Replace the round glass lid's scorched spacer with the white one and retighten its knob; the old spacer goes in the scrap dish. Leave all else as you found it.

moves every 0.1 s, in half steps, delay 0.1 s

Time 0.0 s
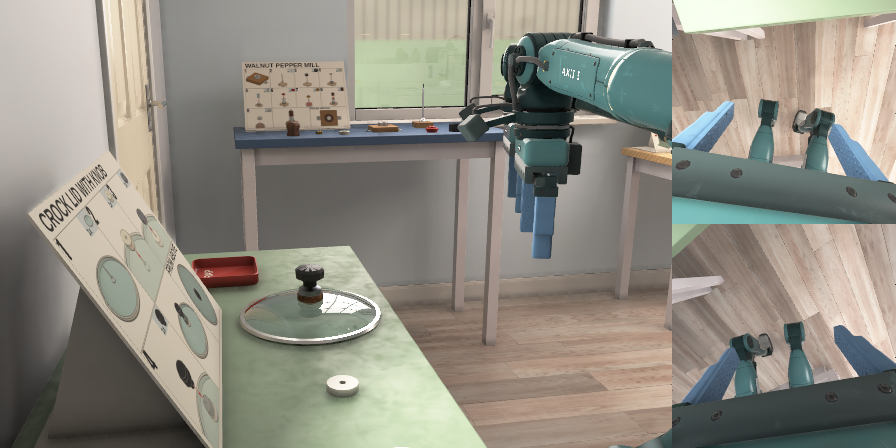C514 R573561504500600500516500599110e610517569 L560558442500600500516500599110e575514368

hold
B501499500
B504496500
B509492500
B513487500
B518483500
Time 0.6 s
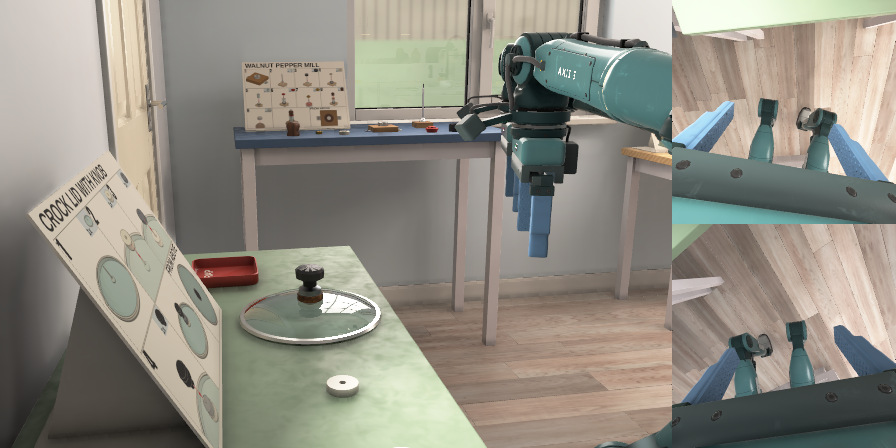C514 R571561507500600500516500599110e608517572 L558558444500600500516500599110e572514371

B521479500
B525475500
B528472500
B532469499
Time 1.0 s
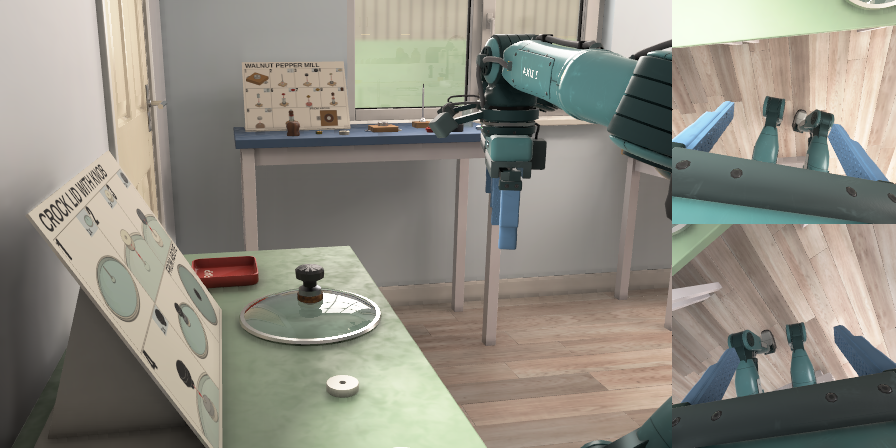C514 R563561517500600500516500599110e599517584 L551558455500600500516500599110e564514383

B535467499
B537465500
B538463500
B539462500
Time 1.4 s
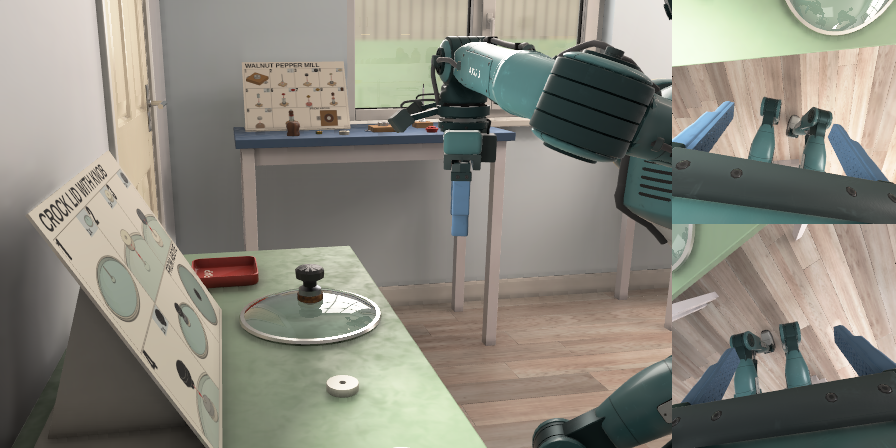C514 R551561534500600500516500599110e587517601 L538558471500600500516500599110e551514400

B540461500
B541460500
B541460499
B540461499
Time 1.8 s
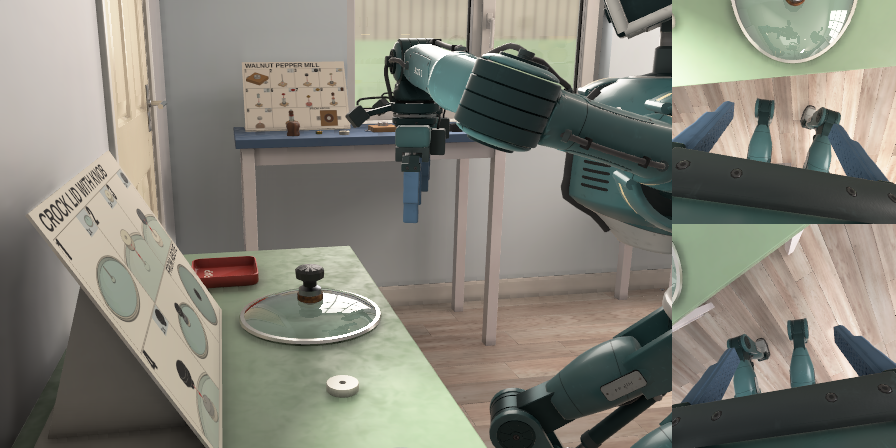C514 R537561553500600500516500599110e573517620 L524558490500600500516500599110e537514419

B539463500
B537464500
B535466500
B533468500
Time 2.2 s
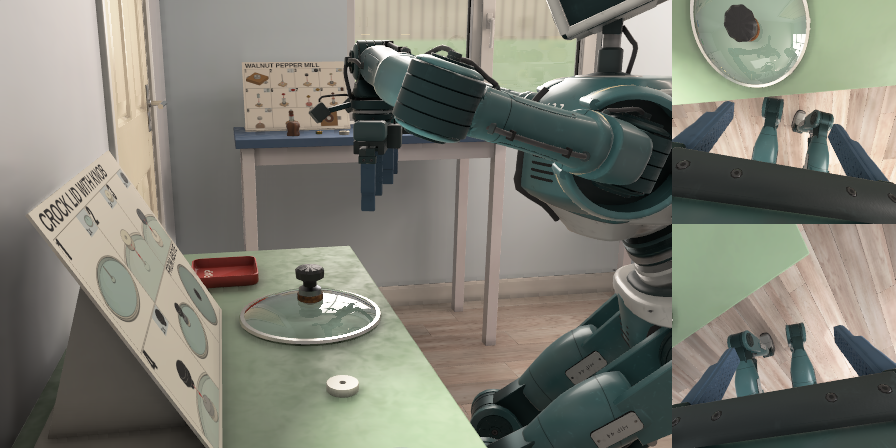C514 R525561569500600500517500599110e563517633 L512558506500600500516500599110e526514432

B530471500
B527474500
B523477500
B519481500
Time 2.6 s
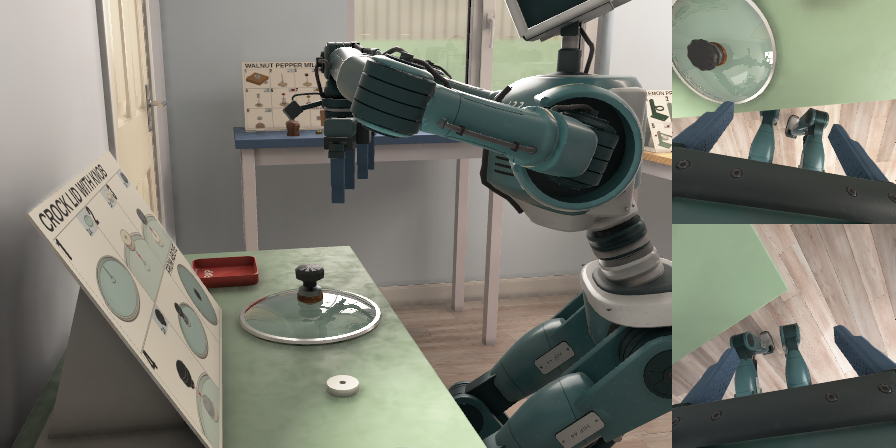C514 R513561585500600500517500599110e550517651 L501558522500600500516500599110e514514450

B515485499
B511490499
B506494500
hold
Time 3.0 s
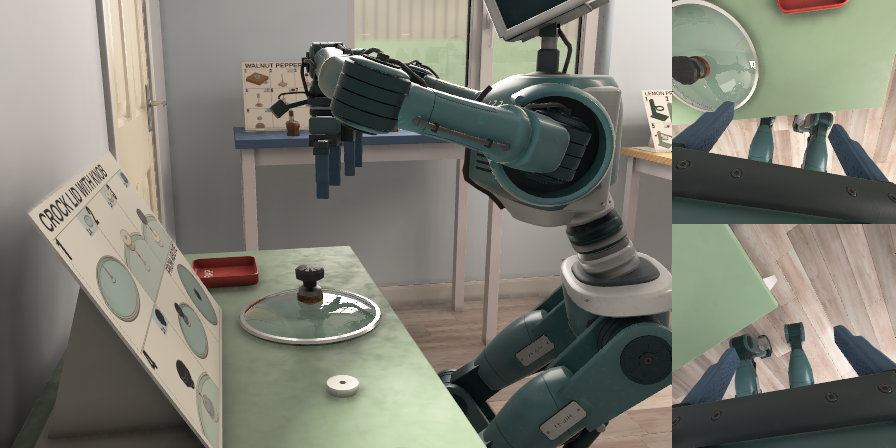C514 R508561592500600500517500599110e546517656 L496558529500600500516500599110e510514455

hold
hold
hold
L494510473500516500493
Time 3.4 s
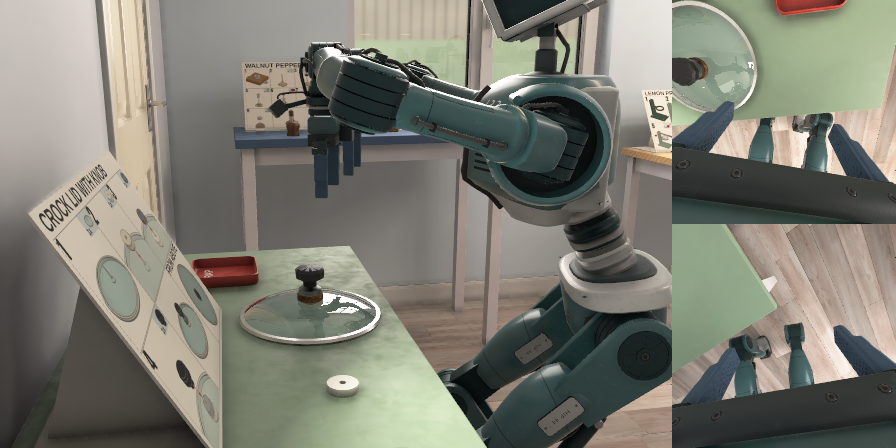C514 R509561592500600500517500599110e546517656 L496558529500600500516500599110e510514455

L487520446500530500485
L484524430500538500500
L484524430500538500490
L484524430500540500500
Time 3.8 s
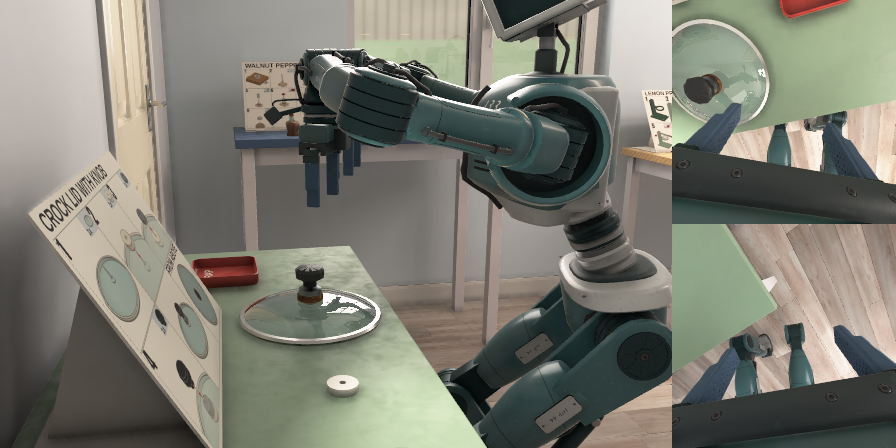C514 R508561592500600500517500599110e546517656 L493562518500600500537500593091e514519444

L484526430500540500493
L484526430500538500500
L484524430498538499492e536514457
L483524429497540500500
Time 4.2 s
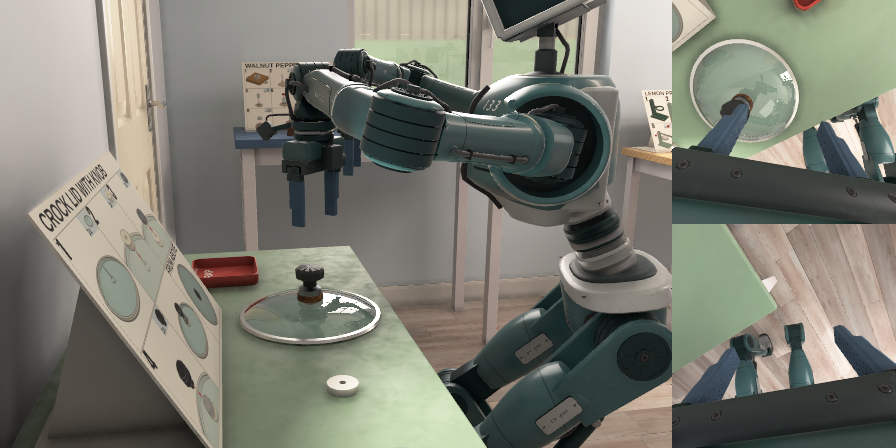C514 R508561592500600500517500599110e546517656 L490567504500600501561499579076e522524434

L483524432499540502494
L484524433500538500500
L486522440500538500500
L491514462500546500500
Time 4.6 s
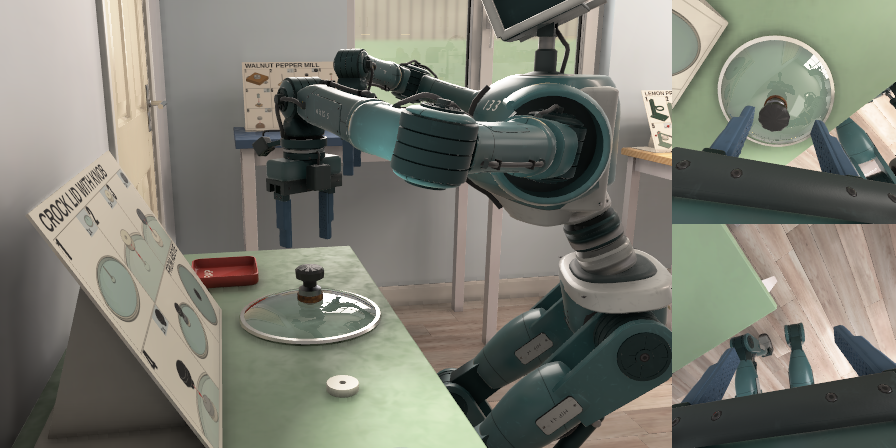C514 R508561592500600500517500599110e546517656 L486572489500600500581500559066e529528426

L495504488500552500500
L500500500500536500500
hold
L500500500
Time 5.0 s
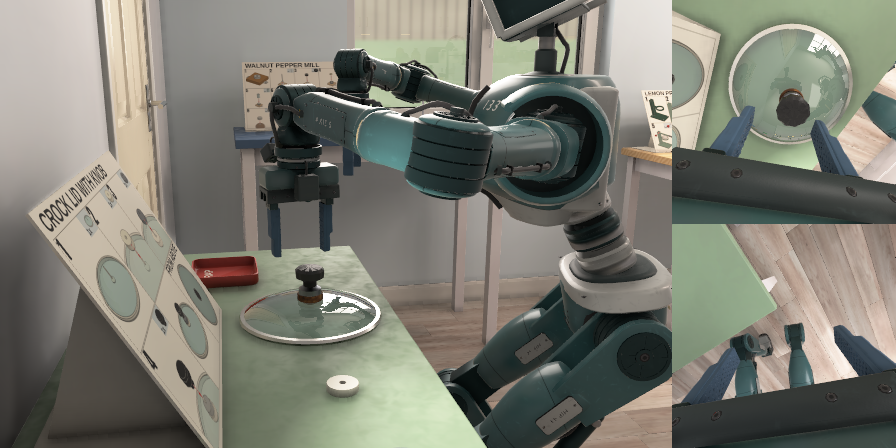C514 R508561592500600500517500599110e546517656 L486574486500600500594500534066e530529425

hold
L502500501500500500492
L512508505
L520520507499500502490
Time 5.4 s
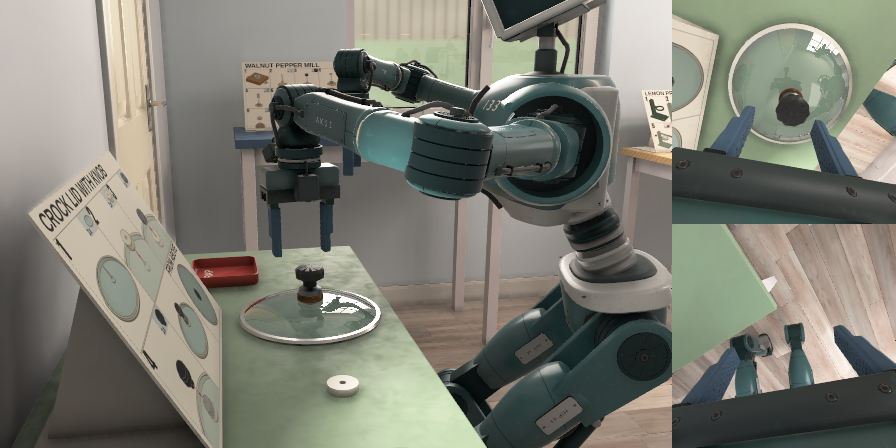C514 R508561592500600500517500599110e546517656 L486574486500600500594500534058e531529425

L517530505
L507534501
L500532500
L500528500
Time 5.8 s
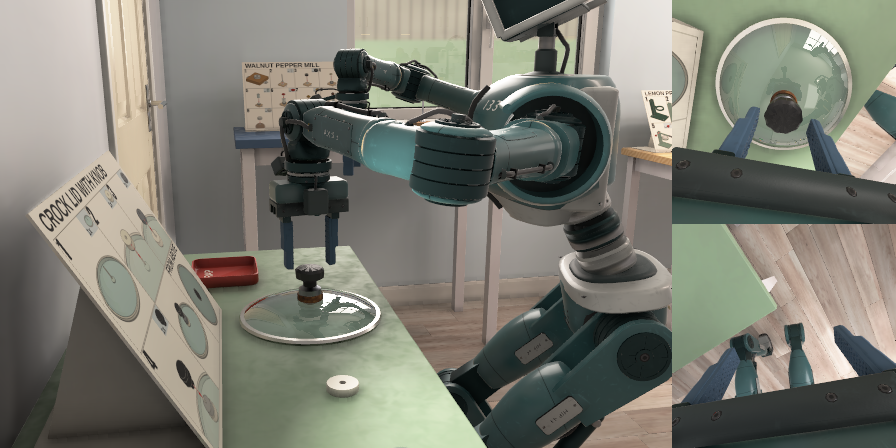C514 R508561592500600500517500599110e546517656 L488581487499600500594501534056e531531424

L500518500
hold
hold
L500500500500500500477
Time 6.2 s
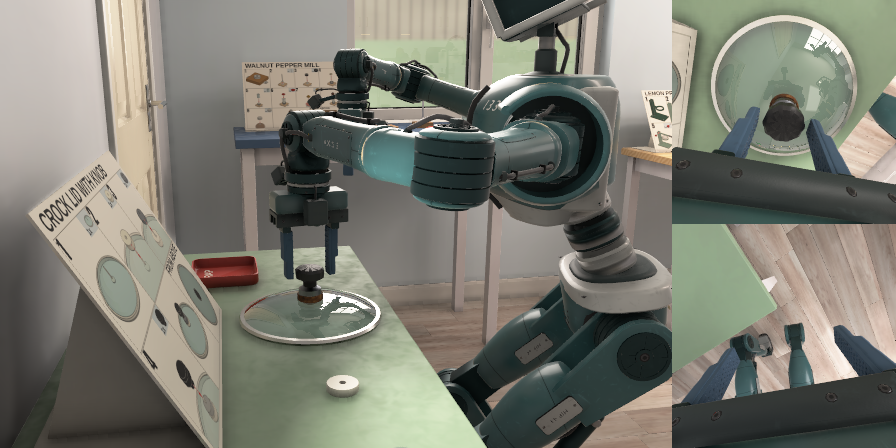C514 R508561592500600500517500599110e546517656 L488583487499600500594501534056e531532424

hold
hold
hold
hold
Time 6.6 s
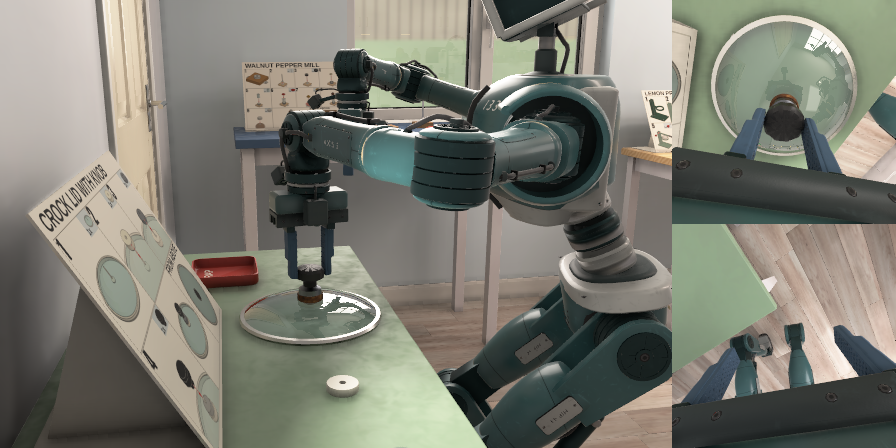C514 R508561592500600500517500599110e546517656 L488583487499600500594501534043e531532424

hold
L500500500500458500500e500494500
L500500500500414500500
L500500500500394500500
L500500500500394500500
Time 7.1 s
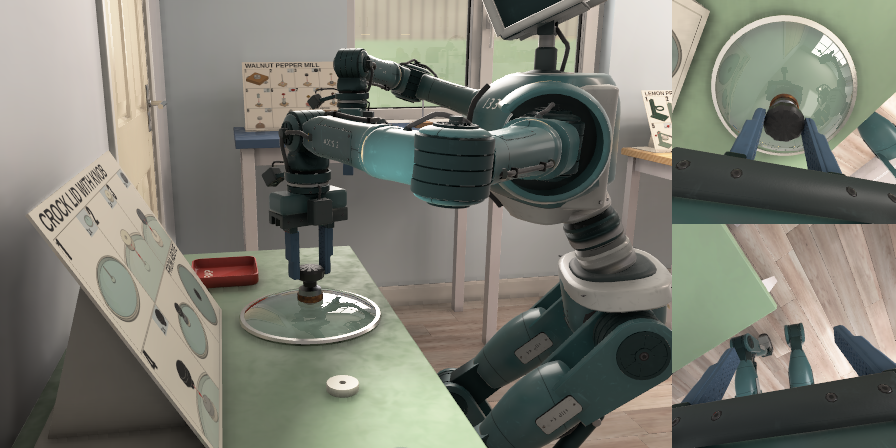C514 R508561592500600500517500599110e546517656 L488583487500600500574500567043e531531424

L500500500500394500500e501496498
L500500500500394500500
L500500500500394500500
L500500500500392500500
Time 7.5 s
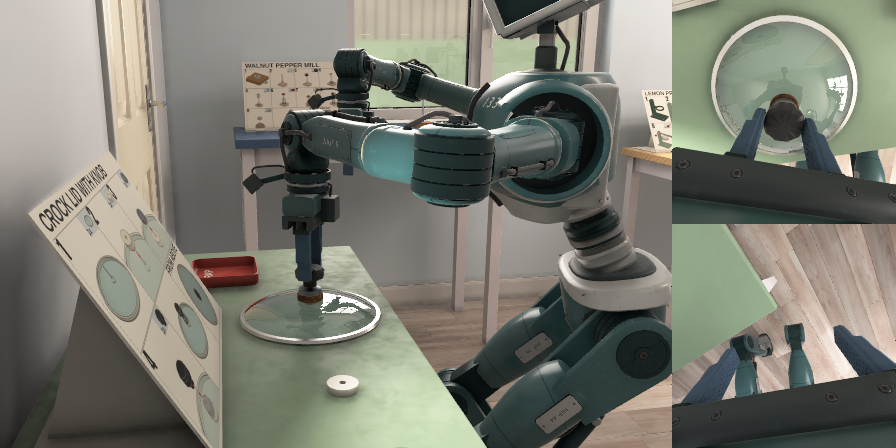C514 R508561592500600500517500599110e546516656 L488583487500600500507500600043e531531424

L500500500500392500500e502492501
L500500500500394500500
L500500500500394500500
L500500500500394500500
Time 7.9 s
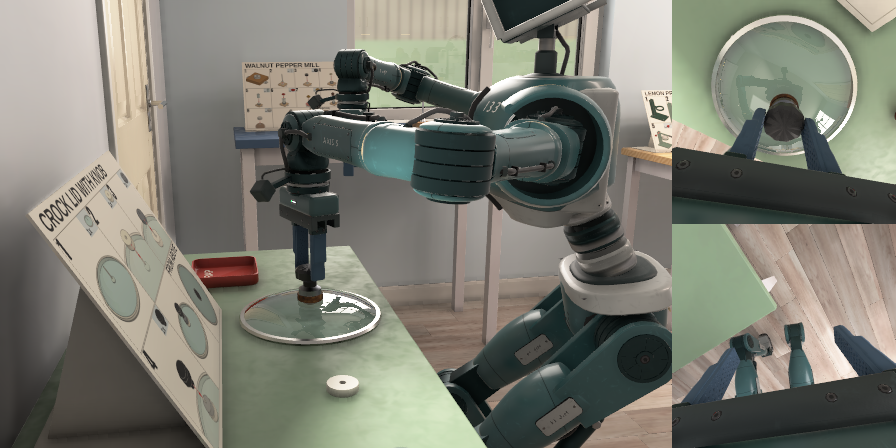C514 R508561592500600500517500599110e546518656 L488583487500600500436500577043e531530424

L500500500500392500500
L500500500500392500500
L500500500500394500500
L500500500500402500510e500496500
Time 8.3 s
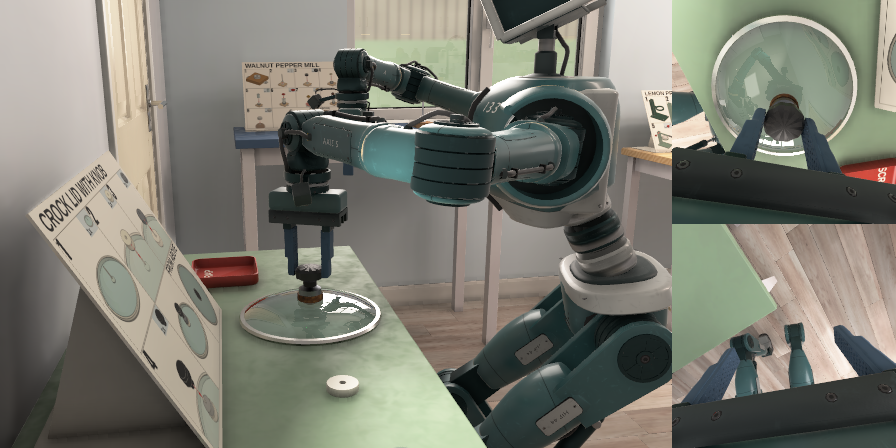C514 R508561592500600500517500599110e546518656 L488583487500600500402500519043e531531424

L500500500500436500509
L500500500500474500500
hold
L500500500498508499500
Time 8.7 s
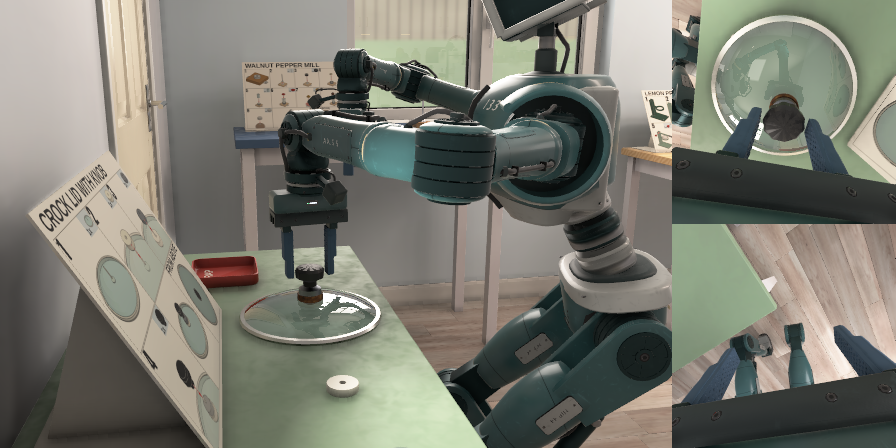C514 R508561592500600500517500599110e546517656 L488583487500600500404500472052e531530424

L500500500500546500500
L500500500500588500500
L500500500500610500500e500498500
L500500500500614500500
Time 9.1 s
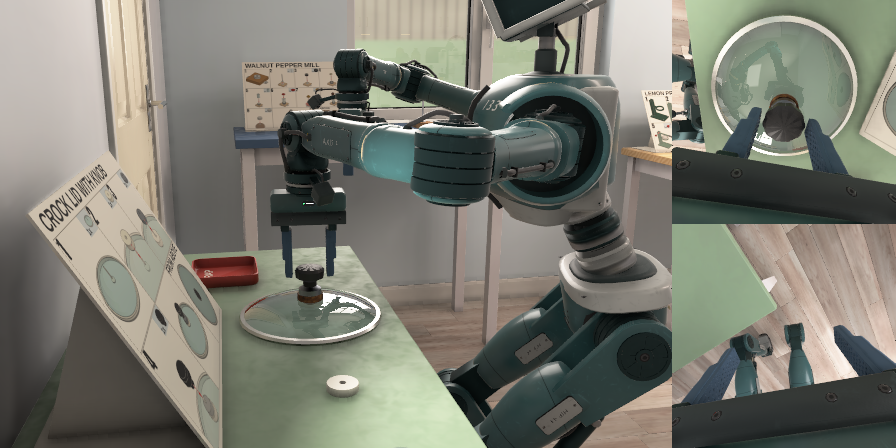C514 R508561592500600500517500599110e546517656 L488583487500600500401500513052e531531425

L500500500500616500500
L500500500500616500500
L500498500500614500500e501500498
L500500500501614498500
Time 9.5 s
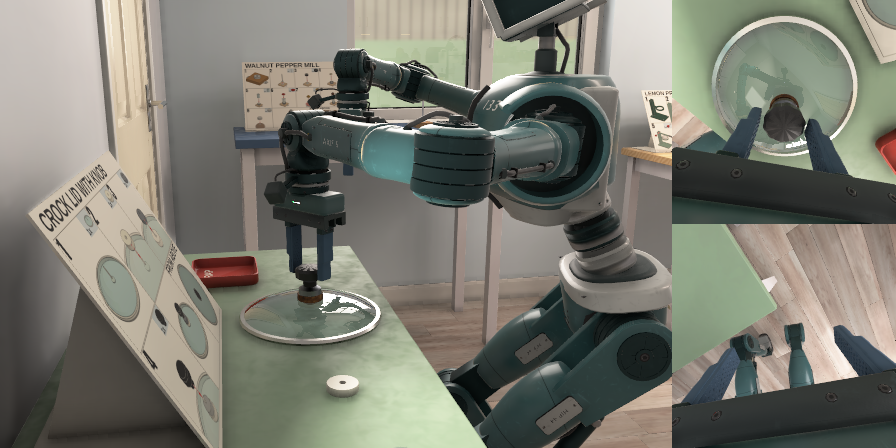C514 R508561592500600500517500599110e546517656 L488583487500600500443500582052e531531424

L500500500501614498500
L500502500500614500500e501500498
L500500500500614500500
L500498500500616500500
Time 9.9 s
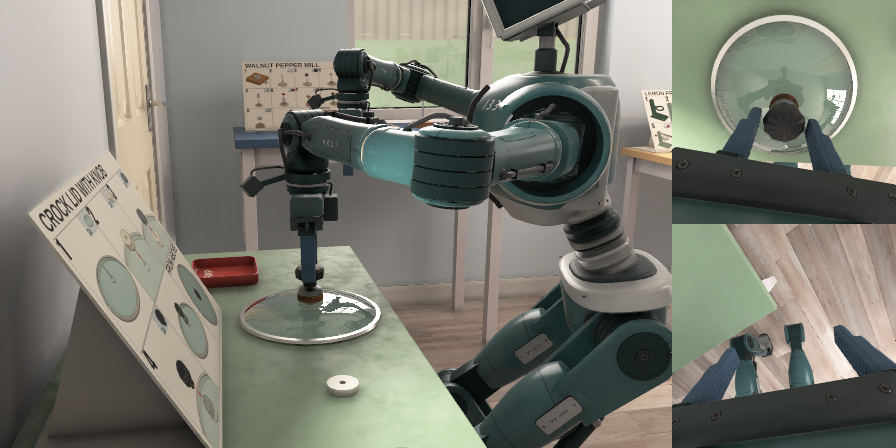C514 R508561592500600500517500599110e546517656 L488583487500600500522500598052e531531424

L500500500500616500500
L500500500500614500500e501498498
L500500500500614500500
L500500500500614500500
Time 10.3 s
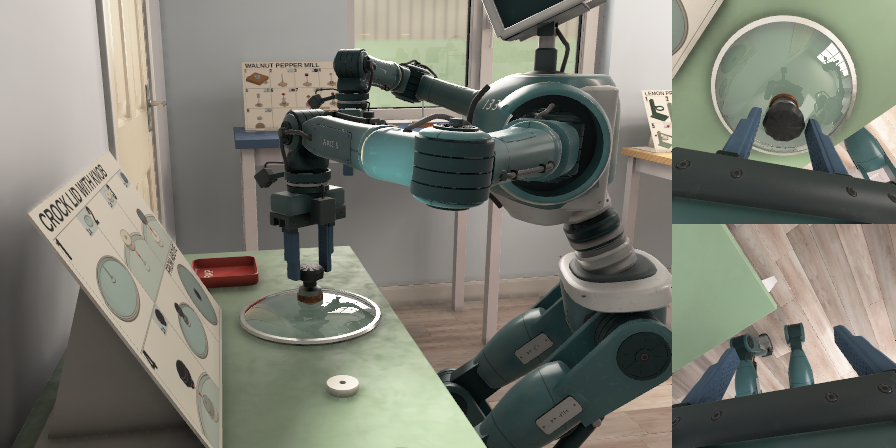C514 R508561592500600500517500599110e546517656 L489583487500600500581500559052e531531424

L500500500500614500500
L500500500500614500500e501498498
L500500500500616500500
L500500500500616500500
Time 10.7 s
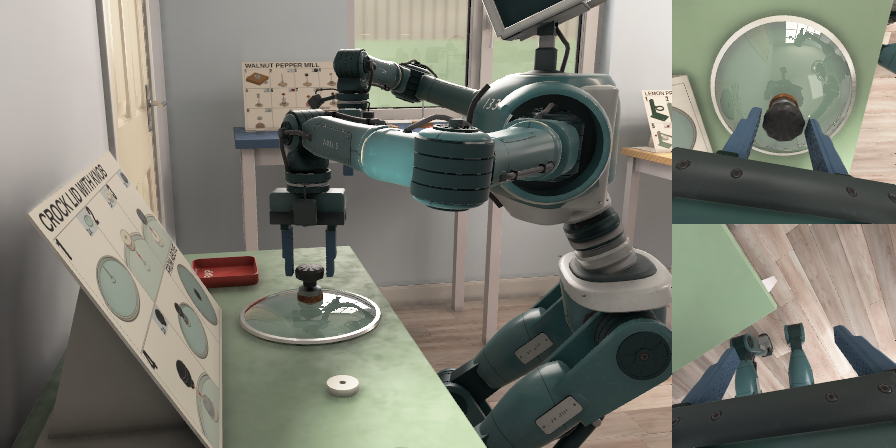C514 R508561592500600500517500599110e546517656 L488583487500600500595500470052e531531424

L500502500500614500500
Re501500498 L500500500500614500500e500496500
L500500500500614500500
L500498500500614500500
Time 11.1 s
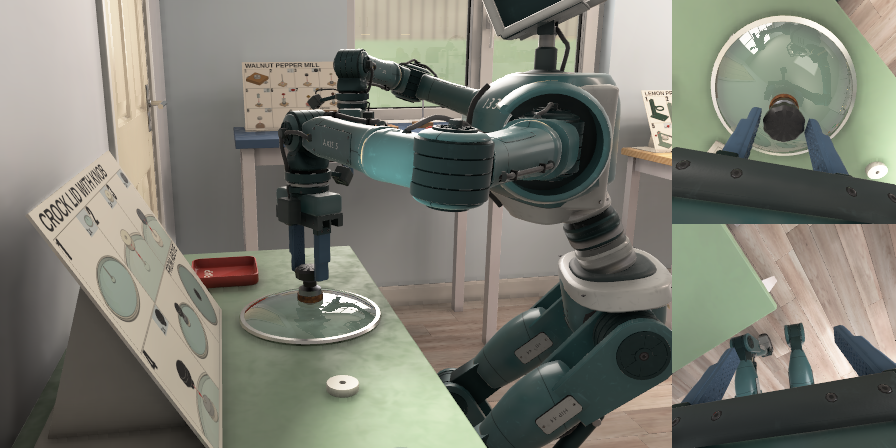C514 R508561592500600500517500599110e547517656 L489583487500600500542500409052e531531424

L500498500500614500500
L500500500500616500500
L500500500501616498500e501500498
L500500500501606498500
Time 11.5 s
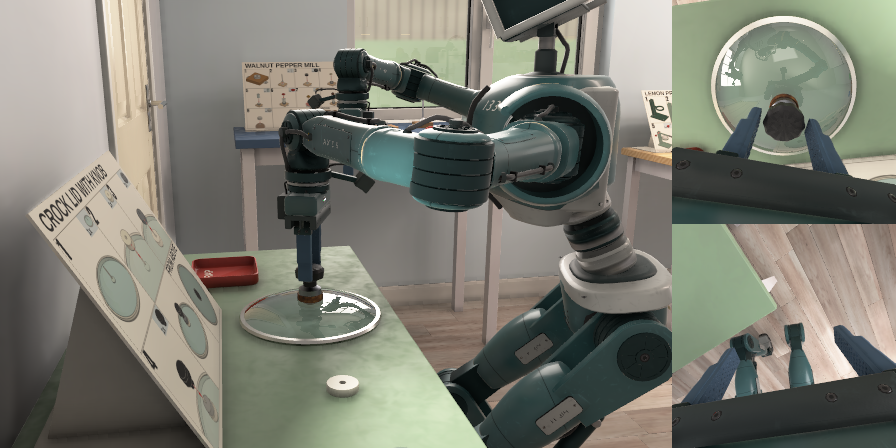C514 R508561592500600500517500599110e547516656 L489583487500600500462500408052e531532425

L498500499500568500500
hold
hold
L500500500500500500481
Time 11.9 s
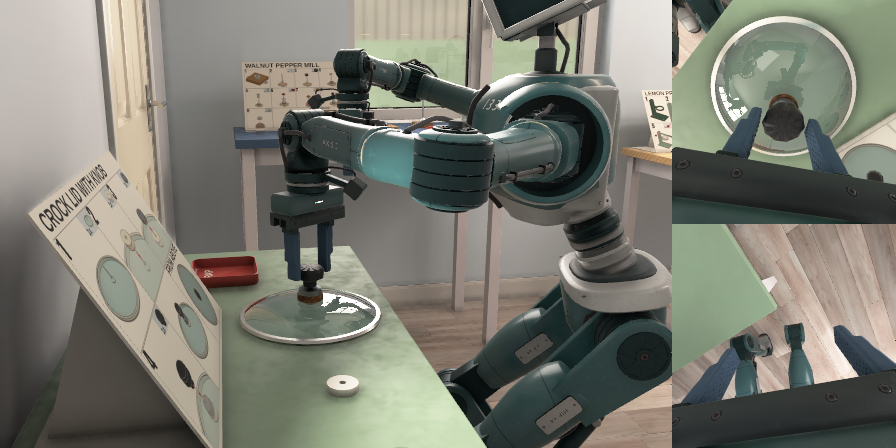C514 R508561592500600500517500599110e547516656 L488583487500600500428500430052e531532425

hold
hold
hold
hold
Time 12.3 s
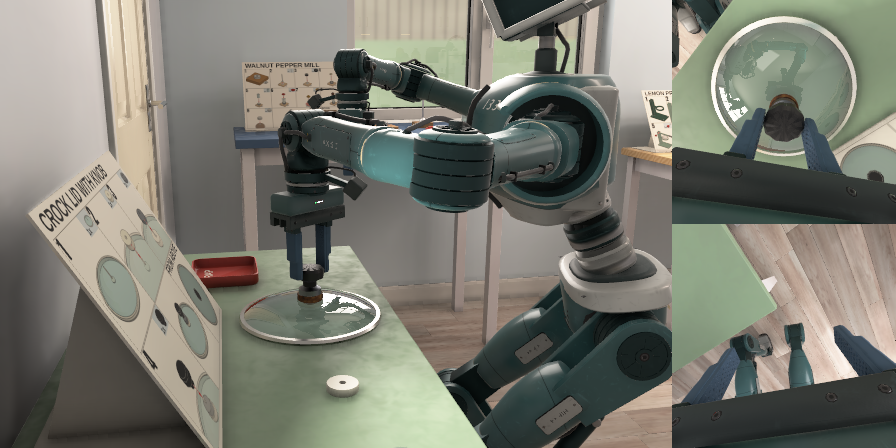C514 R508561592500600500517500599110e547516656 L488583487500600500428500431043e531532425

hold
L500500500500454500500
Re500502500 L500500500500408500500e500494500
L500500500500386500500
L500500500499386502500
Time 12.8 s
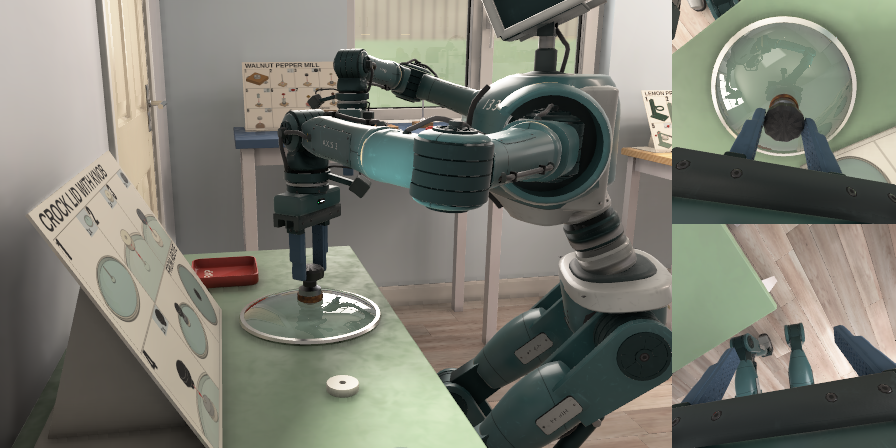C514 R508561592500600500517500599110e547517656 L488583487500600500453500412043e531532425

L500500500499386502500
L500500500499384502500
L500500500499384502500e501496498
L500500500499386502500
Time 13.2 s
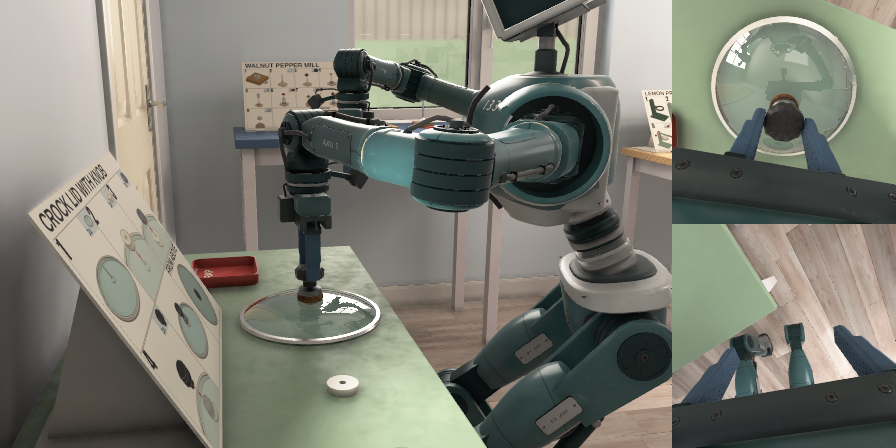C514 R508561592500600500517500599110e546516656 L488583487500600500543500410043e531532424

L500500500498386499500
L500500500498386499500
L500500500498384499500e500496500
L500500500498384499500
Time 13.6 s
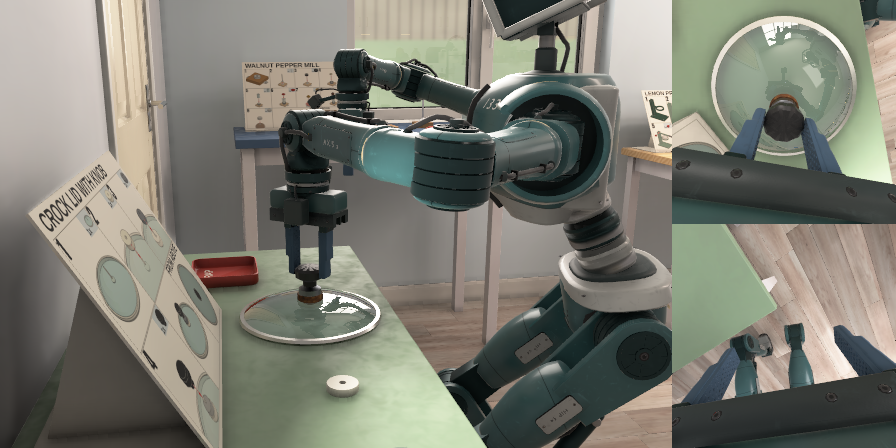C514 R508561592500600500517500599110e546517656 L488583487500600500596500470043e531532424

L500500500498386499500
L500500500498386499500e497492503
L500500500500384500500
L500500500500384500500
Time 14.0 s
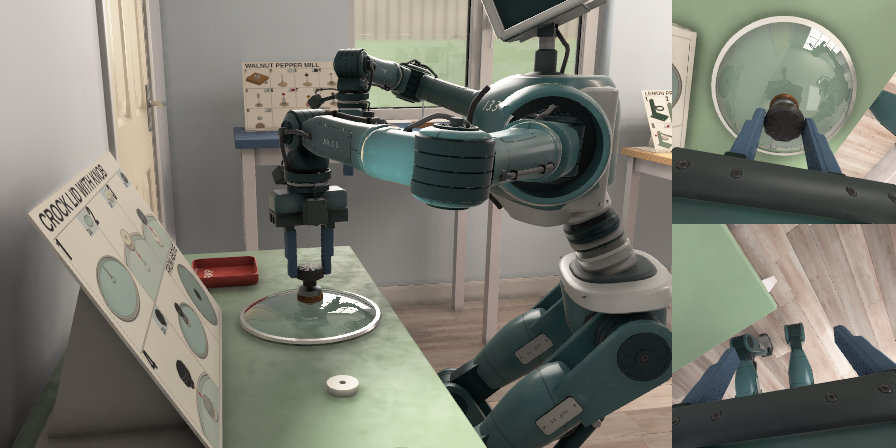C514 R508561592500600500517500599110e547517656 L488583487500600500586500551043e531531424

L500500500500386500500
L500500500500386500500
L500500500500384500500
L500500500500384500500e501496498
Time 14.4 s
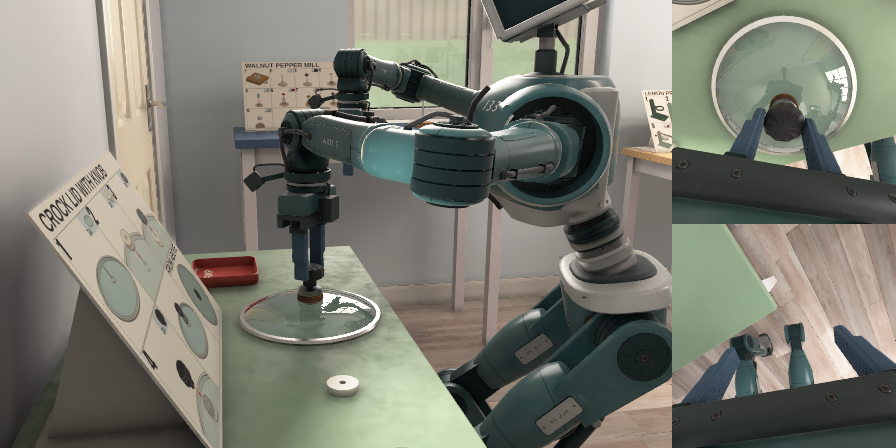C514 R508561592500600500517500599110e547517656 L488583487500600500521500598043e531531424

L500500500500386500500
L500500500500386500500
L500500500500386500500
L500500500500384500500e501496498
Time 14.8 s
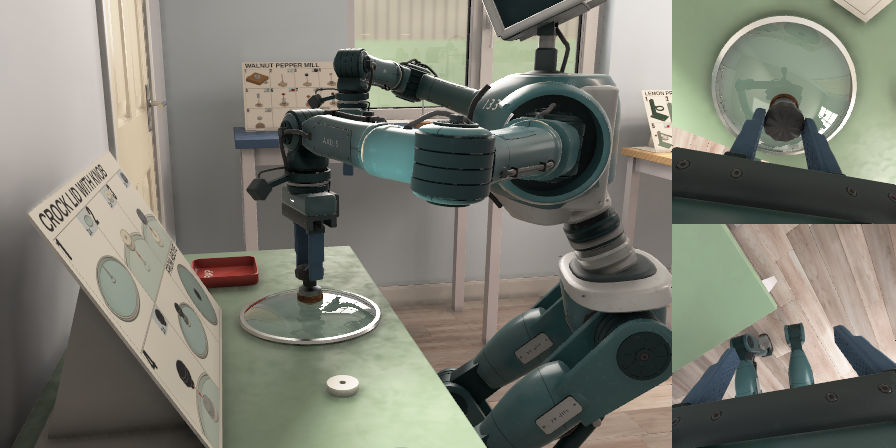C514 R508561592500600500517500599110e546516656 L488583487500600500442500582043e531531424

Re498504499 L500500500500384500500
L500500500500386500500e500492503
L500500500498386499500
L500500500498392499510
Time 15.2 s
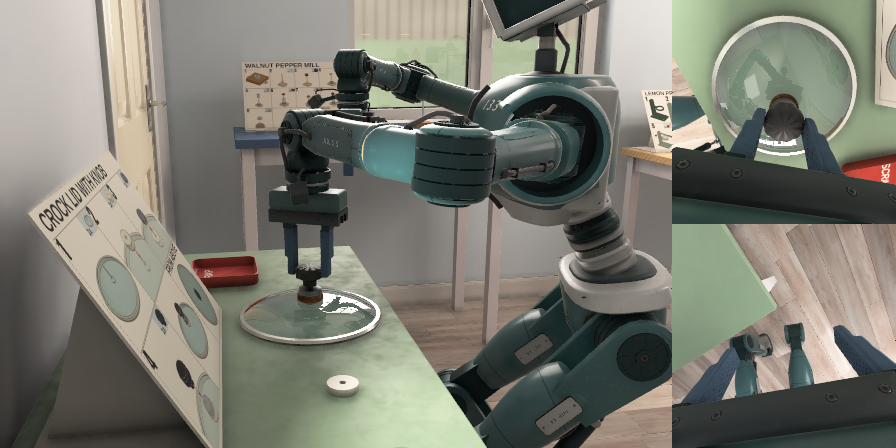C514 R508561592500600500517500599110e546518656 L488583487500600500401500513043e532530424

L500500500500430500509
hold
L502500501498496499500
L500500500498508499500
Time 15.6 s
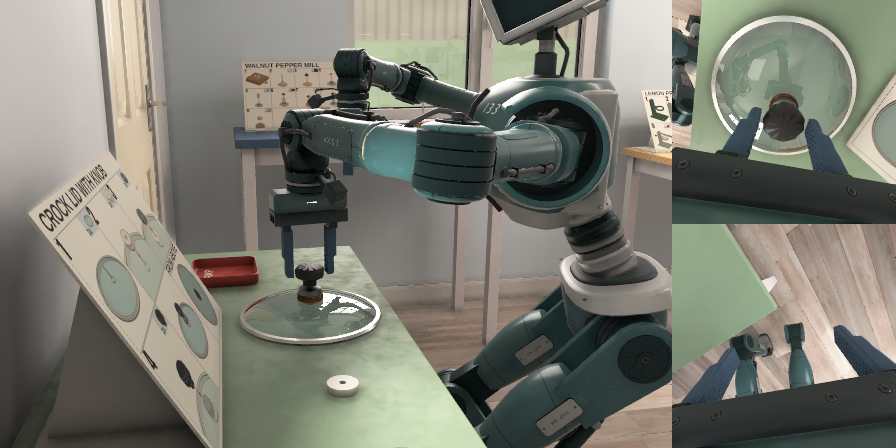C514 R508561592500600500517500599110e546518656 L488583487500600500404500472052e531530425

L500500500500546500500
L500500500500588500500
L500502500500610500500e499496502
L500500500500614500500
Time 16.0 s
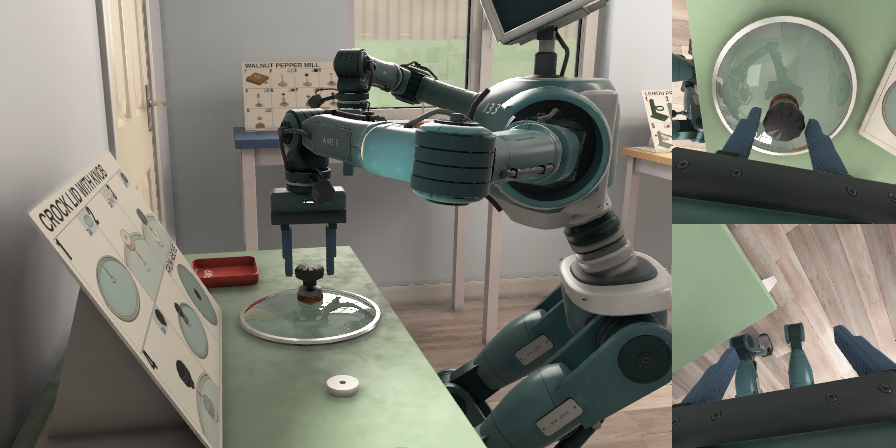C514 R508561592500600500517500599110e546518656 L489583487500600499401500513052e531530425

L500500500500614500500
L501502498501614498500
L500500500501616498500
L500498500500616500500e500498500
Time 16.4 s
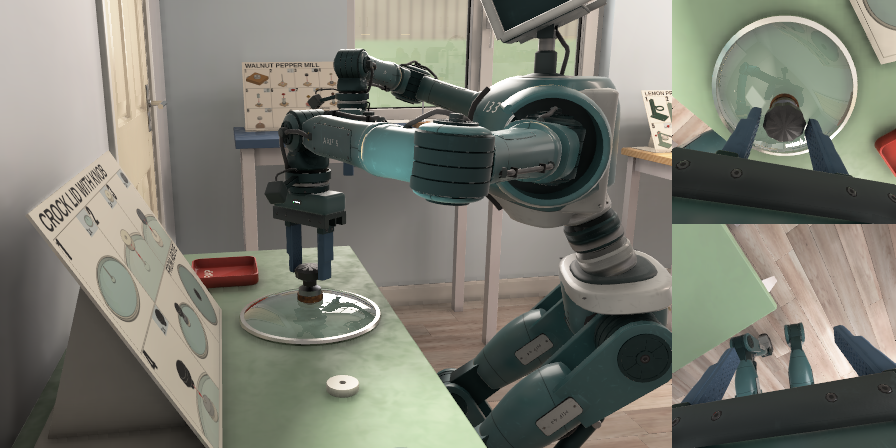C514 R508561592500600500517500599110e546517656 L488583487500600500442500582052e531531424

L499500502500614500500
L500500500500614500500
L500500500500614500500
L500500500500614500500e501500498
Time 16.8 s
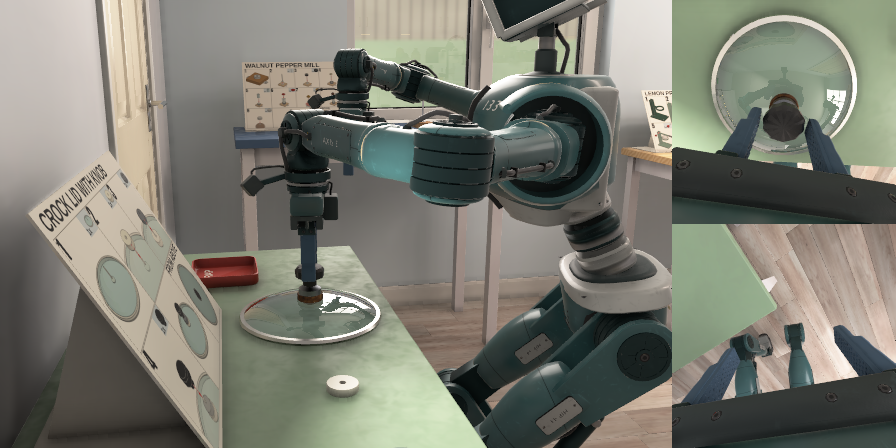C514 R508561592500600500517500599110e546517656 L488583487500600500521500598052e531531424

L500500500500614500500
L500500500500616500500
L500500500500616500500
L500500500500614500500e500498500
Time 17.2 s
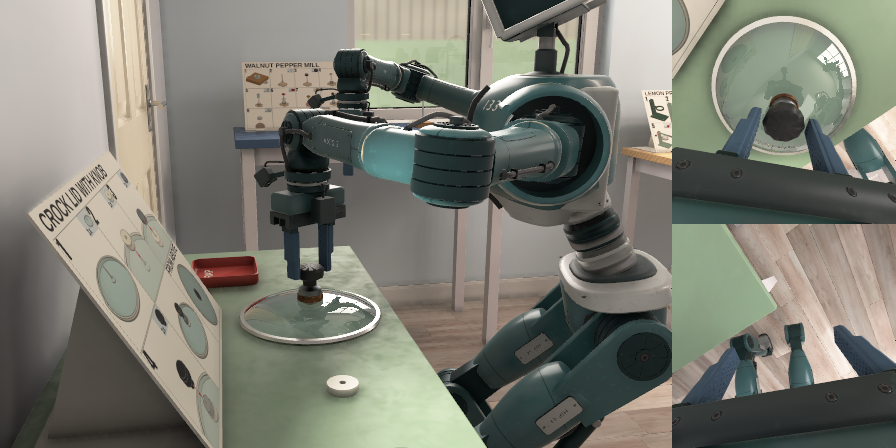C514 R508561592500600500517500599110e546517656 L489583487500600500587500550052e531532424

L500500500498614499500
L500500500498614499500
L500500500500614500500
Re501500498 L498500499500614500500e501498498
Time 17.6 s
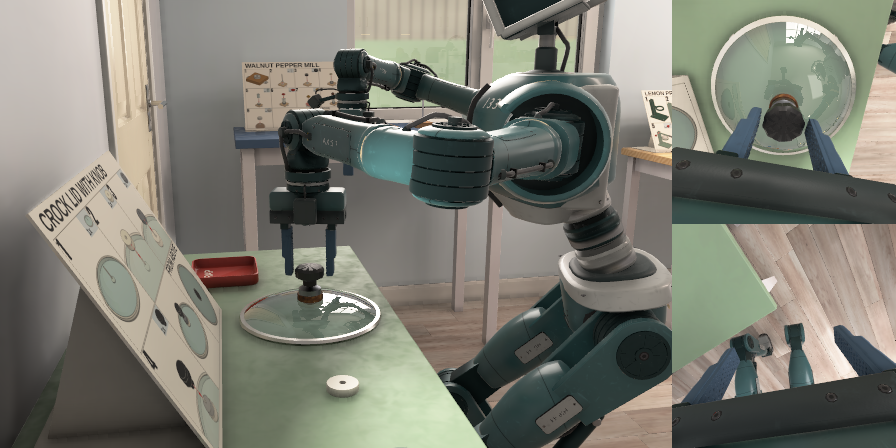C514 R508561592500600500517500599110e546517656 L488583487500600499596500471052e531532425

L500500500500614500500
L500498500501616498500
L500498500501616498500
L500500500500614500500e501498498
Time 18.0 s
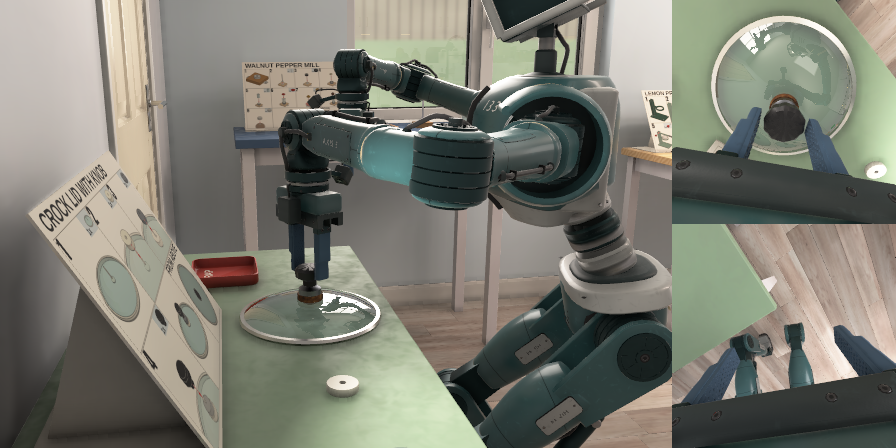C514 R508561592500600500517500599110e547517656 L488582487500600500543500409052e531532425

L500502500500614500500
L500500500500614500500
L500500500500614500500
L500500500500608500500e503500497
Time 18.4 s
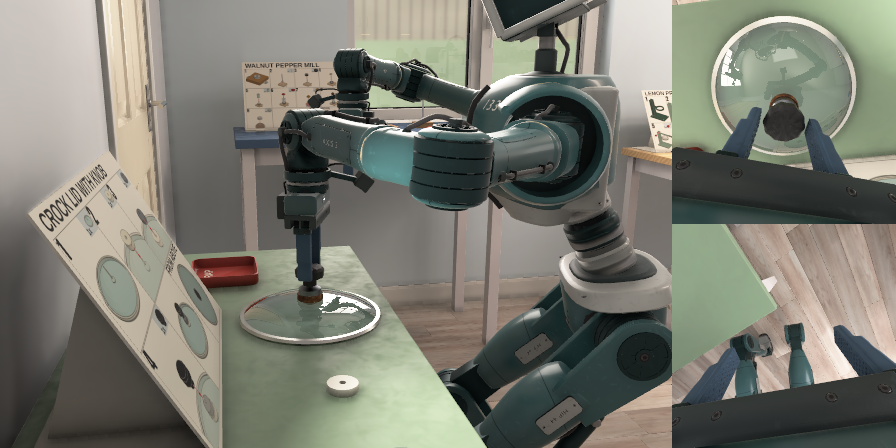C514 R508561592500600500517500599110e547516656 L488583487500600500463500407052e531532425

L500500500500570500500
hold
hold
L500500500500500500481
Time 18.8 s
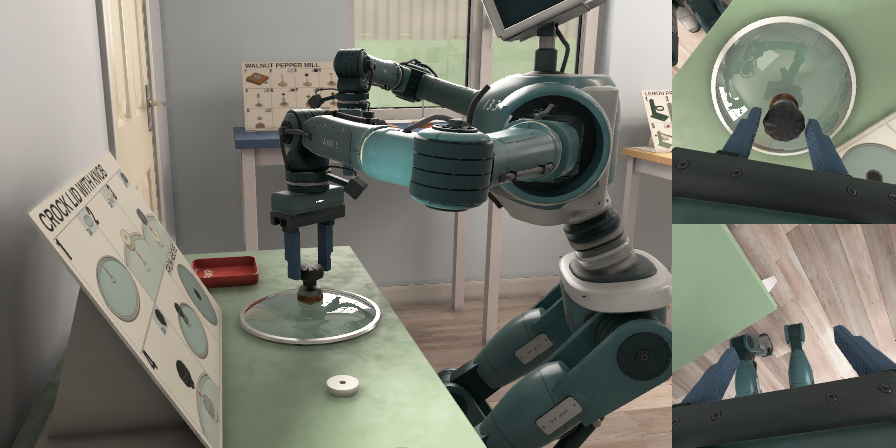C514 R508561592500600500517500599110e547516656 L488583487500600499428499430052e531532425

hold
hold
hold
hold
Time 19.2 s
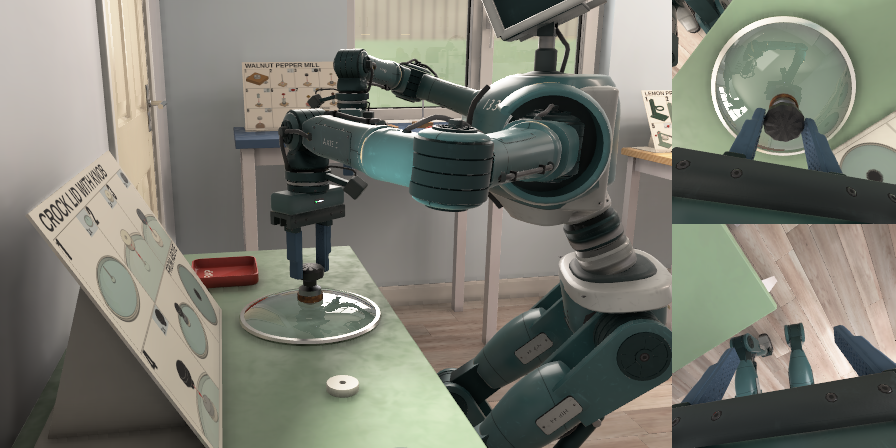C514 R508561592500600500517500599110e547516656 L488583487500600499428499430043e531532425

hold
L500500500500454500500
L500500500500408500500
L500500500500386500500e503496497
L500500500500386500500
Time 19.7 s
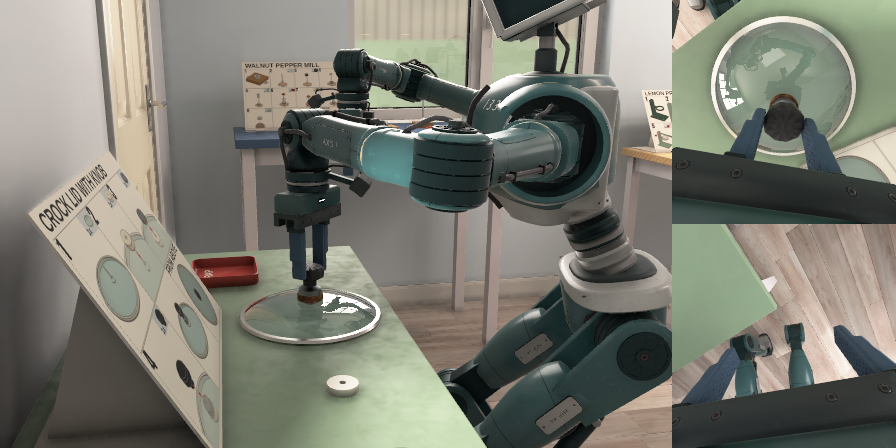C514 R508561592500600500517500599110e547516656 L488583487500600499463500407043e531532425

L500500500500384500500
L500500500500384500500
L500500500499386502500e503496497
Re498506499 L500500500499386502500
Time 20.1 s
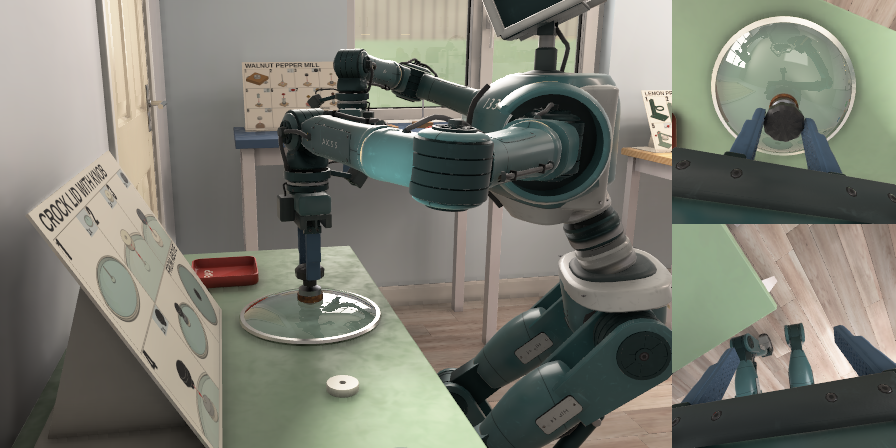C514 R508561592500600500517500599110e547516656 L488583487500600500544500410043e531532425

L500500500499386502500e501496498
L500500500500386500500
L500500500500384500500
L500500500499384502500
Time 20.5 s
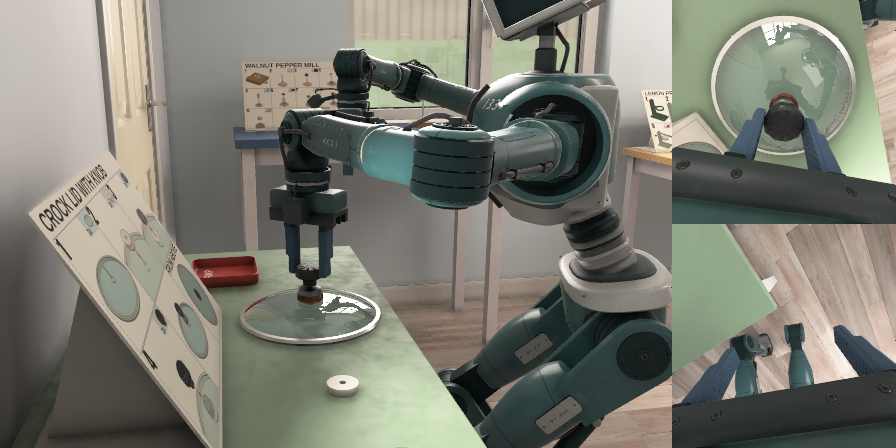C514 R508561592500600500517500599110e546517656 L488583487500600500596500471043e531532425

L500500500499386502500e501496498
L500500500499386502500
L500500500499386502500
L500500500499384502500e501498498
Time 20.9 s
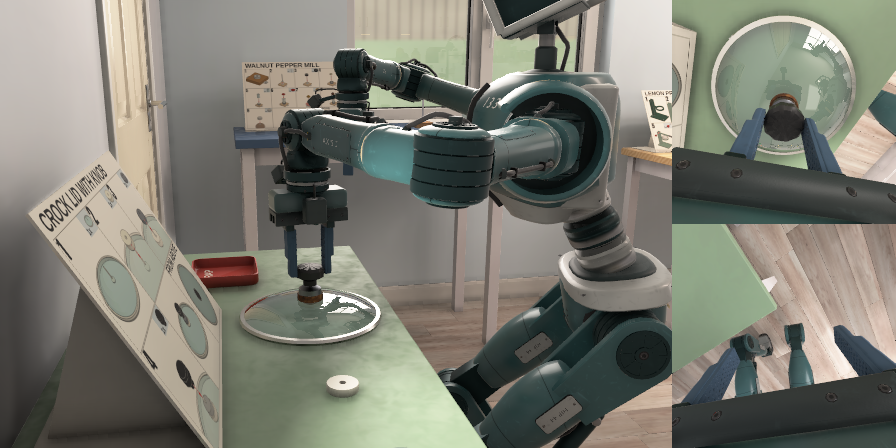C514 R508561592500600500517500599110e546516656 L488583487500600500586500551043e531531424

L500500500499384502500
L500500500499386502500
L500500500497386500500e500498500
L500500500497386500500
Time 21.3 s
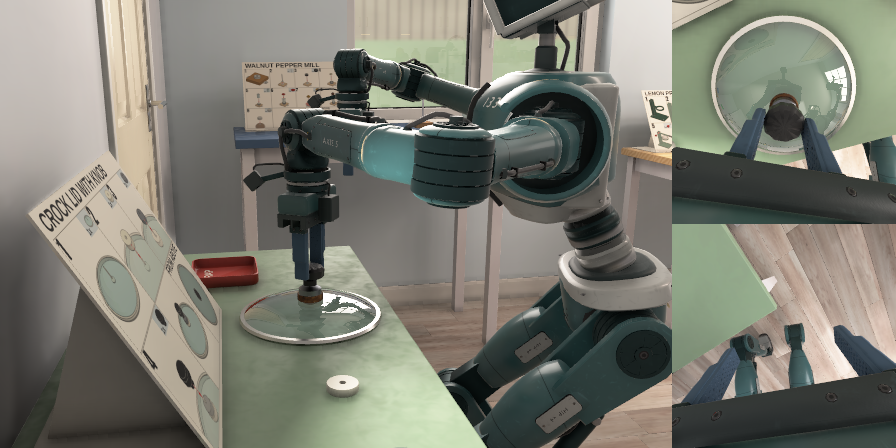C514 R508561592500600500517500599110e546517656 L488582487500600500521500598043e531531424

L500500500497386500500
L500500500497384500500e497492503
L500500500498384499500
L500500500498386499500
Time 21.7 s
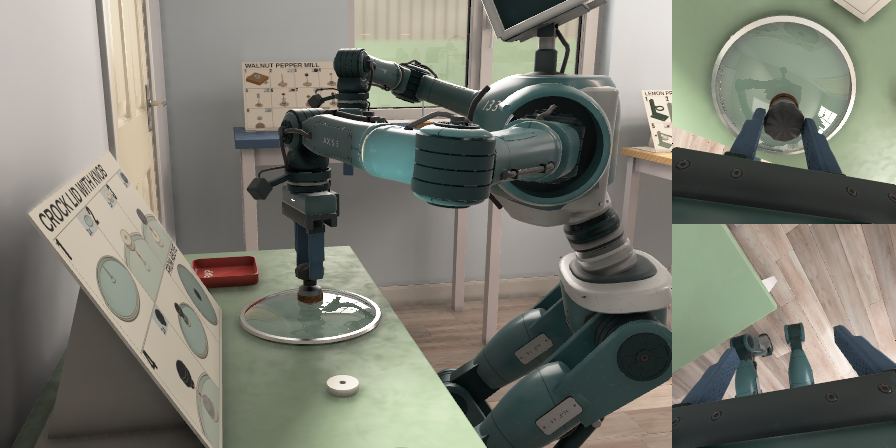C514 R509561592500600500517500599110e546517656 L488582487500600500442499581043e532530424

L500500500498386499500
L500500500498384499500
L500500500498384499500e496492505
L500500500498394499510
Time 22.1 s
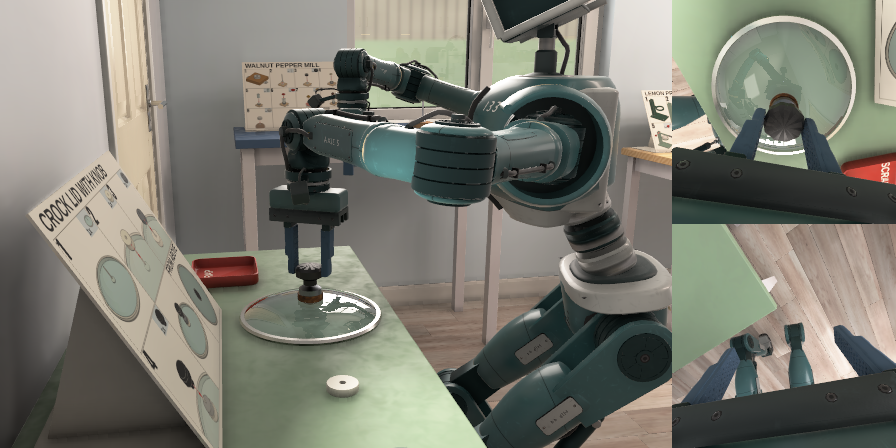C514 R508561592500600500517500599110e546517656 L488582487499600500401499512043e532530424

L500500500498432499509
hold
hold
L500500500500506500500
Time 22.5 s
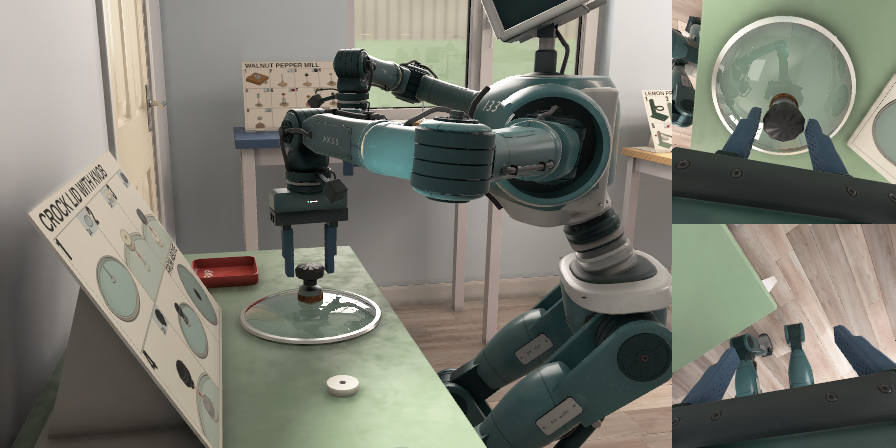C514 R508561592500600500517500599110e546517656 L488582487500600500404500472052e531530425

L500500500500546500500
L500500500500588500500
L500500500501610498500
L500502500501614498500
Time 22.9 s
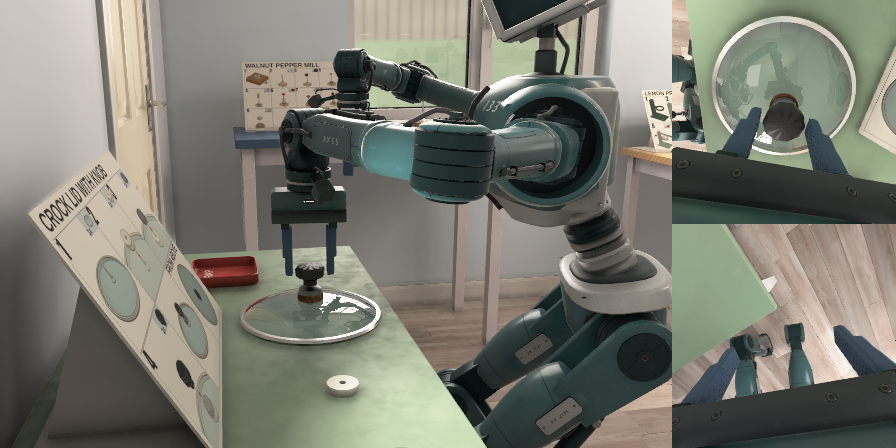C514 R508561592500600500517500599110e546517656 L488582487500600500401500513052e531531425

L498500499500614500500e501498498
L498500499500614500500
L500500500500614500500
L500500500500616500500
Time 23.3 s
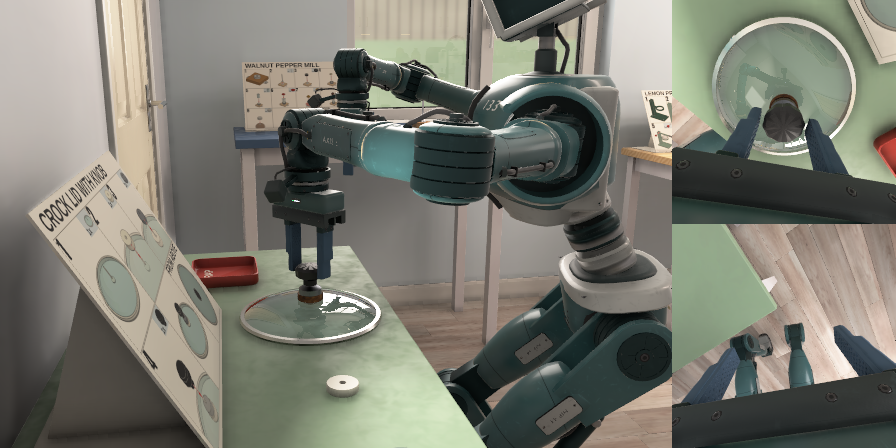C514 R508561592500600500517500599110e546517656 L488582487500600500442500582052e531531425

L500500500500616500500e501498498
L501500498500614500500
L500500500500614500500
L500500500498614499500
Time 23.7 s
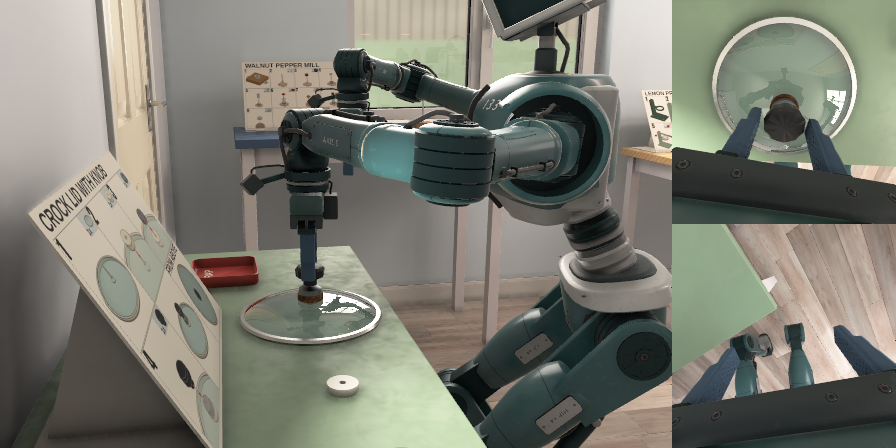C514 R508561592500600500517500599110e546517656 L488582487500600500521500598052e531531424

L500500500500614500500e500500500
L500500500500614500500
L500500500500616500500
L500500500500616500500
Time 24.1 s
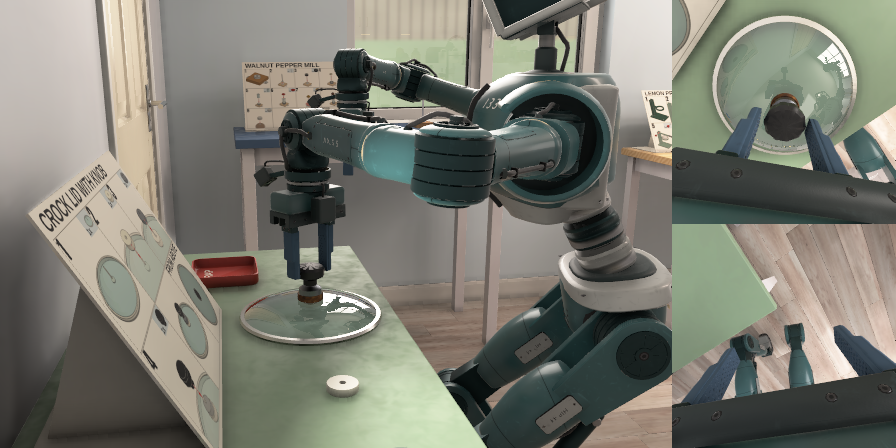C514 R508561592500600500517500599110e546516656 L488582487500600500586500550052e531531424

Re501500498 L500500500500614500500e500496500
L500500500500614500500
L500498500500614500500
L500500500498614499500
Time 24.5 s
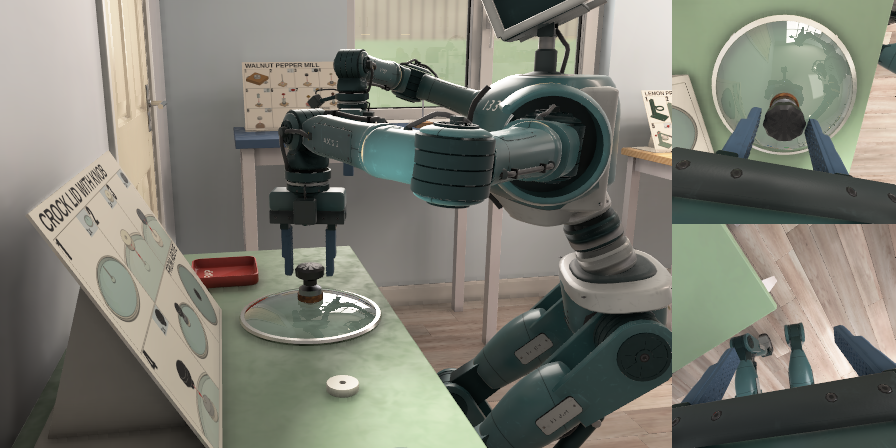C514 R509561592500600500517500599110e547517656 L488582487500600500598500480052e531531424

L500500500500614500500
L500500500500616500500e501498498
Re497508500 L500500500500616500500
L500500500500614500500
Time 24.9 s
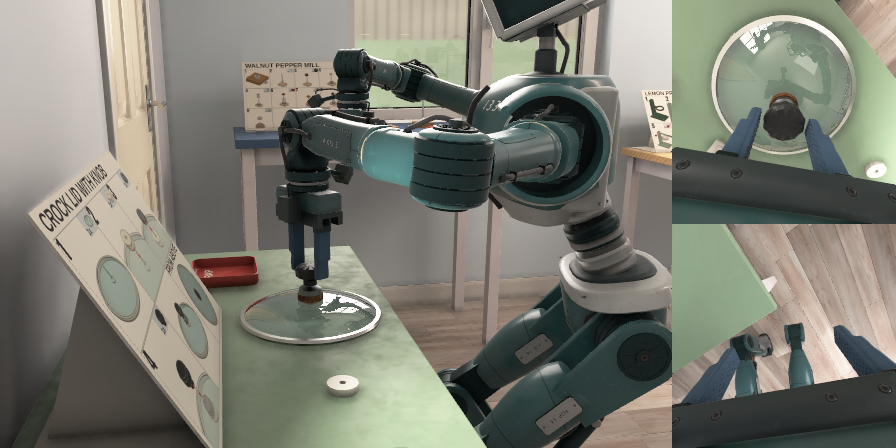C514 R508561592500600500517500599110e546517656 L488582487500600500542500409052e531532425

L500500500501614498500e501500498
L500500500501614498500
L500500500500614500500
L500502500500608500500
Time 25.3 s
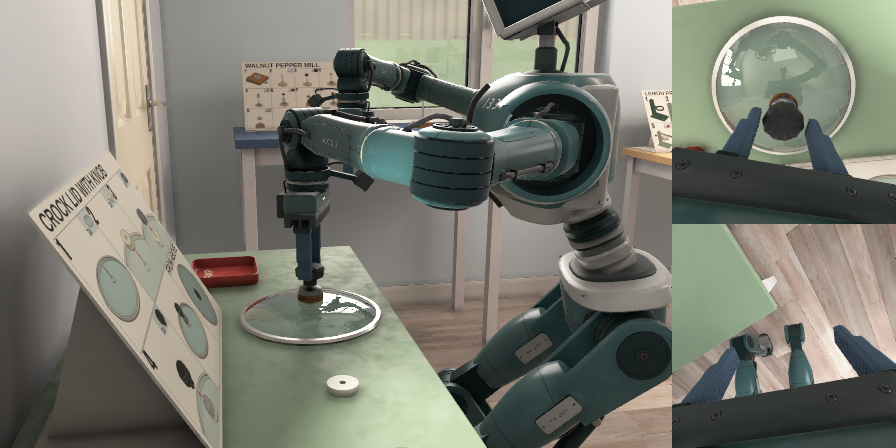C514 R508561592500600500517500599110e546517656 L488582487500600500462500407052e531532425

L500500500500570500500
hold
hold
L500500500500500500480
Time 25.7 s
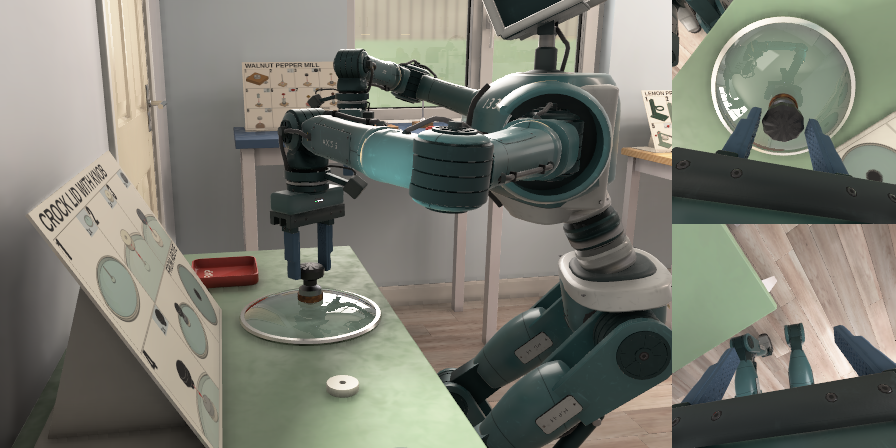C514 R508561592500600500517500599110e546517656 L488582487500600500428500430052e531532425

hold
hold
hold
hold
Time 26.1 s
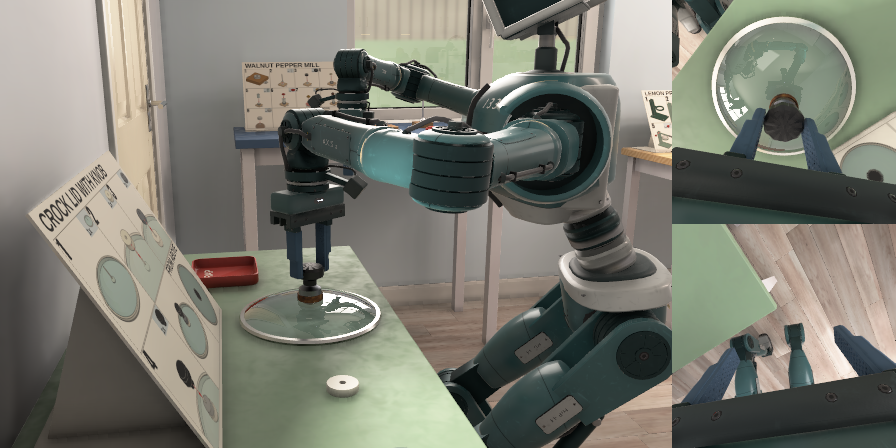C514 R508561592500600500517500599110e546517656 L488582487500600500428500430043e531532425

hold
Re501500498 L500500500500454500500e501492498
L500500500500408500500
L500500500500386500500
L500500500499384502500
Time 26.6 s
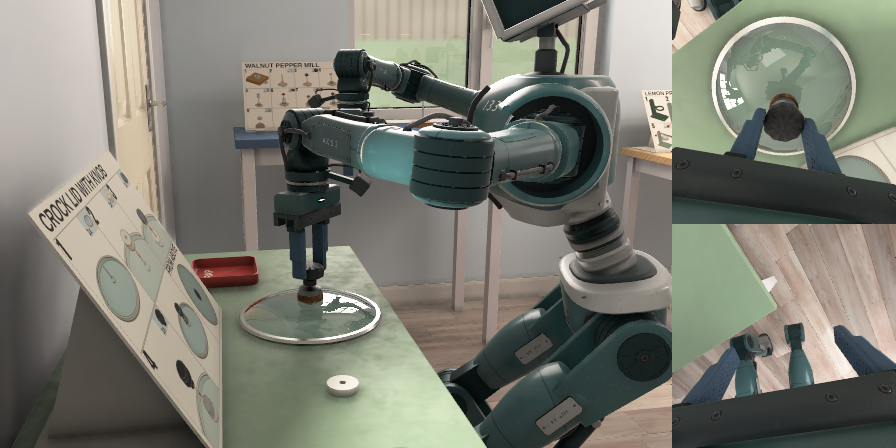C514 R508561592500600500517500599110e546517656 L488582487500600500463500407043e531532425

L500500500499384502500
L500500500499386502500e501496498
L500500500499386502500
L500500500499386502500
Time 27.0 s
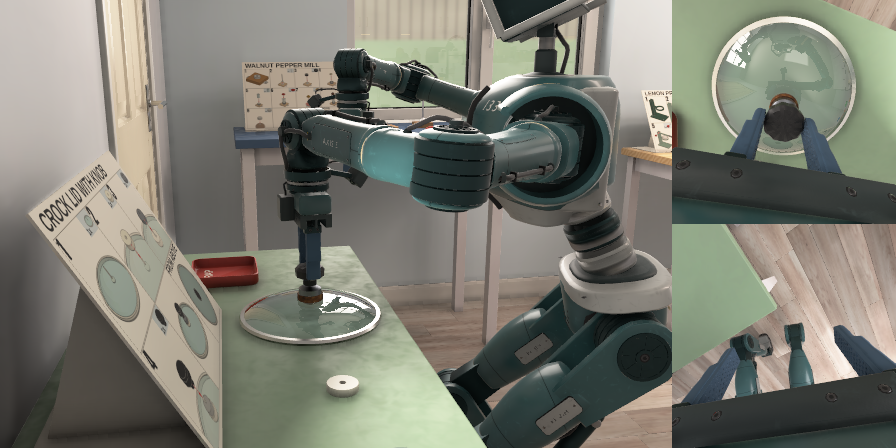C514 R508561592500600500517500599110e546517656 L488582487500600500543500410043e531532424

L500500500500386500500
L500500500500386500500e501496498
L500500500498384499500
L500500500498384499500
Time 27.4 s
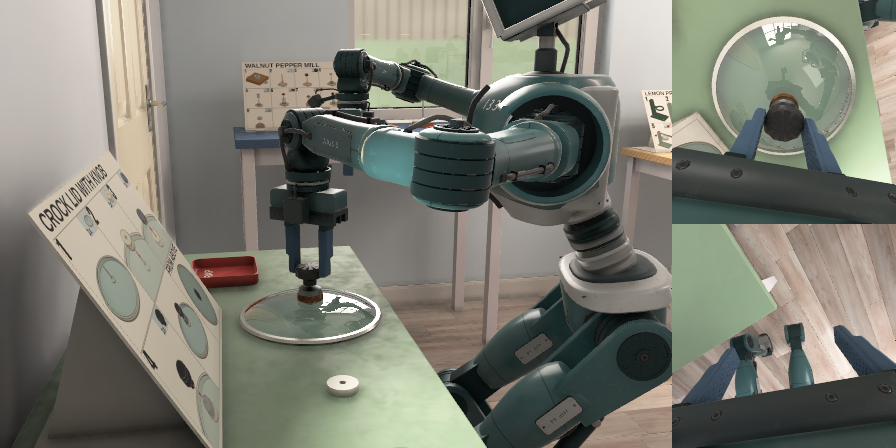C514 R508561592500600500517500599110e546516656 L488582487500600500596500471043e531531424

L500500500498386499500e501498498
L500500500498386499500
L500500500498384499500
L500500500500384500500
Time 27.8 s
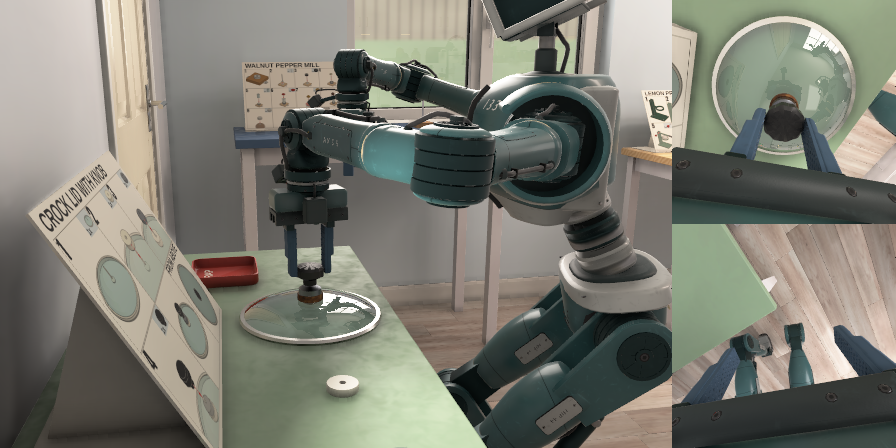C514 R509561592500600500517500599110e546517656 L488582487500600500591500541043e531531424

L500500500500386500500e501496498
L500500500498386499500
L500500500498386499500
L500500500500384500500e501498498
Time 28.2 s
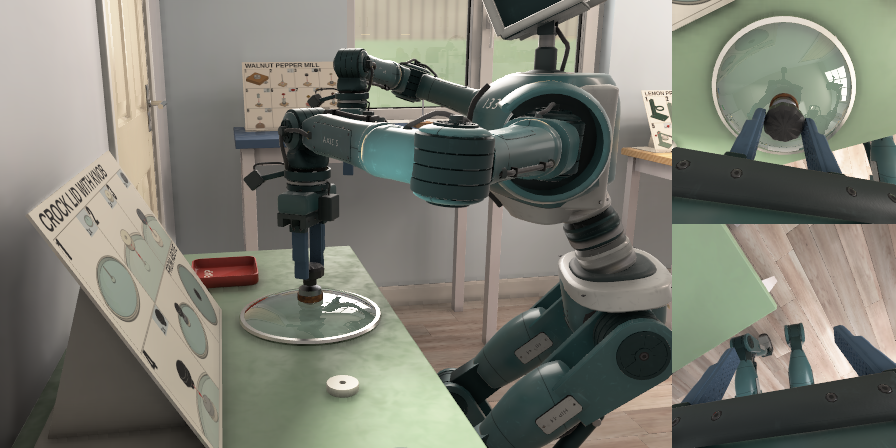C514 R508561592500600500517500599110e546516656 L488582487500600500521500598043e531531425

L500500500500384500500
L500500500498386499500
L500500500498386499500e500498500
L500500500500384500500
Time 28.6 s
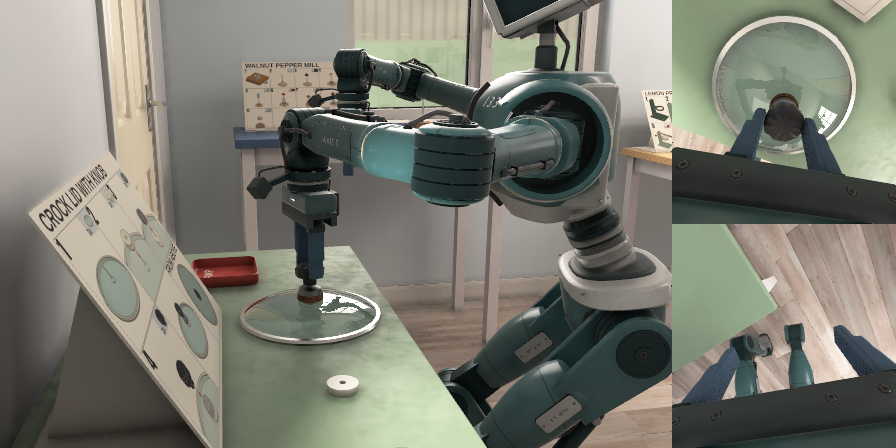C514 R509561592500600500517500599110e546516656 L488582487500600500442500582043e531531424

L500500500498384499500
L500500500498386499500e499492502
L500500500500386500500
L500500500498392499510
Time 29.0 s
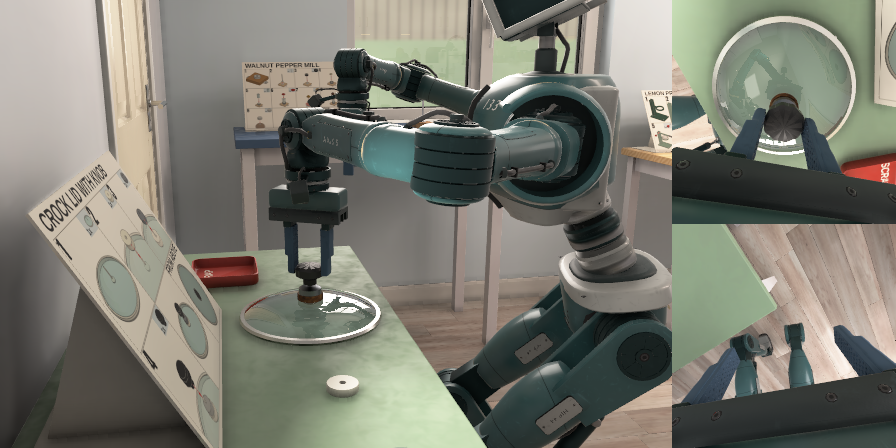C514 R509561592500600500517500599110e546517656 L488582487500600500401500513043e532530424

L500500500498430499509
hold
L500500500500496500500
L500500500500508500500
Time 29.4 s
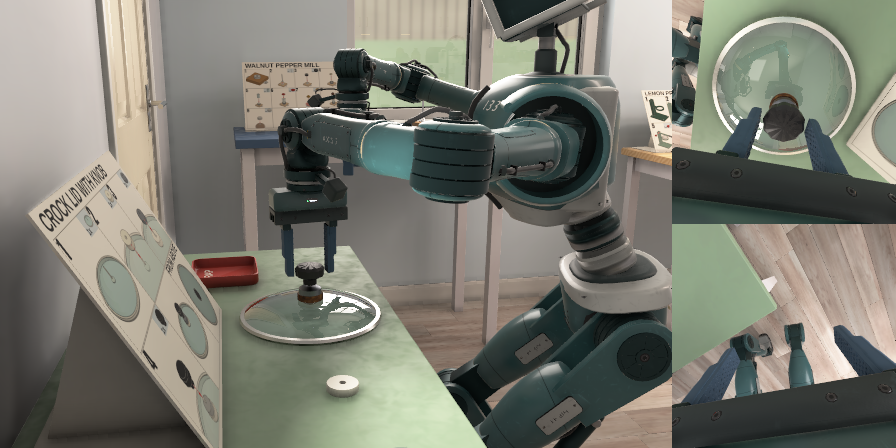C514 R508561592500600500517500599110e546517656 L488582487500600500404500472052e531530425

L500500500500546500500
L500500500500588500500
L500502500500610500500
L500500500500614500500e503498497
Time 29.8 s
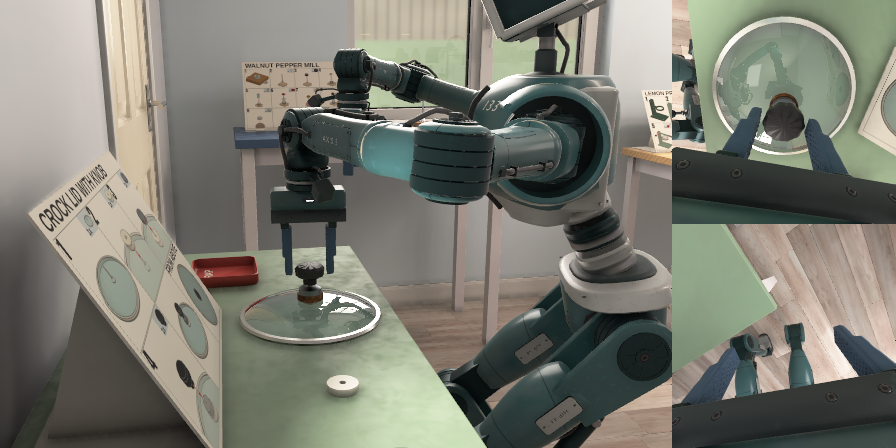C514 R508561592500600500517500599110e546517656 L488582487500600500401500513052e531531425

L501500498501614498500
L500500500501614498500
L500500500500614500500
L500500500500614500500e501498498
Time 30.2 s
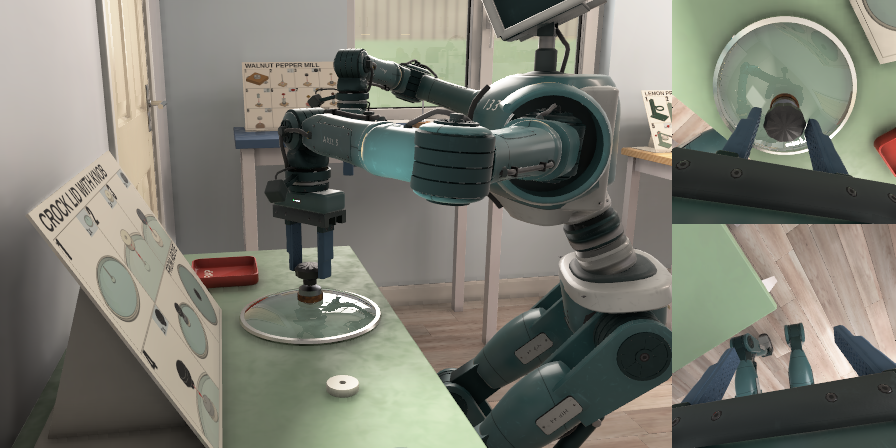C514 R508561592500600500517500599110e546517656 L488582487500600500442500582052e531531425

L500500500500614500500
L500500500500614500500
L500500500500614500500
L500500500500614500500e501500498
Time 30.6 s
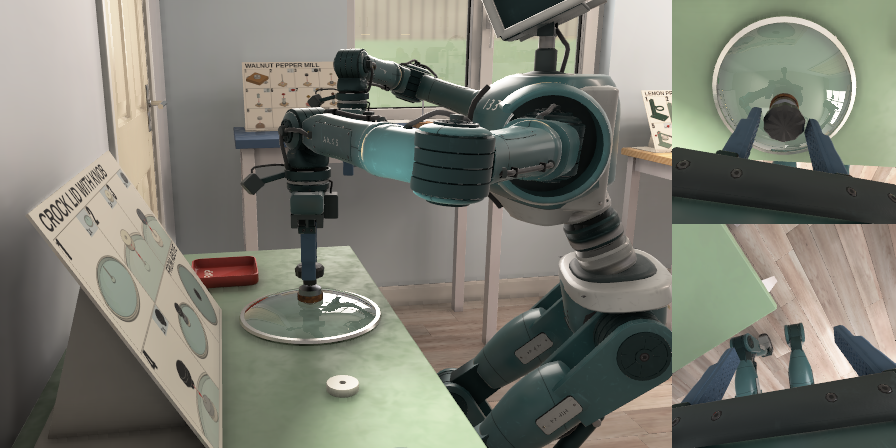C514 R508561592500600500517500599110e546517656 L489582487500600500521500598052e531531424

L498500499500614500500
L500500500500614500500
L500500500500614500500
L500500500498614499500e499494502
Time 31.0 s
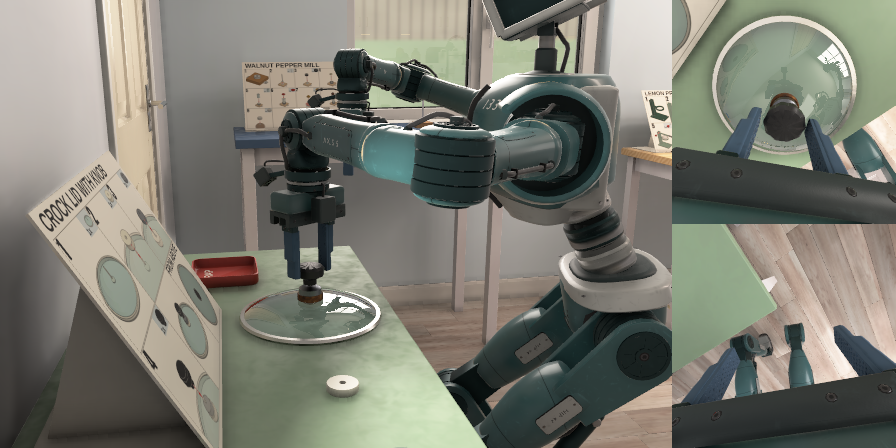C514 R508561592500600500517500599110e546517656 L488582487500600500586500551052e531532424

L500500500498614499500
L500498500500614500500
L500500500500614500500
L500500500500614500500
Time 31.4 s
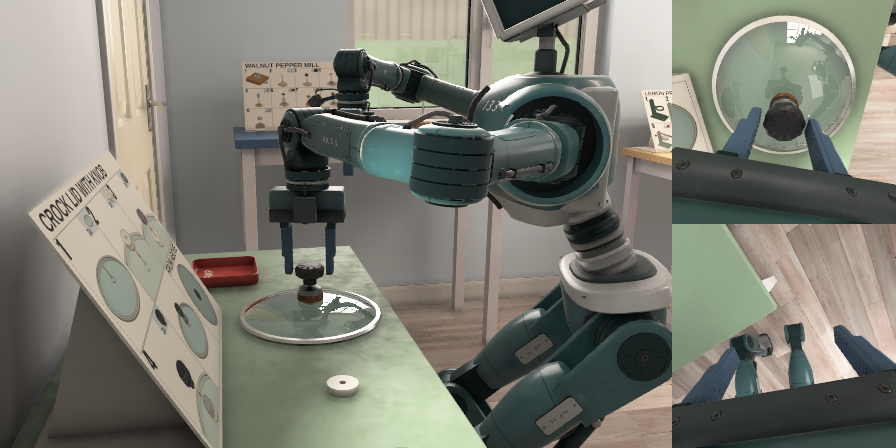C514 R508561592500600500517500599110e546517656 L488582487500600500596500472052e531531425

L500500500501614498500e501500498
L500500500501614498500
L500500500500614500500
L500500500500614500500
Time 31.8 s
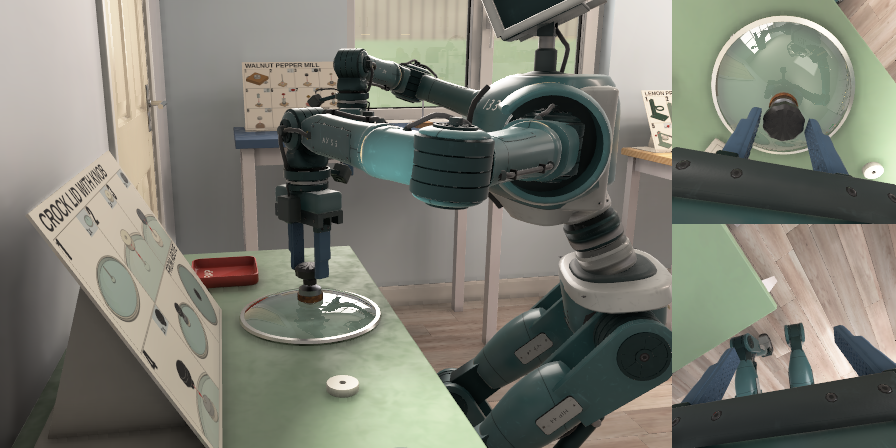C514 R508561592500600500517500599110e546517656 L488582487500600500545500411052e531532425

L500500500500614500500e503498497
L500500500500614500500
L500500500500614500500
L500500500501606498500
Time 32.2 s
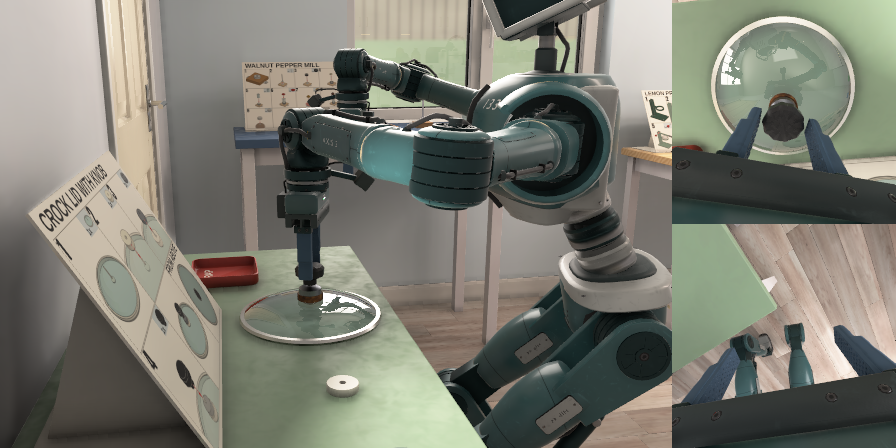C514 R508561592500600500517500599110e546517656 L489582487500600499465499406052e531532425

L500500500501568498500
L500500500500526500500
hold
L500500500500500500481
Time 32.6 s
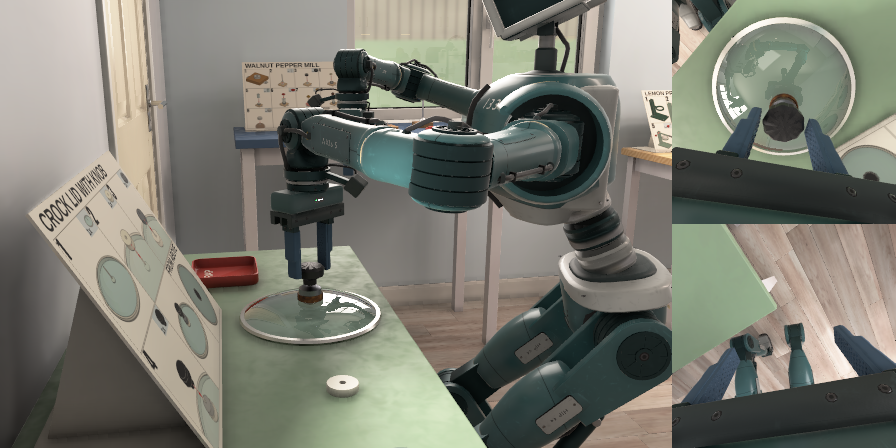C514 R508561592500600500517500599110e546517656 L488582487500600500430500428052e531532425

hold
hold
hold
hold
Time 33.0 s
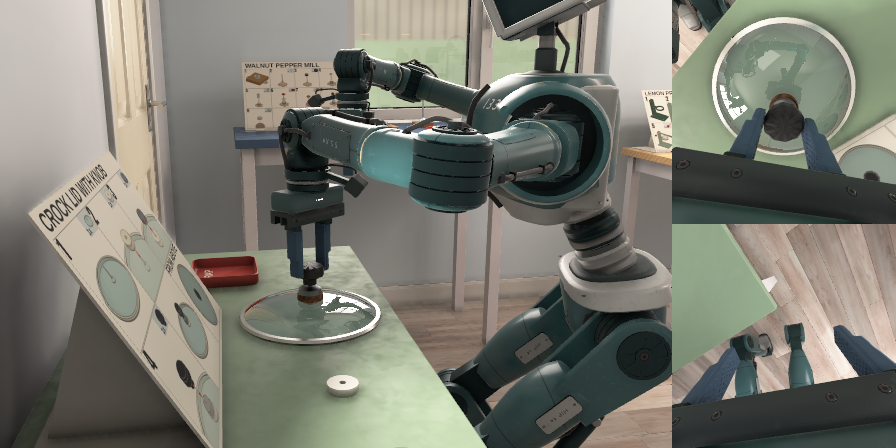C514 R508561592500600500517500599110e546517656 L489582487500600500430500428043e531532425

hold
Re500502500 L500500500500454500500e501492498
L500500500500408500500
L500500500499386502500
L498500499499386502500
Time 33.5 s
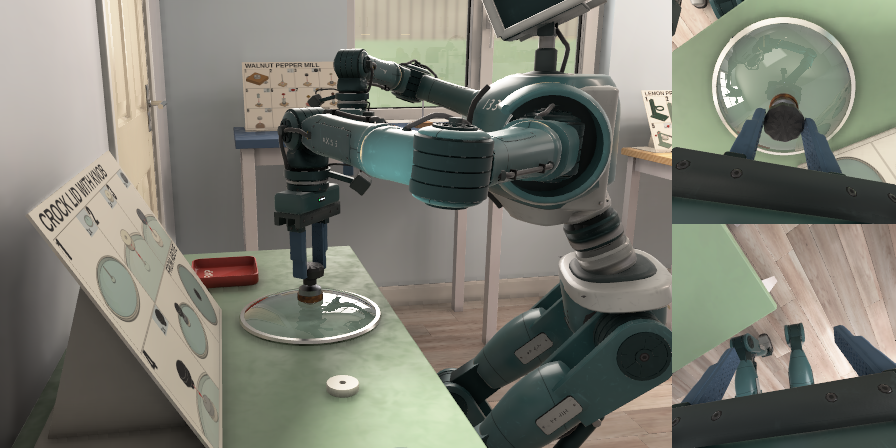C514 R508561592500600500517500599110e546517656 L489582487500600500456500410043e531532425

L498500499499386502500
L498500499499386502500e501496498
L498500499499386502500
L500500500499386502500
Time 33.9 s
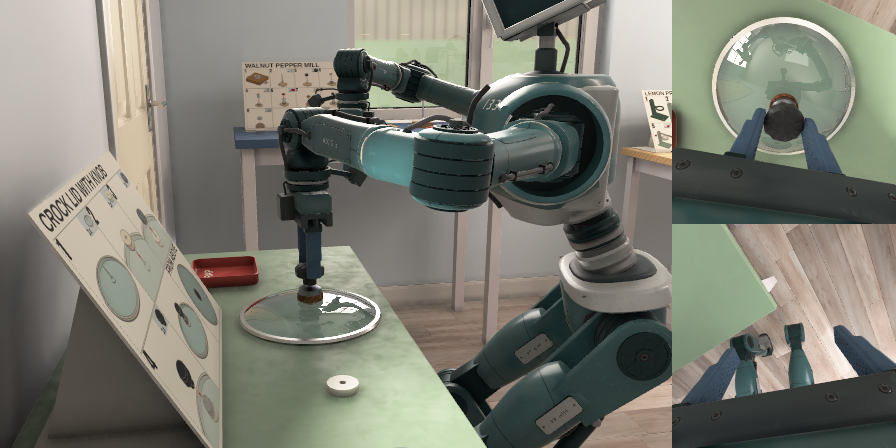C514 R508561592500600500517500599110e546516656 L488582487500600500546500411043e531531424

L500500500499386502500
L500500500497386500500e500494500
L500500500498386499500
L500500500500386500500
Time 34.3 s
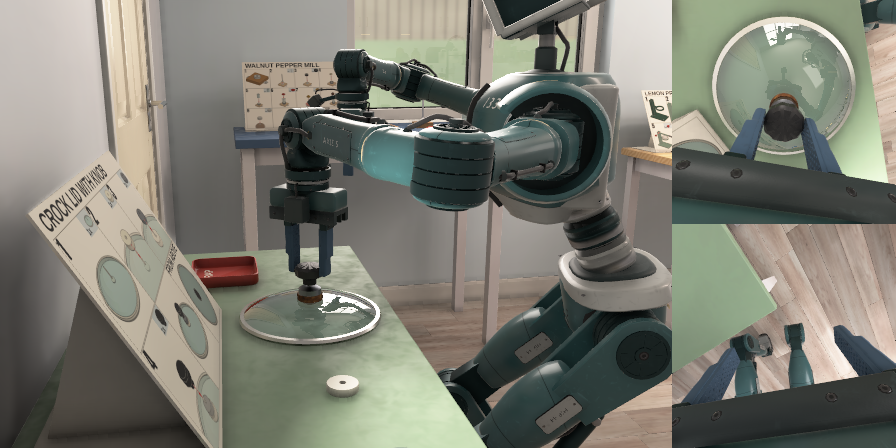C514 R508561592500600500517500599110e546517656 L488582487500600500596500473043e531531425

L501500498500386500500
L501500498498386499500e501496498
L500500500498386499500
L500500500500386500500
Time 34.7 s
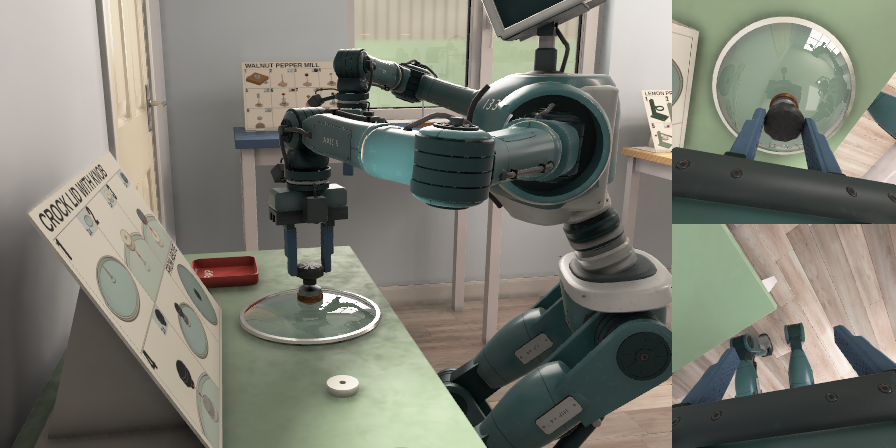C514 R508561592500600500517500599110e546517656 L488582487500600500585500552043e531531425

L500500500500386500500
L500500500500386500500e501496498
L500500500500386500500
L500500500500386500500
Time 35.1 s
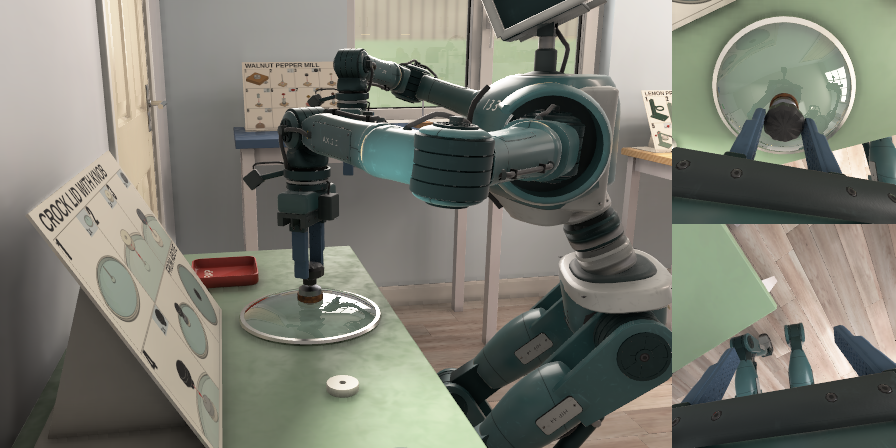C514 R508561592500600500517500599110e546517656 L488582487500600500520500598043e531531424

L500500500500384500500
L500500500500384500500e502492501
L502500501500386500500
L502500501500386500500
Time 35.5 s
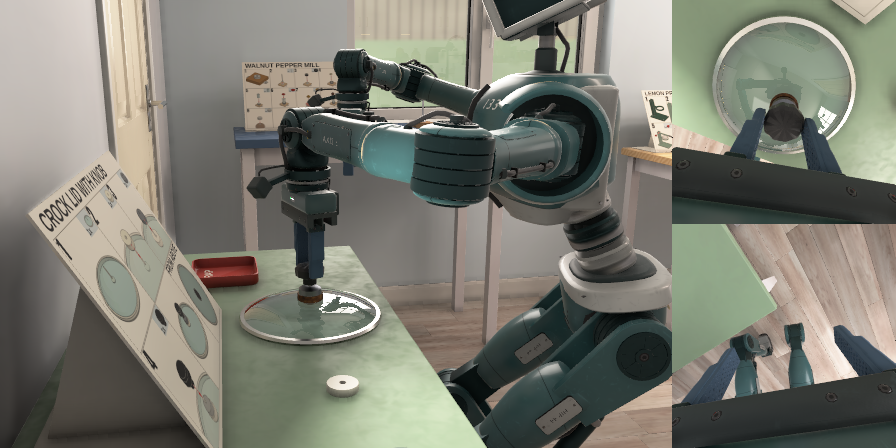C514 R508561592500600500517500599110e546517656 L488582487500600500450500586043e531530424

L500500500500386500500
L500500500500386500500
L500500500498386499500
L500500500498394499500e497494500
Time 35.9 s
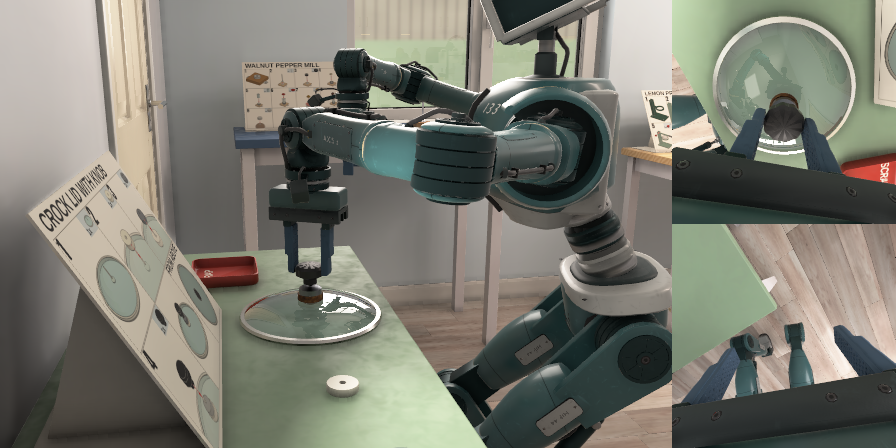C514 R508561592500600500517500599110e546518656 L489582487500600500401500512043e531530425

L500500500500432500500
L500500500
L500496500500496500500
L500488500
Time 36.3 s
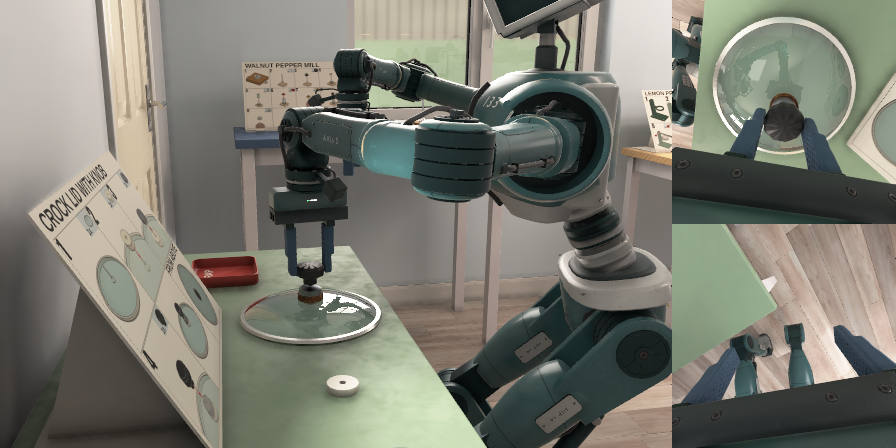C514 R509561592500600500517500599110e546516656 L489582487500600500404500472043e531530424

L500482500
L500482500
L500488500
hold
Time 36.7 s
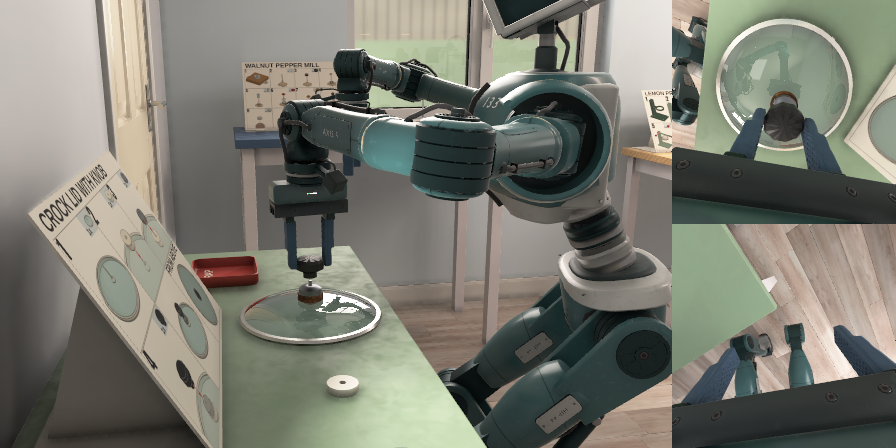C514 R508561592500600500517500599110e546516656 L489579487500600500404500472043e531529425

hold
hold
L497498473500502500500
L494498444500506500500
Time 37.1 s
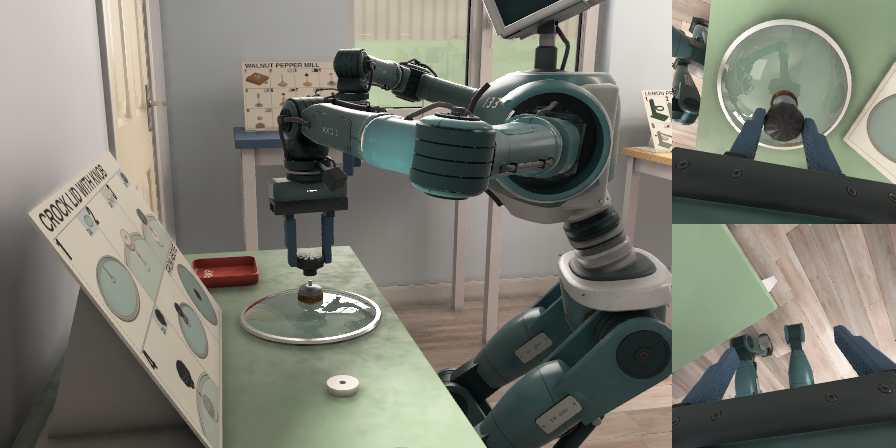C514 R508561592500600500517500599110e546516656 L488578485500600500404500473043e532529424

L494502420500510500500
L494506410500512500500
L493512406499514502500
L493518406499514502500
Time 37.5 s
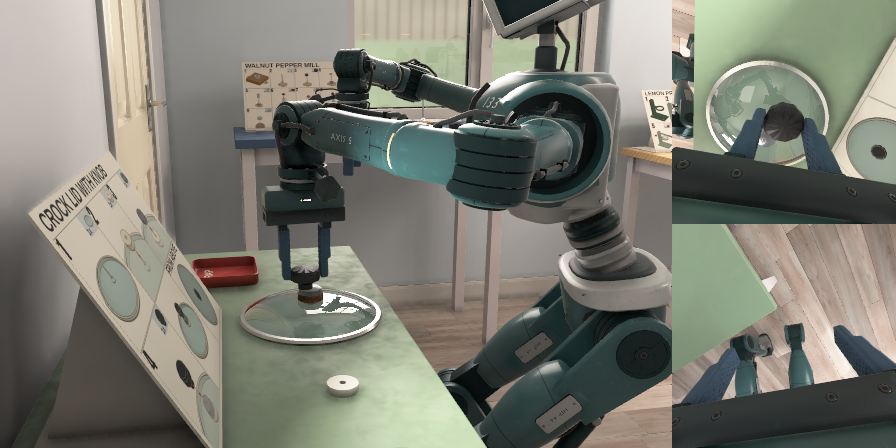C514 R508561592500600500517500599110e546516656 L487579467500600500402500481043e544531417

L491522407500512500500
L491524410500512500500
L494534428500512500500
L497546449498512499500
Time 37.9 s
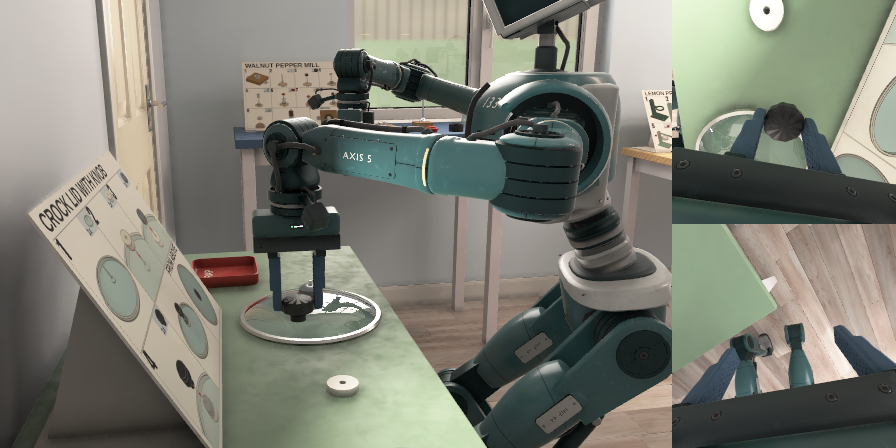C514 R508561592500600500517500599110e546516656 L485585449500600501401500490043e552533413

L497554473497510500500
L499550492499508502500
L500536500
L502520501500502500513
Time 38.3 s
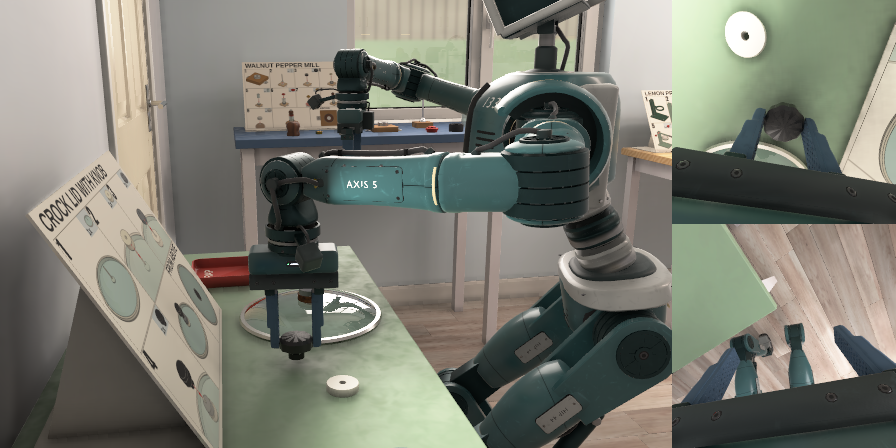C514 R508561592500600500517500599110e546516656 L485595446500600500400500496043e553534413

hold
hold
hold
hold
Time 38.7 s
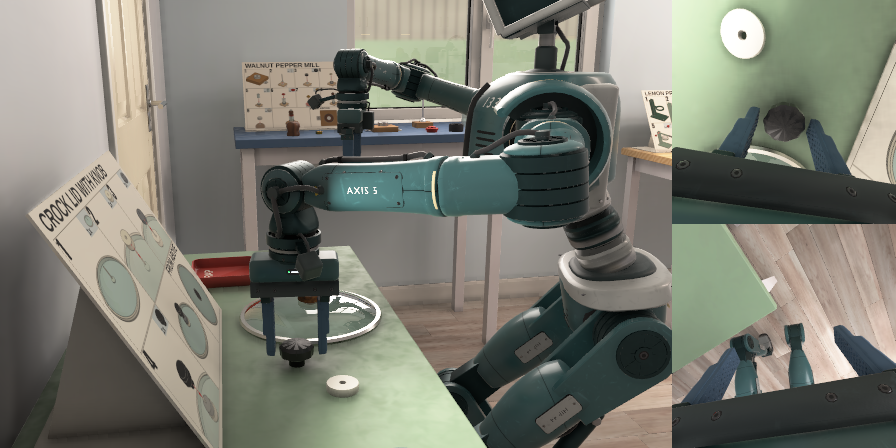C514 R508561592500600500517500599110e546516656 L485596446500600499400500496056e553534413

hold
L499470507
L500444518
L503444551500500500497
L508462582500500500495
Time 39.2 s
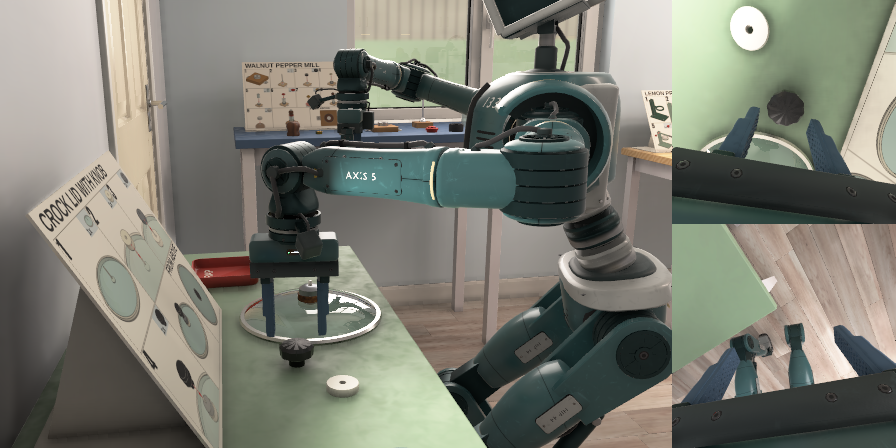C514 R509561592500600500517500599110e546516656 L485587451500600500400500496053e552533413

Re500500500 L508472600e453488520
L508476603e446484525
L508482603
L511492603
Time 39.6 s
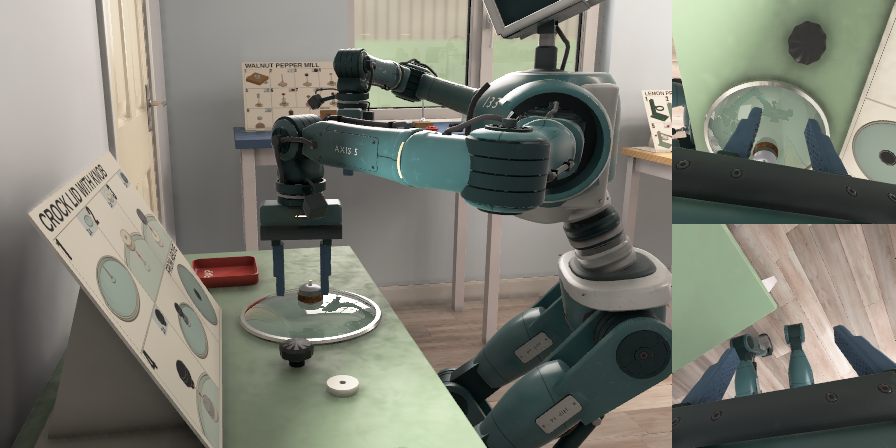C514 R508561592500600500517500599110e546516656 L487583469500600499400500496051e544531417

L509498590
L504502571
L502502540
hold
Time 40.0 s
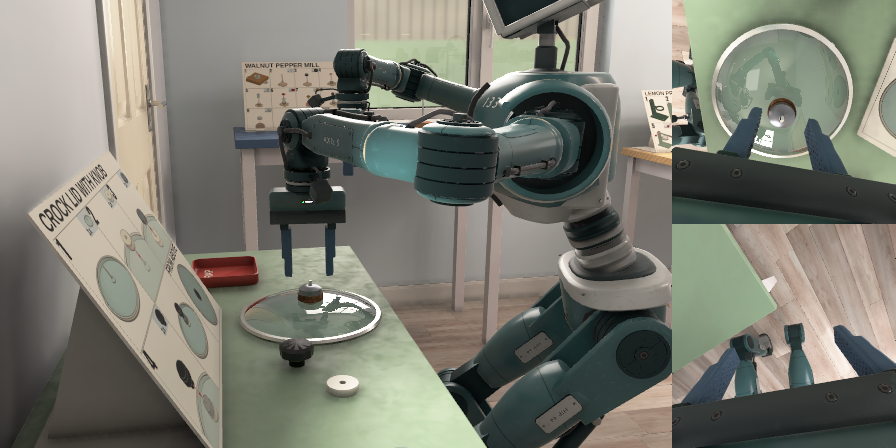C514 R508561592500600500517500599110e546516656 L488582487500600499400500496051e531530425

L502500501
L500500500
L500502500500500500495
L500516500
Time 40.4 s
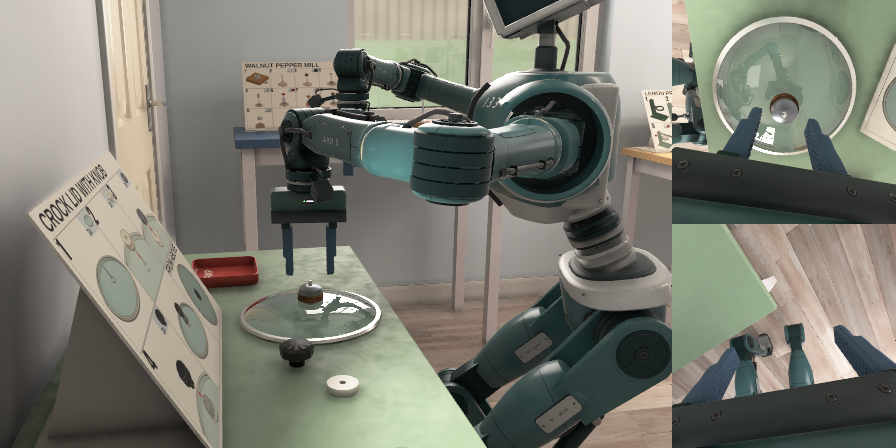C514 R508561592500600500517500599110e546516656 L489582487500600500400500496050e531530425

L500530500500500500495
L500534500
L500530500
L500518500
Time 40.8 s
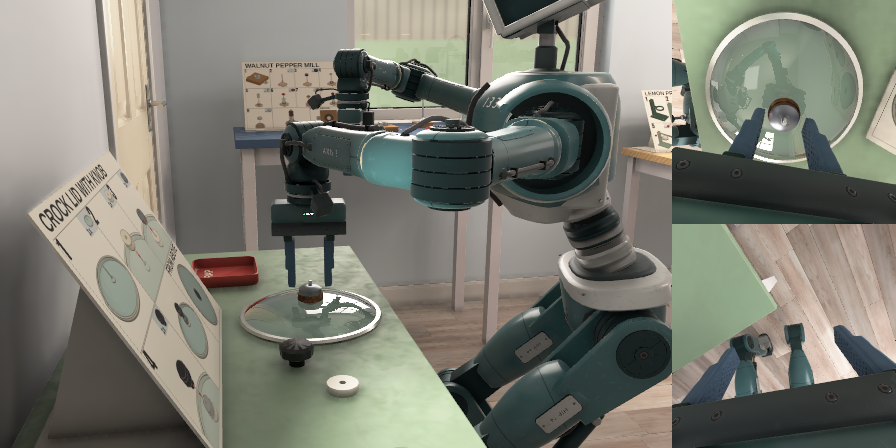C514 R508561592500600500517500599110e546516656 L488589487500600499400500496045e531532425

hold
hold
L500500500500500500478
hold
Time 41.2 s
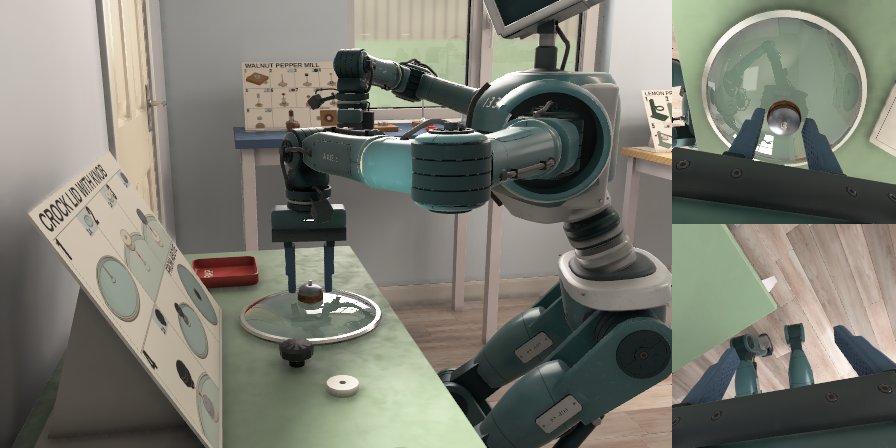C514 R508561592500600500517500599110e546516656 L489589487500600499400500496039e531533425

hold
hold
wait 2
L500486500
L500470500
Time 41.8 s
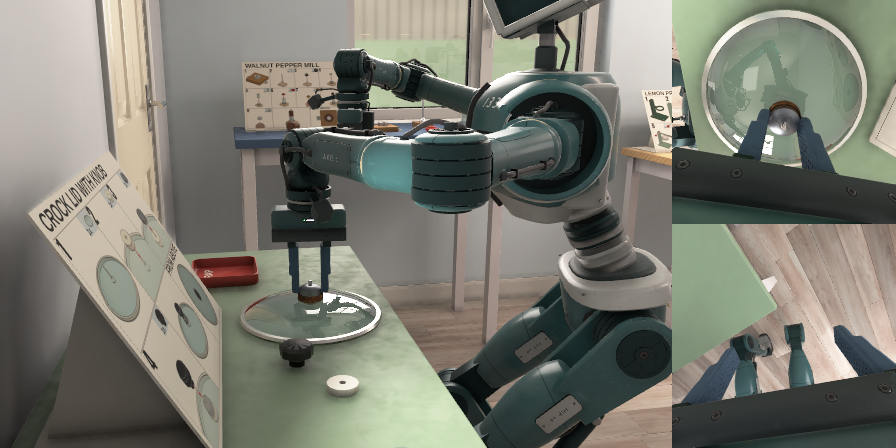C514 R508561592500600500517500599110e546516656 L489589487500600499400500496034e531533425

Re502500501 L500464500e501482498
L500468500
L500480500
hold
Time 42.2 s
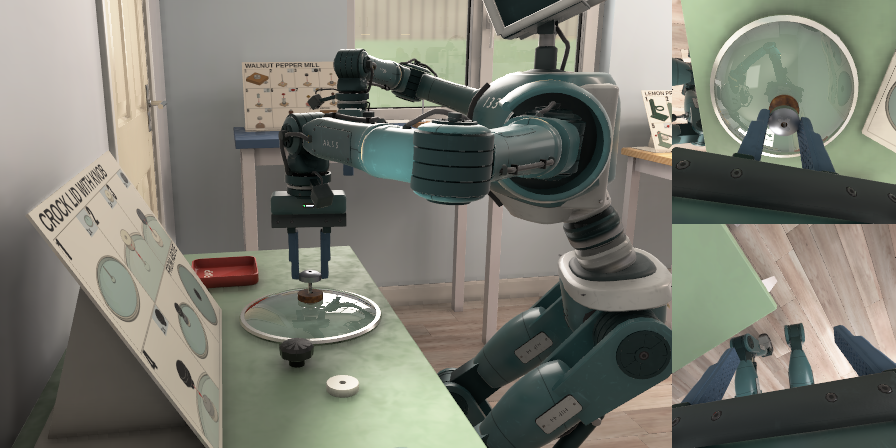C514 R508561592500600500517500599110e546516656 L489582487500600499400500496034e531530425

hold
hold
L513496479
L528494456
L544498435
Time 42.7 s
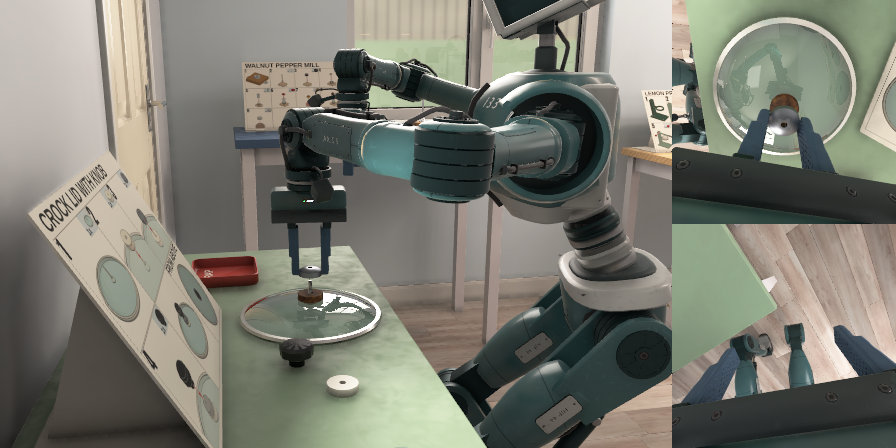C514 R508561592500600500517500599110e546516656 L490582484500600499400500496034e536530421

L552506426501500498500
L556514421
L554520420
L553522422
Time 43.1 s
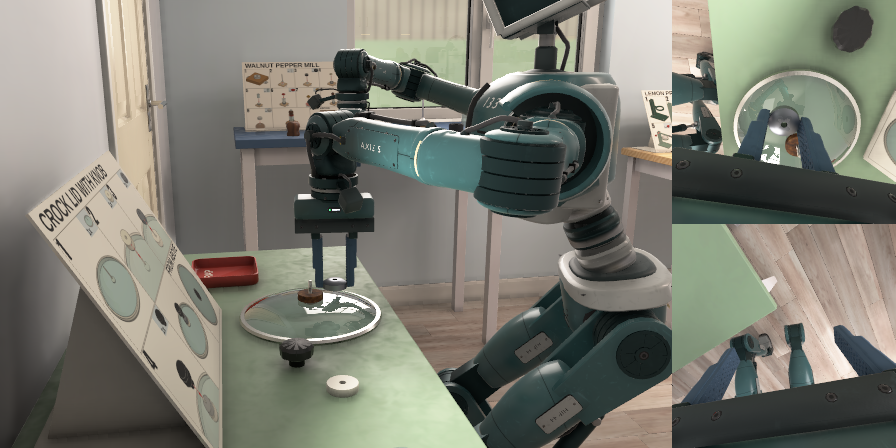C514 R508561592500600500517500599110e546516656 L501583469500600501400500496034e555533412

L550524425
L543534439
L530548457
L516554479
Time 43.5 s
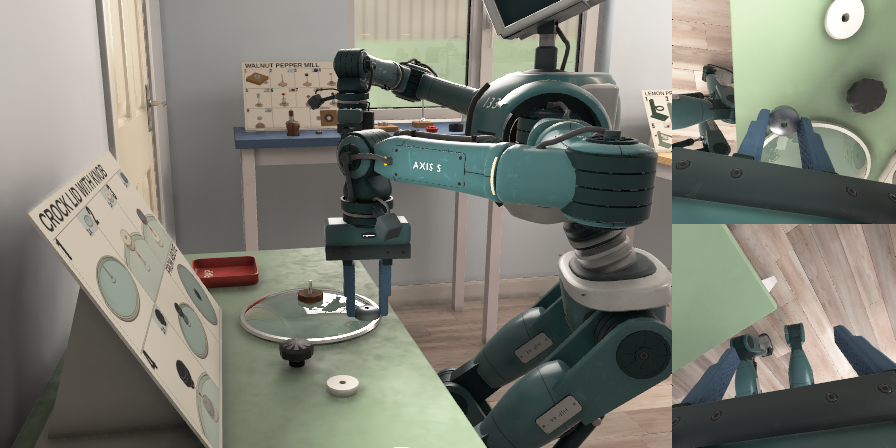C514 R509561592500600500517500599110e546516656 L510589456500600500400500496034e570534409

L507552492
L500536500
L497520500502500501512
hold
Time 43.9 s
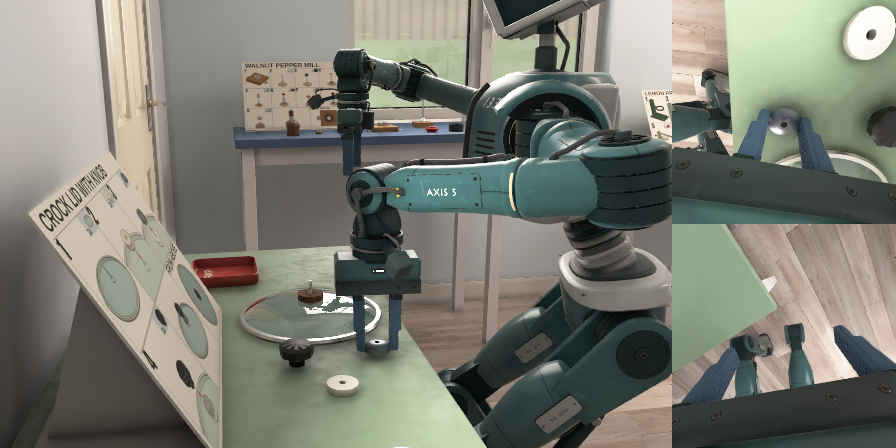C514 R508561592500600500517500599110e546516656 L512599453500600500400500496035e573534409

hold
hold
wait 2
L502466501
L496434507500500500504
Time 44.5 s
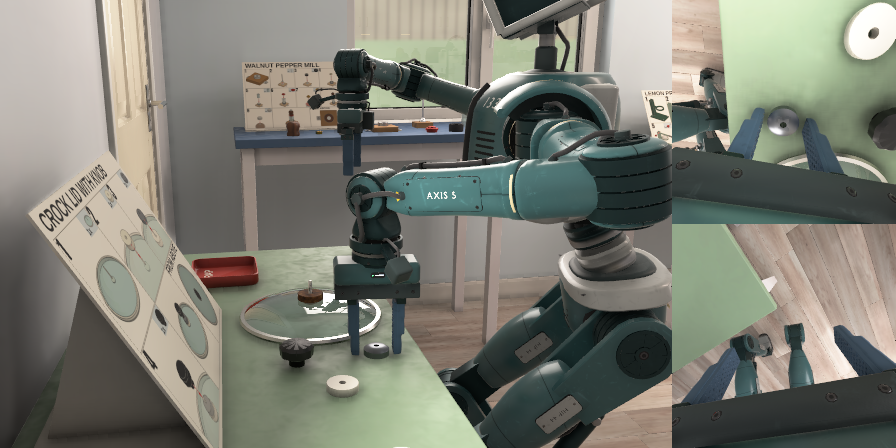C514 R508561592500600500517500599110e546516656 L512599453500600501400500496046e573534409

L475430534
L456446562498500499508
L443460583
L440470589500500500509
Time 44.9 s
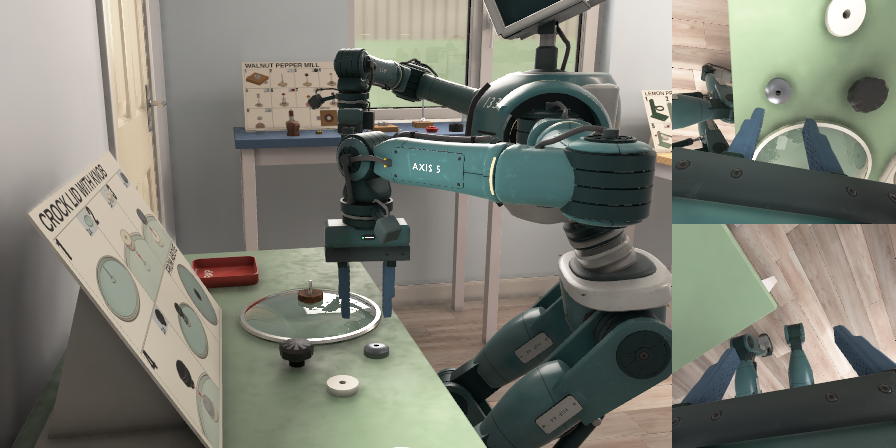C514 R508561592500600500517500599110e546516656 L506586462500600500400500496051e558533411

Re500500500 L438480592e385484543
L436488590
L444496579
L457502564
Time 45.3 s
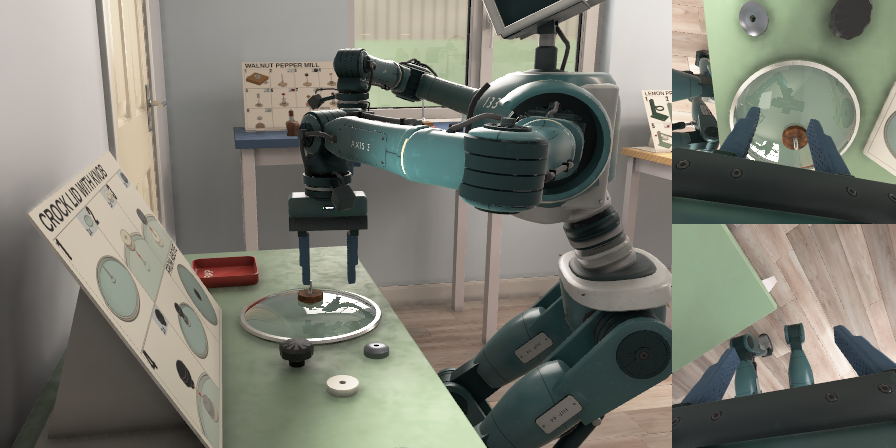C514 R508561592500600500517500599110e546516656 L494582478500600500400500496055e541531418

L475502537
hold
hold
hold
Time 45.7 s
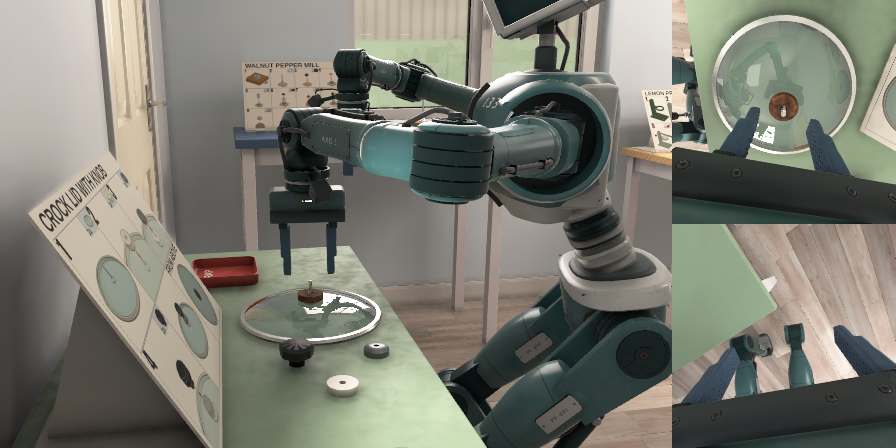C514 R508561592500600500517500599110e546516656 L488582487500600500400500496055e531530425

hold
L500524500500500500497
L501546498500500500494
L501550498
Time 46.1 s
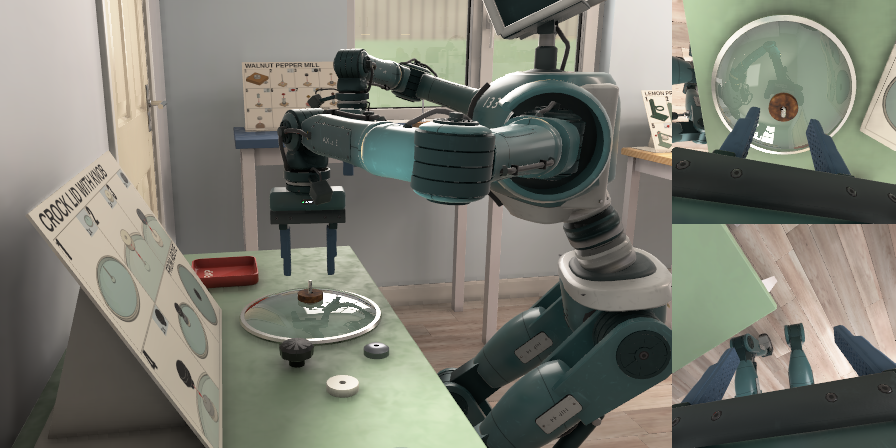C514 R509561592500600500517500599110e546516656 L488585487500600500400500496050e531532424

L500538500
L500522500
hold
hold
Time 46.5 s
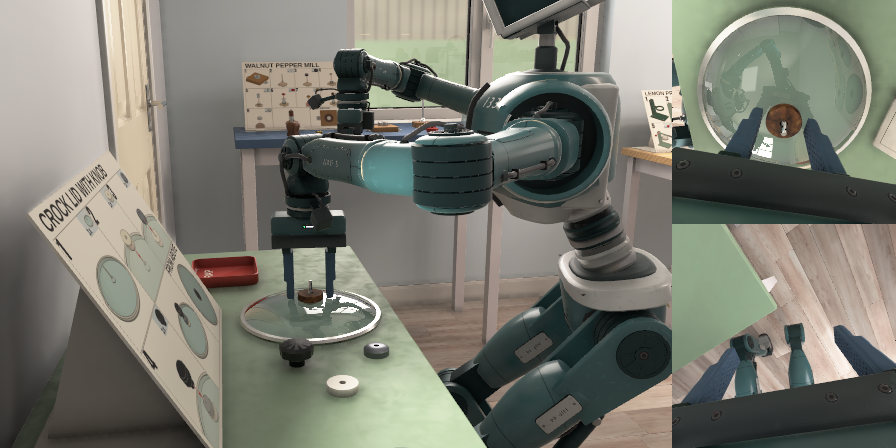C514 R508561592500600500517500599110e546516656 L488592487500600500400500496049e531533424

L500500500500500500478
hold
hold
hold
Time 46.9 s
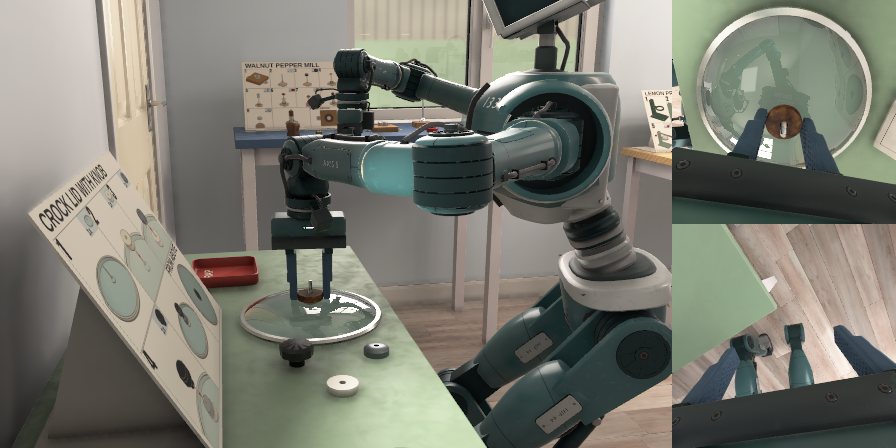C514 R508561592500600500517500599110e546516656 L488592487500600500400500496039e531533424

hold
hold
L500480500
L500460500
L500452500
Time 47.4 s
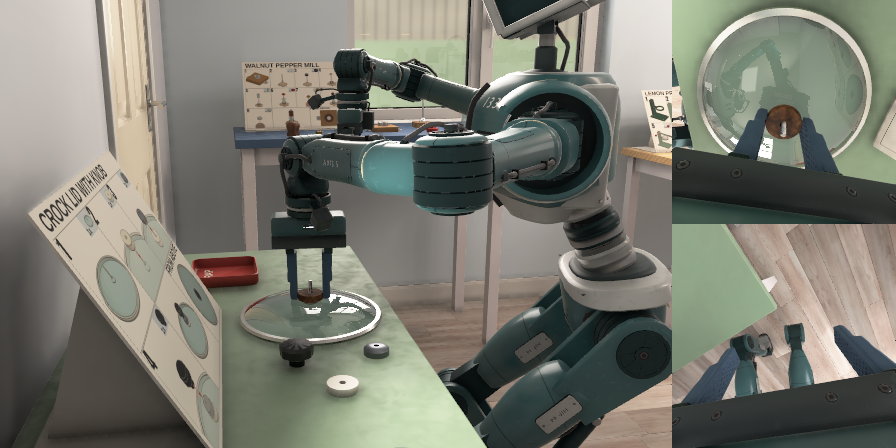C514 R508561592500600500517500599110e546516656 L488591487500600501400500496039e531533424

L500456500
L500474500
hold
L500500500
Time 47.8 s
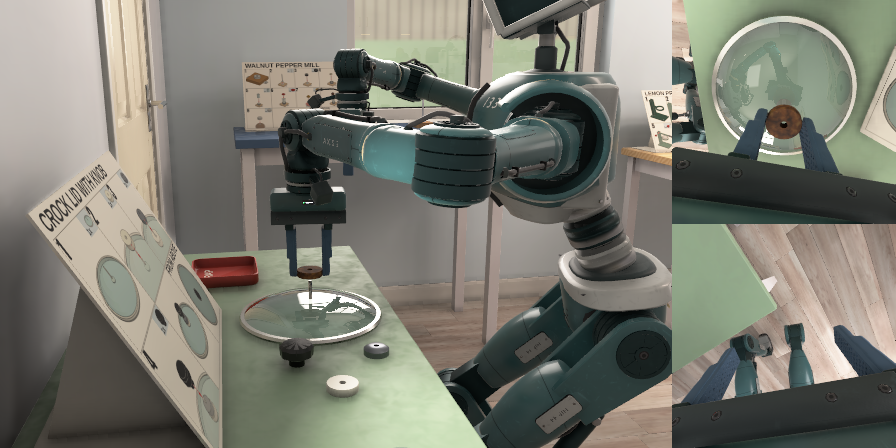C514 R508561592500600500517500599110e546516656 L489582487500600501400500496039e531531424

hold
L496500505
L482500524e476488521
L465500546e453486541
L450502565e437492559
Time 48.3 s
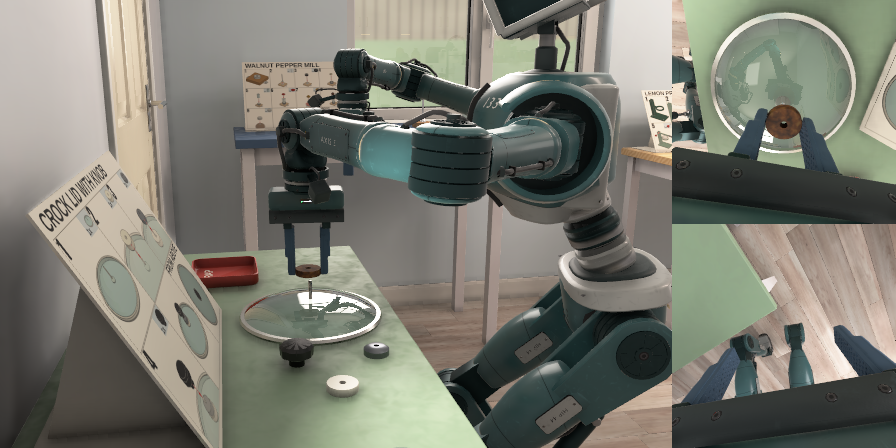C514 R509561592500600500517500599110e546517656 L486583490500600500400500496039e527529428

L444506576e432498571
L441512579499500502500
L440512580
L440514580
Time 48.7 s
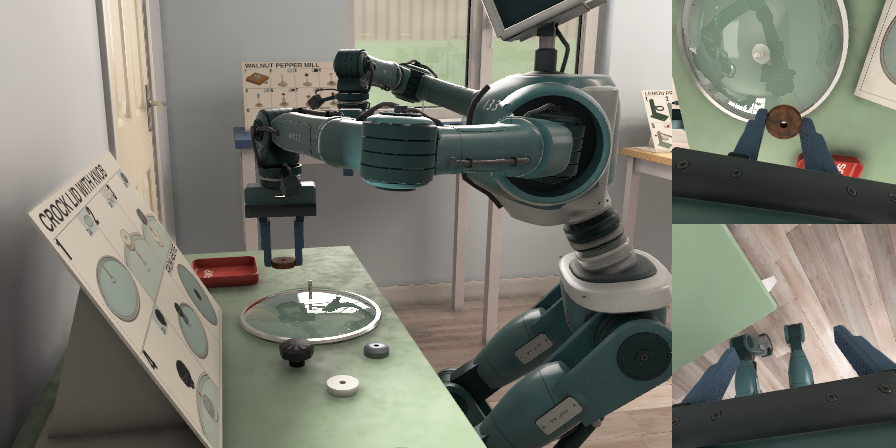C514 R508561592500600500517500599110e546517656 L474584506501600499400501496039e513529444

L440516580
L438516579
L440516577
L441514579
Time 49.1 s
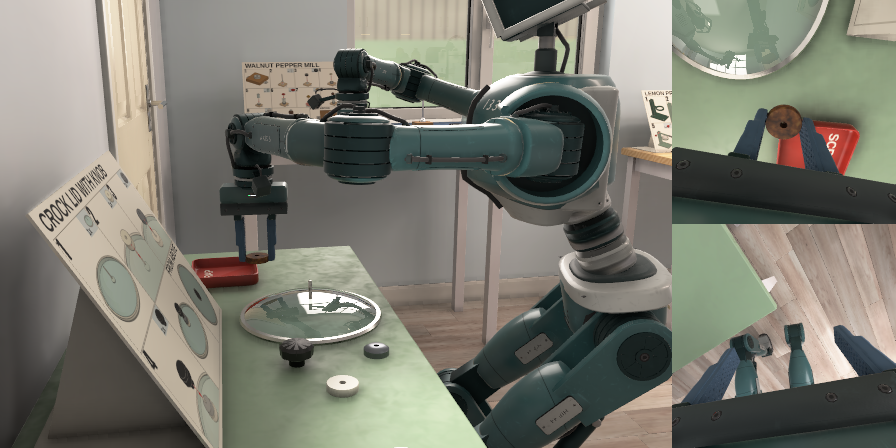C514 R508561592500600500517500599110e546517656 L462587523501600499400501496039e504531463

L443514577
L450516565
L461516548
L478510526e497500537
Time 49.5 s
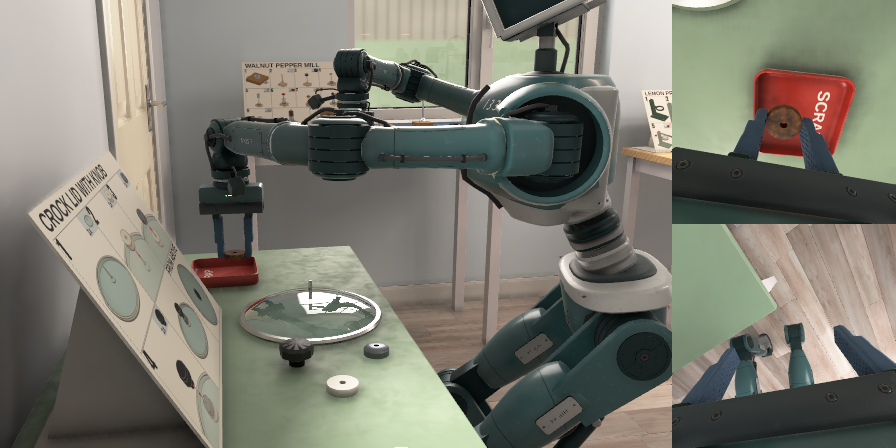C514 R508561592500600500517500599110e546517656 L451590537501600499400501496039e500534482

hold
hold
hold
hold
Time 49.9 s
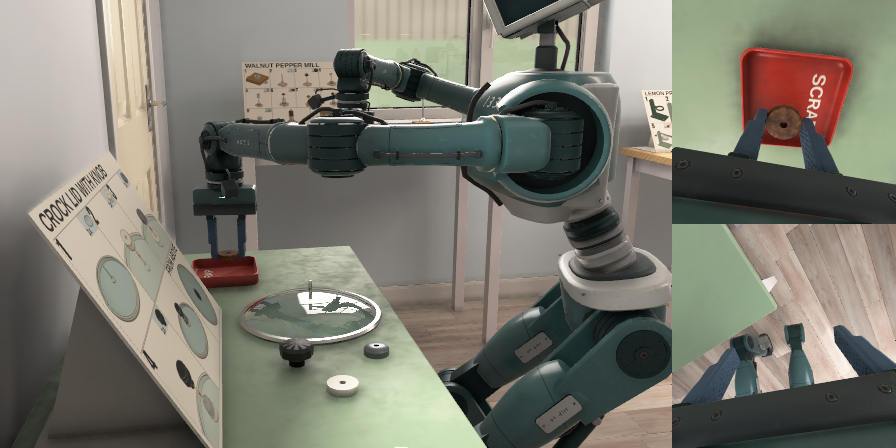C514 R508561592500600500517500599110e546516656 L449591539500600500400500496039e500533483

hold
L500512500
L500526500
L500532500
L498528499
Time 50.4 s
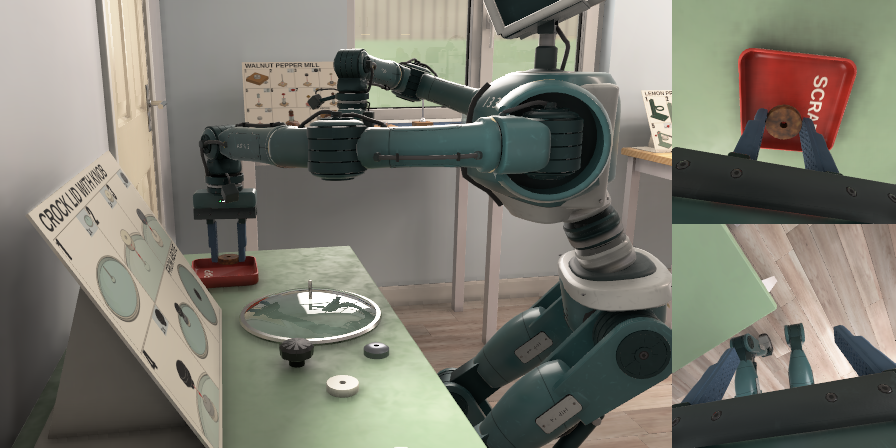C514 R508561592500600500517500599110e546516656 L449595539500600500400500496039e500535484

L500522500
L500514500500502500510
L500506500
L500502500500500500500
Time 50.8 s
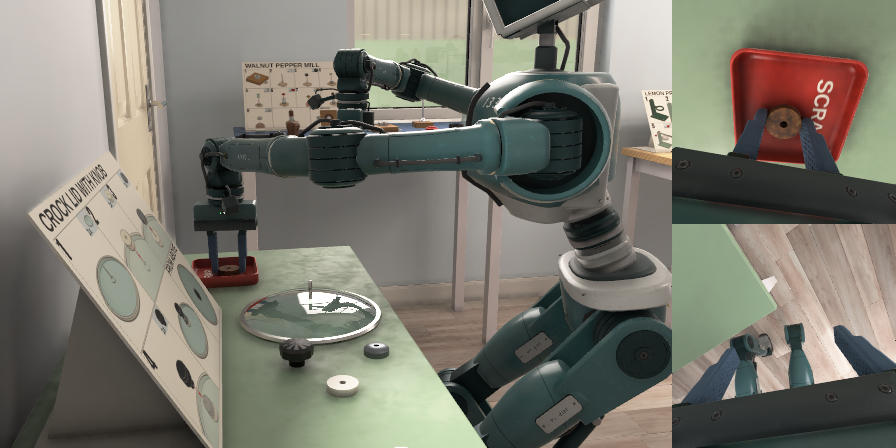C514 R508561592500600500517500599110e546516656 L449598539500600500400500496048e500537484

hold
hold
hold
L503466497
L505436488500500500503
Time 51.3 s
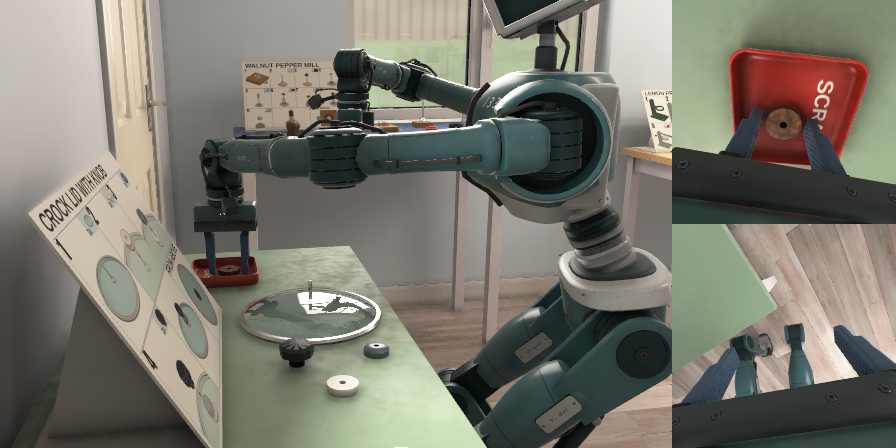C514 R508561592500600500517500599110e546516656 L449598539500600500400500496049e500536483

L519434458
L535458424e513470407
L543474402
L547482398
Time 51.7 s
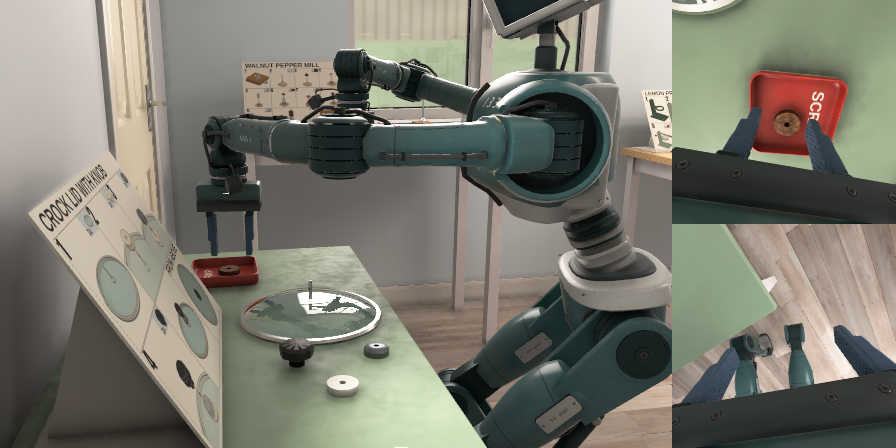C514 R508561592500600500517500599110e546516656 L453587531499600500400499496052e501531473

L549486399
L547486398501500498504
L547486398
L547488398
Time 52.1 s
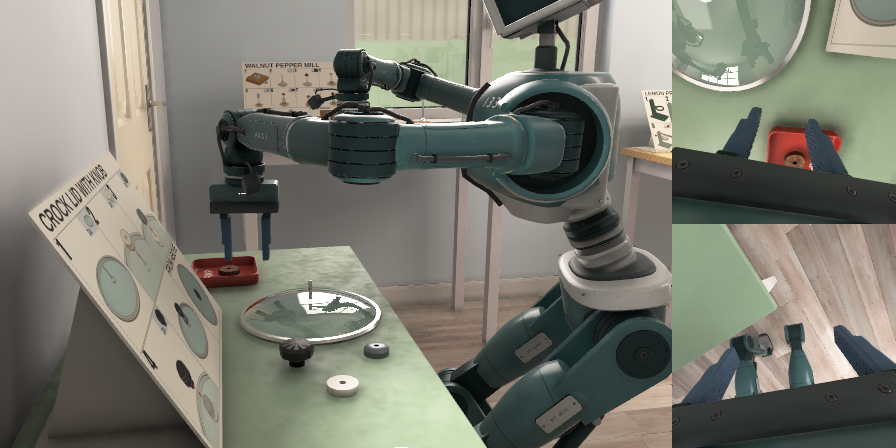C514 R508561592500600500517500599110e546516656 L463584510499600500400499496054e509530450

L547490398498500499500e566492417
L549494396
L549498396
L547502398
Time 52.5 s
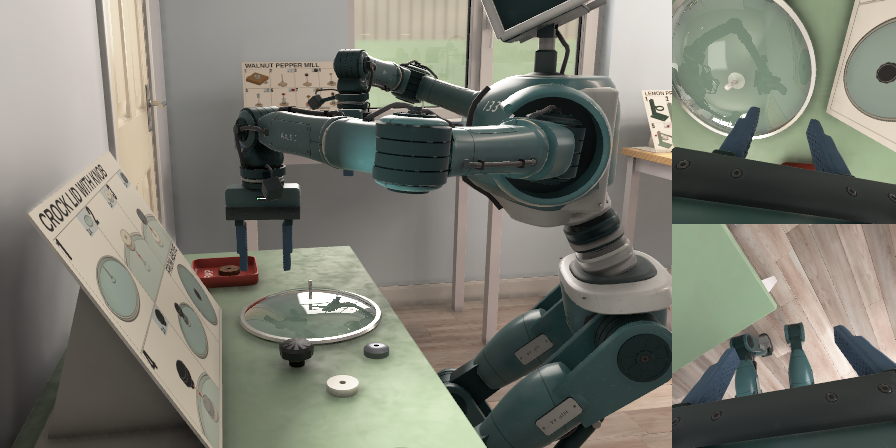C514 R508561592500600500517500599110e546517656 L474582486499600500400499496056e527530428

L547506398
L547508398e586506445
L546510399e588504452
L546514399
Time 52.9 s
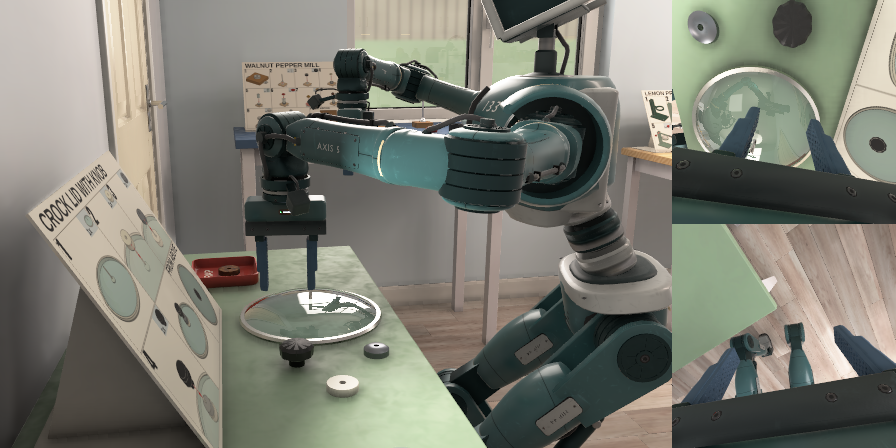C514 R508561592500600500517500599110e546516656 L484583464500600500400500496056e546531416

L546518399
L546516399
L546514399
L545516404
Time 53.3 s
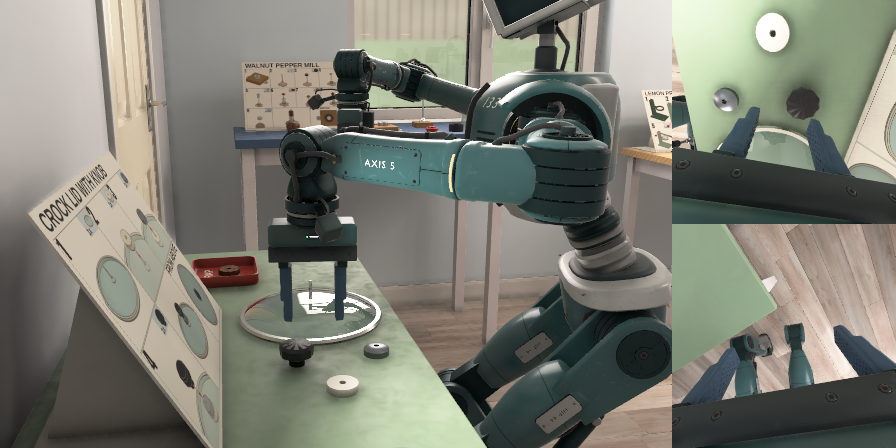C514 R508561592500600500517500599110e546516656 L493586443500600500400500496056e564533410

L535522421
L526526443
L514520469
hold
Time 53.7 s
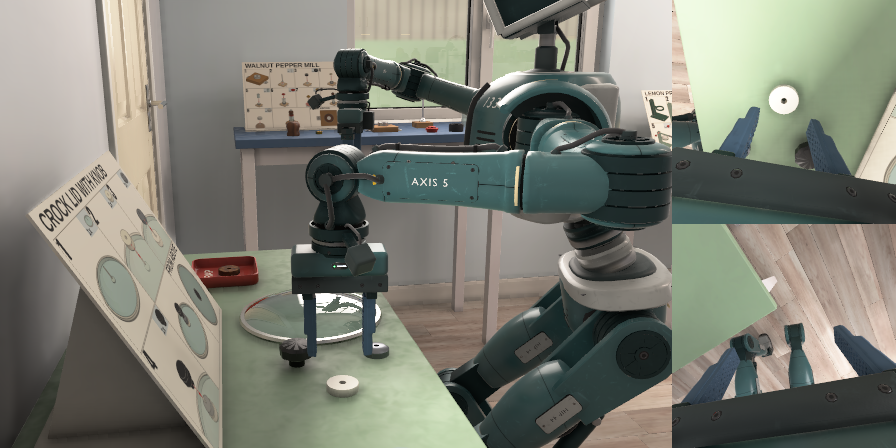C514 R508561592500600500517500599110e546516656 L500591428500600500400500496056e574534409

hold
hold
L497518500500500500496
L496538499500500500493
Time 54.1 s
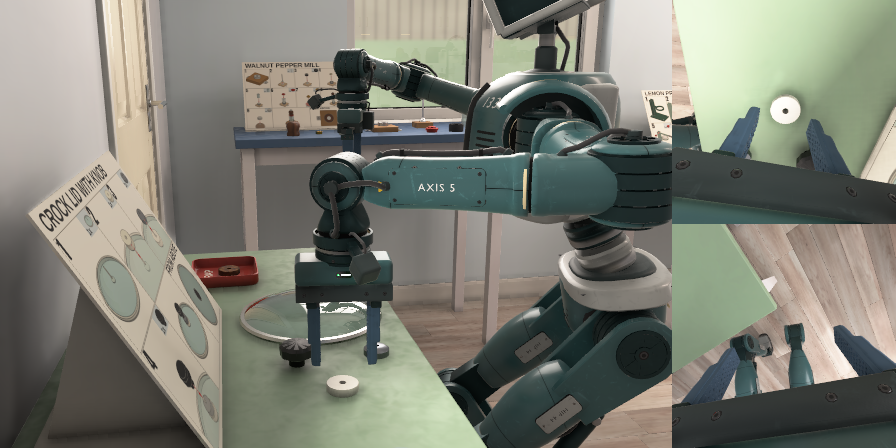C514 R508561592500600500517500599110e546516656 L500592428500600500400500496053e574534409

L496544499
L497534500
L500518500
L500506500
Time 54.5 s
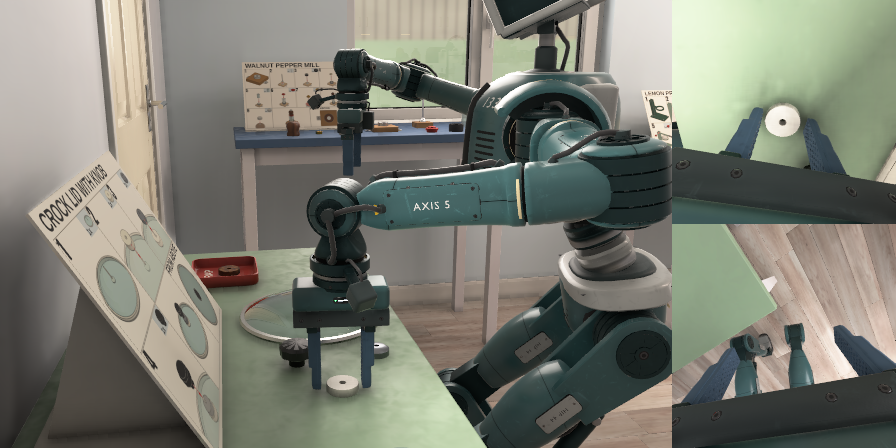C514 R508561592500600500517500599110e546516656 L500599427500600500400500496049e572534409

hold
L500500500500500500479
hold
hold
hold
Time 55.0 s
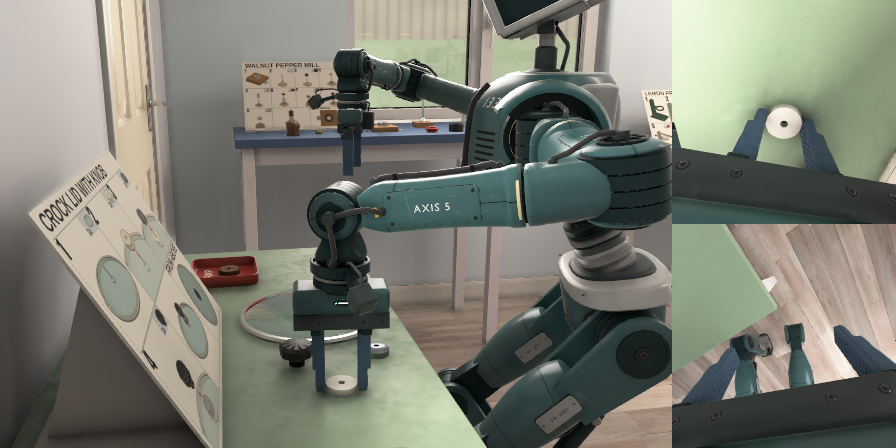C514 R508561592500600500517500599110e546516656 L500600427500600500400500496039e572534409

hold
hold
L500470500
L499442504
L495434530
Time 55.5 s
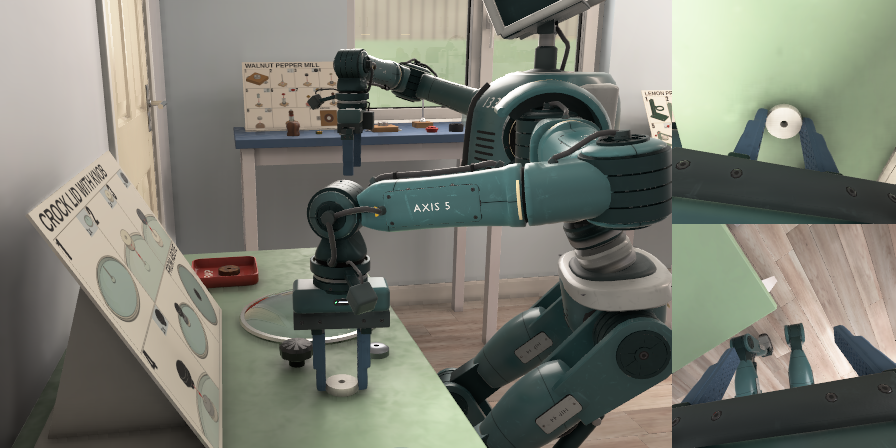C514 R508561592500600500517500599110e546516656 L499595427500600500400500496039e573533409

L489446557
L484462579
L482476590
L479484596
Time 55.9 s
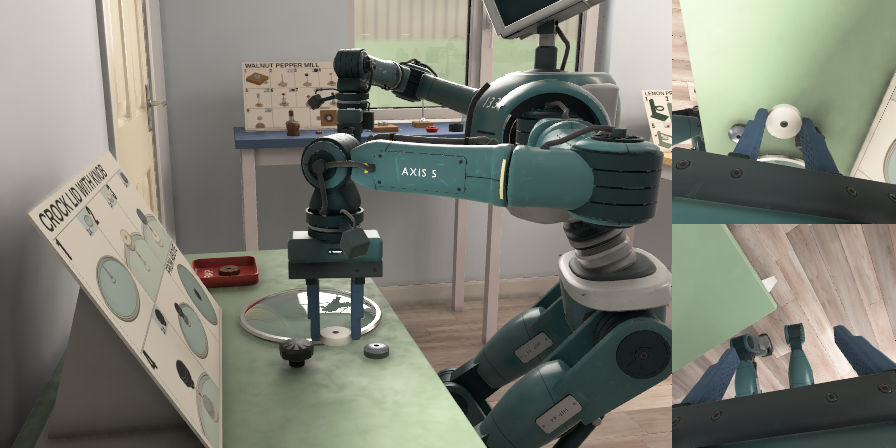C514 R508561592500600500517500599110e546516656 L497585440500600500400500496039e565533410

L481486598
L481486598
Re500500500 L482488596e427488526
L480492595
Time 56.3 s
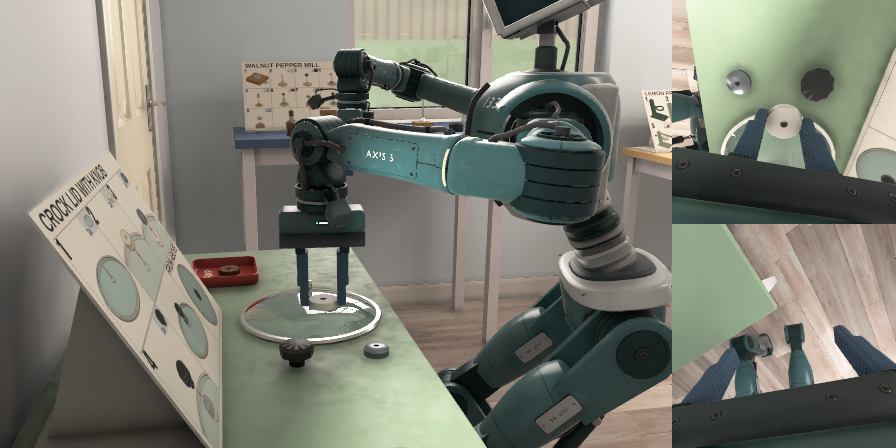C514 R508561592500600500517500599110e546516656 L493582461500600500400500496039e550532414

L479494593
L484500582
L487502563
L492502536
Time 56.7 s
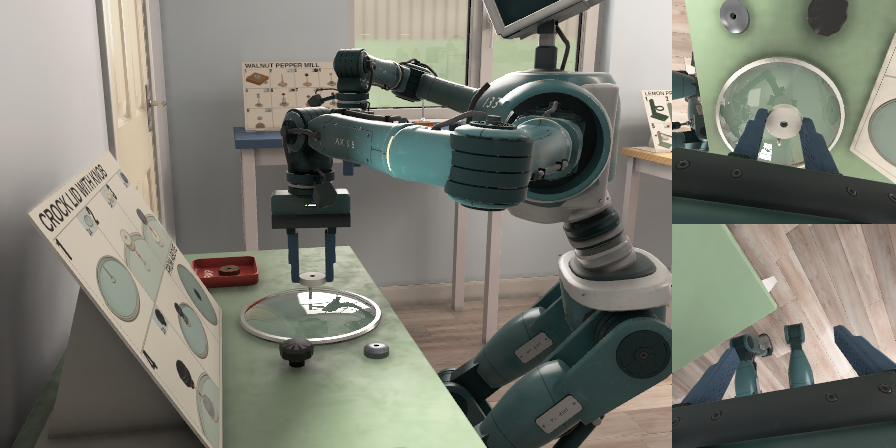C514 R508561592500600500517500599110e546516656 L489581479500600500400500496039e536530421

hold
hold
hold
hold
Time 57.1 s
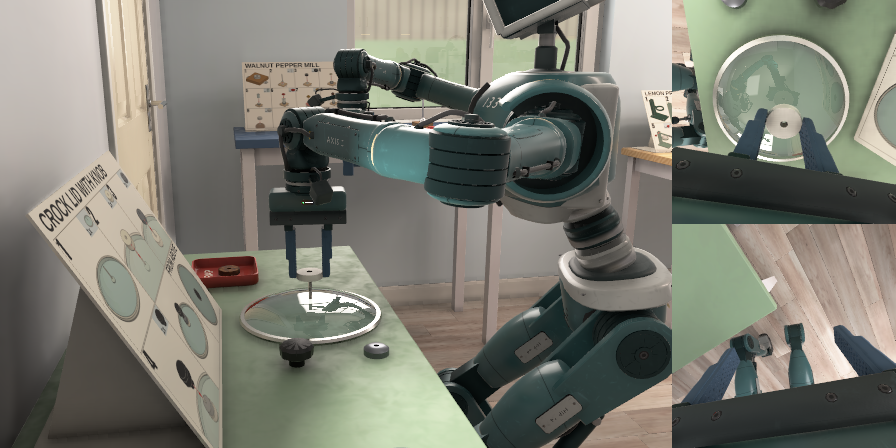C514 R508561592500600500517500599110e546516656 L489582482500600500400500496039e535530422

L501504514
L500506527
L499508528
L498508520
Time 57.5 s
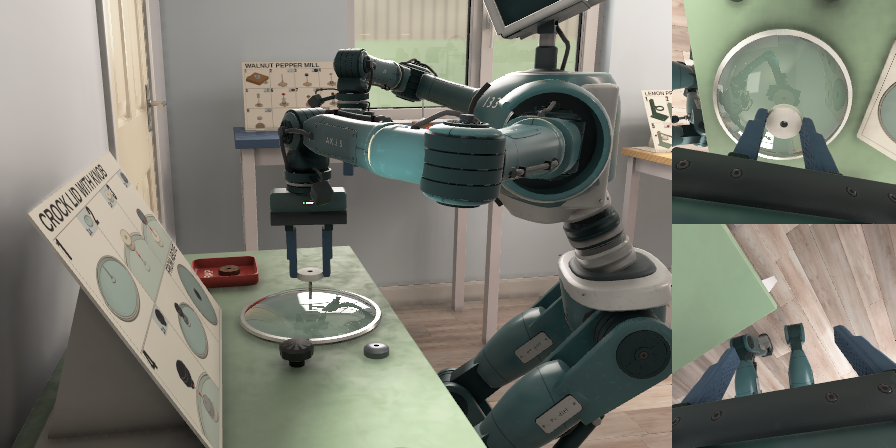C514 R508561592500600500517500599110e546516656 L489582485500600500400500496039e532531424

L499508507
L499508502
L500510500
L500512500
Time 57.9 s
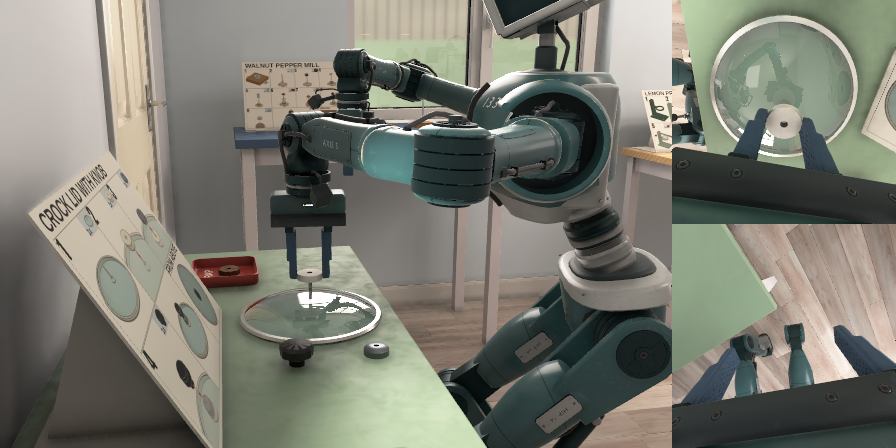C514 R508561592500600500517500599110e546516656 L488584487500600500400500496039e531531424

hold
hold
hold
L500510500
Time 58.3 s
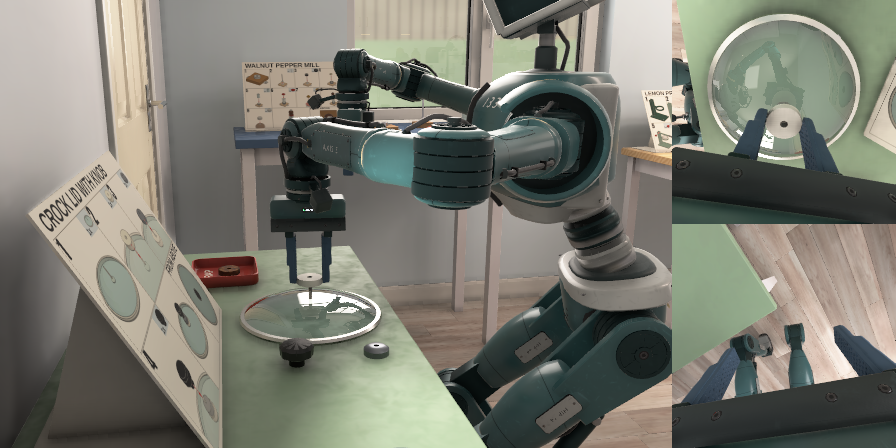C514 R508561592500600500517500599110e546516656 L488585487500600500400500496039e531532424

L500522500
L500526500
L500524500
L502518501
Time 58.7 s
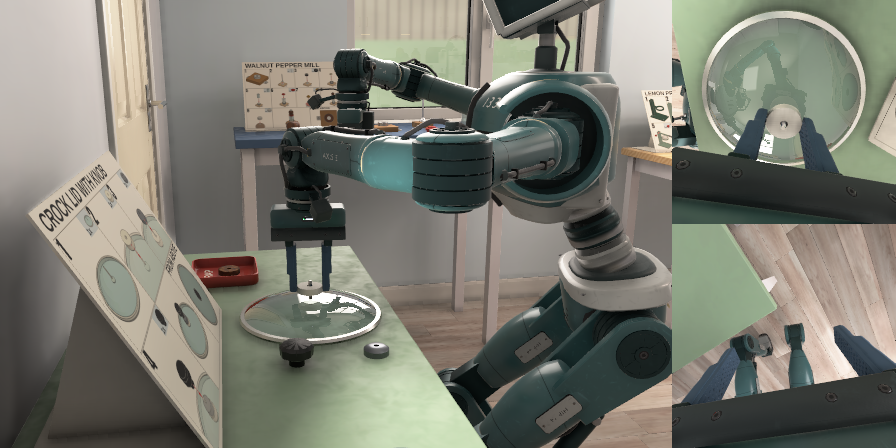C514 R508561592500600500517500599110e546516656 L488590487500600500400500496039e531533424

L500514500500500500510
hold
L500502500
hold
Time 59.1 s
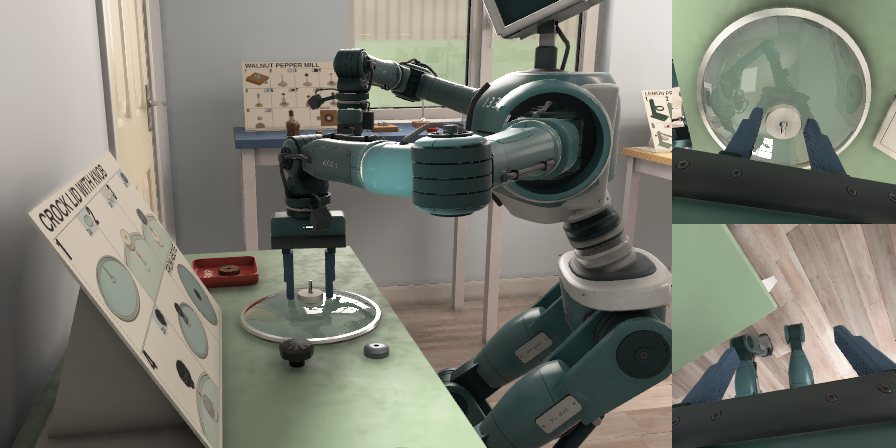C514 R508561592500600500517500599110e546516656 L488592487500600500400500496049e531534424

hold
hold
L503466497e505484497
L509438487500500500503
L527446457
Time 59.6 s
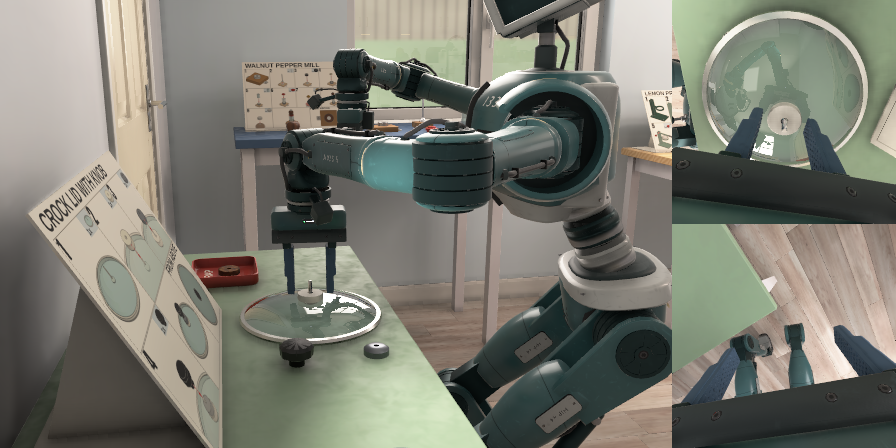C514 R508561592500600500517500599110e546516656 L489585486500600500400500496050e532531424

L551478427
L561500410
L564514410
L564522410
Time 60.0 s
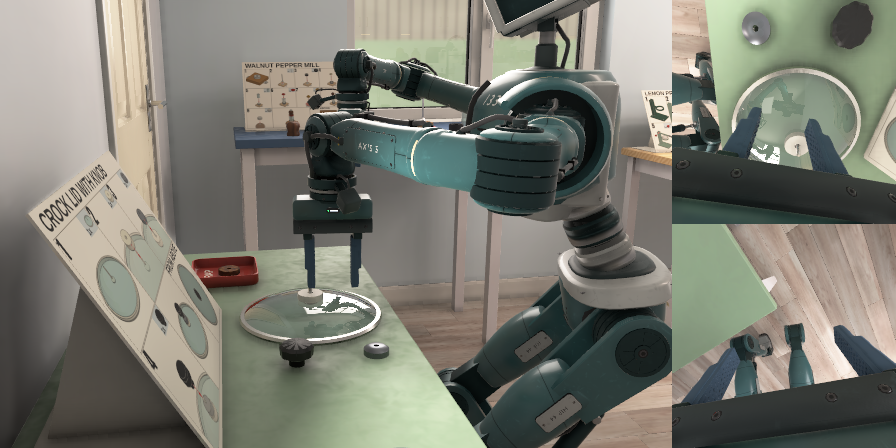C514 R509561592500600500517500599110e546516656 L501584469500600500400500496052e552532413

L561526413e613514472
L549530429e594514484
L534532450e566510492
L518520473e534502498
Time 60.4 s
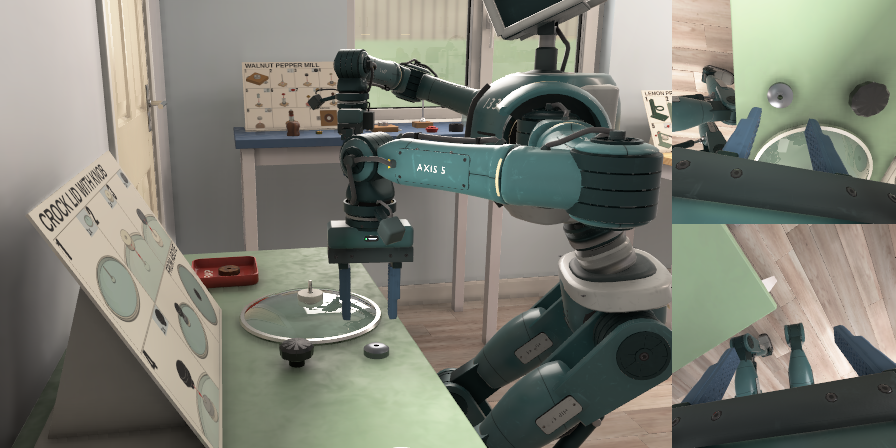C514 R509561592500600500517500599110e546517656 L511590454500600500400500496052e572534409

Le511500499
hold
hold
L499520502500500500495
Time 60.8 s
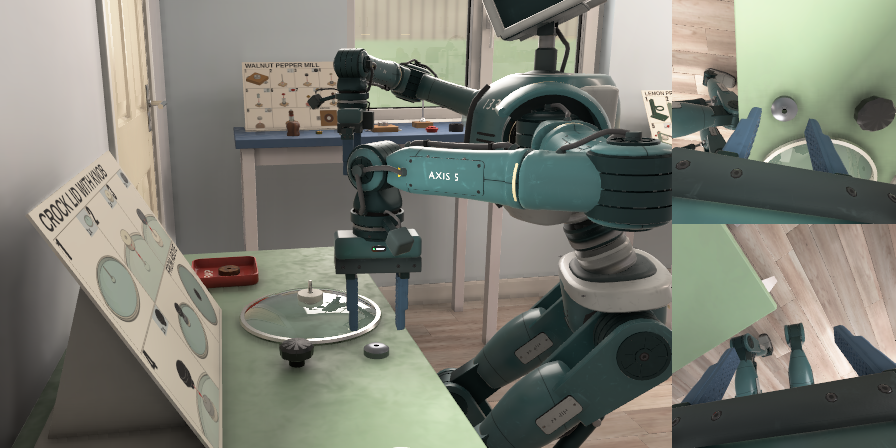C514 R508561592500600500517500599110e546517656 L512591453500600500400500496052e574534409

L499540502500500500492
L500544500
L498534499
L500518500
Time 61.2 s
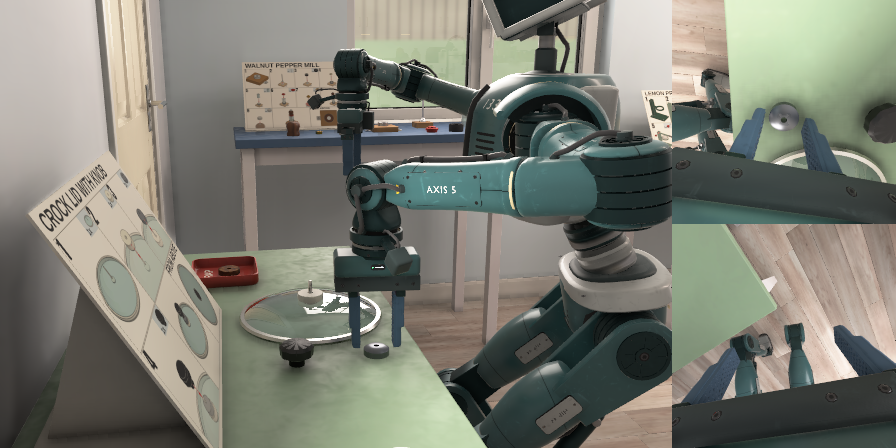C514 R508561592500600500517500599110e546517656 L512599453500600500400500496044e573534409

L500506500
hold
L500500500500500500479
hold
hold
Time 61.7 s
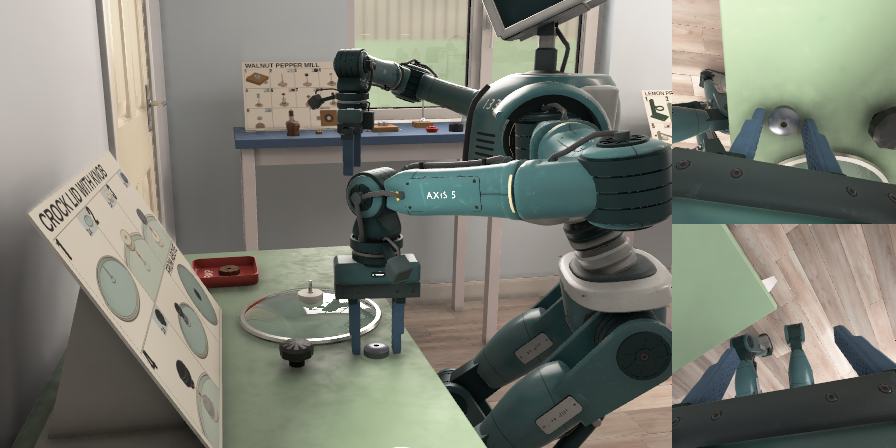C514 R508561592500600500517500599110e546517656 L512600453500600500400500496039e573534409

hold
hold
hold
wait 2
L500468500
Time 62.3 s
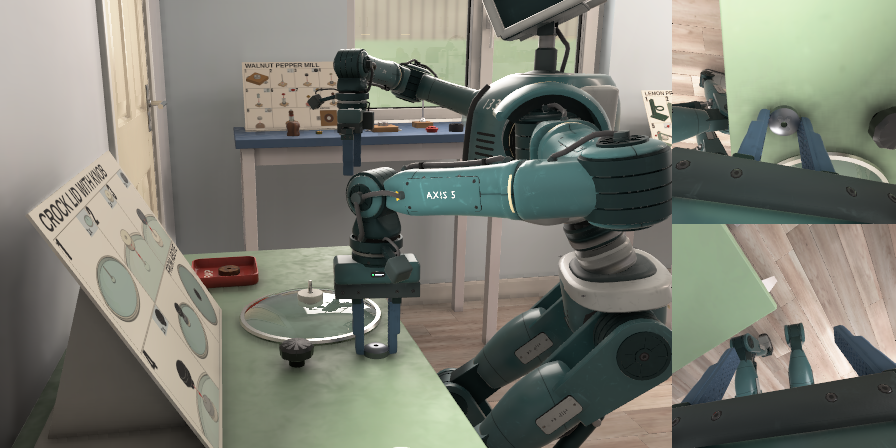C514 R508561592500600500517500599110e546517656 L512600453500600500400500496034e573534409

L496438505
L480428525
L461440548
L443456567
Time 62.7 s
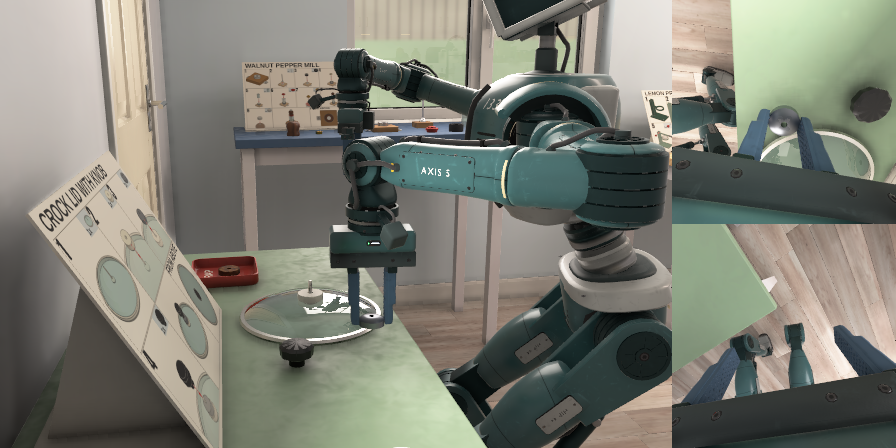C514 R509561592500600500517500599110e546517656 L508587458500600500400500496034e566534410

L438468576e390488528
Re500494500 L437480580e390482537
L436488579e397484545
L442498569e413492544
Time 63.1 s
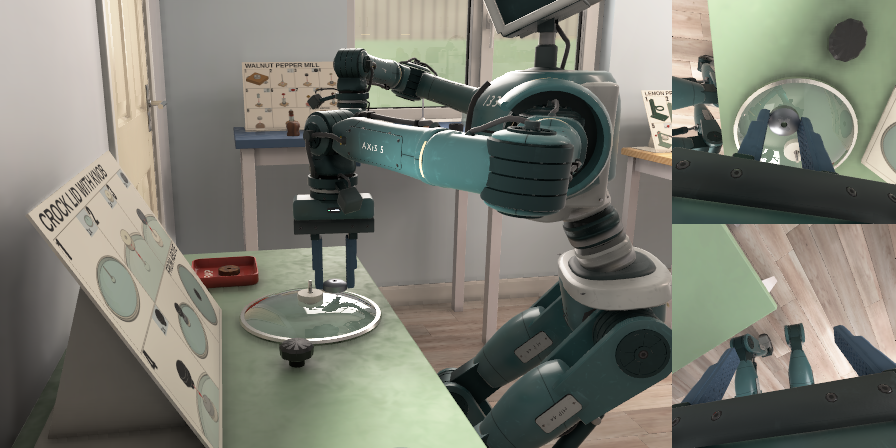C514 R508561592500600500517500599110e546516656 L495582474501600500400501496034e543531417

L457500555e437490538
L475502531e466496521
hold
hold
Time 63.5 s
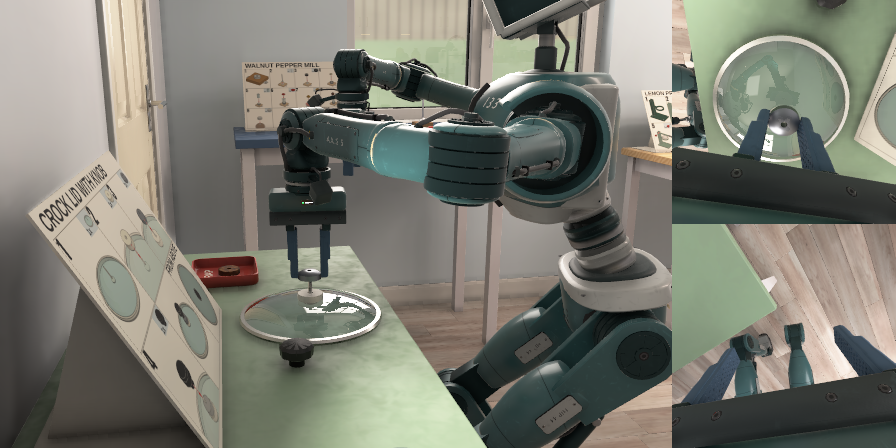C514 R508561592500600500517500599110e546515656 L488582482500600500400500496034e535530422

hold
hold
hold
L501502514
L500506527
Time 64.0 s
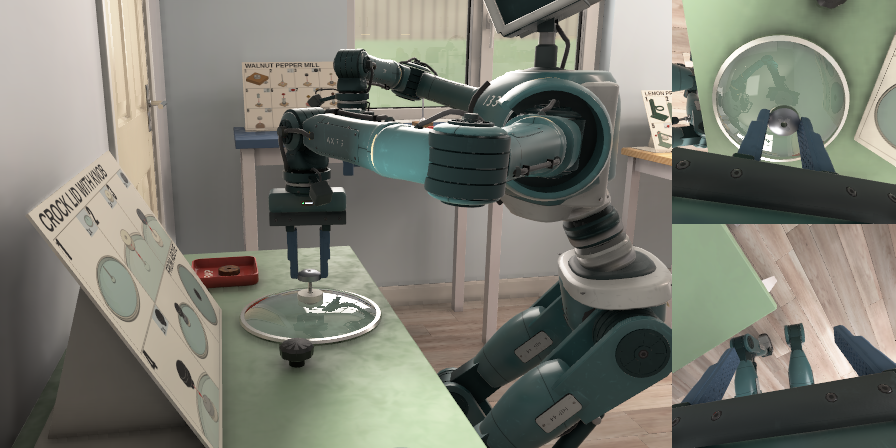C514 R509561592500600500517500599110e546516656 L489582483500600500400500496034e534530422

L499508528
L500508518
L501508508500498500500
L500508503
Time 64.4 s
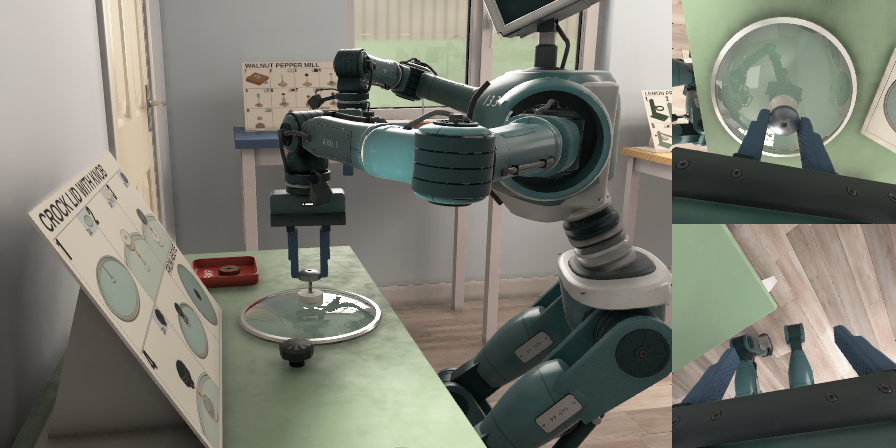C514 R508561592500600500517500599110e546516656 L488584487500600500400500496034e531531424

L499510502
L500510500
hold
hold
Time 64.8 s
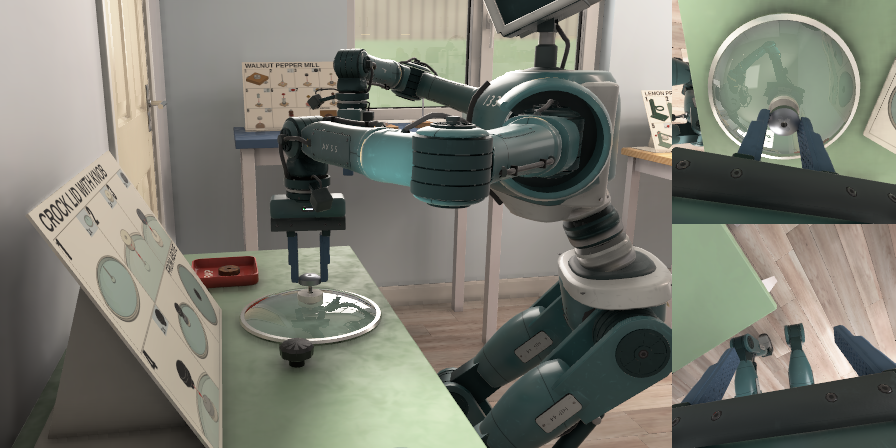C514 R508561592500600500517500599110e546516656 L488585487500600500400500495034e531531424

L500500500
hold
L500502500
L500512500
L500520500
L500520500
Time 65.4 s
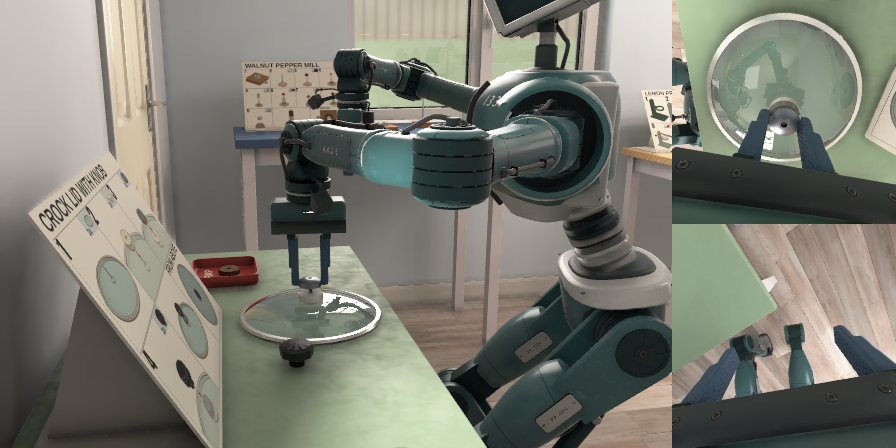C514 R508561592500600500517500599110e546516656 L488588487500600500400500495034e531532424

L500514500500500500511
hold
hold
hold
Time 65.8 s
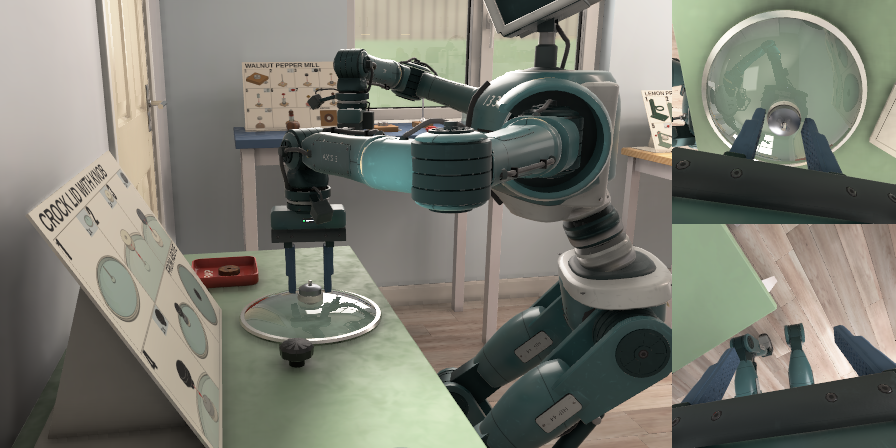C514 R508561592500600500517500599110e546516656 L488590487500600500400500495045e531533425

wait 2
L500474494
L497452482500500500514
L497458452
L494482422500500500515
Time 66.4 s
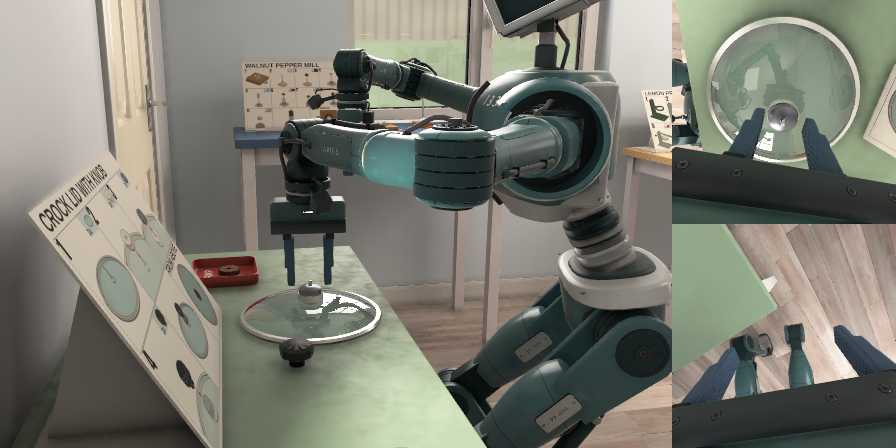C514 R508561592500600500517500599110e546516656 L488583485500600500400500496051e534531422

L492502403
L491510396
L492516394
L492518397
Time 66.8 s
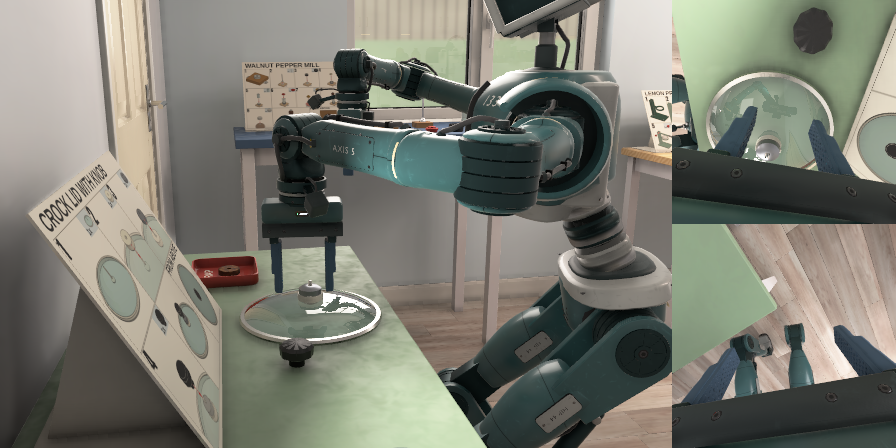C514 R508561592500600500517500599110e546516656 L486584464500600500400500496061e547532415

L493516408
L494514428
L496508459
hold
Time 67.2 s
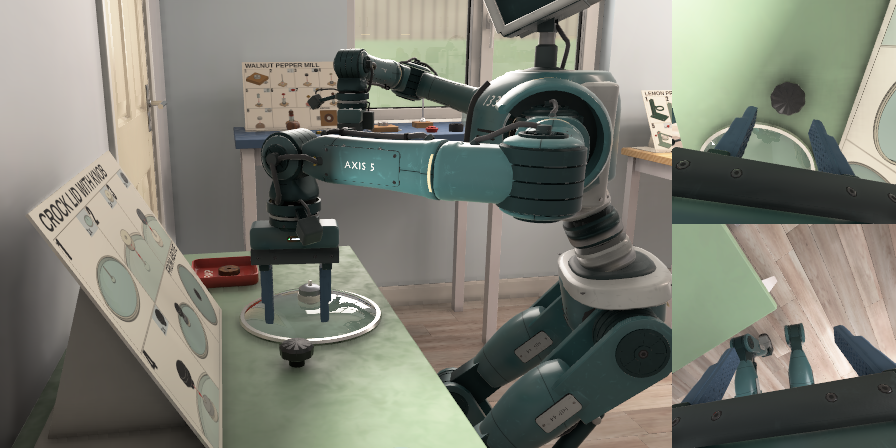C514 R508561592500600500517500599110e546516656 L485587447500600500400500496061e553533413

L500500497
L500500500
L500504500500500500495
L500520500
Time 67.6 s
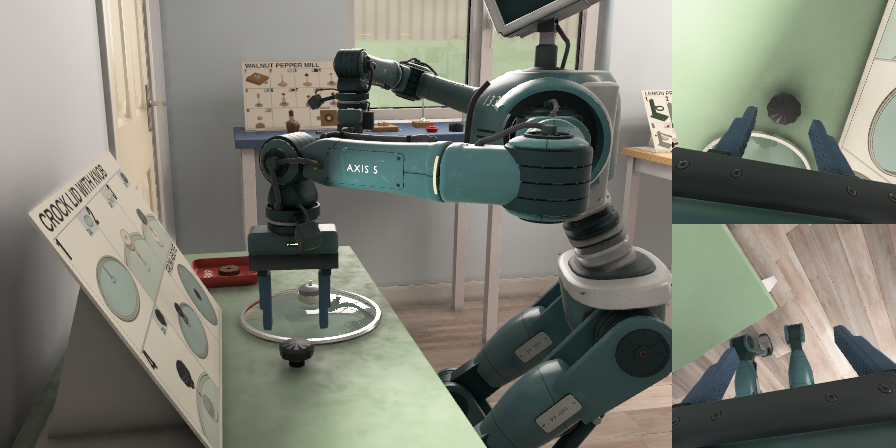C514 R508561592500600500517500599110e546516656 L485587446500600500400500496060e553533413

L500538500500500500495
L500544500
L500536500
L500520500
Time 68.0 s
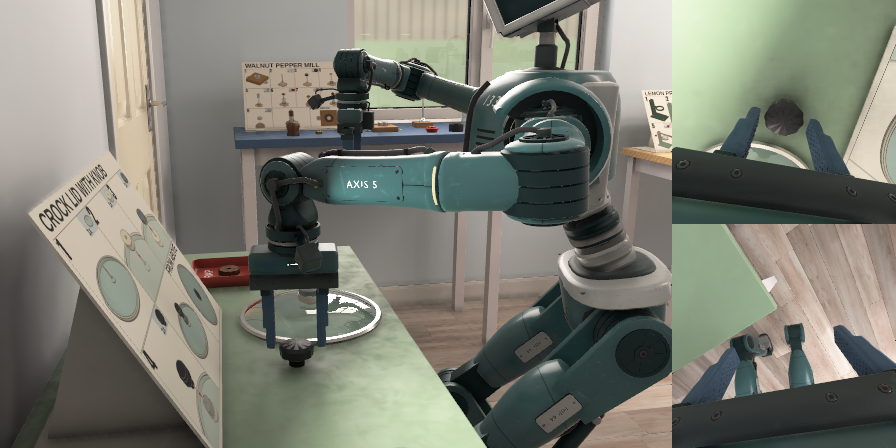C514 R508561592500600500517500599110e546516656 L485595446500600500400500496055e553534413

hold
hold
L500500500500500500478
hold
hold
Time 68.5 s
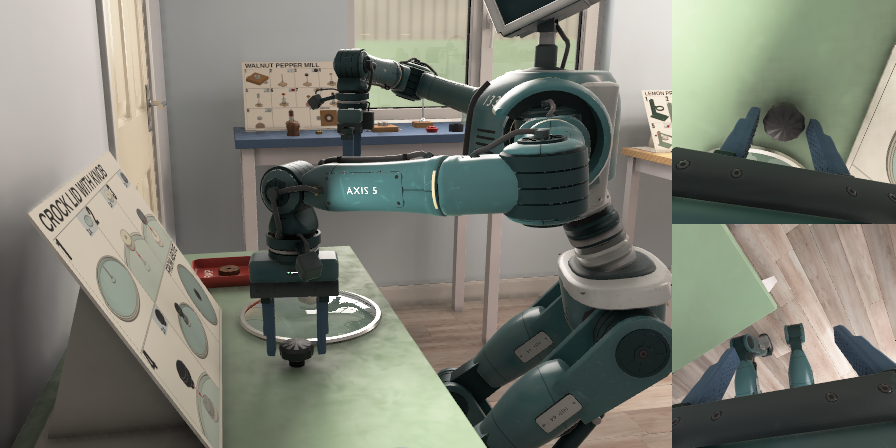C514 R508561592500600500517500599110e546516656 L485596446500600500400500496049e553534413

hold
hold
hold
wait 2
L499468502500498500500
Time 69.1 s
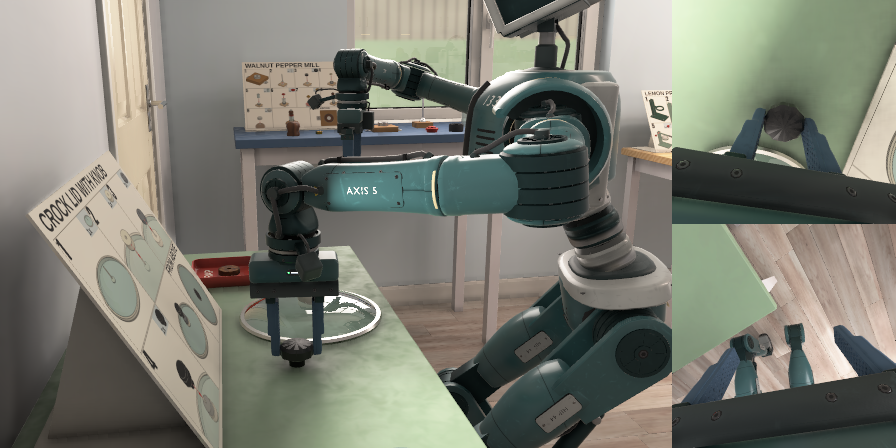C514 R508561592500600500517500599110e546516656 L485596446500600500400500496043e553534413

L500438506500494500500
L505428531500490500500
L508440560500488500500
L510454586500488500500
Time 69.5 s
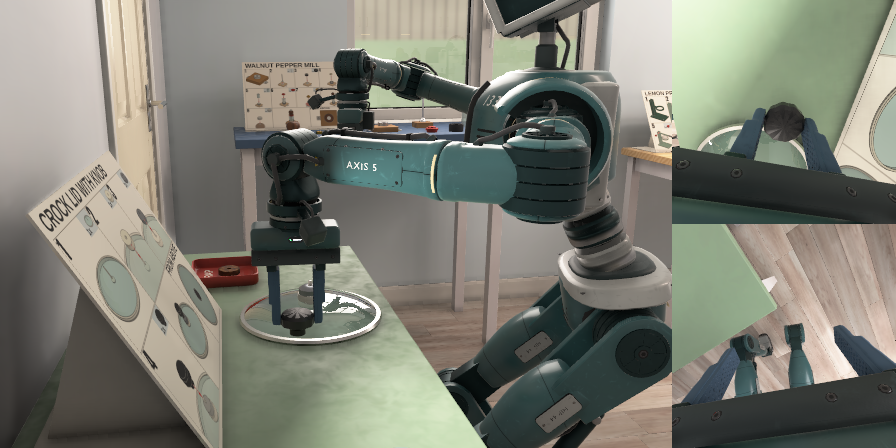C514 R508561592500600500517500599110e546516656 L486583452500600500401500489043e551533414

Re501500498 L512466596500488500500e454486518
L513480600500488500500
L512488598500488500500
L511498587501490498500
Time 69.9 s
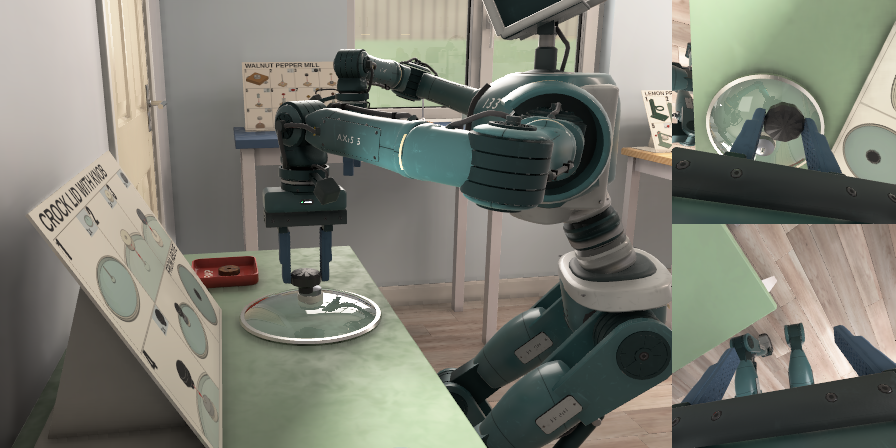C514 R509561592500600500517500599110e547516656 L488578473500600499402499481043e541530418

L509502569500492500500
L505502539
hold
hold
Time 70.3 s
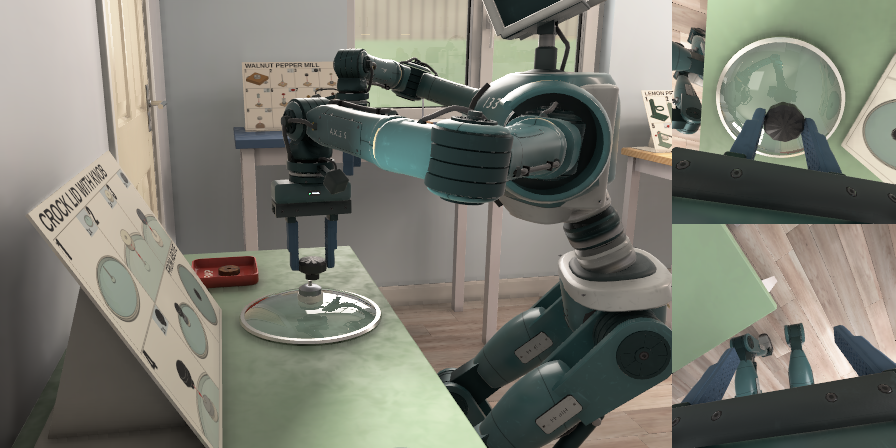C514 R508561592500600500517500599110e547516656 L490578482500600499403499477043e535530422

hold
L500500500
L500500503
L497502513
L494506524501500498500
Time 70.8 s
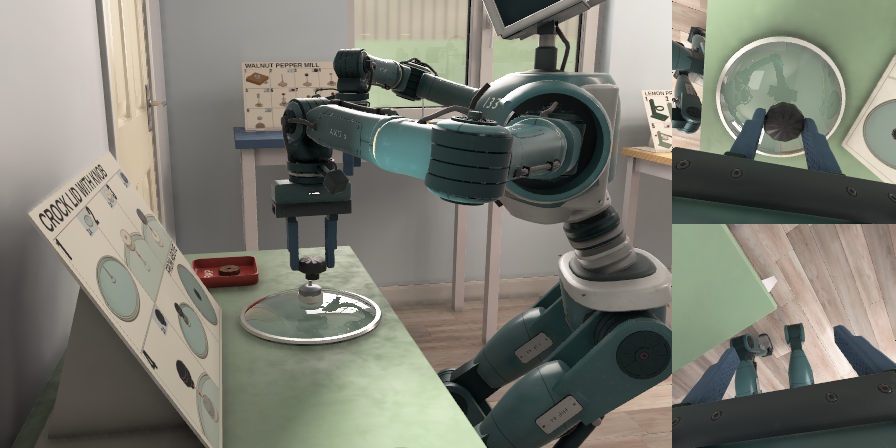C514 R508561592500600500517500599110e547516656 L490578482500600499403500477043e534530422

L494508524
L495508517
L498508509
L500510503
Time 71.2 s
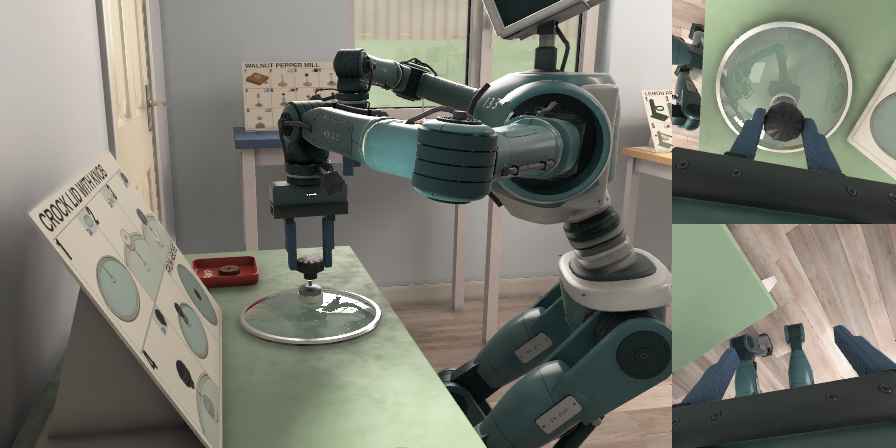C514 R508561592500600500517500599110e547516656 L489580487500600500403500477043e532530424

L500510500
L500510500
L500508500
hold
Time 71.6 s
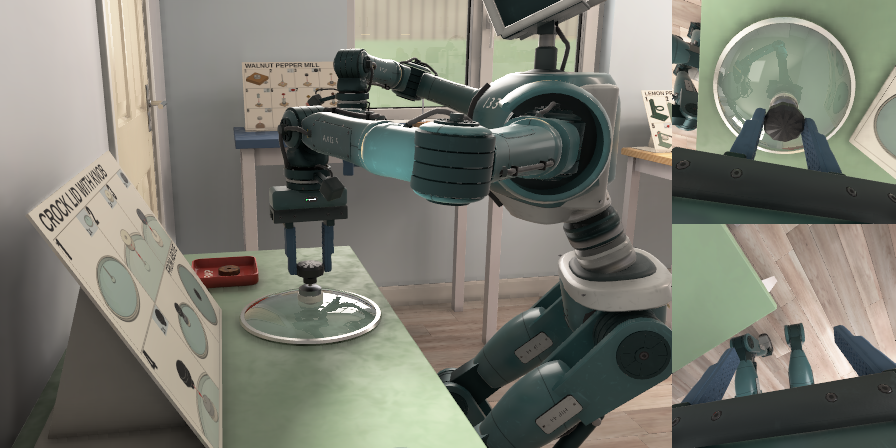C514 R508561592500600500517500599110e547516656 L489582487500600500403500477043e531531424

hold
L500502500500544500500
L500502500500590500500e501496498
L500502500500612500500
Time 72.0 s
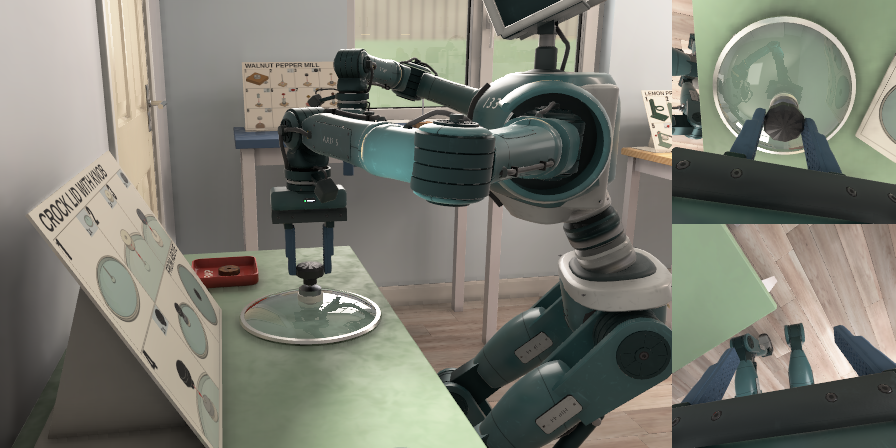C514 R508561592500600500517500599110e547516656 L489582487500600500400500507043e531530424

L500502500500614500500
L500502500500614500500
L500502500501614498500
L500502500501614498500e503500497
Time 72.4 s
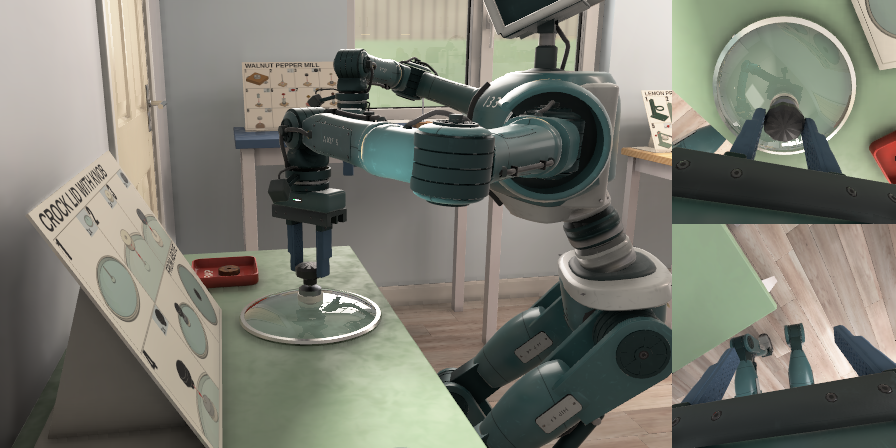C514 R508561592500600500517500599110e547515656 L489582487500600500437500578043e531531424

Re497510500 L500502500500614500500
L500502500500614500500
L500502500501614498500
L500502500501614498500e503498497
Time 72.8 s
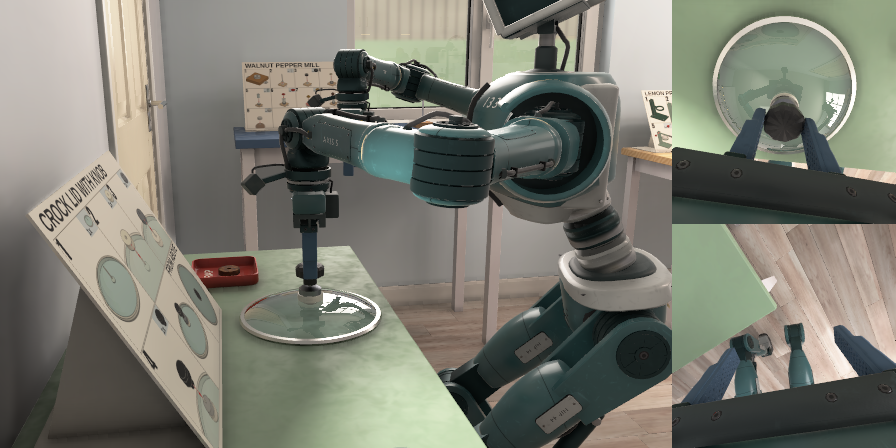C514 R509561592500600500517500599110e546517656 L489582487500600500515500599043e531531424

L500502500501614498500
L500502500501614498500
L500502500501612498500
Re500502500 L500502500501612498500e501498498
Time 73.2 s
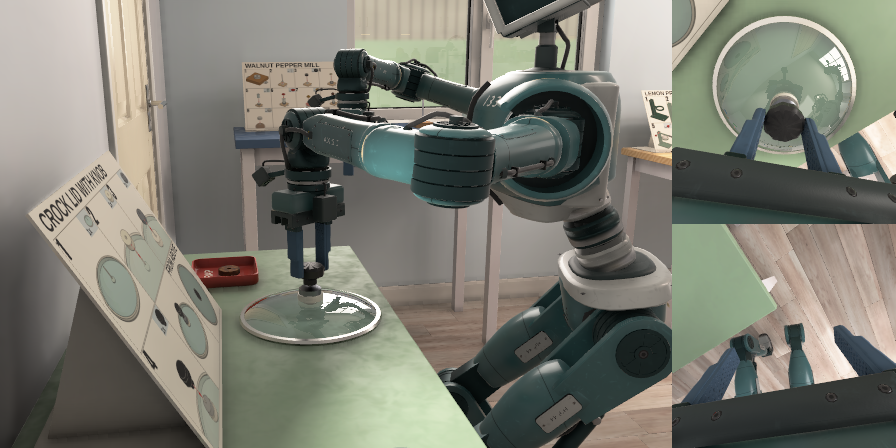C514 R509561592500600500517500599110e546516656 L489582487499600500582501557043e531531424

L500502500501614498500
L500502500501614498500
L500502500500614497500
L500502500500614497500
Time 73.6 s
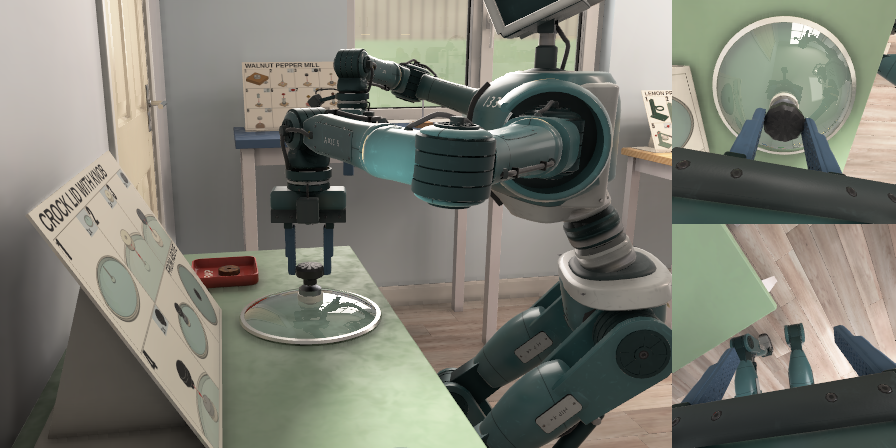C514 R509561592500600500517500599110e546517656 L488582487499600500598501479043e531532424

Re500502500 L501502498500614497500e500496500
L501502498498614499500
L501502498498614499500
L500502500498614499500
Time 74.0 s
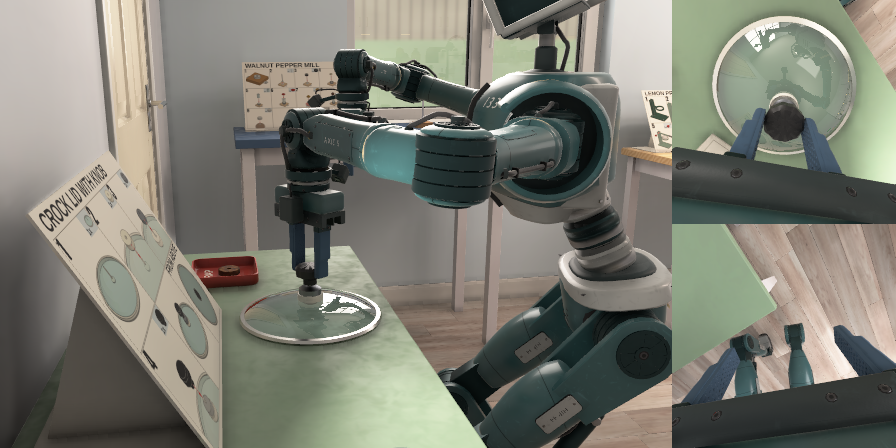C514 R508561592500600500517500599110e546517656 L488582487499600500551501414043e532531424

L500502500498614499500
L500502500498614499500e497496503
L501502498498614499500
L501502498498612499500
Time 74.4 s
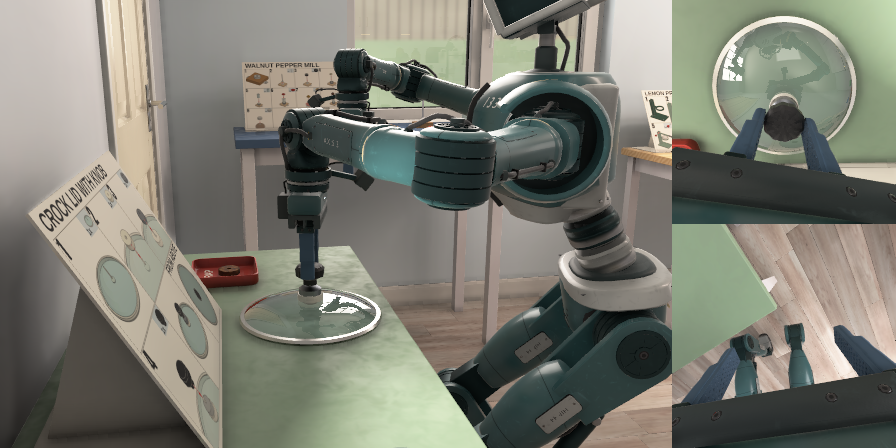C514 R508561592500600500517500599110e546517656 L489582487500600501472500404043e532531424

L501502498500606500510
L500502500500568500509
L500502500498526499500
hold
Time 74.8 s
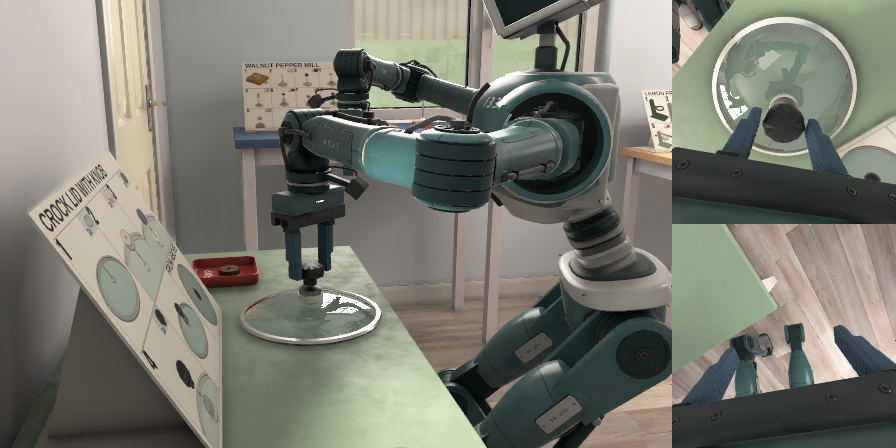C514 R508561592500600500517500599110e546517656 L489583487500600500429500429052e532532424

L500500500500492500500
L500500500499454502500
L500500500499412502500e503496497
L500500500500390500500
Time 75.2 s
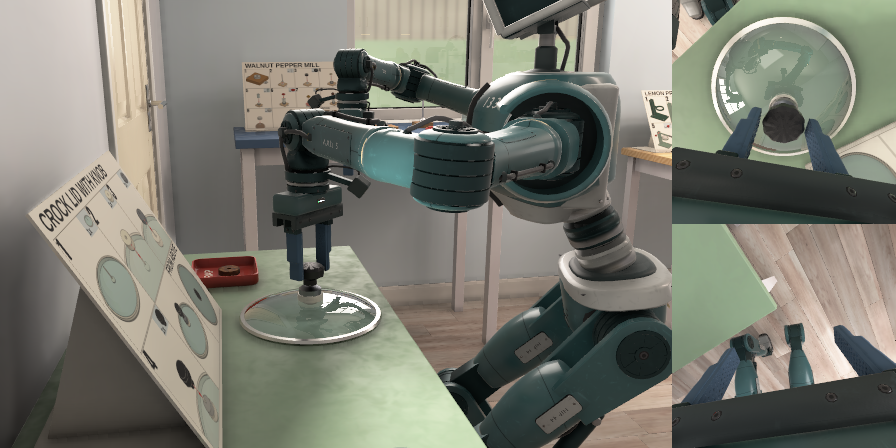C514 R508561592500600500517500599110e546517656 L489583487500600500446500416052e531532424

L500500500500386500500
L500500500500386500500
L500498500500386500500e503496500
L500500500500386500500
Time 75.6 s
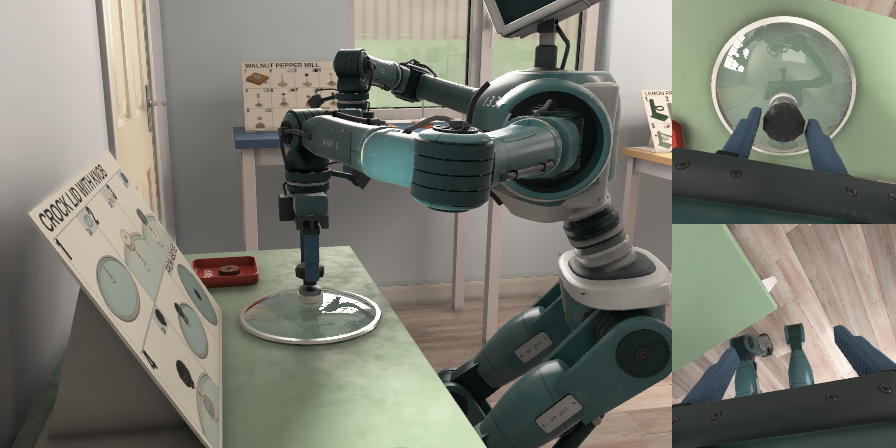C514 R508561592500600500517500599110e546517656 L489583487500600500534500406052e531532424

L500500500500384500500
L500500500498384499500
L500500500498386499500e499496502
L500500500499386502500
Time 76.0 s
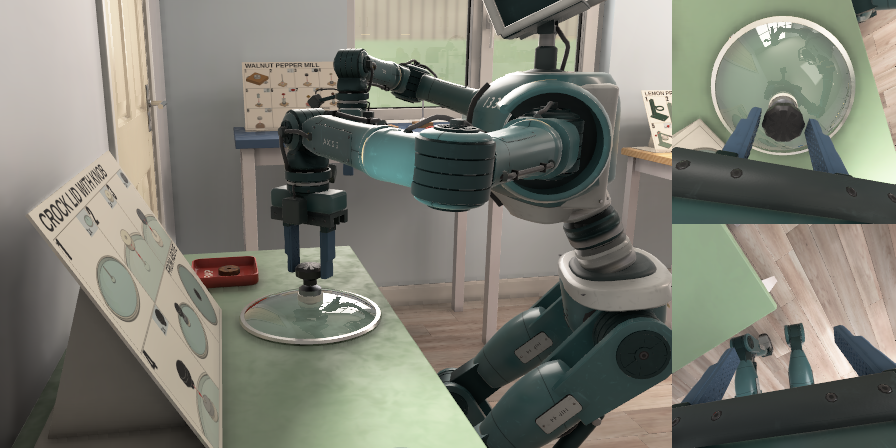C514 R508561592500600500517500599110e546517656 L489583487500600500592500462052e531532424

L500500500499386502500
L500500500500386500500
Re500500500 L500500500500386500500e500494500
L500500500500384500500
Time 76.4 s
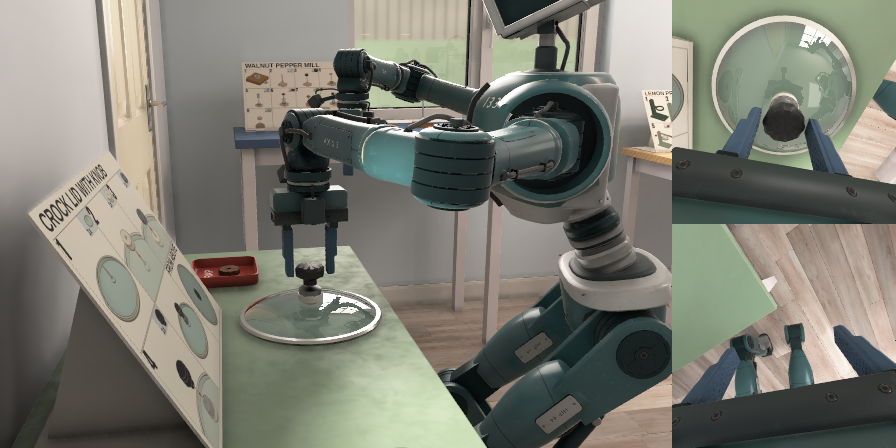C514 R508561592500600500517500599110e546517656 L489583487500600500591500542052e531531424

L500498500500384500500
L500500500500386500500
L500500500500386500500
Re500500500 L500500500500386500500e500494500
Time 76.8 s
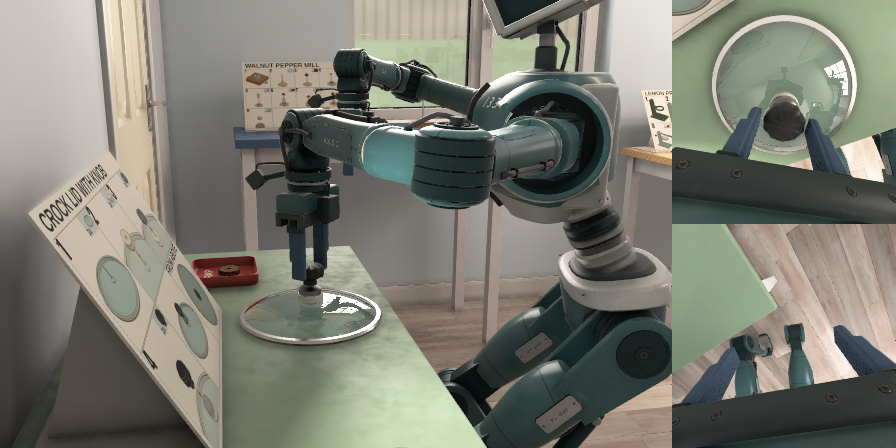C514 R508561592500600500517500599110e546517656 L489582487500600500530500595052e531531424

L500500500500386500500
L500500500500386500500
L500500500500386500500
L500500500500384500500
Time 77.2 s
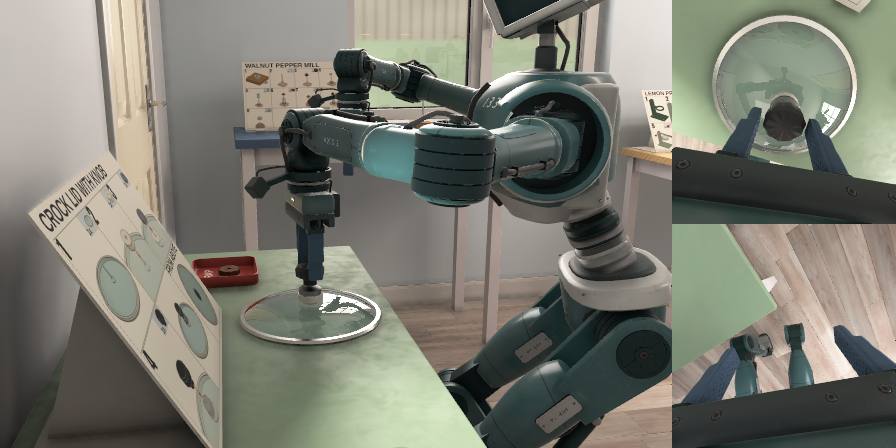C514 R508561592500600500517500599110e546517656 L489582487500600500451500587052e531531424

L500500500500384500500e501496498
L500500500500386500500
L500500500500386500500
L500500500500386500500
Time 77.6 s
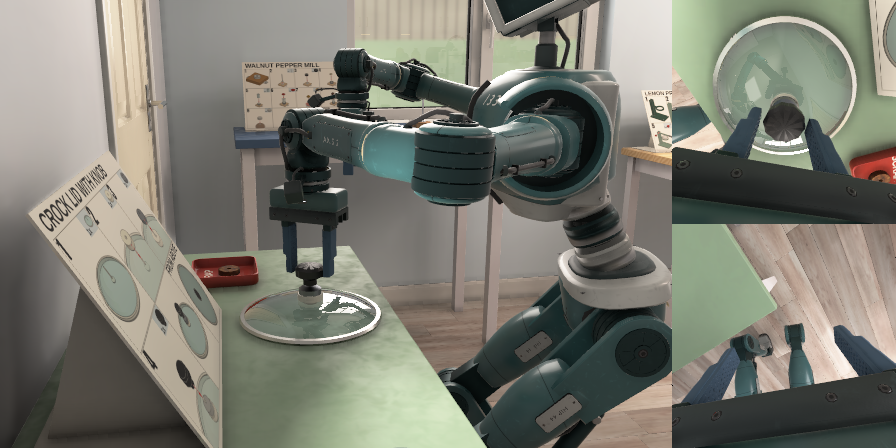C514 R508561592500600500517500599110e546516656 L489582487500600500403500522052e531531424

L500500500500392500500e500494503
L500500500500432500500
L500498500500474500500
L500498500
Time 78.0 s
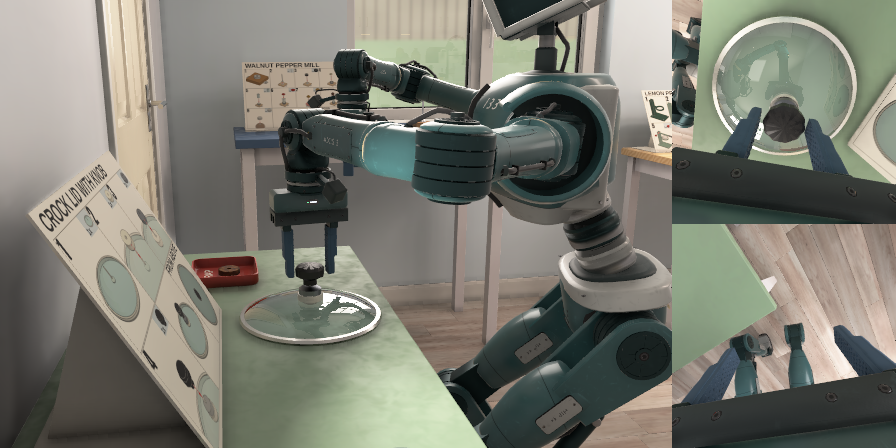C514 R508561592500600500517500599110e546517656 L489582487500600500404500472052e532530424

L500500500500500500481
hold
hold
hold
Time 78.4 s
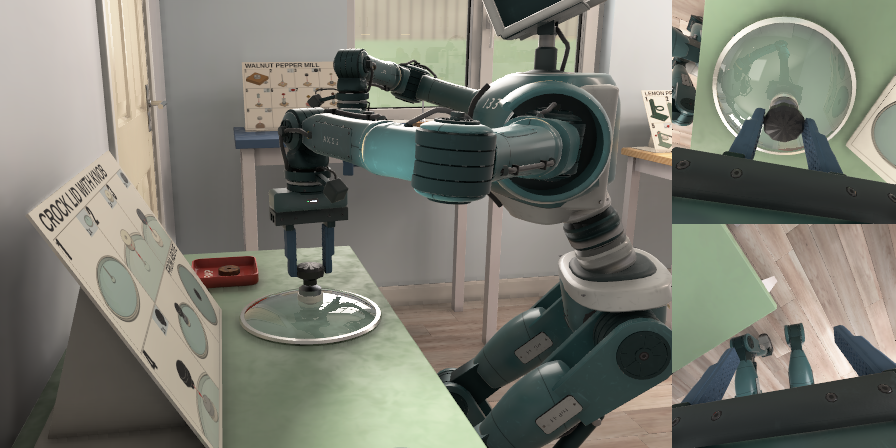C514 R508561592500600500517500599110e546517656 L489582487500600500404500471043e532530424

hold
hold
L500500500500546500500
L500500500500592500500
L500500500500614500500
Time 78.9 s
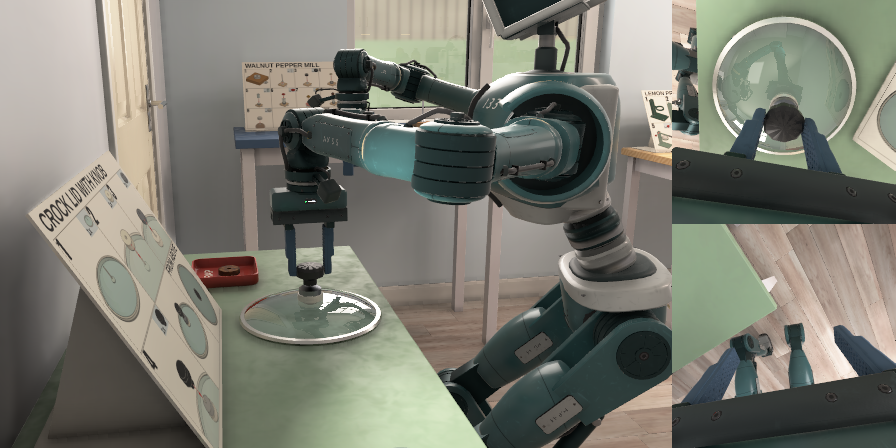C514 R508561592500600500517500599110e546517656 L489582487500600500400500503043e531530424

L500500500500614500500
L500500500500614500500e500498500
L500500500500614500500
L502500501500616500500
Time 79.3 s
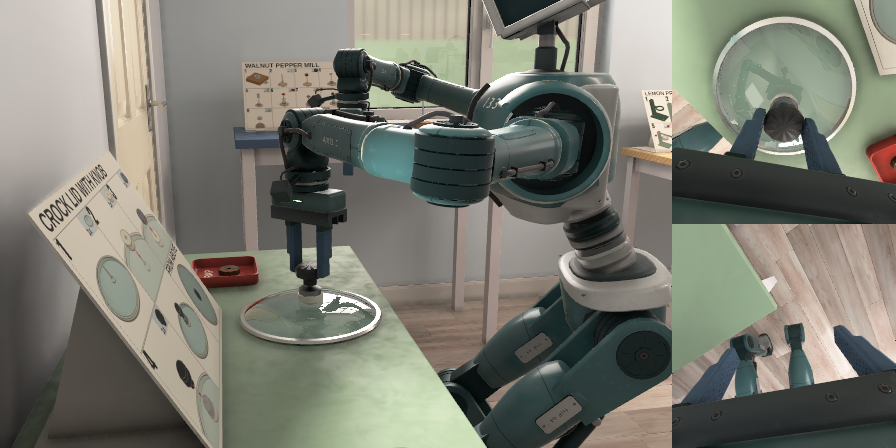C514 R508561592500600500517500599110e546517656 L488582487500600500434500575043e531531424

L502500501501616498500
L500500500501614498500e503498497
L501500498501614498500
L501500498500614500500
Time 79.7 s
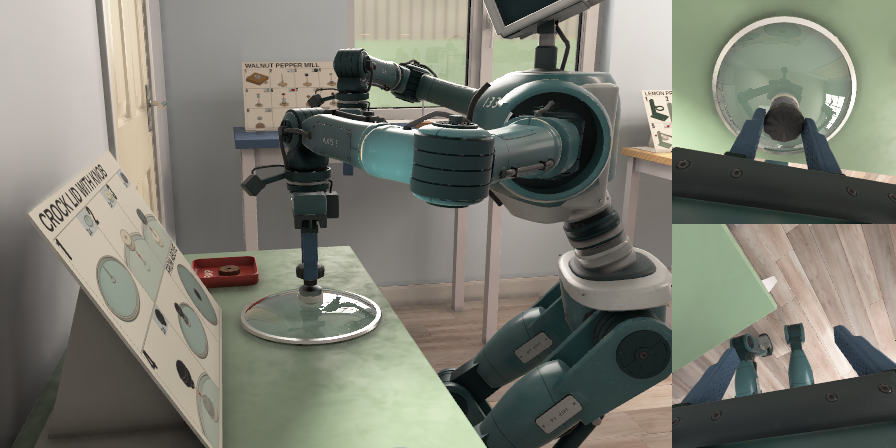C514 R508561592500600500517500599110e546517656 L489582487500600500511500599043e531531424

L500500500501614498500
L500500500501616498500e501498498
L500502500501616498500
L500500500501614498500
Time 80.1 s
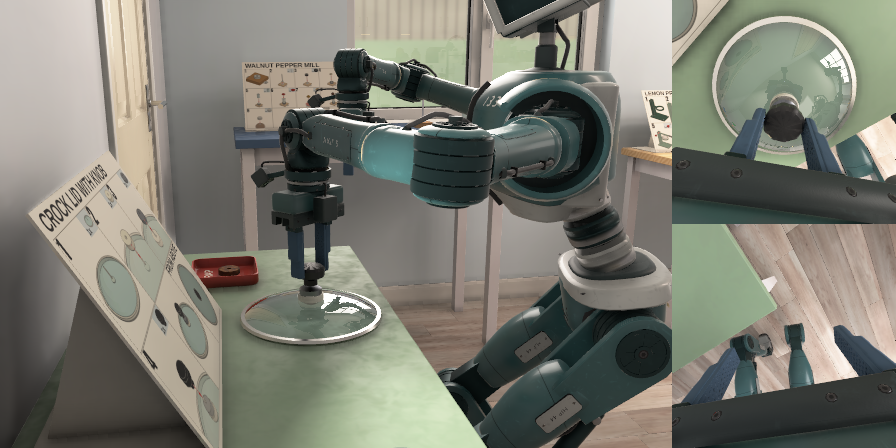C514 R508561592500600500517500599110e546516656 L489582487500600499581501559043e531531424

L500500500501614498500
L498500499501614498500
L498500499501616498500e503498500
L500500500501616498500
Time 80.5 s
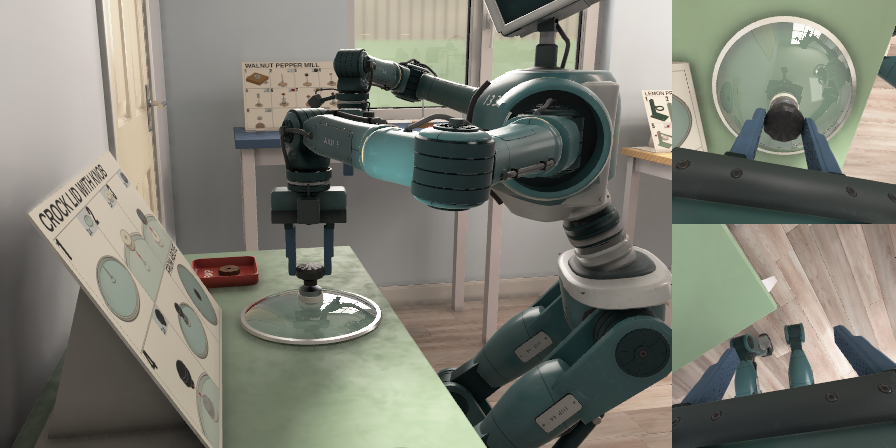C514 R509561592500600500517500599110e546517656 L489582487499600500598501481043e531532424

L500500500501614498500
L500502500500614497500
L500500500500614497500e499498502
L500500500500616497500
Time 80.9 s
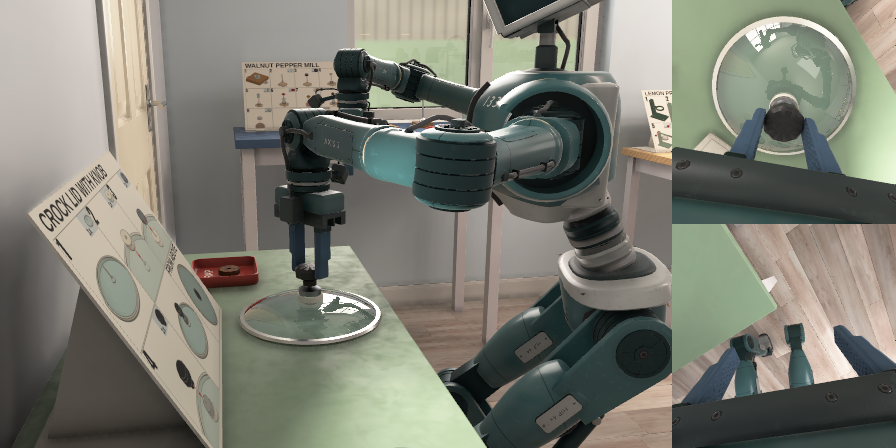C514 R509561592500600500517500599110e546517656 L489582487499600500552501415043e532532424

L500500500498616499500
L502502501500616500500
L502500501498614499500e499496502
L500500503498614499500
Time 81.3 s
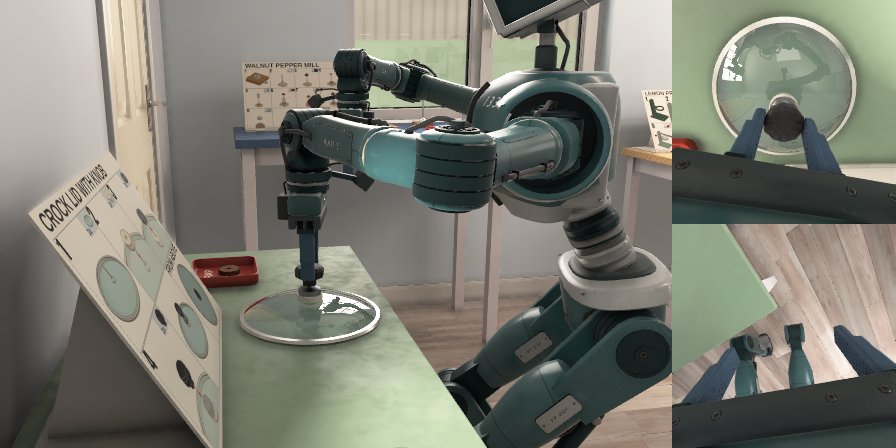C514 R508561592500600500517500599110e546517656 L489582487500600501472501404043e532532424

L499500502500608500510
L500500500500570500509
hold
hold
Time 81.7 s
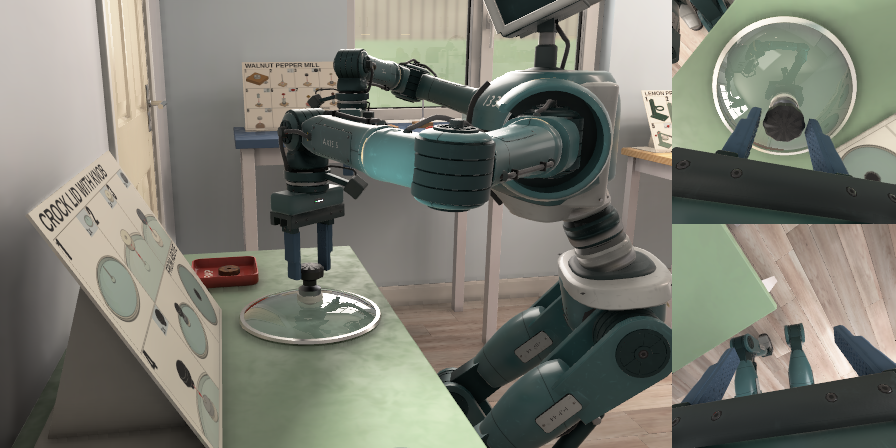C514 R508561592500600500517500599110e546517656 L489582487500600500429500430052e531532424

L500502500500492500500
L500502500500454500500
L500500500500412500500
Re500502500 L500500500497390500500e499494502
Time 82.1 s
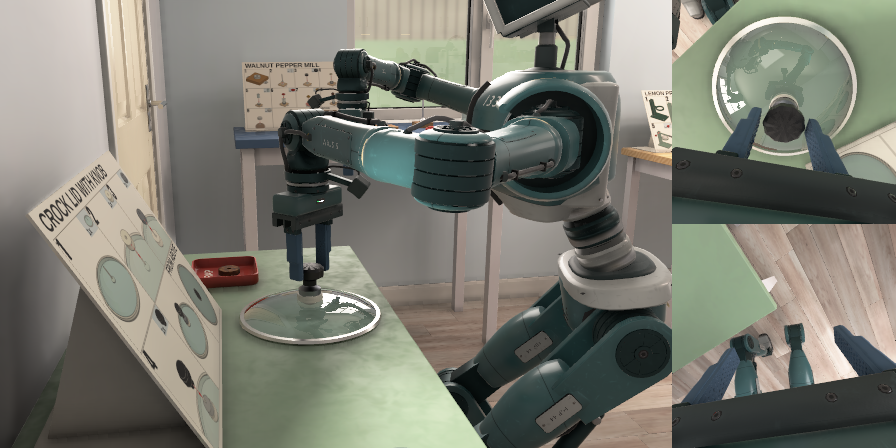C514 R508561592500600500517500599110e546517656 L489583487500600500445500416052e531532424

L500500500497386500500
L500498500500386500500
L500500500500386500500
Re500502500 L500500500500386500500e500496500
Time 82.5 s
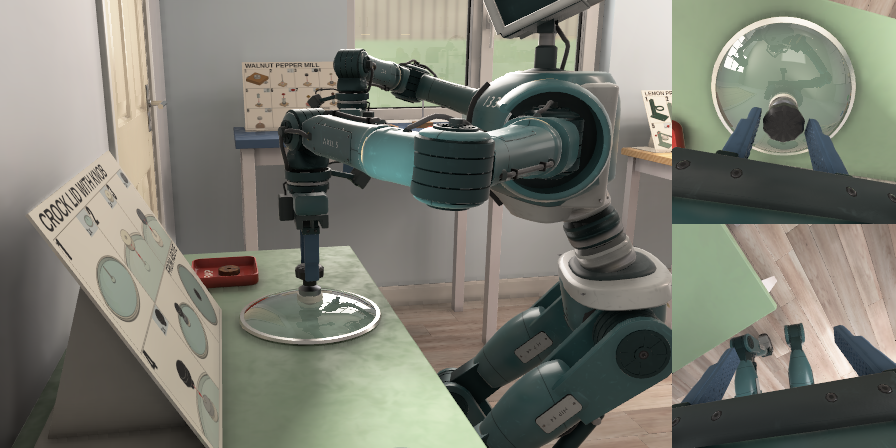C514 R508561592500600500517500599110e546517656 L489582487500600500524500403052e531532424

L499500502500386500500
L500500500500384500500
L500500500500384500500
L500500500499386502500e501498498
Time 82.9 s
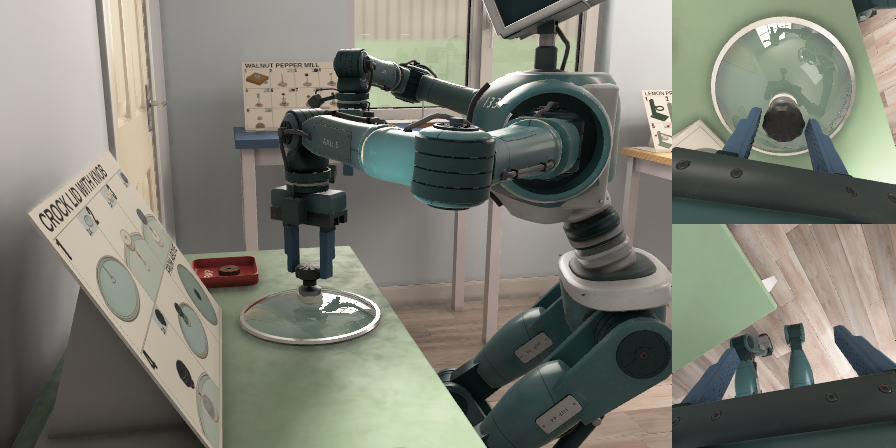C514 R508561592500600500517500599110e546517656 L489583487500600500592500462052e531532424

L500500500498386499500
L500500500498386499500
Re500502500 L500500500500386500500e500496500
L500500500500386500500
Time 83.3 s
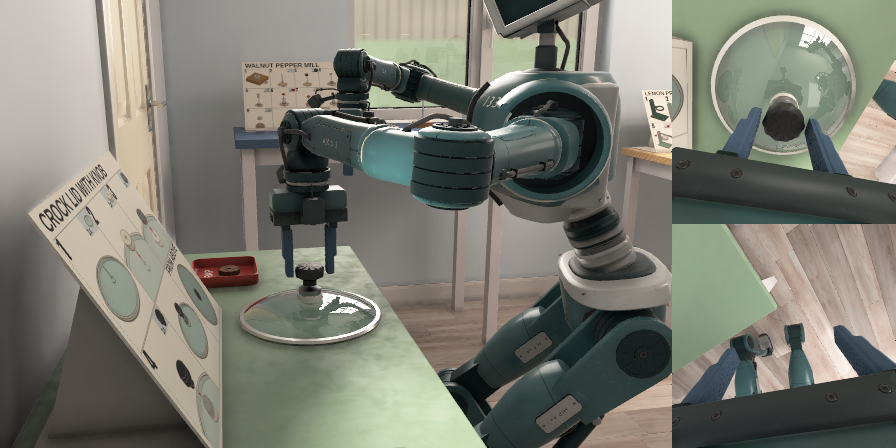C514 R508561592500600500517500599110e546517656 L488583487500600500591500542052e531531424

L500500500500384500500
L500500500500384500500
L500500500500386500500e501498498
L500500500500386500500
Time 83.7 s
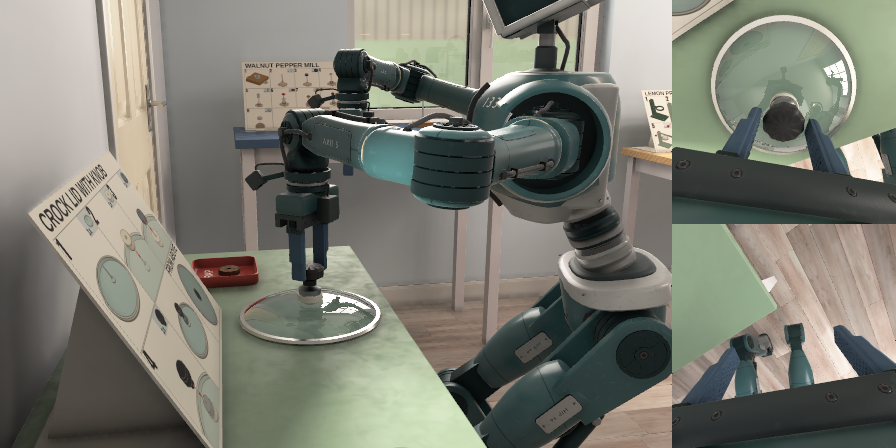C514 R508561592500600500517500599110e546517656 L489582487500600500531500595052e531531424

L500500500500386500500
L500500500500386500500e500496503
Re503498500 L500500500500386500500
L500500500500384500500
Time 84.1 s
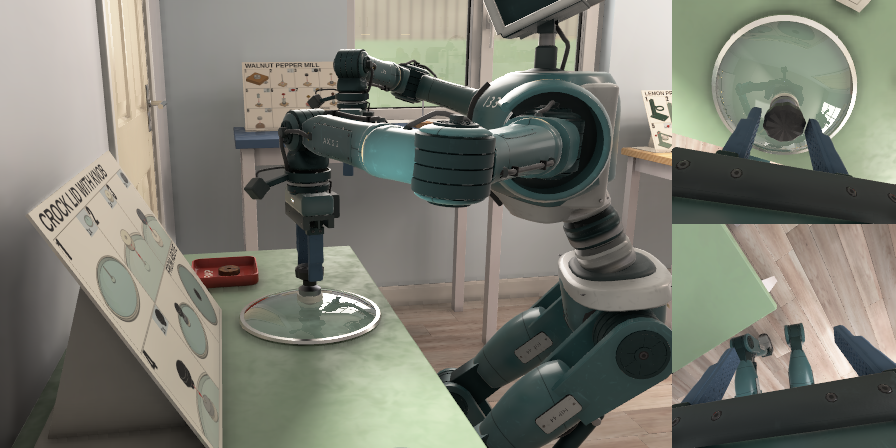C514 R509561592500600500517500599110e546517656 L488583487500600500451500587052e531530424

L500500500500384500500
L500500500498386499500
L500500500500386500500
L500500500500386500500
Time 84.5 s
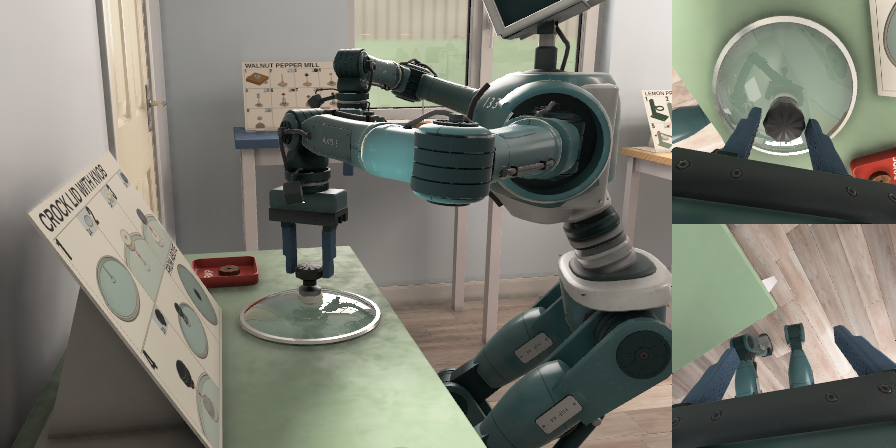C514 R508561592500600500517500599110e546516656 L488583487500600500403500522052e531531424

L500500500500392500500e503498497
L500500500500432500500
L500500500500474500500
hold
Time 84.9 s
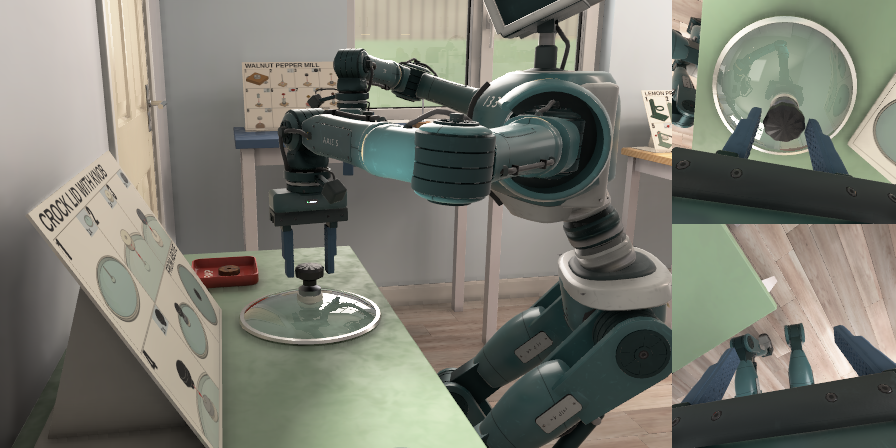C514 R508561592500600500517500599110e546516656 L489583487500600500404500472052e532530424

L500500500500500500481
hold
hold
hold
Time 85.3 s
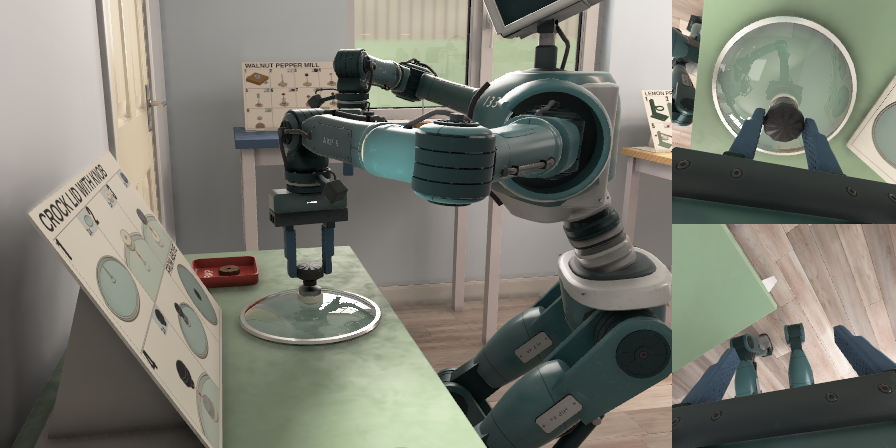C514 R508561592500600500517500599110e546516656 L488583487500600500404500472043e531530424

hold
hold
L500500500500546500500
L500500500500592500500
L500500500500614500500e501500498
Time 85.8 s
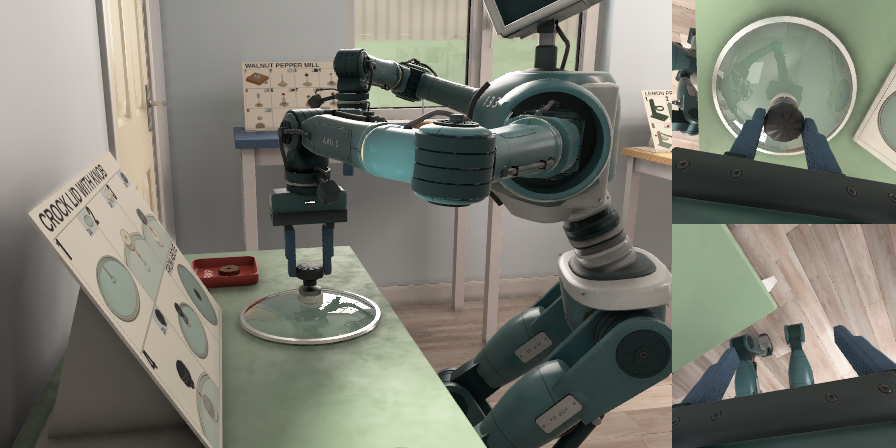C514 R508561592500600500517500599110e546516656 L488583487500600500400500503043e531531424

L500500500500614500500
L500500500500614500500
L502500501500614500500e500498500
L502500501500614500500
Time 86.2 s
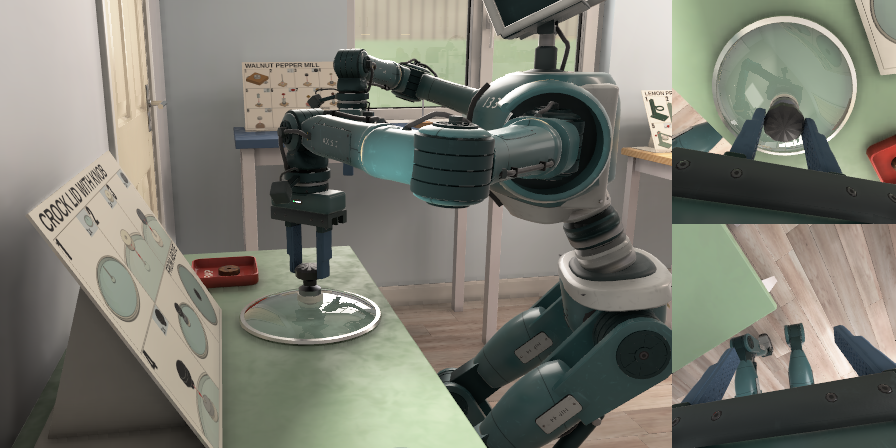C514 R508561592500600500517500599110e546516656 L488583487500600500427500568043e531531424

L500500500500616500500
L500500500501616498500
L500500500501614498500e503500497
L500500500501614498500
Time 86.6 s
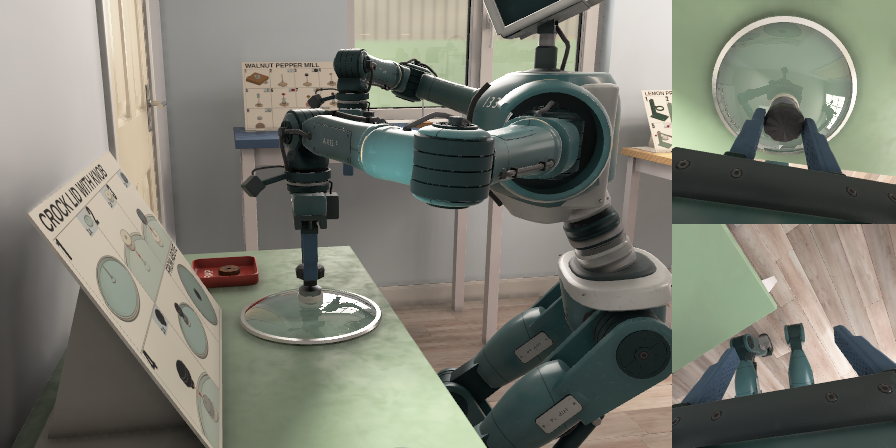C514 R508561592500600500517500599110e546516656 L488583487500600500511500599043e531531425

L501500498501614498500
L500500500501614498500
L500500500501614498500e503498497
L500500500501616498500
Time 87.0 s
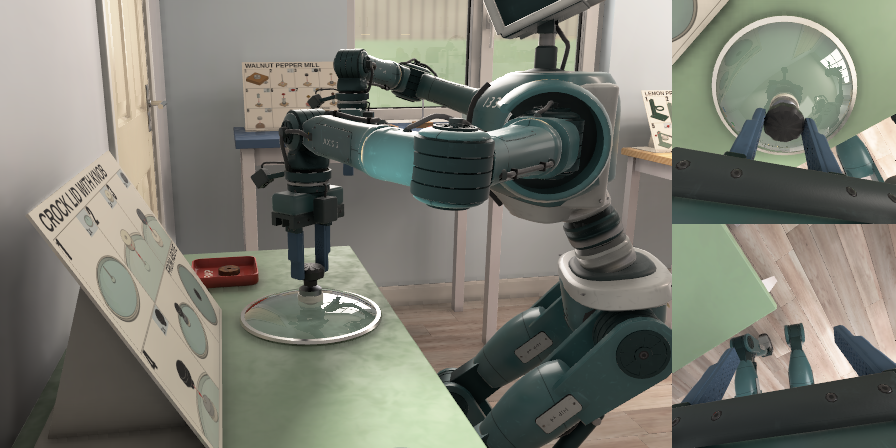C514 R508561592500600500517500599110e546516656 L489583487500600499580501560043e531531424

L500500500501616498500
L500500500501614498500
L500500500501614498500e502498501
L500500500501616498500
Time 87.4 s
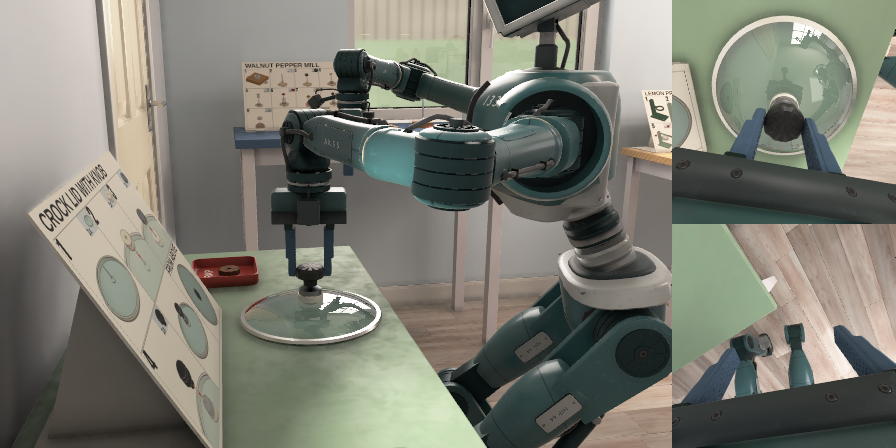C514 R509561592500600500517500599110e546516656 L489583487499600500598501481043e532532424

L500500500500616497500
L500500500500614497500
L500500500500614497500e499496502
L500500500498614499500
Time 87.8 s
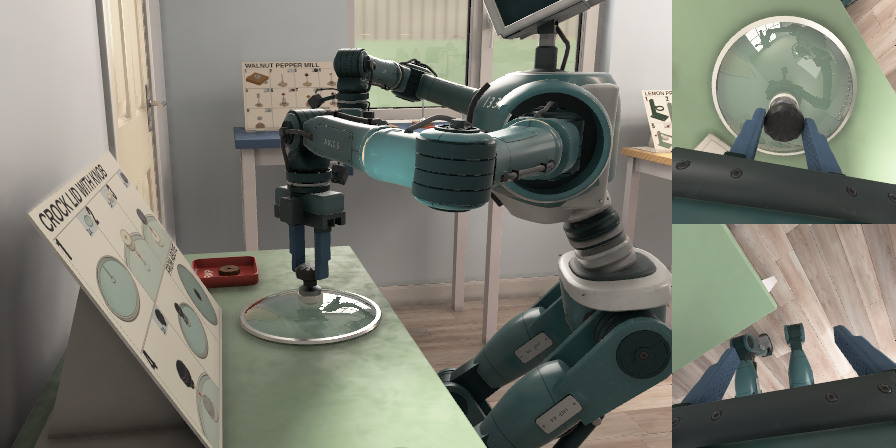C514 R508561592500600500517500599110e546516656 L489583487499600500552501415043e532532424

L500500500498616499500
L500500500498616499500
L500500500498614499500
L502500501498614499500e497496503
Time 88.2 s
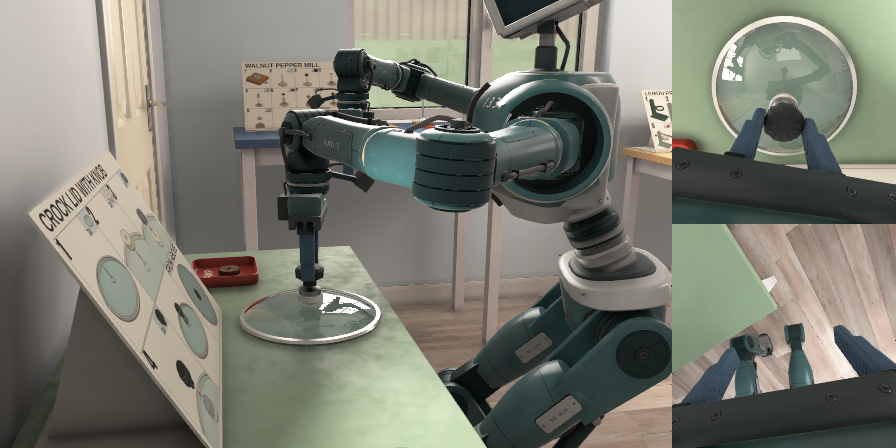C514 R508561592500600500517500599110e546516656 L489583487500600501473501404043e532532424

L502500501500608500510
L502500501500570500509
L500500500
L498500499497504500500
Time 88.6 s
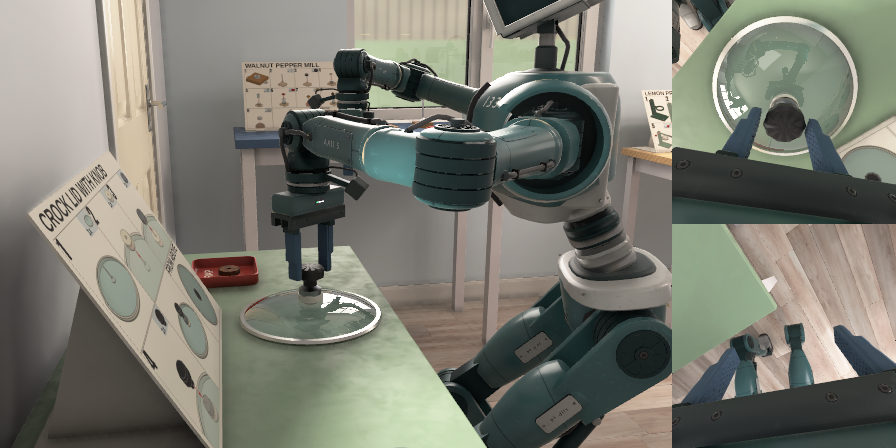C514 R508561592500600500517500599110e546516656 L489583487500600501429500430052e532532424

L498500499497492500500
L500500500500454500500
L500500500500412500500
L500500500500390500500
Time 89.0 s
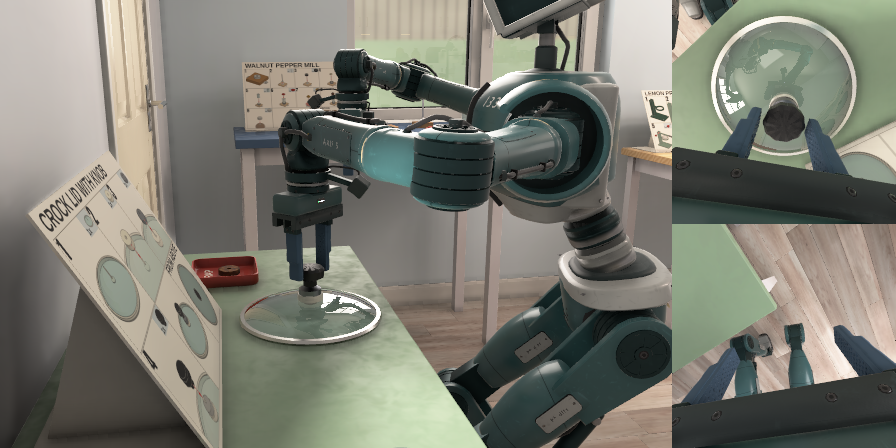C514 R508561592500600500517500599110e546516656 L489583487500600500454500411052e531532424

L500500500500386500500e502494501
L500500500500384500500
L500500500499384502500
L500500500499386502500
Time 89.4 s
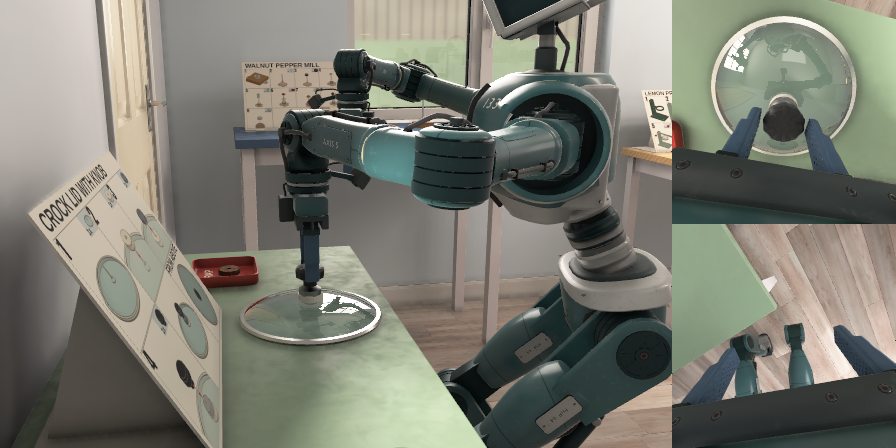C514 R508561592500600500517500599110e546516656 L489583487500600500535500406052e531532424

L500500500500386500500
L500500500500386500500e501496498
L500500500500386500500
L500500500500386500500
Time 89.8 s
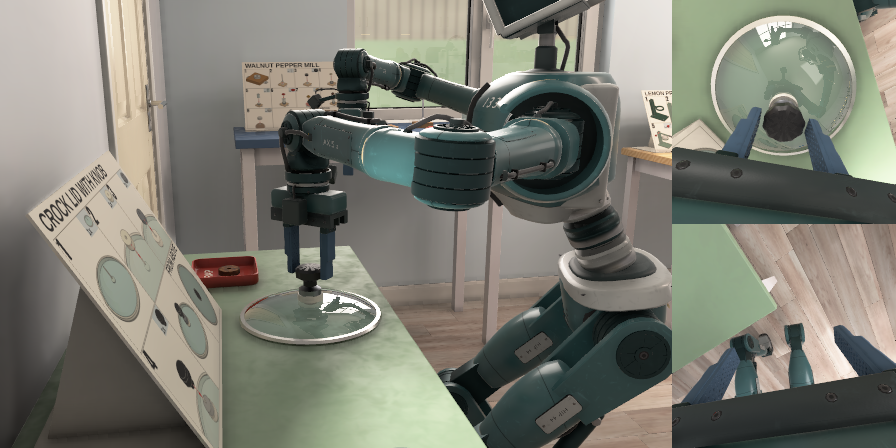C514 R508561592500600500517500599110e546516656 L488583487500600500592500461052e531531424

L500500500500386500500
Re500502500 L500500500500384500500e500494500
L500500500500384500500
L500500500500386500500
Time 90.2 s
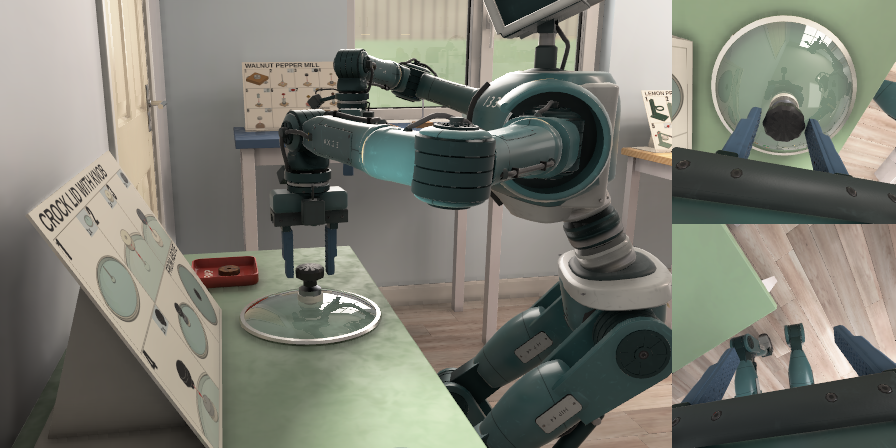C514 R508561592500600500517500599110e546516656 L489583487500600500591500542052e532531424

L500500500500386500500
L500500500500386500500
Re502500501 L500500500500386500500e500494500
L500500500500386500500
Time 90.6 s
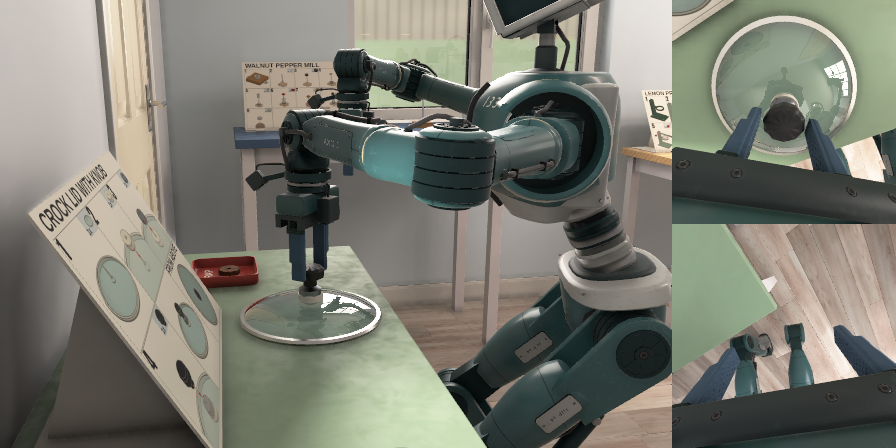C514 R508561592500600500517500599110e546516656 L489583487500600500531500595052e531531424

L500500500500384500500
L500500500500384500500
L500500500500386500500
L500500500500386500500e501496498
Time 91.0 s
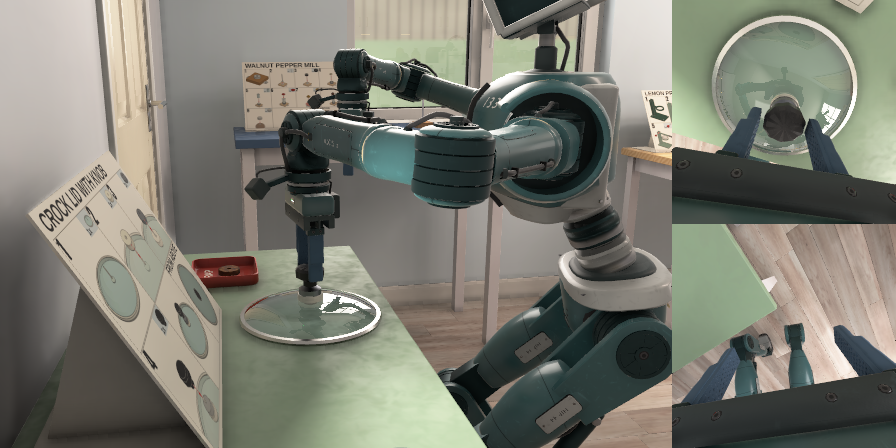C514 R508561592500600500517500599110e546516656 L489583487500600500450500587052e531531424

L500500500500386500500
L500500500500386500500
L500500500500386500500
Re501500498 L500500500500384500500e500494500
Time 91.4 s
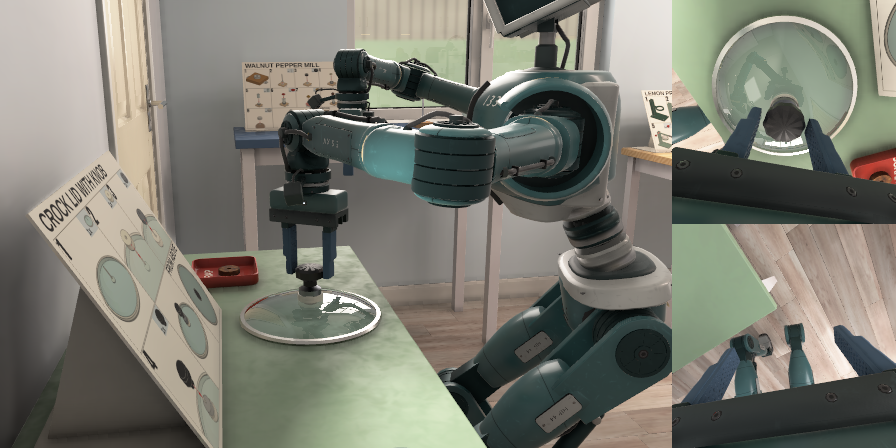C514 R508561592500600500517500599110e546516656 L489583487500600500403500522052e531531424

L500500500500392500500
L500498500500432500500
L500500500500474500500
hold
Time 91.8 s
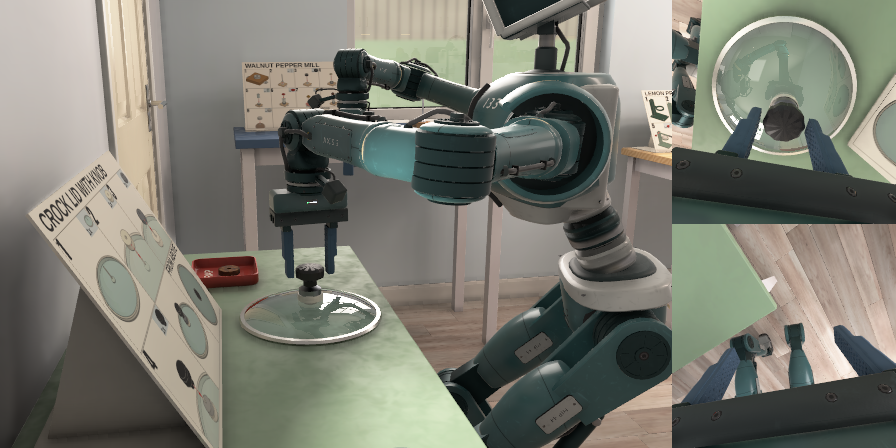C514 R508561592500600500517500599110e547516656 L489583487500600500404500471052e532530424

L500500500500500500481
hold
hold
hold
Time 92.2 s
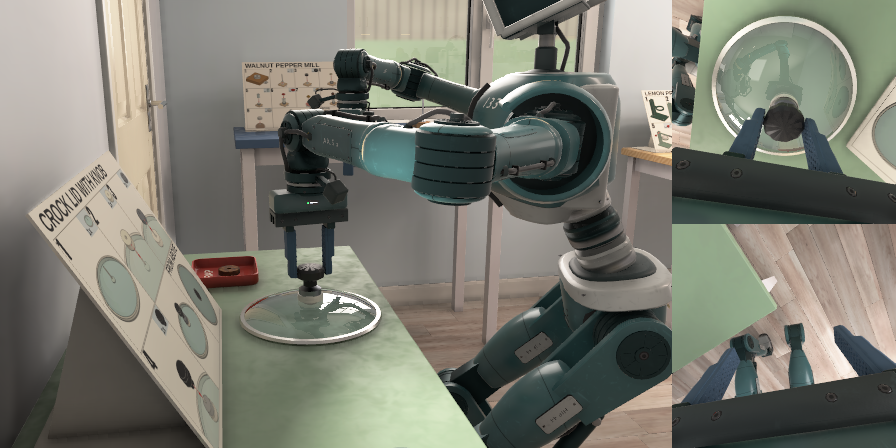C514 R508561592500600500517500599110e547516656 L489583487500600500404500471043e532530424

hold
hold
L500500500500546500500
L500500500500592500500
L500500500500614500500
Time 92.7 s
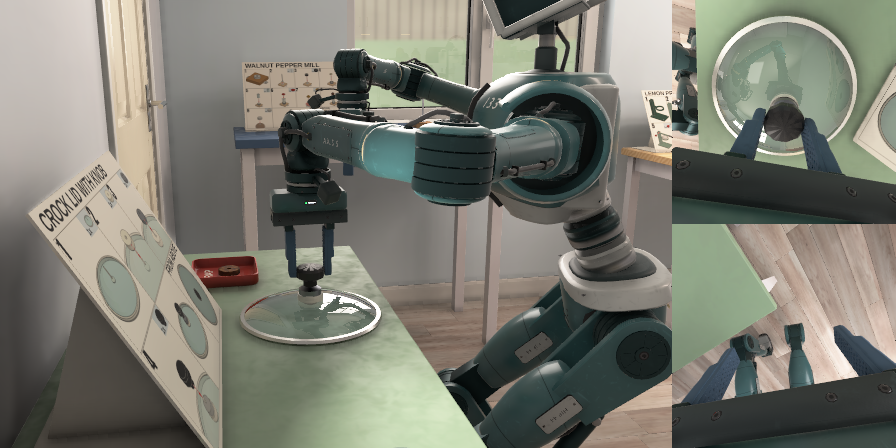C514 R508561592500600500517500599110e547516656 L489583487500600500400500502043e531531424

L500500500500614500500e500498500
L500500500500614500500
L500500500500616500500
L500500500500616500500
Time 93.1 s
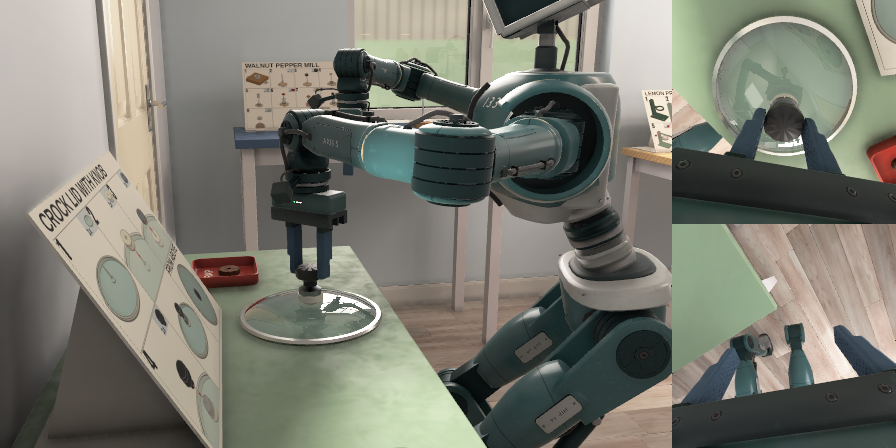C514 R508561592500600500517500599110e547516656 L489583487500600500427500568043e531531424

L500500500501614498500e501500498
L500500500501614498500
L500500500501616498500
L500500500501616498500e503500497
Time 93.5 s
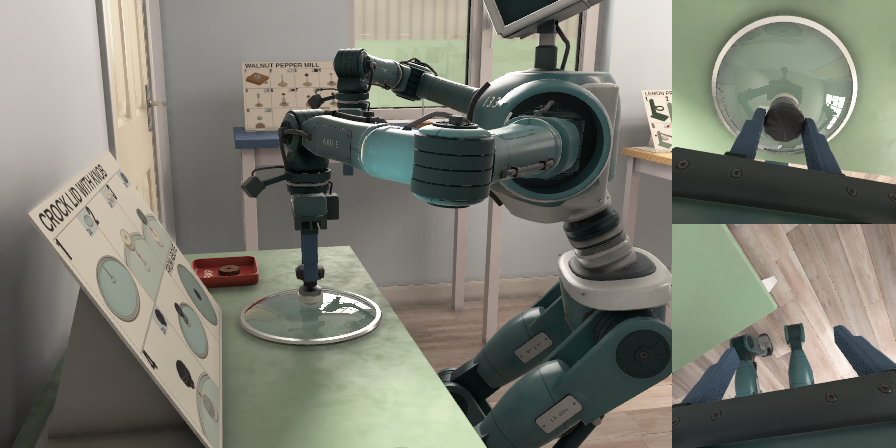C514 R508561592500600500517500599110e547516656 L489583487500600500501500600043e531531424

L500500500501614498500
L500500500501614498500
L500500500501614498500
Re502500501 L500500500501614498500e501496498
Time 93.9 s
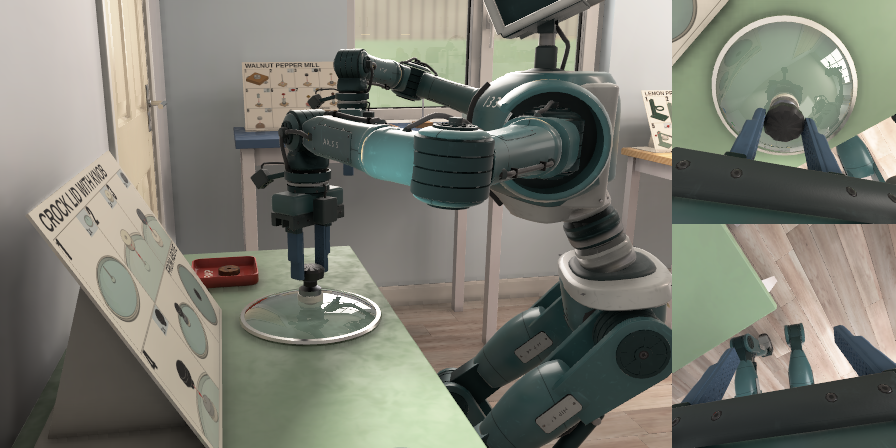C514 R508561592500600500517500599110e547516656 L489583487500600499581501559043e531532424

L500500500501616498500
L500500500501616498500
L500500500501614498500
L500500500500614497500
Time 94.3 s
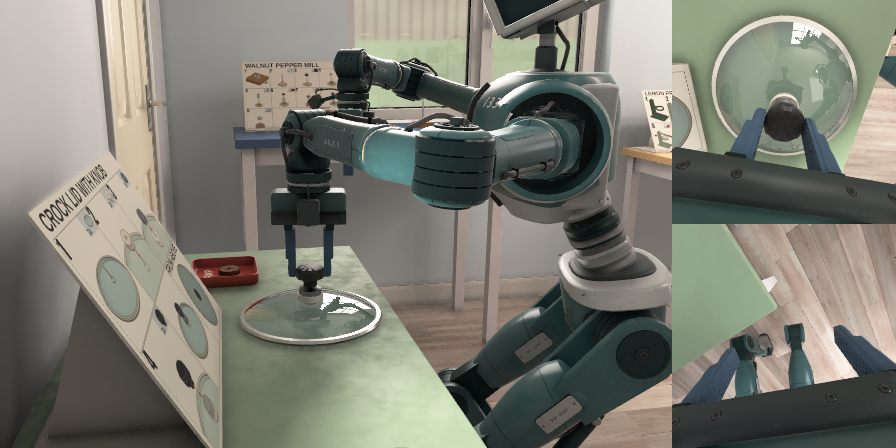C514 R508561592500600500517500599110e547516656 L489583487499600500598501481043e532532424

L500500500500616497500e499496502
L502500501500616497500
L502500501498614499500
L500500500498614499500
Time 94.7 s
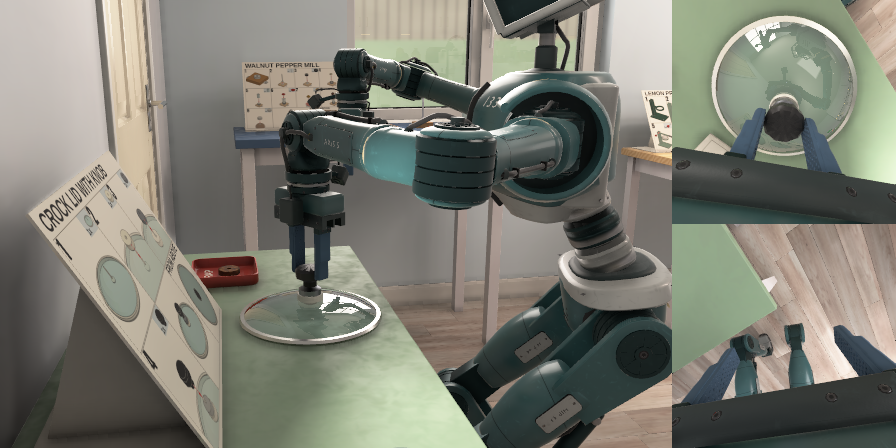C514 R508561592500600500517500599110e547515656 L489583487499600500552501415043e532532424

L500500500498616499500
L500500500498616499500e499498502
L500500500498614499500
L500500500498614499500
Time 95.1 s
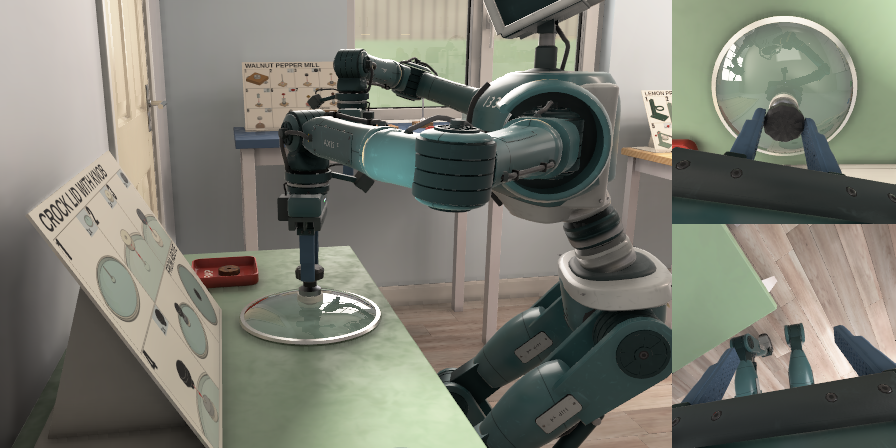C514 R508561592500600500517500599110e547516656 L489583487500600500472500404043e532532424

L500500500500608500510
L500500500500570500509
hold
hold
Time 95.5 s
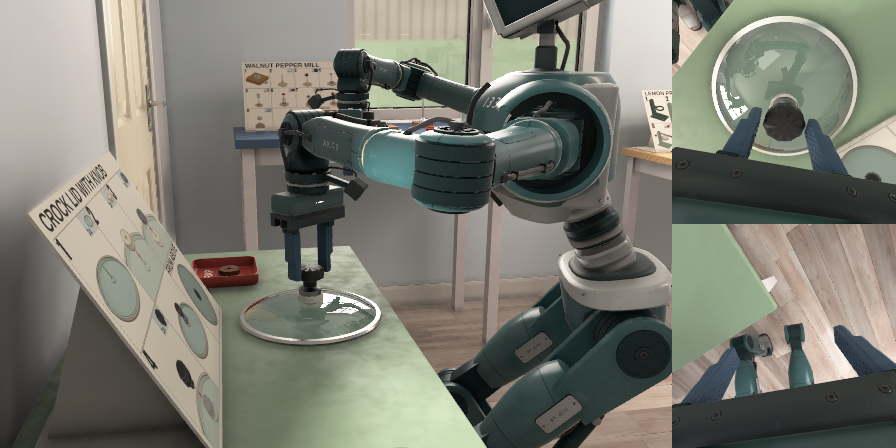C514 R508561592500600500517500599110e547516656 L489583487500600500428500430052e531533424

L500500500500492500500
L500500500500458500500e500492503
L500500500500420500500
L500500500499398502500
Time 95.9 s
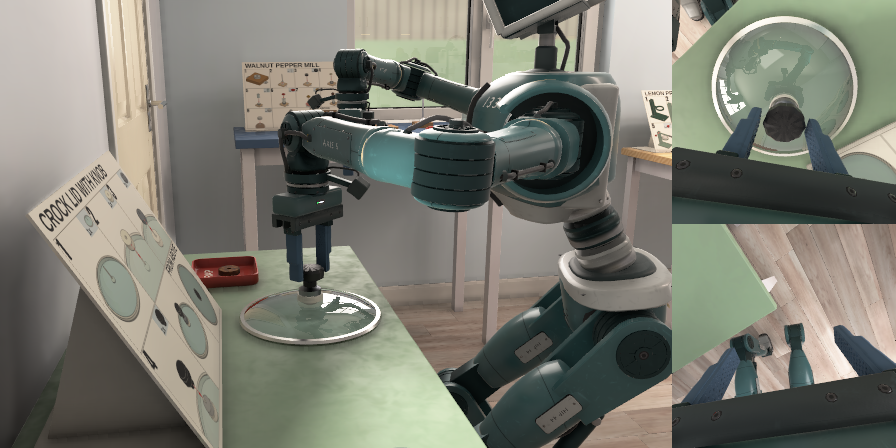C514 R508561592500600500517500599110e547516656 L489583487500600500451500413052e531532424

L500500500500394500500
L500500500500396500500
L500500500498396499500e500494500
L500500500498394499500
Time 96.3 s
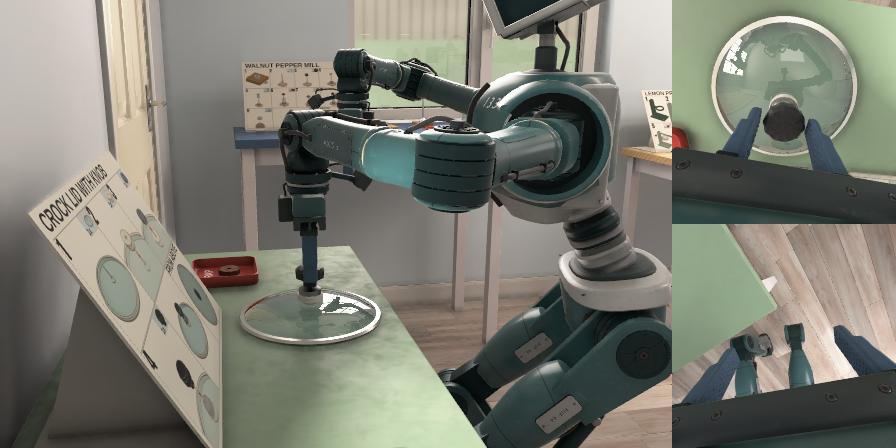C514 R508561592500600500517500599110e547516656 L489583487500600500525500403052e531532424

L500500500500394500500
L500500500499394502500
L500500500499394502500
Re502500501 L500500500500396500500e500496500
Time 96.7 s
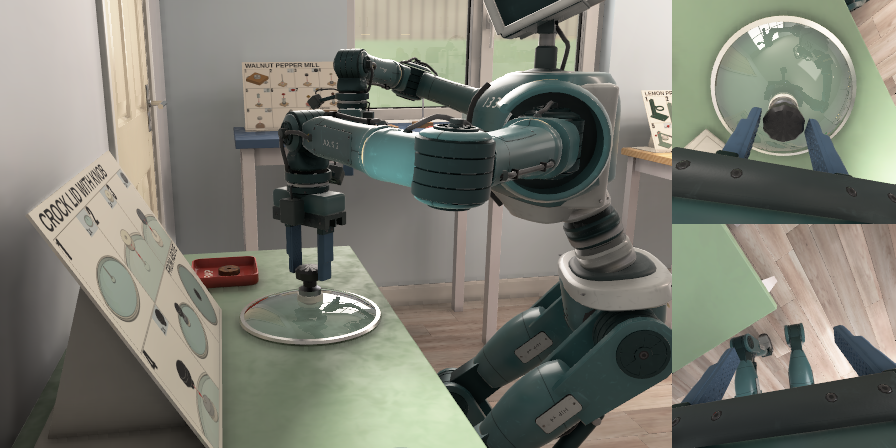C514 R508561592500600500517500599110e547516656 L489583487500600500585500448052e531532424

L500500500500396500500
L500500500500394500500
L500500500500394500500
L500500500500394500500
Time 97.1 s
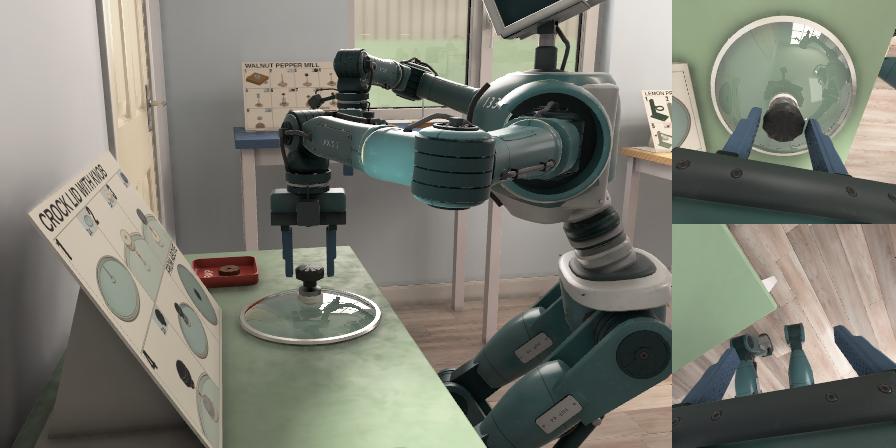C514 R508561592500600500517500599110e547516656 L489583487500600500598500521052e531532424

Re500500500 L500500500500394500500e500494500
L500500500500396500500
L500500500500396500500
L500500500500394500500
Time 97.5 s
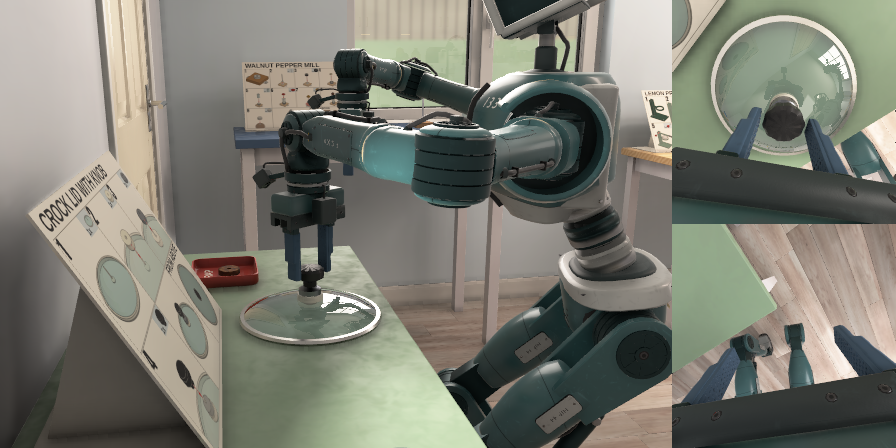C514 R508561592500600500517500599110e547516656 L489583487500600500557500582052e531531424

L500500500500394500500
L500500500500394500500e501496498
Re497508500 L500500500500402500500
L500500500500438500500
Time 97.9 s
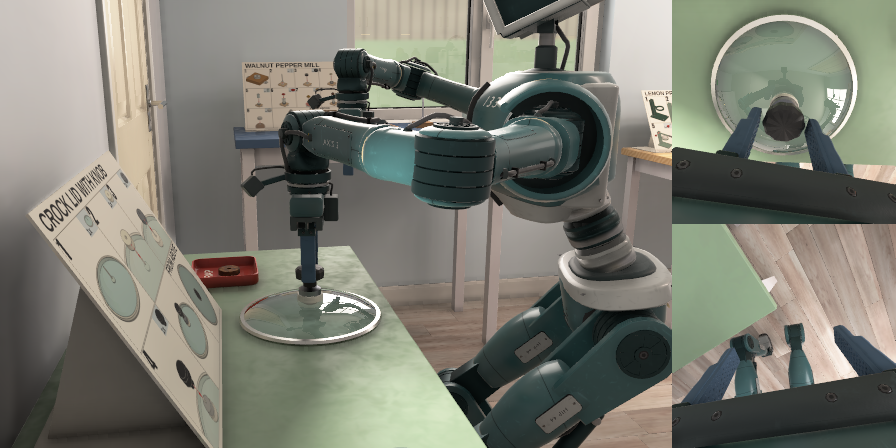C514 R508561592500600500517500599110e546516656 L489583487500600500486500599052e531531424

L500500500500476500500
hold
L500500500500500500481
hold
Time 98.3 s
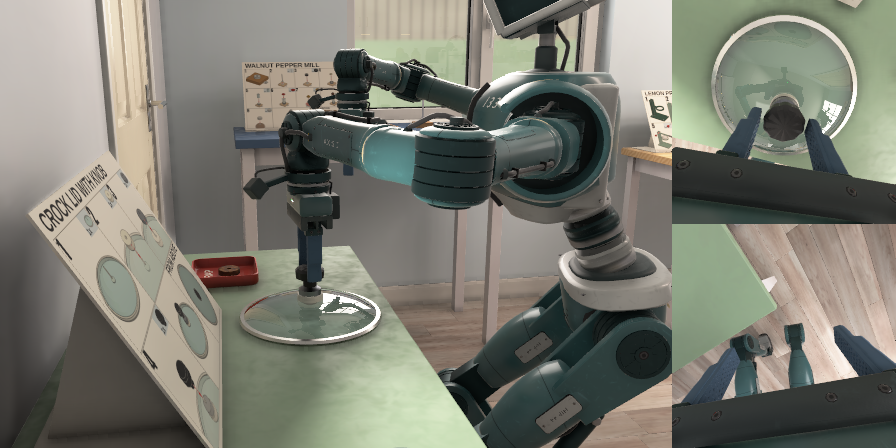C514 R508561592500600500517500599110e546517656 L489583487500600500475500597050e531531424

hold
hold
hold
hold
L500500500500542500500
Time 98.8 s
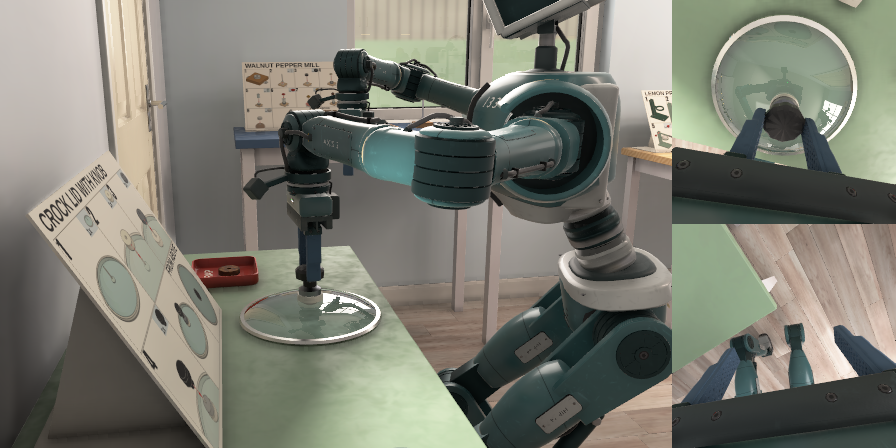C514 R508561592500600500517500599110e546517656 L489583487500600500475500597043e531531424

L500500500500584500500e501498498
L500502500500604500500
L500502500500604500500
L500502500500604500500
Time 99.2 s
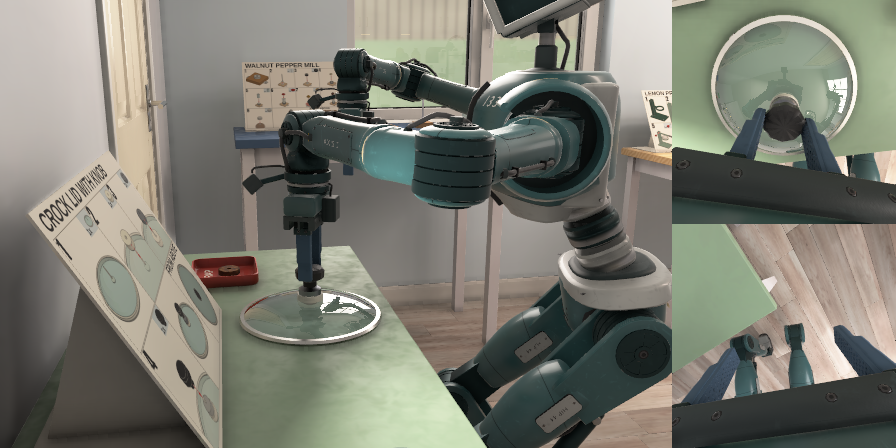C514 R509561592500600500517500599110e546516656 L489583487500600500540500592043e531531424

Re500502500 L502502501501606498500e500496500
L502502501501606498500
L502502501501604498500
L502504501501604498500
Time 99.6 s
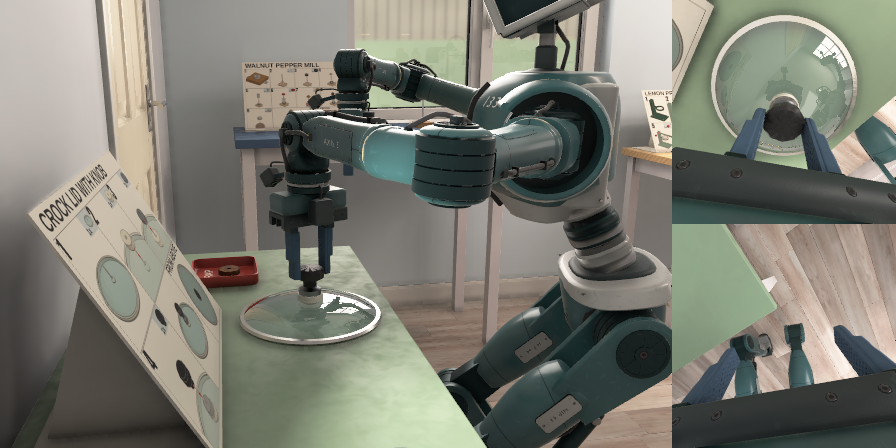C514 R508561592500600500517500599110e546517656 L488583487500600500592500539043e532531424

L502504501501606498500
Re502500501 L502504501501606498500e499498502
L502504501501602498500
L502504501501584498500
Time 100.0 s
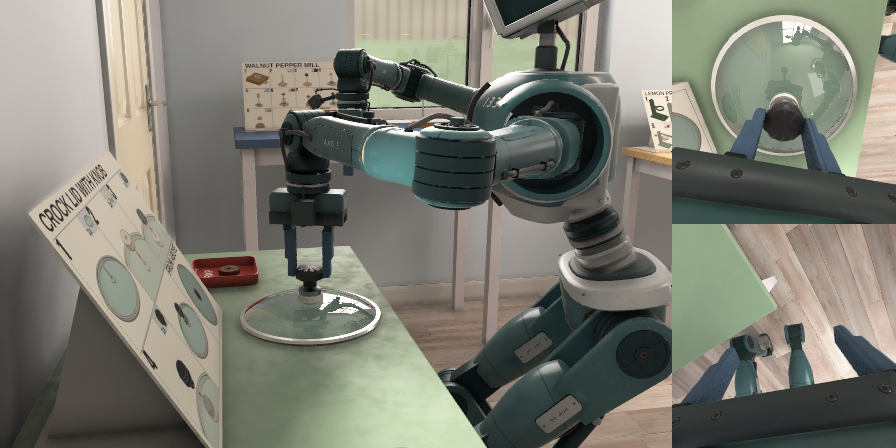C514 R509561592500600500517500599110e546517656 L488583487499600500594501466043e532531424

L502504501500564497500
L502504501498554499500
L502504501498554499500
L502504501500554497500
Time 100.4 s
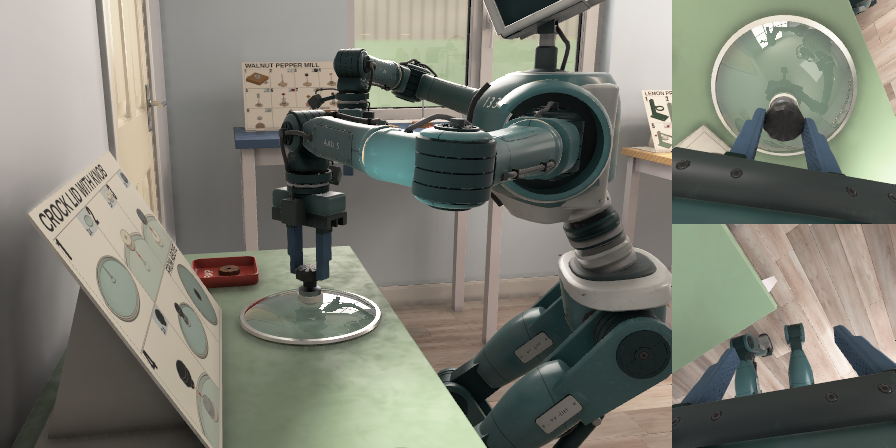C514 R508561592500600500517500599110e546516656 L488583487499600500571500429043e532532424

L502504501500554497500
L502504501498554499500
L502504501498552499500e500496500
L502504501498540499500
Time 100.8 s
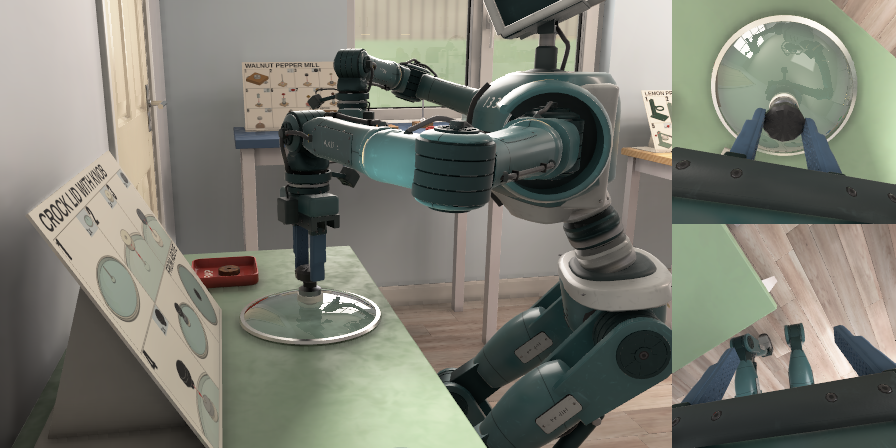C514 R508561592500600500517500599110e546516656 L488583487499600500540500408043e532532424

L500500500500500500500
hold
hold
hold
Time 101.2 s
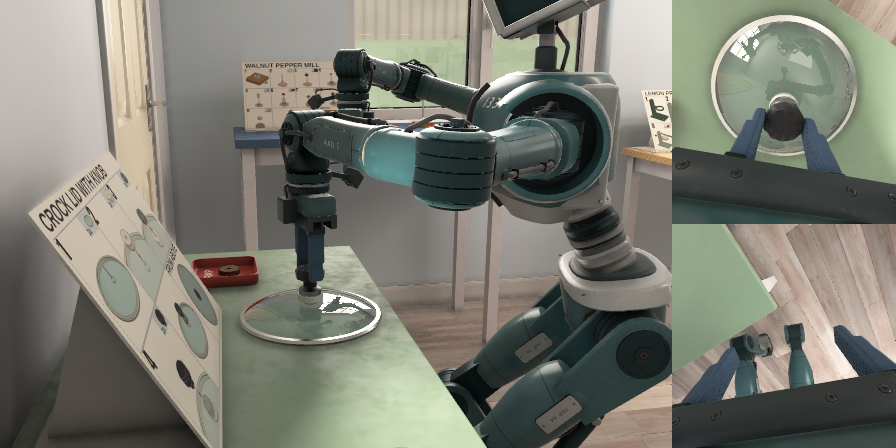C514 R508561592500600500517500599110e546517656 L488583487499600500539500408043e532532424

hold
L500500500500498500511
hold
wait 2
L500500500500500500512
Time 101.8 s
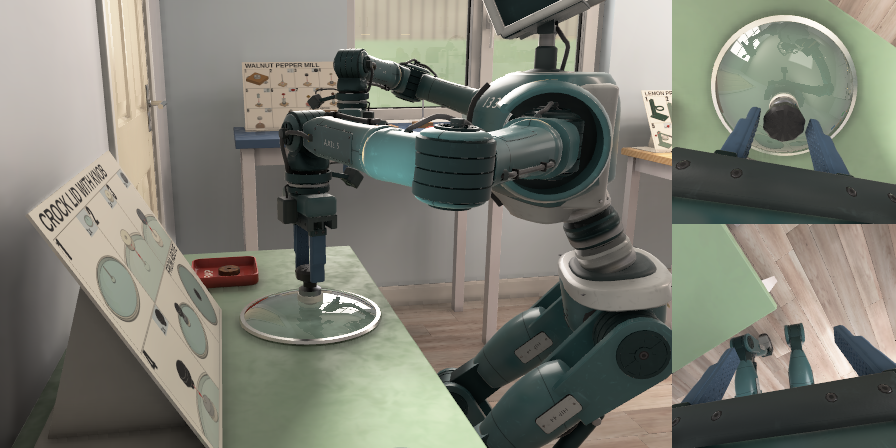C514 R508561592500600500517500599110e546516656 L488583487499600500540500408054e532532424

L500482500
L500452500500500500517
L497428500
L499418502500500500516
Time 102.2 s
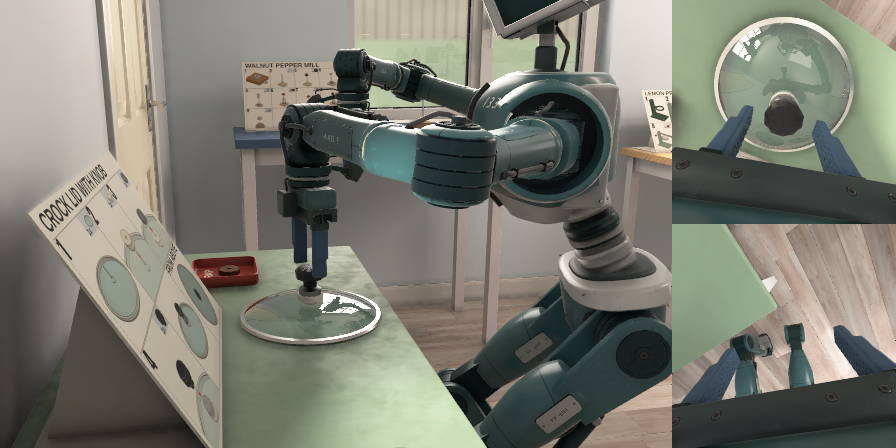C514 R508561592500600500517500599110e546516656 L488577487499600500540501408079e531529425

L500420500
L500428500
L500450500
L500478500
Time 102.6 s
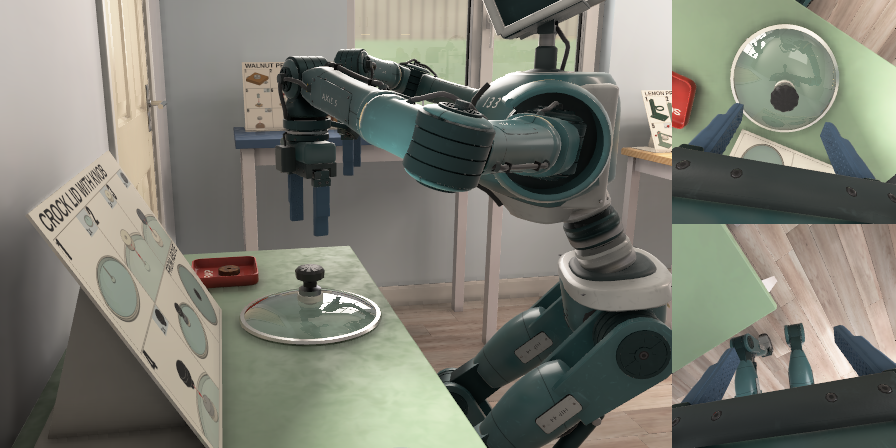C514 R508561592500600500517500599110e546516656 L488561487499600501540501408091e530525426

hold
hold
hold
hold
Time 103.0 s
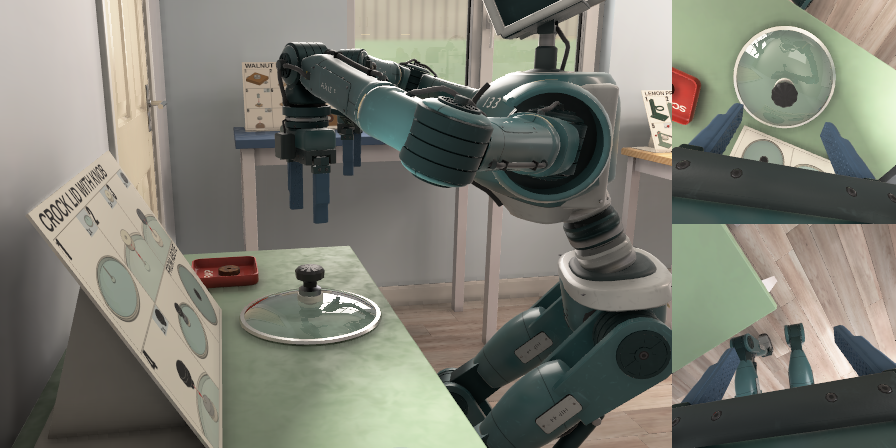C514 R508561592500600500517500599110e546516656 L488559487499600500540501408091e530525426

hold
hold
hold
hold
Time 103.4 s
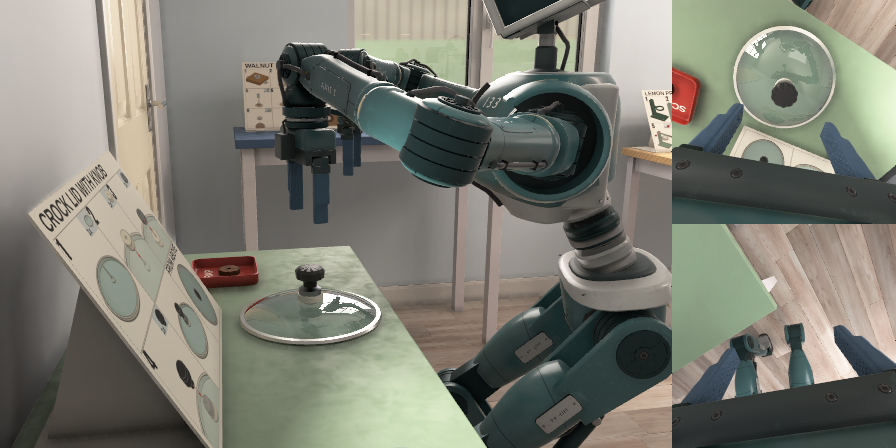C514 R508561592500600500517500599110e546517656 L488559487499600500539501408091e530525426

hold
hold
hold
hold
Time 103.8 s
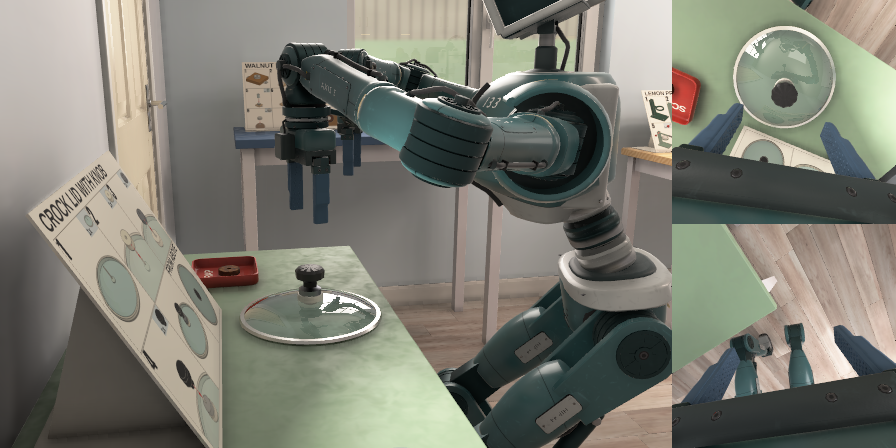C514 R508561592500600500517500599110e546517656 L488559487499600500539501408091e530525426

done
